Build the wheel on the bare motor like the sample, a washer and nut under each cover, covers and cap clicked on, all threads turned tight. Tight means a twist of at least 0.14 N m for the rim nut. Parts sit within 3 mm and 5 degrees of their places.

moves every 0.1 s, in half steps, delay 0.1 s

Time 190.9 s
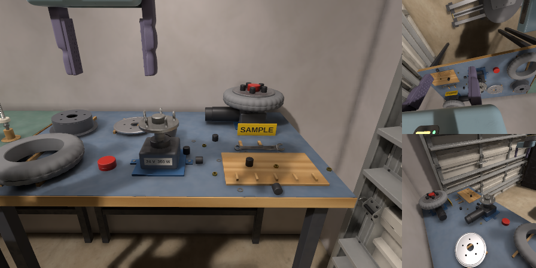C525 R469513314500600500400500502072e388451301

hold
R505510511
R512524531500498500500
R521544555500490500500
R529558576500478500460
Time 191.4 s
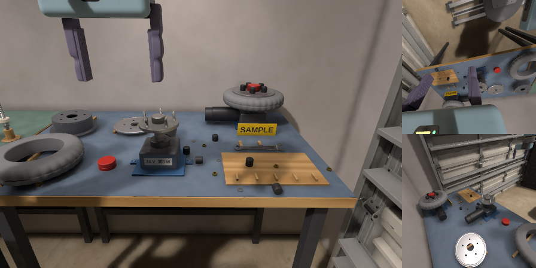C525 R471518320500600500400500499072e393452301

R532568585500468500460
R534570589500460500465
R534570592500454500500
R535568590501448498500
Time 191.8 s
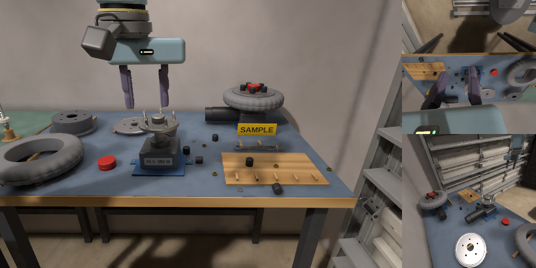C525 R478533339499600500404499471031e409458303

R534570589501444498500e584546517
R534568589500442500500e585552523
R534570589500440500500e582556533
R535570590501440498500e579560541
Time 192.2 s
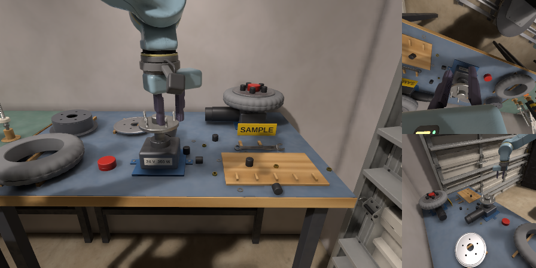C525 R485548359499600500426499433031e427469309

R535570590501440498500e575566547
R535570588501440498500e568572552
R534570589500442500500e563578559
R535570590500444500500
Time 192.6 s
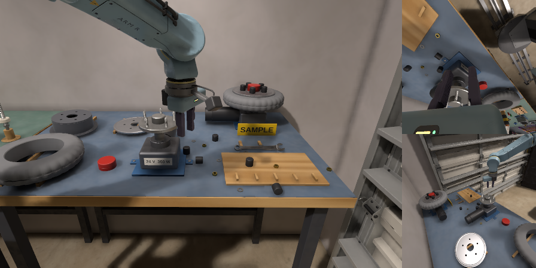C525 R492563379499600500462500408031e442484321

R535572588501448498500
R533576586501454498500
R530576571500462500500
R521580555500468500500
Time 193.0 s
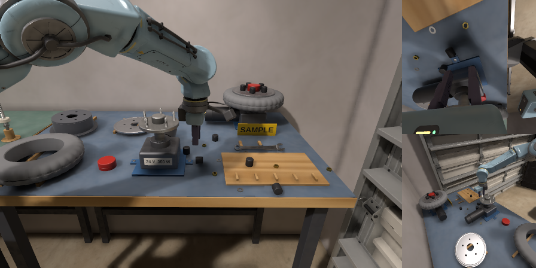C525 R499580397499600500495500400031e451503336

R514568532501480498500
R508546513
R504526501
R501510498500500500500
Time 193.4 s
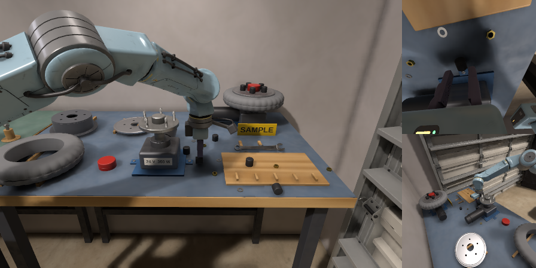C525 R501591401500600500504500400031e453511341

hold
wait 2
R498510503
R494520508
R494528508
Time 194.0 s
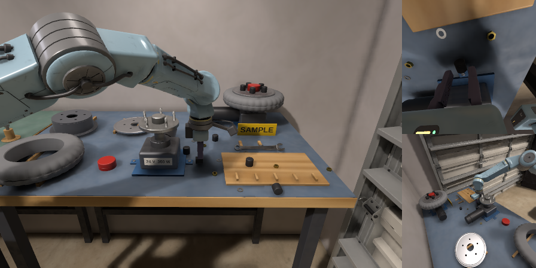C525 R500592402500600500504500400031e454513341

R496528505
R500522503
R502514501
R500506500
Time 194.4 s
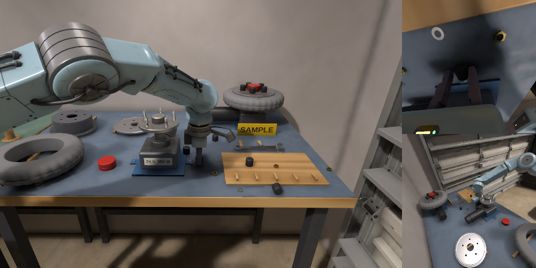C525 R500597403500600500504500400031e454515342

hold
R500500500
R500500500500500500469
hold
R500500500
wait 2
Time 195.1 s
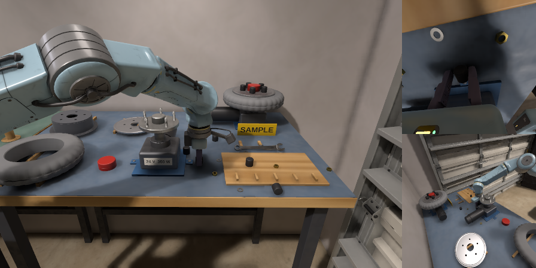C525 R500598403500600500504500400031e454515342

hold
hold
hold
hold
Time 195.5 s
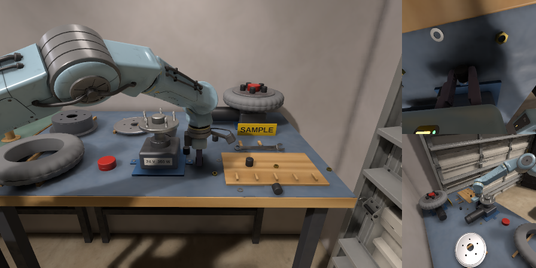C525 R500598403500600500504500400022e454515342

hold
R500474500
R500444500501500498500e493470490
R500408500502500491500e483448485
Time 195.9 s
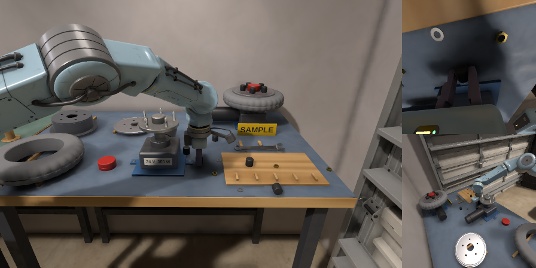C525 R500594403500600500505500400021e453512341

R503390500501500486500
R502378501500500483500
R498378503500500480500
R479386515501500476500
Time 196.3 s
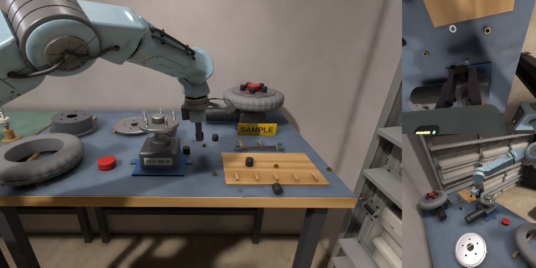C525 R500571403511599501505500400021e446497339

R456400530502500474500
R432432545501500471500
R415464555500500470500e436444523
R404484563500500470500e436454533
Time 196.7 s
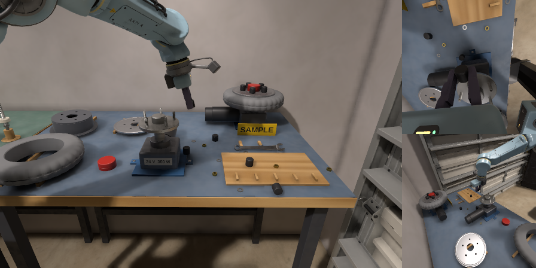C525 R489552410531595502505500400021e432481341

R401490564501500468500e432462542
R401494564501500468500
R401496564501500468500
R401496564502500470500
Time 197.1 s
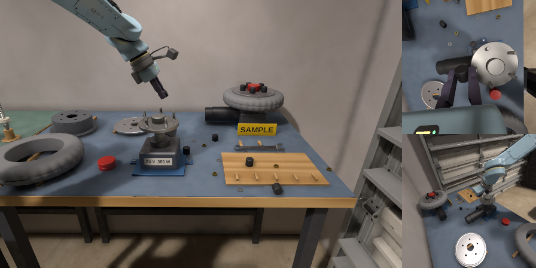C525 R468550424552585502505500400021e417475352

R402500562502500470500
R406520560502500470500e442512566
R419548552502502470500e454530573
R446580537501500471500e467546575
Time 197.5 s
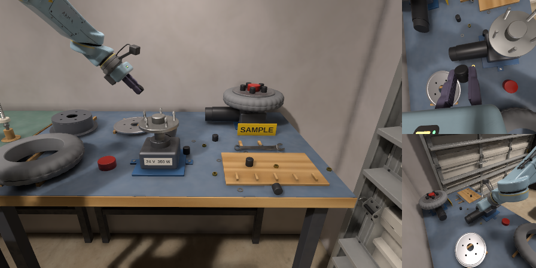C525 R447553437570571504505500400021e404477366

R473602520500500473500e481558573
R492616507501500476500e490570572
R500618503501500478500e493576567
R500612500500500483500e495576561
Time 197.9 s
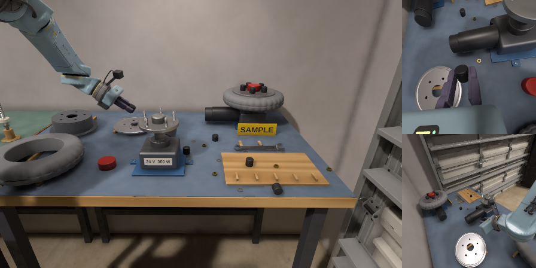C525 R442575441582556504504500400021e401492381

R503598500501500486500e498572550
R500570500
R500542500
R500518500
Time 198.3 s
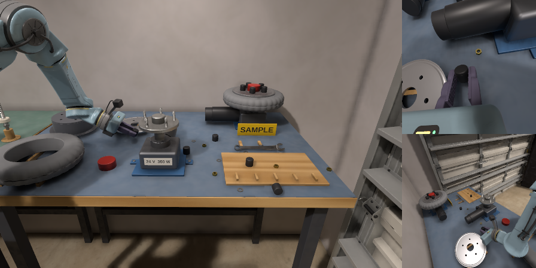C525 R442593441587549504505500400021e400503389

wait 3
R500500500
hold
hold
R500506500
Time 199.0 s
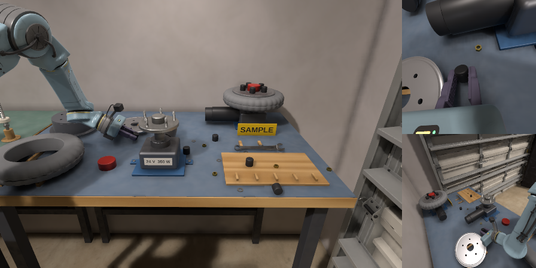C525 R442595441587549504505500400021e400504389

R500510500
R500512500
R500512500
R500512500
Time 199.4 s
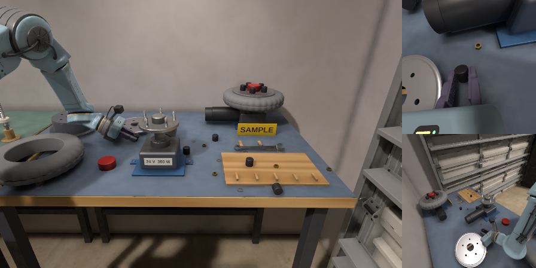C525 R442596441587549504504501400021e400505390

R500500500
hold
hold
hold
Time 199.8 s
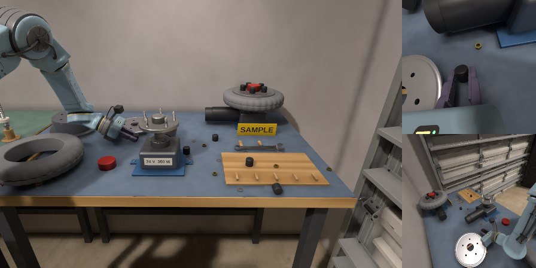C525 R442596441587550504504500400021e400505390

hold
hold
R500500500500500500510
R500500500500500500509
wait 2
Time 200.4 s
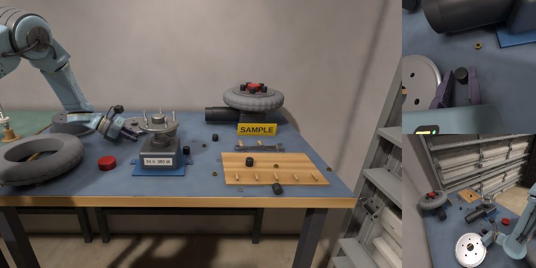C525 R442596441587550504504500400031e400505390

hold
R500500497
R499486494
R501460496500500503500
R509450494499500514500
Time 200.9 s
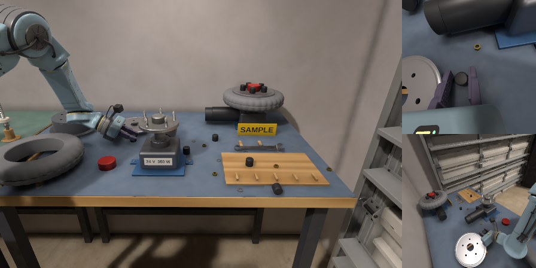C525 R442593440586550504505500400031e400502388

R517460490498500533500
R524480488497500548490
R525492486497498552500e580476435
R523500485498498553500e583492437
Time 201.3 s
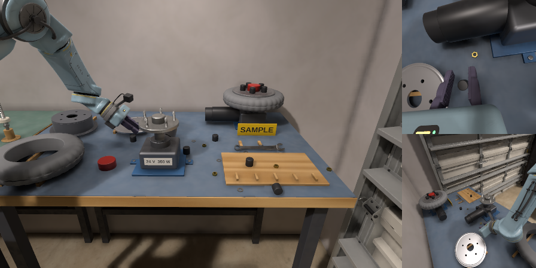C525 R446587437568574503505499400021e412493376

R526506485497498555500
R526510485499498552500
R526516485499498549500
R522522487498500536500
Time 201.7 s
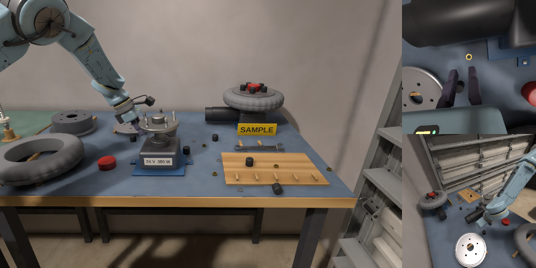C525 R451589434536593503507500400021e428496365

R516528492499500519500
R507524498500500507500
hold
hold
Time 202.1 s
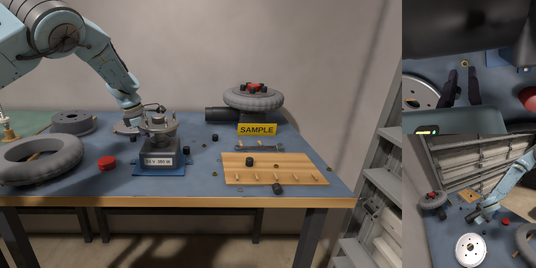C525 R454593433527596502506500400021e433500363

hold
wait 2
R503510500
R506518499
R507522500
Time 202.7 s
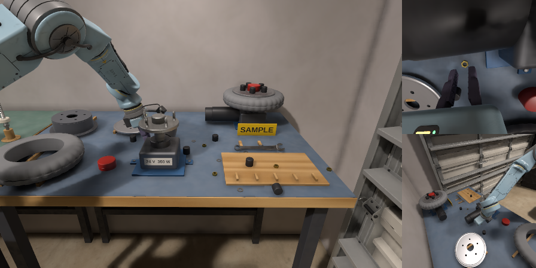C525 R454594433527596502506500400021e433501364

R507520500
R506516502
R504510501
hold
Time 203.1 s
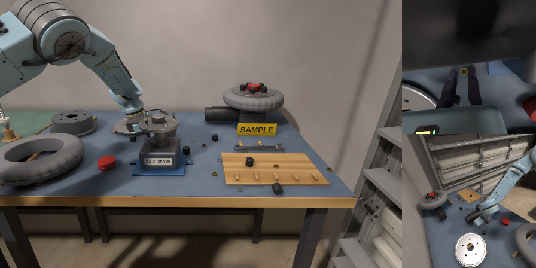C525 R456598433527596502507500400021e434503365

hold
R500502500500500500479
hold
hold
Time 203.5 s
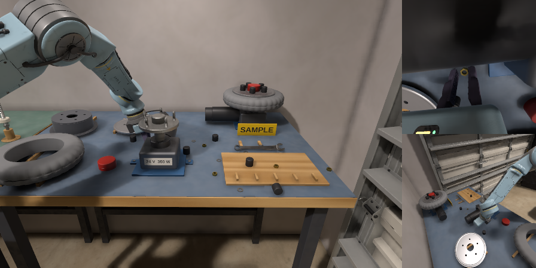C525 R456598433527596502507500400013e434503365

hold
hold
hold
hold
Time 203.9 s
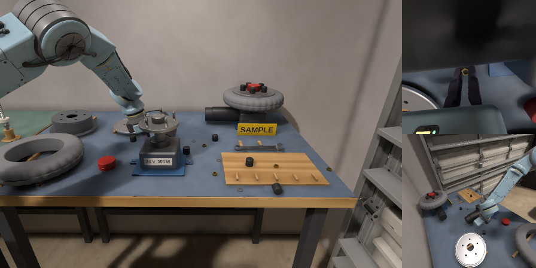C525 R456598433527596502507500400012e434503365

hold
R500474500e500488490
R492446497e493470482
R460430490e477448481
R425436484e463438483
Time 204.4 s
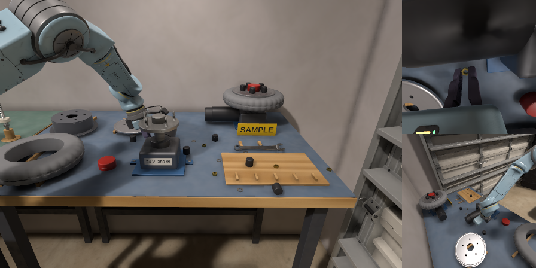C525 R454591432527596502506500400012e432497361

R398468480e458446494
R388508477e462466507
R403546481e473494523
R431564486e488516531
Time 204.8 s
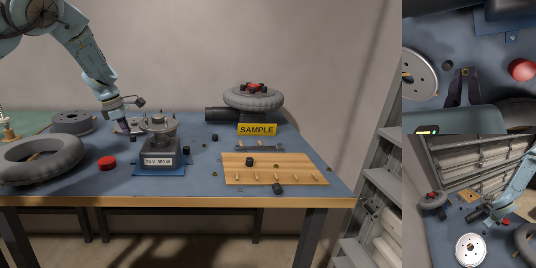C525 R432587428528596502507500400012e424489363

R466560492e498524526
R488542496e504522518
R498522499
hold
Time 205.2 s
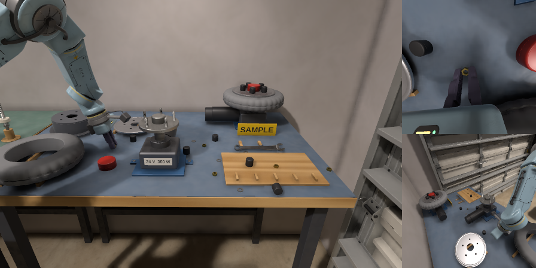C525 R426598426527596502506500400012e424493367

hold
R502502501500500500510
R502502501500500500509
hold
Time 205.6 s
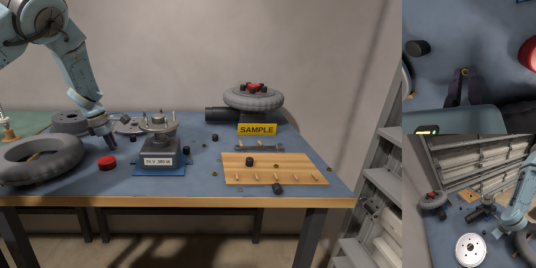C525 R426598426527596502506500400021e424494367

hold
R500500500
hold
R500486497
R500462497
R501432498
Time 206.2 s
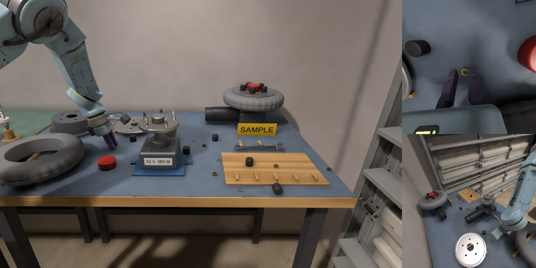C525 R426596426527596502506500400021e424491365

R500406500
R500388500e479444455
R498382499e477446453
R500390500e475452459
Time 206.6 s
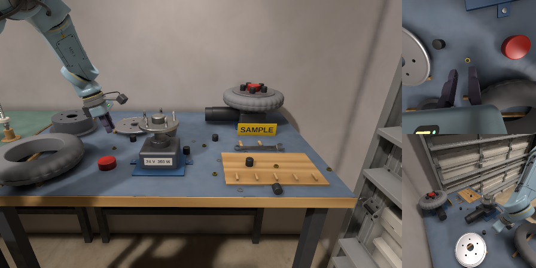C525 R426575426528596502507501400021e419479356

R500400500e473460465
R500422500e479472475
R500446500
R499472502
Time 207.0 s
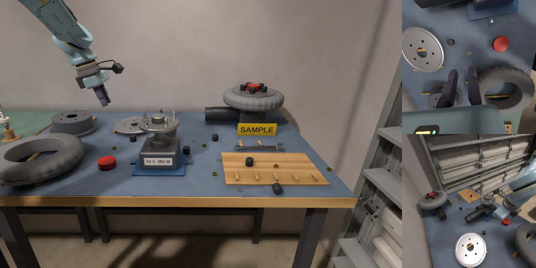C525 R426555426528596502506500400021e414472350

hold
R500498500
hold
hold
B500498500
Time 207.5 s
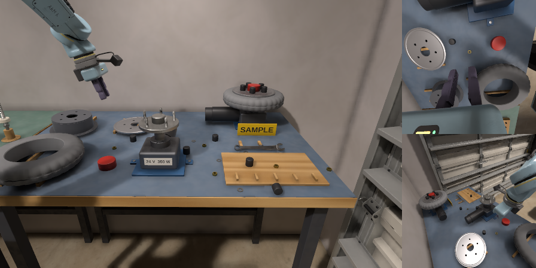C525 R426553426527596502506500400021e414472350

B500490500
B501480500
B501469500
B500460500
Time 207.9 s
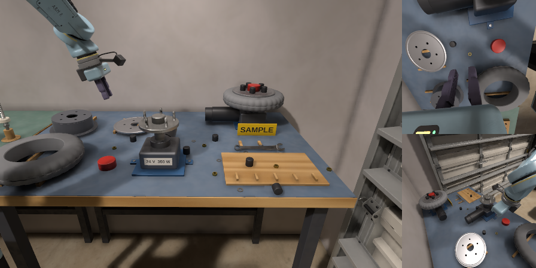C525 R431553426528596502506500400021e421472350

B501451500
B502444500
R502502501 B502440500
B501436500
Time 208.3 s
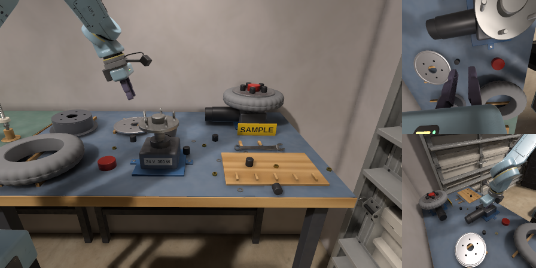C525 R453553426528596502506500400021e445472350

B501435500
B502434500
B502437500
B501440500
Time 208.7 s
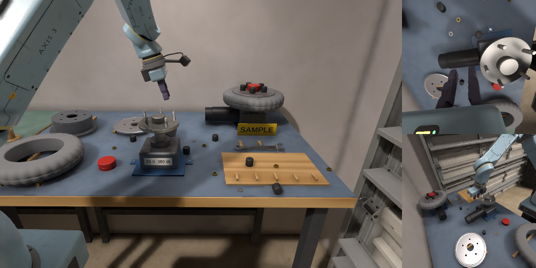C525 R481553426527596502506500400021e473472350

B501445500
B501453500
B501461500
B501470500
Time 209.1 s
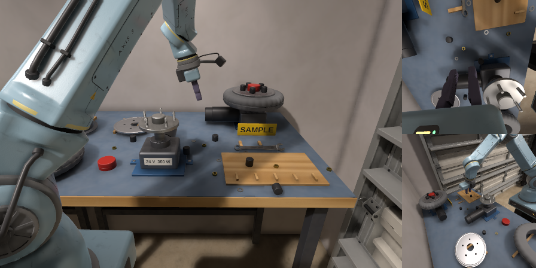C525 R504553426527596502506500400021e494472350

B500481500
B500492500
hold
hold
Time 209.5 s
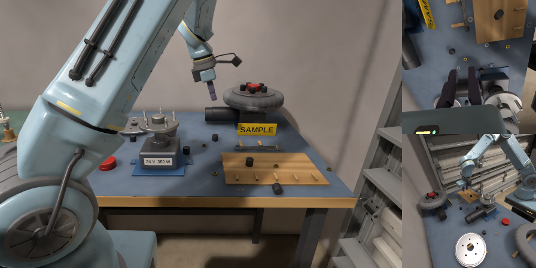C525 R511553426527596502506500400021e499472350

hold
hold
hold
hold
R486526492499498502500
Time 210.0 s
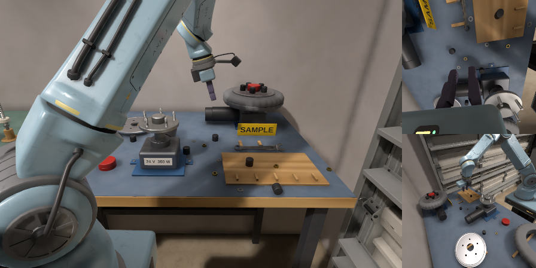C525 R511553426528596502506500400021e499472350

R472552484498496506500
R459572478490484520500
R452582475484470538510
R453580476482464549500e577564507
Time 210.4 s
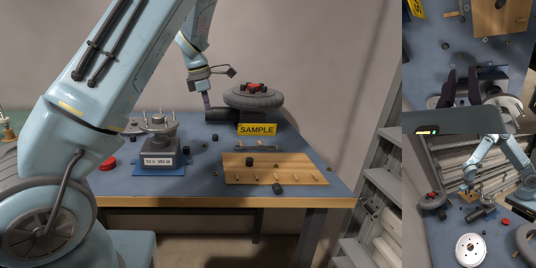C525 R504565423517598499515496401021e505477352

R455574477485462551500e582576506
R457574478489464549500e577580507
R461574479492468544500e567582510
R475560487497480528500e545562510
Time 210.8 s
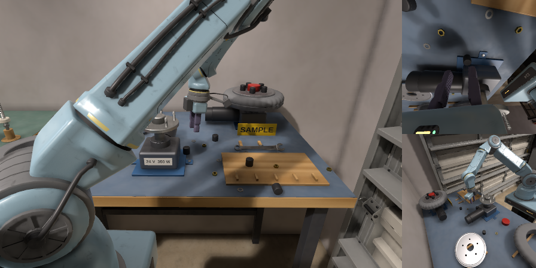C525 R494581418483598489543497410031e521494354

R489540495499492512500e521536508
R495520496
R500508500
hold
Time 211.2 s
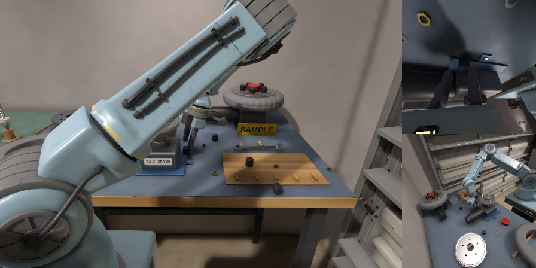C525 R492589416476596487549500413031e524499355

R500500500
hold
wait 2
R498508496
R498516493
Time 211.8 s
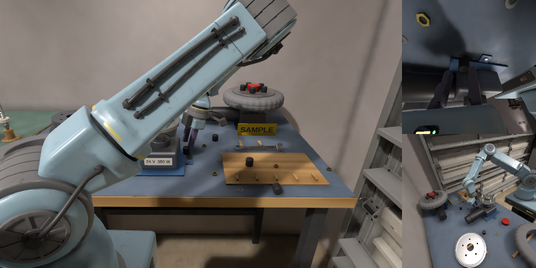C525 R492590416476596487549500413031e524499355

R495522494
R495522496
R494516498
R498510499
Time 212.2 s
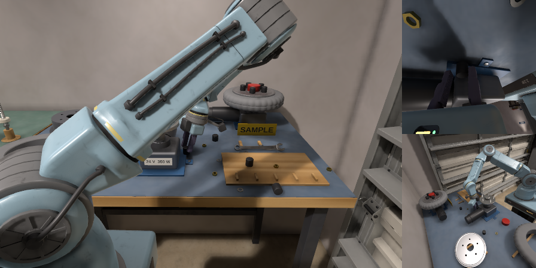C525 R491594415476596487548500413031e524501356

hold
R500502500
R500500500500500500469
hold
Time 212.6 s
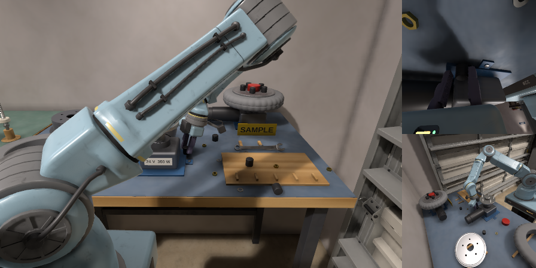C525 R491595415476596487549500413031e524501356

R500500500
hold
hold
hold
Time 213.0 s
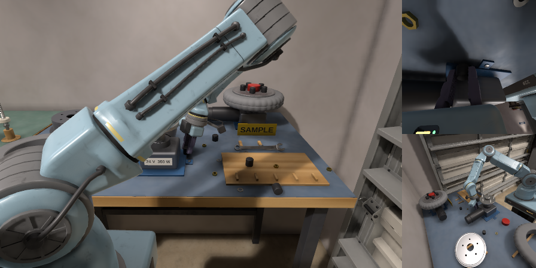C525 R491595415476596487549500413022e524501356

hold
hold
R514480505500502500500
R535462513500508500500
R570468526501534498500
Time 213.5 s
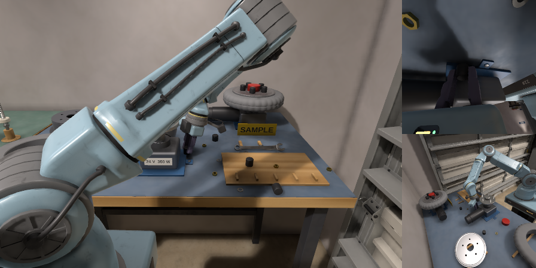C525 R493592416476596487548500412022e524499355

R602488540501560498500
R609510540500566500500e528532488
R593526536499558502500
R556534521500536500500
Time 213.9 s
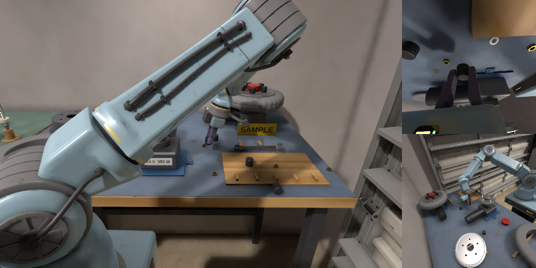C525 R513590423473596497509500400022e529505352

R525534511500514500500
R503520502
R499508502
hold
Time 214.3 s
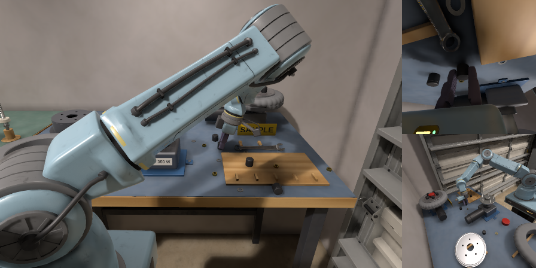C525 R518596426472596500498500400022e530508353

hold
R501500498500500500510
R501500498500500500509
R500500500
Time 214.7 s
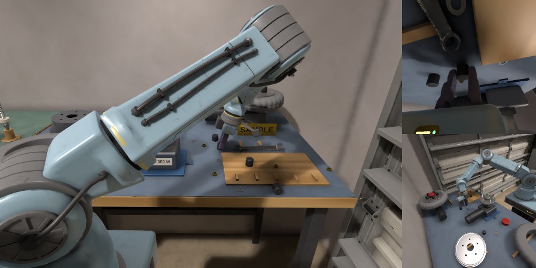C525 R518596426472596500498500400028e530508353

hold
hold
R500500497
R501494496
R501472498
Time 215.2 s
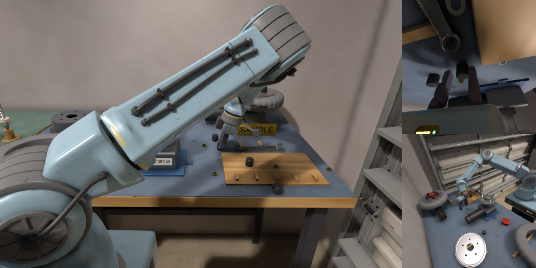C525 R518596425472596500498500400031e530507353

R497444500
R479418505502496497500
R454408509502492497535
R421426516504488495500e462450504
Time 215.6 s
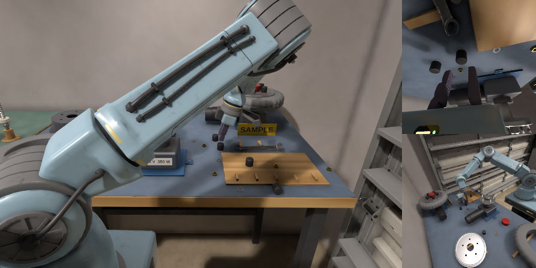C525 R515583426474596501500501400031e525497351

R397458522504486495500
R385482525504484495500
R379494526504482495500
R379498526505482494500
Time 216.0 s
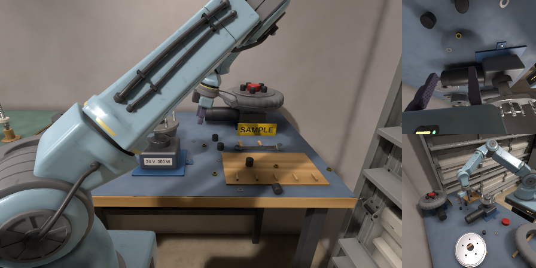C525 R493574430477597501511503401066e516491357

R382500525505482494500
R381498524505482494500e446494550
R381498524505480494500e443496550
R382498525506480492500e435498552
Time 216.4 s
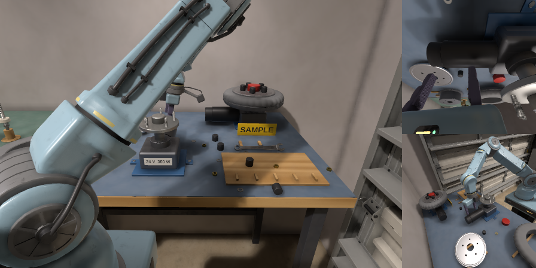C525 R467574436482598501525506403066e503489368

R382498525504480491500e429500552
R379498526503480492500
R382498525503480492500
R382498525503480492500
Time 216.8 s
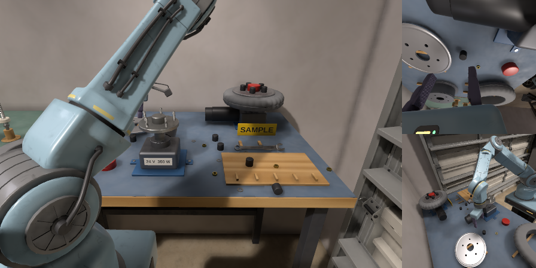C525 R441574441488599501540506409066e487489379

R379496526505480494500
R379498526504482495500
R381498524502484494500e409528543
R382498525502484494500e407534539
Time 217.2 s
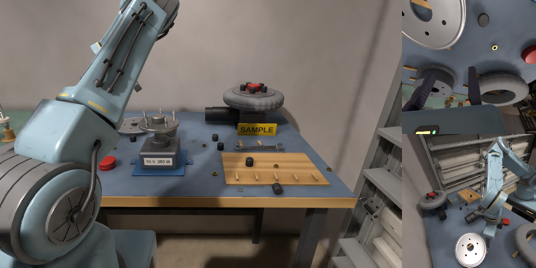C525 R415573446492600502553506415066e467494389

R382498525501486496500e401534534
R390506521501488496500e404536529
R405514517502490497500
R439520512
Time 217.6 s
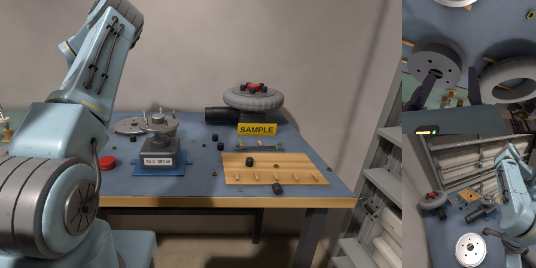C525 R391574451496600502561504421066e447501395

R472522507
R495516504500500500500
hold
hold
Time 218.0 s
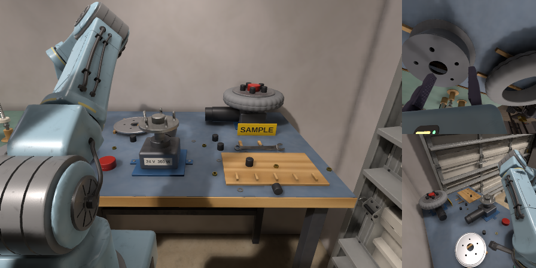C525 R385578453497600502562504422066e443504396

R500500500
hold
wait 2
R500512497
R499524494
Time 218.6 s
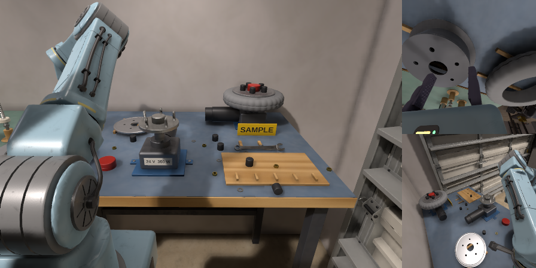C525 R385578452496600503562504422066e443504397

R499532494
R498530499
R499524502
R498516503
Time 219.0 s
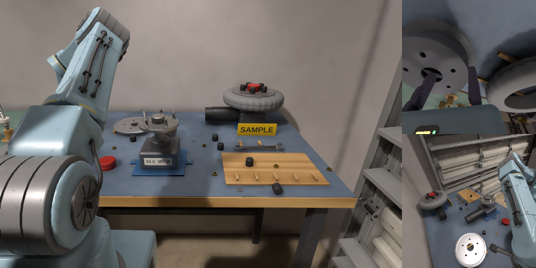C525 R384584452497600502562504422066e443507398

hold
hold
R500500500500500500460
R500500500500500500460
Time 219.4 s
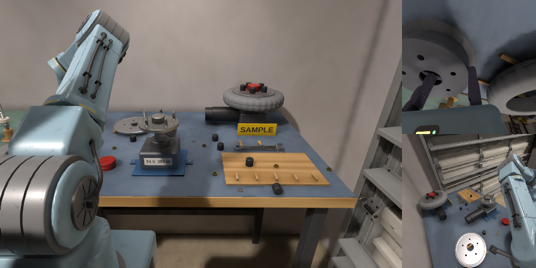C525 R384585452497600503562504422065e443508398

R500500500500500500460
R500500500500500500460
R500500500500500500490
R500500500500500500490
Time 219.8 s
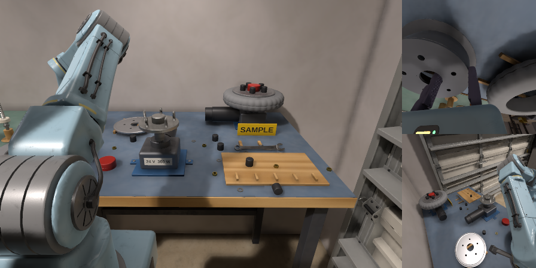C525 R384585452497600503562504422052e443508398

R500500500500500500490
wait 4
R504472498
R512444494
R536424482502502501500
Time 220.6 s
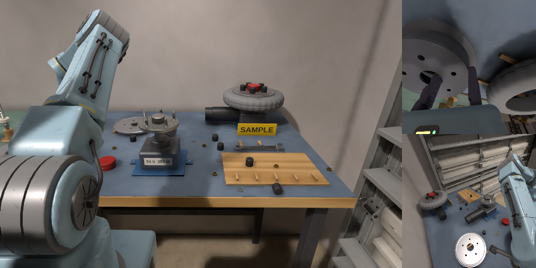C525 R385582452497600502562503422051e444504397

R564424470e566436467
R584434463502504501500
R591446457500504500500
R592454456498504499500
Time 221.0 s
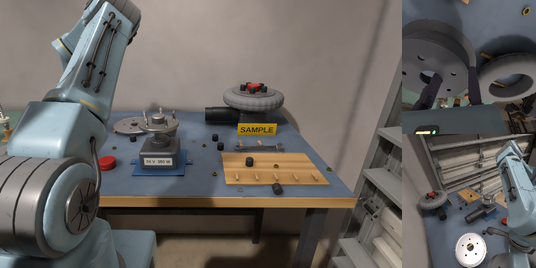C525 R399568445497600502561503421051e458491388

R594454457500504500500
R595456455500504500500
R596456454498506499500e567452435
R595456455
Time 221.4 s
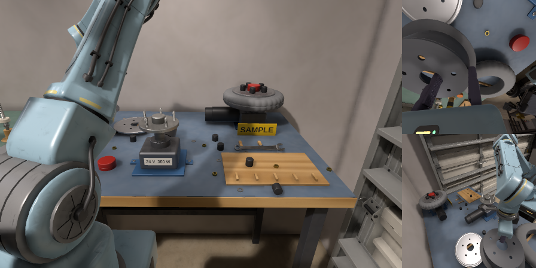C525 R419559436498600501559502419051e473479376

R595456455500504500500
R593454454501504498500
R593456454500506497500
R595456455e540464422
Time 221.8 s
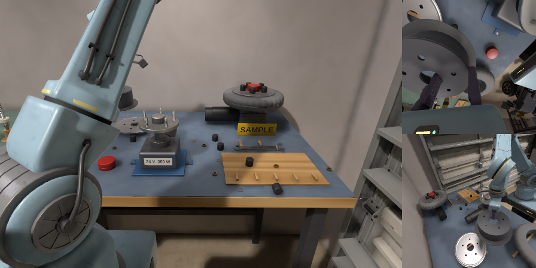C525 R439549426500600500556500417051e482470359

R594458457500504500500
R594464457500504500500
R586472461
R560492472
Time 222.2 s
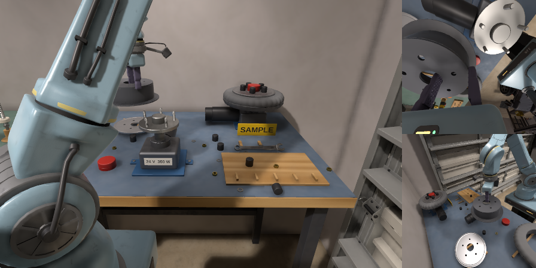C525 R459542417501600499554499416051e489464344

R533510485
R511512495
hold
hold
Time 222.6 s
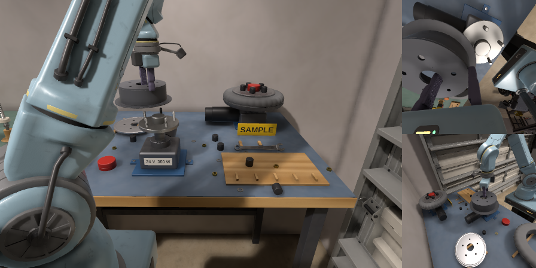C525 R466543414501600499554498416051e490463342

hold
hold
R500496500503502502500
hold
hold
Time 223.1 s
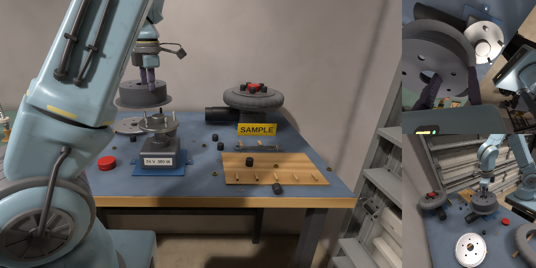C525 R466543414500600499553499415051e490463341

hold
R509498484
R522498467
R531498451
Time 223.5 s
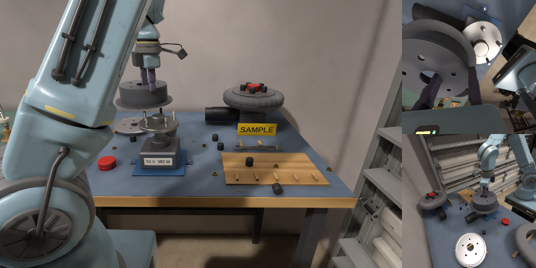C525 R468543410500600499553499415051e490462338

R536498444
R538498441e498484439
R538500441
R536514444
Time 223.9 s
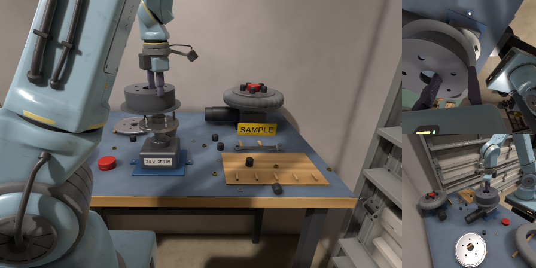C525 R476543398500600500553500415051e490458325

R530530452
R517546473
R506552492
R500542500
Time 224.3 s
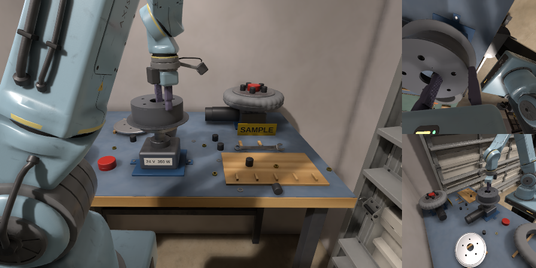C525 R480552391500600499553499415051e492459323

R498524499
R500510500
hold
hold
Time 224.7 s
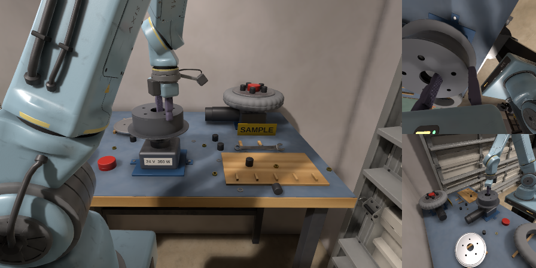C525 R480556391500600499553499415051e493460325

hold
R500498500
R500500500
R500504500
R499508502
R499510502
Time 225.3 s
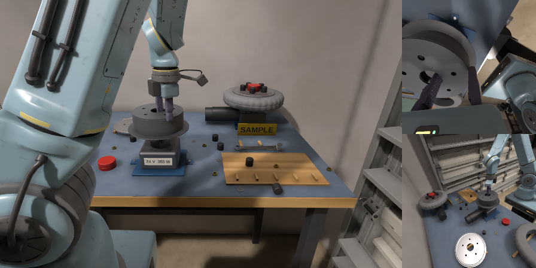C525 R480557391500600499553499415051e494460325

R500510500
R500508500
R500504500
R500504500
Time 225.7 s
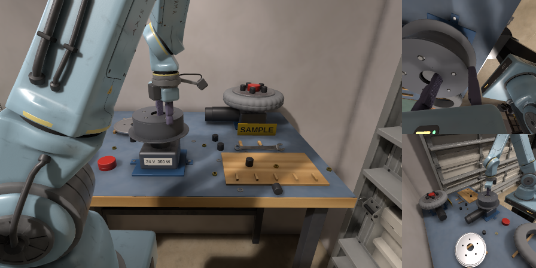C525 R480559391500600500553500415051e495461326

hold
hold
R500498500502500501500
hold
hold
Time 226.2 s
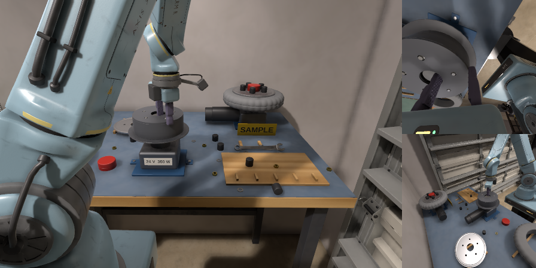C525 R480559391499600501553501415051e495461325

hold
R500498500
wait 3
R500500500500500500514
hold
hold
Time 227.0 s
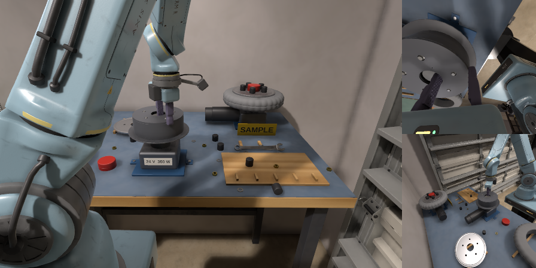C525 R480559391500600500553501415054e495461326

hold
hold
hold
hold
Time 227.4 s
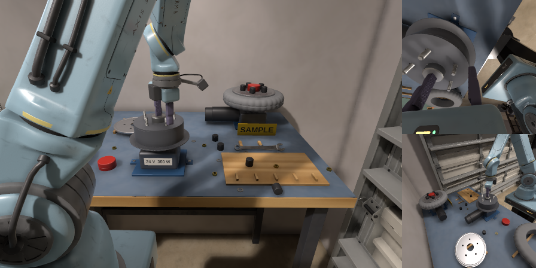C525 R480559391499600501553501415066e495461326

hold
R494478501497500498500
R483458500497498498500
R444466496498492499500
R408492490500486500504
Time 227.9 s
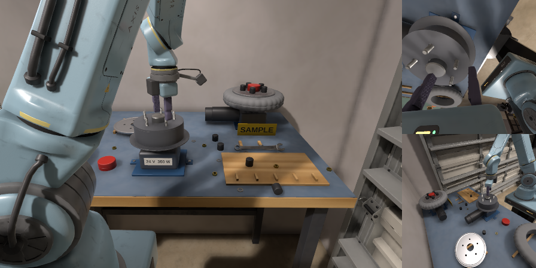C525 R477553391500600500554499416066e490458324

R387516489500482500500
R386532486500480500500
R388538487498476499500
R389538488500476500500
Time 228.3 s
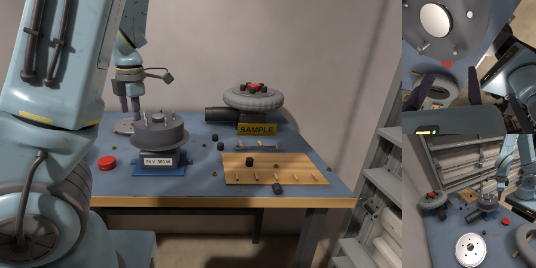C525 R454558388501600499566499425070e482457333

R395536488499476502500e485520571
R397536489499476502500e482524579
R400536491500478500500e466524577
R397536489500480500500e450524575
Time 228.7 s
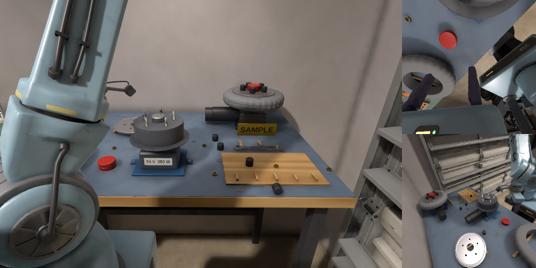C525 R431566386501600498578498438070e476462349

R399538488499482502500e443526575
R410542491500486503500e441528571
R432542492502490501500e449528559
R462534494e466522540
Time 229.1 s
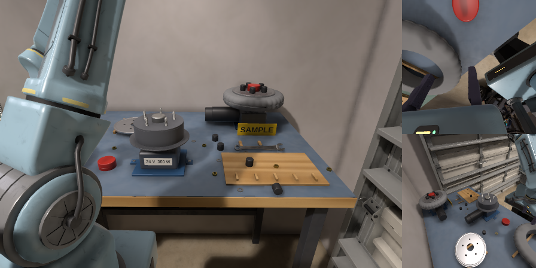C525 R410574383501600498585498448070e464468364

R487522498e483512520
R498510499
hold
hold
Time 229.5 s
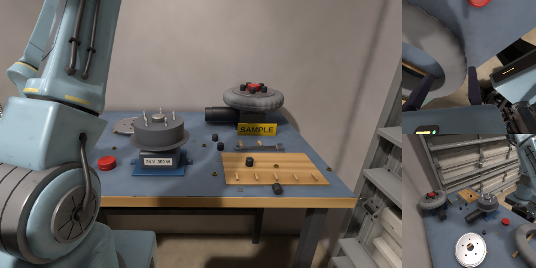C525 R407579382501600499586498448070e462469367

hold
hold
R503510502
R506520502
R504530501
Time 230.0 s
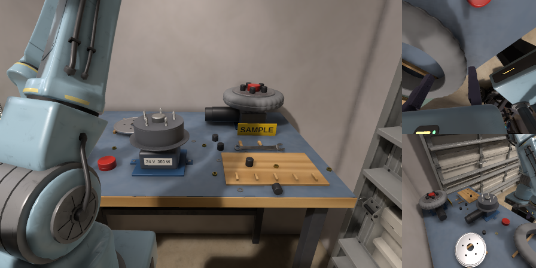C525 R408580383501600499586498448070e462470368

R501534498
R499534502
R498528503
R495518504
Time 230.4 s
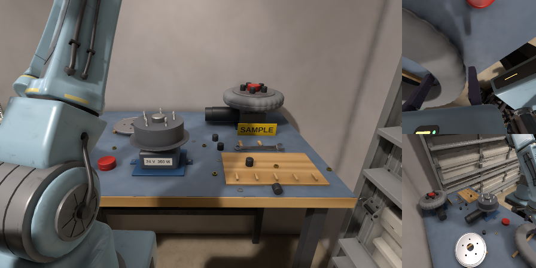C525 R408587383501600498586498448070e459474373

R492508504
hold
R499502502
R500500500500500500460
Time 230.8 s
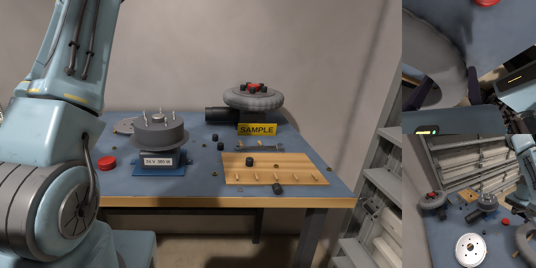C525 R407589383501600499586498448070e458475374

R500500500500500500460
R500500500500500500460
R500500500500500500460
R504500498500500500460
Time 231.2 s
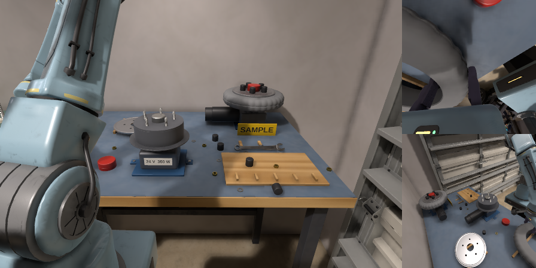C525 R406589384501600499586499449052e458475374

R504500498500500500490
R504500498500500500490
R504500498500500500490
hold
hold
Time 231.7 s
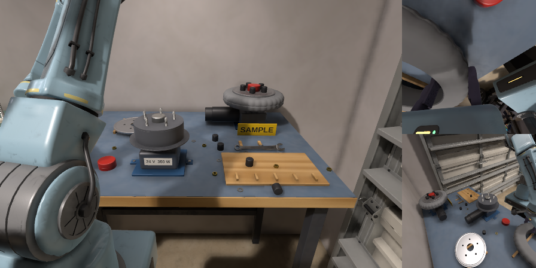C525 R407589384501600499586499449051e458475374

hold
hold
R501476498
R503450500
R511426508
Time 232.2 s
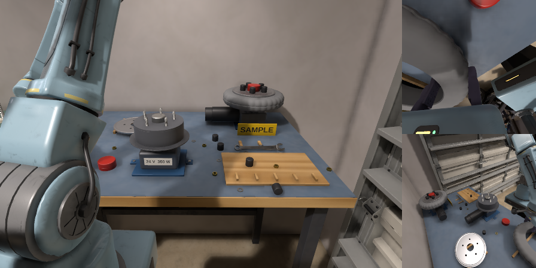C525 R407585383504600496586494449051e459473372

R525408521
R540412530
R554428537e563476442
R565446543e563488454
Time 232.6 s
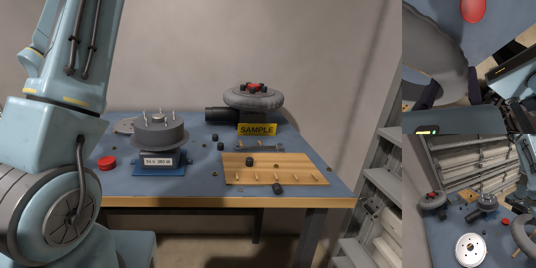C525 R416569388504600496586495449051e470466360

R570454544e554492457
R570456544e548492458
R570458546e546494461
R572458548505502506500e543496465
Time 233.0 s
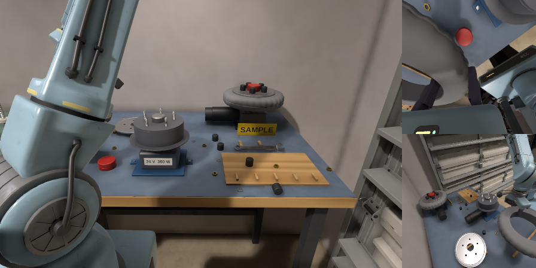C525 R432560398504600496586495449051e480465353

R571458545e541500468
R570458544e538502471
R570458544e536502474
R568458542e533504479
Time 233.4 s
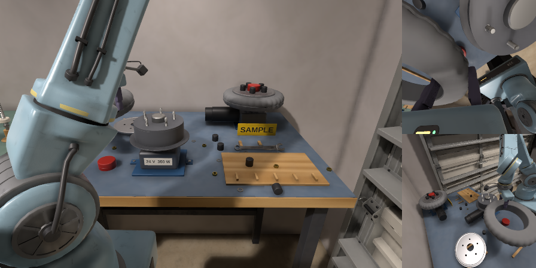C525 R447552407504600496586494449051e487465348

R563462539e530506482
R546470531e524506488
R529478521e517504490
R510486510e513502492
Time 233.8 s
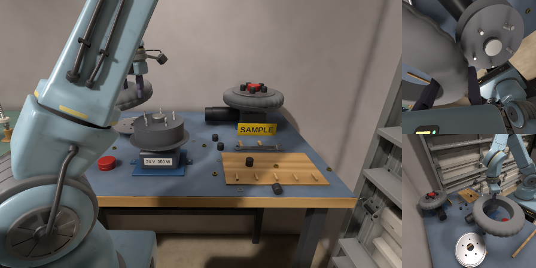C525 R458547413505600496586494449051e490466347

Re510502493
R499494502
hold
R499494502506500512500
R497492500508500513500
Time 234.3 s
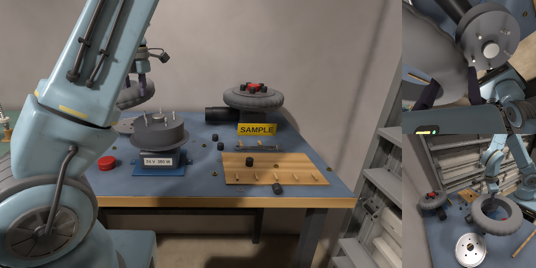C525 R459547414505600497586494449051e491466347

hold
hold
hold
R499494502
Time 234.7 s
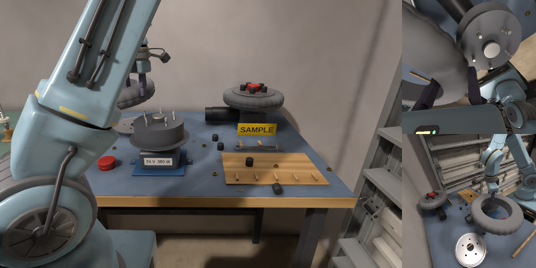C525 R459547414503600498586497449051e491466346

R500494500506500509500
R513494492
R529494481505500511500
R548492468503500512500
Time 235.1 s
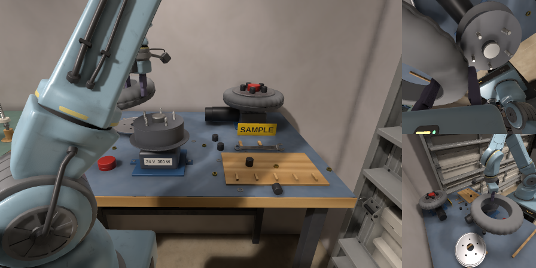C525 R461547412502600498586497449051e493466344

R563494462503500512500
R570494455502502511500
R571494453501502513500
R569494454501502513500
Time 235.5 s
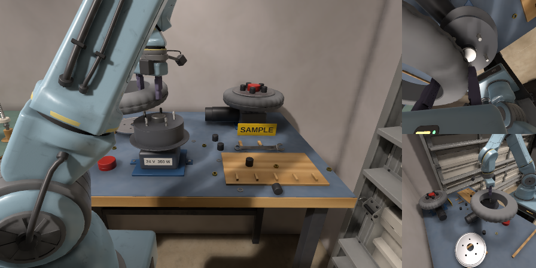C525 R474547404498600496586500449051e499464332

R570494455502502514500
R569496456501502513500
R565498458502502511500
R552512466502502511500
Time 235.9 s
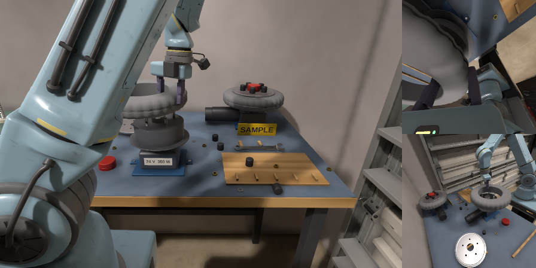C525 R490547394494600494586502450051e504465321

R535526476
R517526490
R503516500
R496504502505500511500
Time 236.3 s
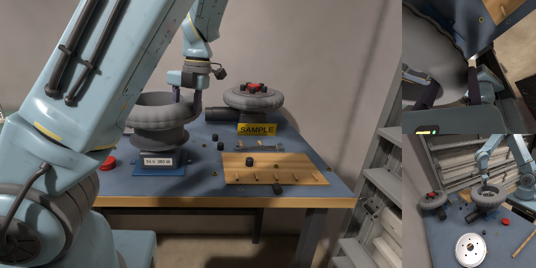C525 R497552389493599493586502449051e508467320

R499498502
hold
R499494502506500509500
hold
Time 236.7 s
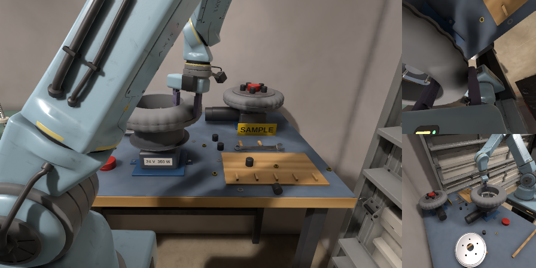C525 R497554389492599492586503449051e508467320

R497494500506500509500
hold
hold
R499492502506500509500
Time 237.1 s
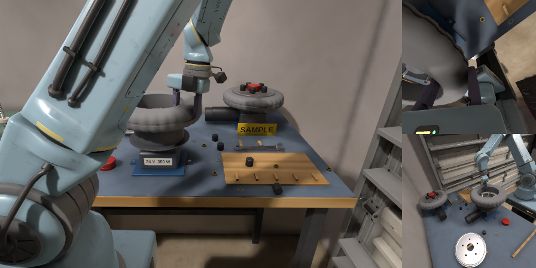C525 R497554389491599493586504449051e509467320

hold
R499494502
R497498500504500505500
R497502500
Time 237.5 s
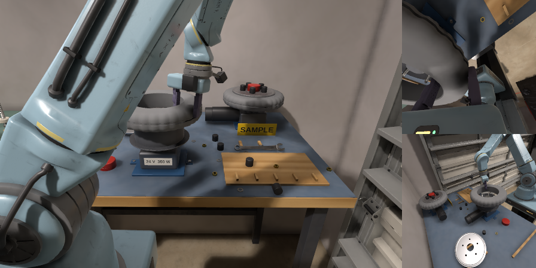C525 R497554389492599493586503448051e508467320

R497504500
R499506502
R499504502
R497504500
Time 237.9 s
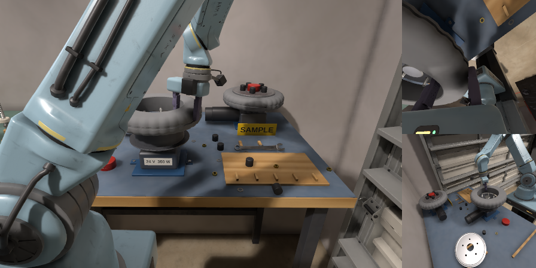C525 R497556389492599493586503449051e509468321

R497504500
R499506502
R499506502
R497506500
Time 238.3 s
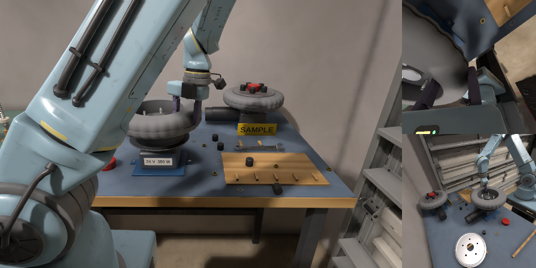C525 R496559389492599492586503449051e510469322

R497504500
R499504502
R499506502
R497506500
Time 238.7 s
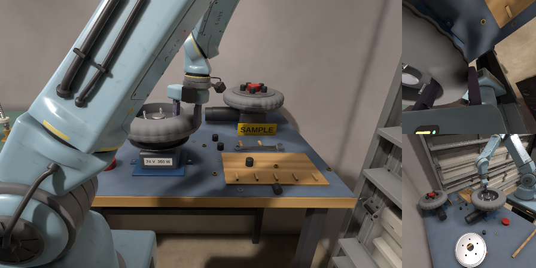C525 R497561389492599493586503449051e511470323

R497504500
R497500500
hold
R499494502
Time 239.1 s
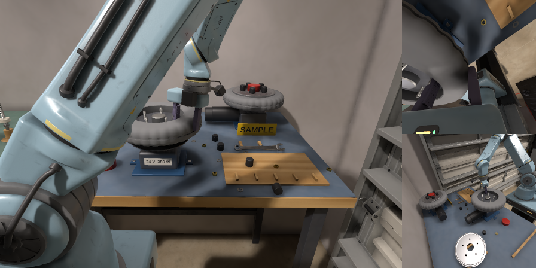C525 R496563389492599493586503449051e512470323

R499494502
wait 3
R496494502
hold
hold
R499500502500500500510
R499500502500500500508
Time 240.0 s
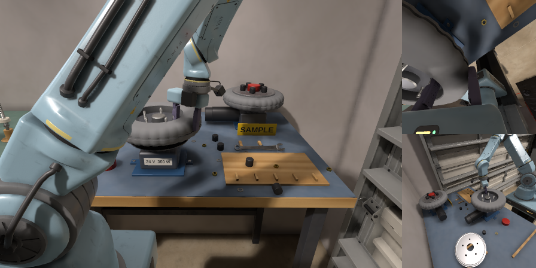C525 R496563389493599492586502449052e511470325

hold
hold
hold
hold
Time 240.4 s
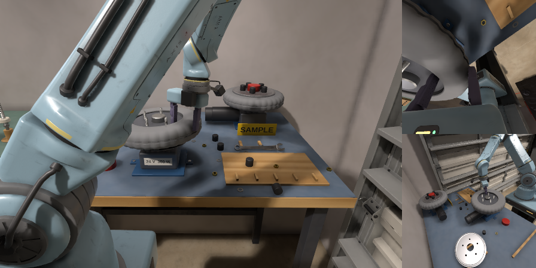C525 R496563390493599492586502448059e511470324

hold
hold
R497482500
R496464502
R491456508502500497500
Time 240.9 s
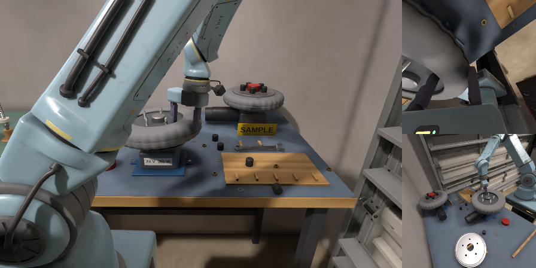C525 R496560390492599493586503449059e510469323

R487462515508500493460
R478484526510500490460
R473508530510500490460
R483522523506500495460
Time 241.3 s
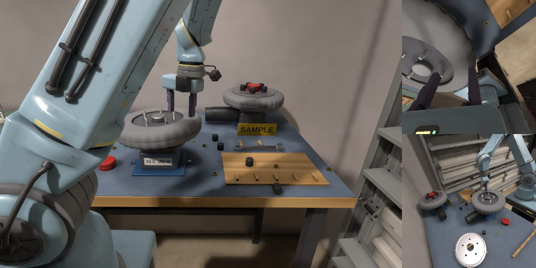C525 R492555394498600498586501449045e504466324

R494524508502500497462
R500516500
hold
hold
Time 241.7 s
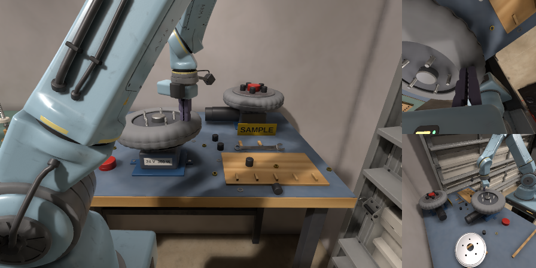C525 R491559396500600500586500449000e505466327

hold
hold
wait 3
R501500498
hold
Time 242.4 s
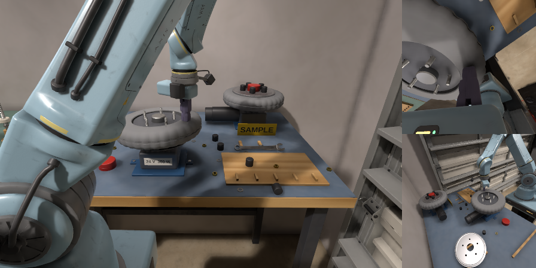C525 R491559396500600500586500449000e505466326

R503498500
hold
R500500500
hold
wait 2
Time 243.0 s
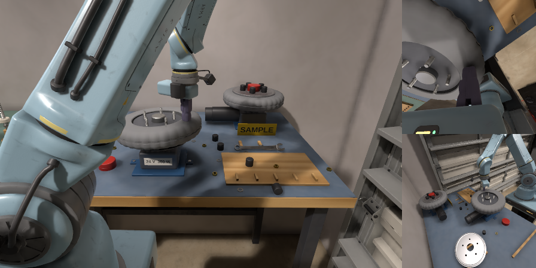C525 R491558396500600500586500449000e505466326

R500502500
R500506500
R500510500
R500512500
R500512500
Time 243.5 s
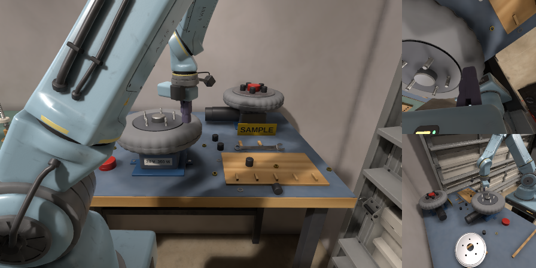C525 R491560396500600500586500449000e506467327

R500512500
R500512500
R500508500
R500504500
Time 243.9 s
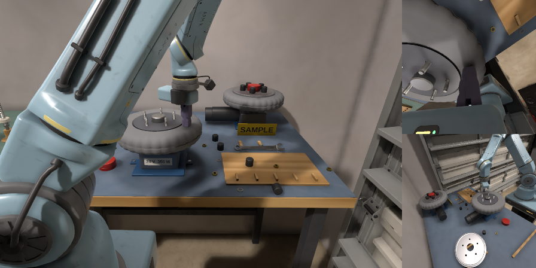C525 R491563396500600500586500449000e506468328

hold
hold
R500496500
R500478500
R500460500500500500540
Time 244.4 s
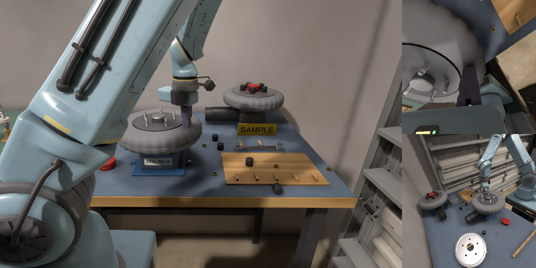C525 R491562396500600500586500449000e506467327

R498456499500500500540
R500464500500500500540
R500480500500500500540
R500494500500500500538
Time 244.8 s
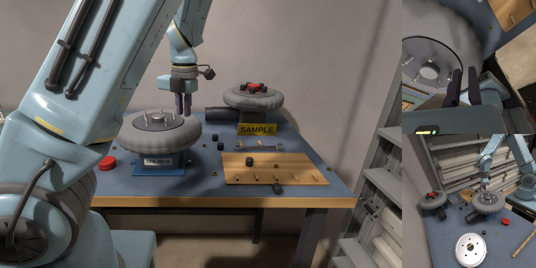C525 R491554396500600500586500449027e503464324

hold
hold
hold
R492482514
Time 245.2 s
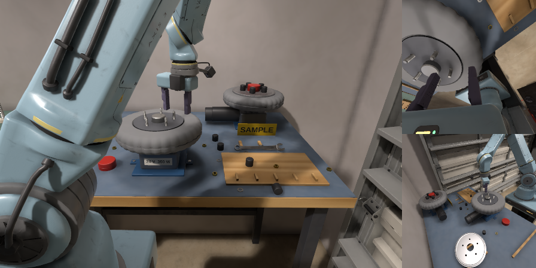C525 R491553396500600500586500449059e503464324

R478466533e499504519
R454476563502504501500e515524551
R437494590502508501513e512534588
R425506606500512503500e495536608
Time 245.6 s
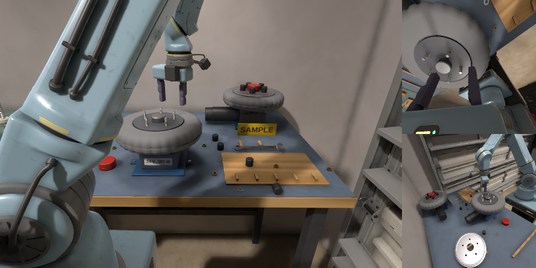C525 R484549405499600501585501447059e504468335

R421512608503514502500e478536611
R425514606503514502500e471538608
R425514606503516502500e466542604
R424514608505516504500
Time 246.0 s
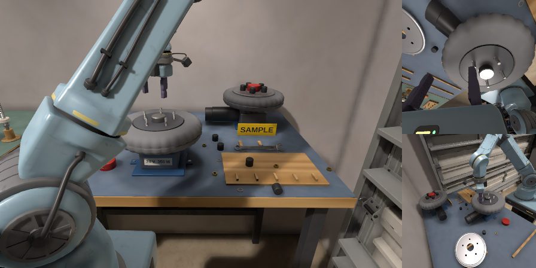C525 R468551428498600502579503439072e498477358

R426518604505516504500
R429534600503516502500
R439558587503516502500
R457592562505516504500
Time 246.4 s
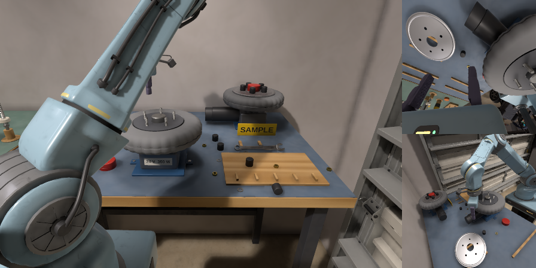C525 R452557450496600504571506430072e487488378

R477614535503514502500e501570553
R492618514503510502500e513566539
R498610506502508504500
R500578500
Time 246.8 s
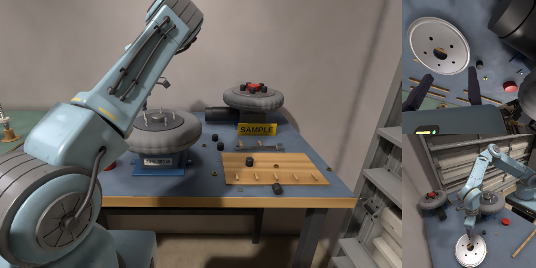C525 R447581457494600506564508423072e488502387

R503548500
R501522498
hold
hold
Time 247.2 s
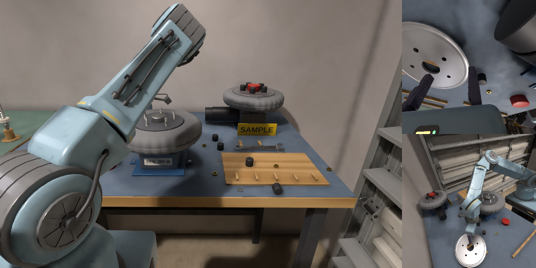C525 R447590456493600506563509423072e488505389

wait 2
R500510500501500498500
R501520498
R501526498
R502524501
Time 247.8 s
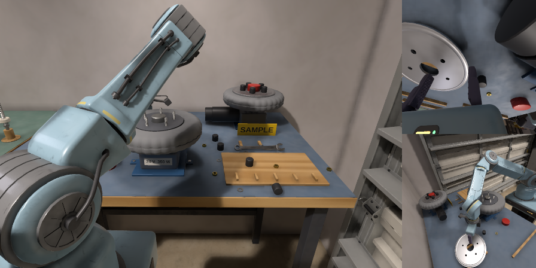C525 R447592456494600507563509423072e488506390

R500518500
R499510502
R498504503
R495500506
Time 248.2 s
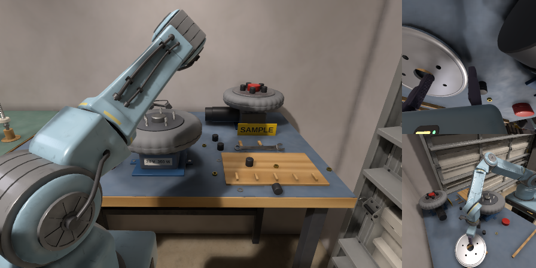C525 R447596456494600507563509423072e488508391

R496500505
R499502502
R500508500
R500510500
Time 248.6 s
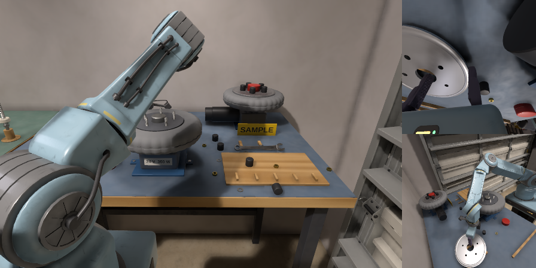C525 R447596457494600507563509423072e488509391

R499508502
hold
R500500500
R500500500501500498460
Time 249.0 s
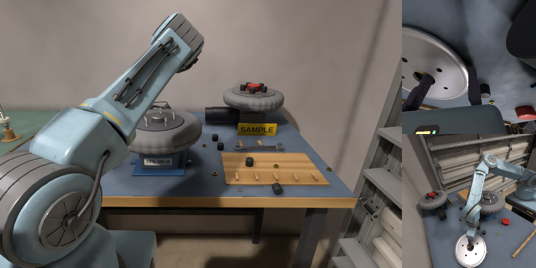C525 R446597457494600507563509423072e488509392

R500500500501500498460
R500500500500500500460
R501500498499500502490
R500500500500500500490
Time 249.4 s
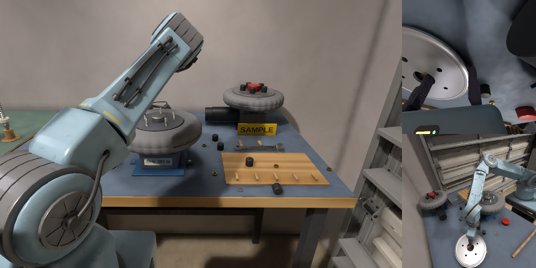C525 R446597457494600507563509423069e487509391

R500500500500500500490
hold
hold
R500474500
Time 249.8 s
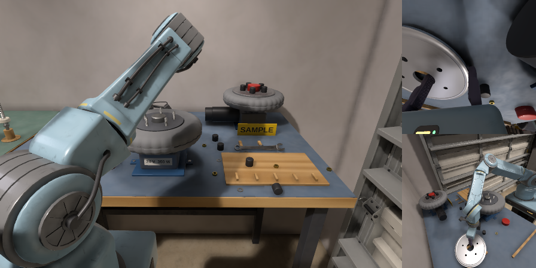C525 R446597457494600507563509423068e487509391

R500446500500502500500
R498418499502506501500e501458478
R501404496502510501500e501450471
R507398488502512501500e502440464
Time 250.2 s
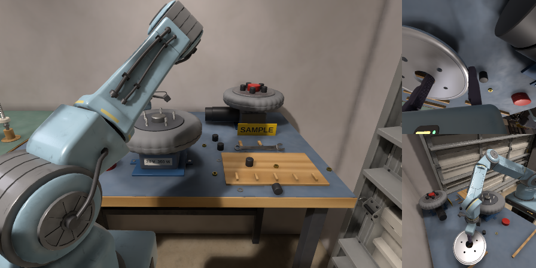C525 R447582457495600507560508420068e487501387

R512400474502516501500e504436454
R522412457502518501500e514434443
R528424441500518500500
R536438427500520500500
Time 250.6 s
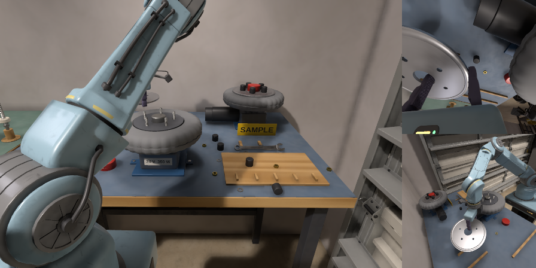C525 R451563448496600508549508413068e489486375

R537452418500520500500
R543458415502520501500
R540460415502518501500
R543464415500518500500e516450407
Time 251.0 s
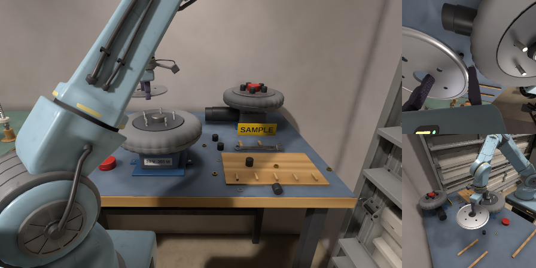C525 R460553430497600508536509407068e493473357

R541470416500516500500
R540490422502514501500
R532510432502510501500
R520524460499506502500
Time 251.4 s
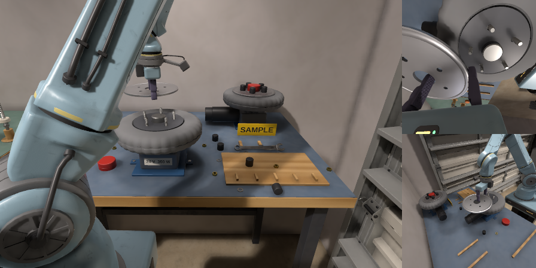C525 R468551414498600509526509404068e494465340

R508526486
R500518500
R500504500503500500500
hold
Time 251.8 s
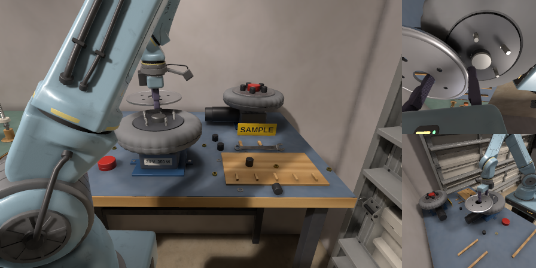C525 R469555412498600507525508404068e495466340

hold
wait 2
R499498502504500501500
hold
R500498500502500501500
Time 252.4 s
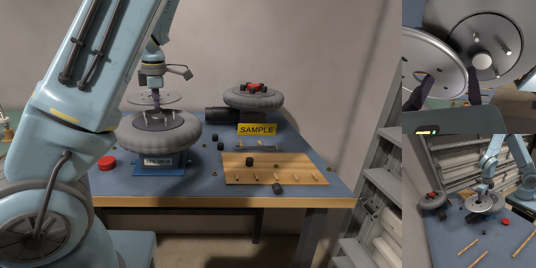C525 R469555412498600509525509404068e495465340

hold
hold
R504498481
R510500463
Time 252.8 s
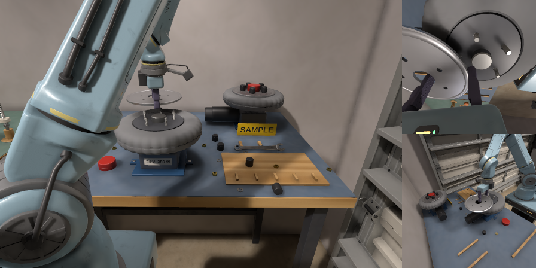C525 R469555411498600508525509404068e495465339

R516498445
R516498437
R518498431e493480438
R518500431
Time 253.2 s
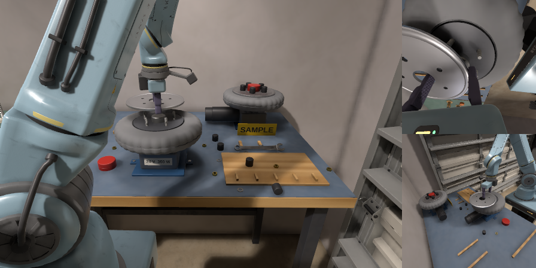C525 R473555397498600509526509404068e494460327

R517502436
R514502443
R509508464
R506512482
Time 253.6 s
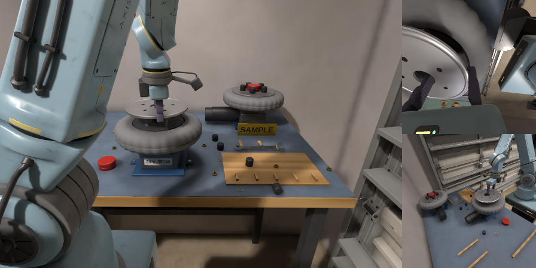C525 R476556386498600509525509404068e492458317

R504508495
hold
hold
R499498502
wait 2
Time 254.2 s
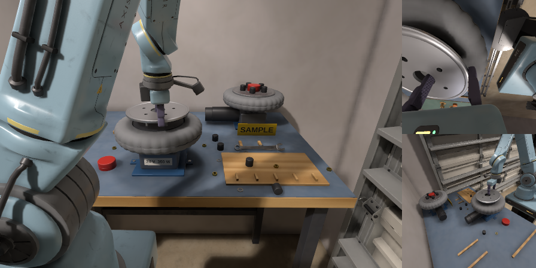C525 R476557385498600509525509404068e492458317

hold
R500502500
R499504502
R499508502
R500510500
R500510500
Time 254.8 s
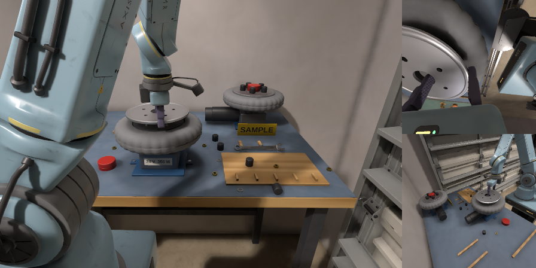C525 R476559385498600508525509404068e493458318

R500508500
R500510500
hold
hold
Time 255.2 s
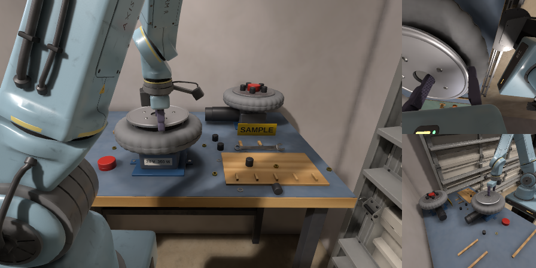C525 R476561385497599510525510404068e493458319

R500504500
hold
R500498500502500501500
hold
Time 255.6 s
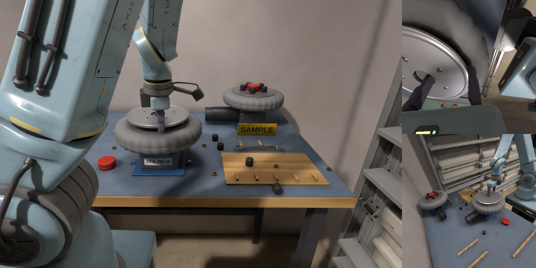C525 R476561385497599511525511404068e493458318

hold
hold
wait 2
R499500502500500500510
hold
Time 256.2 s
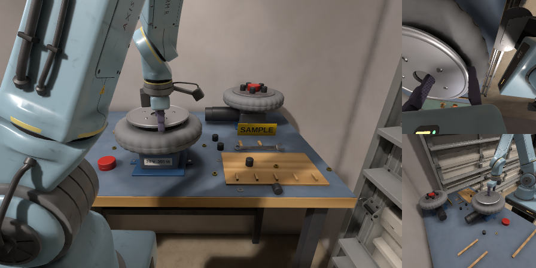C525 R476561385497599510525511404068e493458319

hold
hold
R502500501
hold
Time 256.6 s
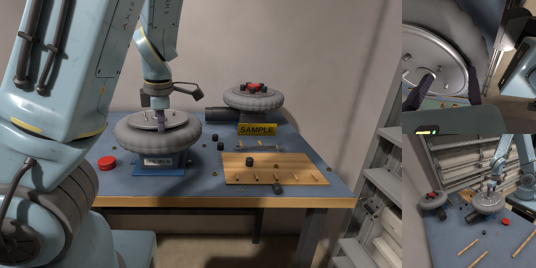C525 R476561385497599510525511404072e493459318

hold
R499500502
hold
R500492500498500499500
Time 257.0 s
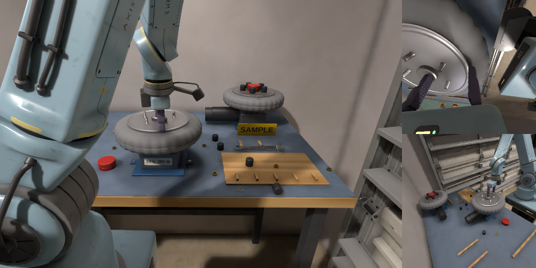C525 R476561385497599510525511404072e493459319

R499474502497500498500
R494466508492500497460
R485478524485500497460e515512533
R478496536484500495460e536526563
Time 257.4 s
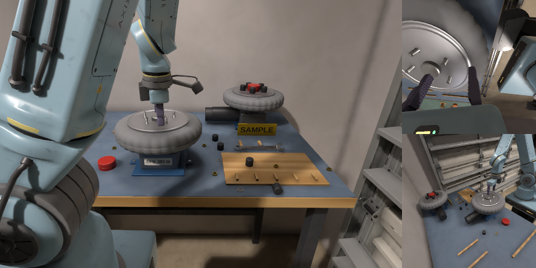C525 R475556387499600506525506403068e493459320

R484516528488500496460e529526558
R492528511494500498460
R499520502498500499463
R500508500500500500500
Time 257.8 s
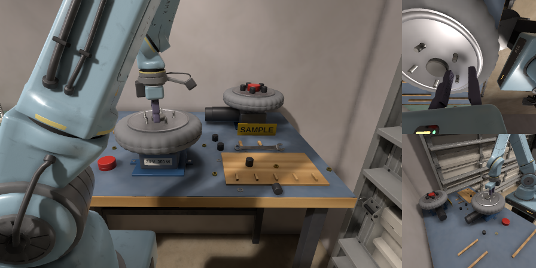C525 R472559391501600498526498403015e497463329

hold
hold
hold
R503474502
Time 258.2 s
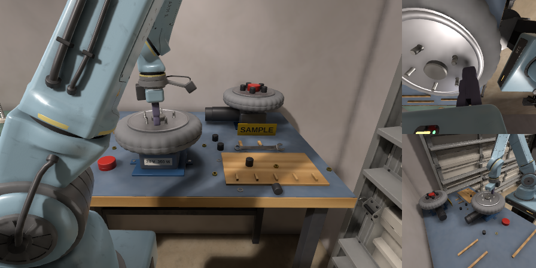C525 R472560391501600498526498403000e497463329

R514450505
R551454518500504500500
R590472533500508500524
R611494542500512500500
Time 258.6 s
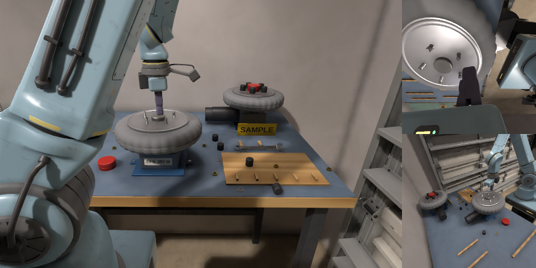C525 R479551394501600498524498403000e498462325

R612510540500514500500e557538517
R610526539500514500500
R607540536500514500500
R588566529501516498500
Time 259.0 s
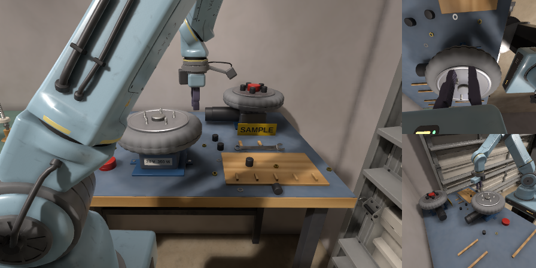C525 R504554403500600498514498401024e510471330

R563592522501516498500
R538612513501514498500e550560539
R516620505501512498500e545560540
R503614500501510498500e536556539
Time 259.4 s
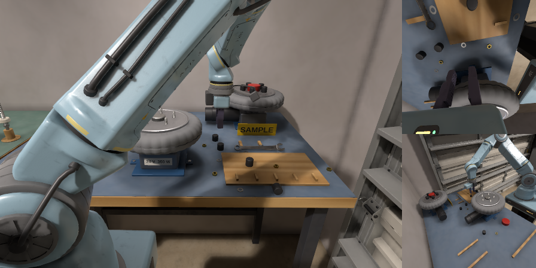C525 R516575407500600498502498400024e521484338

R496598499501506498500e527550535
R498570499500504500500
R498546499
R500520500
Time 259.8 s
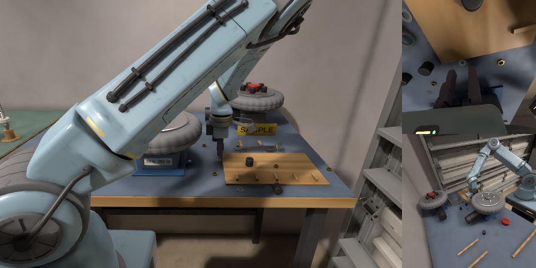C525 R516594407500600498498498400024e525492344

hold
R500500500
hold
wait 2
R499510504503500500500
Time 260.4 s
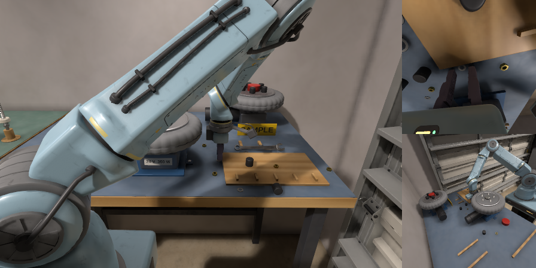C525 R516595406501600498498498400024e526493344

R498520506
R498520506502500501500
R499514504502500501500
hold
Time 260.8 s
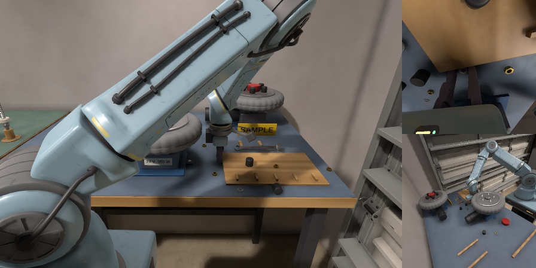C525 R515599408500600499498499400024e526495346

hold
hold
R500504500500500500476
hold
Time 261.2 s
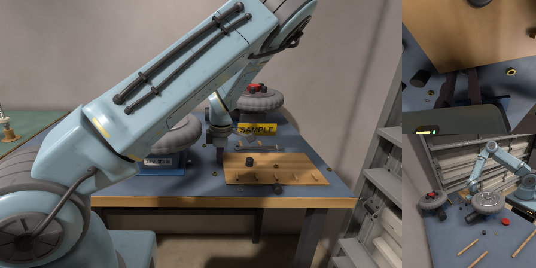C525 R515599408500600500498500400022e527495346

hold
hold
hold
hold
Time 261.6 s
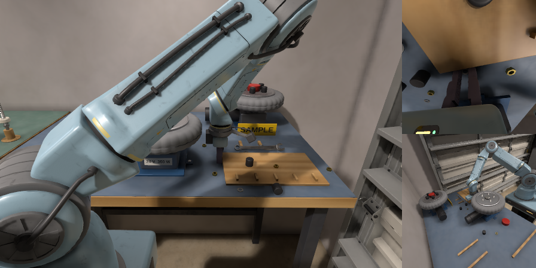C525 R515599408500600500498500400014e527495346

hold
hold
R500478500
R500448500
R500412500
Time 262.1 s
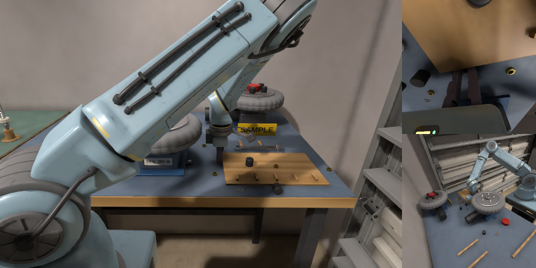C525 R515596408500600500498500400014e525492344

R498390499e471444459
R493378500e466442458
R484380498e458442462
R460394500e452444475
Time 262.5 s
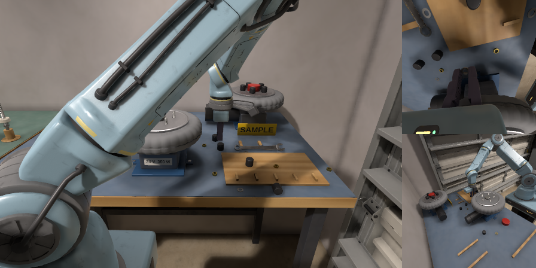C525 R515572408500600501498501400014e517479335

R433408500e447448484
R407430501
R393454501
R394476502
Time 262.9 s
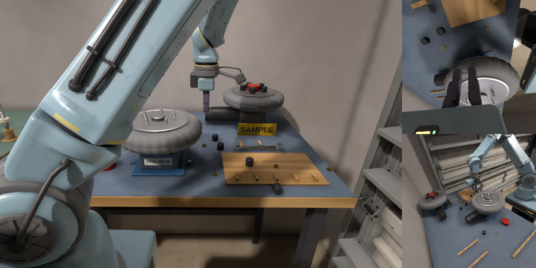C525 R499554408501600500498500400014e505469333

R406488500
R437506501
R470516500
R492514501
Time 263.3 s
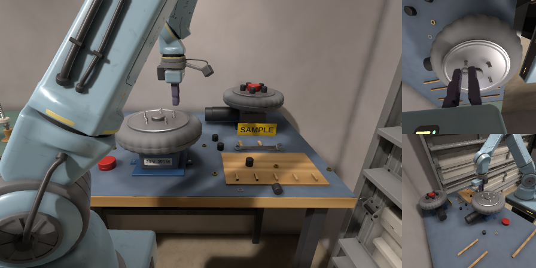C525 R481553408500600500498500400014e500466337

hold
hold
hold
hold
hold
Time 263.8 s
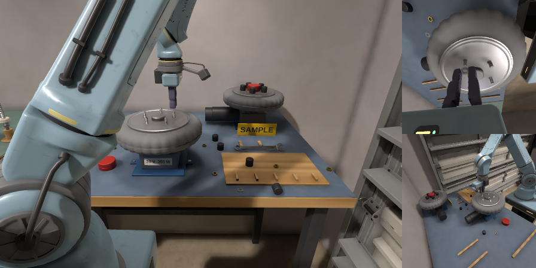C525 R481554408500600500498500400014e500466337

hold
R500504500
R500508500e509508502
R502512501
R502512501
R500512500
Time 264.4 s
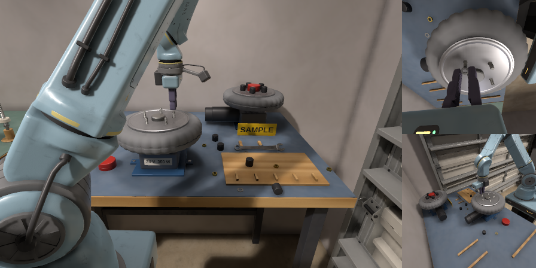C525 R481555408500600500498500400014e501468338

R500512500
R500512500
R500512500
R501510498
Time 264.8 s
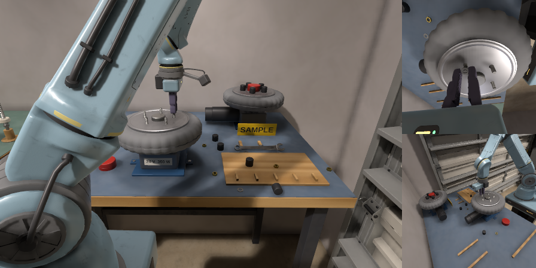C525 R481558408500600500498500400014e502469339

R501510498
R500512500
R500512500
R500512500
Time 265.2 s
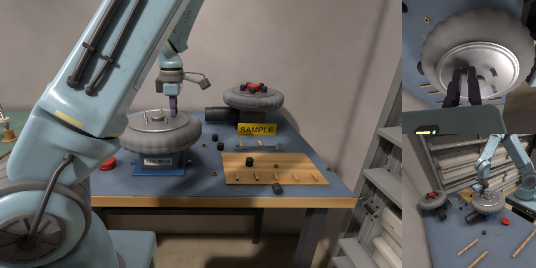C525 R481561408500600500498500400014e503470340

R500508500
hold
hold
hold
R500500500500500500510
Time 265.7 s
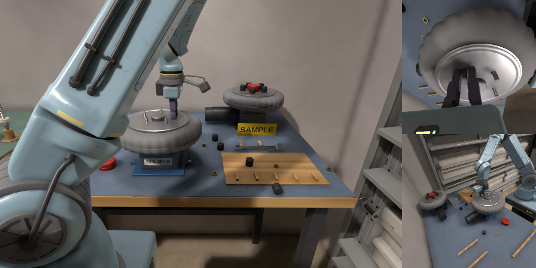C525 R481562408500600500498500400014e503470340

hold
hold
hold
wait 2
R500494497
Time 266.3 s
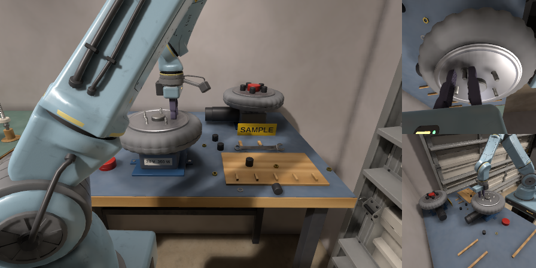C525 R481562408500600500498500400024e503470340

R500472497
R500446503
R508426523499500504500
R519428546500500510500
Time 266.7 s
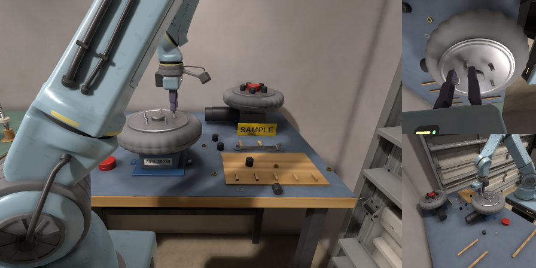C525 R482551410499600500498500400024e500467337

R532470575501500513500e534536542
R540516594501500513500e550566574
R543550601499500514500
R537564592501500516500
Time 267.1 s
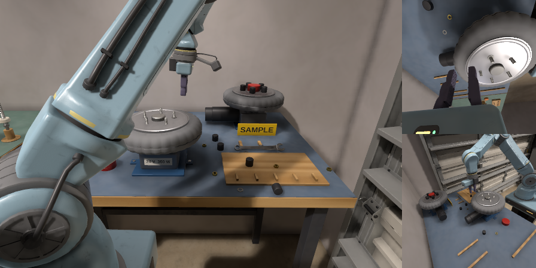C525 R490551428489599500498500400024e508478350

R530582577501500516500
R522596558502500514500
R512608534502500514500e541586542
R505616516501500513500e540582530
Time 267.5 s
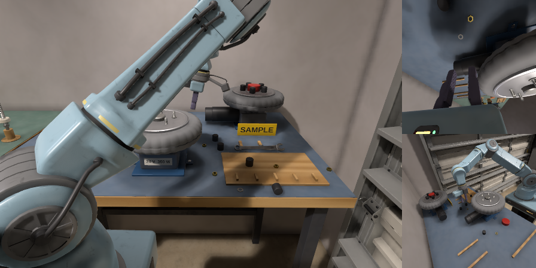C525 R494571440478598501498500400024e516497363

R502610507500500510500e533572522
R499592502502500507500e525558516
R500566500502500504500e517542510
R501538498
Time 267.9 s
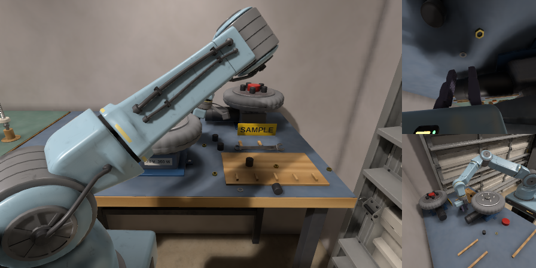C525 R495591441472596501498500400024e522510366

R500518500
hold
hold
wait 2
R497508500
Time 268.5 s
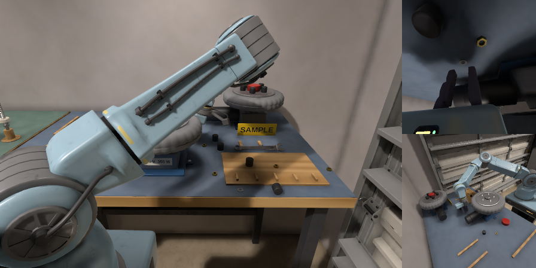C525 R495593441472596501498500400024e522511367

R493518502
R492524504
R493522502
R496518502
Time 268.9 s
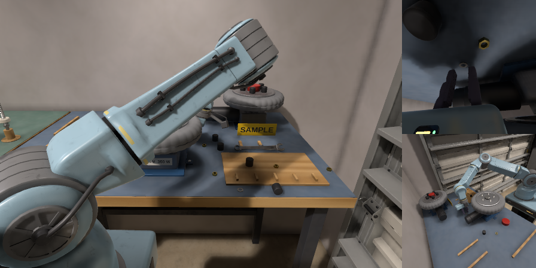C525 R493597442473596501498500400024e522513368

R496512502
hold
hold
R499504502500500500476
hold
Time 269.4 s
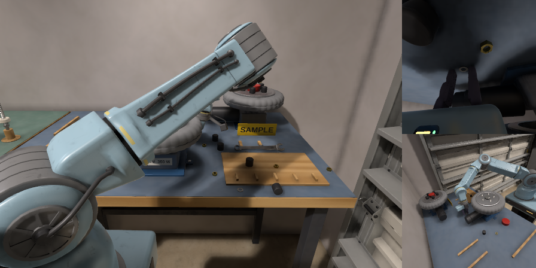C525 R493598442473596501498500400024e522514369

hold
hold
hold
hold
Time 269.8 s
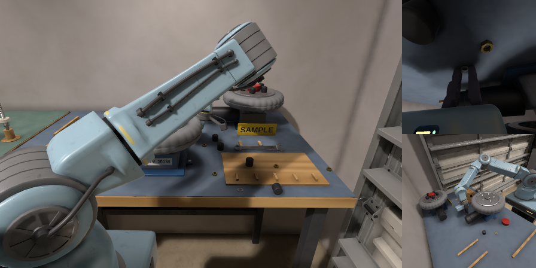C525 R493598442473596501498501400000e522514369

hold
hold
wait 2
R500500500
hold
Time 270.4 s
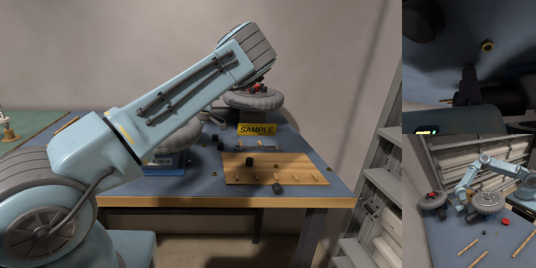C525 R493598442473596501498501400000e522514369

hold
hold
R500500500500500500518
hold
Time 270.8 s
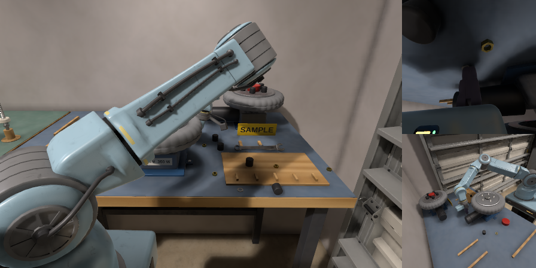C525 R493598442473596501498500400000e522514369

hold
hold
hold
hold
R500496500
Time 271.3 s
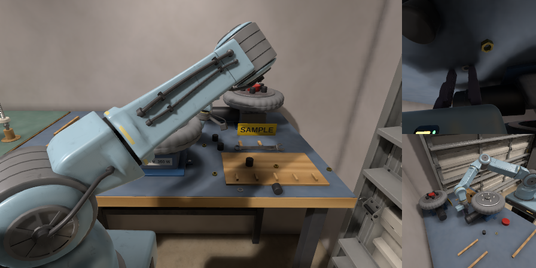C525 R493598442473596501498500400024e522514369

R498482499
R501470498
R508466496
R511476495
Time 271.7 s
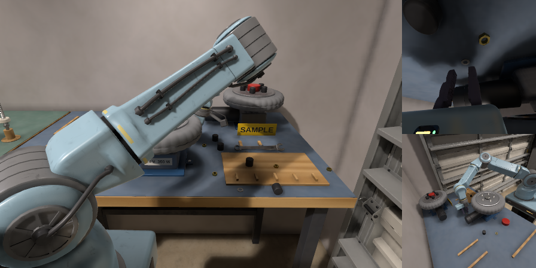C525 R494593442473596501498500400024e522510367

R507496498
R501510498
R501510498
hold
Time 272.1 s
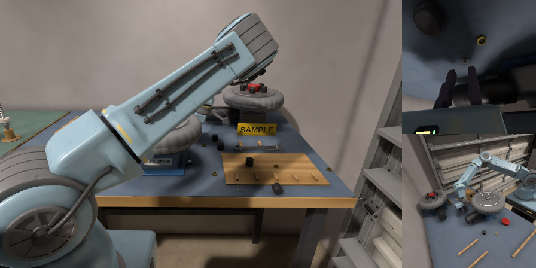C525 R494593441473596501498500400024e522510367

R500502500
hold
hold
hold
R497508500
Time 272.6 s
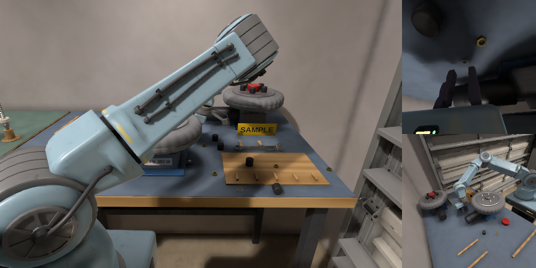C525 R494593441473596501498500400024e522510367

R494518498
R491524498
R491524498
R494518501
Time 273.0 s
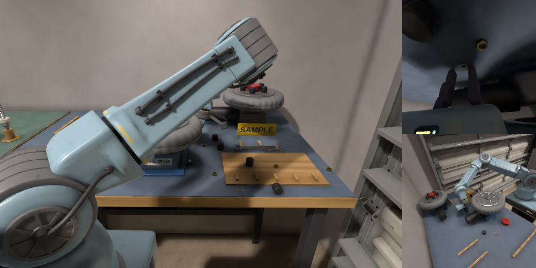C525 R493598441473596501498500400024e522513368

R497512500
R499506502
hold
R499506502500500500476
hold
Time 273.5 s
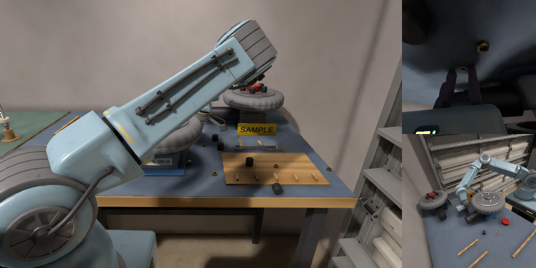C525 R493598441473596501498500400024e522513369

hold
hold
hold
hold
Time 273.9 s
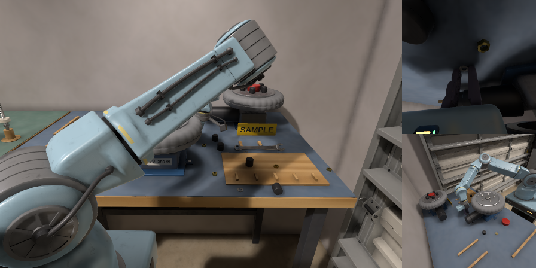C525 R492598441473596501498500400014e522513369

hold
hold
R500478500
R500446500500502500500
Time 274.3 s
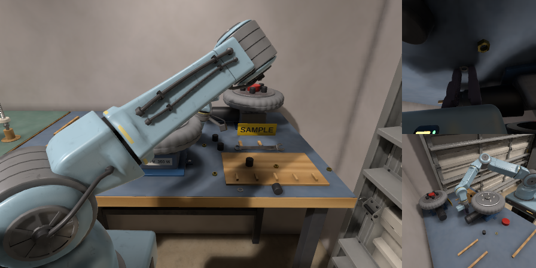C525 R492597441473596501498500400014e522512368

R500406500500512500500e489448477
R499384502498522499500e482434470
R498374499498532499500e475424467
R492376494500536497500e470420460
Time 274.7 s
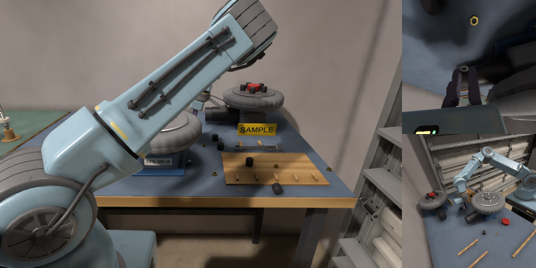C525 R492574441474596505483500402014e518498362

R477384478501538498500
R456400458500540500500
R436428436499540502500
R422458423499536502500
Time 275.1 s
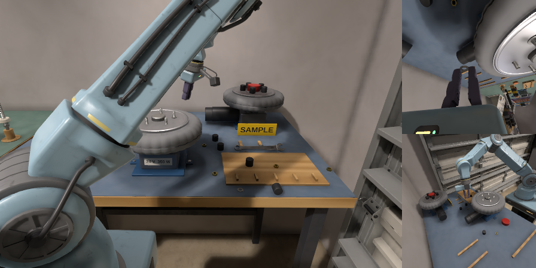C525 R484552432477597512455501411014e510479349

R422484420500530500500
R430500426502524501500
R454514451500512503500
R478522476499504502500
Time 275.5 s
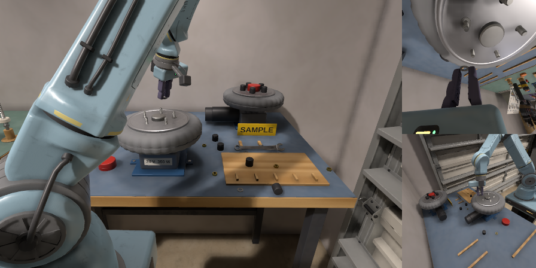C525 R469551418479596517440501420014e500467338

R492516494
hold
hold
hold
hold
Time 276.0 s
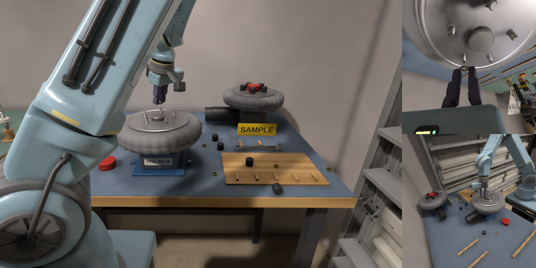C525 R468553417479596516440500420014e500467338

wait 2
R500504500
R500508500
R500510500
R500512500
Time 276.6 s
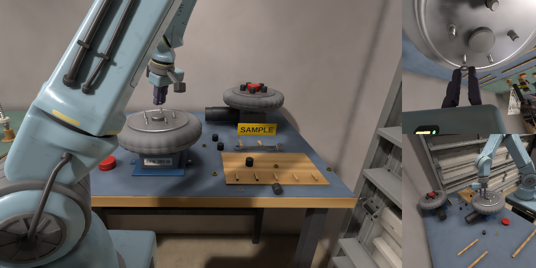C525 R468554417479596516440500420014e500468339

R500512500
R500512500
R500512500
R500512500e509508504
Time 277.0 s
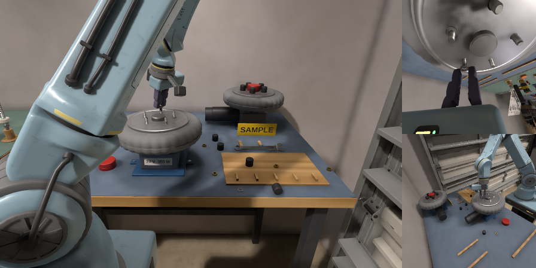C525 R468557417479596516440500420014e501469340

R500512500
R500510500
R500510500
R500512500
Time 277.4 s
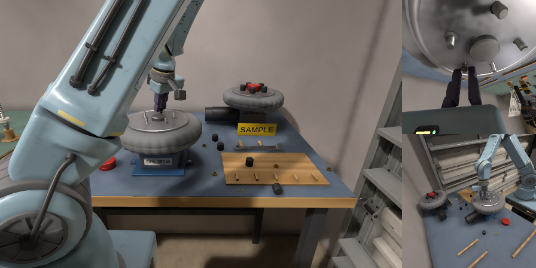C525 R468559417479596516440500420014e502470341

R500512500
R500508500
R500504500
hold
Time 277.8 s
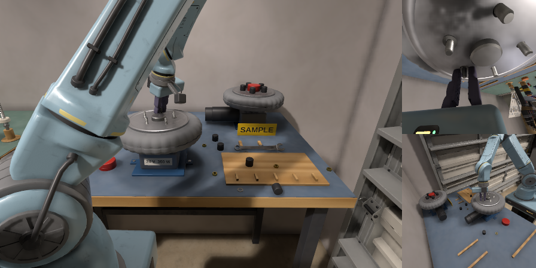C525 R468561417479596516440500420014e503470342

hold
R500502500500500500510
hold
hold
hold
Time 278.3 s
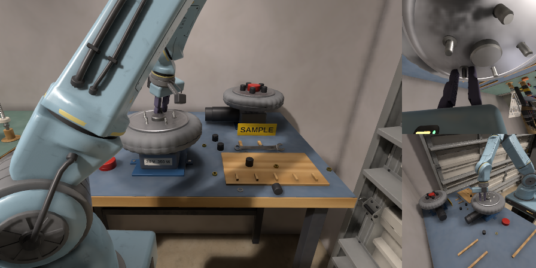C525 R468561417479596516440500420024e503470342

R500500500
R498500499
R500484497
R500458497
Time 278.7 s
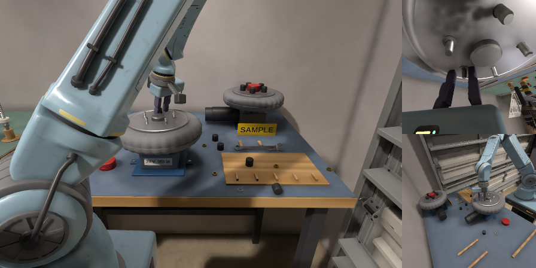C525 R468561417479596516440500420024e502470341

R517436500498506499500
R544424505494514498500
R574448507491520498500
R599498511490526497500
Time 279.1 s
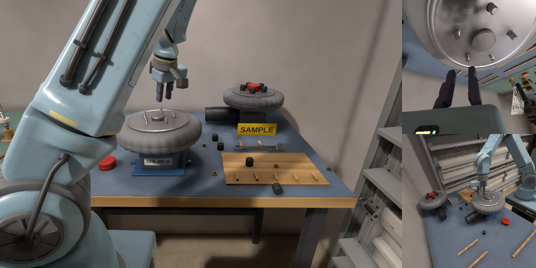C525 R475547417481597515434499425024e500466335

R615540512488530496500e539530518
R616556511486532495500e541536525
R615558510488534493500e536536529
R613558511489536492500e534538532
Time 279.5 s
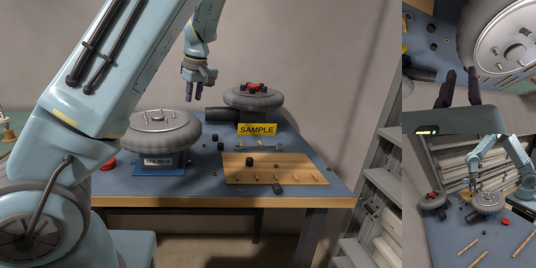C525 R499555419486599510419495442024e508473340

R613558511489536492500e532542534
R612560510489536492500e534548535
R606570511492534491500
R595584510493530490500
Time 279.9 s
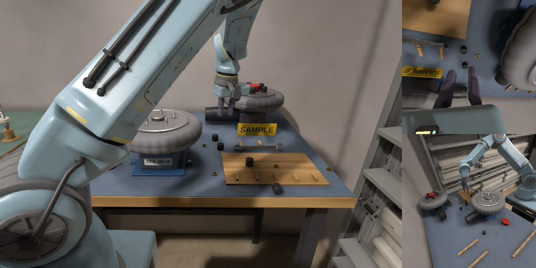C525 R523568422494600504406496466024e516483347

R571594508494526491500
R542598504495522494500
R522588501496514495500
R506562502500506497500
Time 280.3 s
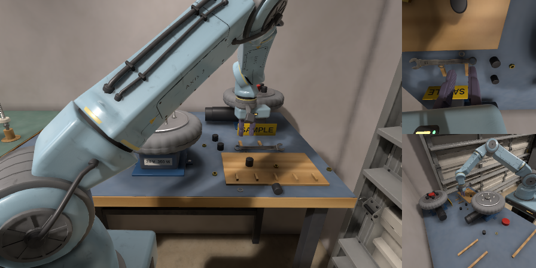C525 R536588423499600500401499483024e520495355

R499534502
hold
R500502500
hold
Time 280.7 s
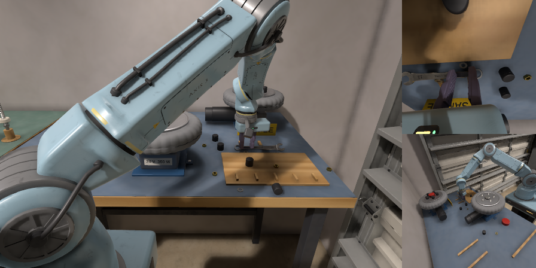C525 R536594423500600500401500485024e521497357

hold
hold
R503512500500506500500e507510500
R506524499500514500500e509518504
R504526501500514500500
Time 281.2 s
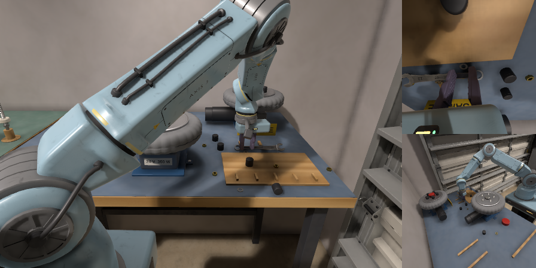C525 R537597423500600500401500489024e522499357

R500518500500508500500
R500508500
hold
R500504500500500500476
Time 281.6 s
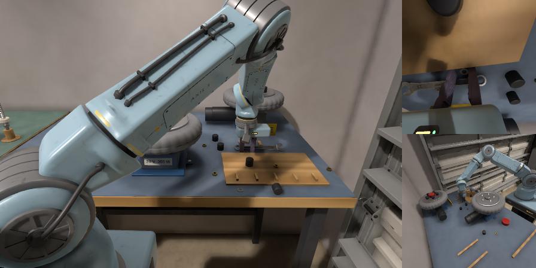C525 R537599423500600500400500493024e523500358

hold
hold
hold
hold
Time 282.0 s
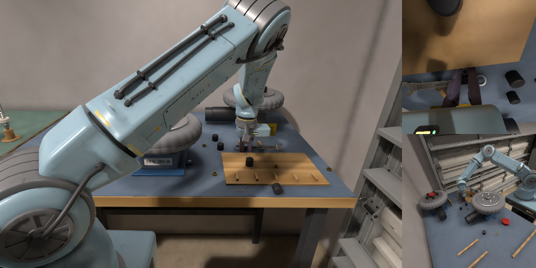C525 R537599423500600500400500493014e523500358

hold
hold
hold
R500478500
R500448500
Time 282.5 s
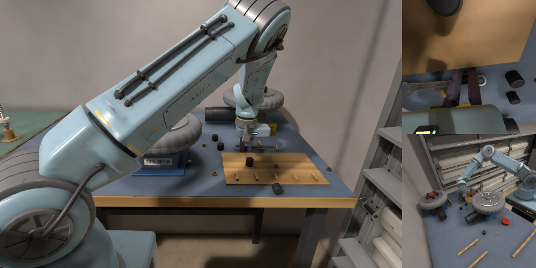C525 R537599423500600500400500493014e522499357

R498414499
R492394497
R475388489e468436466
R454396481e461432462
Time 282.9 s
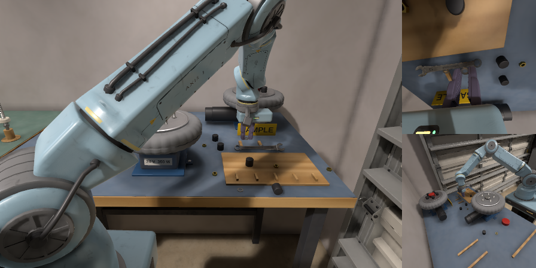C525 R536579422500600501400500493014e516487352

R430416471e451430462
R410438464e445432460
R399456458e443438463
R396466456e440442463
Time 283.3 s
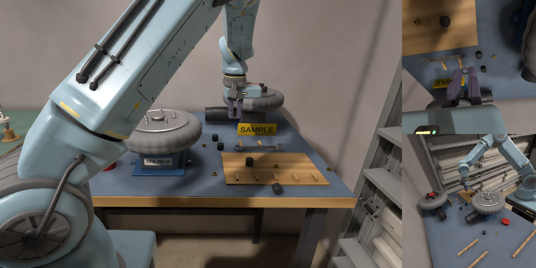C525 R520563416500600501400500493014e505472343

R394470455e439446465
R394468455e434450464
R393468456e430454464
R395470458e429458465
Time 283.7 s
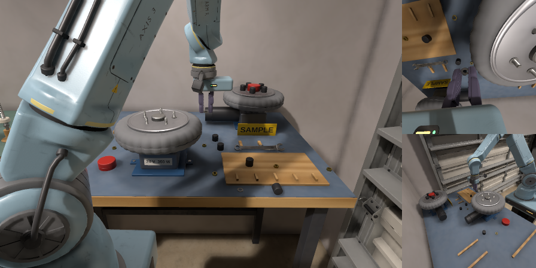C525 R497555406500600501400500493014e490461335

R401478459e432466470
R414490465e443476476
R444506479
R473516490
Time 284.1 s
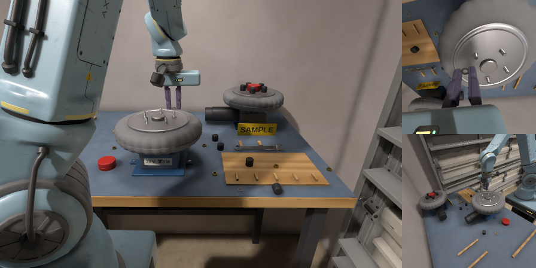C525 R477552398500600501400500493014e478455329

R492514497
hold
hold
hold
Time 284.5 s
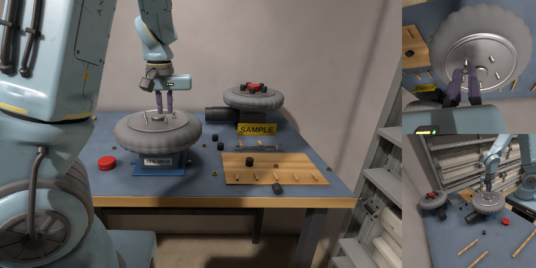C525 R475554397500600500400500493014e478455330

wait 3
R500502500
R500508500
R500512500
R500512500
R500510500
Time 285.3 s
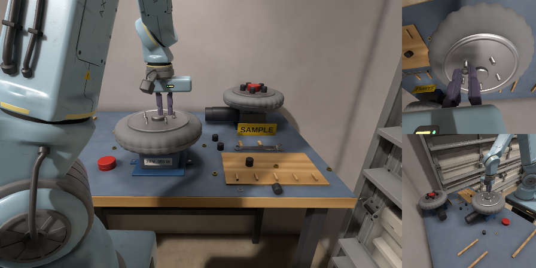C525 R475556397500600500400500493014e479456331

R502510501
R502512501
R500512500
R500512500
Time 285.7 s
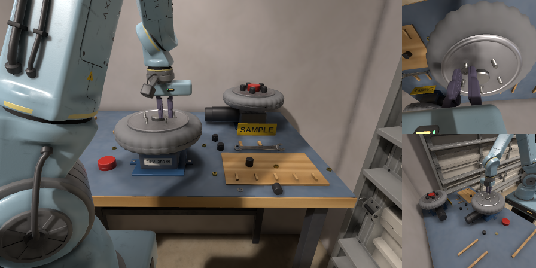C525 R476558397500600500400500493014e481457332

R500512500
R500512500
R500512500
R500510500
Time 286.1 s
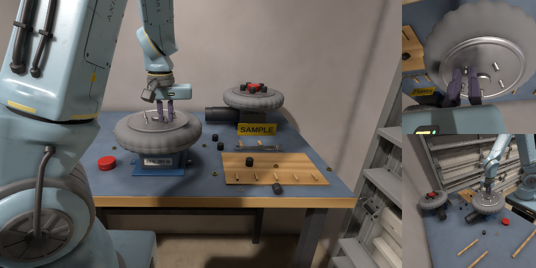C525 R476561397500600500400500493014e482457334

R500508500
hold
hold
R500500500500500500510
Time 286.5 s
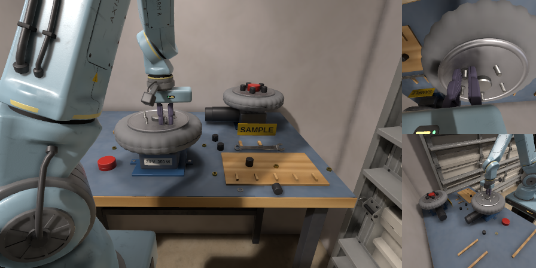C525 R476562397500600500400500493014e482458335

hold
hold
hold
hold
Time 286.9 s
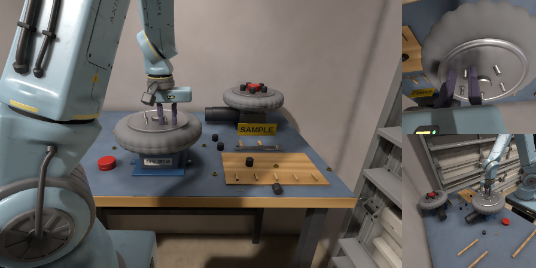C525 R475562397500600500400500493024e482458335

hold
R497498500
R497478500
R498450499
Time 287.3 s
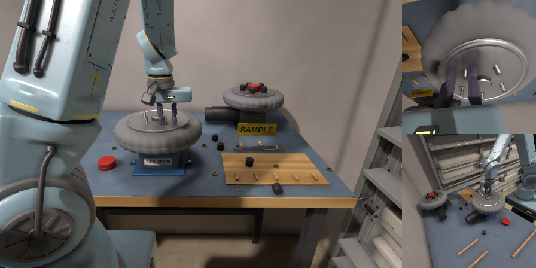C525 R475561397500600500400500493024e481457334

R521434488498502499500
R548432475
R573470464500504500500e495488456
R590522455
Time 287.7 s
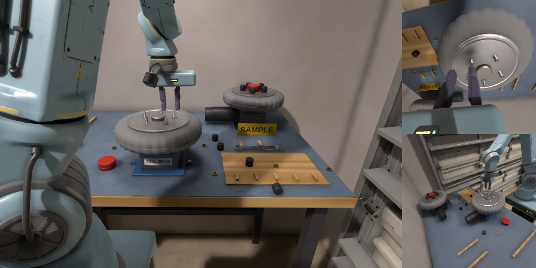C525 R482548394501600500400501494024e476453324

R601558453499504502500
R600568452500504500500
R597568452500506500500
R597572452
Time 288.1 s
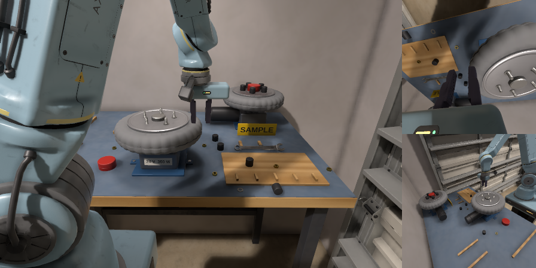C525 R503560383500600500400500498024e489457323

R589580456500504500500e580538499
R577592462501504498500e581546507
R555600473500504497500e575550523
R533602485e565552540
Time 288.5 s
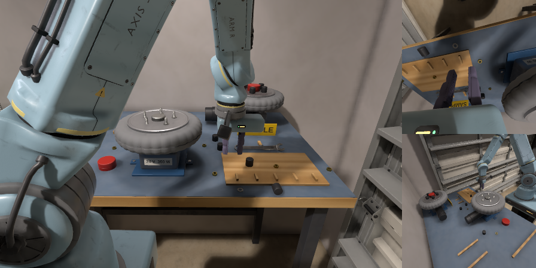C525 R521578375500600500400500501024e506467324

R515584493500502500500
R504556498
R500528500
hold
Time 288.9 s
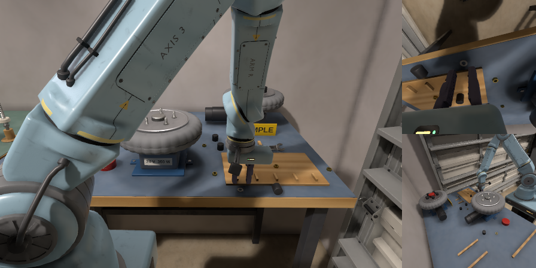C525 R524594373499600500400499502024e513474331

hold
hold
hold
R502514501
R503524500
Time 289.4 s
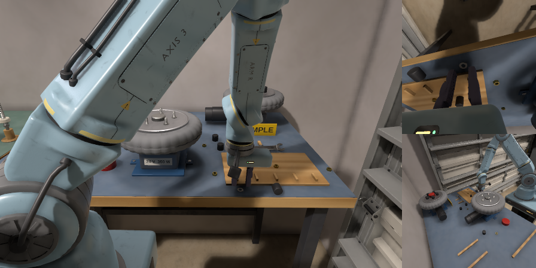C525 R524594373500600500400500502024e513474332

R504526501
R503516500
R502508501
R500504500501500498490
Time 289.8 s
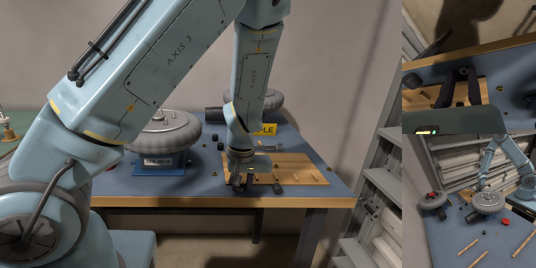C525 R525599373500600500400500502024e515476334

R500504500500500500476
hold
hold
hold
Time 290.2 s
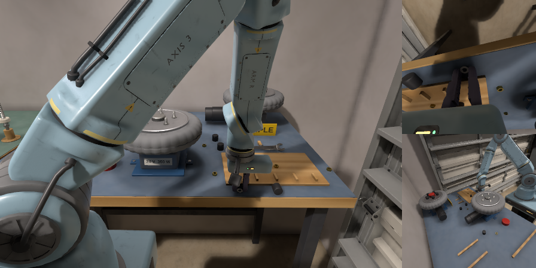C525 R525599373500600500400500502014e515476334

hold
hold
hold
R500478500
R500446500
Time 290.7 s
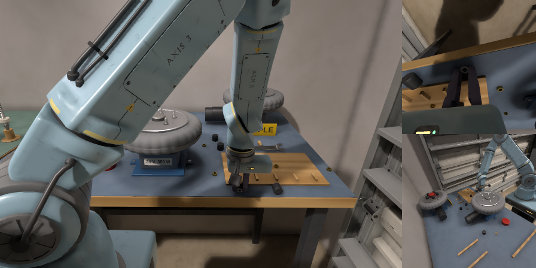C525 R525598373500600500400500502014e514475333

R500410500
R497390500
R484382505500500500500
R463386513e425448460
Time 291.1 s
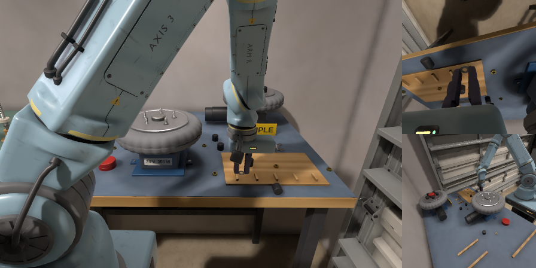C525 R524578373500600500400500502014e502464322

R437408526
R415430535
R398454542
R389468543
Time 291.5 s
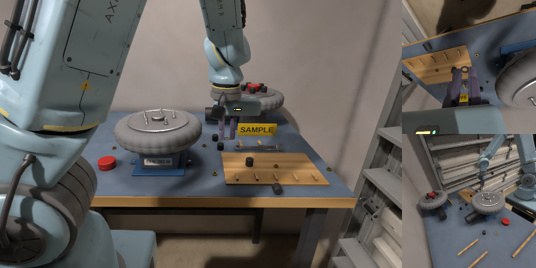C525 R510560379501600500400501502014e486456320

R387474546
R387476546
R387476546e466494520
R390478546e476498522
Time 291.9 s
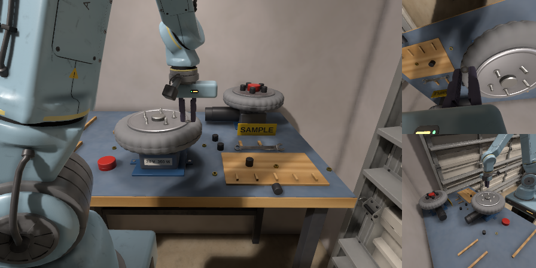C525 R485554389501600500400501502014e476453325

R396484543e483502527
R408494537e491506533
R441508523
R473518513
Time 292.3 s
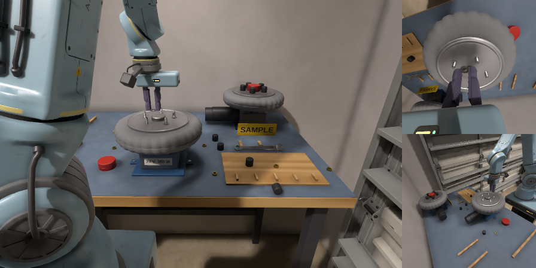C525 R464552397500600500400500502014e474454331

R494514505
hold
hold
hold
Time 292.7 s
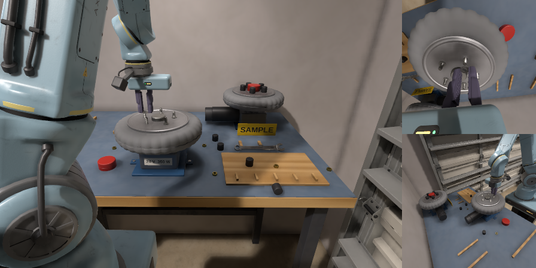C525 R462554398500600500400500502014e474455333

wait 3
R500504500
R500508500
R501512498
R500512497
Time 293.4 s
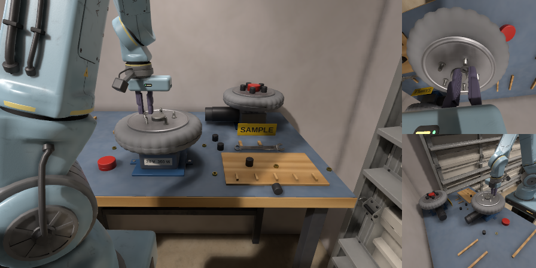C525 R462555398500600500400500502014e475455334

R498512499
R500510500
R502510501
R500512500
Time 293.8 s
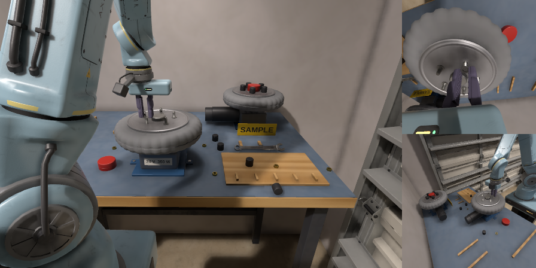C525 R462558398500600500400500502014e476456335

R500512500
R500512500
R500510500
R500510500
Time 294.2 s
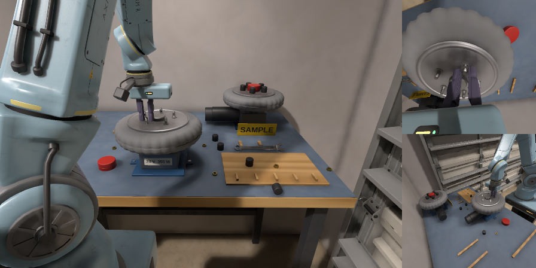C525 R462560398500600500400500502014e477457337

R500512500
R500510500
hold
hold
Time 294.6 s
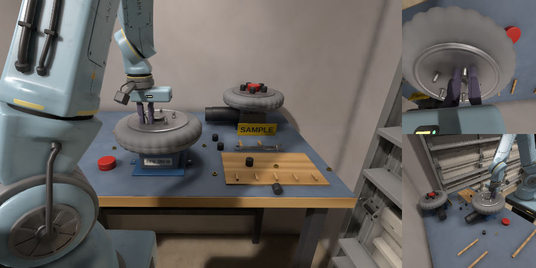C525 R462562398500600500400500502014e477457338

R500502500500500500510
hold
hold
hold
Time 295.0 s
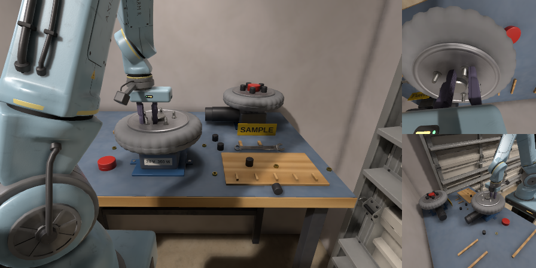C525 R462562398500600500400500502024e477457338

hold
R498500499
R497488500
R497464500
R509438504498500499500
R532420511496500499500
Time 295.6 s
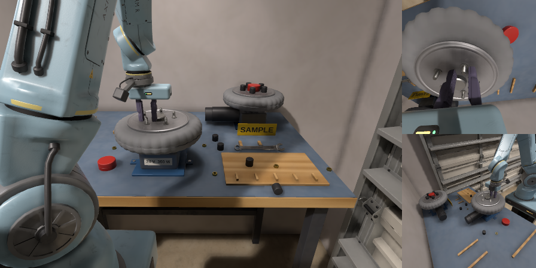C525 R462557398500600500400500502024e474455333

R559434524494500501500e515500483
R588476535493500500500e551520518
R605518542492500501500e575536543
R609538545490498500500e580546554
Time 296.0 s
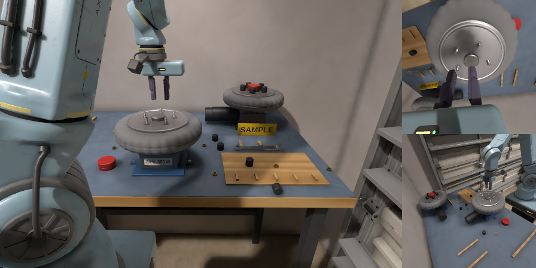C525 R477547404501600496400501502024e483458335

R608544542491498498500e576552556
R606544541491498498500e570554554
R608544542490500500500
R608546542488500499500
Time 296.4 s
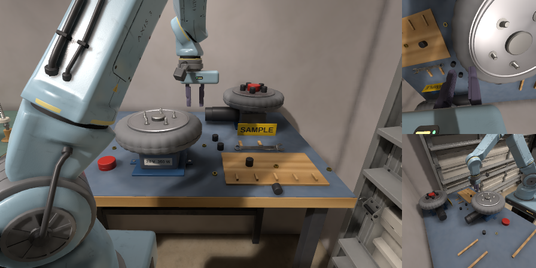C525 R500556413500599488400501501024e498470347

R605546542490500497500
R606544541491498498500
R608544542490498500500
R608544542490500500500e543588559
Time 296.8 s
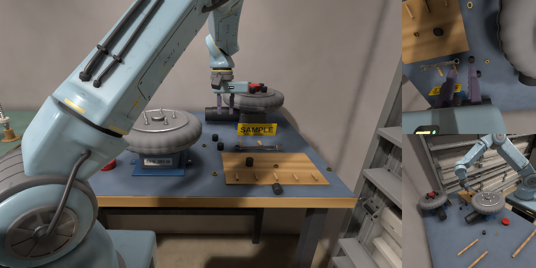C525 R523565422501598480400501500024e508485360

R602548543491500498500e537596557
R599558541494500498500
R583570536494498498500
R559582524496498499500
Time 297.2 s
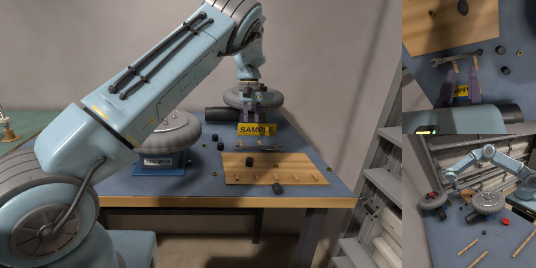C525 R544577431501597474400501500024e515507372

R535578513496500499500
R514558508
R502532504
R500514500
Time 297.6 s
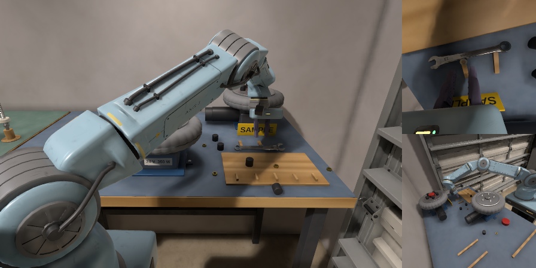C525 R551591433501596471400501500024e516518377

hold
hold
hold
hold
R501512496
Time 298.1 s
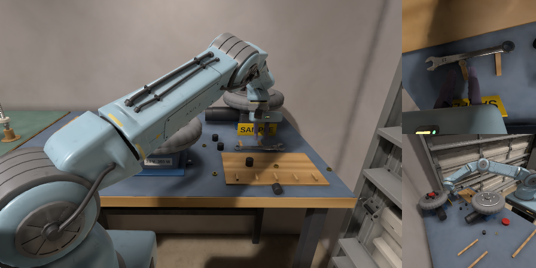C525 R551592433502596472400501500024e517518377

R503522492
R504524491
R504518495
R504510498
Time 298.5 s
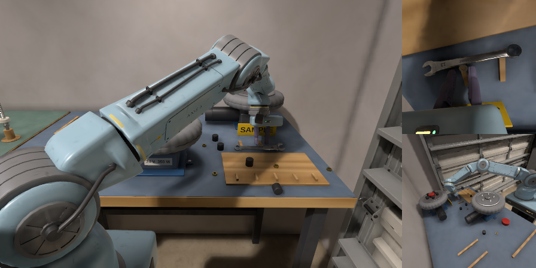C525 R551596432501596472400501500024e518520376

R507502500
hold
hold
R500500500
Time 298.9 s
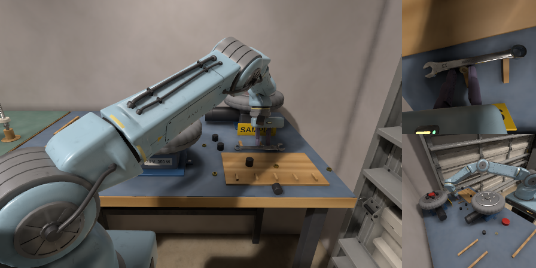C525 R552597432501596472400501500024e518520376

R500500500500500500476
hold
hold
hold
hold
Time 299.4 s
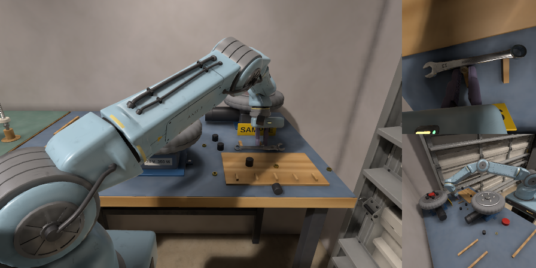C525 R552597432501596472400501500015e518520376

hold
hold
hold
R500474500
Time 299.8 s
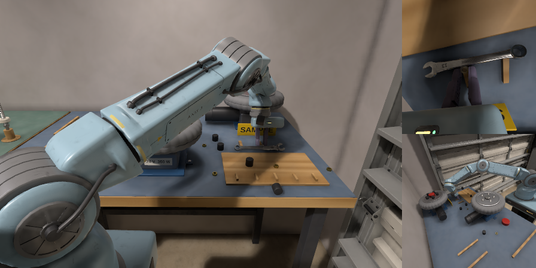C525 R552597432501596472400501500014e518520376

R498446499
R485416497503496502500e493444480
R468402494505494504500e489424467
R441408486506494502500
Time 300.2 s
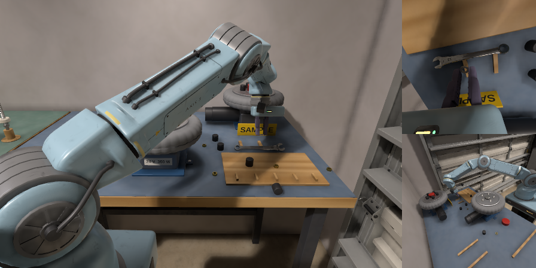C525 R549580431501596474400500497014e516509372

R415428480506492502500
R398446477508490503500
R392458475510490503500
R390464474510490503500e469426450
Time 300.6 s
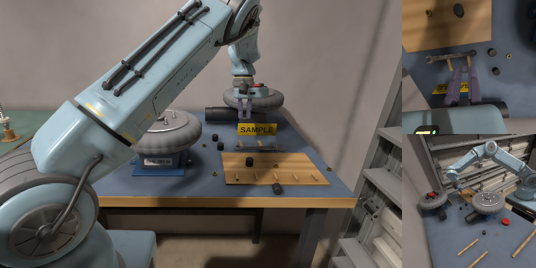C525 R529568426501598480400500491014e509489362

R390464474510490503500e469436455
R391464477510488503500e464440458
R388464477510488503500
R389466476510490503500
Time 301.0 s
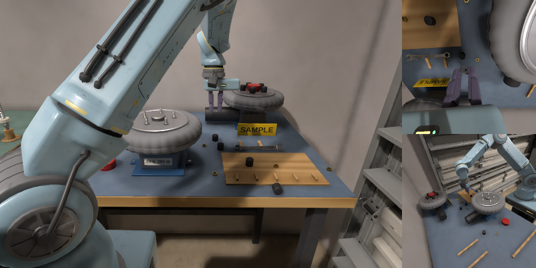C525 R505560421501599488402499482014e501475352

R390464474510488503500
R389462476509488502500
R391464477509490502500e452460467
R389466476508492503500
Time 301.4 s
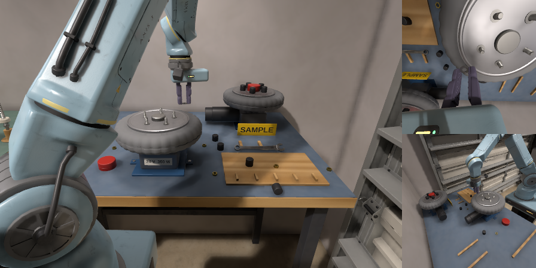C525 R481552416501600496403500474014e490465345

R393472474506492502500
R404496479506492502500
R420518484504494501500
R454530491
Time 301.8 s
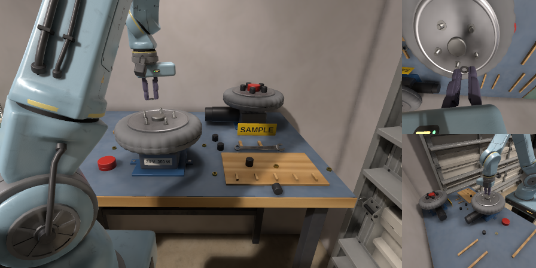C525 R460550410500600500405500469014e480460342

R482530497
R500518500502500501500
hold
hold
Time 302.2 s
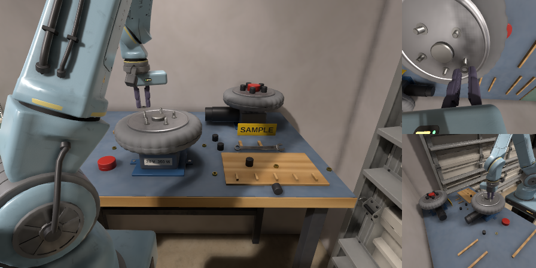C525 R458554410500600501405500469014e480460344

hold
hold
R500500500
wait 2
R500502500
R500508500
R500512500
R500512500
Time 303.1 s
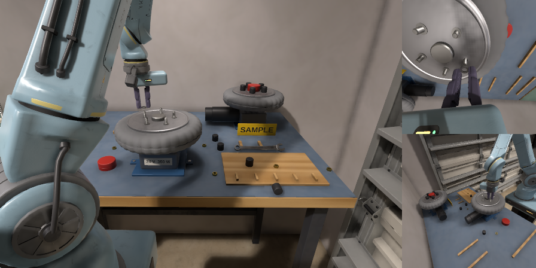C525 R458555410500600501405500469014e481461344

R500510500
R500512500
R500512500
R500512500
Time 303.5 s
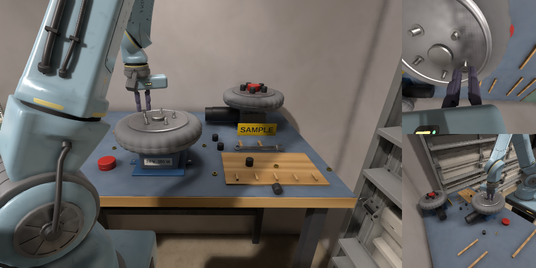C525 R458558410500600501405500469014e481462346

R500512500e510508507
R500512500
R500510500
R500510500
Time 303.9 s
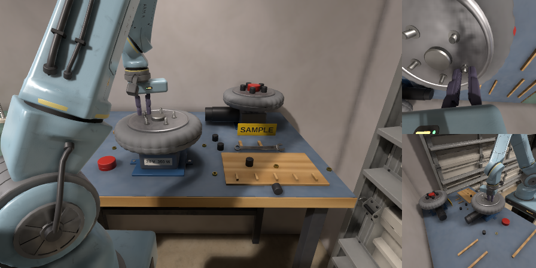C525 R458560410500600501405500469014e483463347

R500510500
hold
hold
R500500500500500500510
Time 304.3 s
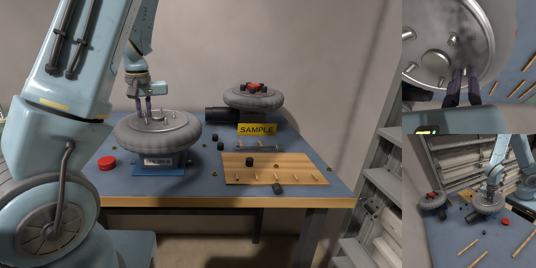C525 R458562410500600501405500469014e483463348

hold
hold
hold
hold
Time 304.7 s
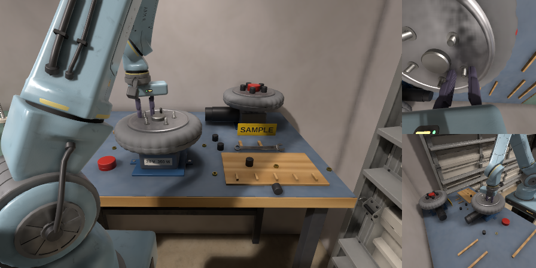C525 R458562410500600501405500469024e483463348

hold
R497496500
R496478499
R494456501500496500500
R474450515500468500500
R448458531498434499497
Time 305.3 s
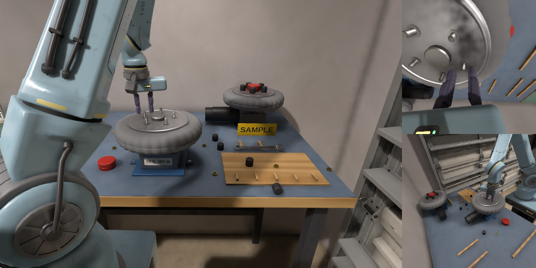C525 R457556410500600501406500465024e481461345

R433488540498414499500e509528551
R432518539500406500500
R441538536500406500500
R444542533500404500500
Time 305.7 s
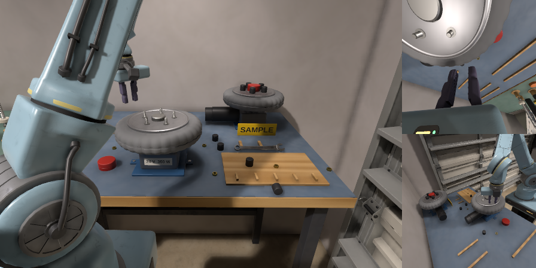C525 R443555419500600500446500416021e482469358

R449544529500404500500
R455550527500404500500e506554566
R463558523500404500500e508558563
R471566519500404500500
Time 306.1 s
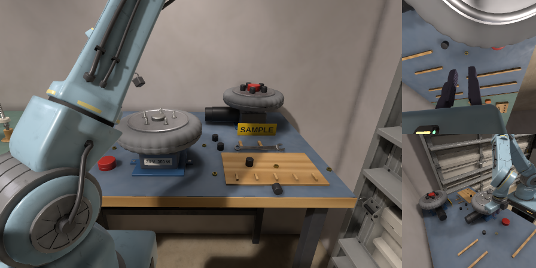C525 R432565425501600500515500401021e483480373

R479574512500406500500
R485582507499406502500
R495586504499416502500e511562545
R499584502500432500500e509558539
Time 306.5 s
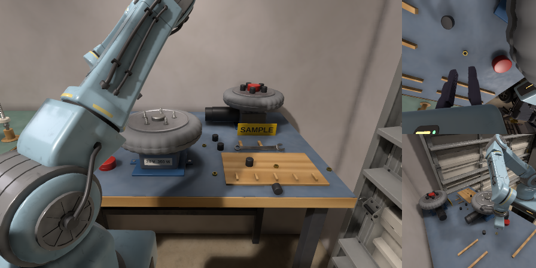C525 R428582427500600500575500434021e484493383

R500566500500458500500e504544528
R500540500500484500500e501526516
R500518500
hold
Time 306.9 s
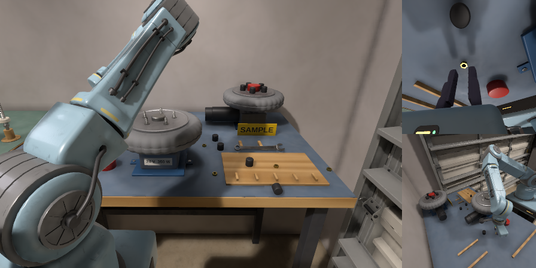C525 R428594427500600500590500456021e485500388

hold
hold
hold
R500512500
R497522500
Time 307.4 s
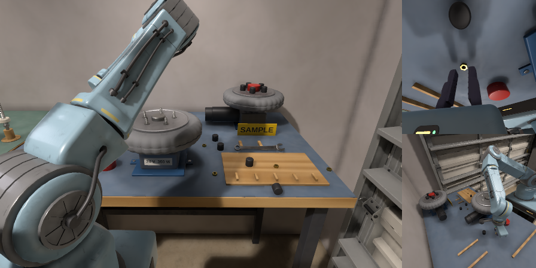C525 R428595427500600500590500456021e484500388

R497524500
R497516500
hold
hold
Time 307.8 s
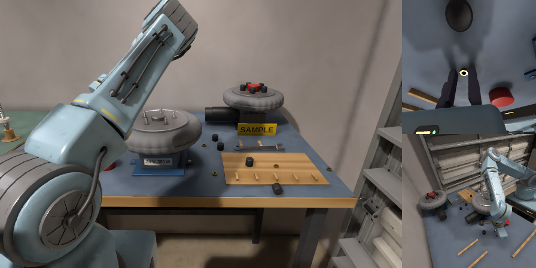C525 R427599427500600500590500456021e484502389

R500502500500500500479
hold
hold
hold
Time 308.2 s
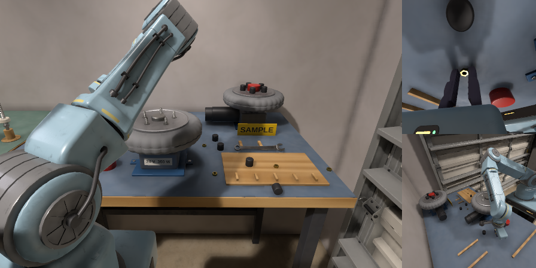C525 R427599427500600500590500456012e484502389

hold
hold
hold
hold
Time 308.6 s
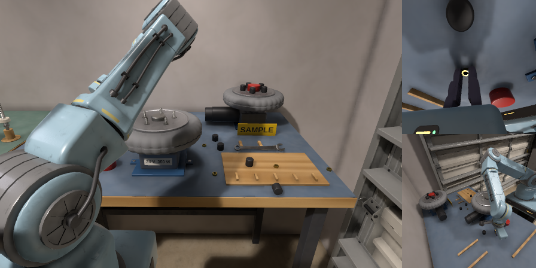C525 R427599427500600500590500456012e484502389

R500476500
R500446500
R500410500500496500500e505452466
R503388500500490500500e508442456
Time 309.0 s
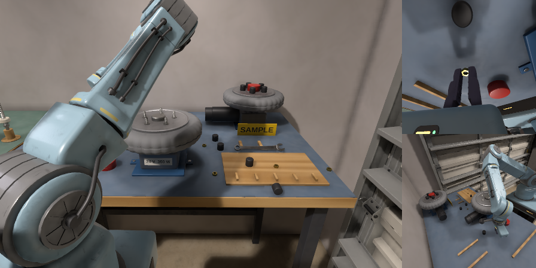C525 R427588427500600500590500457012e484496385

R513380492500486500500e510436445
R526386485500484500500e518438439
R550402472498484499500e532442429
R574418460498484499500
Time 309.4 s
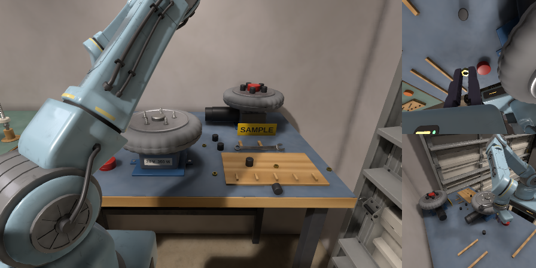C525 R433564424500600501595500468012e489482372

R590438452498484499500
R598456448497484500500
R597470449497486500500e554476413
R585482455500490500500e547486425
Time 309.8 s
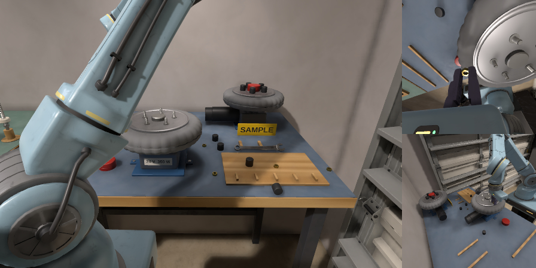C525 R453553413500600500598500479012e500474352

R556500471
R528514486
R511514495
hold
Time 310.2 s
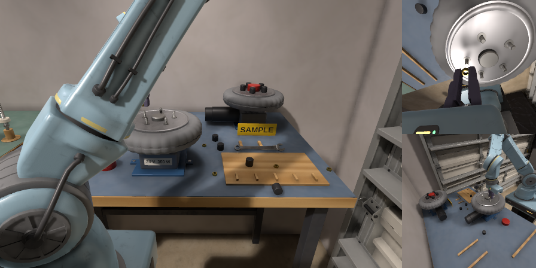C525 R461554409500600500598500481012e504473346

hold
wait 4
R500504500
R500508500
R499510502
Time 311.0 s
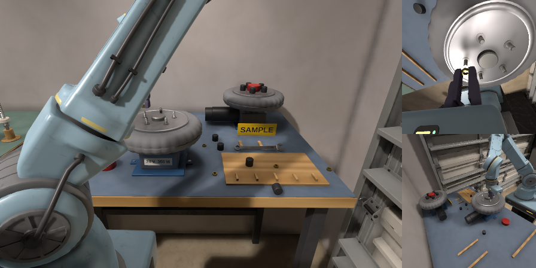C525 R461555409500600500598500481012e505474346

R499512502
R499512502
R500512500
R500512500
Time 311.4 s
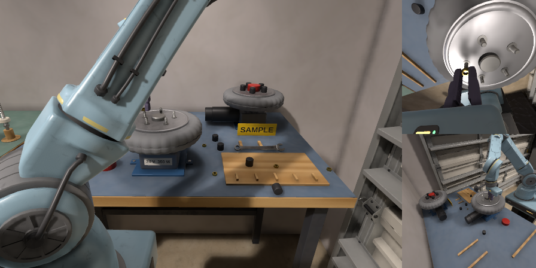C525 R461557409500600500598500481012e505475348

R500512500
R500512500
R501510498
R500510500
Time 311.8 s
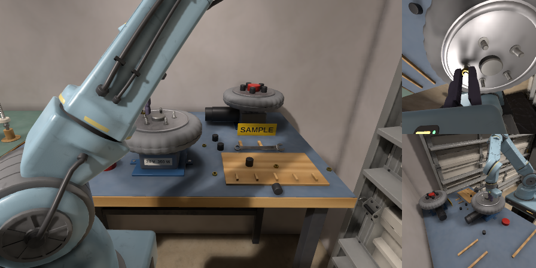C525 R461560409500600500598500481012e505476349

R500508500
hold
hold
R500502497500542500500
R498502496500586500500e479484495
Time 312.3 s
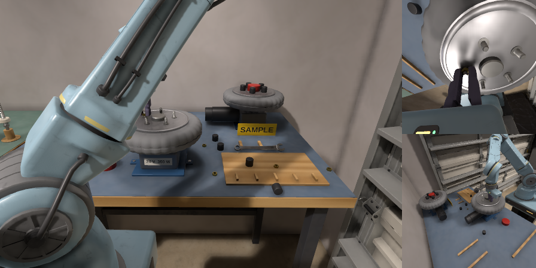C525 R461560409500600500597500478012e505475349

R496502495500604500500
R495502496500604500500
R495502496500604500500e449464492
R494502498500606500500
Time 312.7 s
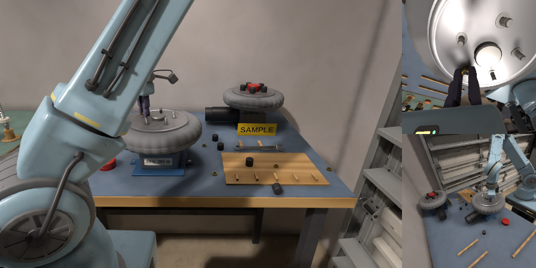C525 R461560408500600500555500417012e497469347

R494502498501608498500
R493500500501610498500
R494500501500610500500
R493500502500612500500
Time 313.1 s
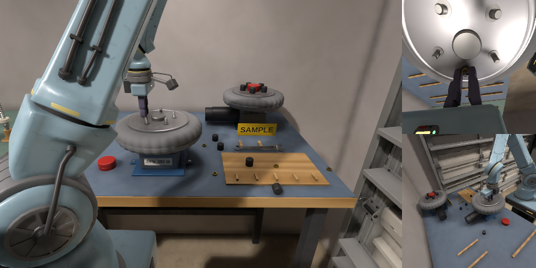C525 R459560408500600500478500403012e487464346

R495500504501614498500
R495500504501614498500e463488503
R496500505500612500500
R498500506500614500500
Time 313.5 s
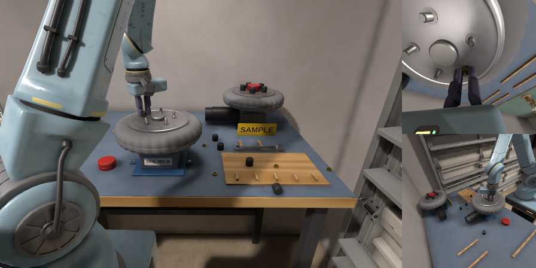C525 R458560409500600500412500452012e479461346

R498500506500614500500
R500500507500614500500
R501500506500614500500
R501500506501614498500e478498503
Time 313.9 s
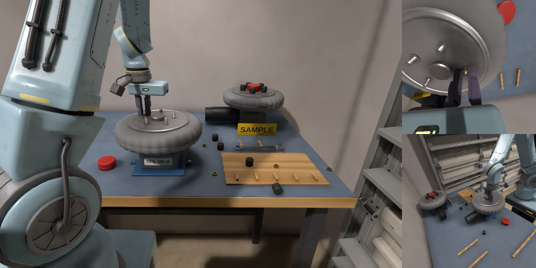C525 R458560410500600500406500534012e471459347

R504500505501614498500
R505500504500614500500
R505500504500614500500
R504500501500614500500
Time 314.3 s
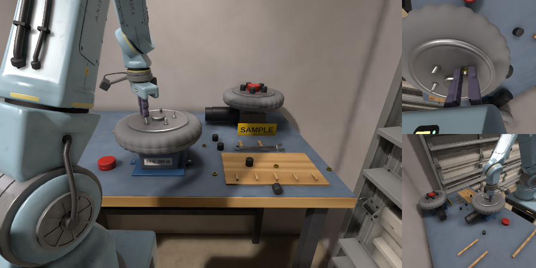C525 R459561411500600500464500593012e466458347

R504500501500614500500
R506500499500614500500
R504500498501612498500
R504500495501612498500e485496497
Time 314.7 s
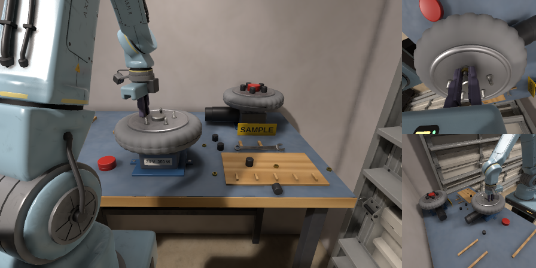C525 R461561411500600499547500588012e461458347

R504500495502614501500
R502500494502612501500
R501500496500592500500
R500500497500550500500
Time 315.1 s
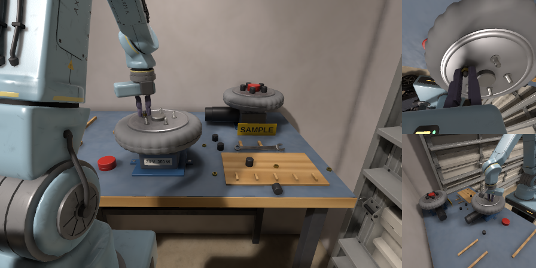C525 R461561410500600500597500525012e457457347

hold
hold
R498500499500500500510
R498500499500500500509
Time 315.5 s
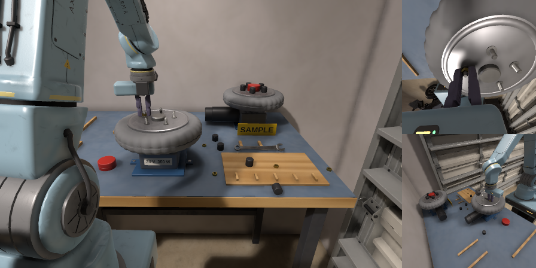C525 R461561410500600500599500512012e457457347

hold
hold
R497500500500496500500
R500498503500464500500
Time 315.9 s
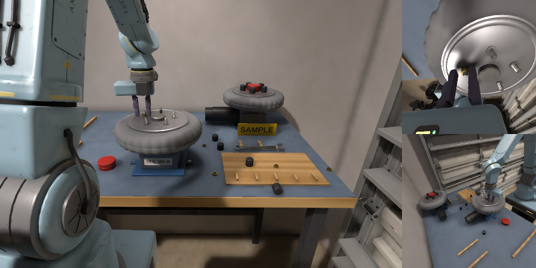C525 R461561410500600500599500512021e457457347

R502498507500422500500
R501498508500398500500
R498500509499392502500
R494500508499390502500e526506505
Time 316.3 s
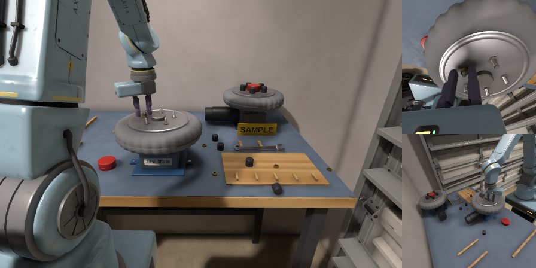C525 R462560411500600500576500565021e460458348

R492500507500388500500e526506502
R490498503500388500500e522504501
R490500500500386500500e522502501
R491502498500384500500e522502501
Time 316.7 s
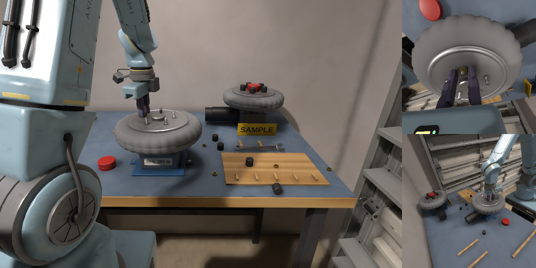C525 R460560412500600500502500600021e466459348

R491502496498384499500e523504499
R491500496498386499500
R493498492500388500500
R494500491500388500500
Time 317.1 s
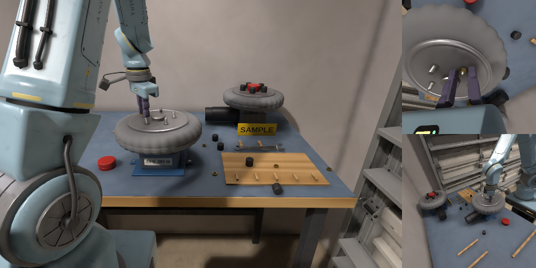C525 R458560411500600500425500567021e470459347

R496500492500390500500
R499502492500390500500e532506496
R501500488500388500500
R503500490500390500500
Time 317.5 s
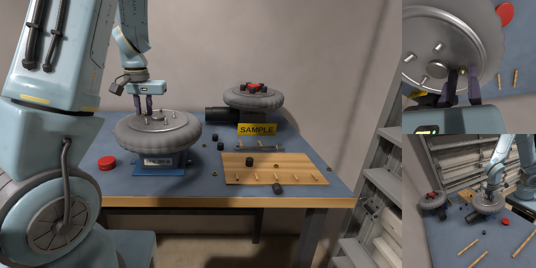C525 R457560409500600500400500490021e476460346

R504500491498388499500
R506500492497388500500e540512497
R508500493499390502500e544516498
R511500495500390500500e544516498
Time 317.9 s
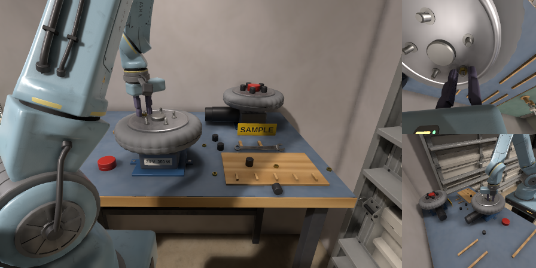C525 R458560408500600500441500420021e484462345

R510500497500390500500
R510502500499388502500
R508502503499390502500
R506500509500394500500
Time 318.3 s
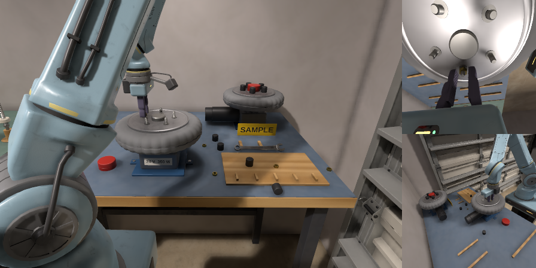C525 R460560407500600500519500402021e493467346

R502500507500422500500e530520510
R502500504500464500479
R500500503500492500500
hold
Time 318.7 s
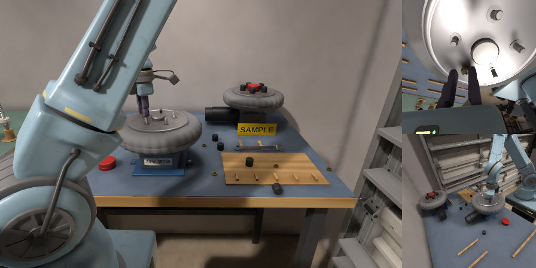C525 R461560408500600500561500420019e497469347

hold
hold
hold
hold
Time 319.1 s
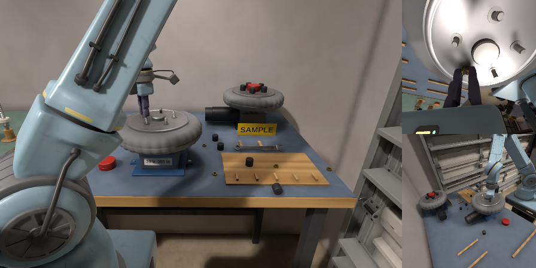C525 R461560408500600500560500420012e497469347

R498500499500528500500e474484495
R496500499500574500500
R494500498500604500500
R493500500500610500500
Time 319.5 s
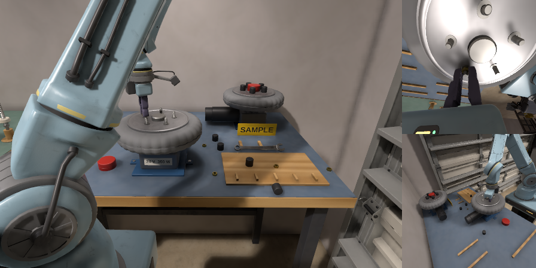C525 R460560408500600500529500404012e490465346

R493500500501610498500
R493500502501612498500
R493500502501610498500
R495500504501610498500
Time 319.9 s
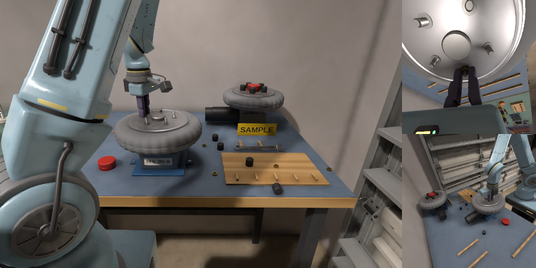C525 R459560408500600500449500414012e480461346

R496500505500612500500
R496500505500610500500
R498500506501612498500e473494503
R498500506501610498500
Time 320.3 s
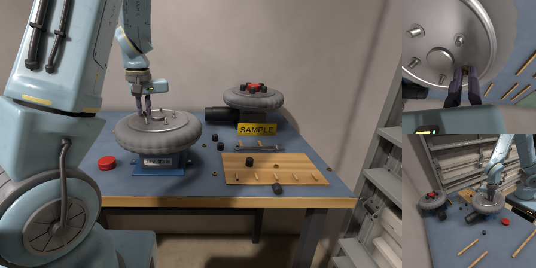C525 R458560409500600500402500480012e473459346

R500500507500612500500
R501500506500612500500
R501500506500612500500
R504500505500612500500
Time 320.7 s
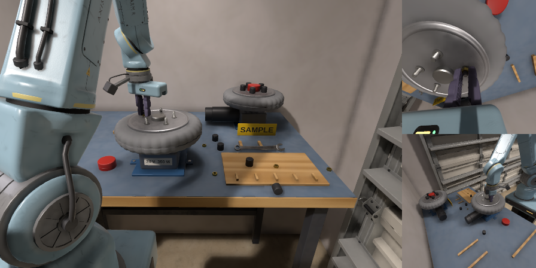C525 R459560411500600500419500559012e467458347

R505500504500610500500
R503500502500610500500e483498500
R504500501501610498500
R504500501501610498500
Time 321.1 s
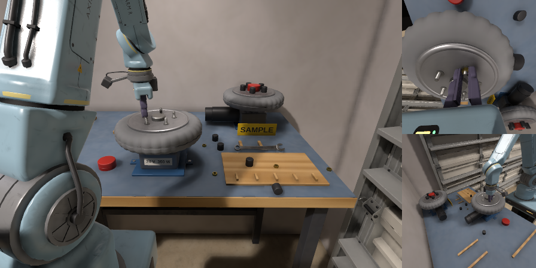C525 R460560411500600500489500599012e463458347

R504500498500610500500
R504500498502612501500
R502500497500610500500
R504500495500612500500e487498498
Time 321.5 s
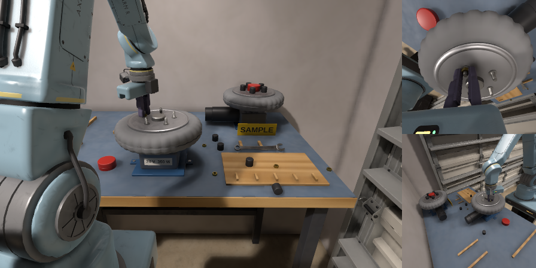C525 R461561411500600500566500575012e458458347

R501500496500612500500
R501500496500590500500
R500500497500546500500
hold
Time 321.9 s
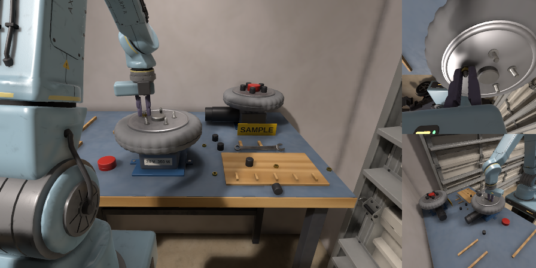C525 R461561410500600500599500514012e455457347

hold
hold
hold
R498500499500500500510
R498500499500500500509
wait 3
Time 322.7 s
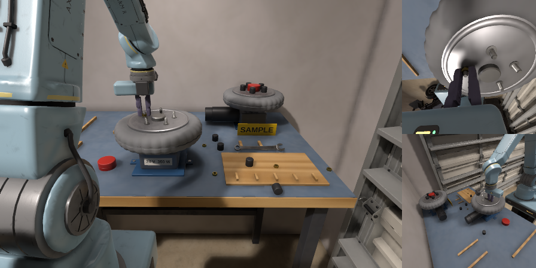C525 R461561410500600500599500512012e455457347

hold
hold
hold
R499500502500480500500
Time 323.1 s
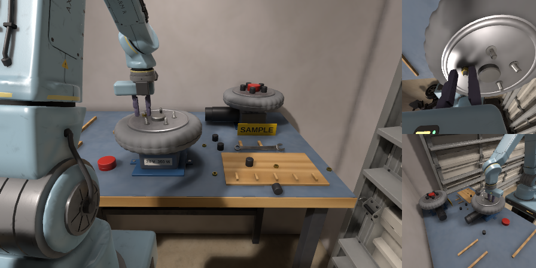C525 R462561410500600500599500512021e455457347

R501500506500438500500
R503500510500406500500
R500500510499392502500
R495500506499390502500
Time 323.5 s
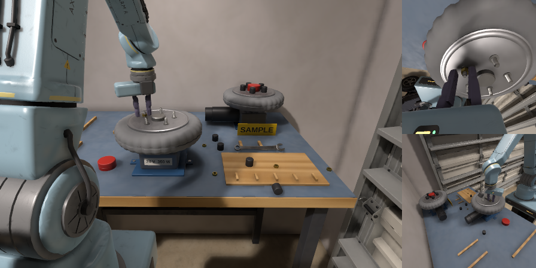C525 R462561411501600500581500558021e458458348

R494500505500388500500e526502502
R492500504500388500500
R490500503500386500500
R487500501500386500500
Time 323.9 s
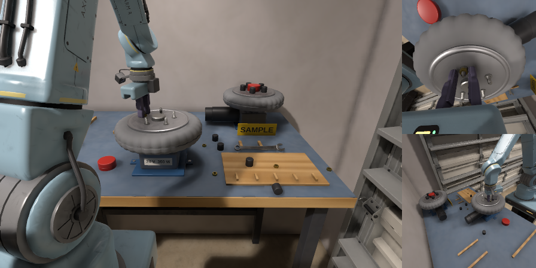C525 R460561412500600500511500599021e463458348

R490500497500384500500
R492500494500384500500
R493500492500384500500e528504496
R493500492498386499500
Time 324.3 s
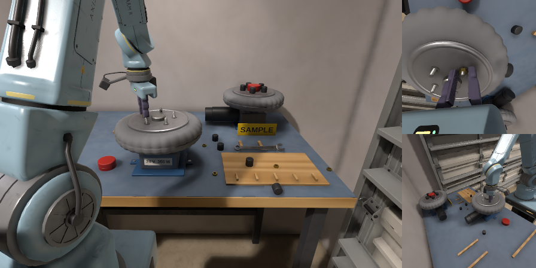C525 R458560411500600500432500573021e468459347

R496500492498388499500
R497500490500390500500
R500500490499392502500
R503500490500390500500e534506495
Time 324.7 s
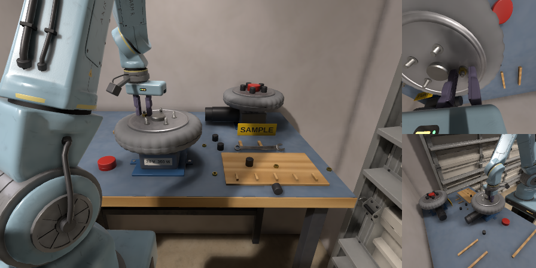C525 R457560410500600500400500498021e473459346

R503500492500390500500
R506500492500388500500
R506502492498388499500
R508502493498388499500
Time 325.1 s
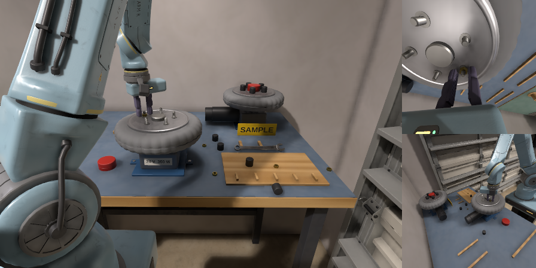C525 R458560408500600500434500425021e480461345

R510500497499388502500e546516499
R511500498499390502500e550520499
R510500503500390500500e546522501
R505500506500388500500
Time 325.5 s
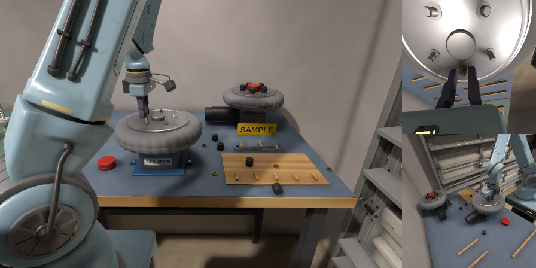C525 R460561407500600500511500401021e490465345

R504500508499406502500
R504500505499448502500
R500500503500486500479
hold
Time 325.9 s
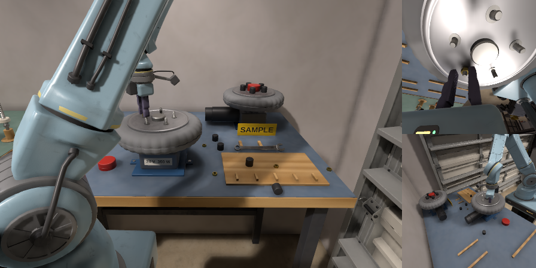C525 R461560408500600500560500420021e494468346

hold
hold
hold
hold
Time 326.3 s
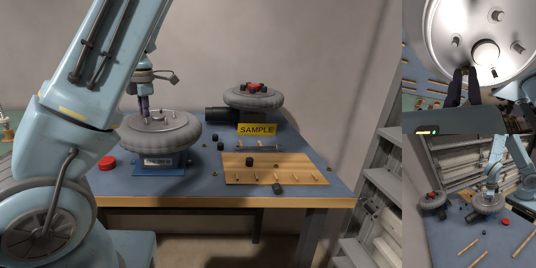C525 R461560408500600500560500420012e494468346

R498500499500518500500
R496500499500560500500
R494500498500596500500
R493500500501608498500e462482497
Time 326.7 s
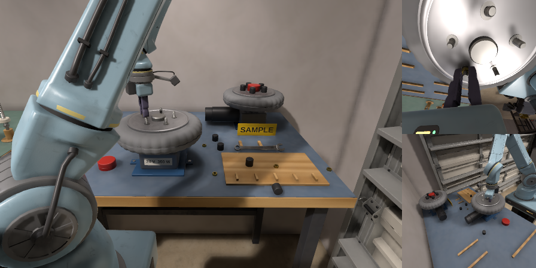C525 R460560408500600500534500406012e490465346

R493500500501610498500
R493500502500612500500
R493500502500610500500
R495500504501612498500
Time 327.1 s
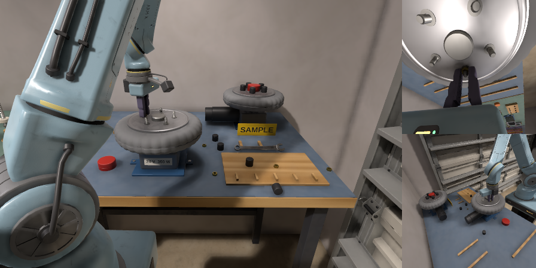C525 R459560408500600500454500411012e481462346

R495500504501610498500
R496500505501610498500
R498500506500612500500e475494504
R498500506500614500500
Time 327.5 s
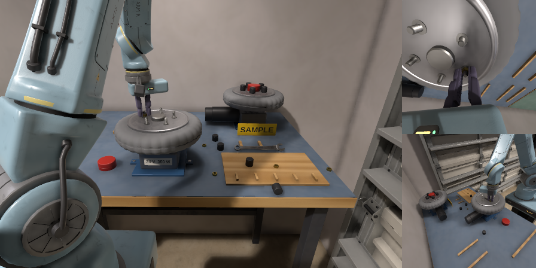C525 R458561409500600500404500474012e474460346

R500500507500610500500
R501500506501612498500
R501500506501610498500
R504500505500610500500
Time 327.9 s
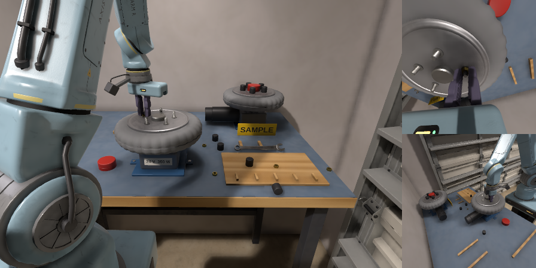C525 R459561410500600500416500554012e468459347

R504500505500610500500e483498503
R503500502500610500500
R504500501500612500500
R504500501500610500500
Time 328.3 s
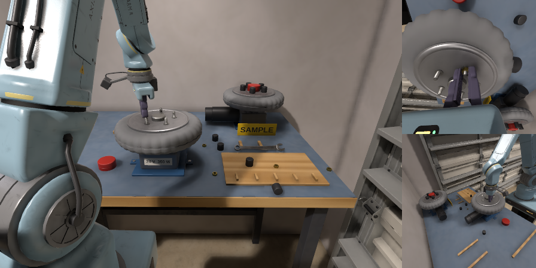C525 R460561411500600500483501599012e463458347

R504500498501610498500
R504500498501610498500
R502500497500612500500
R502500497502612501500e487496498
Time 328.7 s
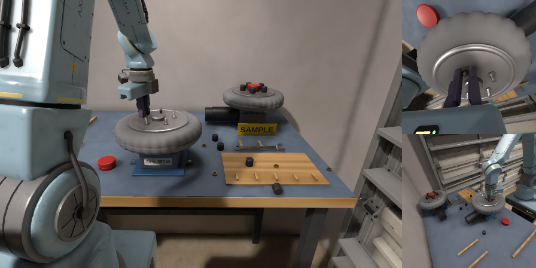C525 R461561411501600500561500579012e458458348

R501500496502610501500
R501500496500600500500
R500500497500560500500
hold
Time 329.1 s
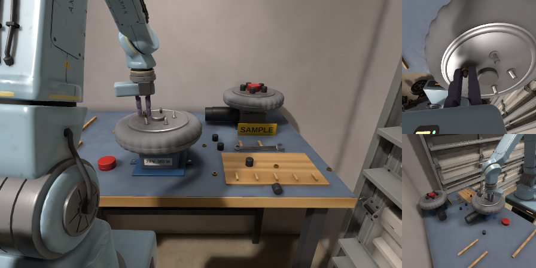C525 R461561410500600500599500516012e455457347

hold
R497500500500500500510
R497500500500500500509
hold
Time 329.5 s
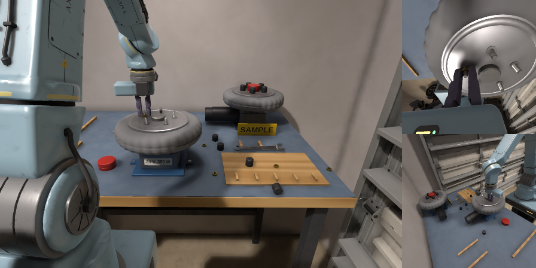C525 R461561410500600500599500511012e455457347

hold
hold
hold
hold
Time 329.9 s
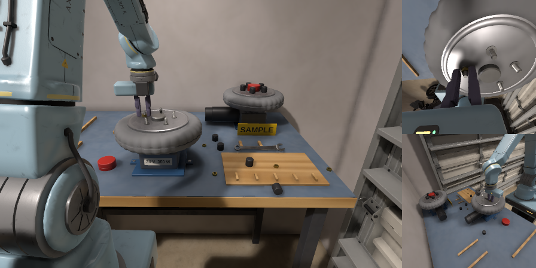C525 R461561410500600500599500511021e455457347

hold
hold
R499500502502470501500
R502500507502428501500
R501500508500400500500
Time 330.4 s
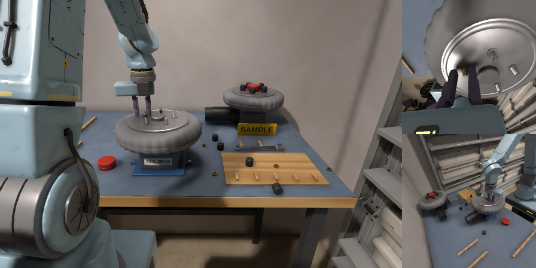C525 R462561410500600501594500535021e456457347

R498500509498390499500
R495500506498388499500e526506505
R494500505499390502500
R492500504499388502500
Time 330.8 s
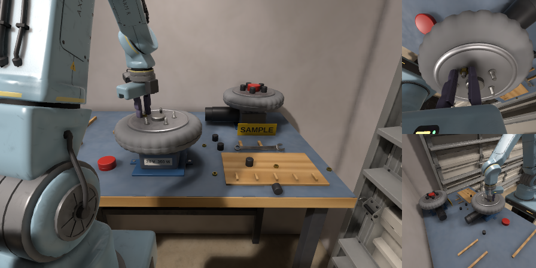C525 R461561412500600500538500592021e461458348

R489500502500384500500
R490500500500384500500
R492500497500384500500
R491500496500384500500e527502497
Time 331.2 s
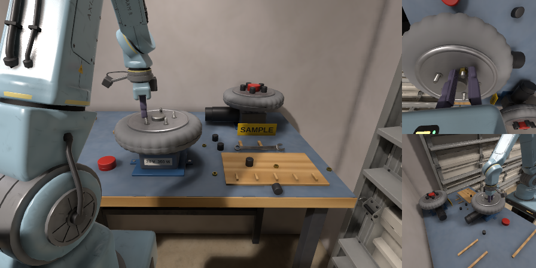C525 R459561412500600500454500589021e465459348

R490500493500388500500e527504497
R496500492498388499500e525504496
R497500490498390499500e524504495
R497500490500388500500e526502495
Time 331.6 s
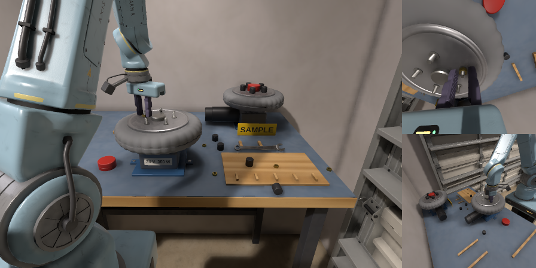C525 R457561410500600500403500525021e471459347

R500502490500388500500
R503502490500390500500
R504500491499390502500
R506498492499388502500
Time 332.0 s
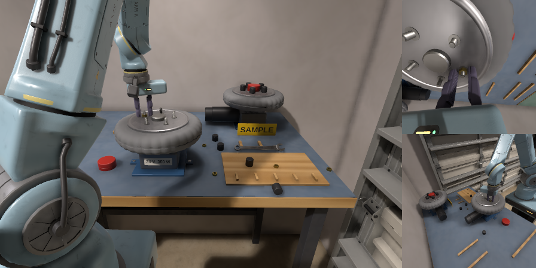C525 R458561408500600500416500445021e477460346

R508500493500390500500e540512497
R509502494500388500500e544514498
R510500497500388500500e543516499
R508500499500390500500e542518501
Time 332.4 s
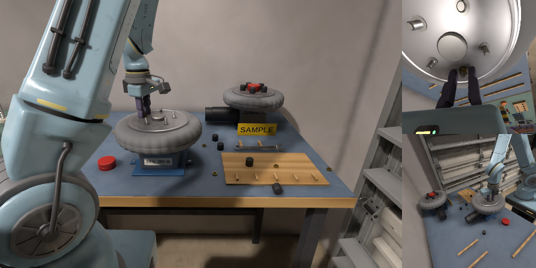C525 R459561407500600500484500401021e486463345

R508500503500390500500
R507500508498392499500
R504500508500414500500
R501500506499456502500
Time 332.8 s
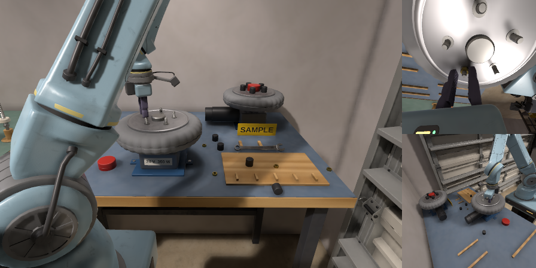C525 R461561408501600500556500417021e493467346

R500500503499488502479
hold
hold
hold
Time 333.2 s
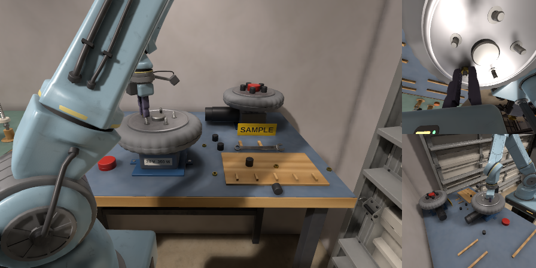C525 R461561408500600500560500420013e494468347

hold
hold
R498502499500520500500
R496502499501564498500
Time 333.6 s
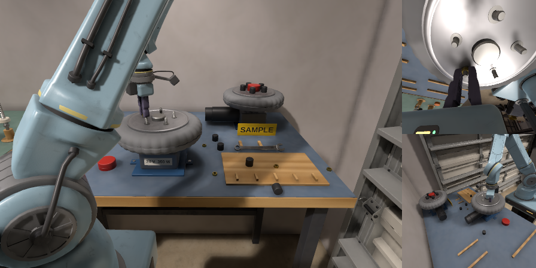C525 R461561408500600500556500417012e494467347

R494502498501598498500e468484496
R493502500501610498500
R494502501500612500500
R493502502500612500500
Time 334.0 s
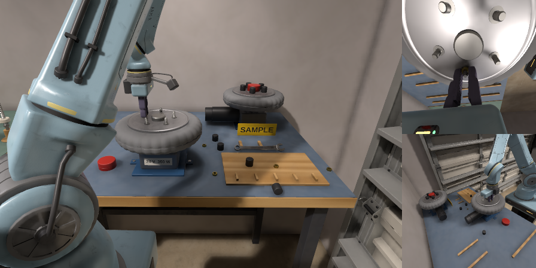C525 R459561408500600500482500402012e486464346

R493502502500612500500
R495502504501610498500
R496500505501610498500
R496500505500610500500e472492504
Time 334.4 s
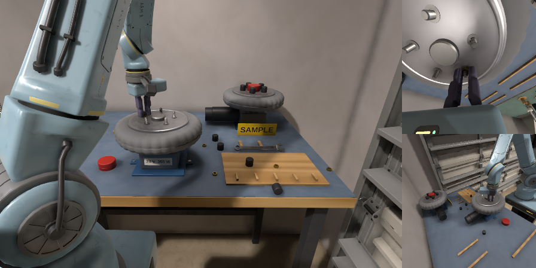C525 R459561409500600500415500447012e477460346

R498500506500612500500
R498500506500612500500
R500500507500610500500
R501500506501612498500
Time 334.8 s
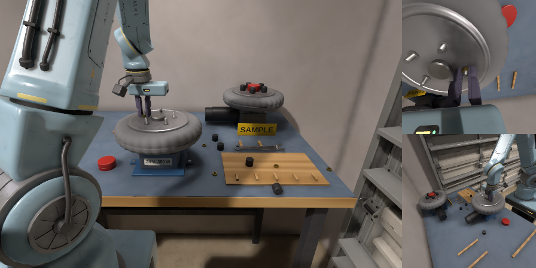C525 R458561410500600500404500527012e471459347

R501500506501610498500
R502500504500610500500e482498501
R505500504500612500500
R503500502500612500500
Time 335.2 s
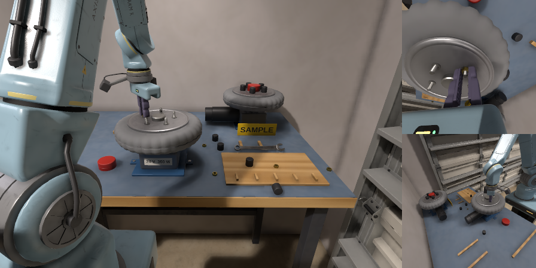C525 R459561411500600500455500589012e466458347

R504500501500612500500
R504500501500612500500
R504500498500610500500
R504500498502610501500
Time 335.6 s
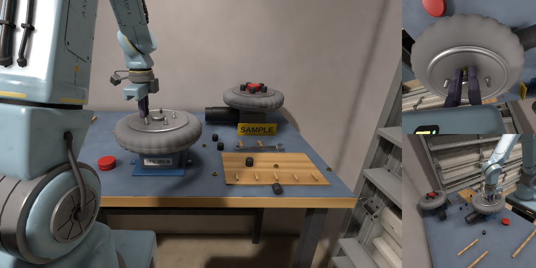C525 R460561411500600499535500594012e461458348

R502500497500612500500e485498497
R502500497500612500500
R501500496500610500500
R501500496501596498500
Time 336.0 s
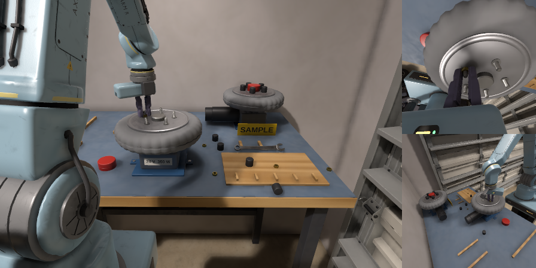C525 R461561410500600499593500536012e457458347

R500500497500556500500
hold
hold
R497500500500500500510
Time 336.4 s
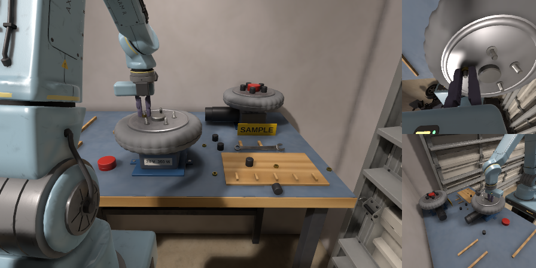C525 R461561410500600500599500512012e455457347

R497500500500500500509
hold
hold
R497500500502498501500
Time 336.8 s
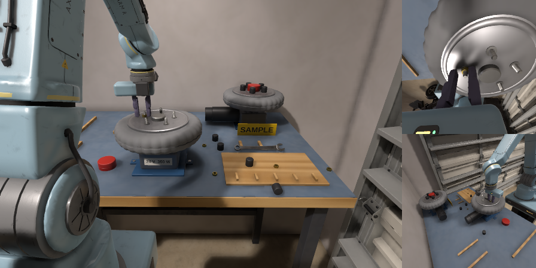C525 R462561410501600500599499512021e455457347

R500500503502466501500
R502500507500424500500
R500500510500398500500
R498500509500390500500e528504506
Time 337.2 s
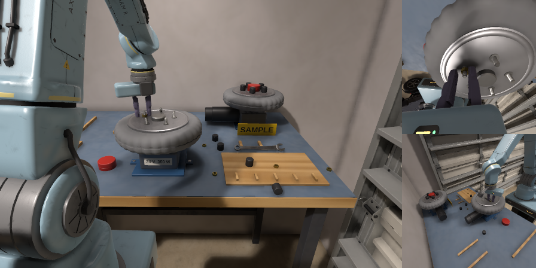C525 R461561411500600500583499556021e457458348

R495500506498388499500
R494500505498388499500
R489500505499388502500
R490500500499388502500
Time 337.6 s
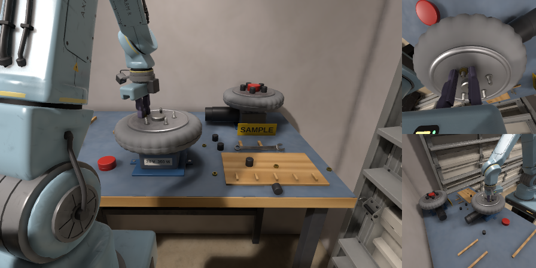C525 R460561412500600500514500599021e462458348

R491500498500390500500e523504499
R490500497500388500500e526504499
R494500495500388500500e524504498
R492502494500386500500e522502497
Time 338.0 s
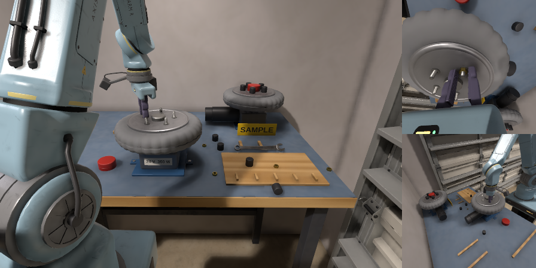C525 R458561412500600500436500577021e467459348

R493500492500388500500e522502497
R497500490498390499500e524502495
R498500489498390499500e526504495
R500502490500388500500
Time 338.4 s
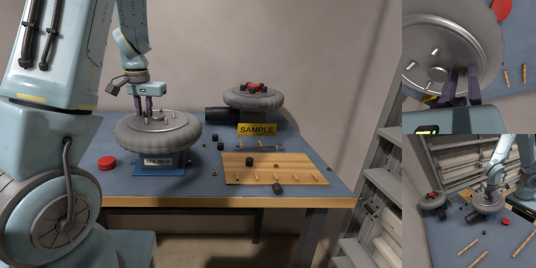C525 R457561410500600500400500505021e473460347

R502500491500386500500
R504500491500386500500
R508500493499390502500
R510500497499390502500e544514500
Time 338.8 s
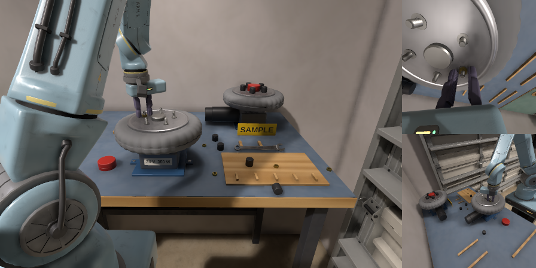C525 R458561408500600500430500429021e479461346

R509500502500416500500e536514502
R505500504500462500479
hold
hold
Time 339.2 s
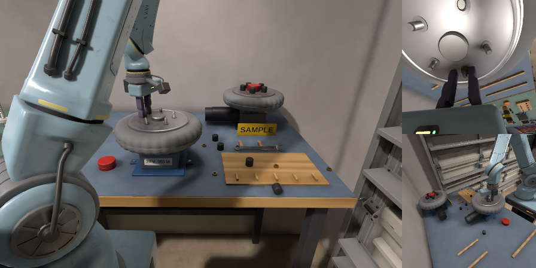C525 R459561408500600500461500408014e484463346

hold
hold
hold
R500500500
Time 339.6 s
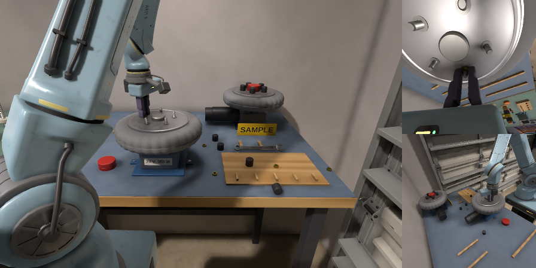C525 R459561408500600500461500408012e484463346

R499500502500528500500
R496500502500570500500
R495500504501598498500
R496500505501606498500
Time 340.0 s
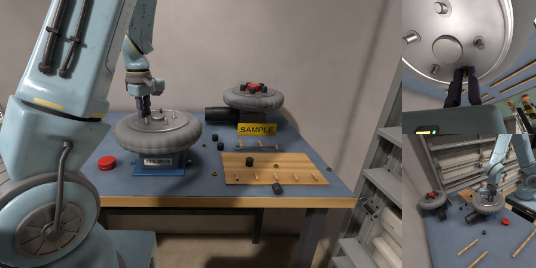C525 R459561409500600500425500433012e479461346

R496500505501606498500
R498500506500606500500e476494502
R499500504500606500500
R499500504500606500500
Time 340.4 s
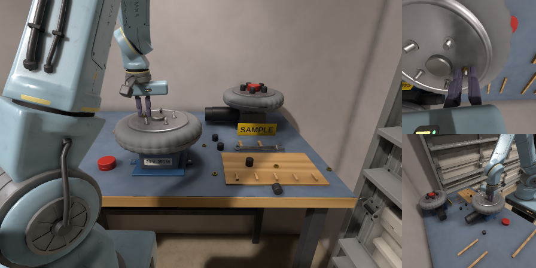C525 R458561410500600500400500507012e473460347

R501500506500606500500
R502500504500608500500
R502500504501606498500
R503500502501606498500
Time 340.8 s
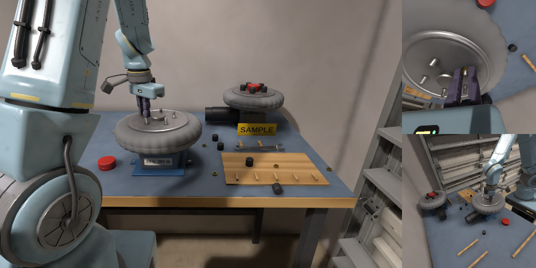C525 R459561411500600500435500576012e467459347

R503500502500606500500e484498501
R503500502502606501500
R502500501502590501500
R500500500500562500500
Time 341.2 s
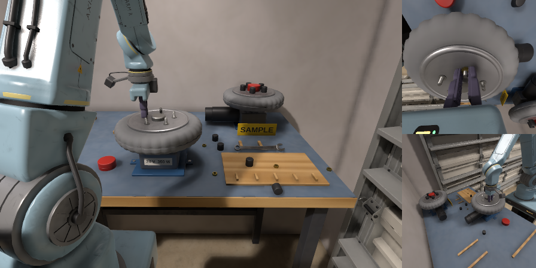C525 R460561411501600500504500600012e463458348

R500500500500542500500
R500500500502536501500
R500500500502536501500
R500500500500536500500
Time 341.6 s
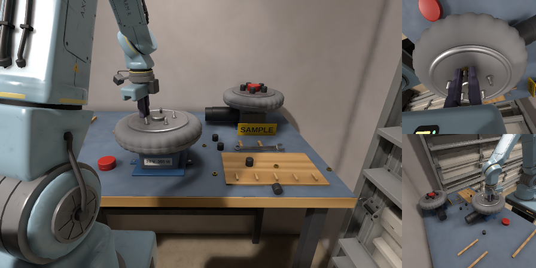C525 R460561411500600500534500594012e461458348

R500500500500536500500
R500500500500536500500
R500500500500538500500
R500500500500538500500
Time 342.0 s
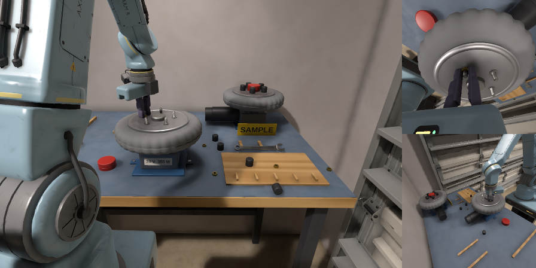C525 R461561411501600500559500581012e459458348

R500500500500496500500
hold
hold
hold
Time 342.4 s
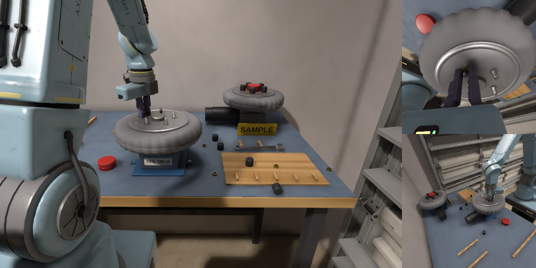C525 R461561411501600500558500582012e459458348

hold
R500500500500508500500
R497498500500516503500
R497498500500514503500
hold
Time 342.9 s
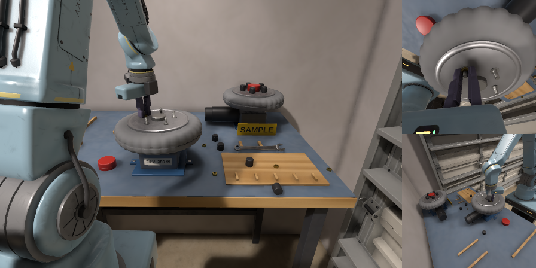C525 R461561411500600500563500578012e459458348

hold
R500500500500500500500
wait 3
R500500500500500500510
R500500500500500500509
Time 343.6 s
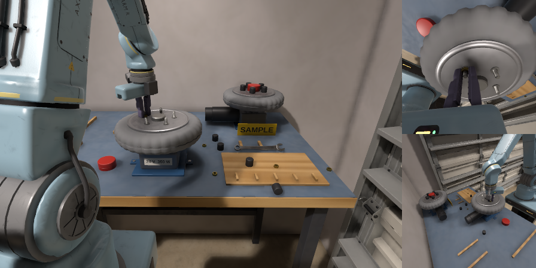C525 R461561411500600500563500577012e459458348

hold
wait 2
R499498502
R499496502500502500500
R500476503500500500500
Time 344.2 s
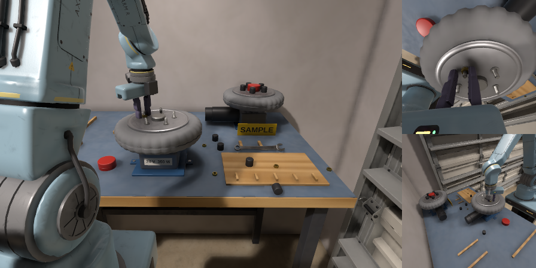C525 R461561411500600500563500577021e459458348

R503452502500494500500
R511446505500466500500
R522452511500434500500
R533466516500416500500
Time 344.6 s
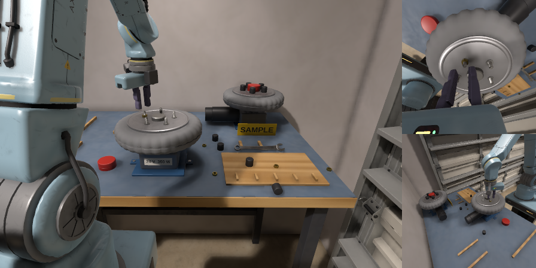C525 R462552412500600500549500587021e460456343

R537482517500410500500
R539496518500406500500
R539504518500404500500
R537506517500404500500e539512514
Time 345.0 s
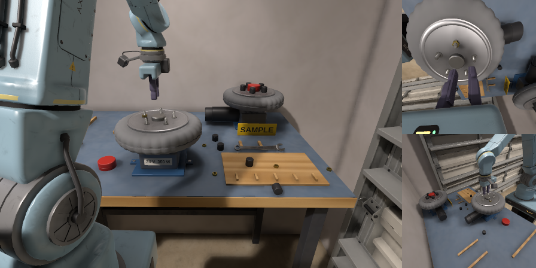C525 R470548416500600500484500599021e465457345

R536508519500398500500
R537510517500398500500
R533512516500398500500
R533510516500396500500
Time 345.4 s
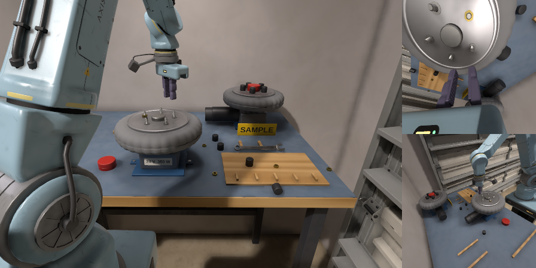C525 R478550420500600500421500561021e474461348

R533510516500396500500
R532510514500396500500e546520509
R532512514500398500500e547520507
R533512516502398501500e546522509
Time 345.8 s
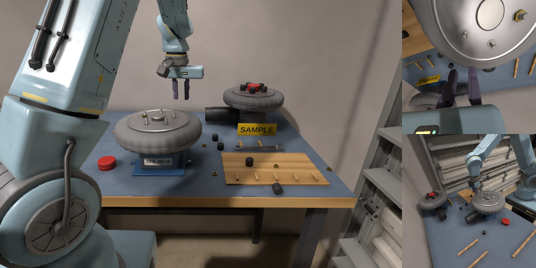C525 R485552423500600499401500489021e483465350

R531510515502398501500e544522508
R532510514500398500500e545524506
R534512515500398500500
R533516516500398500500
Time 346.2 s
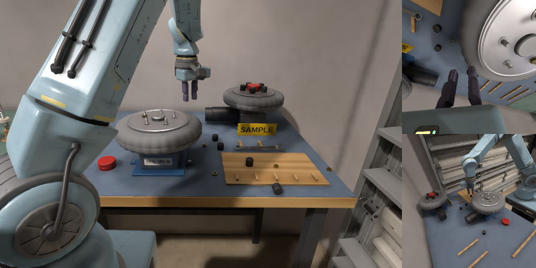C525 R492555426500600499436499423021e493470352

R533518516502398501500
R533520516502396501500
R533526516500396500500
R531534515500398500500e546542511
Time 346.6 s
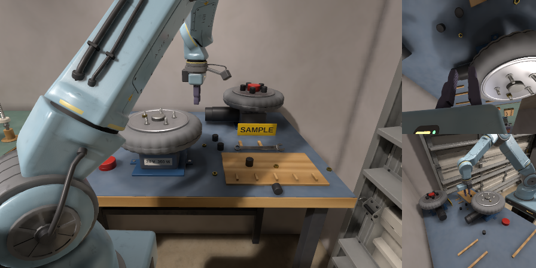C525 R499559430500600500507500400021e502477355

R529544514500398500500e548546513
R529558511500406500500e545550516
R520582510500434500500
R512604507500464500500
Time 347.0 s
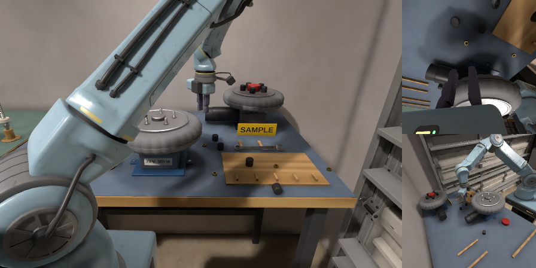C525 R505570433500600500571500429021e512488359

R505608504502486501500
R500594500
R500564500
R500538500
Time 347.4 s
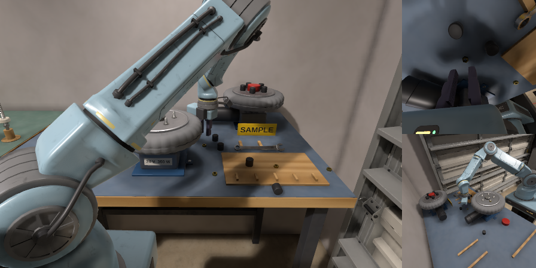C525 R506591433499600500577501437021e516498364

R500516500
hold
hold
R500500500
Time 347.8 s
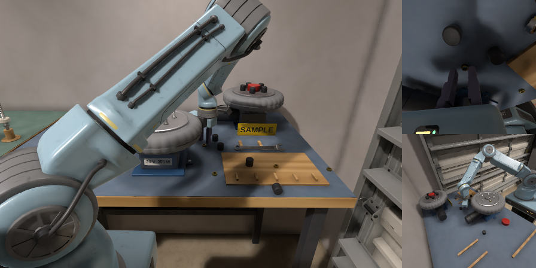C525 R506594433499600500577501437021e516499365

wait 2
R500512500498500499500
R500522500
R499522502
R500516500e508512503
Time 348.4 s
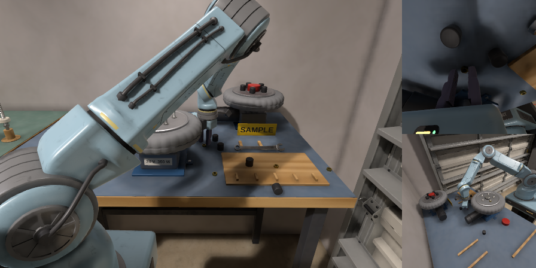C525 R506597433500600499577500437021e516501366

R500508500e507508500
hold
hold
R500500500500500500479
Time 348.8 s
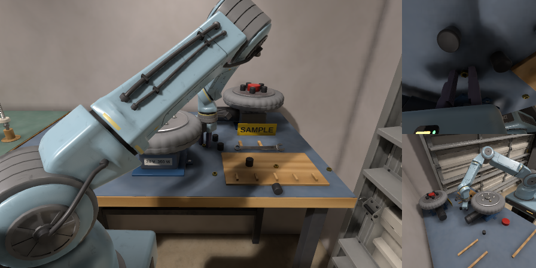C525 R506599433500600500577500437021e517502366

hold
hold
hold
hold
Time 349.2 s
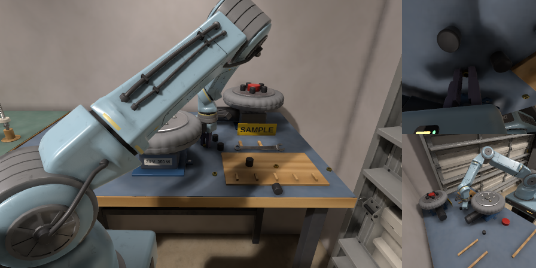C525 R506599433500600500577500437012e517502366

hold
hold
hold
R500474500
R500444500
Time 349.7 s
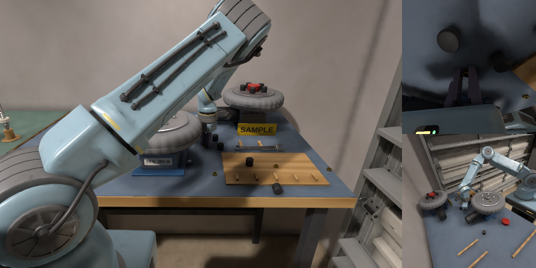C525 R506597433500600499577500437012e517501366

R498410499501498498500
R498390499
R498378499500496500500e476444465
R495380496499494502500e476448465
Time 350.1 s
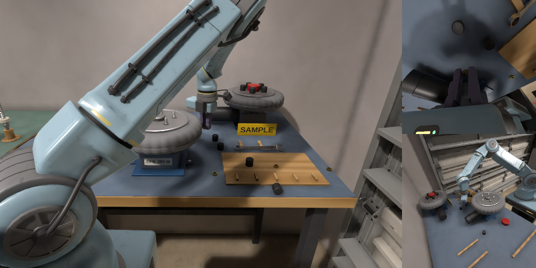C525 R506575433501600500579500438012e512489359

R484386478e472440457
R465400457498496499500e467434446
R448428432498494499500e464432434
R435458416500494500500
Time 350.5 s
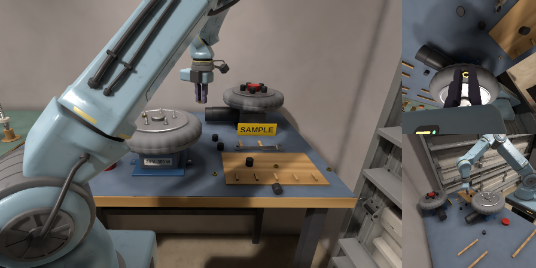C525 R499553425501600500581499441012e505475348

R428478405499496502500
R426490401499496502500
R433502409
R442510420500498500500
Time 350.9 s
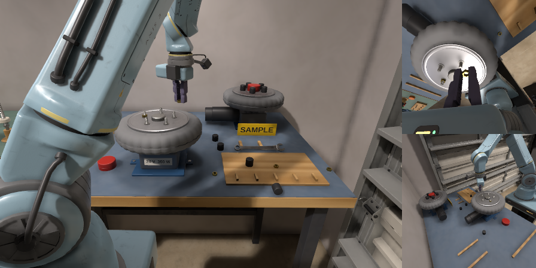C525 R484550404501600500583500444012e495463332

R461518449
R481522476
R495516494499500502500
hold
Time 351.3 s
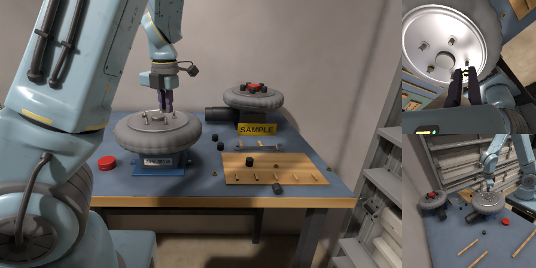C525 R479554397500600500583500444012e492460329

hold
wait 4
R502504501
R502508501
R502510501
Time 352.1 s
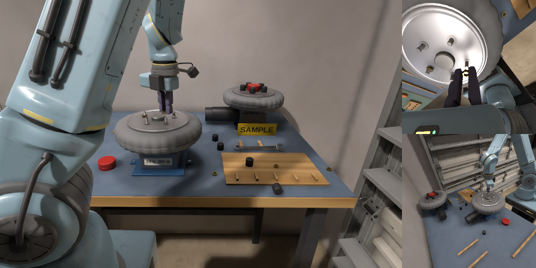C525 R479554397500600500583500444012e493460329

R500510500
R500512500
R500512500
R500512500
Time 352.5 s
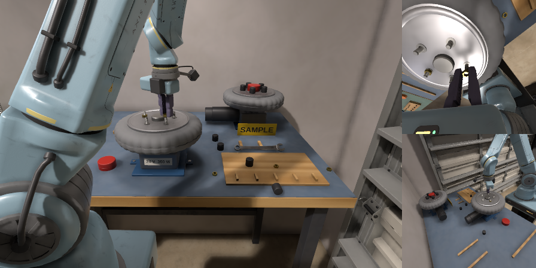C525 R479557397500600500583500444012e494461331

R500512500
R500512500
R500510500
R500510500
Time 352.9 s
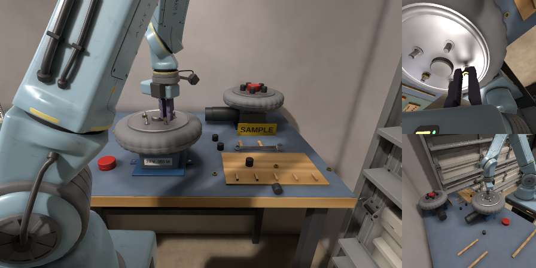C525 R479559397500600500583500444012e495462332

hold
R500504500
hold
hold
R500502497500550500500
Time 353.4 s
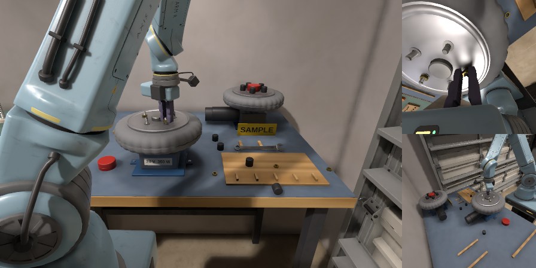C525 R479560397500600500583500444012e495462332

R499500494500598500500e466484500
R498500493501616498500
R496500495501614498500
R495500496501612498500
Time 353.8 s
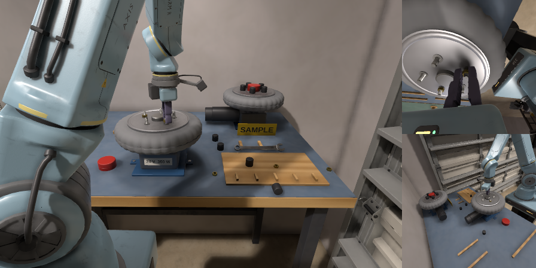C525 R479560396500600500520500402012e486459332

R494500498501612498500
R493500500501610498500
R493500500501608498500
R493500502501608498500
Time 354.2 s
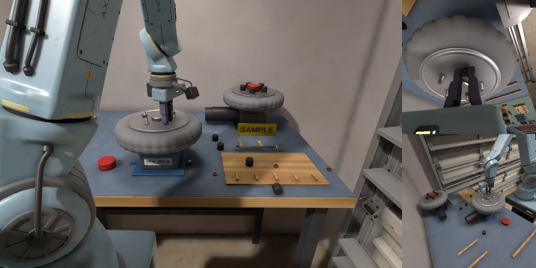C525 R477560395500600500441500419012e478456333

R492500504501608498500e480498507
R494500505500608500500e482498507
R495500506500608500500e480498507
R497500508501608498500
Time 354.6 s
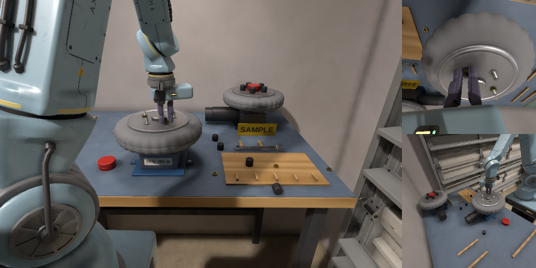C525 R476560396500600500401500487012e473455334

R497500508501606498500
R498500509500608500500
R500500510500606500500
R501500508501606498500
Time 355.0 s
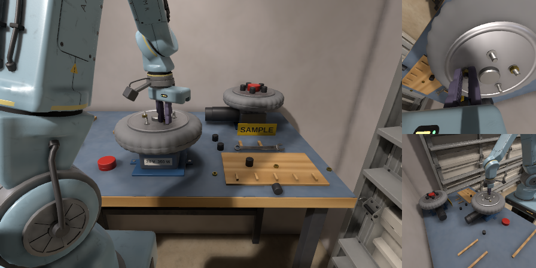C525 R475560397500600500422500562012e469455336

R503500510501608498500
R504500508500608500500
R505500506500606500500
R506500505501606498500
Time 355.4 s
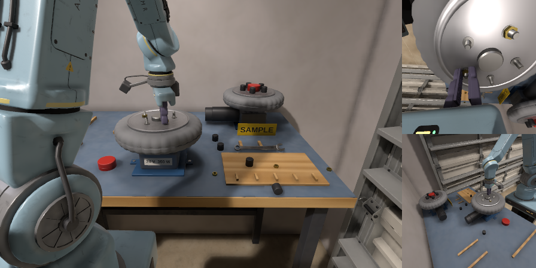C525 R476560399500600499491501600012e465455338

R506500505501608498500
R508500503502606501500e495500504
R507500500502608501500e496500502
R507500500501606498500
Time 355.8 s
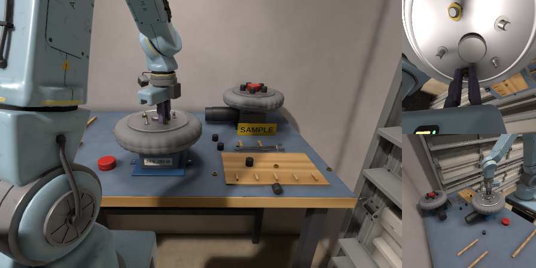C525 R477561399500600500565500576012e463455339

R507500498501608498500
R505500496501610498500
R505500496500606500500
R502500497500570500500
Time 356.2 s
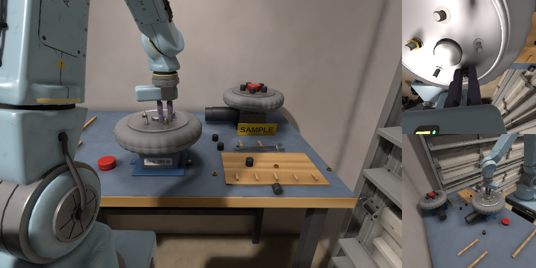C525 R479561398500600499600500506012e460455340

R501498498501528498500
hold
hold
R500498500500502500510
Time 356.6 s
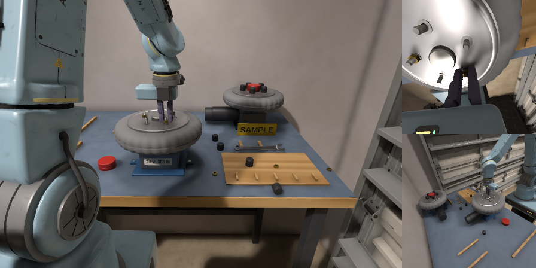C525 R479561398501600500600499494012e460455340

R500498500500502500509
hold
hold
R500500500500496500500
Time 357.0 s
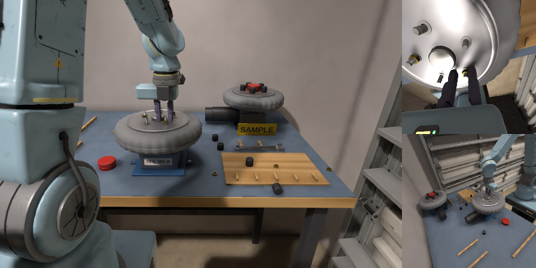C525 R479560398501600500600499493021e460455340

R502500501500464500500
R504498501499422502500
R503498502499398502500
R499500504500390500500e520502497
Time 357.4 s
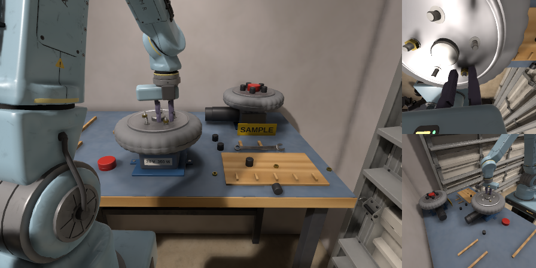C525 R480560398500600500592500540021e462455339

R494500508500388500500
R492500507500388500500
R491500506500390500500
R492500501499388502500
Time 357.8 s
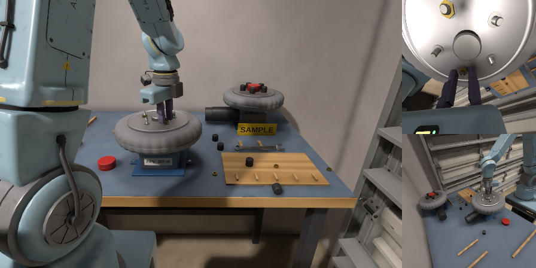C525 R478560400500600500532500595021e465455339

R492500501499390502500
R490500500500388500500e518500496
R490500497500390500500e518500493
R492500494500388500500e516500492
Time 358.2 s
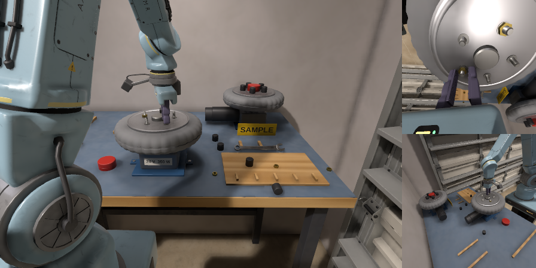C525 R476560400500600500452500588021e468455338

R493502492500390500500e513500489
R494500491500390500500e513500489
R496500492500390500500e514500491
R497500490500390500500e515500489
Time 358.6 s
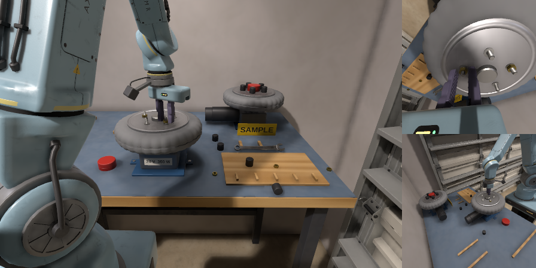C525 R475560398500600500403500524021e471455336

R500500490500394500500e515500489
R503500490500394500500e517500490
R504500491500394500500e520502490
R506500492500394500500e523504489
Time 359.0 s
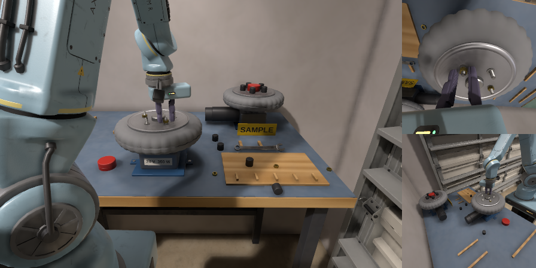C525 R475560396500600500415500447021e475455334

R508500493500394500500e524504491
R508500496500394500500e529506491
R508500496500392500500
R508500499499390502500
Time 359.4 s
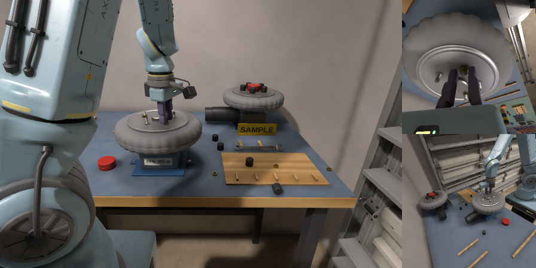C525 R477560395500600500479500402021e481457332

R509500504497384500500
R507502508500400500500
R504500505500448500500
R500500503500484500479
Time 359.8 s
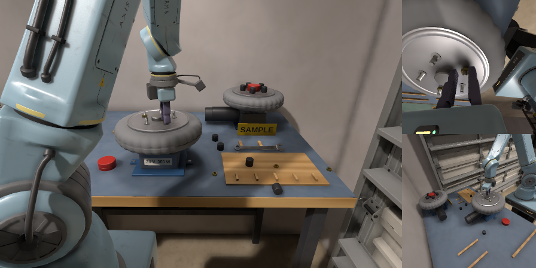C525 R478560396500600500543500410021e488459332

hold
hold
hold
hold
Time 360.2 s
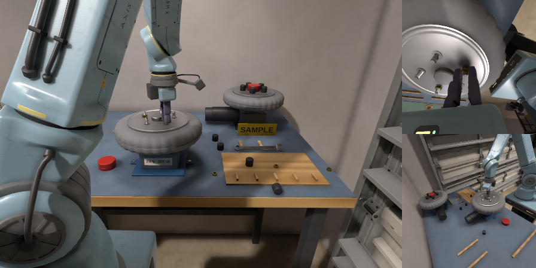C525 R478560396500600500544500410012e488459332

hold
R497500500500520500500
R496500499500564500500
R493500500500600500500
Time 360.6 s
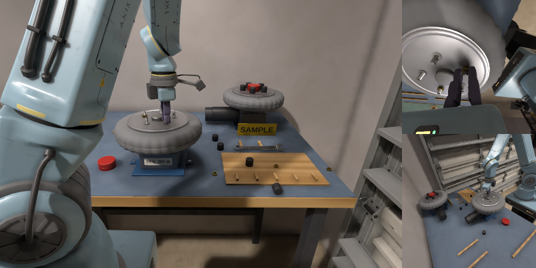C525 R478560396500600500525500403012e486458332

R493500500501612498500e466490505
R493500502501610498500
R495500504501612498500
R494500505501610498500
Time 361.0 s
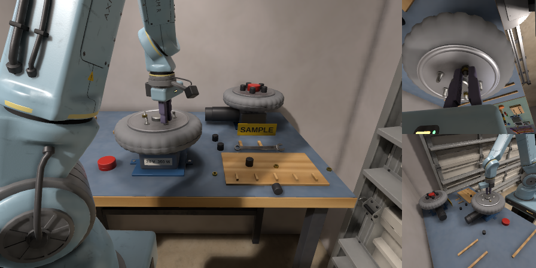C525 R477560396500600499445500417012e479456333

R495500506501610498500
R497500508501612498500
R497500508501612498500
R498500509501610498500
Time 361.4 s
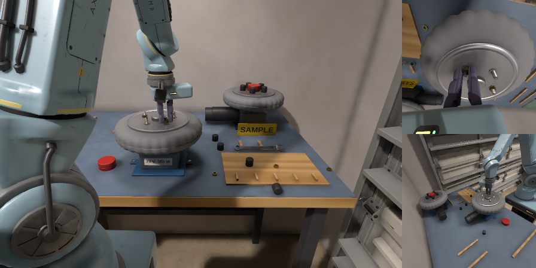C525 R476560397500600499401500485012e473455335

R501500508501610498500
R501500508501610498500
R504500508501612498500
R504500508501610498500e491500506
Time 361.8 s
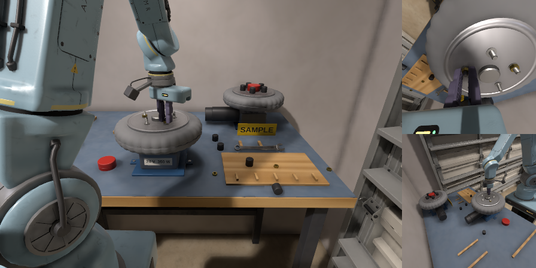C525 R476560398500600499422500562012e469455337

R505500506501612498500
R506500505501612498500
R508500503501612498500
R506500502500610500500
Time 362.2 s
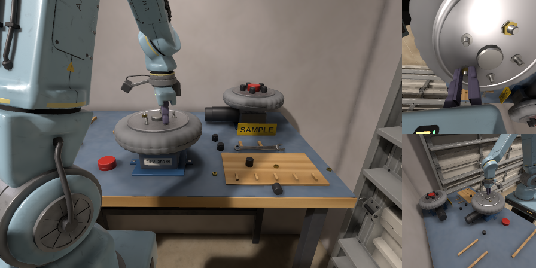C525 R477560399500600499494501600012e466455338

R507500500500610500500
R507500498501612498500
R507500498501612498500
R505500496500610500500
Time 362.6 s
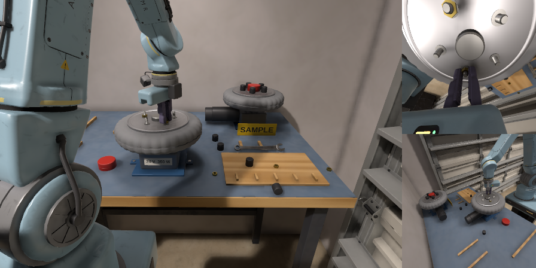C525 R478560398500600499570500571012e463455339

R504500495500608500500
R502500494501608498500
R501500496501596498500e494498498
R500500497500558500500
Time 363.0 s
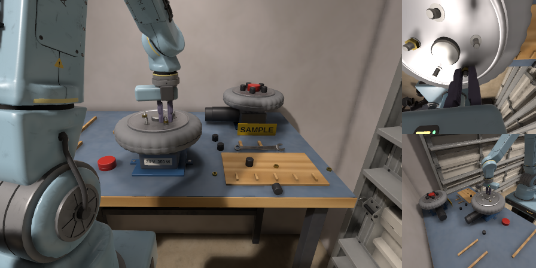C525 R479560397500600500600500502012e460455339

R501500498500520500500
R500500500
hold
R500500500500500500510
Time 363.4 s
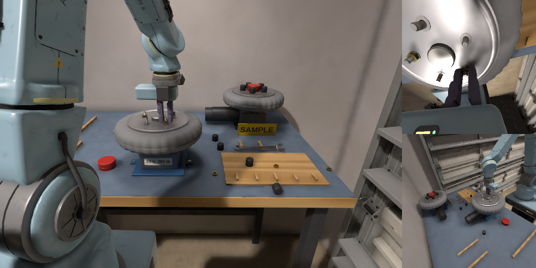C525 R479560397500600500600500493012e460455339

R500500500500500500509
hold
hold
R500500500500490500500
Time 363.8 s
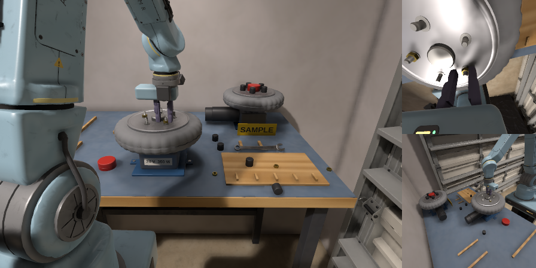C525 R479560397500600500600500493021e460455339

R502500504500452500500
R505500506500414500500
R503500510500394500500
R498500509500390500500
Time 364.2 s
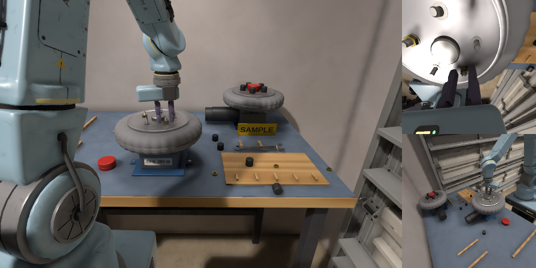C525 R480560398500600500589500545021e462455339

R494500508500388500500
R492500507499390502500
R490500503499388502500
R490500503500388500500e518502496
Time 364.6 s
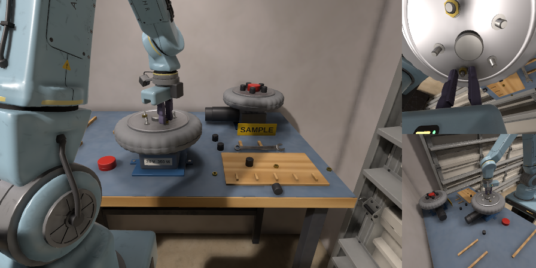C525 R478560400500600500527500596021e465455339

R490500500500388500500e519502494
R491500498500390500500e516500495
R491500496500388500500e512500494
R492500494500390500500e513500492
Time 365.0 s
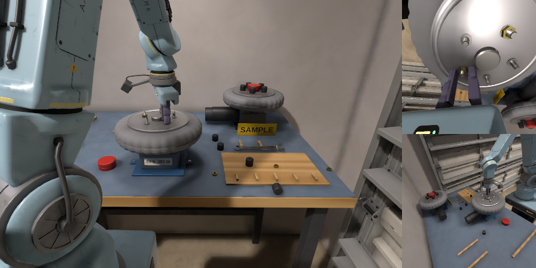C525 R476560399500600500447500584021e469455338

R493500492500390500500
R494500491500388500500
R497500490500388500500
R499500492500392500500
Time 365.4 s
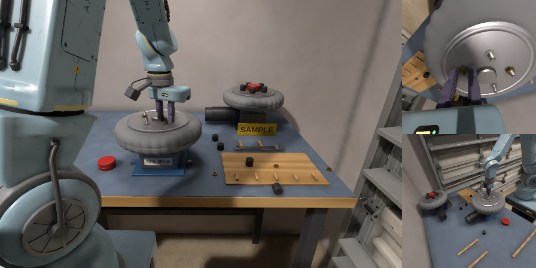C525 R475560398500600500402500517021e471455336

R500500490500394500500
R503500490500396500500e523502489
R504500491500396500500e527504490
R508500493500394500500e527504490
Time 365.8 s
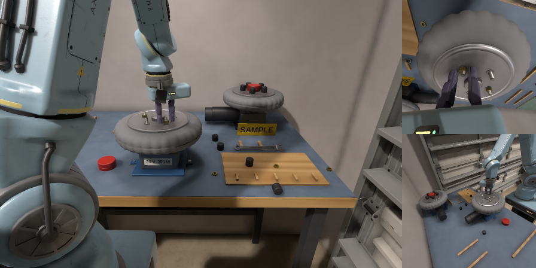C525 R475560396500600500418500443021e476456334

R506502495500392500500e526506492
R508502496500394500500e529508491
R510500497499390502500e533510492
R510500500499388502500e539512494
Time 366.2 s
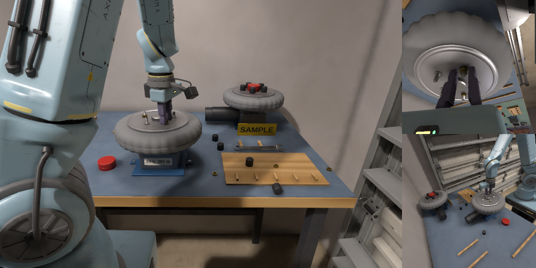C525 R477560395500600500486500401021e482457332

R508500506500386500500e544516498
R505500506500414500500e537514500
R502500504500460500479
hold
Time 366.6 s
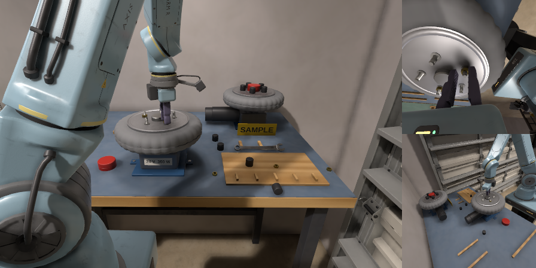C525 R478560396500600500544500410021e489460332

R499500502
hold
hold
hold
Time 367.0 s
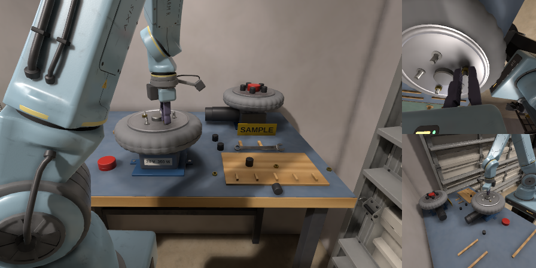C525 R478560396500600500544500410012e489460332

hold
R497500500500530500500
R496500499500578500500
R494500501500606500500
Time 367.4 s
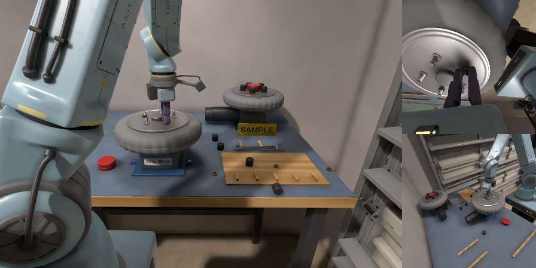C525 R478560396500600500519500402012e486459332

R494500501500612500500
R493500502501612498500
R495500504501610498500
R495500506501610498500
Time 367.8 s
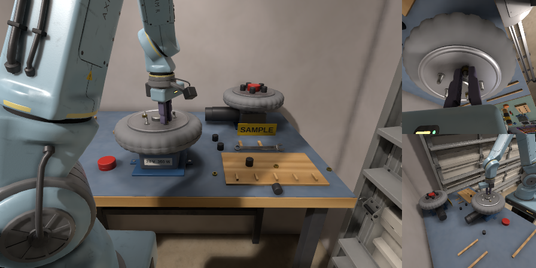C525 R476560396500600500440500420012e478456334

R495500506500612500500
R497500508500612500500
R498500509501612498500e484498508
R500500507501610498500
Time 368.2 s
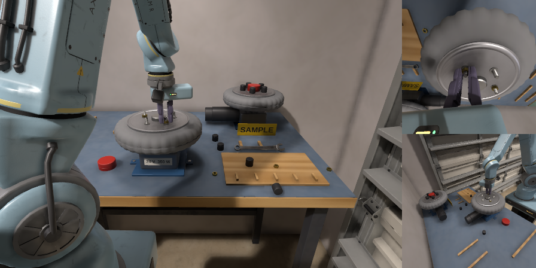C525 R476561397500600500400500491012e473456335

R501500508501610498500
R502500507501610498500
R504500508500610500500
R505500506500612500500
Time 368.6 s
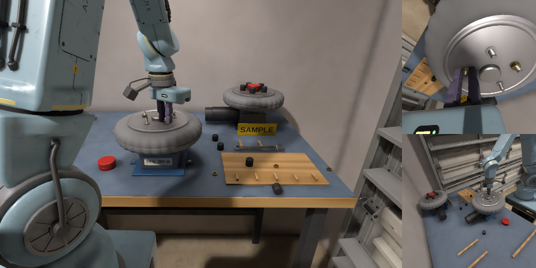C525 R476561398500600500426500567012e469455337

R506500505501612498500
R506500505501610498500
R506500502500612500500
R507498500500610500500
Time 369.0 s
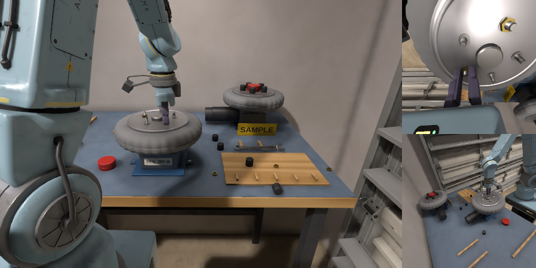C525 R477561399500600500500500600012e465455339

R507498500500612500500e492500501
R506498499500612500500
R505498496500610500500
R505498496500610500500
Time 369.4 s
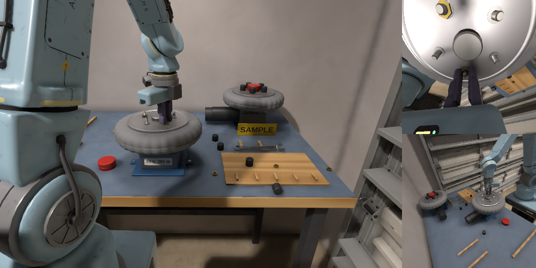C525 R478561398500600500574500567012e463455339

R504498495501610498500
R502498494501608498500
R501498496500586500500
R500498497500546500500
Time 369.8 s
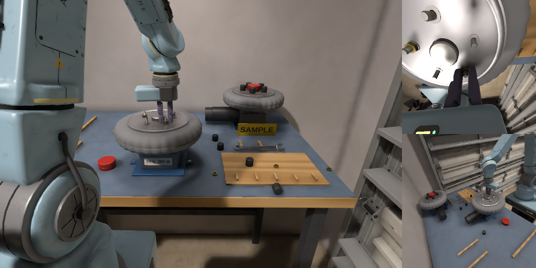C525 R479561397500600500600500499012e460455339

hold
hold
hold
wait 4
R498498499500500500510
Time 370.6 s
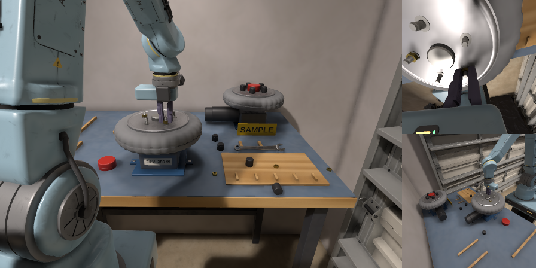C525 R479561397500600500600500493012e459455339

R498498499500500500509
hold
hold
R499498502500480500500
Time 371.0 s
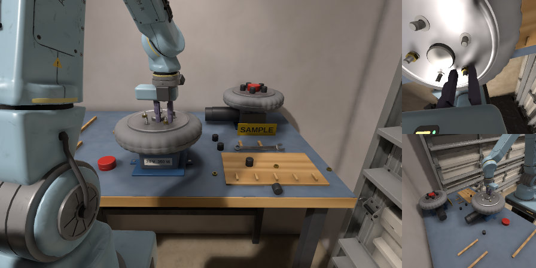C525 R479561397500600500600500493021e459455339

R502498504500438500500
R504500508499406502500
R501500508499392502500e523502502
R497500510500388500500
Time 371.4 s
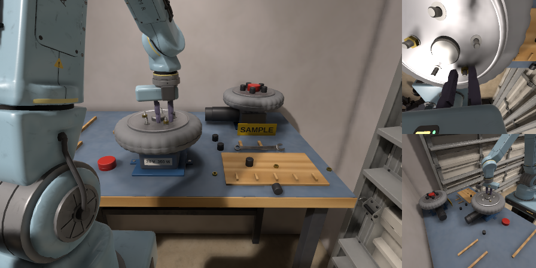C525 R479560398500600500591500541021e462455339

R494500508500388500500
R491502506500390500500
R490502503500390500500
R490500500500388500500
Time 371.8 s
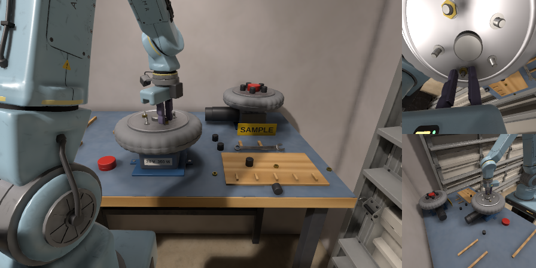C525 R478560400500600500531500595021e465455339

R490500500500388500500
R491500498500388500500e519502494
R491500496498388499500e520502493
R493500492498388499500
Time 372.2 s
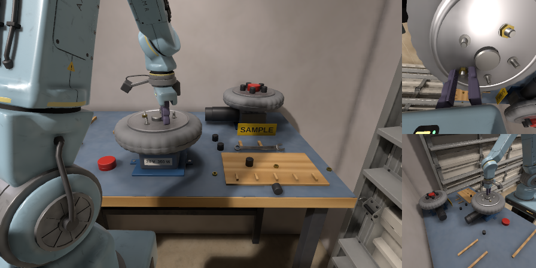C525 R476560400500600500451500587021e469455338

R493500492500388500500
R496500492500390500500
R497500490500390500500
R500500490499392502500
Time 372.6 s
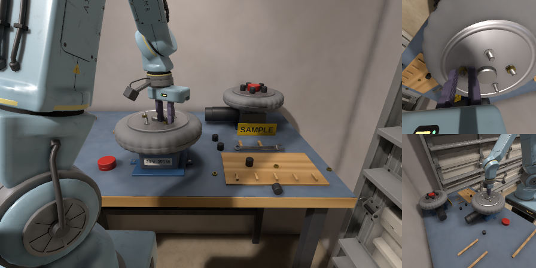C525 R475560398500600500402500522021e471455336

R503500490499392502500
R503500492500394500500e524502488
R503500492500394500500e527502487
R506500492500394500500e525504489
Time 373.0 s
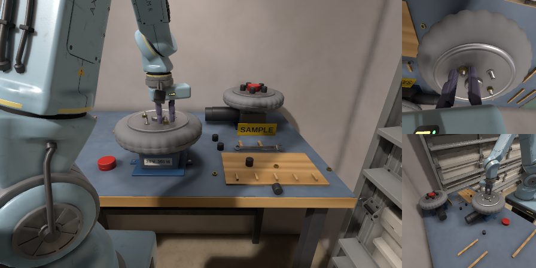C525 R475560396500600500416500445021e476456334

R508500493500394500500e527504490
R509500494500394500500
R511500498499390502500
R508500503499388502500
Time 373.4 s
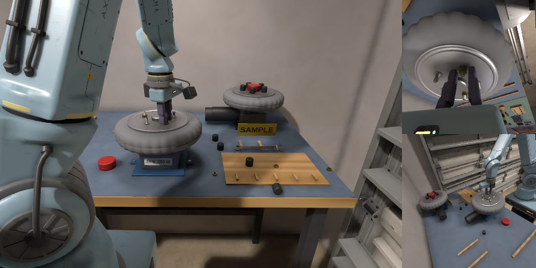C525 R477560395500600500482500402021e483457332

R507500508500390500500
R504500508500426500500
R502500504500474500479
R499500502500496500500
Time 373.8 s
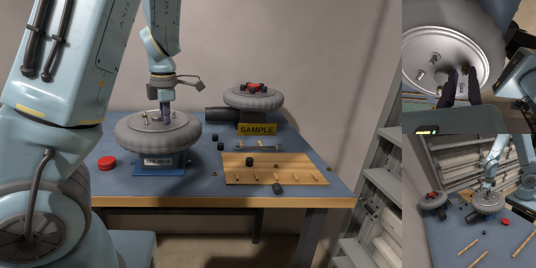C525 R478560396500600500544500410021e488459332

hold
hold
hold
hold
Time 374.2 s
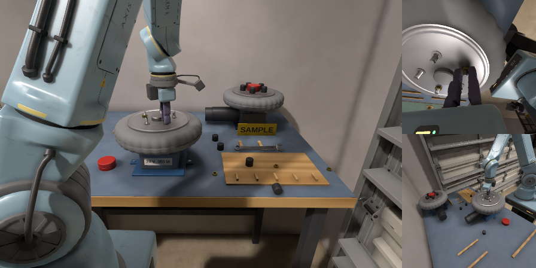C525 R478560396500600500544500410012e488459332

R500500500500506500500
R497500500500544500500
R496500499500588500500
R494500501501608498500e468490504
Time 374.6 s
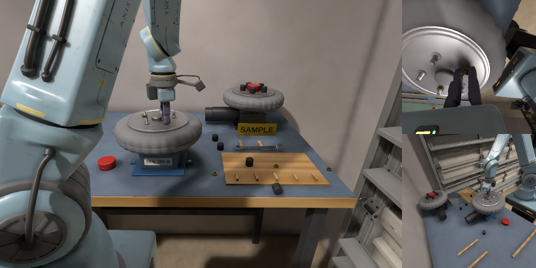C525 R478560396500600500523500403012e485458333

R494500501501612498500
R493500502501612498500
R495500504501612498500
R495500504500610500500
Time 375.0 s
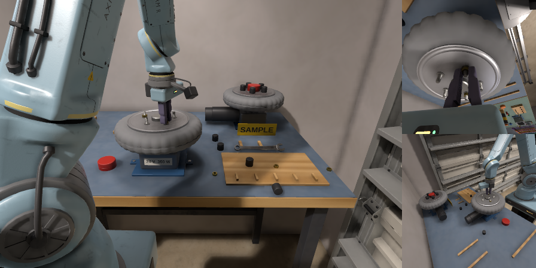C525 R476560396500600500443500418012e478456334

R496500505500612500500
R498500506500612500500
R498500506501610498500
R500500507501610498500
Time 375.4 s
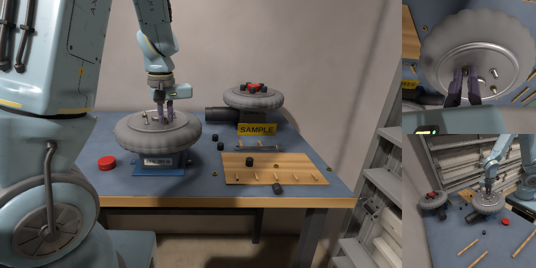C525 R476560397500600500401500487012e472455336

R501500506500612500500
R501500506500610500500
R504500505500610500500e491500506
R504500505500610500500
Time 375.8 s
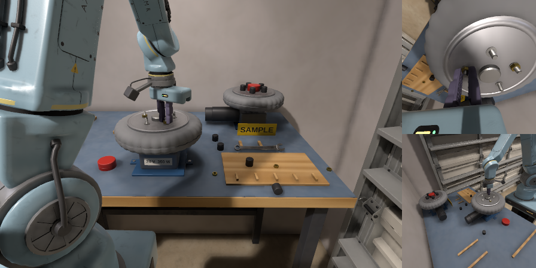C525 R476561398500600500423500564012e469455337

R505500504500612500500
R503500502500612500500
R504500501501610498500
R504500501501612498500
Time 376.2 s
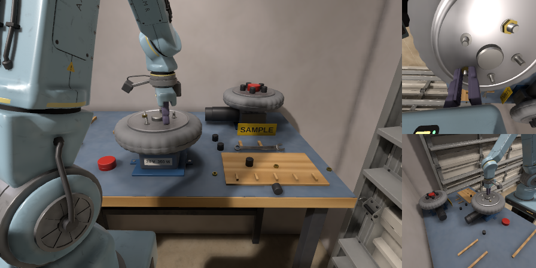C525 R477561399500600500496500600012e465455338

R504500498500612500500
R504500498500612500500
R502500497500612500500
R502500497502612501500
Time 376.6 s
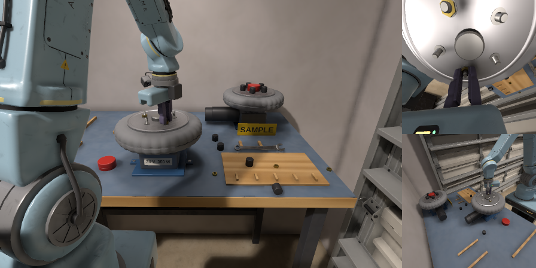C525 R478561398500600499571500571012e462455339

R501500496500610500500e492498497
R501500496500606500500
R500500497500576500500
R498500499500534500500
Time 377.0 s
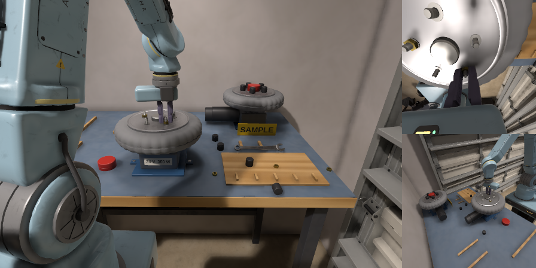C525 R479561397500600499600500500012e460455339

hold
hold
R499500502500498500510
R499500502500498500509
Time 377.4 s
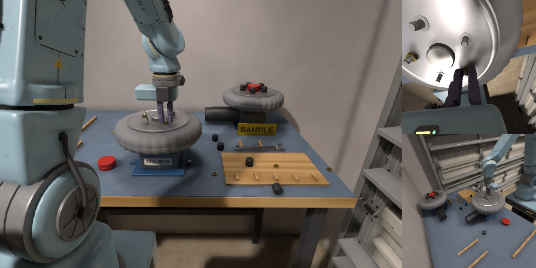C525 R479561397500600499600500492012e460455339

hold
hold
R499500502502486501500
R502500504502446501500
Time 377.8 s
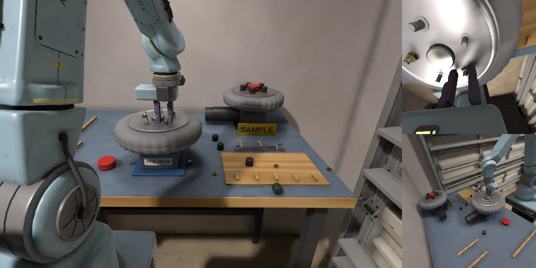C525 R479561397500600499600500493021e460455339

R504500508500408500500
R501500508500392500500
R498500509500388500500
R495500506500388500500
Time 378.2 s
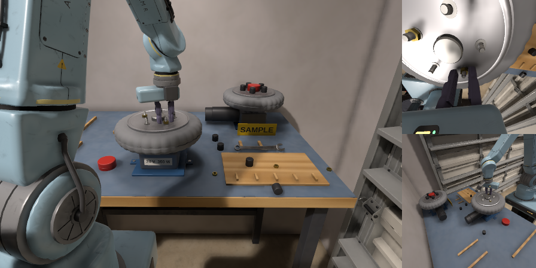C525 R479561399500600500583500556021e463455340

R492500507500388500500
R490500503500388500500e520500497
R489500502500388500500e521500495
R491500498500388500500
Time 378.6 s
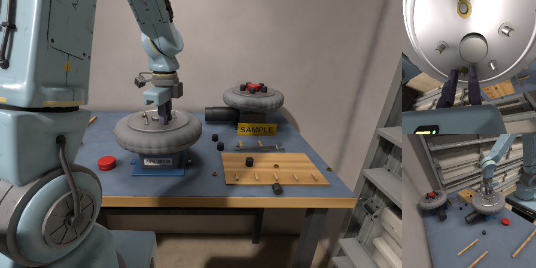C525 R477561400500600500513500599021e466455339

R490500497498388499500
R491500496498388499500
R492500494500388500500
R495500494500388500500
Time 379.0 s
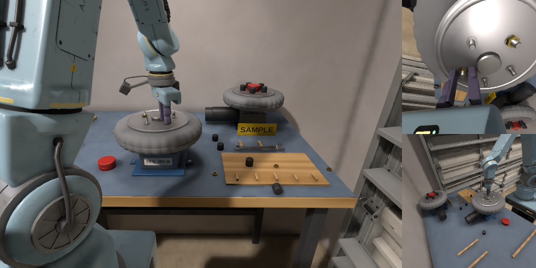C525 R475561399500600500435500576021e469455338

R496500492500388500500
R497500490499390502500e523502489
R498500489499394502500e524502488
R503500490500394500500e520502490
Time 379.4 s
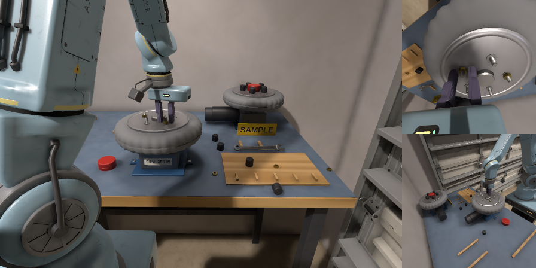C525 R475560397500600500400500504021e473456335

R503500492500394500500e520502490
R506500495500392500500
R510502497500396500500
R507500500500428500500
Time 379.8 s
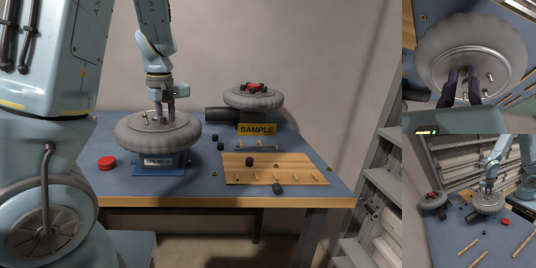C525 R476561396500600500427500431021e478456334

R504500501500472500479
hold
hold
hold
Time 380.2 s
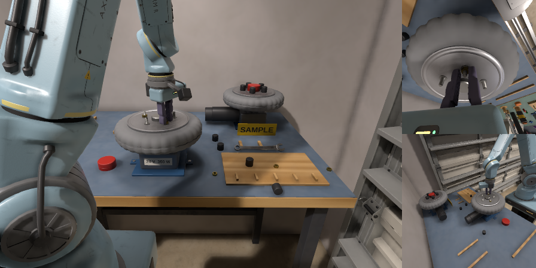C525 R476561396500600500444500417013e478456334

hold
hold
R499500502500504500500
R499500502500538500500
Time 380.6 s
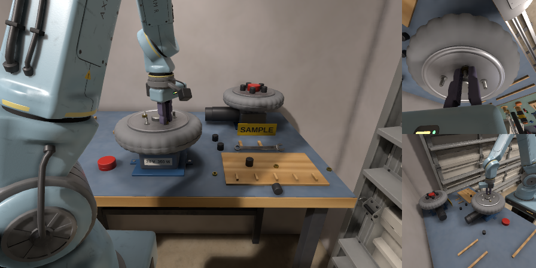C525 R476561396500600500444500417012e478456334

R498500503500580500500
R496500505500604500500
R496500505500610500500
R498500506501610498500
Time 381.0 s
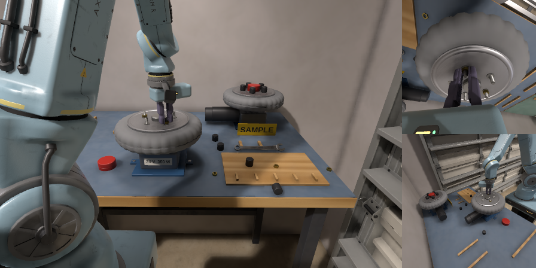C525 R476561397500600500407500463012e474456335

R498500506501612498500
R501500506500612500500e488500506
R501500506500610500500
R504500505500612500500
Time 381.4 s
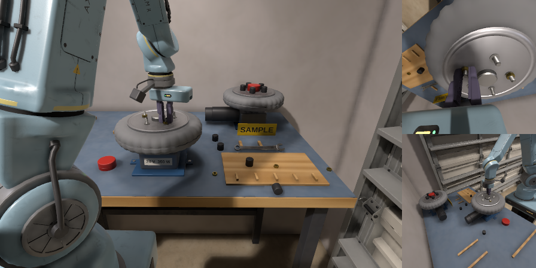C525 R476561398500600500410500544012e470455337

R504500505500610500500
R505500504500610500500
R503500502500610500500
R504500501500612500500
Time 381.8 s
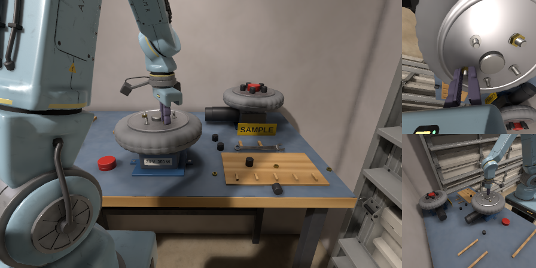C525 R477561399500600500471500596012e466455338

R504500501500610500500
R503500500501588498500
R503500500501556498500
R500500500500540500500
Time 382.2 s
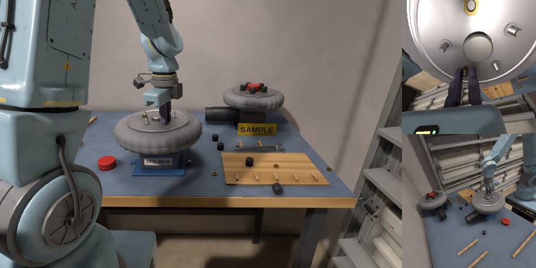C525 R478561398501600500541500591012e464455339

R500500500500538500500
R500500500500536500500
R500500500500536500500
R500500500500536500500e503498500
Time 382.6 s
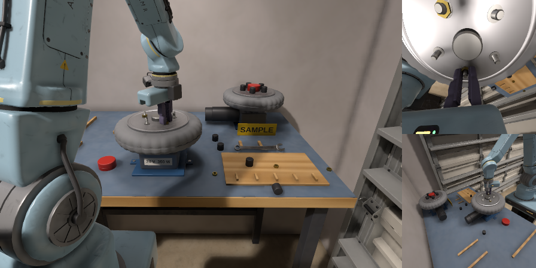C525 R478561398500600500565500576012e463455339

R500500500500536500500
R500500500500538500500
R500500500500538500500
R500500500500536500500
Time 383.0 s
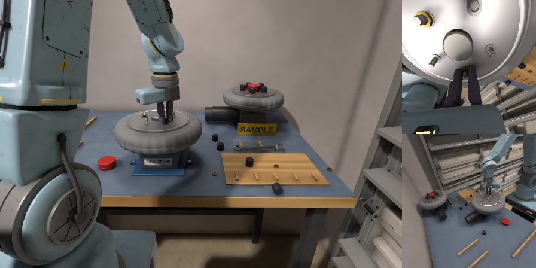C525 R479561398500600499583500556012e462455339

R498500499502536501500
R500500500500488500500
R499500502
hold
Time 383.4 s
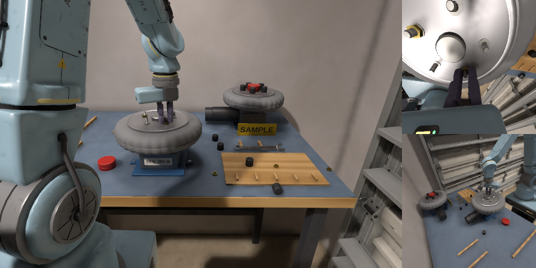C525 R479561398501600500586500551012e462455339

hold
hold
R500500500500508500500
R500500500502518501500
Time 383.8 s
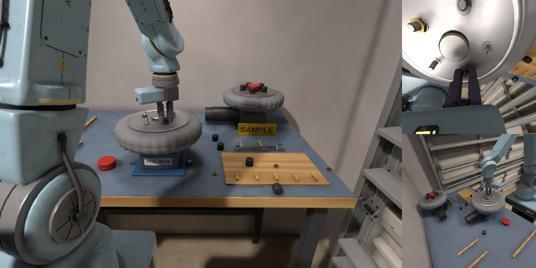C525 R479561398501600499587500550012e462455339

hold
R500500500500506500500
hold
hold
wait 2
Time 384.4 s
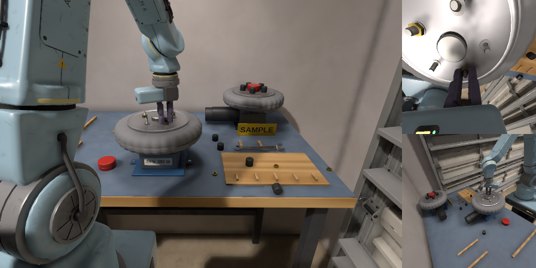C525 R479561398500600500590500545012e462455339

R499502502
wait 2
R502504501500504500500
R502504501500506500500
R500504500500506500500
hold
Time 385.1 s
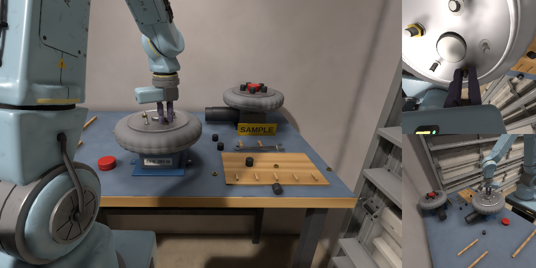C525 R479561398500600500590500543012e462455339

hold
R500500500500500500500
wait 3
R500500500500500500510
R500500500500500500509
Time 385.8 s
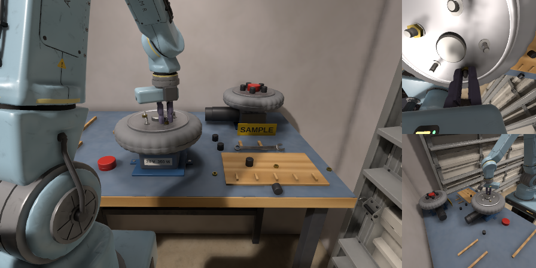C525 R479561398500600500591500542013e462455339

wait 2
R500500500
R502500501
R503492502
R507468500500496500500
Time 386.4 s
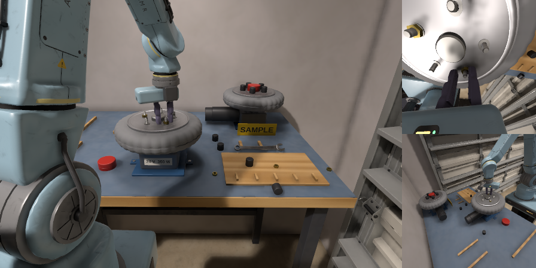C525 R479561398500600500591500542021e462455339

R514452495500480500500
R524460491500448500500
R532478491500422500500
R534490490500412500500
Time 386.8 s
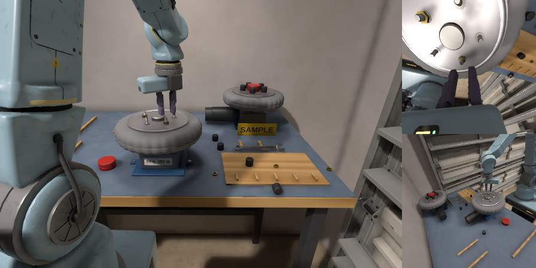C525 R483553397500600500576500565021e462453334

R533494489500408500500
R530498490500406500500
R527500490500406500500
R526502492500406500500
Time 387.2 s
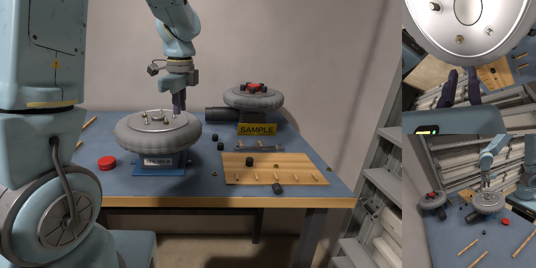C525 R490552395500600500518500598021e465453332

R528502493500404500500
R526504492498404499500
R526504492498402499500
R526504492500400500500e525502493
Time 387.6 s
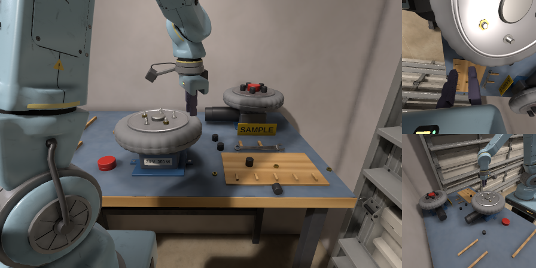C525 R495552393500600500449500586021e469454332

R526506492500402500500e526504492
R524508491500402500500e524504495
R523510492500400500500
R524512491500398500500
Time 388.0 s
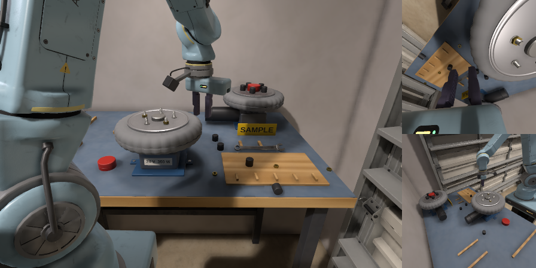C525 R501554391500600500404500529021e474454331

R523514492500400500500
R523518492500398500500
R523522492500396500500
R523526492500394500500
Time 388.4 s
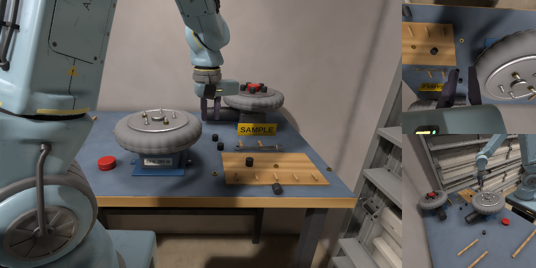C525 R506557389500600500410500456021e480456331

R522532494500394500500e548516495
R519540494500394500500
R515562493500414500500
R510592497500452500500
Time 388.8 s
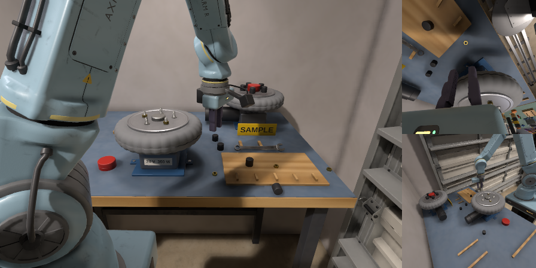C525 R510565388500600500467500405021e491460331

R506612499500480500500
R503614500
R500592500
R500564500
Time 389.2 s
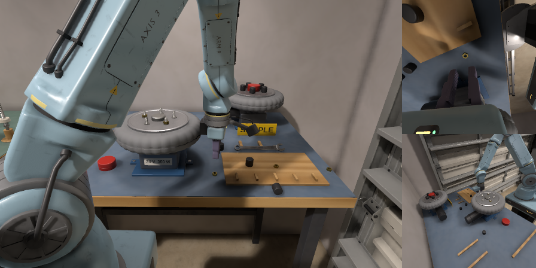C525 R511588388500600499482499402021e502471344

R500532500
hold
hold
hold
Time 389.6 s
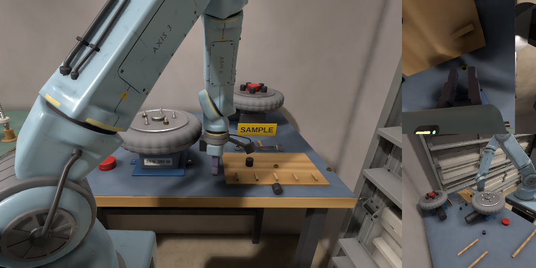C525 R511595388500600500482500402021e503473346

R500500500
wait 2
R500510500
R499520502500500503500
R500522503
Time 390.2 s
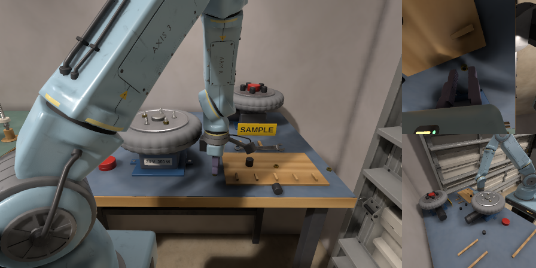C525 R511596388500600500482500402021e504474348

R502516501
hold
hold
R500502500500500500479
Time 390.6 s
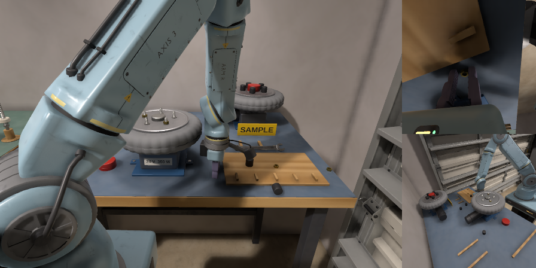C525 R511599388499600500482500402021e505476349

hold
hold
hold
hold
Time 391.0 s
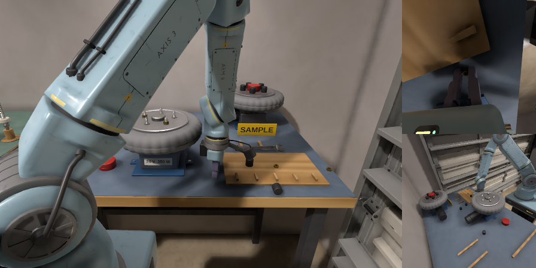C525 R511599388499600500482500402012e505476349

hold
hold
hold
R500472500
R500440500500496500500
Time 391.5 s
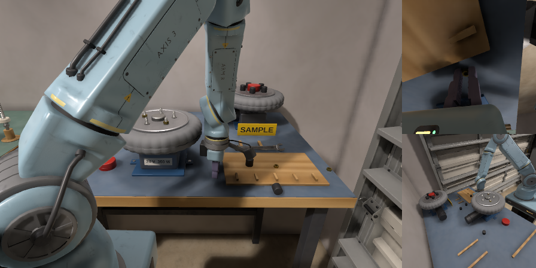C525 R511598388499600500482500402012e505475347

R500406500500480500500
R500386500500464500500
R497372500500452500500
R492376504500444500500
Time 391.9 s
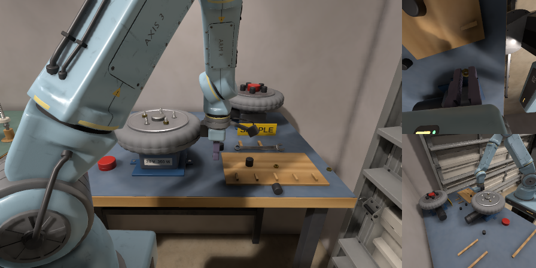C525 R511577388500600500500500400012e497464332

R473386520499438502500
R450400538499434502500
R425432559500432500500
R408462571500434500500
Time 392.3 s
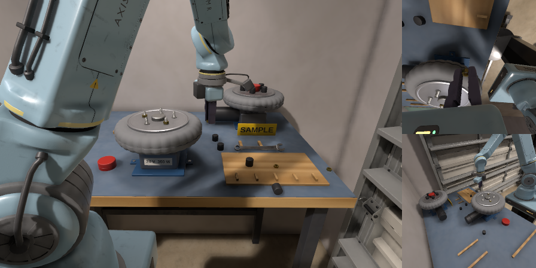C525 R504554394500600501545501411012e488458327

R402482577499438502500
R400490576500442500500
R405498572500452500500
R417506563500464500500
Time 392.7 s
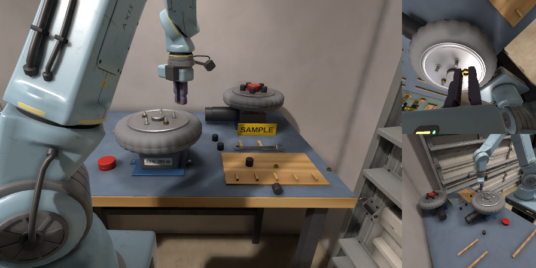C525 R483550410500600500580500439012e488462339

R445516541502480501500
R474522518
R494516505
R499506502500500500500
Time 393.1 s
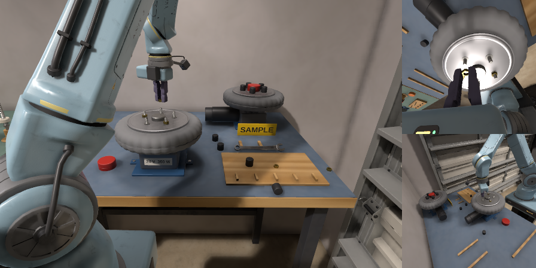C525 R472553417499600500587501450012e489465346

R500500500
hold
hold
hold
hold
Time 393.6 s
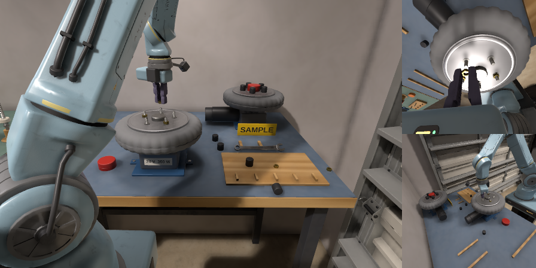C525 R472554417500600500587500450012e489465346

R500502500
R500506500
R500510500
R500512500
R500512500
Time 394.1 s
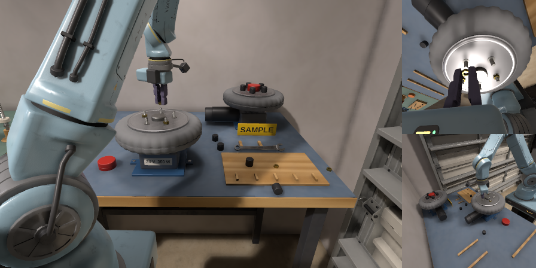C525 R472555417500600500587500450012e489465347

R500512500
R500512500
R500512500
R500512500
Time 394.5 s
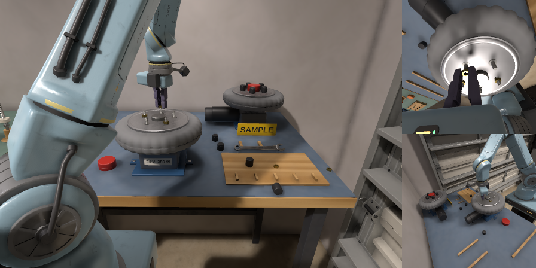C525 R472558417499600500587501450012e490466348

R500512500
R500510500
R500510500
hold
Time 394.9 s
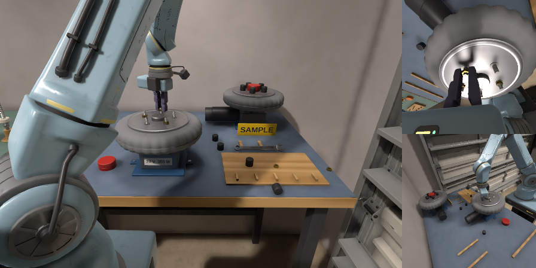C525 R472560417500600500587501450012e490467349

hold
R500502497500546500500
R499500494500594500500e474488498
R496500495498614499500
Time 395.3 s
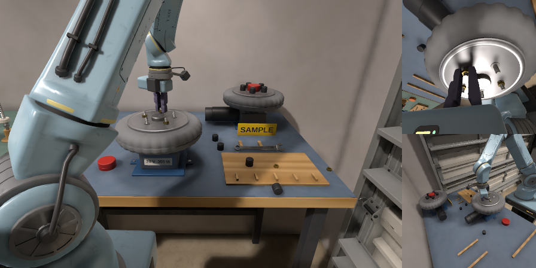C525 R472560417499600500573501431012e488466349

R496500495498612499500
R495500496500614497500
R494500498500612497500
R493500500501614498500
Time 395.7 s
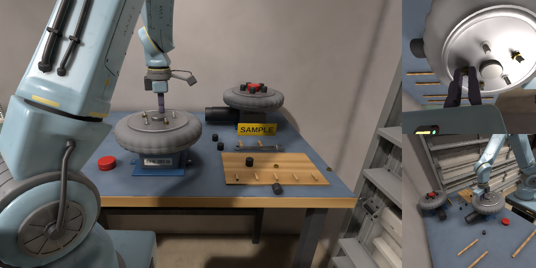C525 R471560416500600500497500400012e479463349

R494500501501612498500
R493500502500612500500
R495500504500612500500
R495498506498612499500
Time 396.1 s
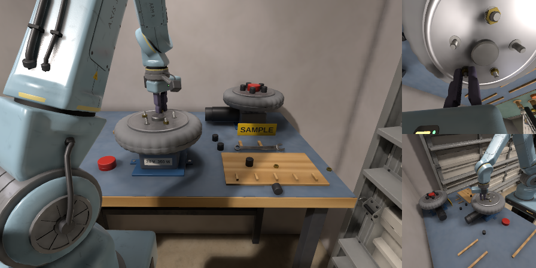C525 R470560416500600500423500436012e472461350

R495498506498612499500
R497498508501612498500e481498506
R498498509501614498500e481498506
R500498507500614500500
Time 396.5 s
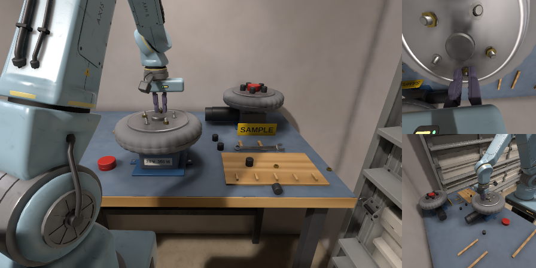C525 R469560417500600500401500514012e467461352

R501498508500614500500
R502498507501612498500
R505498506501612498500
R505498506500612500500
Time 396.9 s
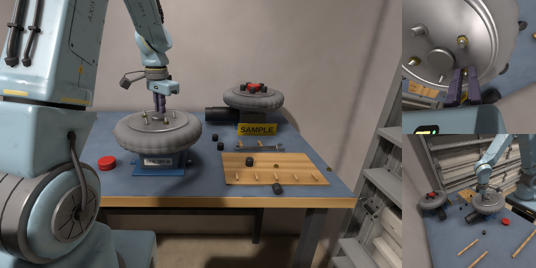C525 R469561418500600500445500583012e462461353

R506498505500614500500
R506498502500612500500
R507498500500614500500
R507498500500614500500
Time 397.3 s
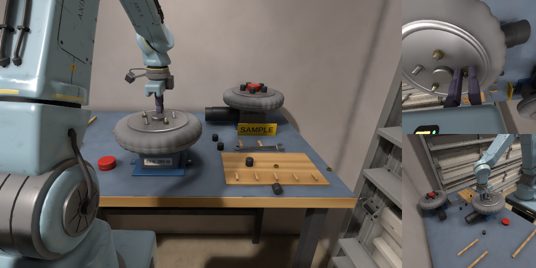C525 R470561419500600500526500597012e456461354

R507498498500612500500
R505498496500612500500
R505500496498616499500
R504500495498612499500e479502502
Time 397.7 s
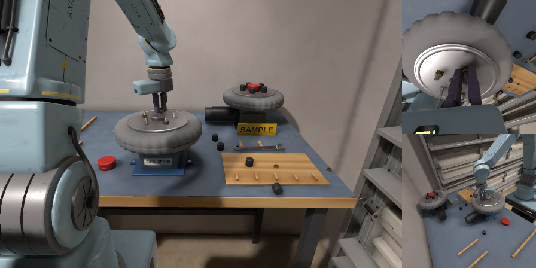C525 R472561419500600500590500544012e450461356

R502498497500576500500
R501498498500532500500
hold
hold
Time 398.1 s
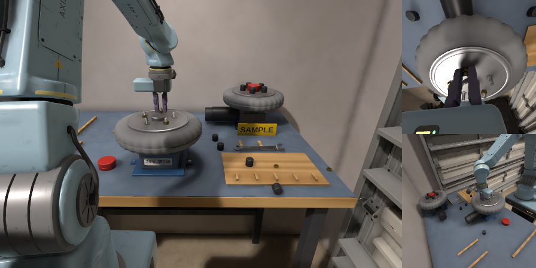C525 R472561418500600499600500500012e449462356

R500500500
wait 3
R500500500500500500510
R500500500500500500509
hold
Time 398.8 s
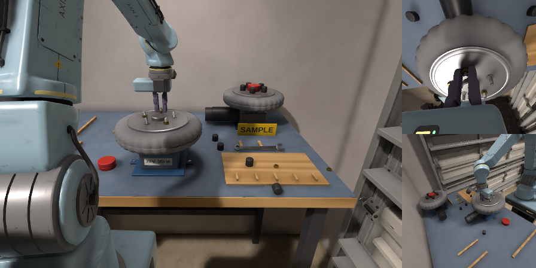C525 R472561418500600500600500500019e449462356

hold
hold
R502498501500472500500
R503498502502430501500
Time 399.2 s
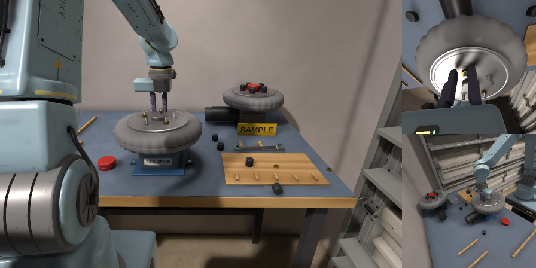C525 R472560418500600499600500508021e450462356

R504498505502402501500
R500498507500390500500
R494498508500384500500
R492498507500382500500
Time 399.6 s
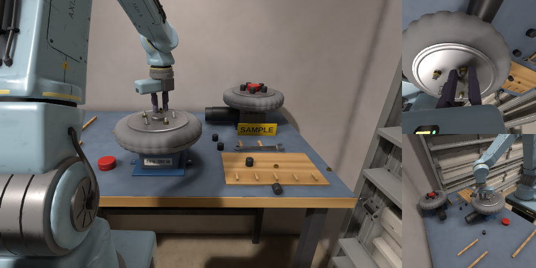C525 R472560419500600500565500576021e455461355

R491500506500382500500
R490500503500382500500
R490500500500384500500
R490500497500384500500e529498491
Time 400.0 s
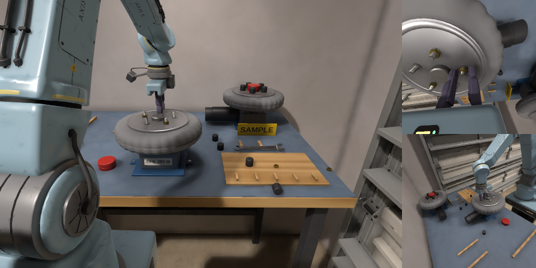C525 R470560420500600500482500598021e460461354

R491500496500384500500
R493500492500384500500
R493500492500384500500
R496500492500386500500
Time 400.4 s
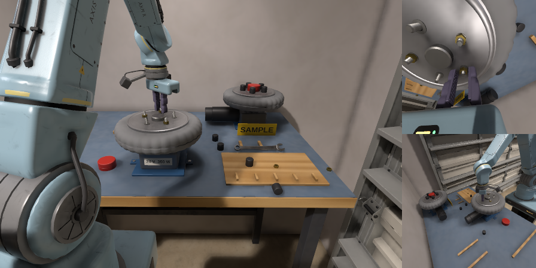C525 R468560419500600500414500550021e465461352

R497500490500388500500
R498500489500390500500
R500500490500390500500
R504500491500388500500
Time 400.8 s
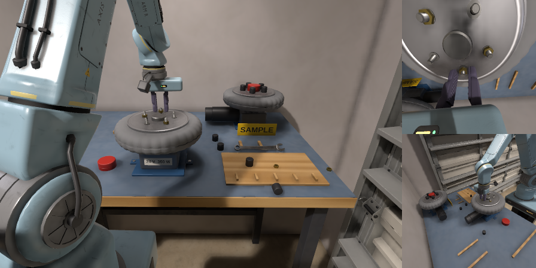C525 R468560417500600500405500470021e470461350

R506500492500388500500e534504490
R508500493499390502500
R509500494499388502500
R508502496500390500500
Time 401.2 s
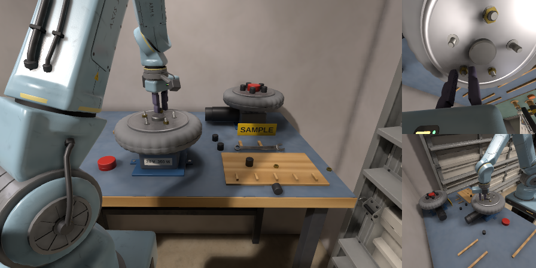C525 R470560415500600499458499409021e477462349

R510500497500390500500
R508500503500390500500
R507500508500392503500
R504500508499428502500
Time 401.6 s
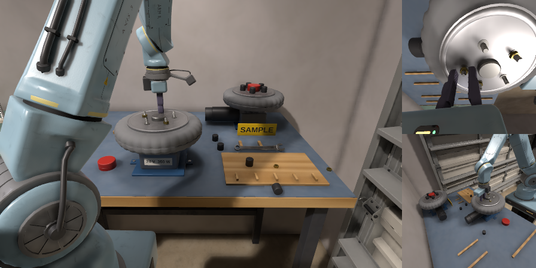C525 R471560416500600500538500408021e484464348

R502500504500470500479
hold
hold
hold
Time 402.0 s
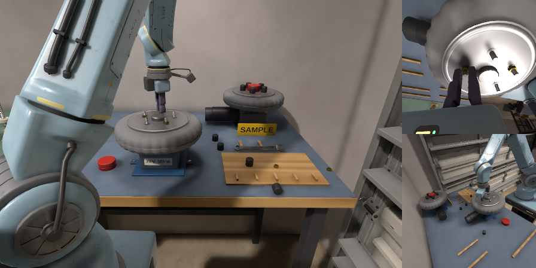C525 R471560416500600500550500414012e485465349

hold
hold
R498500499500504500500
R498500499500538500500
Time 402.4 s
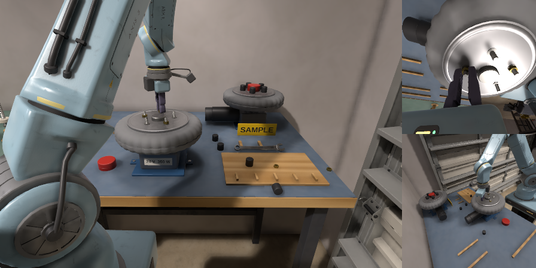C525 R471560416500600500549500413012e485465349

R494500498500580500500
R494500498500604500500
R493500500500612500500e473492503
R493500502500610500500
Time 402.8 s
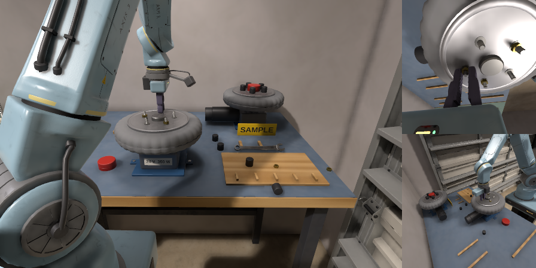C525 R470560416500600500482500402012e479463349

R493500502500610500500
R494500505500612500500
R495500506500612500500
R497500508500610500500
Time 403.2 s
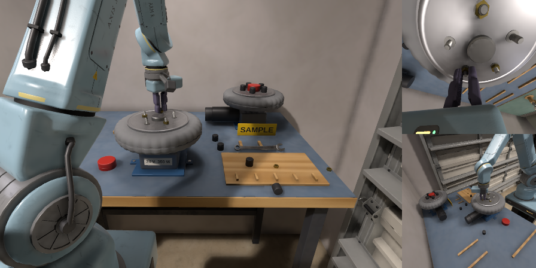C525 R469560416499600500415499448012e473461350

R497500508500610500500
R500500507500610500500
R501500508500612500500
R501500508498612499500
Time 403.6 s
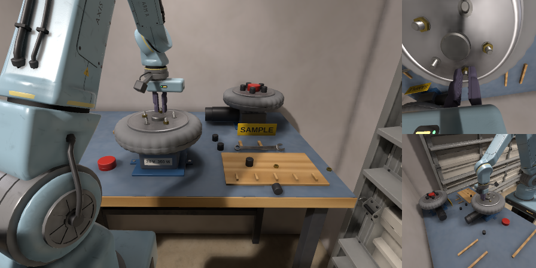C525 R469560418500600500404500527012e467461351

R502500507500610500500
R505500506500612500500
R506500505500610500500
R506500505500612500500
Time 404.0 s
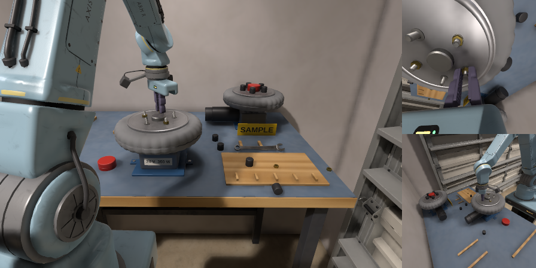C525 R470560419500600500455500589012e461461353

R506500502500612500500e484502505
R507500500500616500500
R507500500500618500500
R507500498500616500500
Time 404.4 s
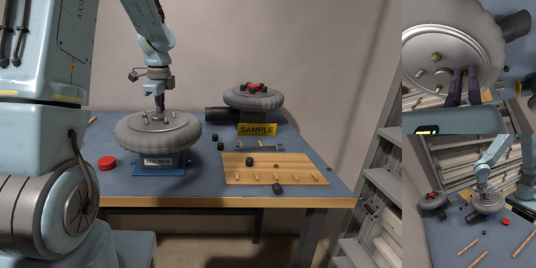C525 R471560419500600500539500592012e457461354

R505500496500614500500
R504500495499616502500
R502500494499616502500
R502500494500608500500
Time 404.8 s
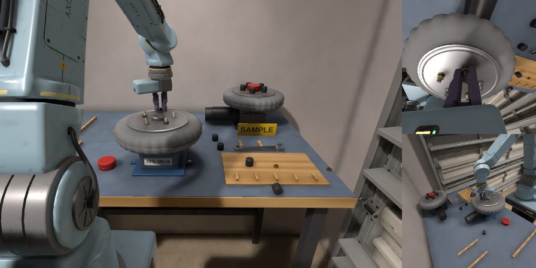C525 R472560418500600500595500530012e451461355

R501500496500568500500
R500500497500524500500
hold
hold
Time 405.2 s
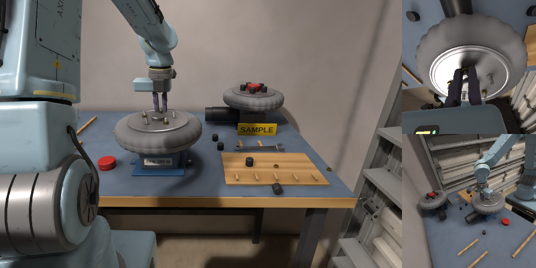C525 R472560418500600501600500500012e448461355

R498500499499500502510
R498500499499500502509
hold
hold
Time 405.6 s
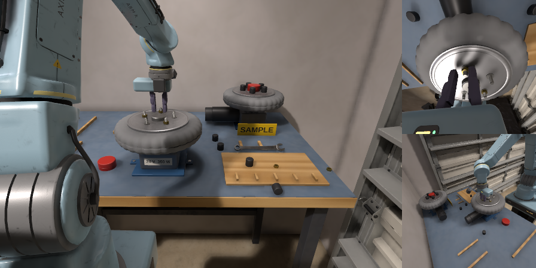C525 R472560418499600500600501499021e449461355

R500500500500490500500
R502500504500452500500
R504500508500412500500
R503500510500390500500e533500499
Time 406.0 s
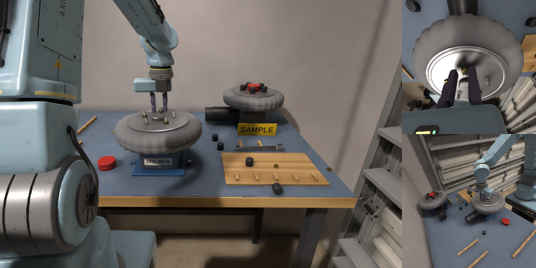C525 R473560418500600500595500532021e451462355

R498500509500384500500e534500498
R494500508500382500500e530500497
R491500506500384500500
R490500503500384500500
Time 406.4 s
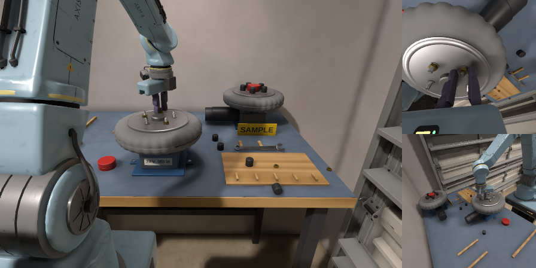C525 R471560420500600499536501593021e457462355

R490500500502384501500
R490500500502384501500
R490500497500384500500
R491500496500382500500
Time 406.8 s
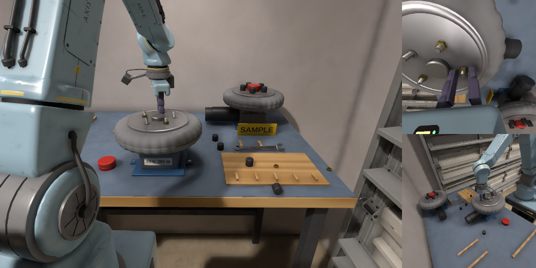C525 R469560420500600500452500588021e462461354

R493500492500382500500
R494500491500386500500
R495500489500390500500e528498488
R498500489500388500500
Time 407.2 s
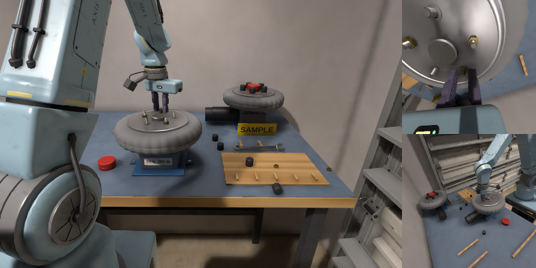C525 R468560418500600499402500521021e467461352

R503500490500388500500
R502500491502388501500
R503500492502390501500
R506500492500390500500
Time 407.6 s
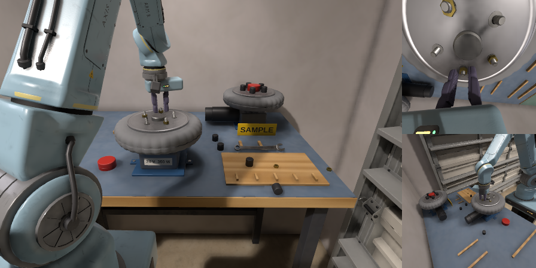C525 R468560416500600500419500442021e473461350

R508500493500388500500
R509500494500388500500
R512500497500388500500e539510494
R509500502500388500500e542512496
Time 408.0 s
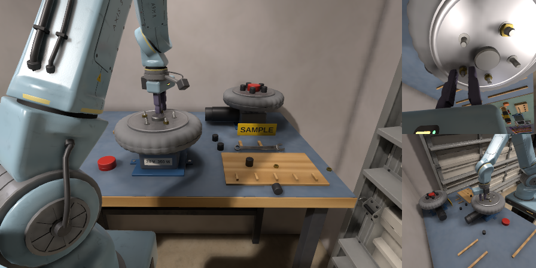C525 R470560415500600500488500401021e479462348

R508500506500390500500
R504500508500406500500
R502502507499448502500
R500502503499486502479
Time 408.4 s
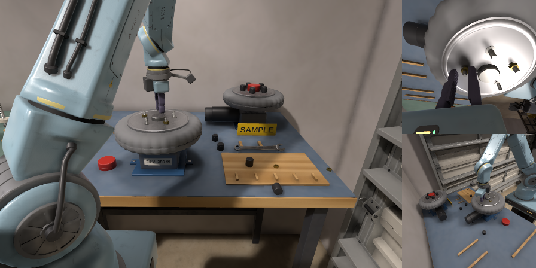C525 R471560416500600500550500413021e486465349

R499500502500500500500
hold
hold
hold
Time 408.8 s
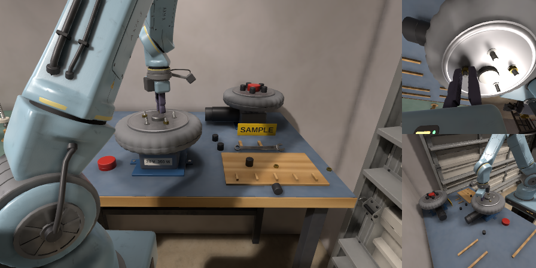C525 R471560416500600500550500413012e486465349

R500500500
R498500499500518500500
R496500499500560500500
R494500498500594500500
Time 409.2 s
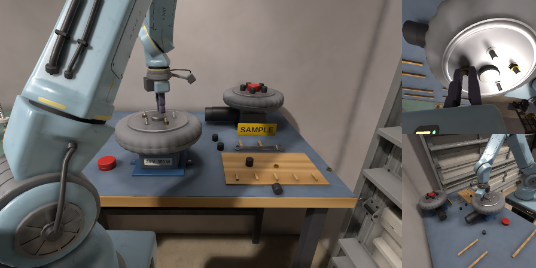C525 R471560416500600499532500405012e484464349

R493500500501610498500
R494500501501612498500
R493500502500612500500
R495500504500610500500
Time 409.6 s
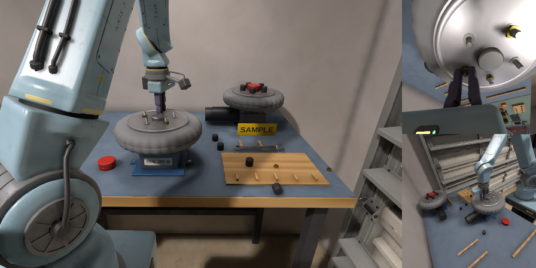C525 R470560416500600500452500412012e476462350

R496500505500610500500
R495500506500610500500
R497500508500610500500
R500500507500612500500
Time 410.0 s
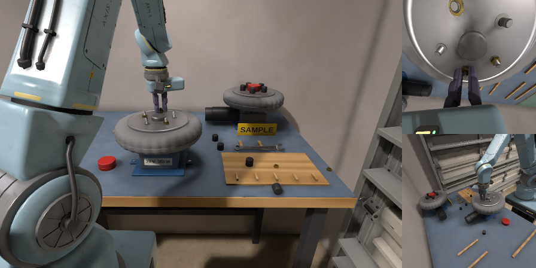C525 R469561417500600500403500476012e470461351

R500500507500610500500e481500506
R501500508500612500500
R502500507500612500500
R505500506500612500500
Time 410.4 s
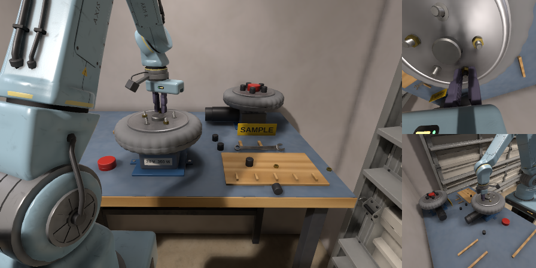C525 R469561418500600500417500555012e465461352

R505500506500610500500
R506500505498612499500
R506500502500612500500
R506500502500614500500
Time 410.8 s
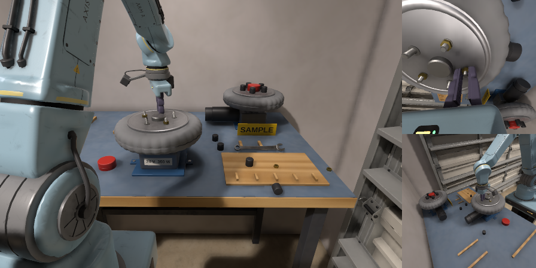C525 R470561419500600500485500599012e460461353

R507500500500616500500
R507500498500616500500
R505500496500616500500
R505500496499616502500e482500504
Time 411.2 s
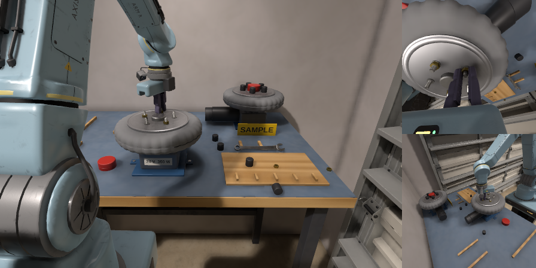C525 R472561419500600500566500575012e454461355

R504500495499616502500
R502500494500618500500
R501500496500592500500
R500500497500542500500
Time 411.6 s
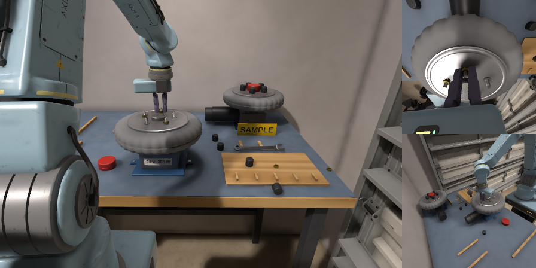C525 R472561418500600500600500505012e449461355

hold
hold
R500500500500500500510
R500500500500500500509
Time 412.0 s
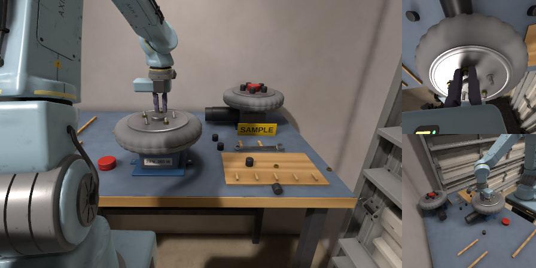C525 R472561418500600500600500500013e449461355

hold
hold
R500500500500492500500
R502500504500454500500
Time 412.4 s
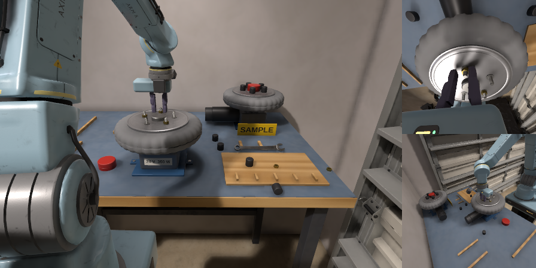C525 R472561418500600500600500502021e449461355

R504500508500412500500
R501500508500390500500
R497500508500386500500
R494498508500384500500
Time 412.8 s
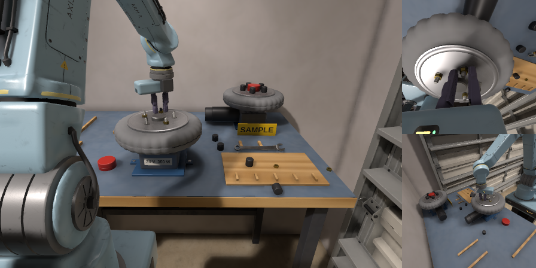C525 R472561419500600500572500569021e454461355

R492500507500384500500e531500495
R490500503500382500500
R490500500500382500500
R488500499500384500500
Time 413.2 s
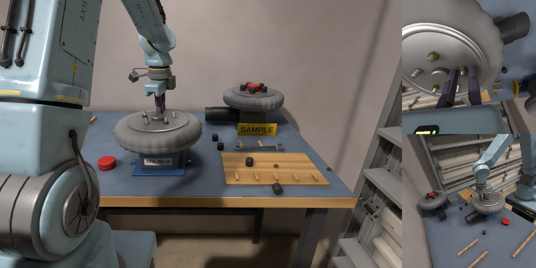C525 R470561420500600500493500600021e460462354

R490500497500386500500
R492500494500386500500
R493500492500384500500
R496500492500386500500
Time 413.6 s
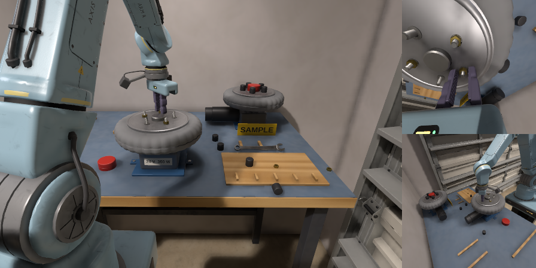C525 R468561419500600500420500559021e464461353

R497500490500386500500
R498500489500388500500e531500488
R500500490502388501500
R503500492500390500500
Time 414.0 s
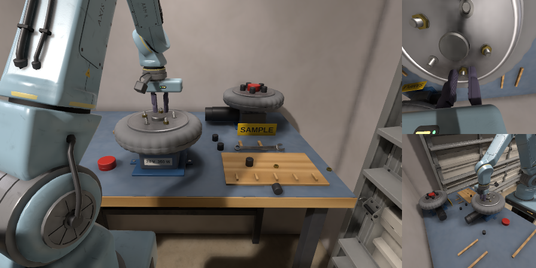C525 R468561417500600500402500480021e470461351

R504500491500388500500
R506500492500390500500
R508500493500390500500
R508500496500390500500
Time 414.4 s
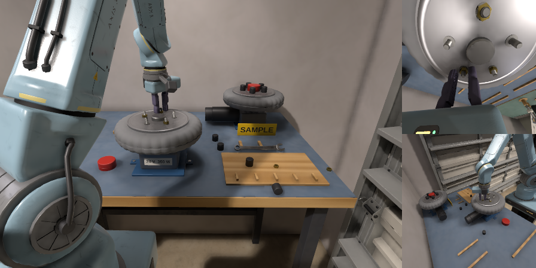C525 R469561415500600500449500414021e476462349

R510500497499388502500
R510500500499388502500
R508502506500390500500e543514502
R506500509500406500500
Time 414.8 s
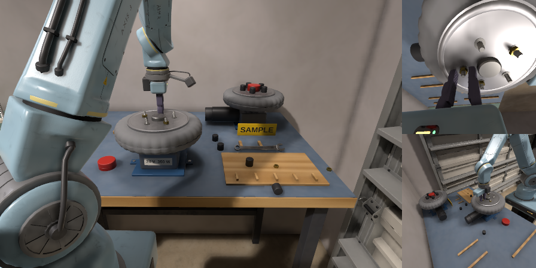C525 R471561415500600500529500404021e484464349

R504500505500448500500
R499500502500486500479
hold
hold
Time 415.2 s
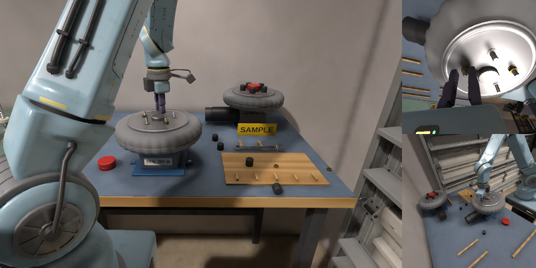C525 R471561416500600500550500414013e486465349

hold
hold
hold
R500500500500518500500
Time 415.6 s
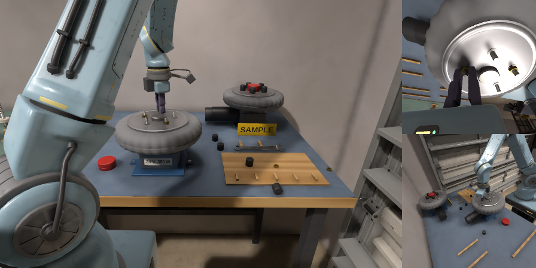C525 R471561416500600500550500413012e486465349

R498500499500560500500
R496500499500594500500
R494500501500610500500
R494500501500610500500
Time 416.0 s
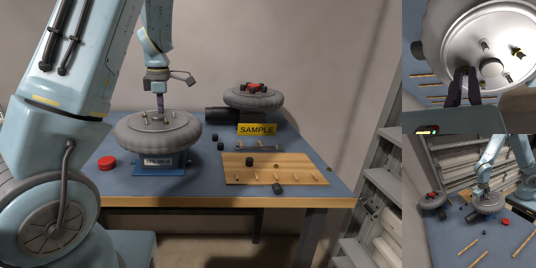C525 R470561416499600500492500400012e481463349

R495500504501612498500
R495500504501610498500
R496500505500612500500
R496500505500612500500
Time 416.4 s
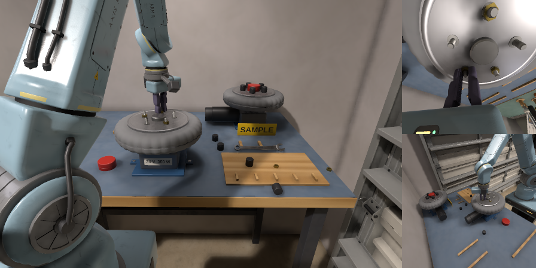C525 R469561416499600500421500439012e473461350

R498500506498610499500
R498500506498610499500
R500500507500610500500e481500506
R502500507500610500500
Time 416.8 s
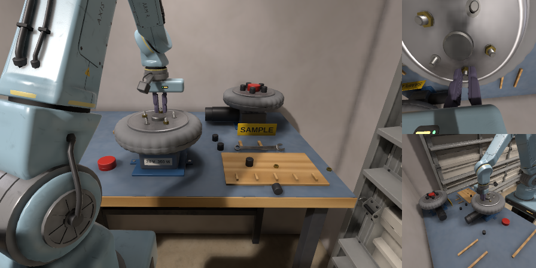C525 R469561418500600500401500517012e468461352

R502500507500612500500
R504500505500610500500
R504500505500612500500
R505500504500614500500
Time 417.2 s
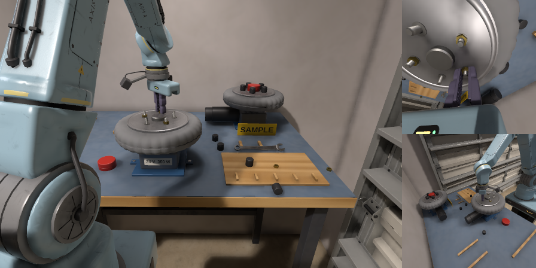C525 R470561419500600500446500584012e463461353

R506500502500616500500
R507500500500618500500
R506500499500618500500
R506500499500618500500
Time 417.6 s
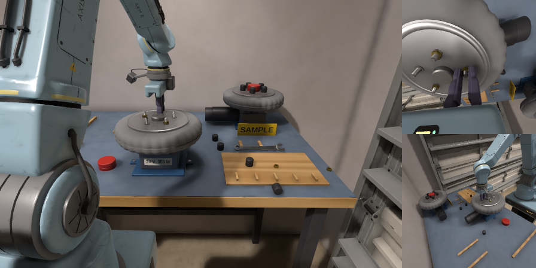C525 R471561419500600500530500595012e457461354

R505500496499616502500
R504500495499616502500e482502504
R504500495500618500500
R502500494500616500500
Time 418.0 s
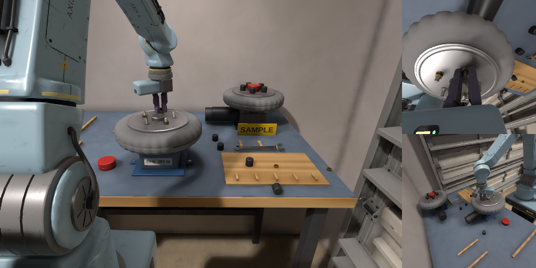C525 R472561418500600500592500538012e452461355

R501500496499586502500
R500500497499540502500
hold
R500500500500500500500
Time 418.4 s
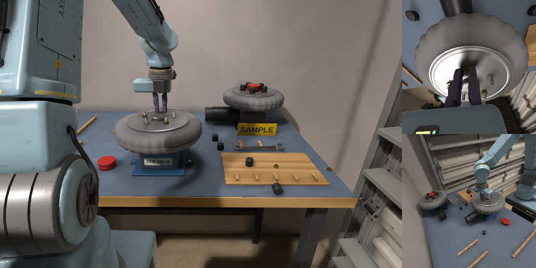C525 R472561418500600500600500500012e449461355

hold
R500500500500500500510
R500500500500500500509
hold
hold
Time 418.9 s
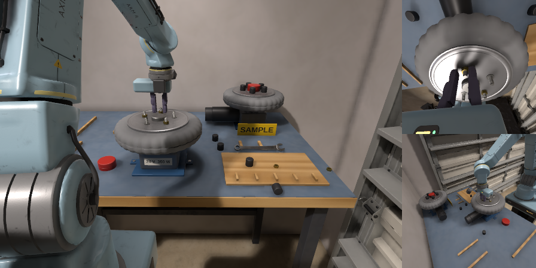C525 R472561418500600500600500500021e449461355

hold
R500500503500470500500
R505500506500426500500
R503500510500398500500
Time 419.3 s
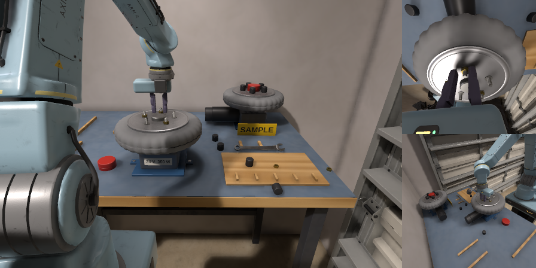C525 R473561418500600500597500525021e451461355

R498500509500388500500
R494500508500388500500
R492500507500388500500
R492500504500388500500e531500495
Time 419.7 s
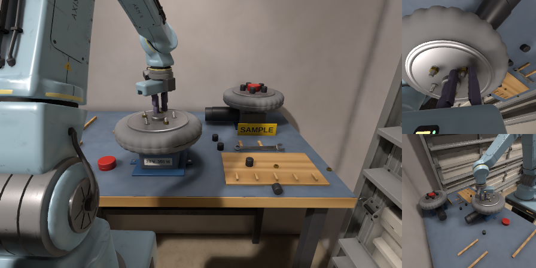C525 R472561420500600500546500589021e456462355

R492500501500388500500
R493500500500388500500
R488500499500388500500
R490500497500386500500
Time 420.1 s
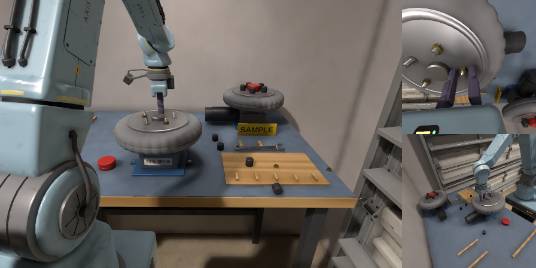C525 R470561420500600500465500593021e462462354

R492500494500390500500
R493500492500388500500
R494500491500388500500
R497500490500390500500
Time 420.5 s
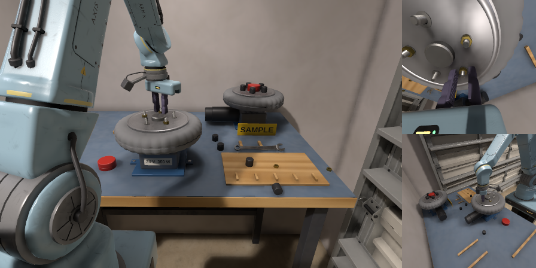C525 R468561419500600500407500537021e466461353

R500500490500388500500
R503500490500388500500e533500489
R503500490500388500500
R506500492499390502500
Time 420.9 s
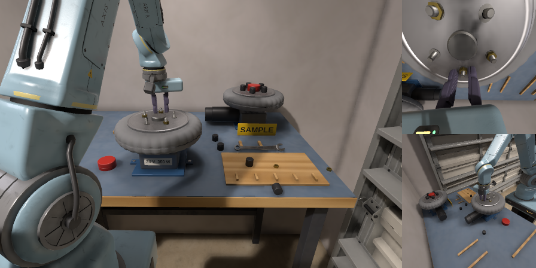C525 R468561416500600500410500456021e472461350

R507500498499392502500
R509500502500416500500
R506500502500460500500
R502500501500490500479
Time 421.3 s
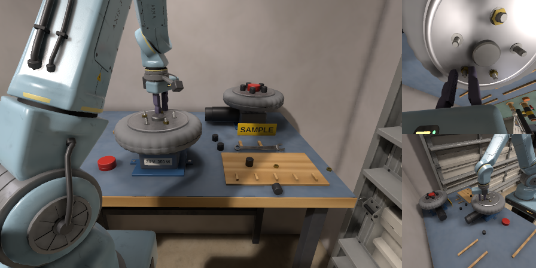C525 R470561416500600499450499413021e477462350

R502500501
hold
hold
hold
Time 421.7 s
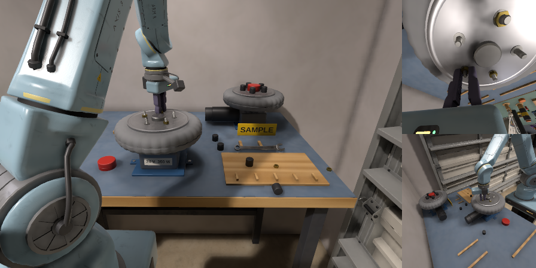C525 R470561416500600499450499413012e477462350

hold
R500500500500524500500
R499500502500568500500
R498500503500600500500
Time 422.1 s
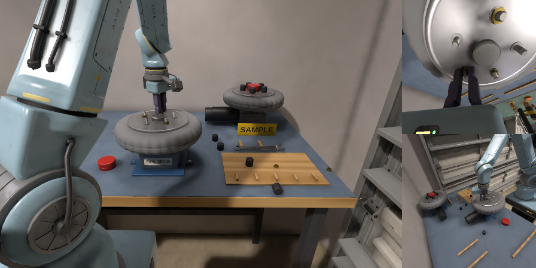C525 R469561416500600500432499427012e475462350

R498500506501610498500
R498500506501612498500
R499500504500612500500
R501500506500610500500
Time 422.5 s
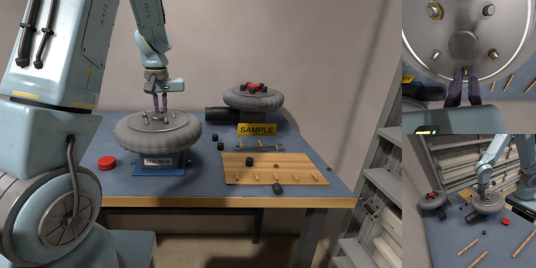C525 R469561418500600500400500500012e469461351

R502500504500610500500e482502507
R502500504500610500500
R504500505499610502500
R505500504499610502500
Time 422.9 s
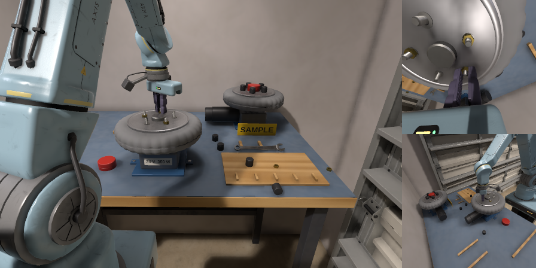C525 R470561419500600500432500574012e464461353

R505500504498610499500
R504500501498610499500
R504500501500610500500
R504500501500592500500
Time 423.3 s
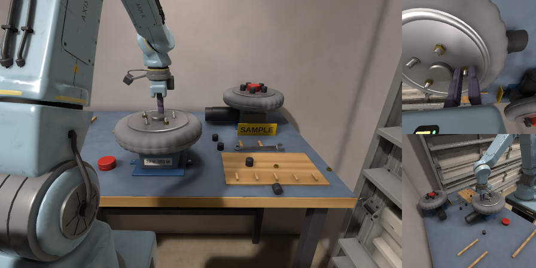C525 R471561419500600500508500600012e459461354

R503500500500564500500
R502500501500544500500
R500500500500538500500
R500500500500538500500
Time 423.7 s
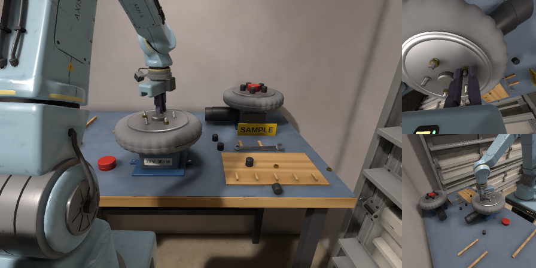C525 R471561419500600500546500589012e456461355

R500500500500536500500
R500500500500536500500
R500500500500536500500
R500500500500536500500
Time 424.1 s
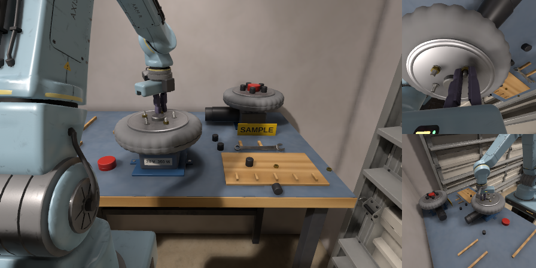C525 R472561418500600500569500572012e454461355

R500500500500536500500
R500500500500538500500
R500500500500538500500
R500500500500532500500
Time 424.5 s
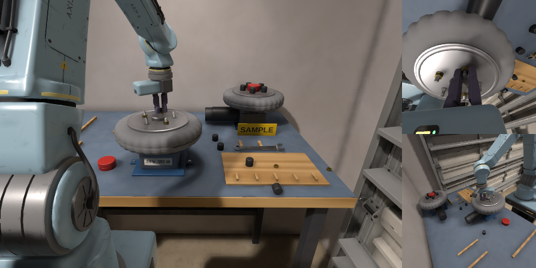C525 R472561418500600500586500551012e452461355

R500500500500490500500
hold
R500500500500490500500
hold
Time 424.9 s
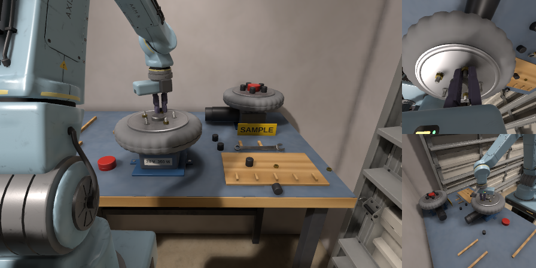C525 R472561418500600500584500554012e452461355

hold
R499500502500508500500
R499502502500518500500
hold
hold
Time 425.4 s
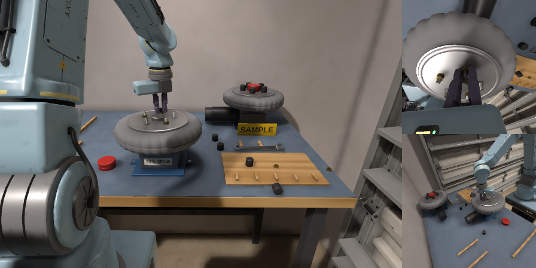C525 R472561418500600500588500548012e452461355

hold
R500500500500500500500
hold
hold
hold
R500500500500500500510
R500500500500500500509
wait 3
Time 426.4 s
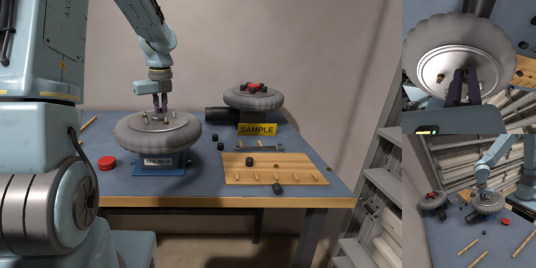C525 R472561418500600500588500548015e452461355

hold
hold
R500500503500502500500
R502490504
R502468501
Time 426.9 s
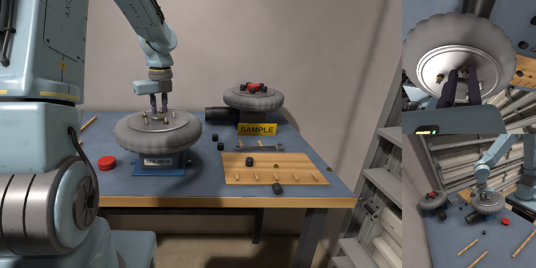C525 R472561419501600500588500547021e452461355

R515448496500490500500
R547444487502464501500
R577462480499440502500
R591494477500426500500
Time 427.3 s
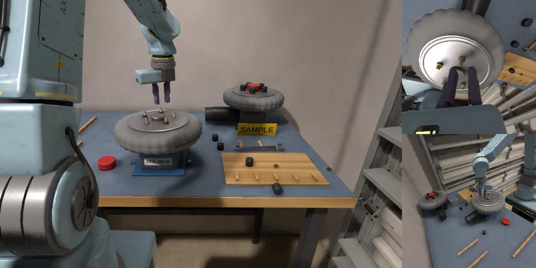C525 R479551417500600500579500562021e456459349

R591522477500420500500
R587534477500416500500
R585534478500414500500
R580532479500414500500
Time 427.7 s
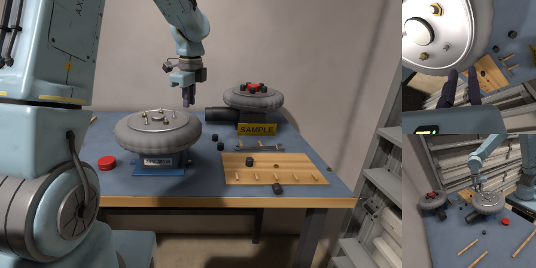C525 R498555412500600500530500596021e468461351

R579530481501410498500
R580530479501408498500
R580530479500408500500
R583532479500406500500e572522493
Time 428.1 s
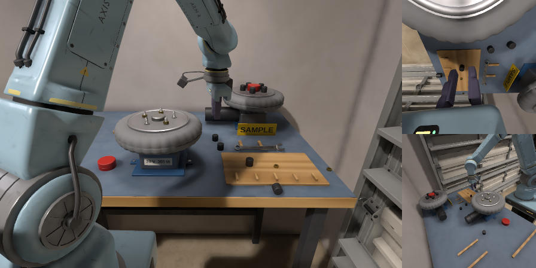C525 R515562407500600500464500593021e481464351

R583532479501406498500e574524490
R584534477501406498500e575528488
R585534478500408500500
R589540476500408500500
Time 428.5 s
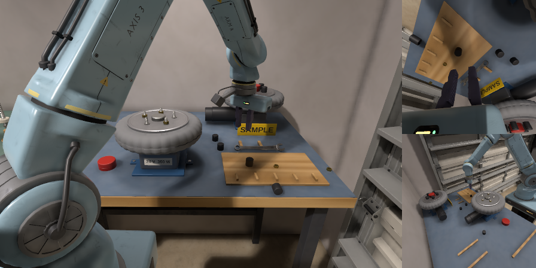C525 R534569403499600500412499548021e497470349

R592552476501406498500
R585566478501412498500
R562578483500428500500
R536576492500450500500
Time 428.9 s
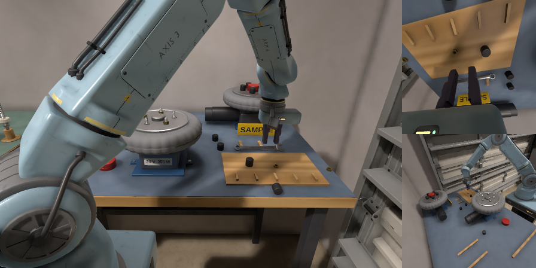C525 R552581398499600500401499484021e514482347

R514558498501474498500
R503536500
R498516499
R498504499500500500500
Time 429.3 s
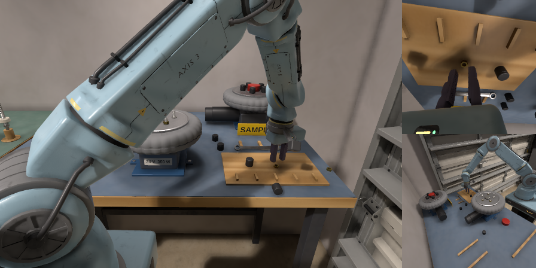C525 R555592397500600500405500467021e518487348

R500500500
hold
hold
hold
R500510500
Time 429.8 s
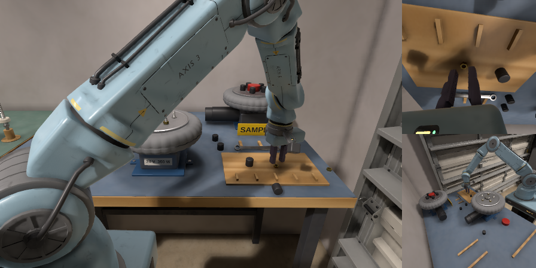C525 R555592397500600500405500467021e518487348

R503522500
R503524500
R503514500
R500508500
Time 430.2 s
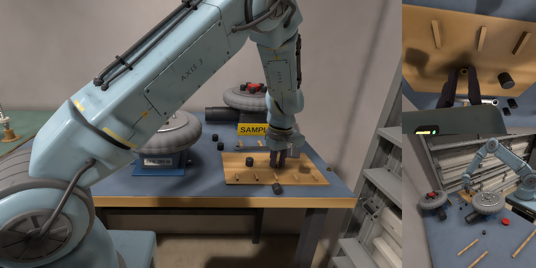C525 R556596397500600500405500467021e520489349

hold
hold
R500500500498500499479
hold
hold
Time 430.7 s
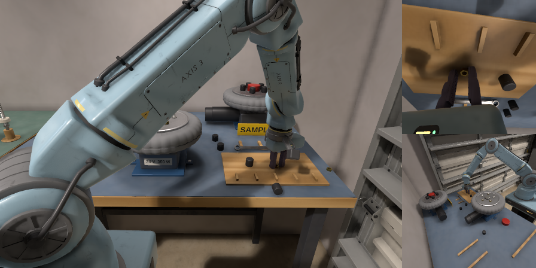C525 R556597397500600500405500467015e520489350

hold
hold
hold
hold
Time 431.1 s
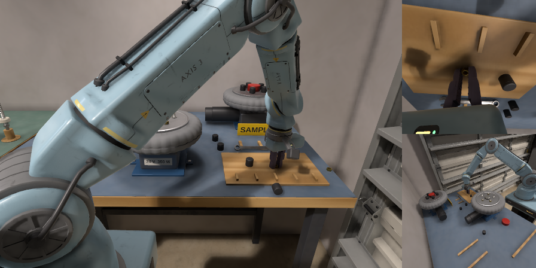C525 R556597397500600500405500467012e520489350

hold
R500472500500498500500
R497442500500494500500
R481412499500476500500
R461398499500456500500
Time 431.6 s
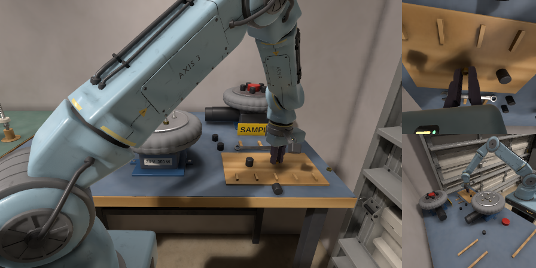C525 R555589397500600500407500463012e516483346

R431406499500438500500
R406424500499426502500e451442459
R391444500499418502500
R384454499499412502500
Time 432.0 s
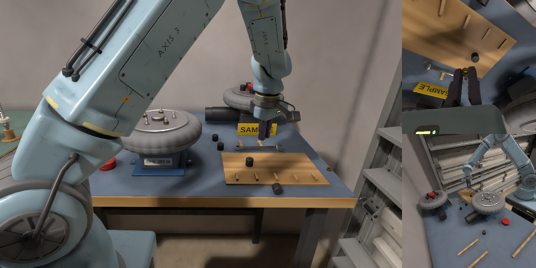C525 R539570397501600500435500424012e505470338

R378460500499406502500
R381462500499404502500
R381460500499402502500
R380460499499404502500
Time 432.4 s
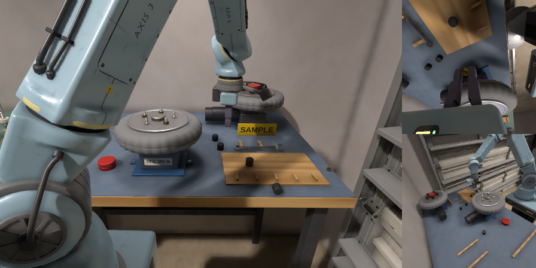C525 R513561397501600500500500400012e493461332

R381460500499406502500
R381460500499410502500
R381462500499418502500e460482483
R381466500500426503500
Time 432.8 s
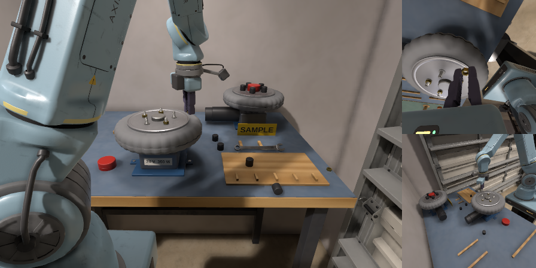C525 R488552397501600500563499423012e482456327

R393488501500440503500
R407510501499454502500
R443526503499474502500
R477530501499490502500
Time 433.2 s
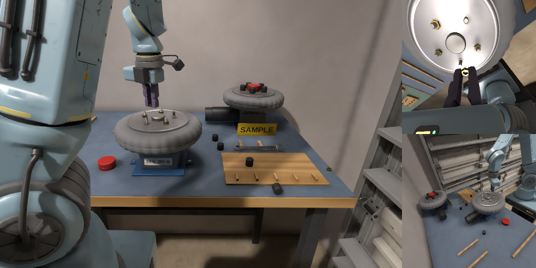C525 R466551396501600500589499455012e479455330

R497520500
hold
hold
R500500500
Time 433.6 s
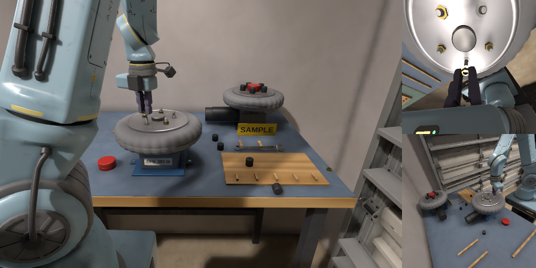C525 R465554396500600499590499456012e480456331

hold
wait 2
R500504500
R500508500
R500510500
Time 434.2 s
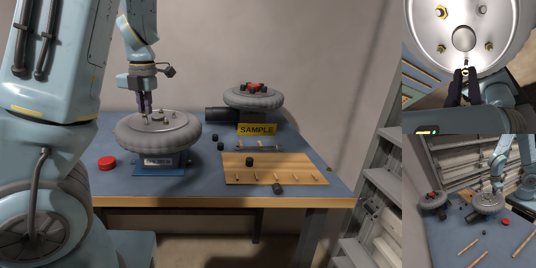C525 R465555396500600499590500456012e481457332

R500510500
R500512500
R500512500
R500512500
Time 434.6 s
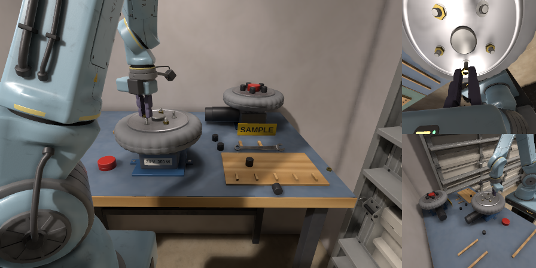C525 R465557396500600499590500456012e482457333

R500512500
R502512501
R500510500
R500510500
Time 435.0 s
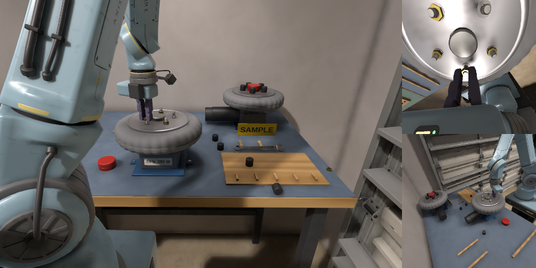C525 R465560397500600499590500456012e483458335

hold
hold
R498502499502548501500
R495500496503598500500
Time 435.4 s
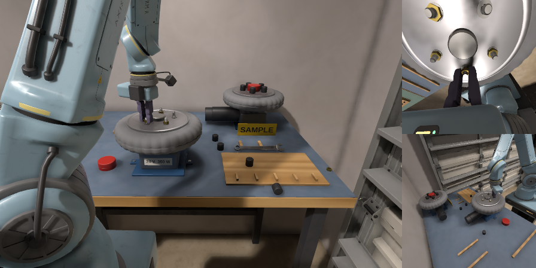C525 R465560396500600500588500453012e482458335

R495500496501616498500
R494500498500614500500
R493500500500610500500
R494500501501608498500
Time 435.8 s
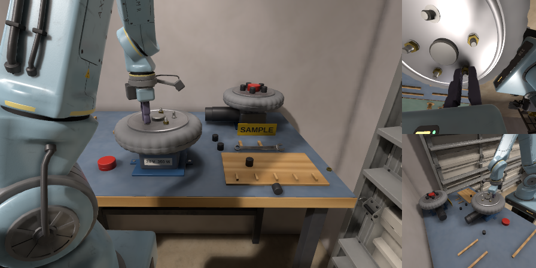C525 R464560396500600500523500403012e473455335

R493500502501608498500
R493500502500608500500
R494500505500608500500
R495500506500608500500
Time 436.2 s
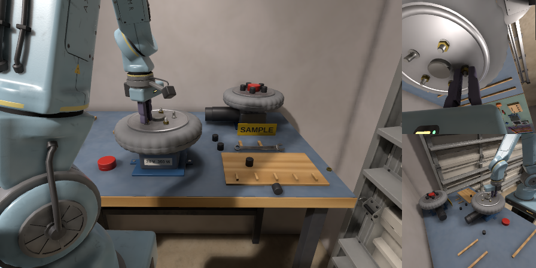C525 R463560396500600500445500416012e468454335

R495500506501606498500
R497500508501610498500
R497500508500608500500
R500500507500608500500
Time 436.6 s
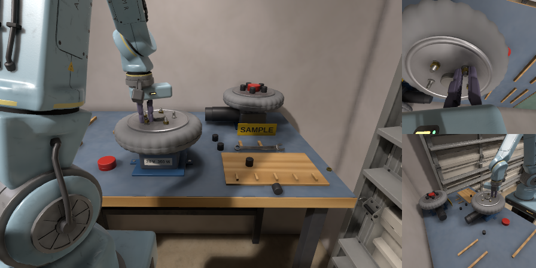C525 R463560397500600500402500481012e464454336

R500500507500606500500
R502500507500608500500
R502500507500608500500e495500504
R504500505500608500500
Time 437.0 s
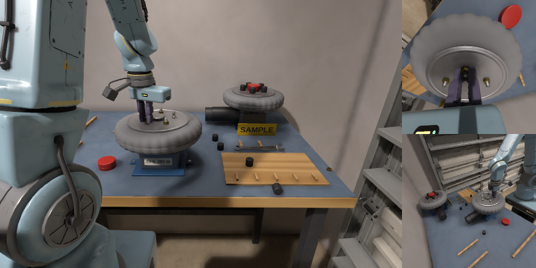C525 R463560398500600500418500557012e461454338

R504500505500610500500
R505500504501608498500
R506500502500608500500
R504500501500606500500
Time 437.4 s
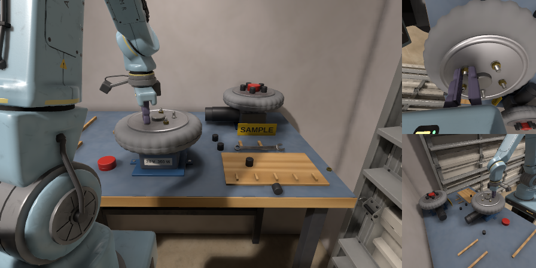C525 R464560399500600500485500599012e459454338

R506500499500608500500
R504500498500610500500
R504500498500610500500
R502500497500608500500
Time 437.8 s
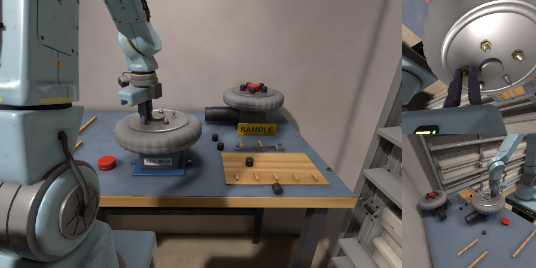C525 R465561398500600500561500579012e456454338

R501500496500608500500
R501500496500606500500
R500500497500576500500
hold
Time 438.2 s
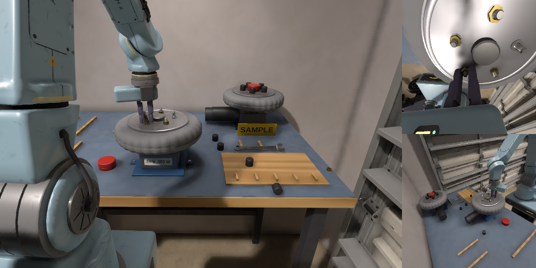C525 R466561397500600500599500514012e453454338

R500498500500506500500
hold
R500500500500500500500
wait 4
R500500500500500500510
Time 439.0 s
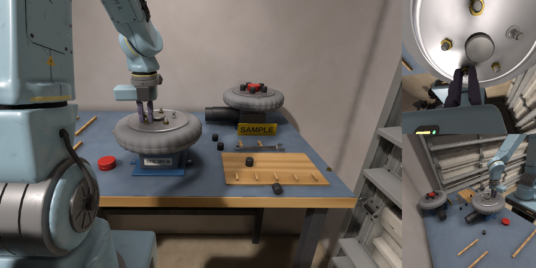C525 R466561397500600500600500507012e453454338

R500500500500500500509
hold
hold
R500500503500476500500
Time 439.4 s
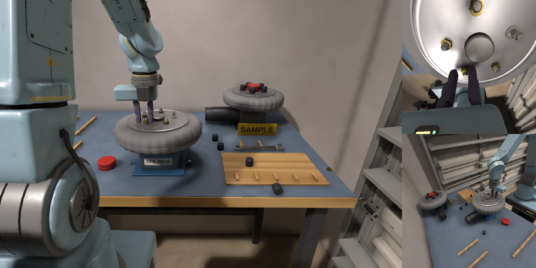C525 R466561397500600500600500507021e453454338

R502498507500434500500
R503496510500404500500
R500498510500392500500
R496500509500388500500
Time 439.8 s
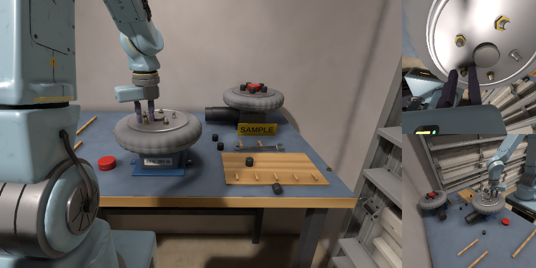C525 R466560399500600500577500564021e455454339

R492500507500388500500
R490500503500388500500
R490500500500390500500
R490500500500390500500
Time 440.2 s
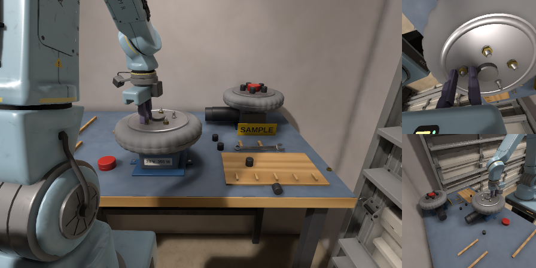C525 R464560400500600500504500600021e457454339

R491500498500390500500
R491500496500388500500
R492500494500390500500e518500493
R493500492500392500500
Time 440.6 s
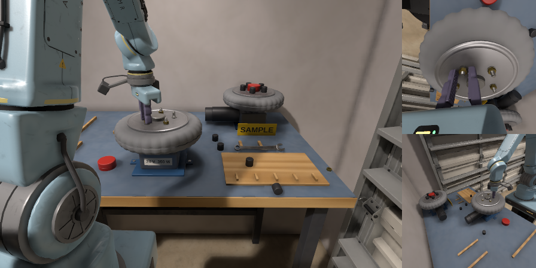C525 R462560399500600500430500571021e460454338

R496500492500394500500
R496500492500396500500
R499500492500394500500
R502500491500394500500
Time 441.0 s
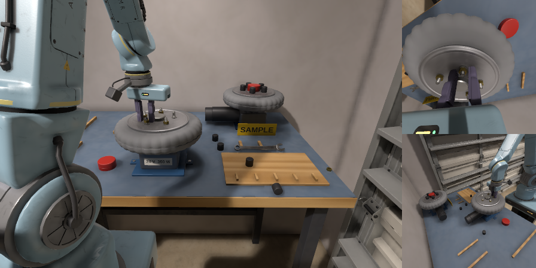C525 R461560397500600500400500500021e463454336

R503500490500394500500
R504500491500394500500
R506500492500394500500
R506500495500394500500e522500494
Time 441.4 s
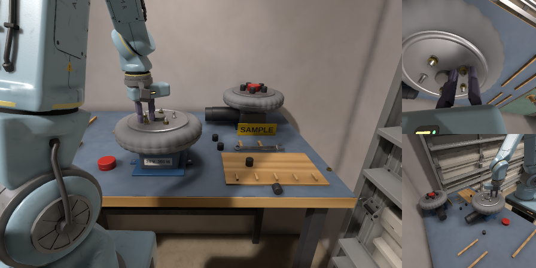C525 R462560395500600500430500428021e465454335

R508500496500394500500
R510500497500394500500
R510500497500394500500
R509500502500394500500
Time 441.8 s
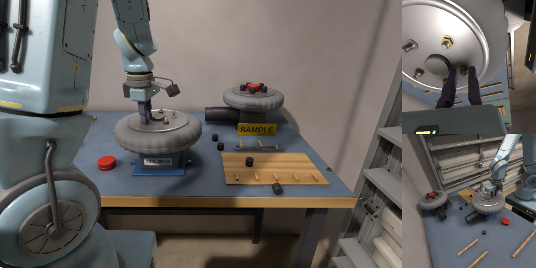C525 R464560395500600500502500400021e470454334

R507500508500392500500
R504500508500416500500
R501500506500460500479
hold
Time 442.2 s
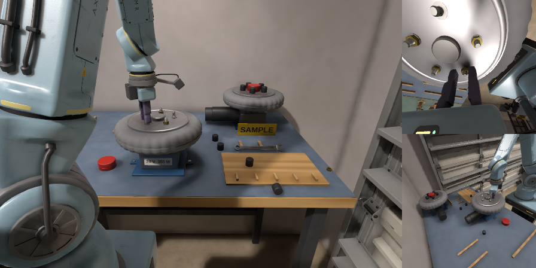C525 R465560396500600500556500417018e474455334

hold
hold
hold
hold
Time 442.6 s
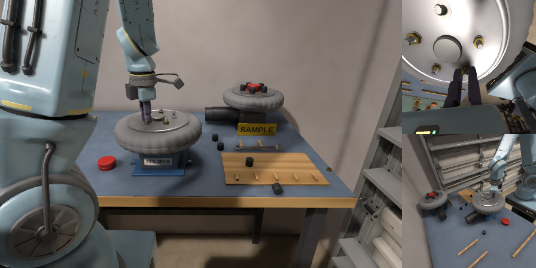C525 R465560396500600500556500417012e474455334

hold
R497500500500530500500
R496500499500574500500
R494500498500602500500
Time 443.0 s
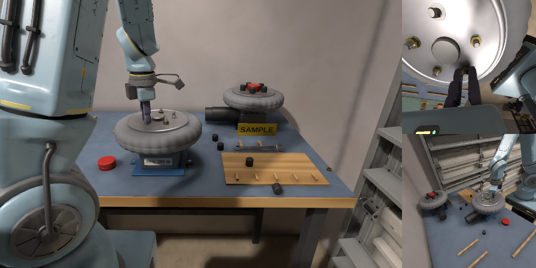C525 R465560396500600500533500406012e472455335

R493500500500608500500
R493500502502608501500
R493500502502606501500
R495500504500606500500
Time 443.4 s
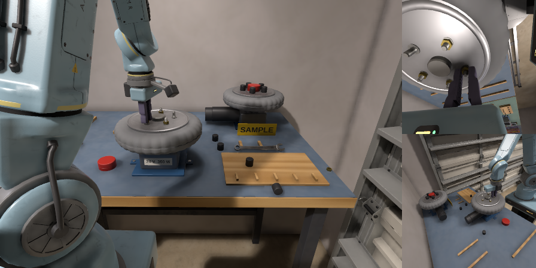C525 R463560396500600500455500410012e467454335

R494500505500604500500
R495500506500606500500
R497500508500608500500
R497500508501606498500
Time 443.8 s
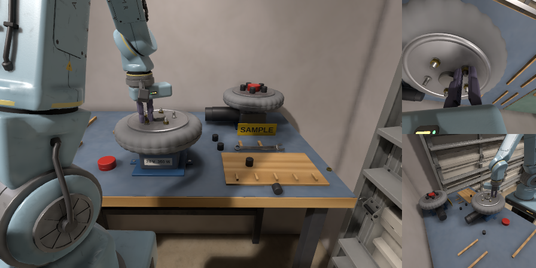C525 R463560397500600500405500468012e463454336

R500500507500606500500
R500500507500608500500e494502505
R501500508500608500500
R502500507500608500500
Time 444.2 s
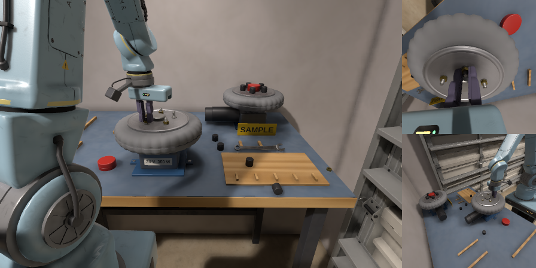C525 R463560398500600500411500546012e461454337

R504500505500606500500
R504500505500606500500
R505500504500606500500
R505500504500606500500
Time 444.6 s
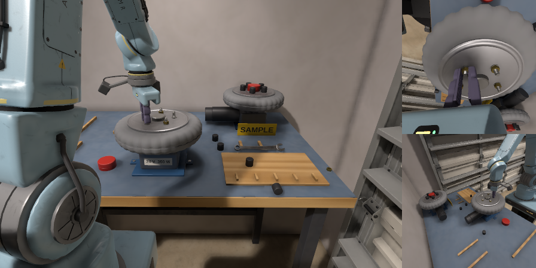C525 R463560398500600500470500595012e458454338

R506500502500606500500
R504500501500608500500
R506500499500608500500
R504500498500604500500
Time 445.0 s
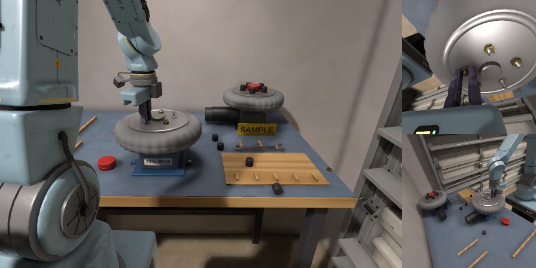C525 R465560398500600500547500588012e456454338

R504500498500606500500
R502500497500606500500
R501500496500608500500
R501500496500590500500
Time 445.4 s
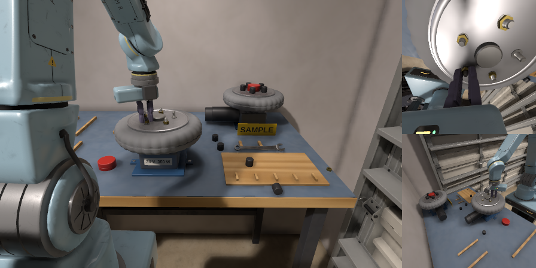C525 R465560398500600500596500529012e453454338

R500500497500550500500
hold
hold
R500500500500500500510
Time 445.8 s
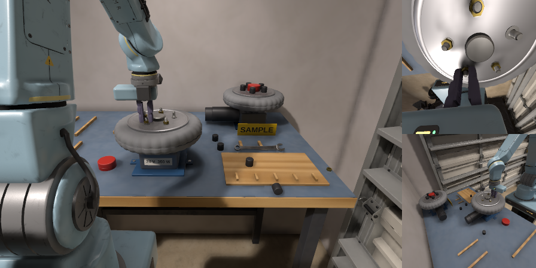C525 R466560397500600500600500507012e452454338

R500500500500500500509
hold
hold
R499500502500496500500
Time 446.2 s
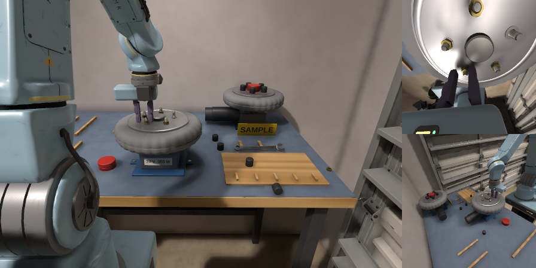C525 R466560397500600500600500507021e452454338

R500500503500464500500
R502500507500422500500e518502503
R503500510500398500500
R500500510500390500500
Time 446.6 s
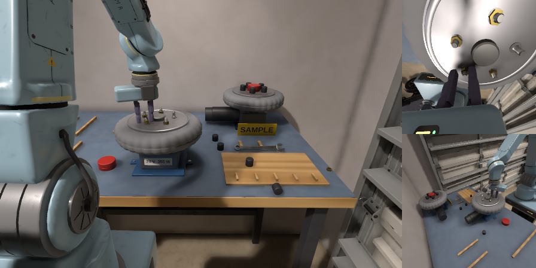C525 R466560399500600500585500553021e455454339

R492500507500390500500
R491500506500388500500
R492500504500390500500
R492500501500390500500
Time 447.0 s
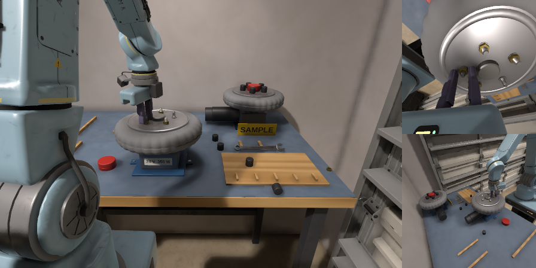C525 R464560400500600500519500598021e457454339

R491500498500388500500
R490500497500388500500
R491500496500390500500
R492500494500390500500
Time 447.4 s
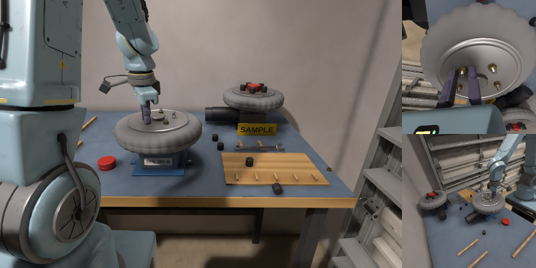C525 R462560399499600500441500581021e459454338

R493500492501388498500e518498493
R496500492501392498500
R498500489500392500500
R500500490498394499500
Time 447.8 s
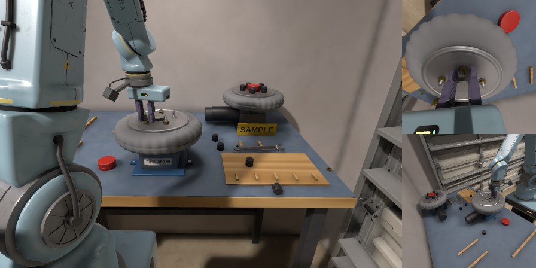C525 R461560398500600500401500511021e463454337

R502500491500394500500
R502500491500394500500
R504500491500394500500
R506500492500394500500
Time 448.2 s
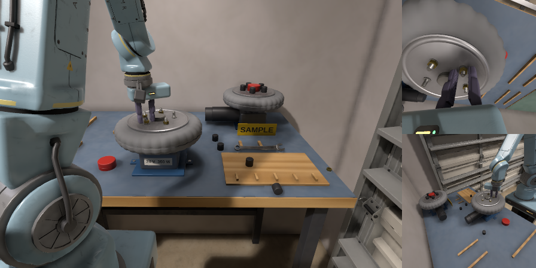C525 R462560396500600500422500437021e465454335

R509500494500394500500
R508500496500394500500
R508500499500394500500e528504496
R510500500500392500500
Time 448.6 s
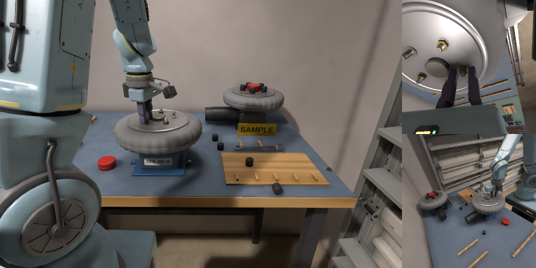C525 R463560395500600500490500400021e469454334

R509500504500392500500
R504502508500398500500
R502500507500436500500
R502500504500476500479
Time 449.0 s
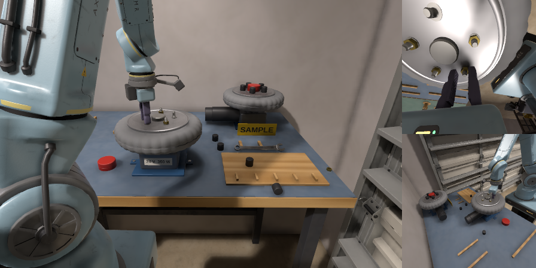C525 R465560396500600500555500416021e475456334

hold
R499500502
hold
hold
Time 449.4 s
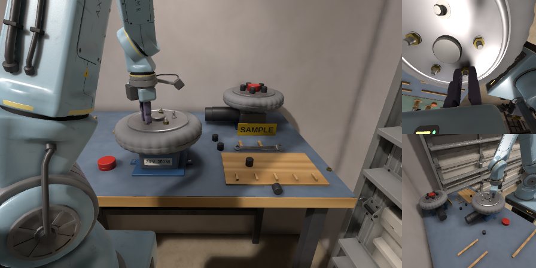C525 R465560396500600500556500417012e475456335

hold
R499500502500508500500
R497500500500546500500
R496500499500588500500
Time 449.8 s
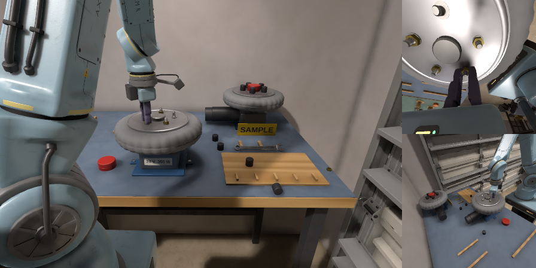C525 R465560396500600500544500410012e474455335

R493500500500606500500
R493500500500608500500
R493500502500608500500
R493500502502606501500
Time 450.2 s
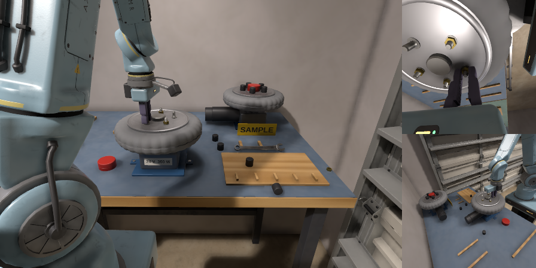C525 R464560396500600500467500406012e468454335

R494500505502606501500
R495500506500606500500
R495500506500606500500
R497500508500606500500
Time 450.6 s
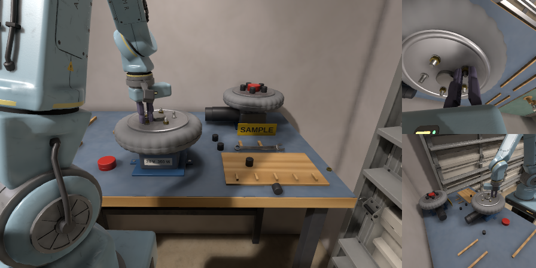C525 R463560396500600500410500457012e464454336

R497500508500606500500
R500500507500606500500
R500500507500606500500
R502500507500606500500
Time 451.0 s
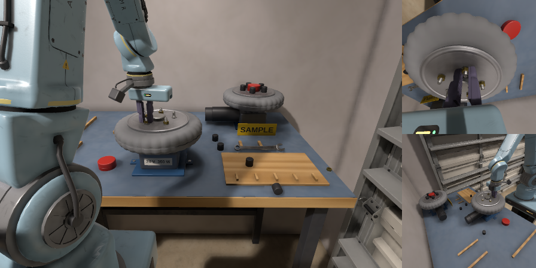C525 R463561398500600500406500535012e461454337

R502500507500606500500
R504500505500606500500e495502504
R504500505500606500500
R505500504500606500500
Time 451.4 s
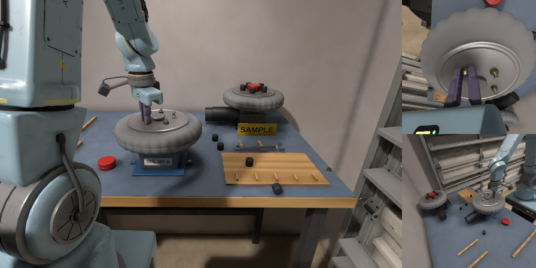C525 R463561398500600500459500591012e459454338

R506500502500610500500
R506500502500608500500
R506500499500608500500
R506500499500608500500
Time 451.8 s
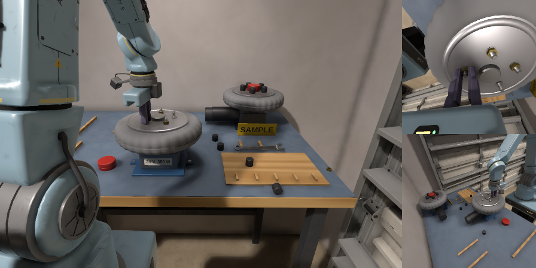C525 R464561399500600500537500593012e456454338

R504500498500608500500
R502500497500606500500
R502500497500604500500
R501500496500602500500
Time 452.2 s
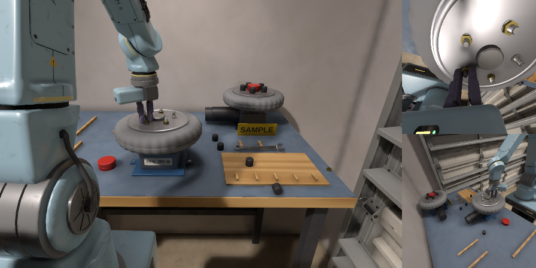C525 R465561398500600500593500538012e454454338

R500500497500570500500
R498500499500530500500
hold
hold
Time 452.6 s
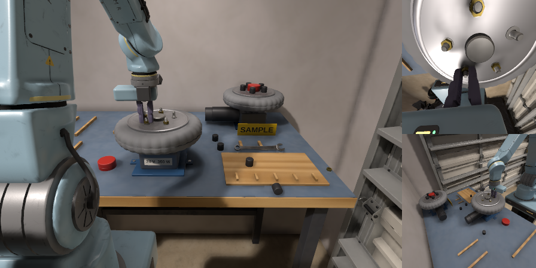C525 R466561397500600500600500507012e452454338

R500500500500498500510
R500500500500498500509
hold
hold
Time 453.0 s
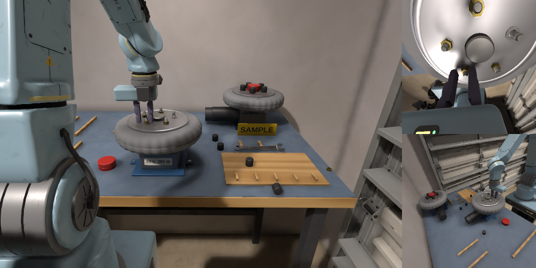C525 R466561397500600500600500507021e452454338

R497500500500498500500
R500500503500464500500
R502500507500422500500
R503500510500398500500
R498500509500390500500
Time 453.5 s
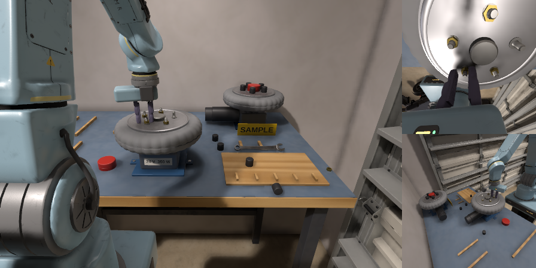C525 R466561398500600500590500543021e454454339

R494500508500388500500e520502503
R491500506500390500500
R492500504500388500500
R490500500500390500500
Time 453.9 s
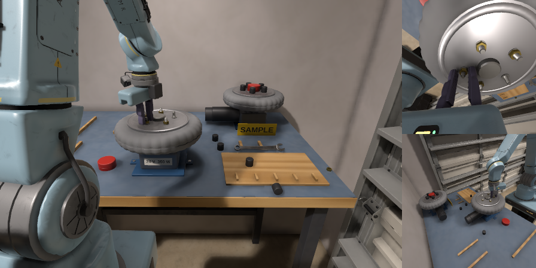C525 R465561400500600501529500596021e457454339

R491500498498390499500
R491500498498388499500
R491500496500388500500
R493500492500390500500
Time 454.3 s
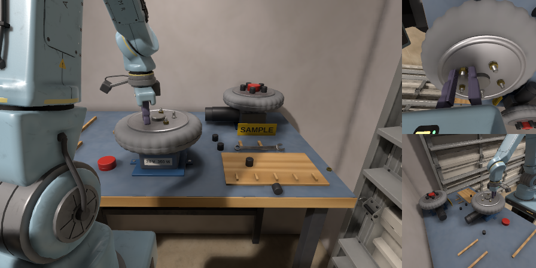C525 R463561400500600500448500586021e460454339

R493498492500390500500
R495500494500390500500
R497500490500394500500
R500500490500394500500e519500491
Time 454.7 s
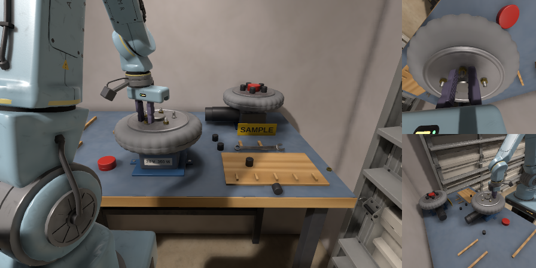C525 R461561398500600500402500521021e462454337

R502500491500394500500
R504500491500394500500
R504500491500394500500
R506500492500394500500
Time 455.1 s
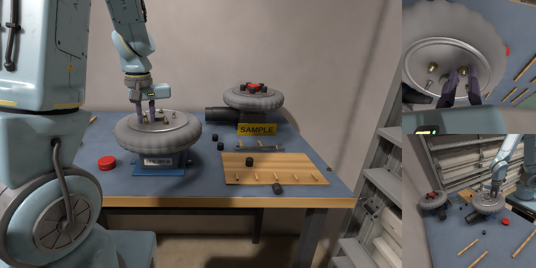C525 R462561396500600500416500445021e465454335

R509500494500394500500
R508500496500394500500
R510500497500394500500e527504497
R510500500500394500500
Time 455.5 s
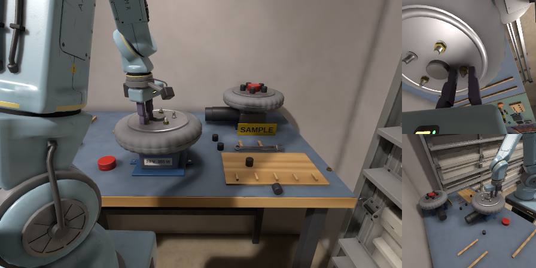C525 R463561395500600500480500402021e470454334

R509500504500392500500
R504502508500396500500
R502500507500434500500
R500500503500478500479
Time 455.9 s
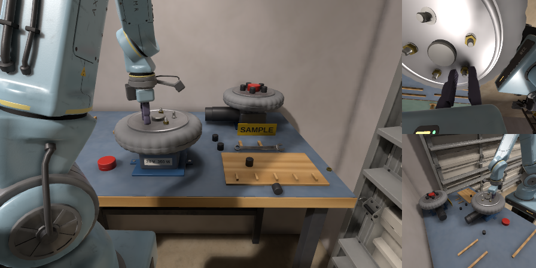C525 R465561396500600500553500415021e475456335

R499500502500498500500
R499500502
hold
hold
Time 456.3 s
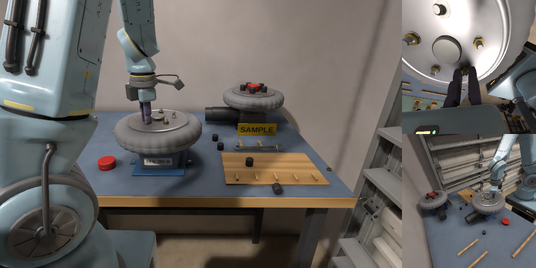C525 R465561396500600500556500417012e475456335

hold
R499500502500508500500
R497500500500546500500
R496500499500588500500
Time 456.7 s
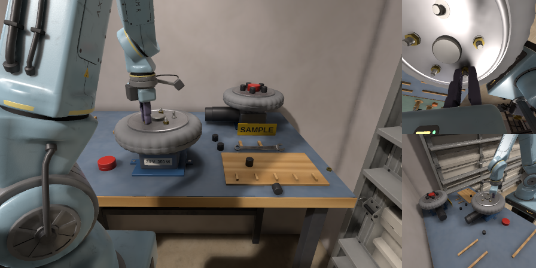C525 R465561396500600500550500414012e474456335

R494500501500604500500
R494500501500606500500
R493500502501606498500
R495500504501606498500
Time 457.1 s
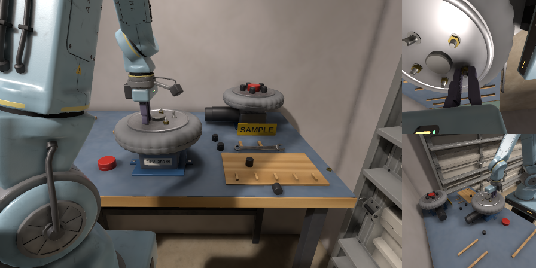C525 R464561396500600500476500403012e468455335

R495500504500606500500
R496500505500608500500
R495500506501606498500
R498500506501606498500
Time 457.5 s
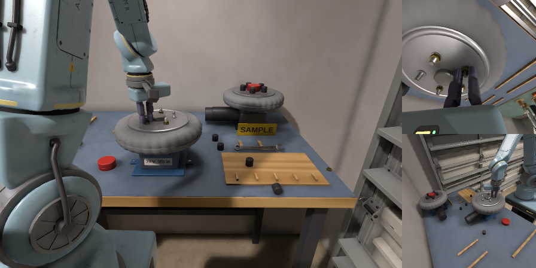C525 R463561396500600500414500449012e464454336

R498500506500606500500
R500500507500606500500
R500500507500606500500
R502500507500606500500
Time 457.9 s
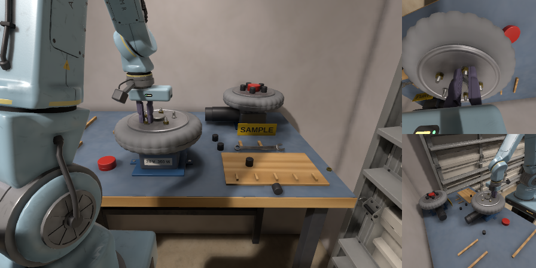C525 R463561397500600500403500526012e461454337

R502500507500604500500
R504500505500606500500e496500502
R504500505500606500500
R505500504500606500500
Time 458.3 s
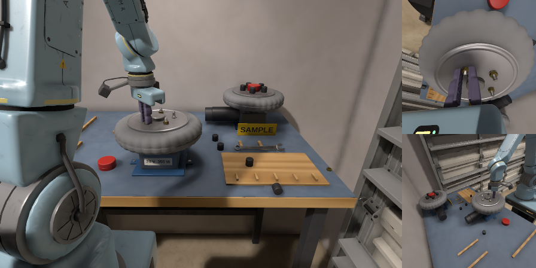C525 R463561398500600500450500587012e459454338

R506500502500608500500
R504500501500612500500
R506500499500612500500
R504500498500610500500
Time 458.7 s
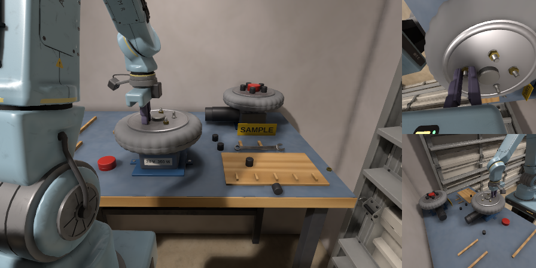C525 R464561399500600500530500595012e456454339

R504500498500606500500
R502500497500606500500
R502500497500608500500
R501500496500602500500
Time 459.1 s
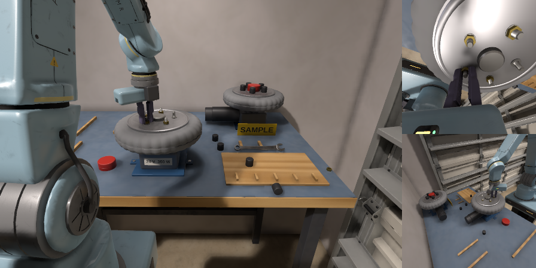C525 R465561398500600500589500546012e454454339

R500500497500568500500
hold
R499500502500504500500
hold
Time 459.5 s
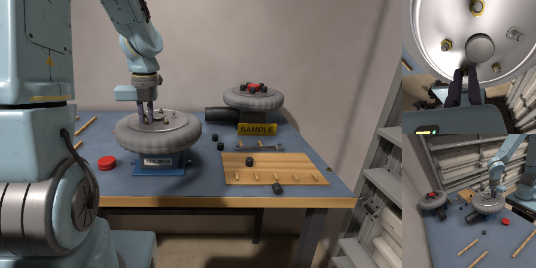C525 R466561397500600500600500507012e452454339

R499500502500498500510
R499500502500498500509
hold
hold
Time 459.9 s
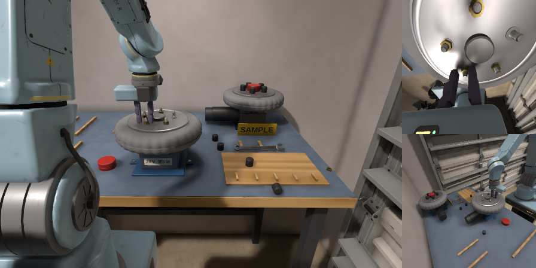C525 R466561397500600500600500507021e452454339

R498500499500494500500
R500500503500460500500
R502500507500422500500
R503500510500400500500
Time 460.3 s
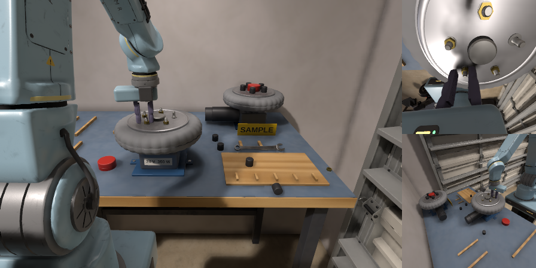C525 R466561398500600500594500535021e453454339

R498500509500390500500
R495500506500386500500e519502501
R491500506500388500500e520500500
R490500503500388500500
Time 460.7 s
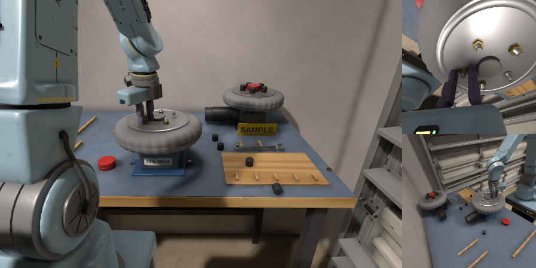C525 R465561400500600500538500593021e457455339

R489500502500388500500
R491500498500388500500
R492500497500390500500
R491500496500390500500
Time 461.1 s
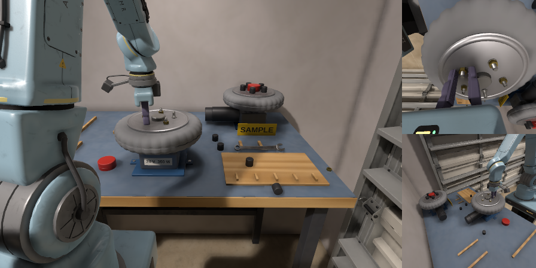C525 R463561400500600500457500590021e459454339

R492500494500392500500
R493500492500392500500
R496500492500394500500
R497500490501394498500
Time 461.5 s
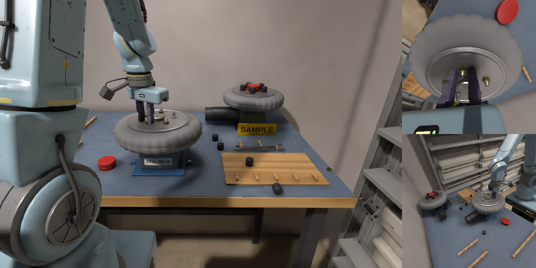C525 R461561398500600500405500532021e461454338

R500500490500392500500
R503500490500392500500e519500491
R504500491500394500500e522500491
R505500494500394500500
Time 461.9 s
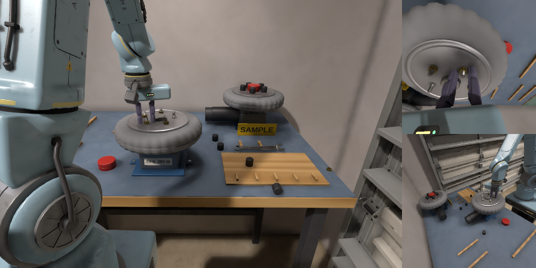C525 R462561396500600500411500454021e465454336

R507500498500394500500
R510500500500408500500
R507500500500446500500
R502500501500482500479
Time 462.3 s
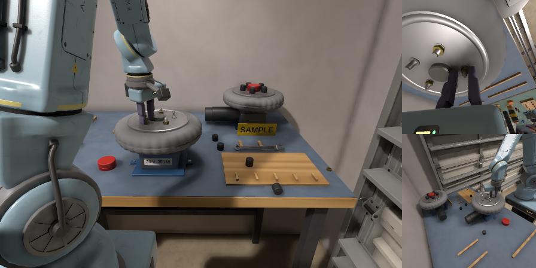C525 R463561396500600500456500410021e468454335

hold
hold
hold
hold
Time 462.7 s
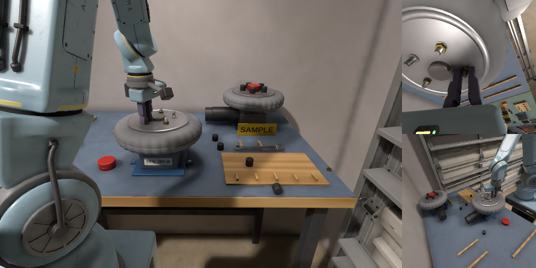C525 R463561396500600500457500410012e468454335

hold
R499500502500514500500
R498500503500552500500
R498500503500588500500
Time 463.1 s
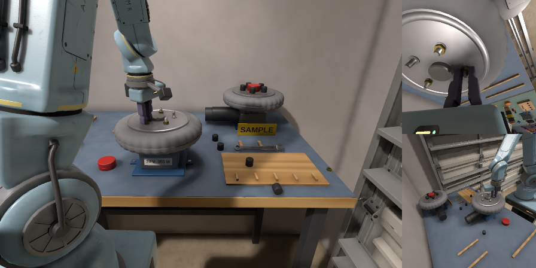C525 R463561396500600500442500419012e467454336

R496500505500602500500
R496500505500604500500
R498500506500604500500
R498500506500604500500
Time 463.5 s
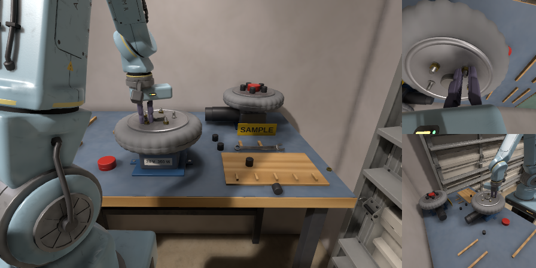C525 R462561397500600500402500482012e464454337

R501500506500608500500
R501500506500610500500
R501500506500610500500
R502500504500610500500
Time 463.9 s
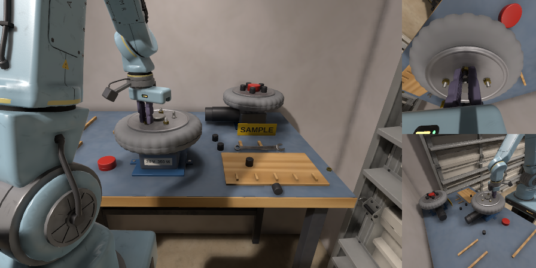C525 R463561398500600500419500558012e460454338

R504500505500612500500
R505500504500610500500
R503500502500610500500
R504500501500606500500e494500501
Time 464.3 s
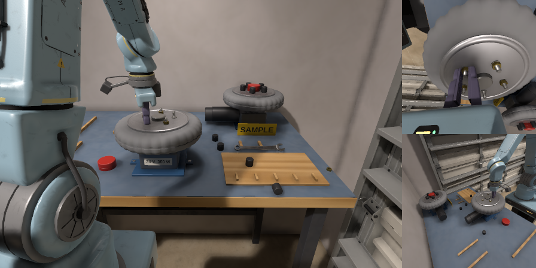C525 R464561399500600500488500599012e458454339

R502500501500582500500
R502500501500556500500
R500500500500542500500
R500500500500536500500
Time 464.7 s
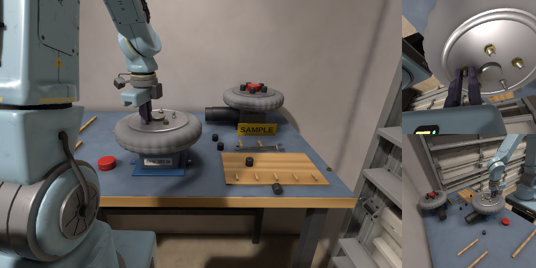C525 R465561398500600500536500593012e457454339

R500500500500536500500
R500500500500536500500
R500500500500536500500
R500500500500536500500
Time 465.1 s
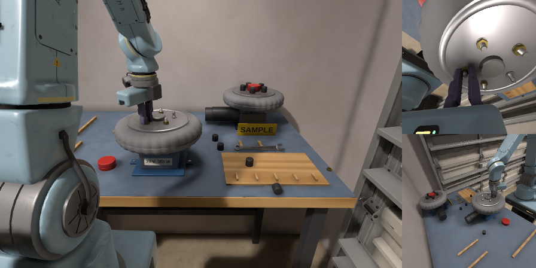C525 R465561398500600500560500580012e456454339

R500500500500536500500
R500500500500538500500
R500500500500538500500
R500500500501538498500
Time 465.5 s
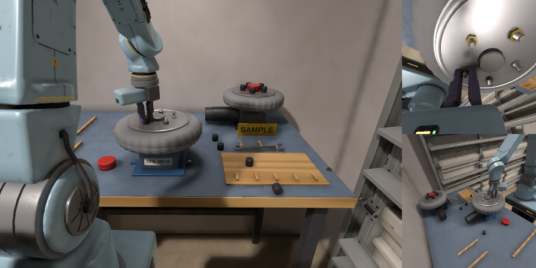C525 R465561398500600500580500560012e455454339

R500500500501538498500
R500500500500496500500
hold
hold
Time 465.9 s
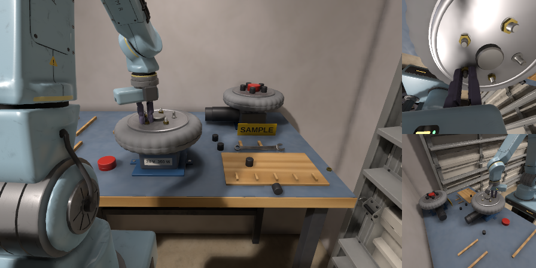C525 R465561398500600500583500555012e454454339

hold
hold
R500500500500508500500
R500500500500516500500
R499500502500514500500
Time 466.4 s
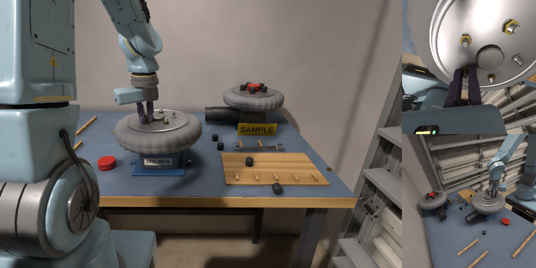C525 R465561398500600500586500552012e454454339

hold
hold
R499500502500502500510
R499500502500502500509
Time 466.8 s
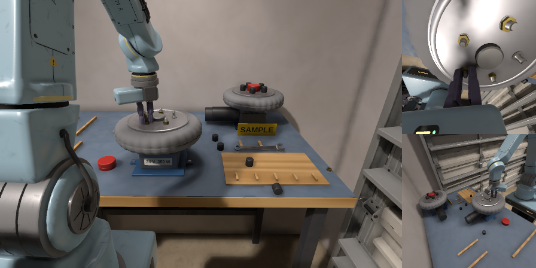C525 R465561398500600500587500549013e454454339

hold
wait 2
R500498500
R502492501
R503470500500498503500
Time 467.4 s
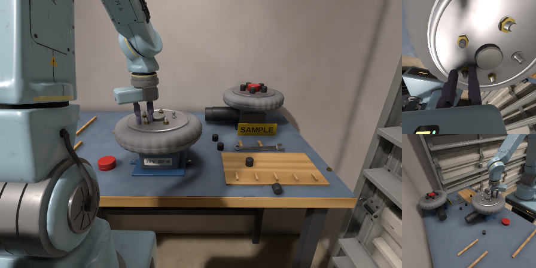C525 R465561398500600500587500549021e454454339

R510446500500494500500
R547444500500478500500
R587460499500458500500
R614494500500444500500
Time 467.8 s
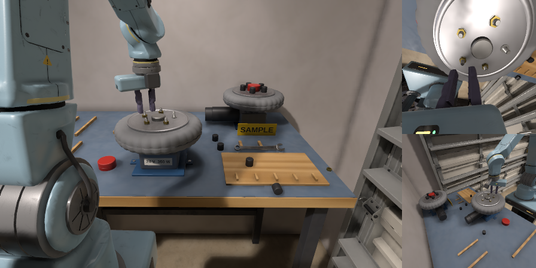C525 R472551398500600500581500559021e456452333

R619524500500436500500
R616538501500432500500
R614540500500428500500
R613538498500424500500
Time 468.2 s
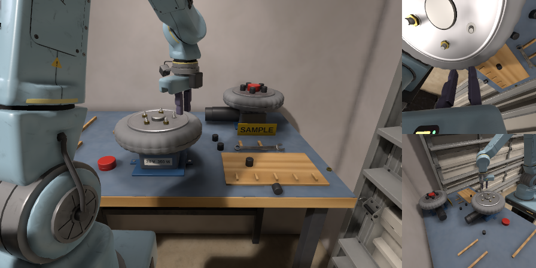C525 R497555398499600500545500589021e467456341

R613540501500420500500e578530530
R612540500501418498500e585534523
R610538499501416498500
R612538500501414498500
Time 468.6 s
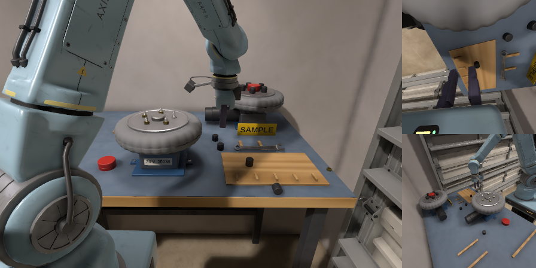C525 R522564398500600500487500599021e485464347

R616540501500412500500
R620542501500410500500
R622542500501410498500
R624544499501412498500
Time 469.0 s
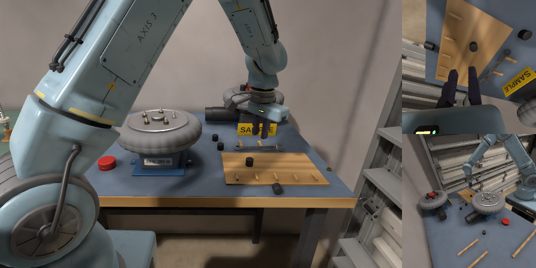C525 R547573398499600499429500570021e506476348

R622542500500418500500
R622542503500422500500
R620542501501430498500
R616544501501438498500
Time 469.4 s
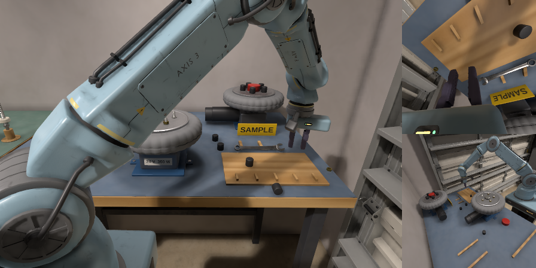C525 R573582398499600499402500518021e525494348

R608548502500448500500
R583548501500464500500
R548542503501482498500
R518528506
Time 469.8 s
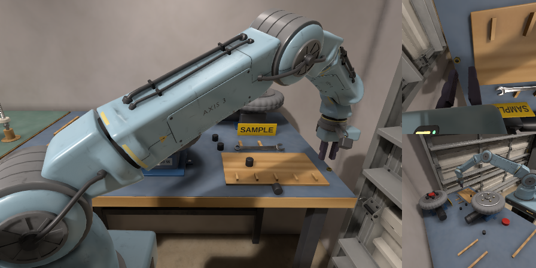C525 R594592397499600499401499486021e535513349

R504512505
hold
hold
hold
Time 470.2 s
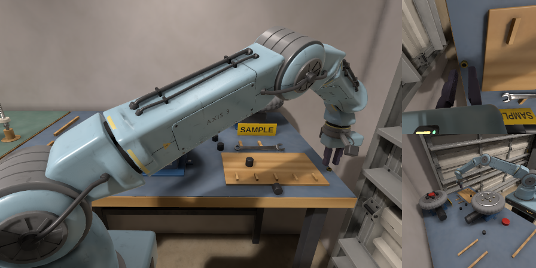C525 R595594398500600500401500485021e535514350

hold
R500512497
R500522493502500501500
R500524493
R501516498
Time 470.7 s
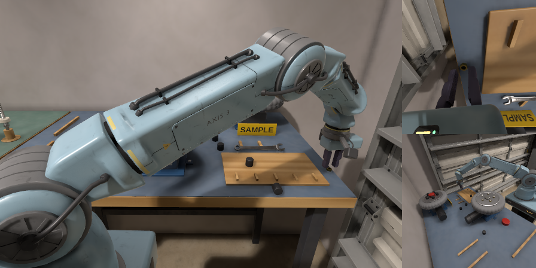C525 R595597397500600500401500485021e536516349

hold
hold
R500500500500500500479
hold
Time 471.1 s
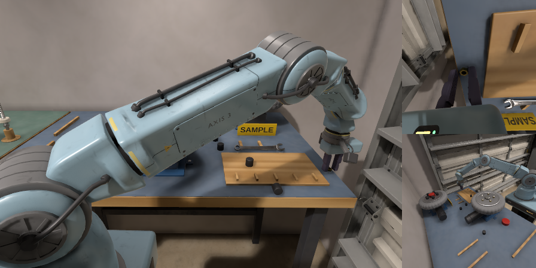C525 R595599397500600500401500485021e537516349

hold
hold
hold
hold
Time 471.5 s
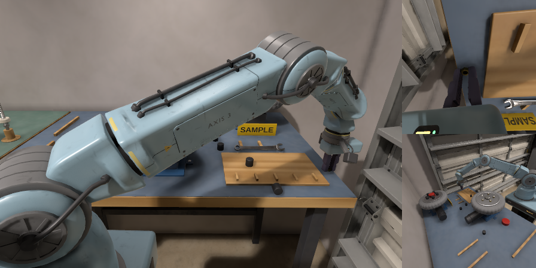C525 R595599397500600500401500485012e537516349

hold
hold
R496474499500498500500
R487446501500494500500e488460486
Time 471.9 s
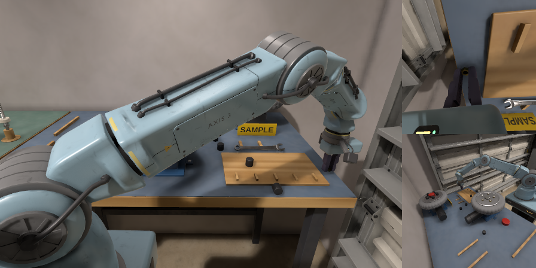C525 R595597397499600500401499484012e536515349

R455428504500478500500e475428479
R421430506500462500500e461406476
R396440510500448500500e452404477
R385452512500438500500e451412476
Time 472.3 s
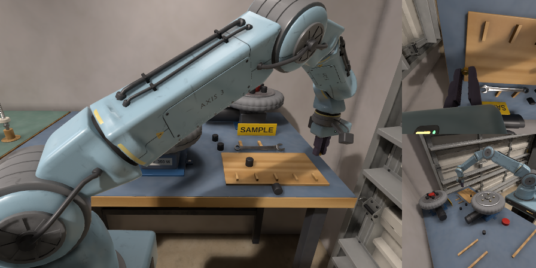C525 R580583398500600501409500459012e529497344

R385458512500430500500
R380458511499422502500
R382460513499420502500
R383462514500416500500
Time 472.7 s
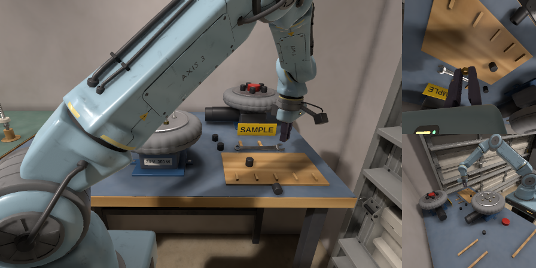C525 R554574401500600500444500417012e518482340

R385460512500414500500
R385460512499414502500
R382460513499414502500e461464482
R382460513499416502500
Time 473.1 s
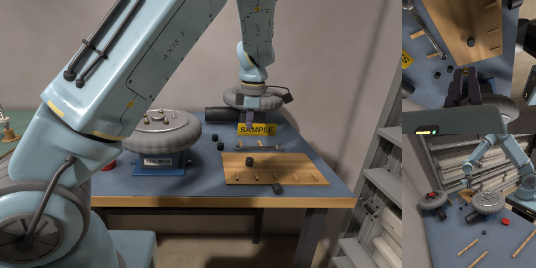C525 R529565404500600500506500400012e508472336

R385460512500420500500
R382458515500422500500
R382458515499428502500
R383462514499436502500
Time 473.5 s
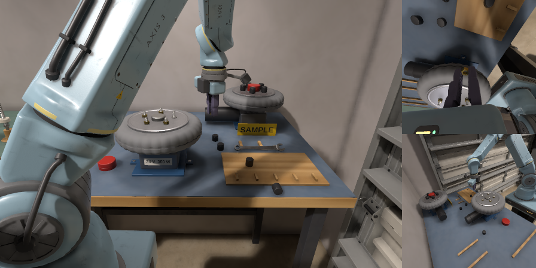C525 R504556406501600500560500420012e499465334

R389470513500448503500
R403480511500462503500
R435498507499478502500
R468514504e502506514
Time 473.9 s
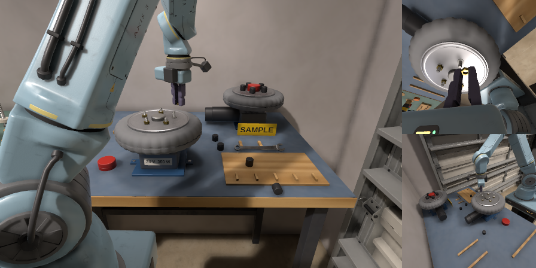C525 R483552408500600500581500441012e492462336

R490514503e508506509
R499506502e505502504
Re501500498
R500500500
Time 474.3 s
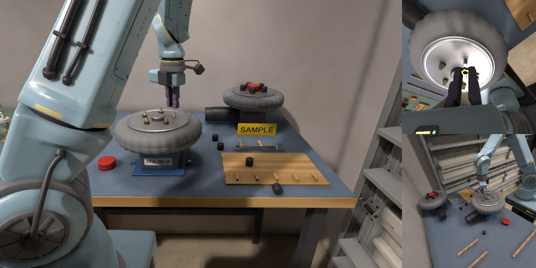C525 R482554408500600500581500441012e493463337

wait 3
R500502500
R502506501
R502510501
R502512501
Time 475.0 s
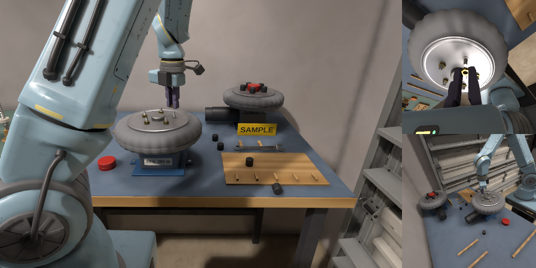C525 R482555408500600500581500441012e494464338

R500512500
R500512500
R500512500
R500512500
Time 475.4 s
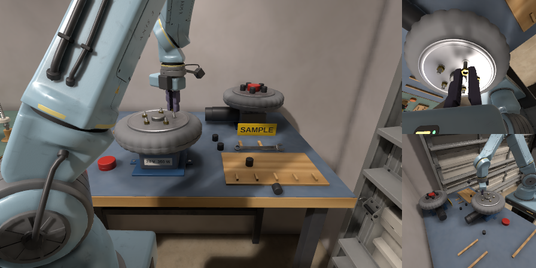C525 R482557408500600500581500441012e495465339

R500512500
R500512500
R500512500
R500508500
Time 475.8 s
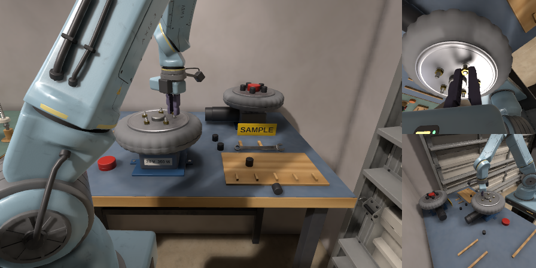C525 R482560409500600500581500441012e495466340

hold
hold
R497502498501546498500
R495500496501592498500
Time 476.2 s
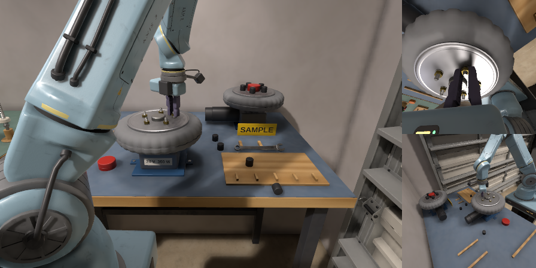C525 R482560409500600500579500438012e494465341

R494500495500612500500
R492500497500614500500
R494500498500614500500
R493500500500612500500
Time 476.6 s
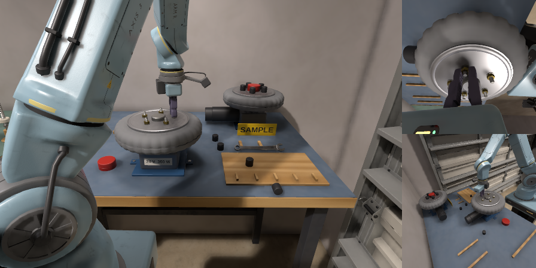C525 R481560408500600500508500400012e485462342

R494500501500614500500
R493500502500616500500e474494508
R495500504500614500500
R496500505500614500500
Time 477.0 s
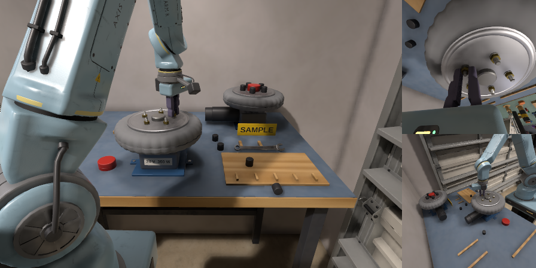C525 R480560409500600500431500428012e479460343

R496500505500614500500
R499500504500616500500
R499500504500614500500
R502500504500614500500
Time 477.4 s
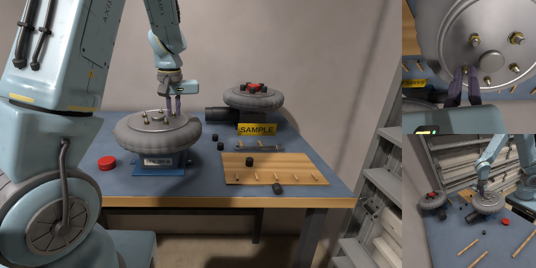C525 R480560410500600500400500504012e473459345

R502500504500614500500
R503500502500612500500
R503498502500612500500
R504498501500612500500
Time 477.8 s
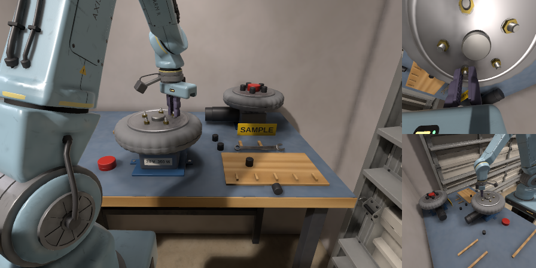C525 R481561411500600500436500577012e468459347

R506498499500614500500e486500505
R504498498500614500500
R505498496500614503500
R504498495500614503500
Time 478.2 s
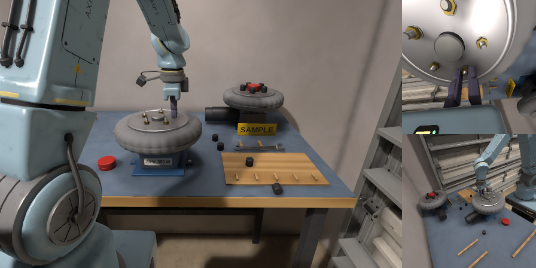C525 R482561411500600500516500599012e465459348

R504498495500612500500
R502500494500612500500
R500500493500612500500
R500500493499614502500
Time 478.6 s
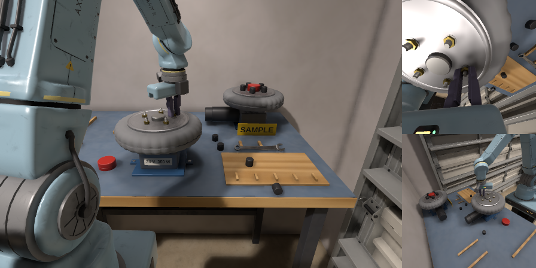C525 R483561410500600500584500554012e460459350

R499500492499612502500
R499500494500580500500
R498498496500536500500
hold
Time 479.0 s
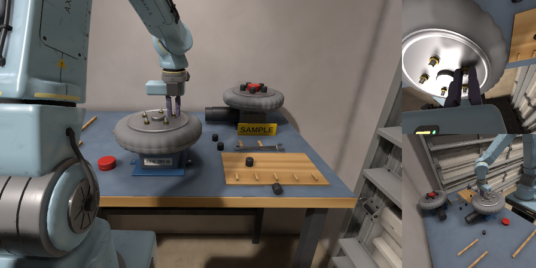C525 R483561409500600500600500490012e456459350

hold
R500500500500500500500
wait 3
R500500500500500500510
R500500500500500500509
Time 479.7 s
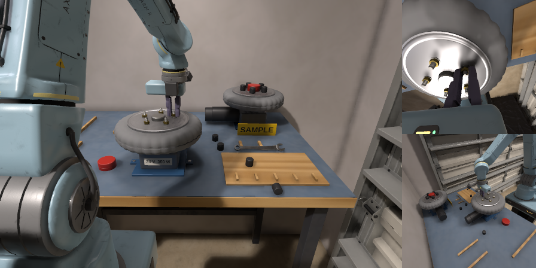C525 R483561409500600500599500489012e456459350

hold
hold
R498500499500492500500
R500498503500458500500
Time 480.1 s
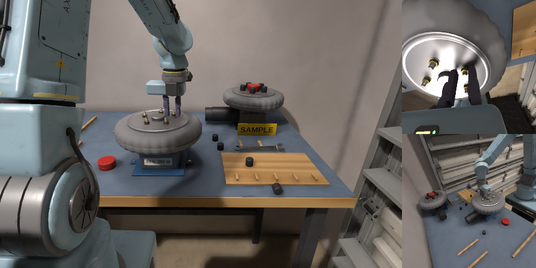C525 R483561409501600500599500489020e456459350

R504496505499422502500
R502498507499400502500
R498500509500388500500
R494500508500382500500
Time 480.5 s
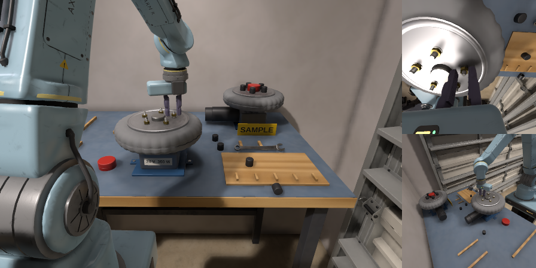C525 R483560411500600500588500547021e460459350

R492498507500384500500
R491500506500384500500
R489500505500384500500
R490500500500384500500e526500492
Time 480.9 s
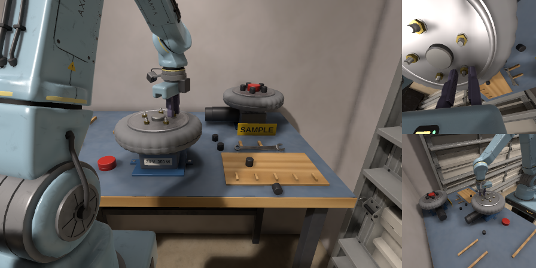C525 R482560412500600500521500598021e464459349

R491500498500382500500
R492500497500386500500
R491500496500388500500
R493500492500388500500
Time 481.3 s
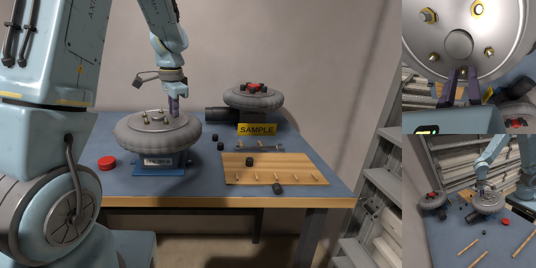C525 R480560412500600500439500579021e469459347

R494500491500390500500
R495500489500390500500
R500500490500390500500
R502500491500390500500e528502486
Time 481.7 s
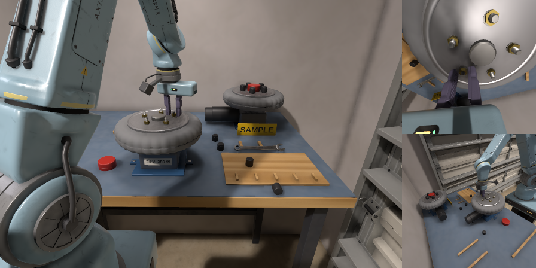C525 R479560410500600500400500508021e473459345

R502502491500390500500e529502487
R504500491500388500500e527502487
R506500492500390500500e527502487
R508500493500390500500
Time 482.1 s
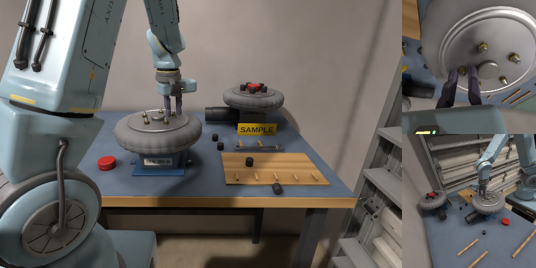C525 R479560408500600500426500432021e479460342

R511500495500388500500
R510500497500388500500
R508500503500390500500
R507500508500394500500
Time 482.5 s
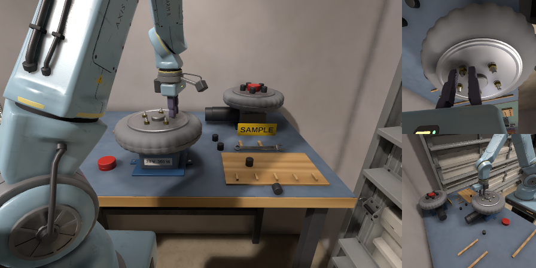C525 R481560407500600500500500400021e485461341

R505500506499430502500
R502500504499472502479
hold
hold
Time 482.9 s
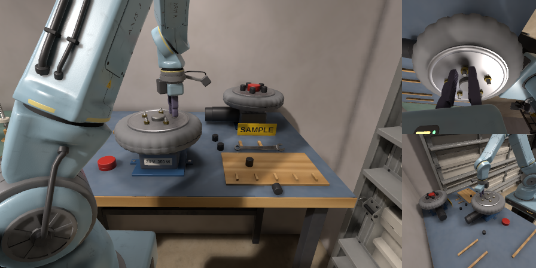C525 R482560408500600500541500409016e488463341

hold
hold
hold
R500500500500506500500
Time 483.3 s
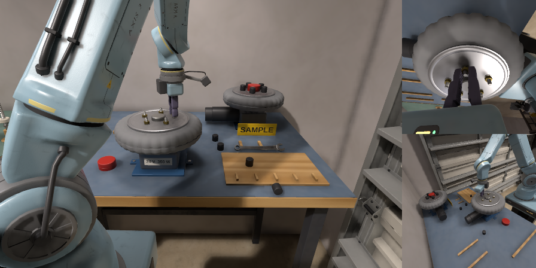C525 R482560408500600500541500409012e488463341

R498500499500542500500
R496500499501584498500
R494500498501608498500e470490503
R493500500500612500500
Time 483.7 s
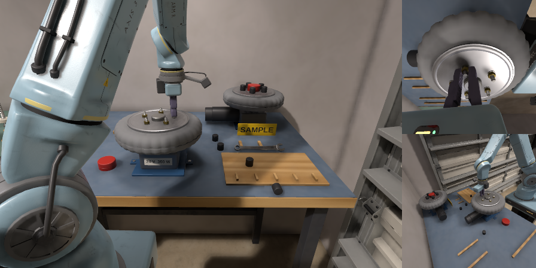C525 R481560408500600500501500400012e484461342

R494500501500612500500
R494500501500612500500
R496500502500612500500
R496500502500610500500
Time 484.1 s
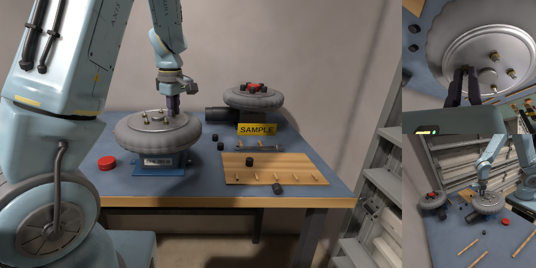C525 R480560409500600500426500433012e477460343

R498500503500610500500
R498500503500612500500
R499500504500612500500
R500500503499612502500
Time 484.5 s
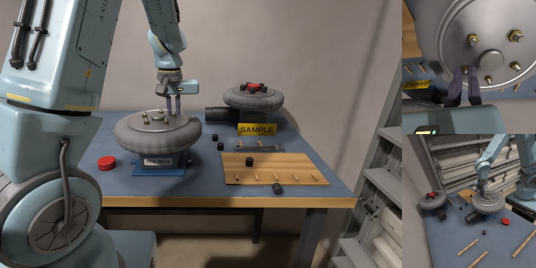C525 R480560410500600501400500509012e472459345

R500500503499612502500
R502500501500612500500
R502500501499612502500
R503500500499610502500e488500506
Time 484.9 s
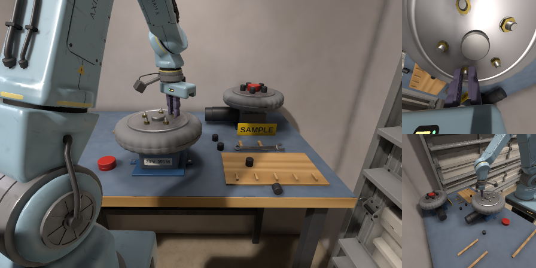C525 R481560411501600501440500580012e467459347

R503500500499610502500
R503500500499610502500
R504500498500610500500
R502500497502612501500
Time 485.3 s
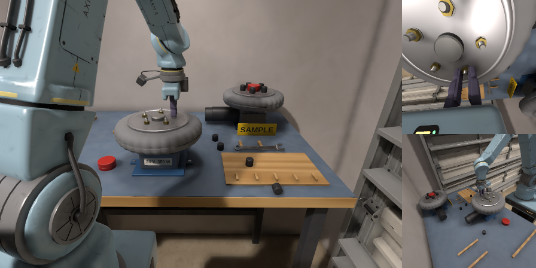C525 R482560411500600500518500598012e463459349

R502500497500610503500
R501500496499610502500
R501500496500612500500
R499500494500612500500
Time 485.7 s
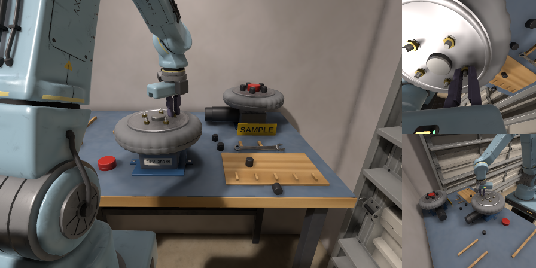C525 R483560410500600500585500553012e459459350

R499500494499608502500
R498500496502576501500
R498500499500534500500
R498500499
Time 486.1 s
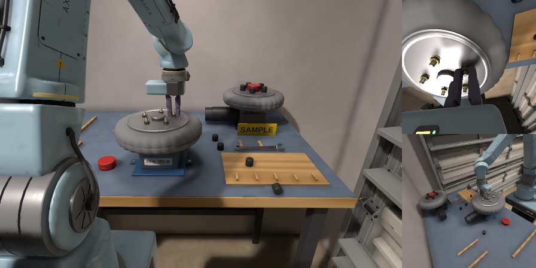C525 R483560409500600500600500490012e455459351

hold
R498500499500498500510
R498500499500498500509
hold
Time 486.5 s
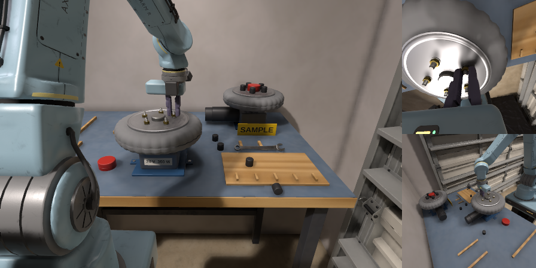C525 R483560409501600500599500489019e455459351

R497500500
hold
R500500503499466502500e517500497
R504500505499420502500
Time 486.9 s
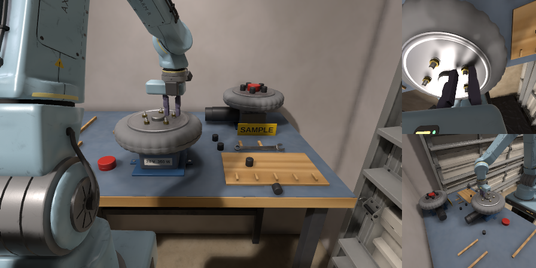C525 R483560410500600500600500498020e456459350

R502500507500392500500
R498500509500384500500
R496500509500382500500
R492500507500384500500
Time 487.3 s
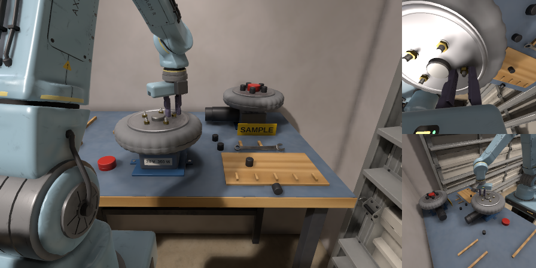C525 R483560411500600500569500573021e461459350

R491500506500384500500
R490500503500382500500
R490500500500384500500e526500492
R490500497500384500500
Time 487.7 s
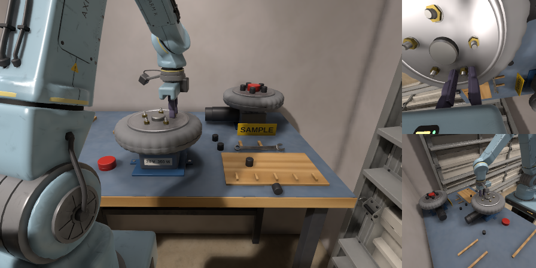C525 R481560412500600500489500599021e466459349

R492500497500386500500
R492500494500388500500
R493500492500390500500
R494500491500390500500
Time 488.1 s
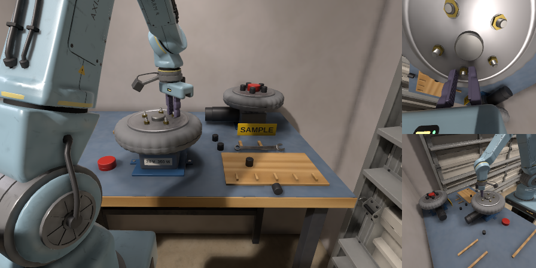C525 R479560411500600500418500558021e470459347

R496500492500388500500
R499500492501388498500
R500500490501388498500e527500487
R503500490500388500500
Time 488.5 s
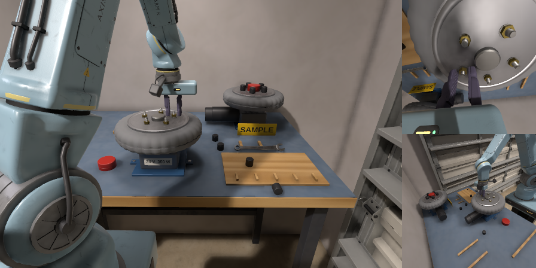C525 R478560409500600500402500478021e474459344

R507500490500388500500
R506500492500390500500
R508500493500390500500
R509502494500390500500
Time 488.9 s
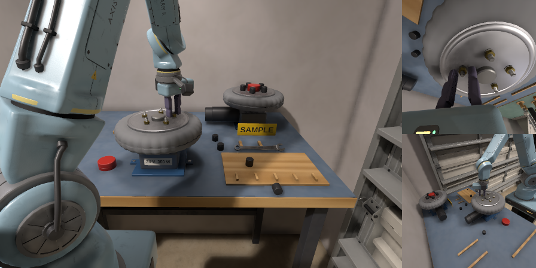C525 R480560407500600500451500413021e480460342

R510502497500390500500
R508500503500390500500e541514495
R507500508500394500500
R505500506500432500500
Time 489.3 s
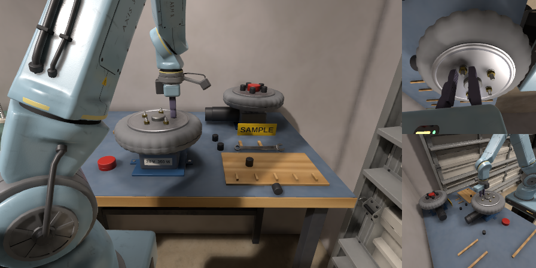C525 R482560408500600500530500405021e488462341

R502500504500474500479
R499500502
hold
hold
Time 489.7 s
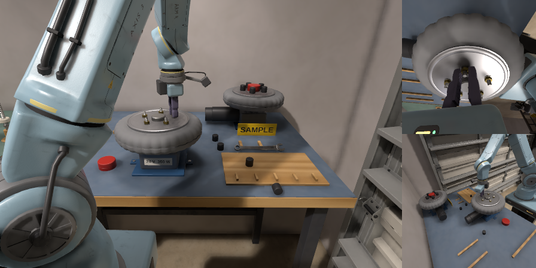C525 R482560408500600500541500409013e489463341

hold
hold
R500500500500506500500
R498500499500542500500
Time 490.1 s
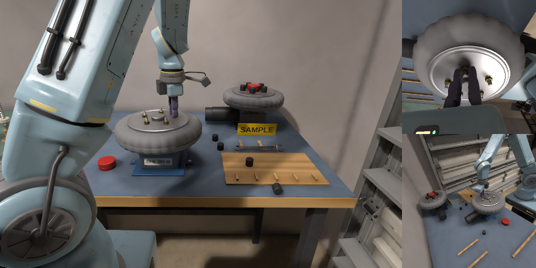C525 R482560408500600501539501408012e489463341

R497500498500584500500
R494500498500604500500
R494500501500612500500
R494500501500612500500
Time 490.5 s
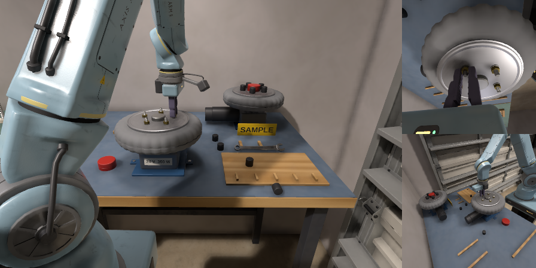C525 R481561408500600501470501405012e482461342

R494500501500612500500
R496500502499610502500
R496498502499612502500
R498498503500612500500
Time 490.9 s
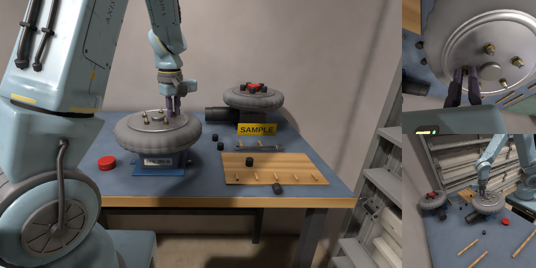C525 R480561409500600501409500459012e476459344

R498498503500610500500e482498507
R499498504499610502500
R500498503499612502500
R500498503500612500500
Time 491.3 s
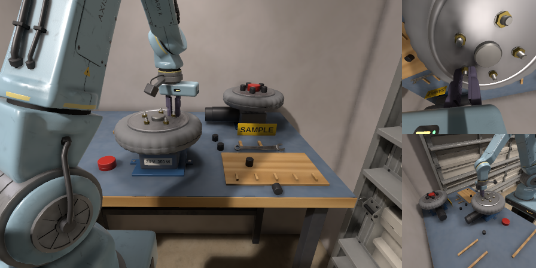C525 R480561410500600501408500539012e472459346

R502498501500612500500
R502498501499612502500
R503498500499612502500
R503498500499610502500
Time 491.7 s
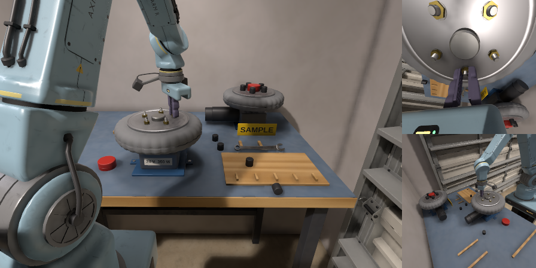C525 R481561411501600501467500594012e467459348

R504498498499610502500
R504498498499612502500
R502498497499612502500
R502498497500612503500
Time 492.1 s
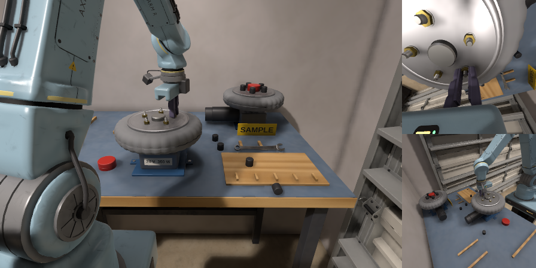C525 R482561411501600500547500588012e462459349

R501498496500612503500e486500502
R501498496499612502500
R499498494499610502500
R499498494500608500500
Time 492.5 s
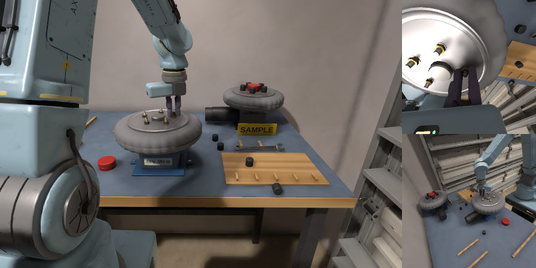C525 R483561410500600500597500524012e458459350

R498498496500578500500
R498498499500534500500
hold
hold
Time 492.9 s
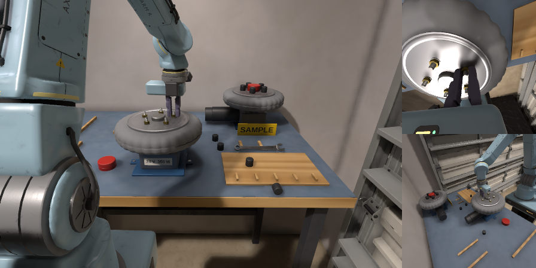C525 R483561409500600500599500489012e455459351

R497498500500498500510
R497498500500498500509
hold
hold
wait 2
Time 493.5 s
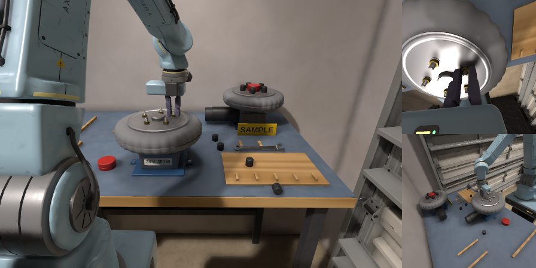C525 R483561409500600500599500489021e455459351

hold
hold
R497500500502486501500
R502500504502444501500
R504500505499406502500
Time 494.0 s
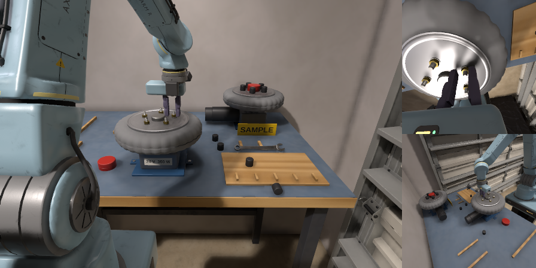C525 R483561410500600501600500498020e457459350

R501500506497386500500
R498500509500384500500
R494500508500382500500e529502494
R492500507500384500500
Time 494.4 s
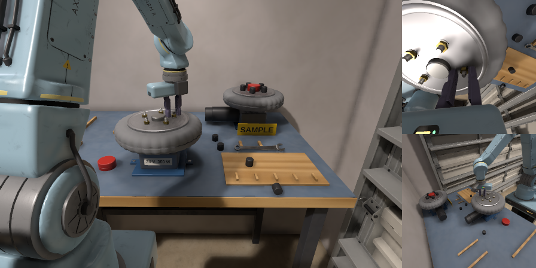C525 R483561411500600500569500572021e462459350

R492500504500384500500
R489500502500384500500
R488500499500384500500
R490500497500382500500
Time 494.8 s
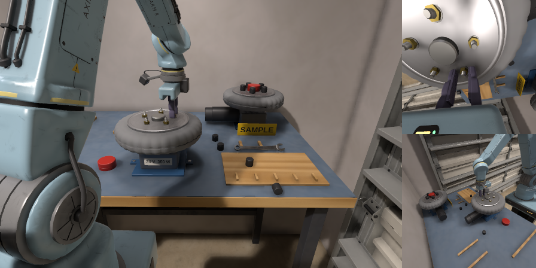C525 R481561412500600500489500599021e466459349

R491500496501384498500
R493500492501386498500
R494500491500390500500e525500489
R496500492500390500500
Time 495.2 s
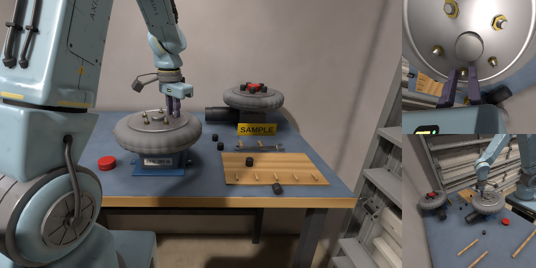C525 R479561411500600500418500557021e470459346

R499500492500390500500
R500500490500390500500
R503500490500388500500
R503500490500388500500
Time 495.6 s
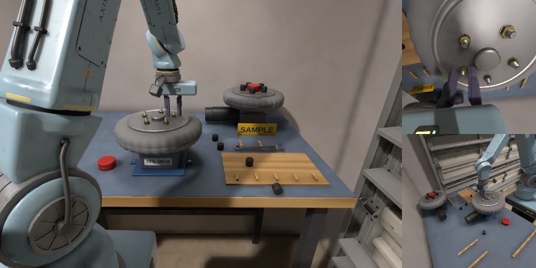C525 R479561409500600500402500478021e475459344

R504500491500390500500
R508500493500390500500e533506489
R508500496500390500500e537508490
R510502497500388500500
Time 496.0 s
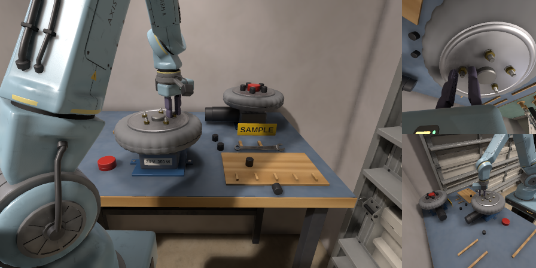C525 R480561407500600500450500413021e482460342

R510500500500388500500
R509500504500388500500
R505500506500410500500
R501500506500452500500
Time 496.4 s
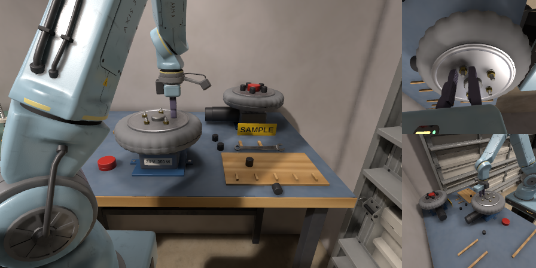C525 R482561408500600500530500404021e489463341

R500500503500488500479
hold
hold
hold
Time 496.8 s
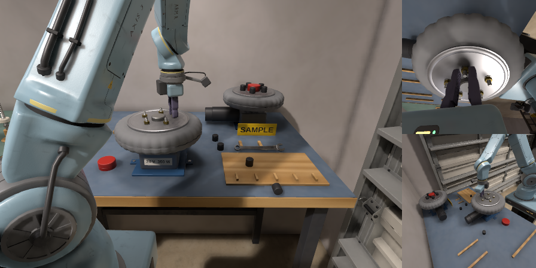C525 R482561408500600500541500409013e489463341

hold
hold
R498500499500520500500
R497500498500564500500
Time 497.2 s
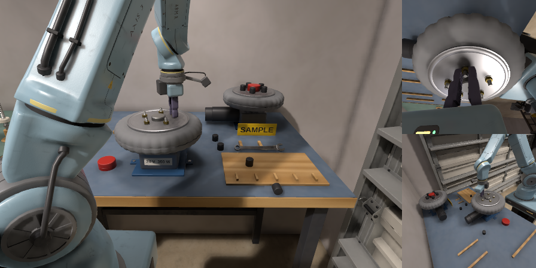C525 R482561408500600500539500408012e489463341

R494500498500598500500
R494500498500610500500
R493500500500612500500
R494500501500612500500e474494505
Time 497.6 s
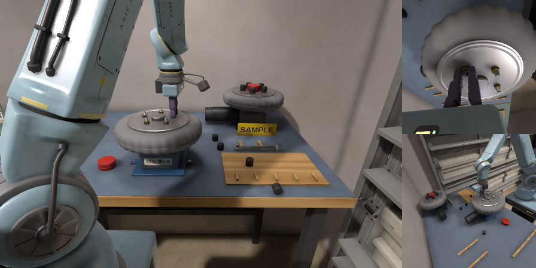C525 R481561408500600500470500405012e481460342

R494500501500612500500
R496500502500612500500
R498500503500612500500
R498500503500614500500
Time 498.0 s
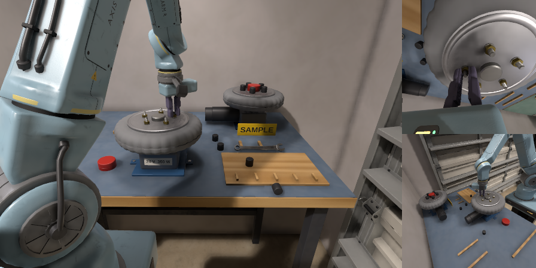C525 R480561409500600501410500457012e476460344

R498500503500612500500
R499500504499614502500
R500500503499614502500
R502500504499614502500
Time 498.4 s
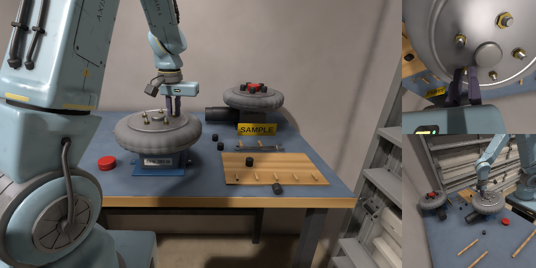C525 R480561410500600501408500539012e470459346

R503500502499612502500
R503500502499612502500
R504500501500610500500e485500507
R503500500500612500500
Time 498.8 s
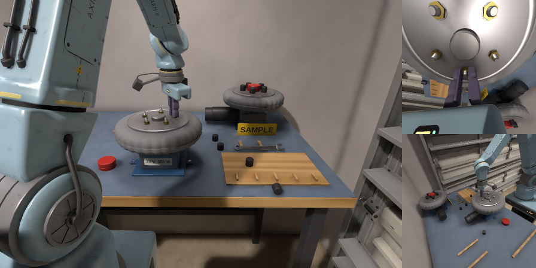C525 R481561411500600500466500594012e466459348

R504500498499612502500
R504500498499612502500
R502500497499610502500
R504500495500612500500
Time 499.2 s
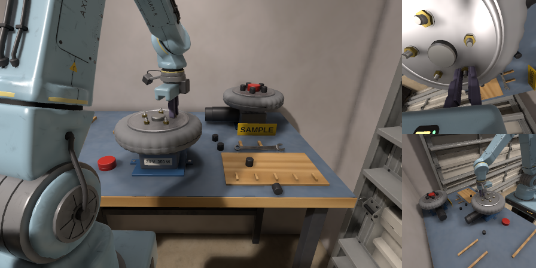C525 R482561411500600500547500588012e462459349

R502500494502612501500
R500500493502612501500
R499500494499612502500
R499500494499598502500e485500504
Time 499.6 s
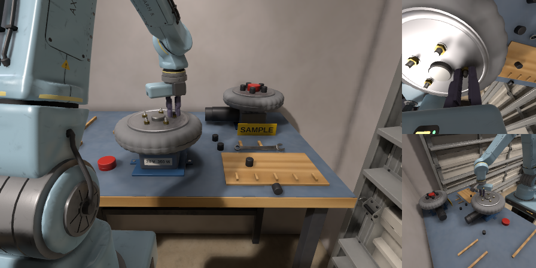C525 R483561410500600500597500525012e457459351

R498500496500556500500
R498500499500518500500
hold
hold
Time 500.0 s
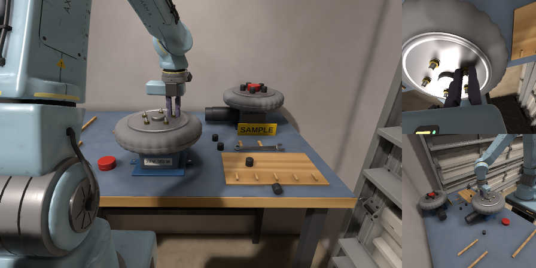C525 R483561409500600500599500488012e456459351

R498500499500498500510
R498500499500498500509
hold
hold
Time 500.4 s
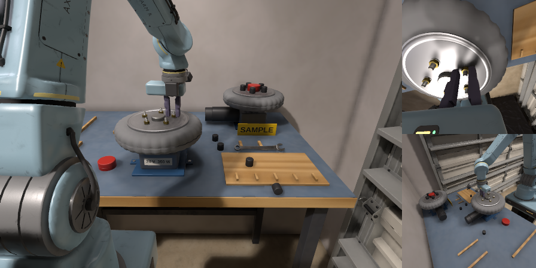C525 R483561409500600500599500489021e456459351

R499500502500484500500
R502500504500442500500
R504500505499404502500
R502500507499388502500
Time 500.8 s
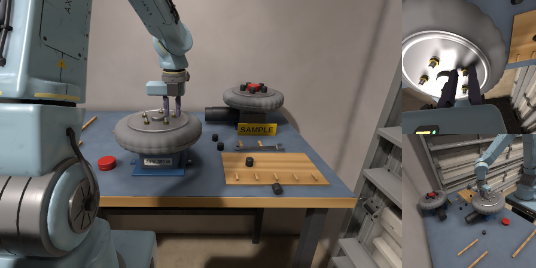C525 R483561410500600500599500516021e458459351

R497500510500386500500
R494500508500388500500
R492500504500388500500
R492500504500388500500e525500493
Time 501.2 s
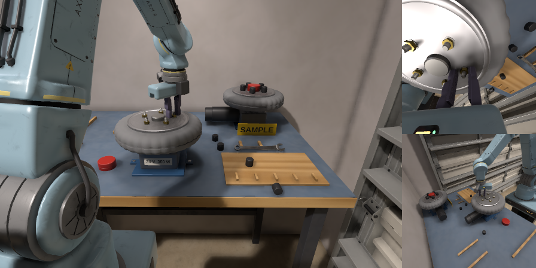C525 R483561412500600500554500584021e463459350

R490500503500388500500e526500492
R490500500500390500500
R490500497500388500500
R491500496500388500500
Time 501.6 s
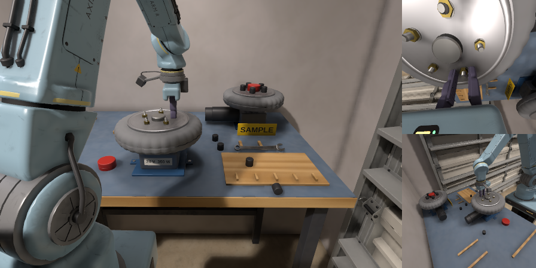C525 R480561412500600500473500596021e467459348

R492500494500388500500
R493500492500388500500
R496500492500388500500
R497500490500388500500
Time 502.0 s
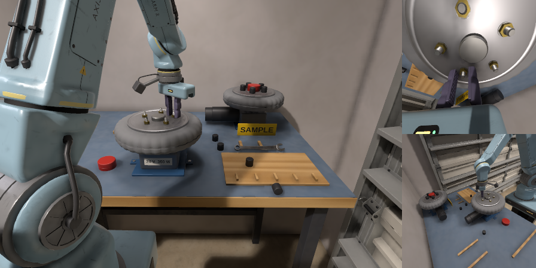C525 R479561411500600500411500545021e471459346

R499500492500388500500e528500486
R500500490500388500500
R504500491500388500500
R506500495500392500500
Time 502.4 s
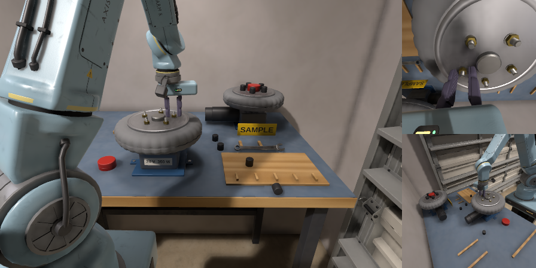C525 R479561409500600500407500464021e477460344

R510500497500402500500
R507500500500442500500
R503500502500480500479
hold
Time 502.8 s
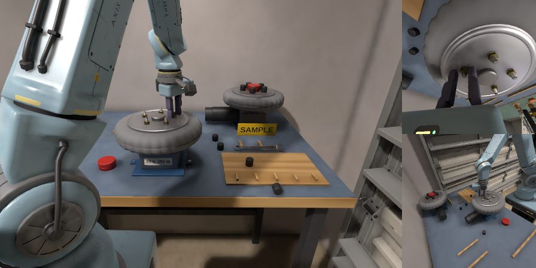C525 R480561408500600500441500419021e480460343

hold
hold
hold
hold
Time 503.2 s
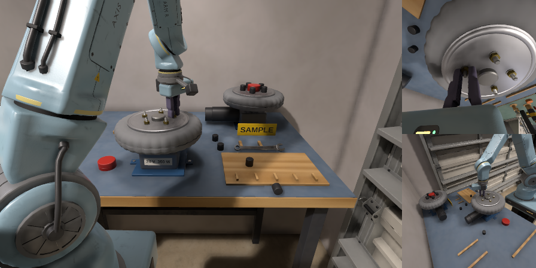C525 R480561409500600500441500419012e480460343

R498500499502510501500
R497500500502550501500
R496500502500590500500
R496500502500610500500
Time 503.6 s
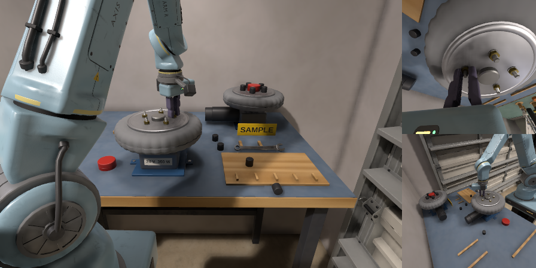C525 R480561409500600501423500436012e477460344

R498500503500612500500
R498500503500612500500e481498509
R499500504499612502500
R500500503499612502500
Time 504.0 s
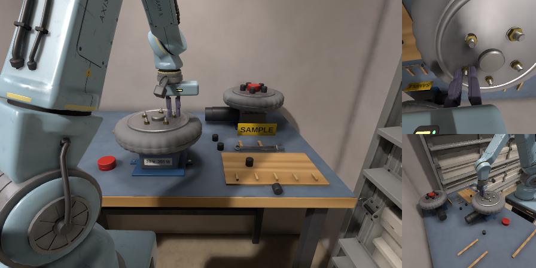C525 R480561410500600501401500512012e473459346

R500500503499612502500
R503500502499610502500
R503500502499612502500
R504500501499612502500
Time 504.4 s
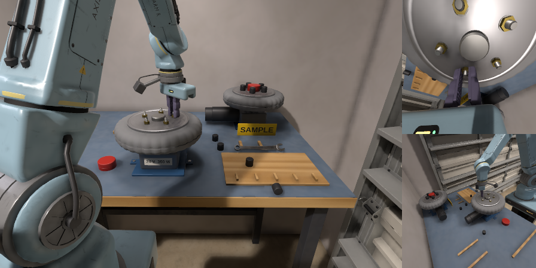C525 R481561411500600501442500582012e468459348

R503500500499612502500
R504500498499610502500
R504500498499604502500
R502500497500578500500
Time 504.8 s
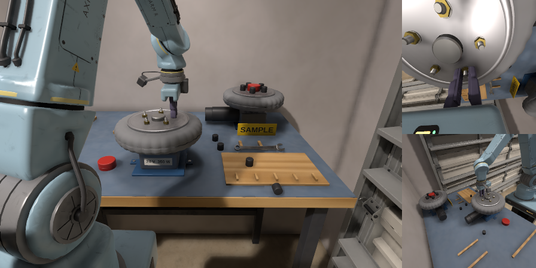C525 R482561411500600500520500598012e463459349

R500500497500552500500
R500500497500540500500
R500500497499536502500
R500500497499536502500e501500498
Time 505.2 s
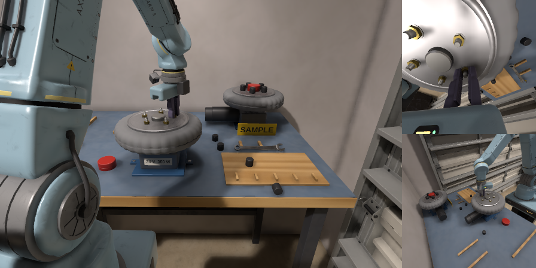C525 R482561411500600500557500582012e461459350

R500500497500536500500
R500500497500536500500
R500500497500536500500
R500500497500536500500
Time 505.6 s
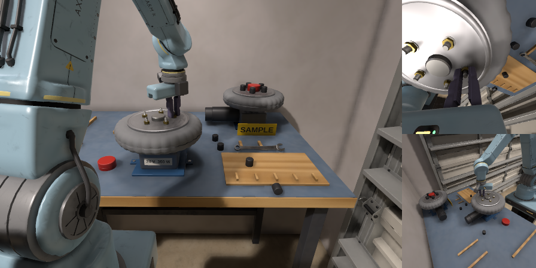C525 R483561411500600500577500563012e460459350

R500500497500538500500
R500500497500538500500
R500500497500534500500
R498500499500526500500
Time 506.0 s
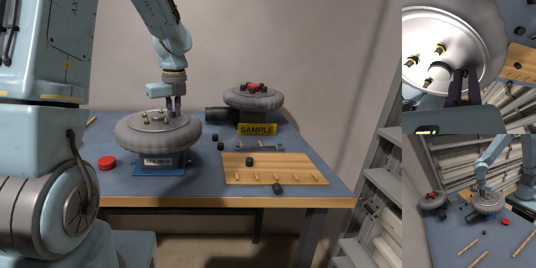C525 R483561410500600500592499540012e459459350

R500500500500492500500
hold
hold
hold
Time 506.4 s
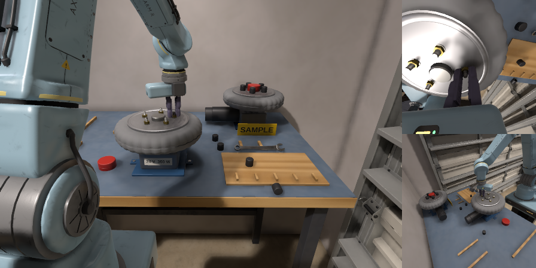C525 R483561410500600500592500540012e459459350

hold
R498500499500508500500
R498500499499516502500
R498500499499514502500
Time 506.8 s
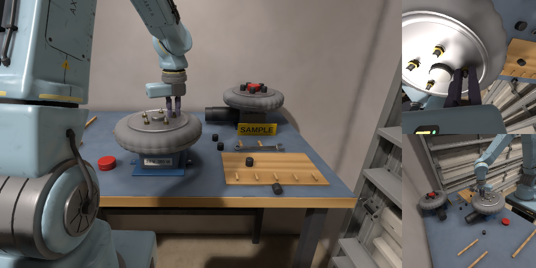C525 R483561410500600500594500535012e459459350

hold
hold
R497500500500502500510
R497500500500502500509
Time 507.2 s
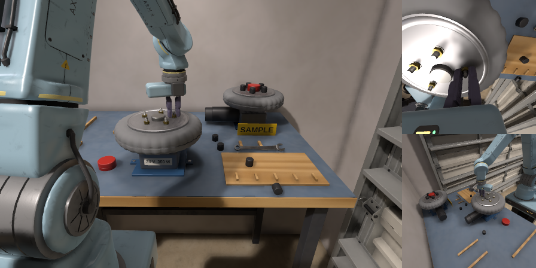C525 R483561410500600500594500533012e458459350

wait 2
R497500500
R500500500
R502494501
R500474500
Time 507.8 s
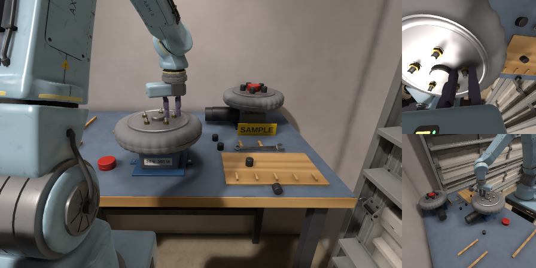C525 R483561410500600500595500532021e458459350

R493450500500496500500
R464438498500480500500
R431440496500460500540
R402468492500444500540
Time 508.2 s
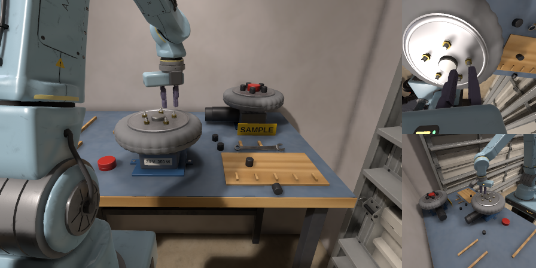C525 R478550410500600500591500542021e455456342

R388502490500436500540
R383520494500426500500
R382522493499420502500
R382524493499418502500
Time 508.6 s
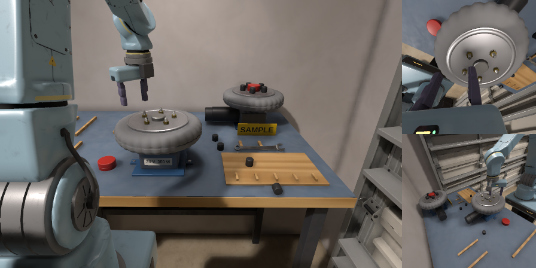C525 R454550408500600500558500581062e450454340

R386534493500418500500
R400554494500418500500
R419578495500420500500
R450600498500426500500e492532568
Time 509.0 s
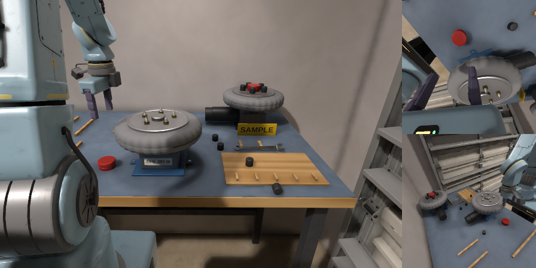C525 R431560407500600500501500600062e444457347

R474612498499434502500
R493606500499448502500
R498594499500462500500
R500566500502478501500
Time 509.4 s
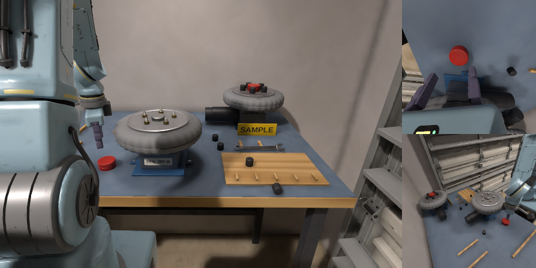C525 R426583406500600499457501590062e443467363

R500540500
R500518500500500500500
R500506500
hold
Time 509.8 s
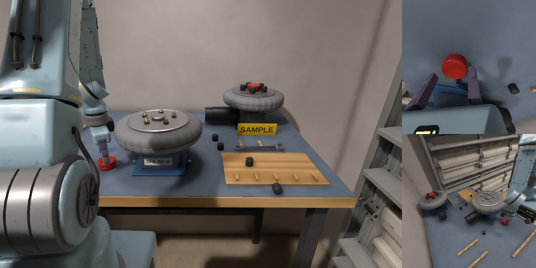C525 R425591406500600500451500587062e443470367

hold
hold
R503508500
R505516496
R505522496
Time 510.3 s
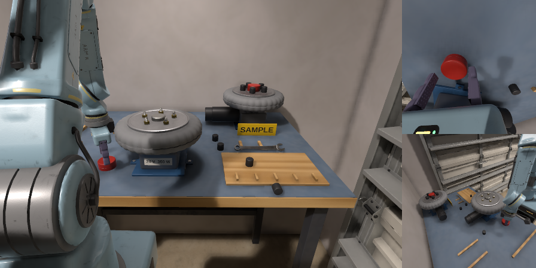C525 R426592406500600500451500587062e443470368

R502520497
R501516498
R500510500
hold
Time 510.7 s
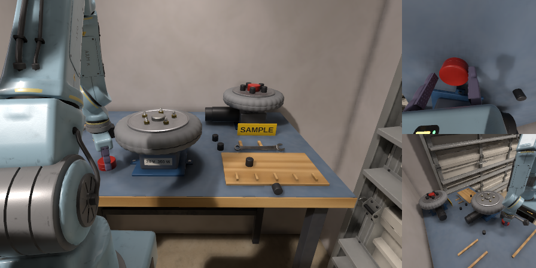C525 R426596406500600500451500587062e442472370

R500502500
R500500500501500498460
R500500500501500498460
R500500500500500500460
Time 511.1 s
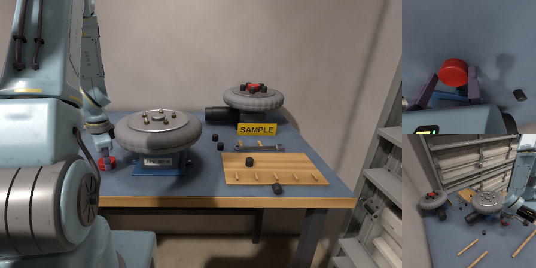C525 R426596406501600500451500587051e441472370

R500500500500500500460
R500500500500500500490
R500500500500500500490
R500500500500500500490
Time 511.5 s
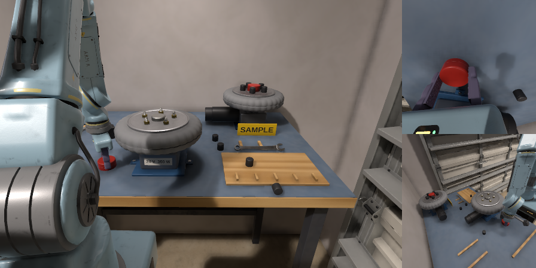C525 R427596406500600500451500587050e441472370

R500500500
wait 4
R500470500
R500438500
R501404498500504500500
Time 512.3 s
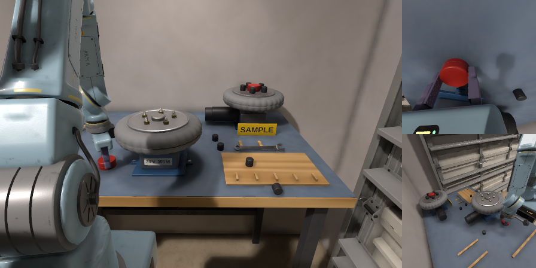C525 R426592406500600500451500587050e443469366

R500384500500506500500
R498372499500508500500
R503372500500510500500e521456417
R520376503499510502500
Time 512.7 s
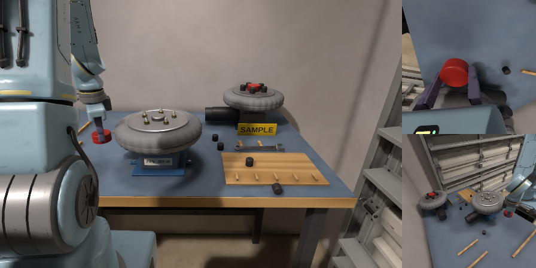C525 R426567406501600501456500590050e447458347

R545388506499510502500
R578420512500512500500
R606452518500512500500
R623480521500512500500
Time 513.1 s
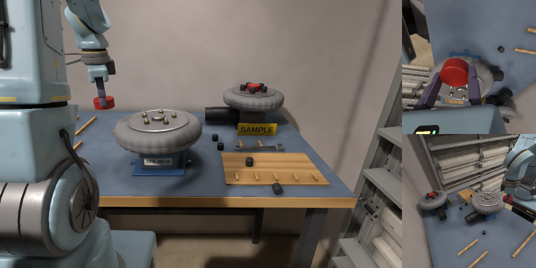C525 R439546407500600500463500593050e452454337

R625498519500510500500
R611522517500508500500
R593540516500506500500
R555546510
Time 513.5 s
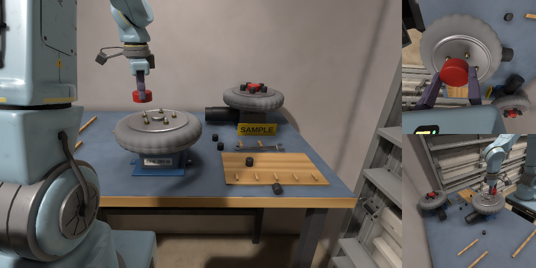C525 R464547411499600500470500595050e459455342

R518536503500502497500
R501520498
hold
hold
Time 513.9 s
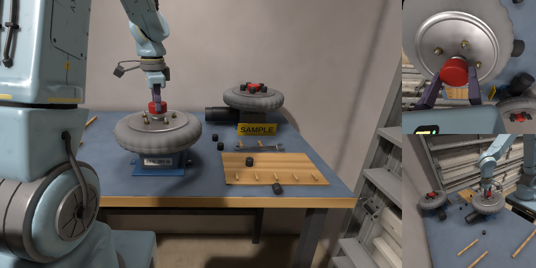C525 R468554412500600500471500596050e460457345

hold
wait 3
R500502500
R498508499
R498512499
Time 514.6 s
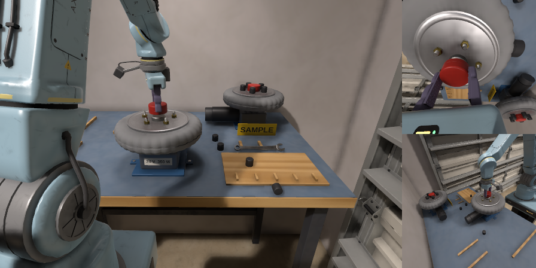C525 R468554412500600500471500596050e460457345

R498512499
R500510500
R500510500
R500512500
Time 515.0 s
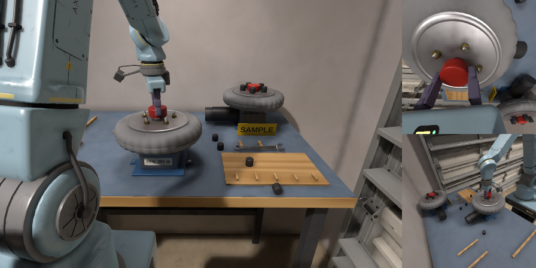C525 R468557412500600500471500596050e460457346

R500512500
R500512500
R500512500
R500512500
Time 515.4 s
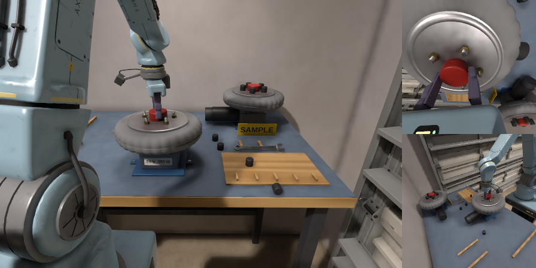C525 R468559412501600500471500596049e460458347

R500516500
R500520500
R500500500500500500500
hold
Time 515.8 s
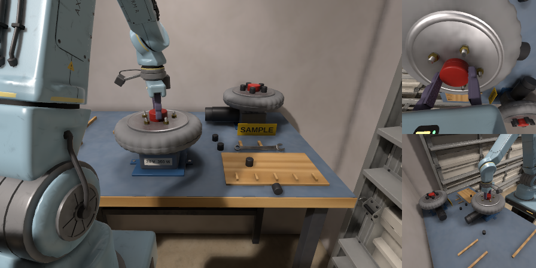C525 R468559412501600500471501596050e460458348

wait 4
R497498500502500501500
hold
R498496499
hold
hold
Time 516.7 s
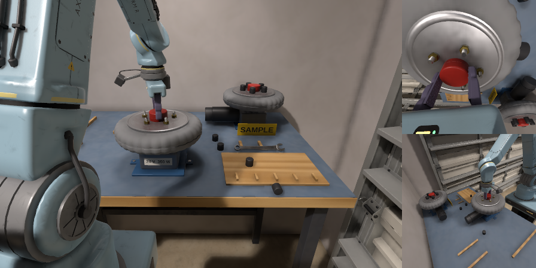C525 R468559412501600500471500596050e460458347

hold
hold
R500500500500500500500
hold
hold
hold
R500500500500500500512
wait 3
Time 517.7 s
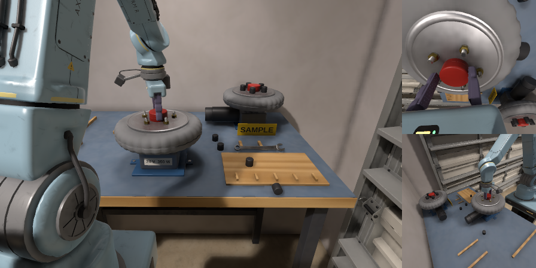C525 R468559412501600500471500596062e460458348

hold
R499496502
R498486503
R499464502502500501500
R490450510502502501500
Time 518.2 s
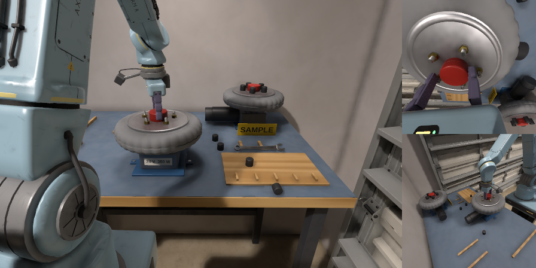C525 R468557413501600500471500596062e460457346

R470448535500510500500
R448464564500516500469
R436500580499520502500
R431530584499524502500
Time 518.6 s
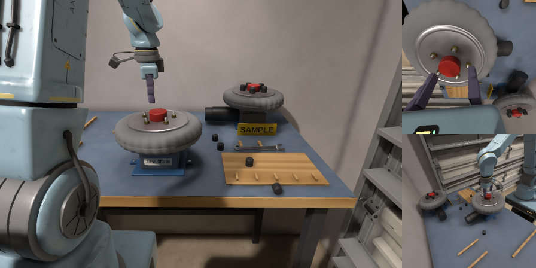C525 R460548422500600501479500598057e456459351

R430546585500526500500
R434554580501526498500
R441568573502528501500
R451584561502526501500
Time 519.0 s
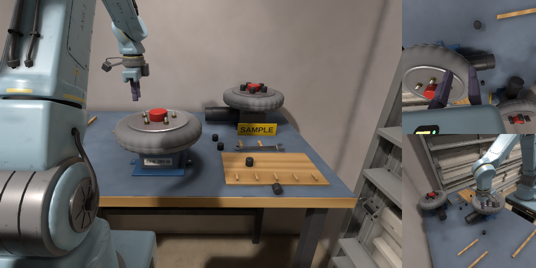C525 R446558439500600500498500600031e449471369

R468600541502524501500
R482606521500522500500
R495602511500518500500
R498588503502512501500e498540536
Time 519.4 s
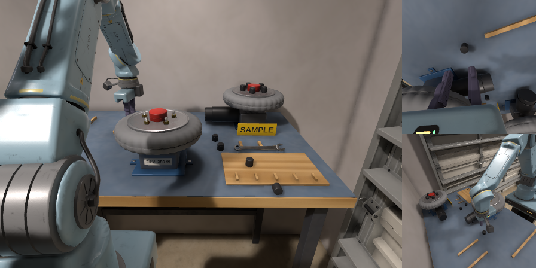C525 R439579447500600499516501599031e445482381

R503558500e505526524
R502532497e503514512
R498514499e501506506
Re499502502
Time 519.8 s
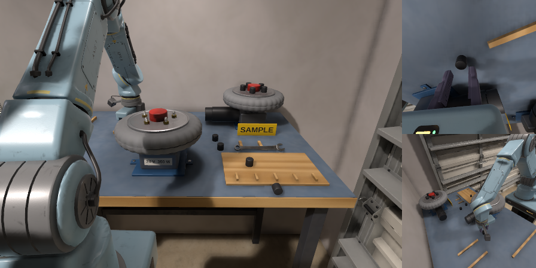C525 R439591447500600500519500598031e445486385

hold
hold
hold
R497508500
R497518500
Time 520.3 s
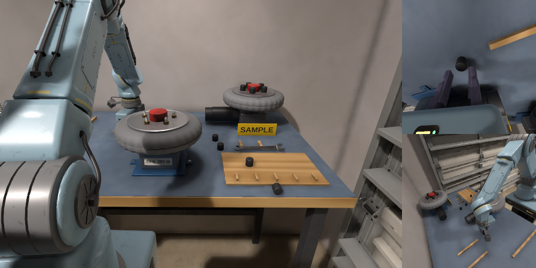C525 R439591447499600500519500598031e445487385

R498524499
R500524497
R498516499
R498512499
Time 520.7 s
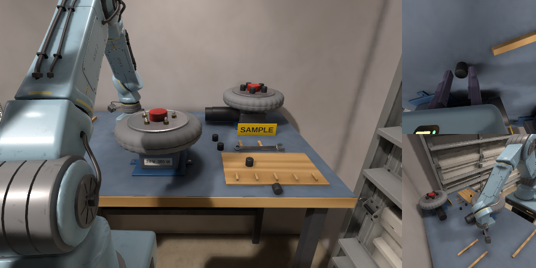C525 R439596447500600500519500598031e444489387

hold
hold
hold
R500500500498500499469
hold
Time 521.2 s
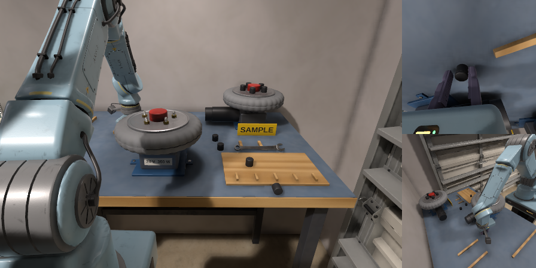C525 R439597447500600500519500598031e444489387

hold
hold
hold
hold
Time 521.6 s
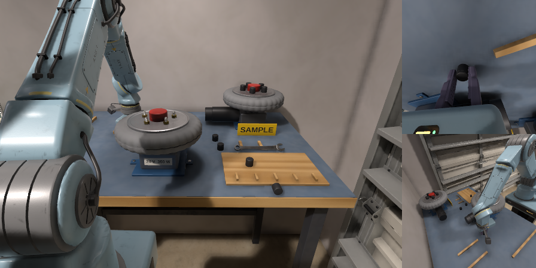C525 R439597447500600500519500598022e444489387

hold
hold
R500472500
R500442500
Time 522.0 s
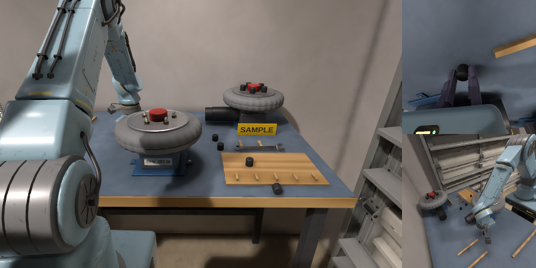C525 R439595447500600500519500598022e444488386

R501408498
R502388497
R509378487e513440442
R518384471e517438436
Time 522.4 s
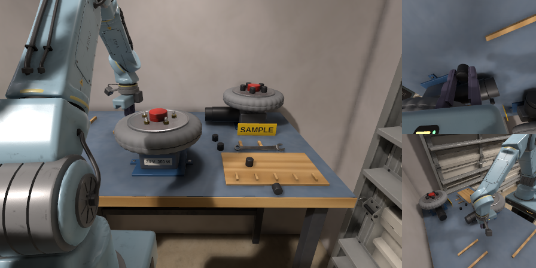C525 R439572445500600500519500598022e445477376

R535402446e522436427
R546422424500500500500
R555442409
R559458402
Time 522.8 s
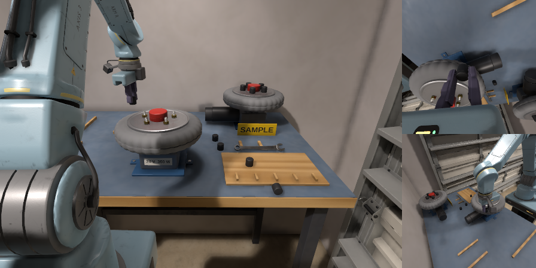C525 R449554431500600500519500598022e450463359

R560472405
R551484416
R534502443
R518516471
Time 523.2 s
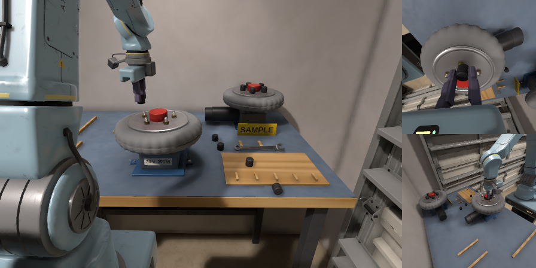C525 R459550413500600501519500598022e454456344

R506516492
hold
hold
hold
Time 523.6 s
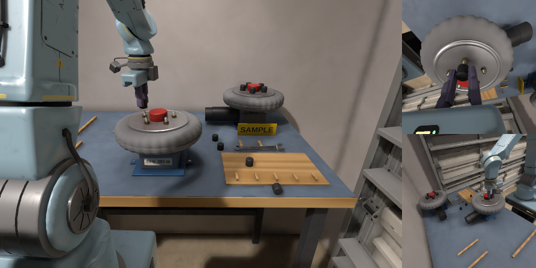C525 R460552412500600500519500598022e454456344

hold
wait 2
R502504501
R502508501
R502512501
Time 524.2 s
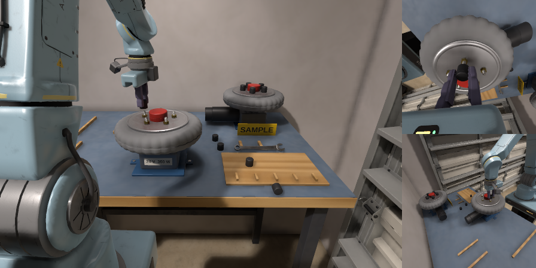C525 R460553413500600500519500598022e454456345

R500512500
R500512500
R500510500
R500510500
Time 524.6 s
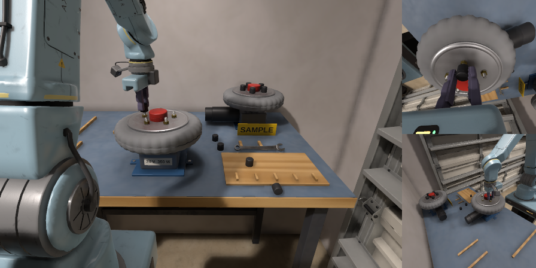C525 R460556413500600500519500598022e454457346

R500512500
R500512500
R500512500
R500512500
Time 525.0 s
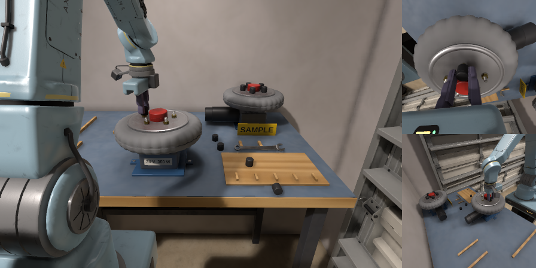C525 R460558413500600500519500598022e454457348

R500512500
R500510500
R500512500
R500518500
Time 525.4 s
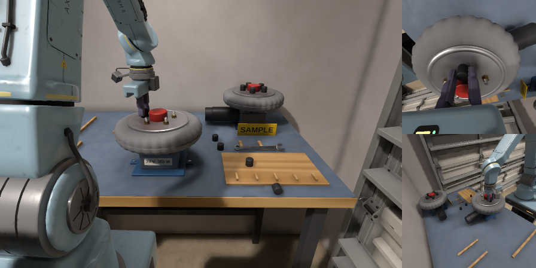C525 R460559412500600500519500598022e454458348

R500522500
R500500503
hold
hold
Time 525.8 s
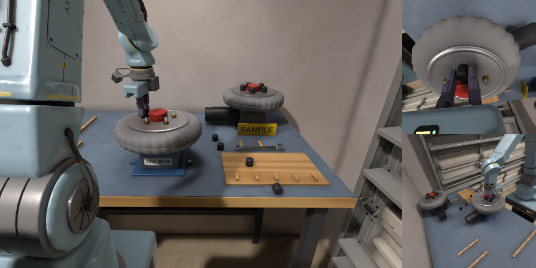C525 R460560412500600500519500598022e454458348

hold
hold
hold
R499498502
R499496502
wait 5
R500500500
hold
hold
hold
R500500500500500500510
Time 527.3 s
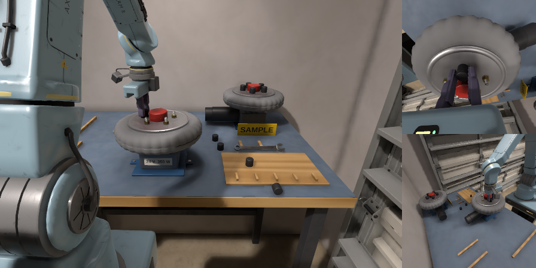C525 R460560412500600500519500598022e454458348

R500500500500500500509
hold
hold
R500498500
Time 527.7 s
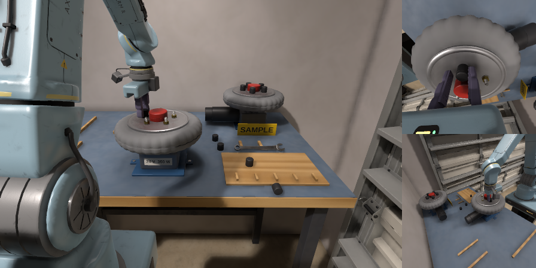C525 R460560412500600500519500598031e454458348

R500496503
R499486504
R500464503
R514446505
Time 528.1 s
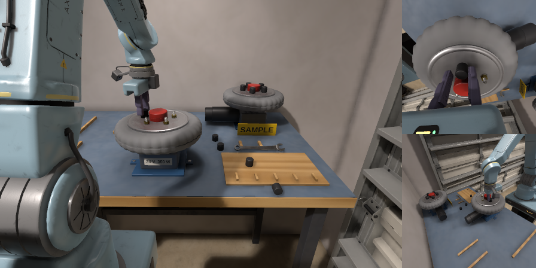C525 R460556413500600500519500598031e454457347

R547442514
R580456526
R602490533
R610520536
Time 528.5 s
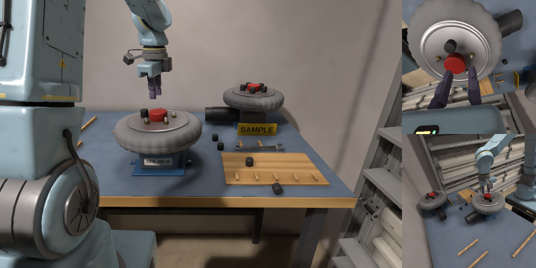C525 R475547418500600500519500598031e458458348

R612534537
R610534536
R610534536
R606542535
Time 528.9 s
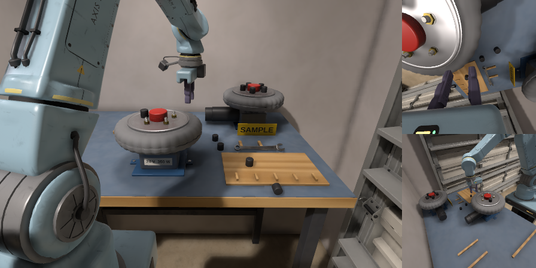C525 R499555426500600500519501598031e469466360

R601556532
R584574527
R557594520e552556543
R533606512
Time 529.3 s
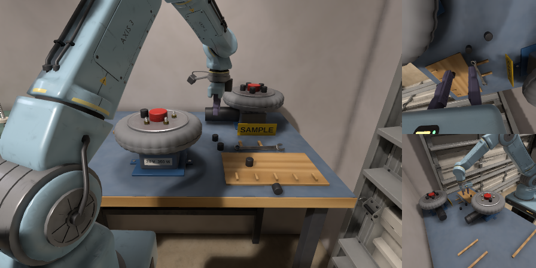C525 R517570432500600499519501598031e481478370

R515606506
R502588501
R498560499
R498534499
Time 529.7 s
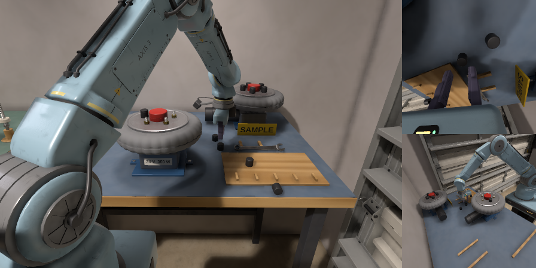C525 R519589432500600500519500598031e486487377

hold
hold
R500500500
hold
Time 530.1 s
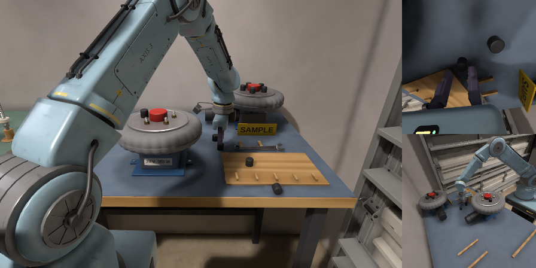C525 R519591432500600500519500598031e486488378

R500500500
hold
hold
hold
R501508498
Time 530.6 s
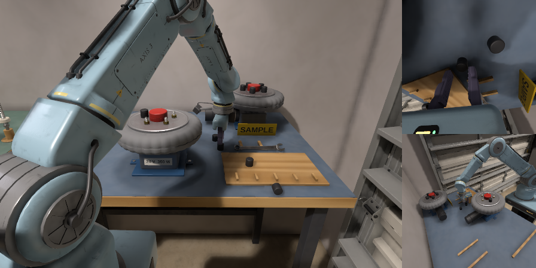C525 R519591432500600500519500598031e486488378

R500518497
R500524497
R500524497
R501518498
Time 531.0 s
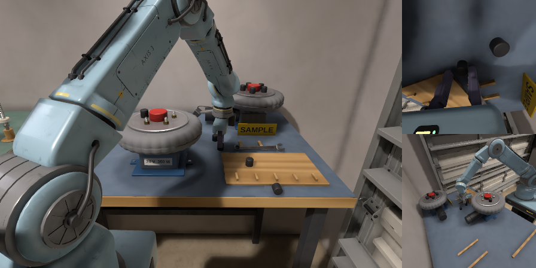C525 R519595432500600500519500598031e487490379

R500512500
hold
hold
R500500500500500500469
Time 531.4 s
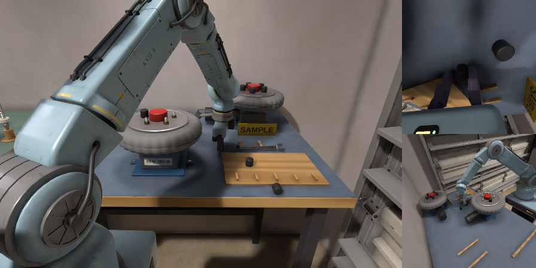C525 R519597432500600500519500598031e487490380

hold
hold
hold
hold
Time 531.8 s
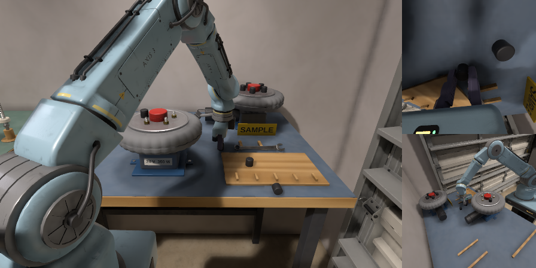C525 R519597432500600500519500598022e487490380

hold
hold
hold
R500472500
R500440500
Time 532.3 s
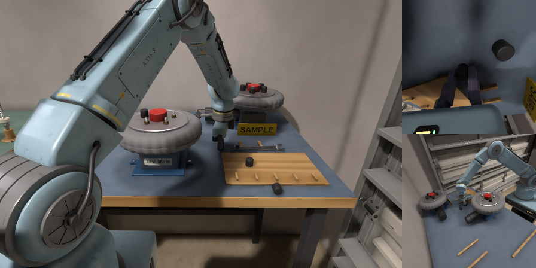C525 R519595432500600500519500598022e487489379

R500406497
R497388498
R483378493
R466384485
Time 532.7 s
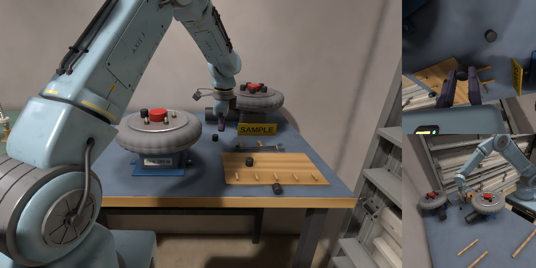C525 R517572431500600500519500598022e481478371

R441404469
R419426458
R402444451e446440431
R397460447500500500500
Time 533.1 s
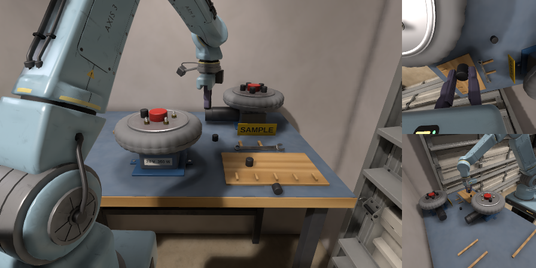C525 R501554423500600500519500598022e470465357

R401474449
R409484455
R440504471
R470516483
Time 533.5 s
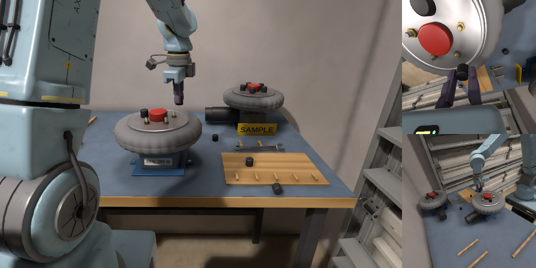C525 R483551413501600501519499598022e461457346

R491516496
hold
hold
R500500500
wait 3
R500502500
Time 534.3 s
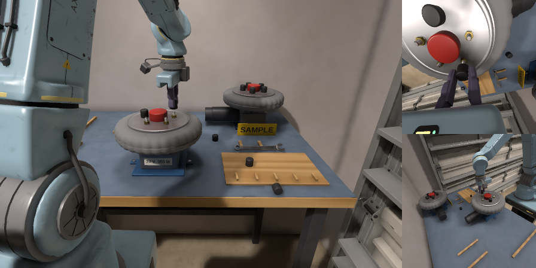C525 R482553413500600500519500598022e461458347

R498506499
R498510499
R500512500
R500512500
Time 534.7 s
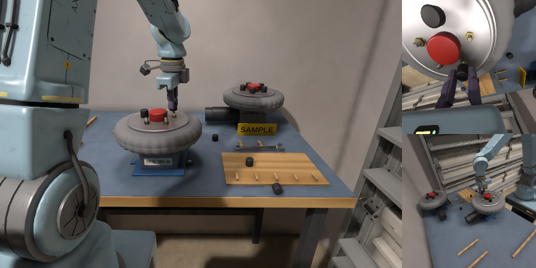C525 R482555412500600500519500598022e461458347

R500512500
R500510500
R500512500
R500512500
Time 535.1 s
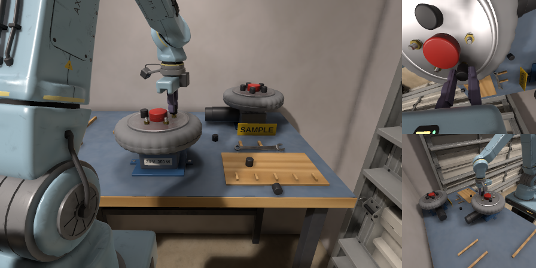C525 R482557412500600500519500598022e461458349

R500512500
R500512500
R500512500
R500510500
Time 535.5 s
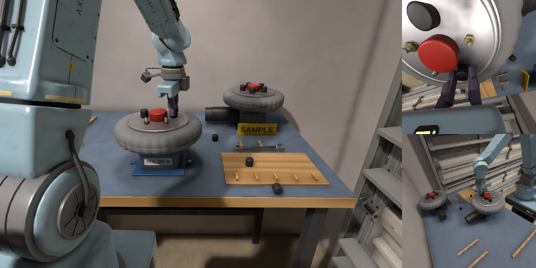C525 R482559412500600500519500598022e462459350

R500514500
R500520500
R500524500
R499500502
hold
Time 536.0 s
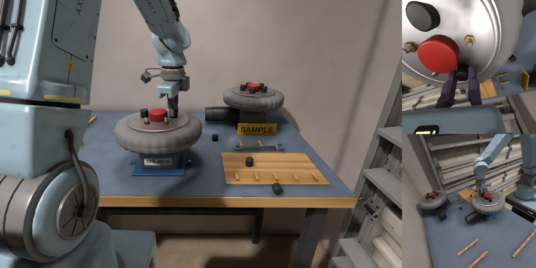C525 R482560412500600500519500598022e462459350

R500500500
hold
hold
hold
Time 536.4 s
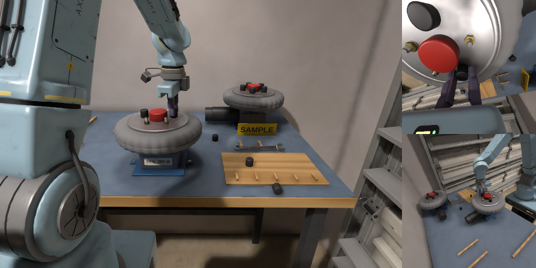C525 R482559412500600500519500598022e462459350

R500500500
R500498500
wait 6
R500498500
hold
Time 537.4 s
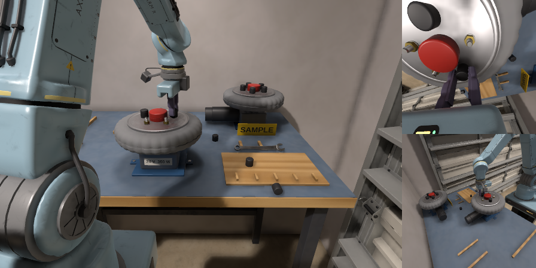C525 R482559412500600500519500598022e462459349

hold
hold
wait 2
R500500500500500500510
R500500500500500500509
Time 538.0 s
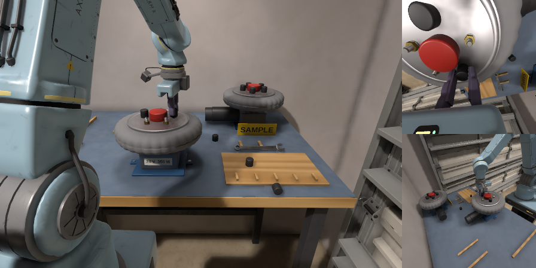C525 R482559412500600500519500598025e462459349

hold
hold
R500494500
R500484500
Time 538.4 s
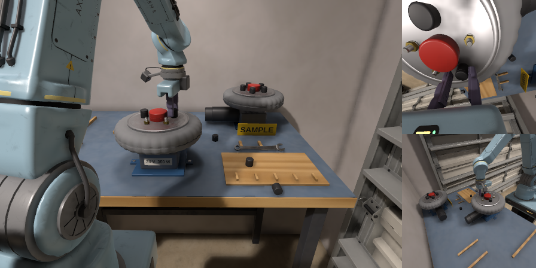C525 R482558412500600500519500598031e461459349

R498478499
R498480499
R500486497500500500469
R500496493
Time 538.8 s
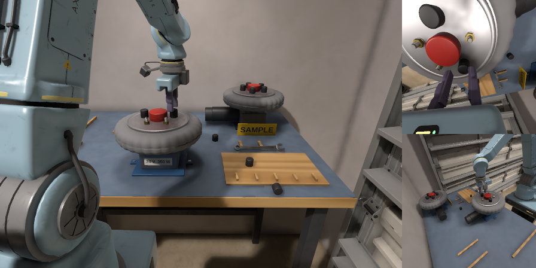C525 R482554412500600500519500598030e461458347

R498502489
R497504488
R497504490
hold
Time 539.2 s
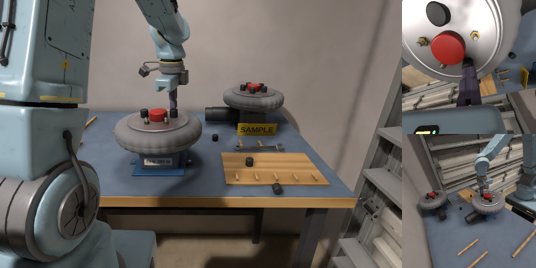C525 R481555410500600500519500598000e461457346

hold
hold
R500502500
R500506500
R500510500
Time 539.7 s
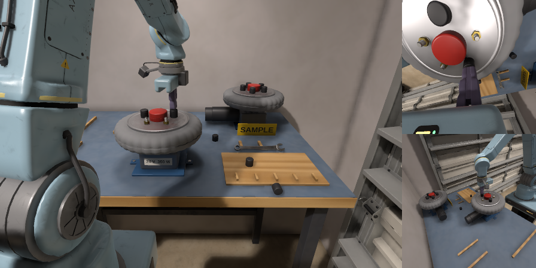C525 R481555410500600500519500598000e461457346

R500512500
R500516500
R500520500
R500526500
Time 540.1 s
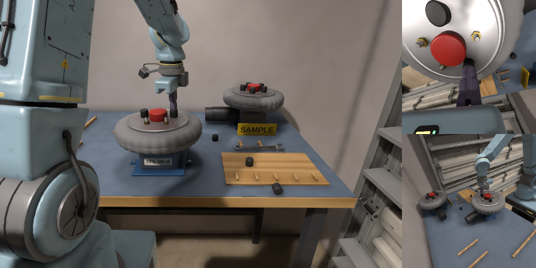C525 R481556410500600501519499598000e461457346

R500530500
R500534500
R500538500
R500502503
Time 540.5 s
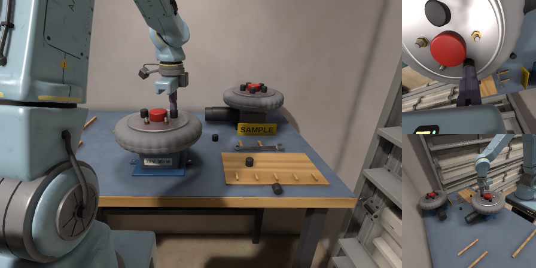C525 R481556410500600501519498598000e461457346

hold
R500504500
hold
hold
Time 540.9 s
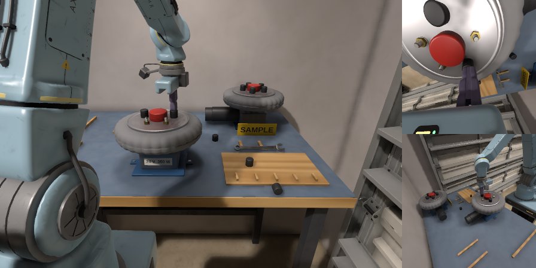C525 R481556410500600501519499598000e461457346

hold
R510488510
R524476528
R549490558
R570516581500500500531
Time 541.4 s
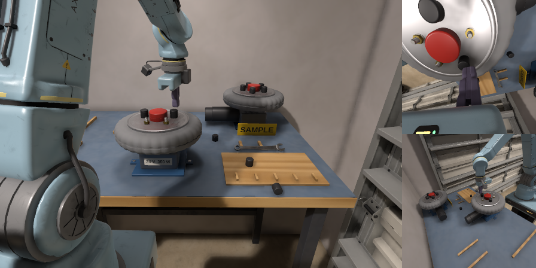C525 R485553414500600500519500598000e463460351

R580532594
R580536594
R579540592
R575550590
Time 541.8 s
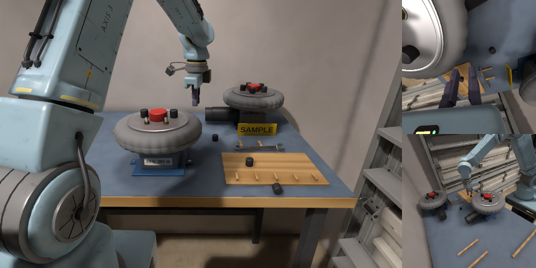C525 R502560434500600500519500598031e473474370

R563570576
R551592559
R532604538
R514600518
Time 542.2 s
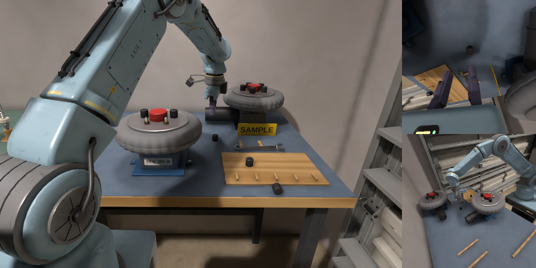C525 R514576449500600500519500598031e482492384

R504576505
R500548500
R500520500e509508502
hold
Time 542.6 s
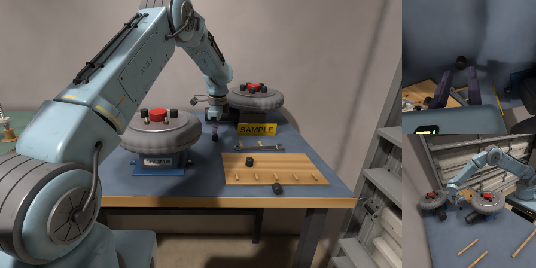C525 R515591450500600500519500598031e484498387

hold
R500500500
hold
hold
R500508497
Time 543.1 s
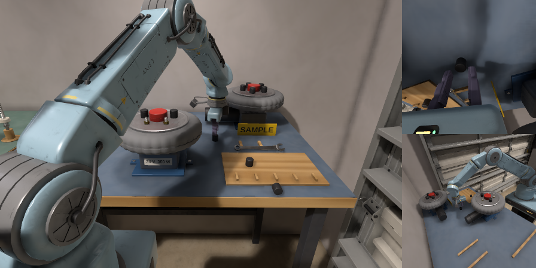C525 R515591450500600500519500598031e484498387

R499518494
R501524496
R500524497
R501518498
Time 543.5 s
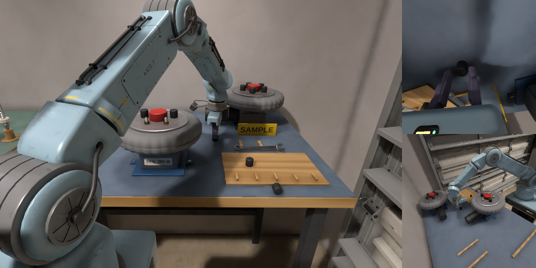C525 R515595449500600500519500598031e485500387

R498512499
R500506500
hold
hold
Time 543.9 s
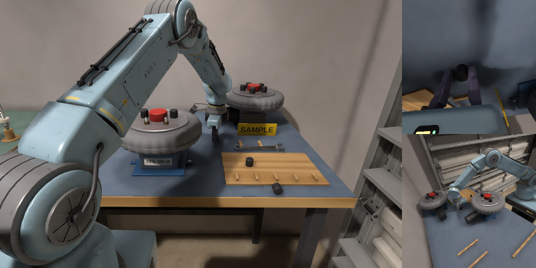C525 R515597449500600500519500598031e485500388

R500500500500500500469
hold
hold
hold
hold
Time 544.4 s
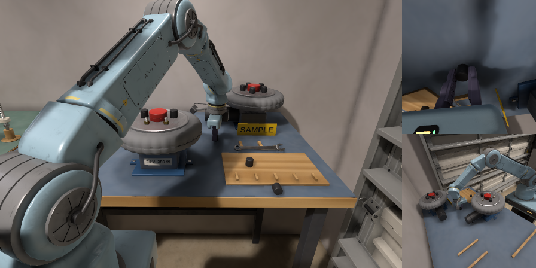C525 R515597449500600500519500598022e485500388

hold
hold
hold
R500474500
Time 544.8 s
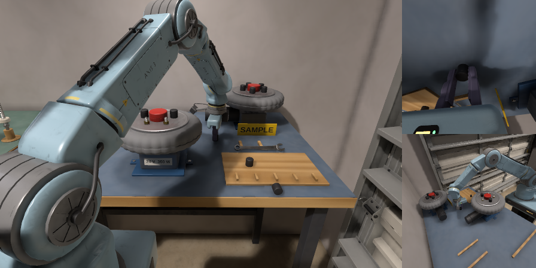C525 R515597449500600500519500598022e485500388

R500442500500502500500
R501408498500504500500
R500392497500504500500
R489382487500506500500
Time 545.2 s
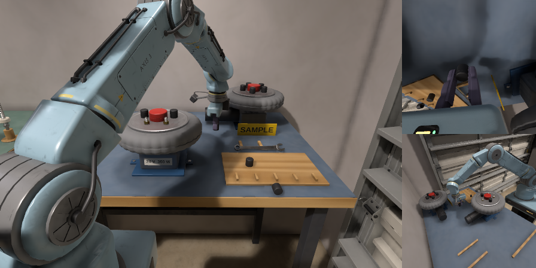C525 R515580449500600500521499598022e482492383

R479386475500508500500
R463402453499508502500
R448422432499510502500
R435442416500510500500
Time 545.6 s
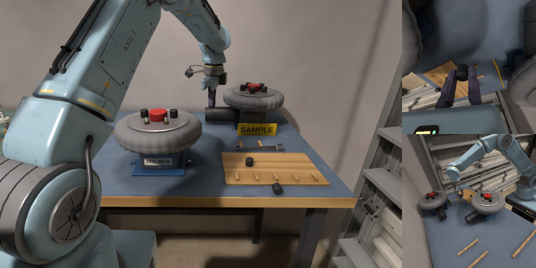C525 R508558439500600501528499596022e474476371

R431460408498510499500
R431468405497510500500
R428468405499510502500
R428470405500508500500
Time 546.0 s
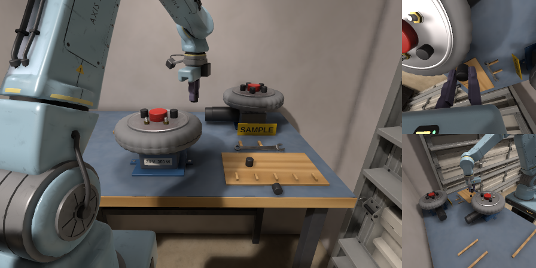C525 R493550419500600501535499594022e463461353

R431476408498508499500
R437498417497506500500
R448520432499504502500
R468532459
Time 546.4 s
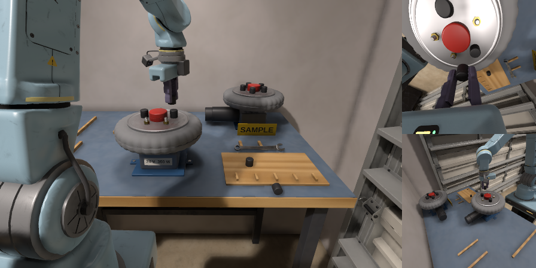C525 R480549402500600500539500592022e457453336

R489530485
R498520499
hold
hold
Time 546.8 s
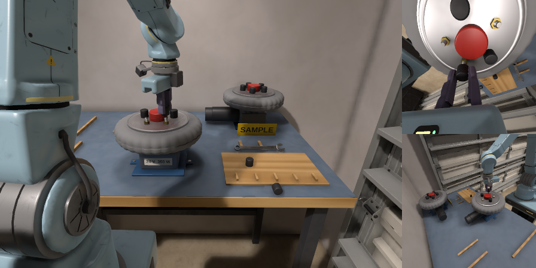C525 R478553399500600500539500592022e457454337

R502500501
hold
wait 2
R500502500
R500506503
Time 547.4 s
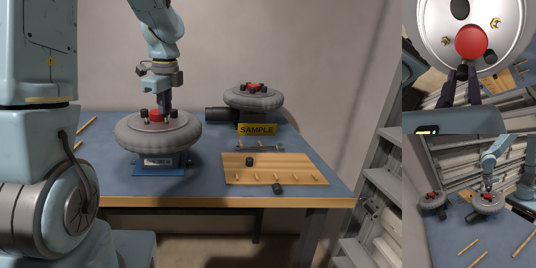C525 R478553400500600500539500592022e457454337

R500510503
R500512503
R500512500
R500512500
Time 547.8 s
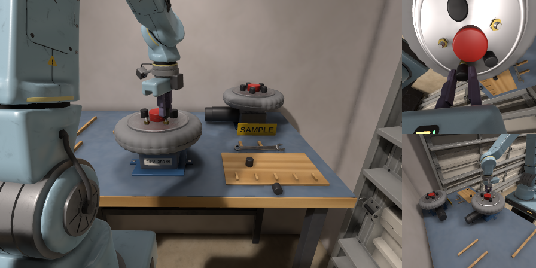C525 R478556400500600500539500592022e457454339

R501512498
R500512500
R500510500
R500510500
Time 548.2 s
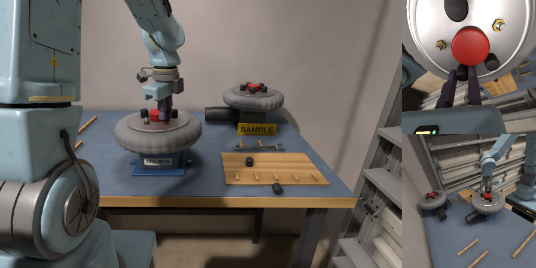C525 R478558400500600500539500592022e457455340

R500512500
R500512500e510502507
R500500500e500500500
hold
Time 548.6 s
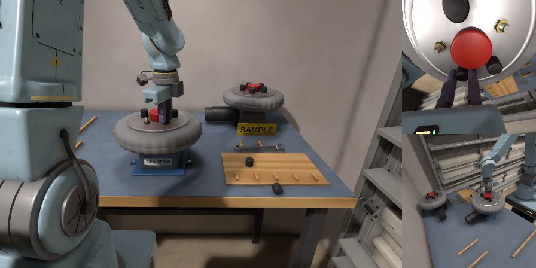C525 R479560400500600500539500592022e458455341

R499498502
hold
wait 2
R502500501500500500510
R500500503500500500509
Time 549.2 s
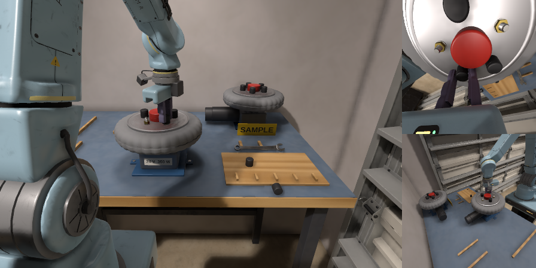C525 R478559400500600500539500592022e457455341

hold
hold
hold
R501490498
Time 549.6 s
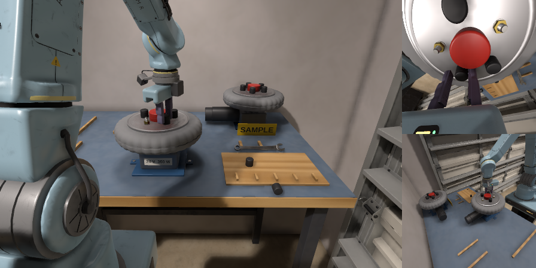C525 R478559400500600500539500592031e457455341

R501478498
R500474500
R500478500500500500469
R498488496
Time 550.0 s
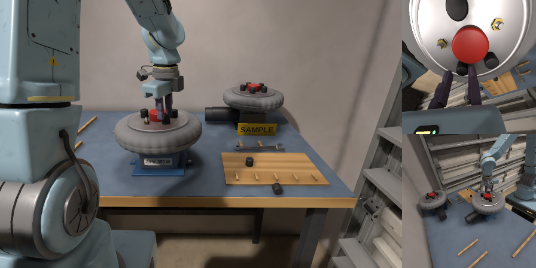C525 R479555400500600500539500592031e457454338

R496498492
R495504489
R494504488
R497502490
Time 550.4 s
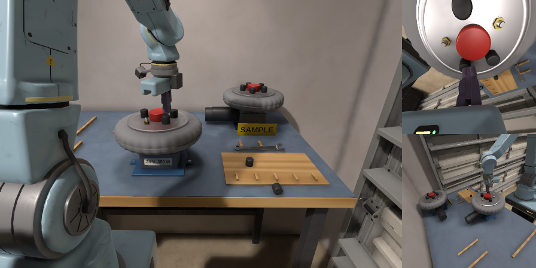C525 R478555398500600500539500592000e456453337

R498500496
hold
hold
hold
R500504500
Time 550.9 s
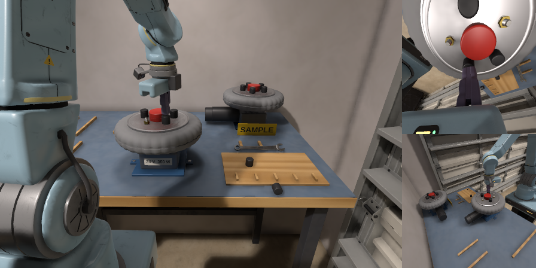C525 R477555397500600500539500592000e456453336

R500508500
R500512500
R500512500
R500514500
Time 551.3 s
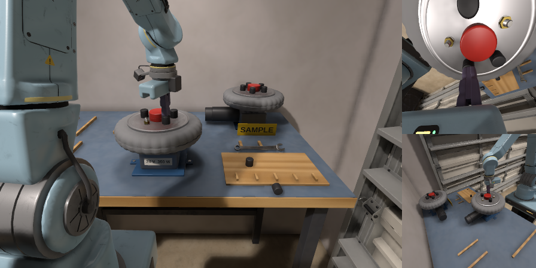C525 R477556397500600501539500592000e456453337

R500520500
R500522500
R500528500
R500532500
R500502503500500500500
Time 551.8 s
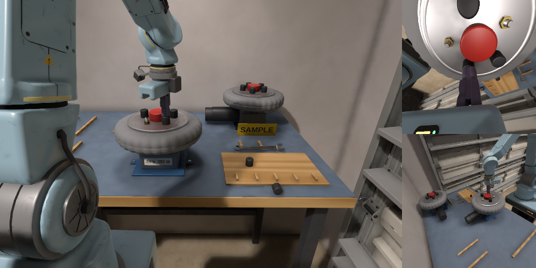C525 R477556397500600501539499592000e457453337

hold
R500502500500500500500
hold
hold
hold
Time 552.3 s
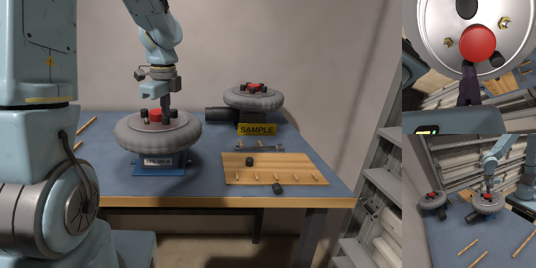C525 R477556398500600501539499592000e456454337

R501500498
R513486499
R532476501
R567488507
R598512512500500500531
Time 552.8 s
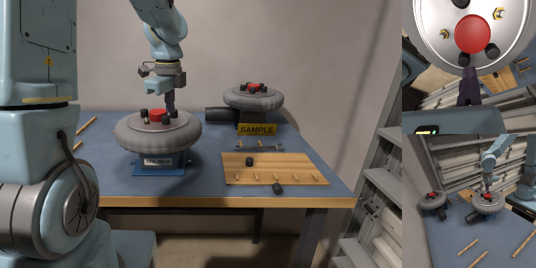C525 R485553398500600501539499592000e458454337

R612528513
R612532510500498500500
R611534512
R614536514
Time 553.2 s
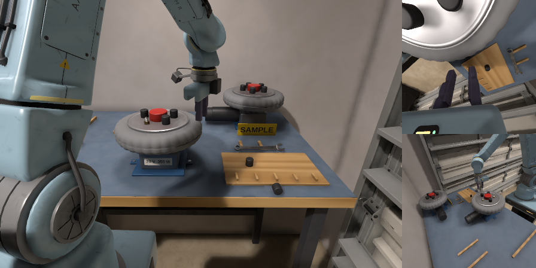C525 R509560401500600500538500592031e469460348

R612538513500498500500
R606542511
R596560511
R577576510501498498500
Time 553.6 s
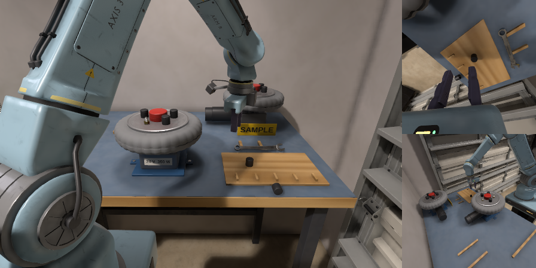C525 R532570403499600500537500593031e484470358

R551588505e560552534
R525586503
R509566502
R502540501
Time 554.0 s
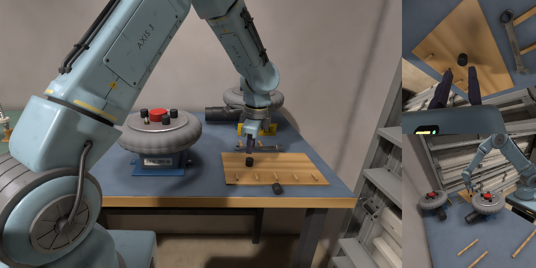C525 R539587404500600500537500593031e494479365

R500518500
hold
hold
hold
hold
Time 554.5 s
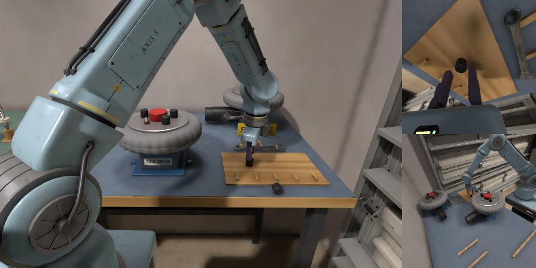C525 R539589404500600500537500593031e495481366

R500508497
R498518496
R498522496
R498522496
R500518497
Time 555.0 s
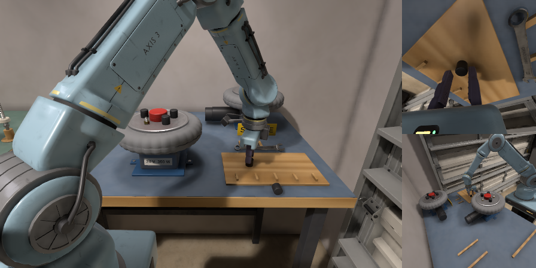C525 R539593403500600500537500593031e496482367

R500512500
hold
hold
R500500500500500500469
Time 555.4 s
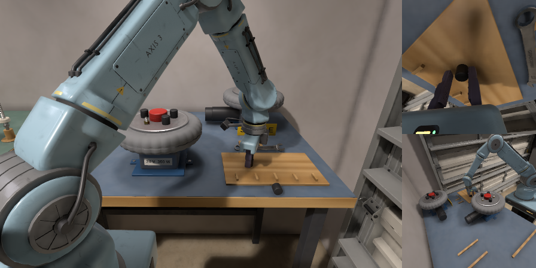C525 R539595403500600500537500593031e497483367

hold
hold
hold
hold
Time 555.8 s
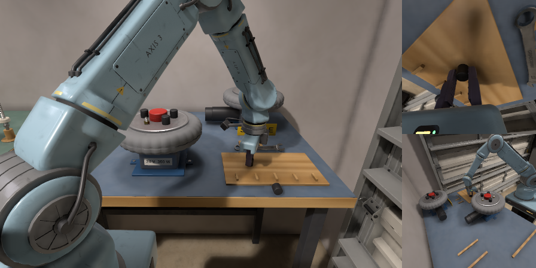C525 R539595403500600500537500593022e497483367

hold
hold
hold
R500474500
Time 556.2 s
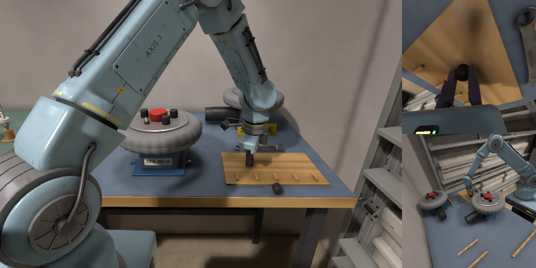C525 R539595403500600500537500593022e497483367

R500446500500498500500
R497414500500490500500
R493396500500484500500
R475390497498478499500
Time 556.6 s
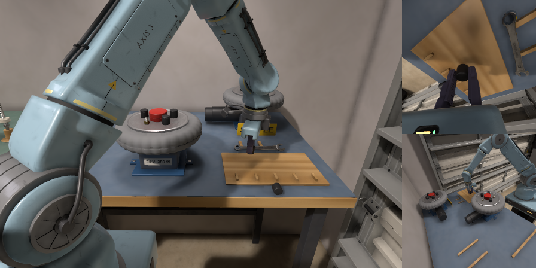C525 R538578403500600501530499595023e491475361

R452398497498474499500
R422418498499470502500
R404440496499468502500
R392458495500468500500
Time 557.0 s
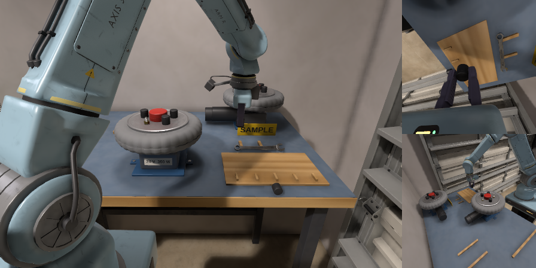C525 R523560403500600500509500600022e478463351

R388466494500466500500
R385470495500464500500
R386470496499466502500
R386470496499466502500
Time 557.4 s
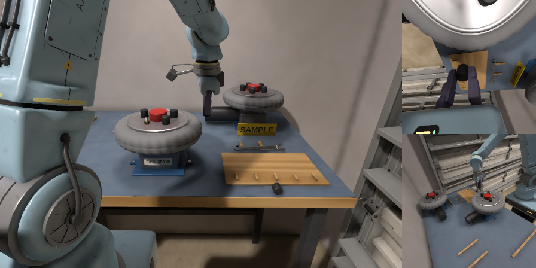C525 R498553401500600500483500599022e466456341

R388470494500468500500
R386472496500470500500
R386478496500474500500
R401500497499480502500
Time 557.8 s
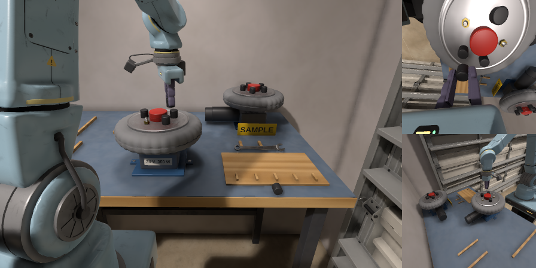C525 R474547400501600500462500592022e457452333

R418522497499484502500
R456532500
R486530499
R498518499
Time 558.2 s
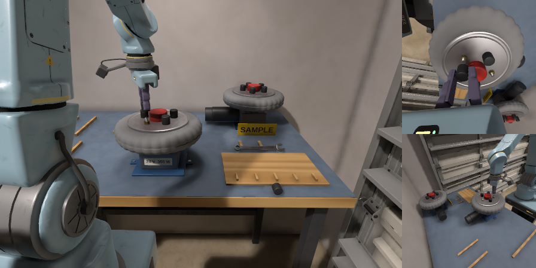C525 R463552400500600500456500590022e455453334

R500506500
hold
R502500501500498500500
hold
hold
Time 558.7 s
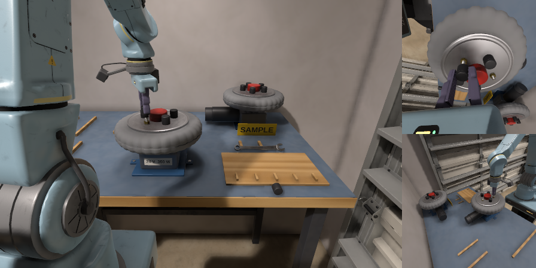C525 R463553400500600500455500589022e455453335

hold
R500502500
R498508499
R498512499
R500512500
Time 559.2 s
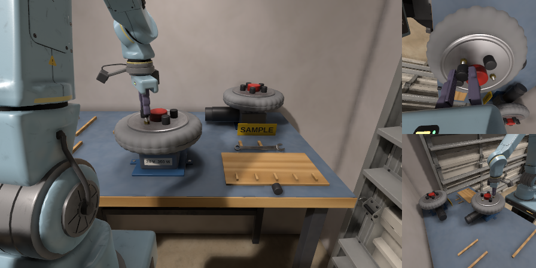C525 R463554400500600500455500589022e455453335

R500512500
R500512500
R500510500
R500510500
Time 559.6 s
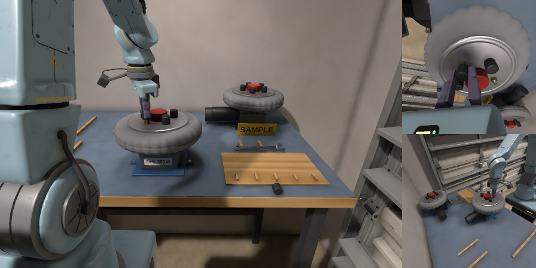C525 R463557400500600500455500589022e455453337

R500512500
R500512500
R500512500
R500512500
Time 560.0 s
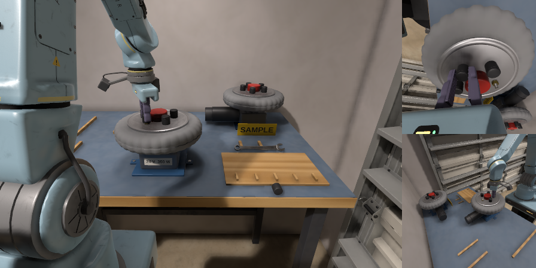C525 R463559400500600500455500589022e456454339

R500512500
R500500500
hold
hold
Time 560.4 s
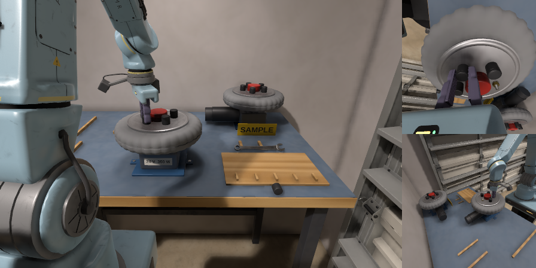C525 R463559400500600500455500589022e456454339

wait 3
R500500500500500500510
R500500500500500500509
hold
hold
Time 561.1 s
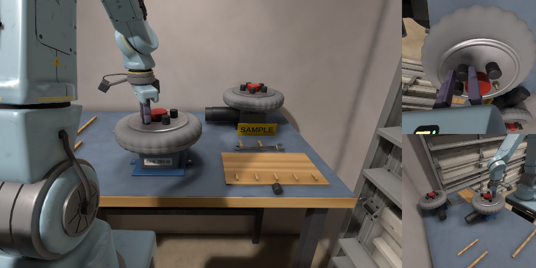C525 R463559400500600500455500589031e456454339

R500498500
R500486500
R500474500
R500474500
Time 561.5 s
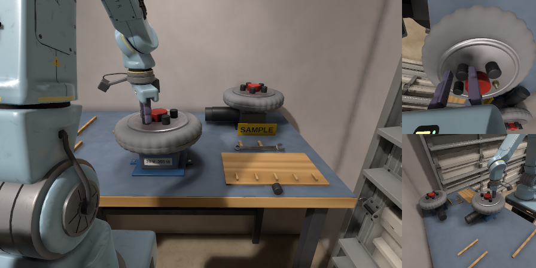C525 R463557400500600500455500589031e455453337

R500480500500500500469
R502492497
R506500492
R508504489
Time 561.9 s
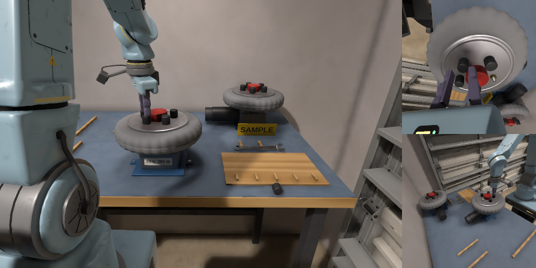C525 R463554399500600500455500589017e455453335

R505504489
R503502492
hold
hold
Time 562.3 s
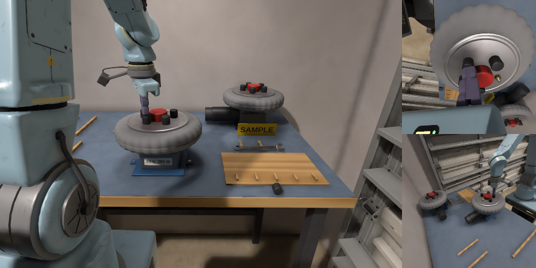C525 R464555397500600500455500589000e455452334

hold
R500502500
R500508500
R500512500
R500512500
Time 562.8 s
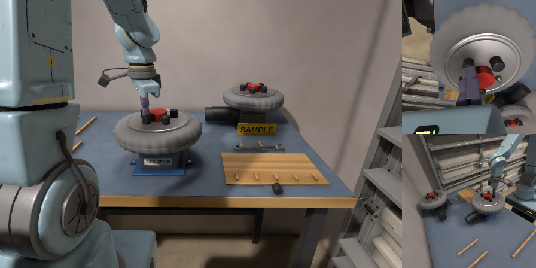C525 R464556397500600500455500589000e455453334

R500516500
R500520500500500500500
R500526500
R500530500
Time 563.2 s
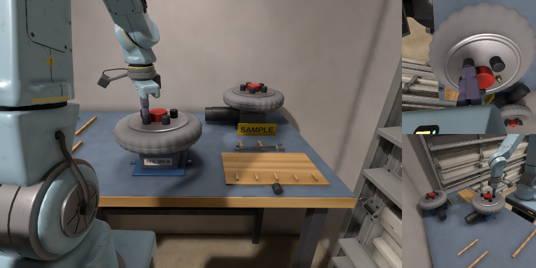C525 R464556397500600501455499589000e455453335

R500532500
R500502503500500500500
hold
R500502500500500500500
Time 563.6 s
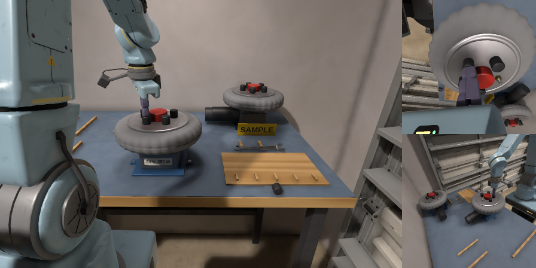C525 R464556398500600501455499589000e455453334

hold
hold
hold
R501476498
R506452495500498500500
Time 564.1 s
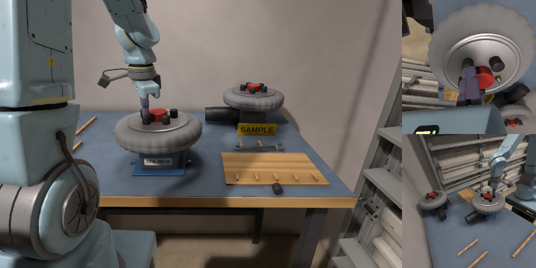C525 R464554397500600500455500589000e455452333

R536448484506490499500
R571466475508480499531
R591504467513472499500
R596538467517466497500
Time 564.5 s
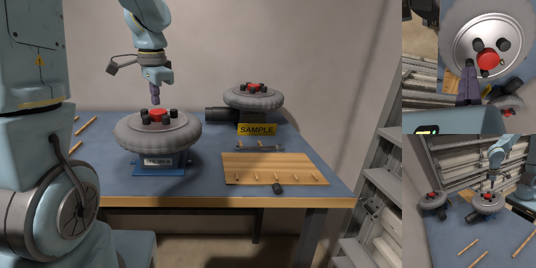C525 R477548393500600507443494582009e457450325

R594552467516464495500
R588550468518464493500
R580546472518464493500
R576542474516466492500
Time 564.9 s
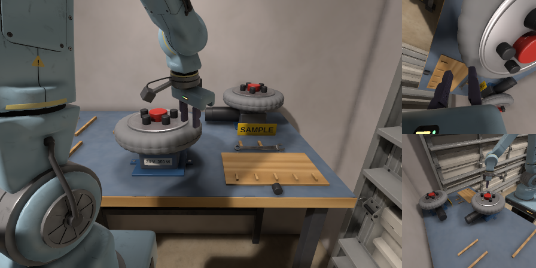C525 R496558386500598520423488563031e463451327

R569540476516470492500
R564538477514472491500
R563536479514472491500
R560534479514472491500
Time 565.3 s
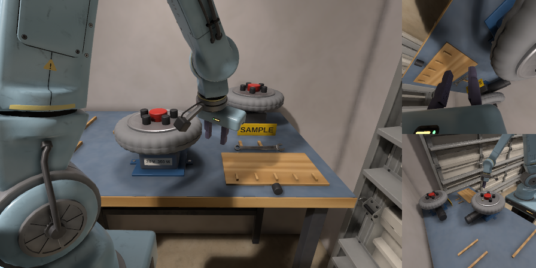C525 R510567381501595530411487544031e475454328

R561532478513474489500e579518481
R561532478513474489500e582522473
R563534479513476489500
R565536478513476489500
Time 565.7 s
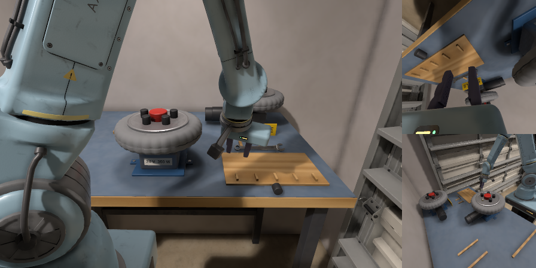C525 R524574376501592539404490525031e492459323

R573542474514474488500
R578546471512476487500
R578552471511478488500
R571554475510482490500
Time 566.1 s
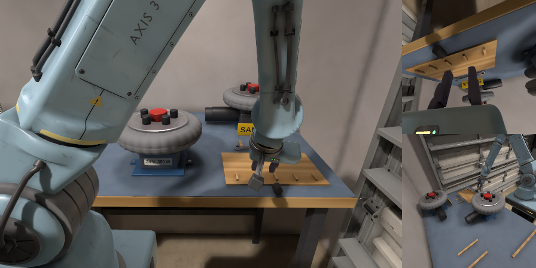C525 R540584371500588547400497507031e513470311

R547546483508490493500
R522534491
R505518496
hold
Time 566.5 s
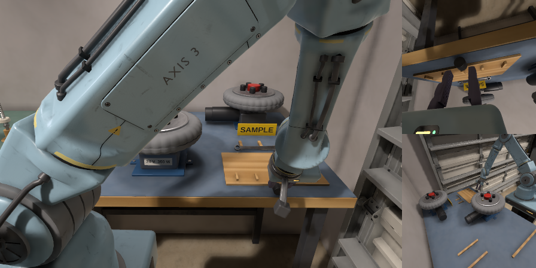C525 R547592368501586550400500502031e523478305

hold
R499502502
hold
R500500500
hold
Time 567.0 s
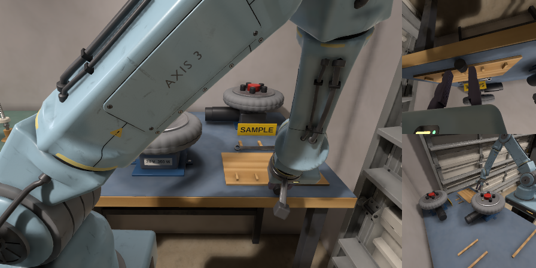C525 R546592368501586550400500502031e523479305

hold
R502508504
R504518508
R505522511
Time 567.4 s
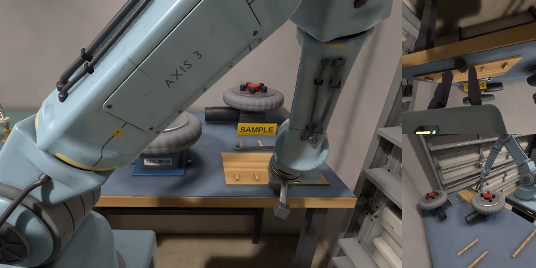C525 R547593369501587550400500502031e525480305

R503520512
R502514511
R501510506
hold
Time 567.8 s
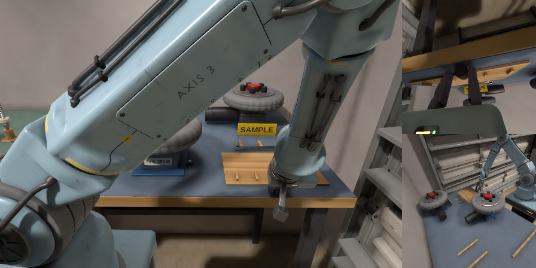C525 R547597371501587550400500502031e528483306

hold
hold
R500500500500500500469
hold
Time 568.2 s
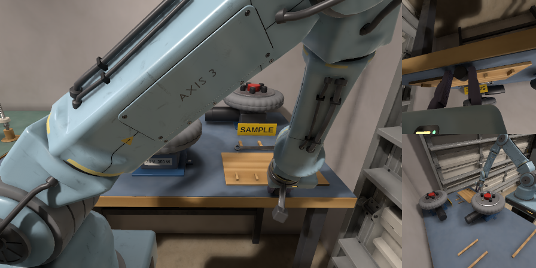C525 R547597371501587550400500502030e528484306

hold
hold
hold
hold
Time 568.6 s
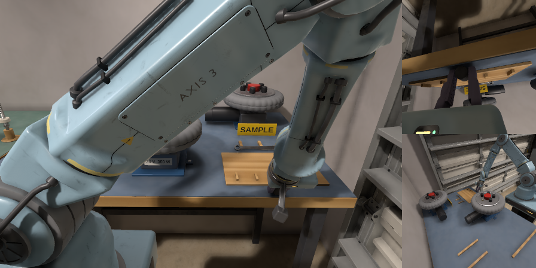C525 R547597371501587550400500502022e528484306

hold
hold
R500474503498500499500
R498454506497498498500
R496460512488496493500
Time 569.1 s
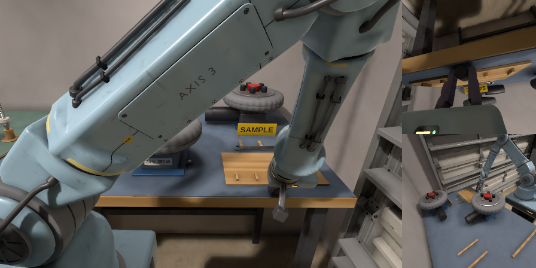C525 R548594371501587550400500502022e524479308

R497478518479494492500
R496484522474492488500
R497486518472492487500e439474597
R498490516471492489500e445484586
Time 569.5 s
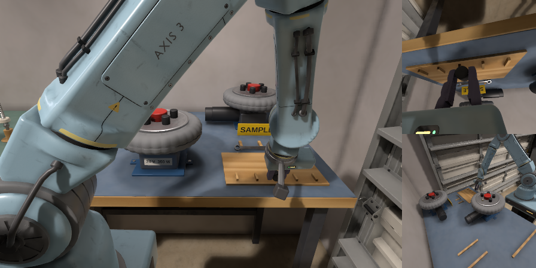C525 R547588375506593536400507497022e511471328

R498494516473490490500e446492587
R497496518471490489500e447498585
R497498518468490489500e447504583
R499500519467490488500e446512584
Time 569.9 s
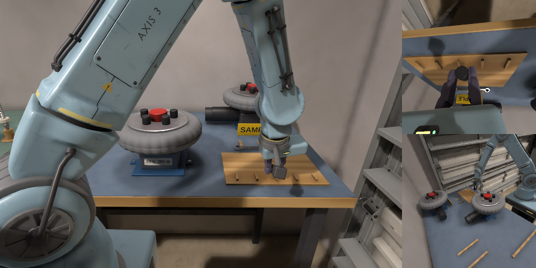C525 R546587378512598516402514487022e499470346

R499500519464488488500e449518584
R497500520457486488500e448526588
R497500525449484488500
R495502526447484488500
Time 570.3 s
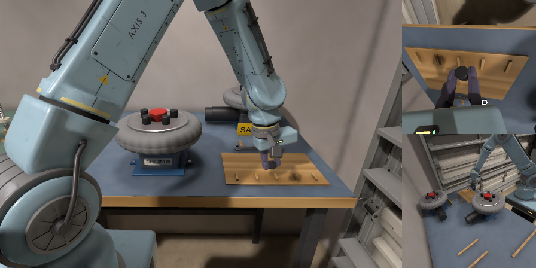C525 R546587383520597489405516474022e488475365

R495502526447486491500
R495502526449486492500
R495506531448486494500
R495514531452488495500
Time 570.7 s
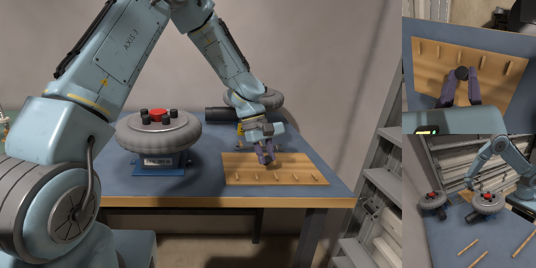C525 R545587388529585456410510458022e478489382

R494522528460490498500
R497528518476494499500
R500528507
R500518500
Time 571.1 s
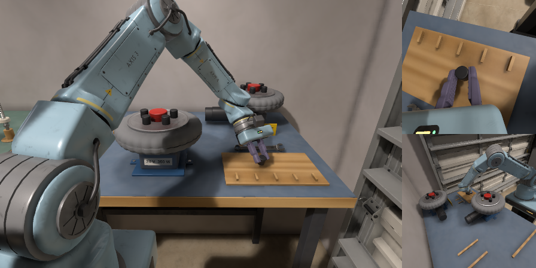C525 R544592394534571439413500451022e476501391

hold
hold
hold
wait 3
R500504500
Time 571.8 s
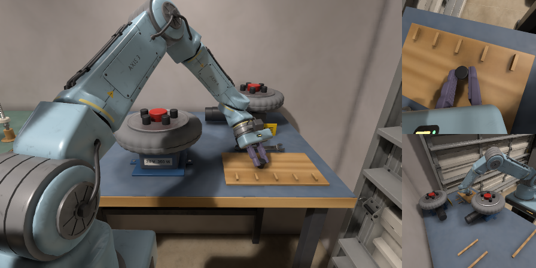C525 R544593393534571439413500452022e476501391

R500510500
R500512500
R500500500
hold
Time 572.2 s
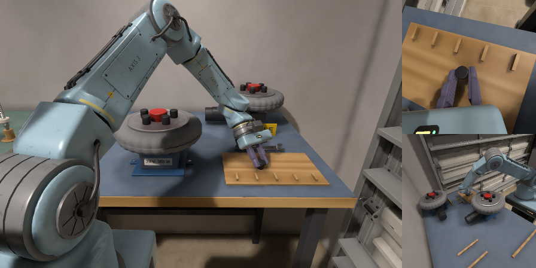C525 R544594393534571439413500452022e476502392

hold
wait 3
R500500500500500500510
R500500500500500500509
hold
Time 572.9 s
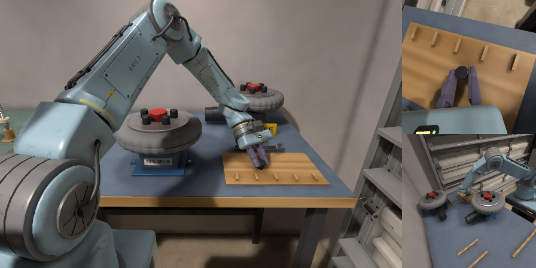C525 R544594393534571439413500452026e476501392

hold
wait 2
R497498500
R497488500502500501500
R497472500505500504500
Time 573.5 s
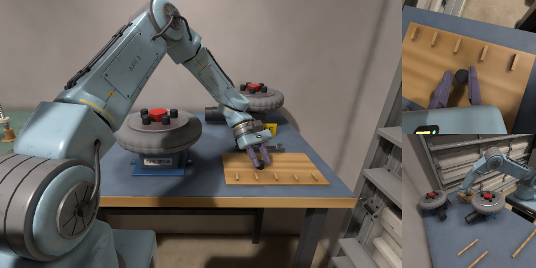C525 R543593394534572439413500451031e476500391

R500470500517500510500
R498478503534500518500
R498488503542500524500
R496492505544500525500
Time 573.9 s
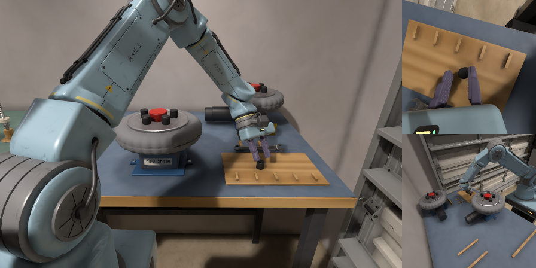C525 R543588394524586456413500451031e482488381

R496492505545502523500
R495490504545502523500
R496490502542500524500
R499494502541500522500
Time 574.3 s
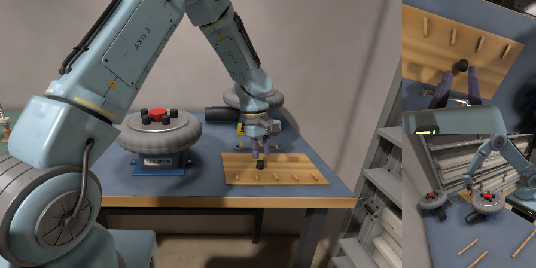C525 R542586395508599486412500452031e493478365

R500506500530500517500
R498518499516500509500
R497520500
hold
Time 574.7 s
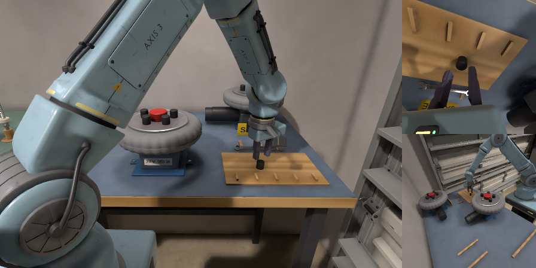C525 R542589395500600500412500452031e499477358

hold
hold
hold
R503510500
R506518499
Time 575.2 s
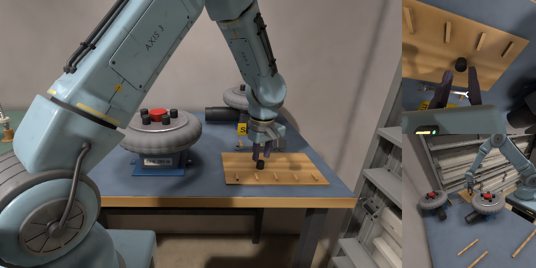C525 R542590395500600500412500452031e500478359

R504524501
R502524501
R502518501
R502510501
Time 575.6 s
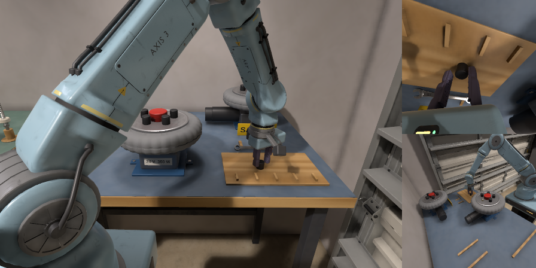C525 R543594395500600500412500452031e502481360

R500504500
hold
hold
R500500500500500500469
hold
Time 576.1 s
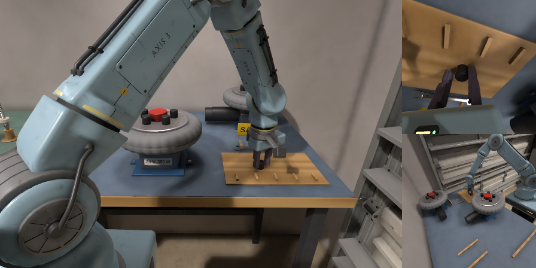C525 R543595395500600500412500452031e502481360

hold
hold
hold
hold
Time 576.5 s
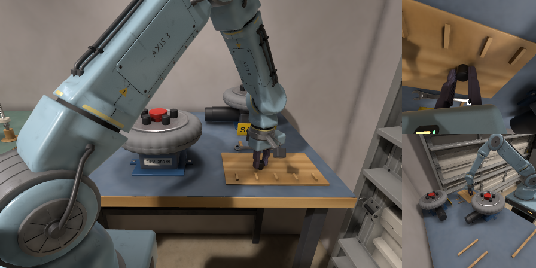C525 R543595395500600500412500452022e502481360

hold
hold
R500476500
R498448499
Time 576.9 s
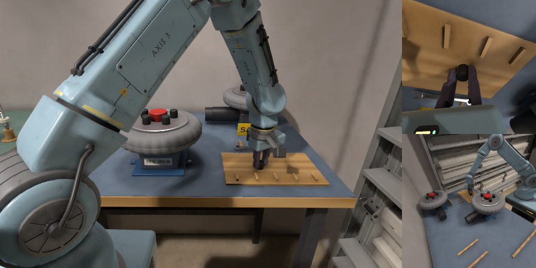C525 R543593395500600500412500452022e502480360

R494416501
R484398505
R462398512
R440408518
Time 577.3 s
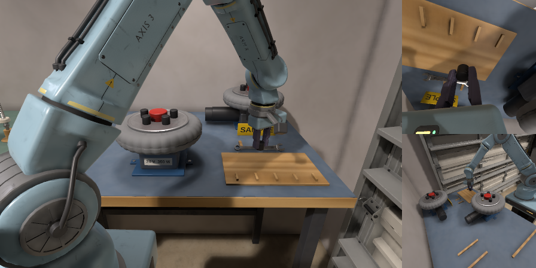C525 R539573396500600500412500452022e492470353

R418430524
R403448528
R396458530
R393462531
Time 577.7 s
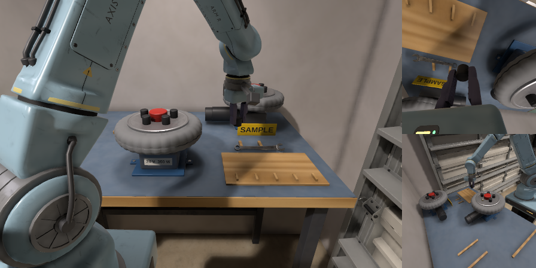C525 R519560402500600500412500452022e478462349

R393464531
R394464529
R393464531
R396464530
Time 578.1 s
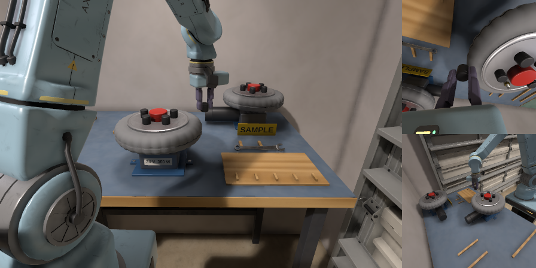C525 R496552408500600500412500452022e467457345

R393466531
R396474530
R407494529
R426518523
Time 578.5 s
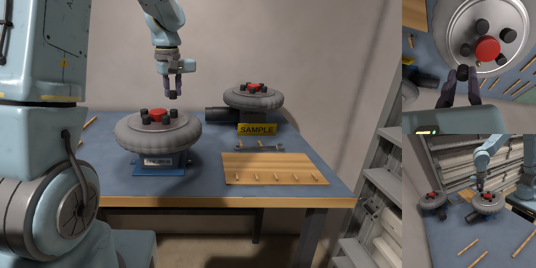C525 R474547415500600500412500452022e459456344

R458530514
R485530504
R500518500
hold
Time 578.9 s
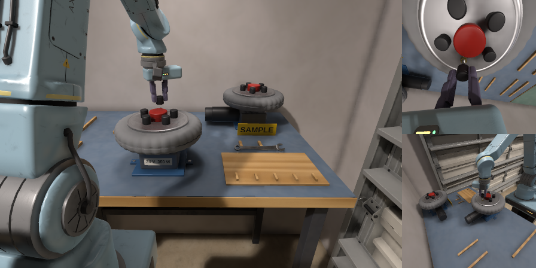C525 R468553416500600500412500452022e457457348

hold
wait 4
R501502498
R501508498
R501510498
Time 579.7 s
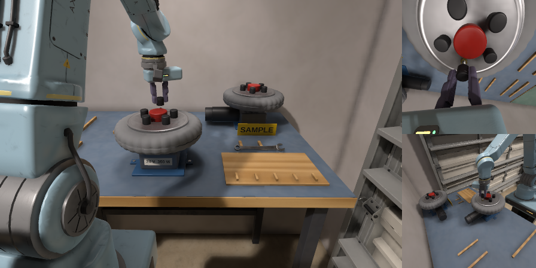C525 R468554416500600500412500452022e458458348

R501512498
R501512498
R500512500
R500510500
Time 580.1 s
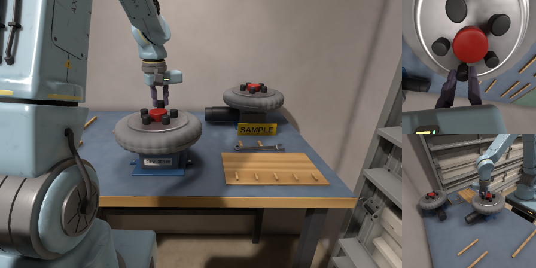C525 R468556416500600500412500452022e458458349

R500510500
R500512500
R500512500
R500512500
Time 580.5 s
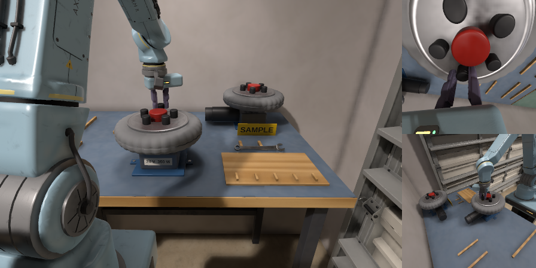C525 R468559416500600500412500452022e458459350

R500512500
R500512500
R500500500
hold
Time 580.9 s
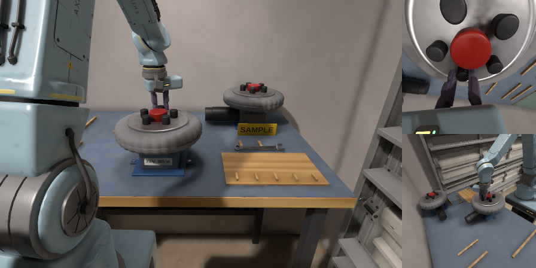C525 R468560416500600500412500452022e458459351

hold
hold
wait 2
R500500500500500500510
R500500500500500500509
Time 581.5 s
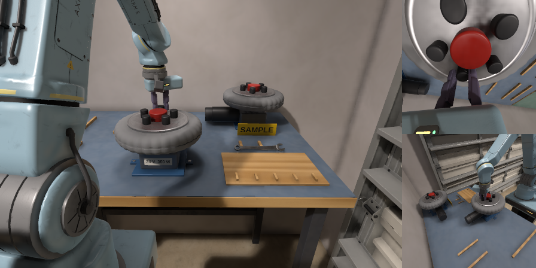C525 R468560416500600500412500452024e458459351

hold
hold
hold
R500488500
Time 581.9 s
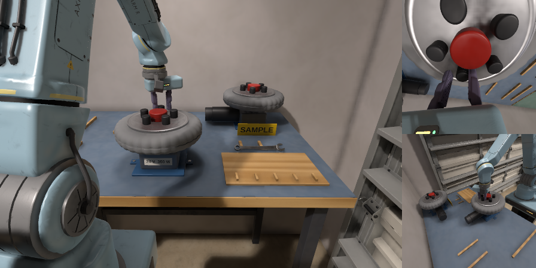C525 R468560416500600500412500452031e458459351

R500474500
R500472500
R500480500500500500469
R505490504
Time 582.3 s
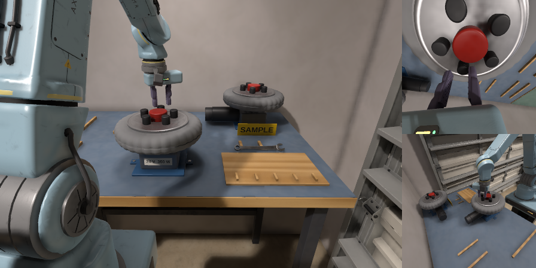C525 R468555416500600500412500452029e458458348

R508498506
R511502508
R510504507
R508502503
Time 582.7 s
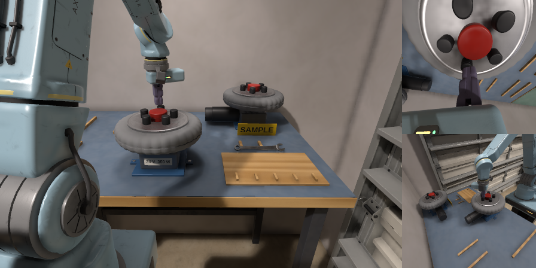C525 R470555417500600500412500452000e459458350

hold
hold
hold
R500502500
R500508500
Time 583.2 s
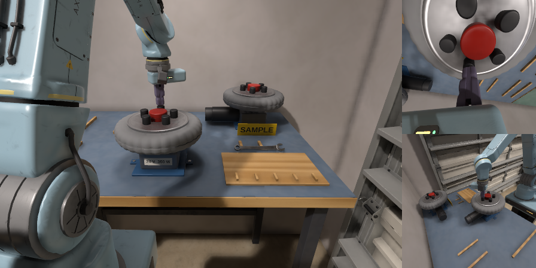C525 R471555417500600500412500452000e459458350

R500512500
R500512500
R500514500
R500518500
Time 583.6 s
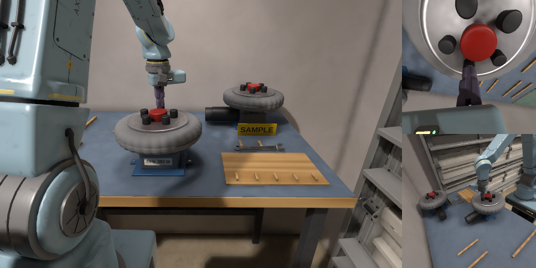C525 R471556417500600501412500452000e459459350

R500522500
R500528500
R500530500
R500536500
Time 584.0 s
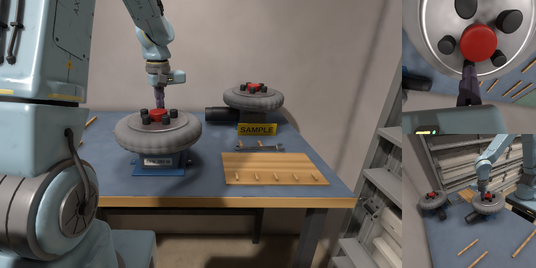C525 R471556417500600501412501452000e459459351

hold
R500502503
hold
hold
hold
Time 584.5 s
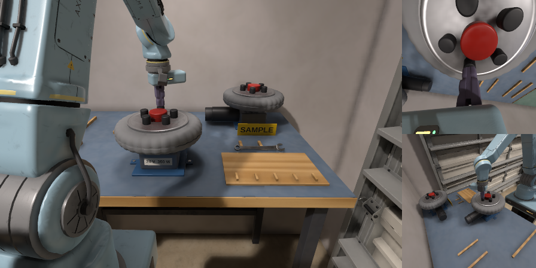C525 R471556418500600500412500452000e459459351

hold
hold
R500478497
R500448497
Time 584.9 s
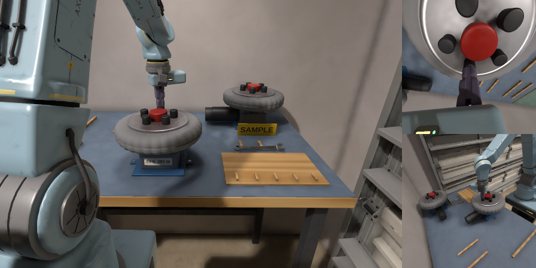C525 R471555418500600500412500452000e459459350

R501414498
R500396500
R500394500
R498406499
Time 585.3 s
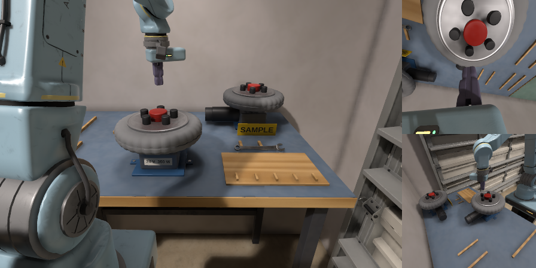C525 R471534417500600500412500452000e457455341

R500432500
R500460500
R500482500
hold
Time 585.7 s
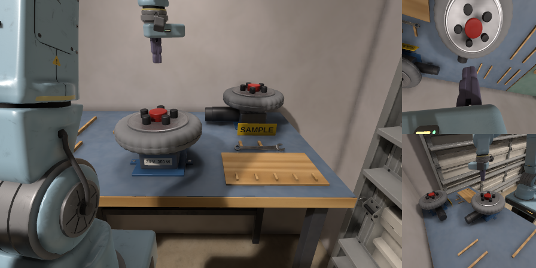C525 R471524417500600500412500452000e457454339

hold
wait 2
R500502500500500500540
R500502500500500500540
R500500500500500500540
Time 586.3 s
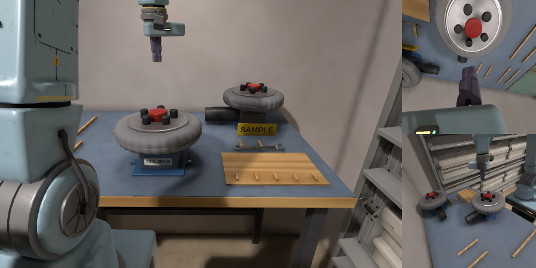C525 R471524417500600500412500452003e457454339

R500500500500500500540
R500500500500500500540
R500500500500500500536
hold
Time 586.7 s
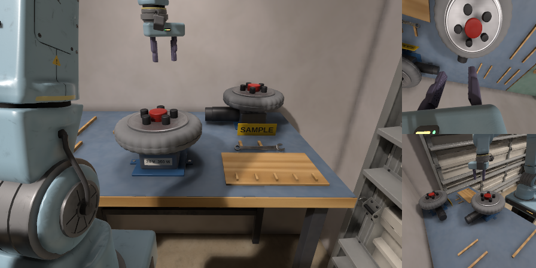C525 R471524417500600500412500452057e457454339

hold
hold
hold
hold
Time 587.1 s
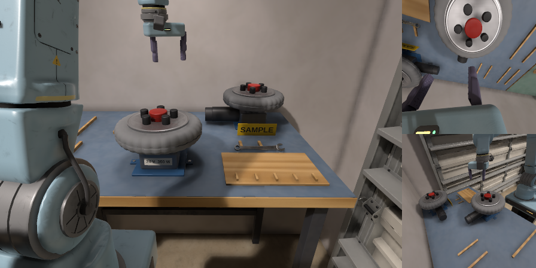C525 R471524417500600500412500452072e457454339

hold
hold
hold
hold
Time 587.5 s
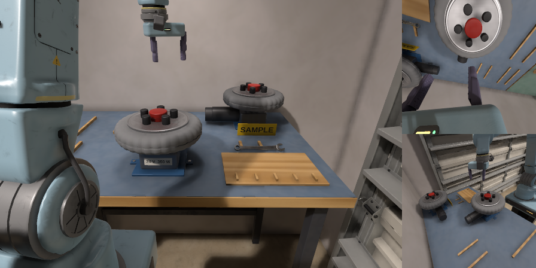C525 R471524417500600500412500452072e457454339

hold
hold
hold
hold
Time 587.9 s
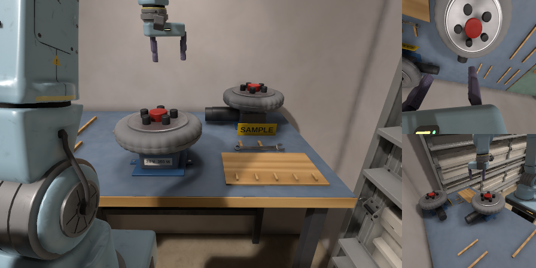C525 R471524417500600500412500452072e457454339

done
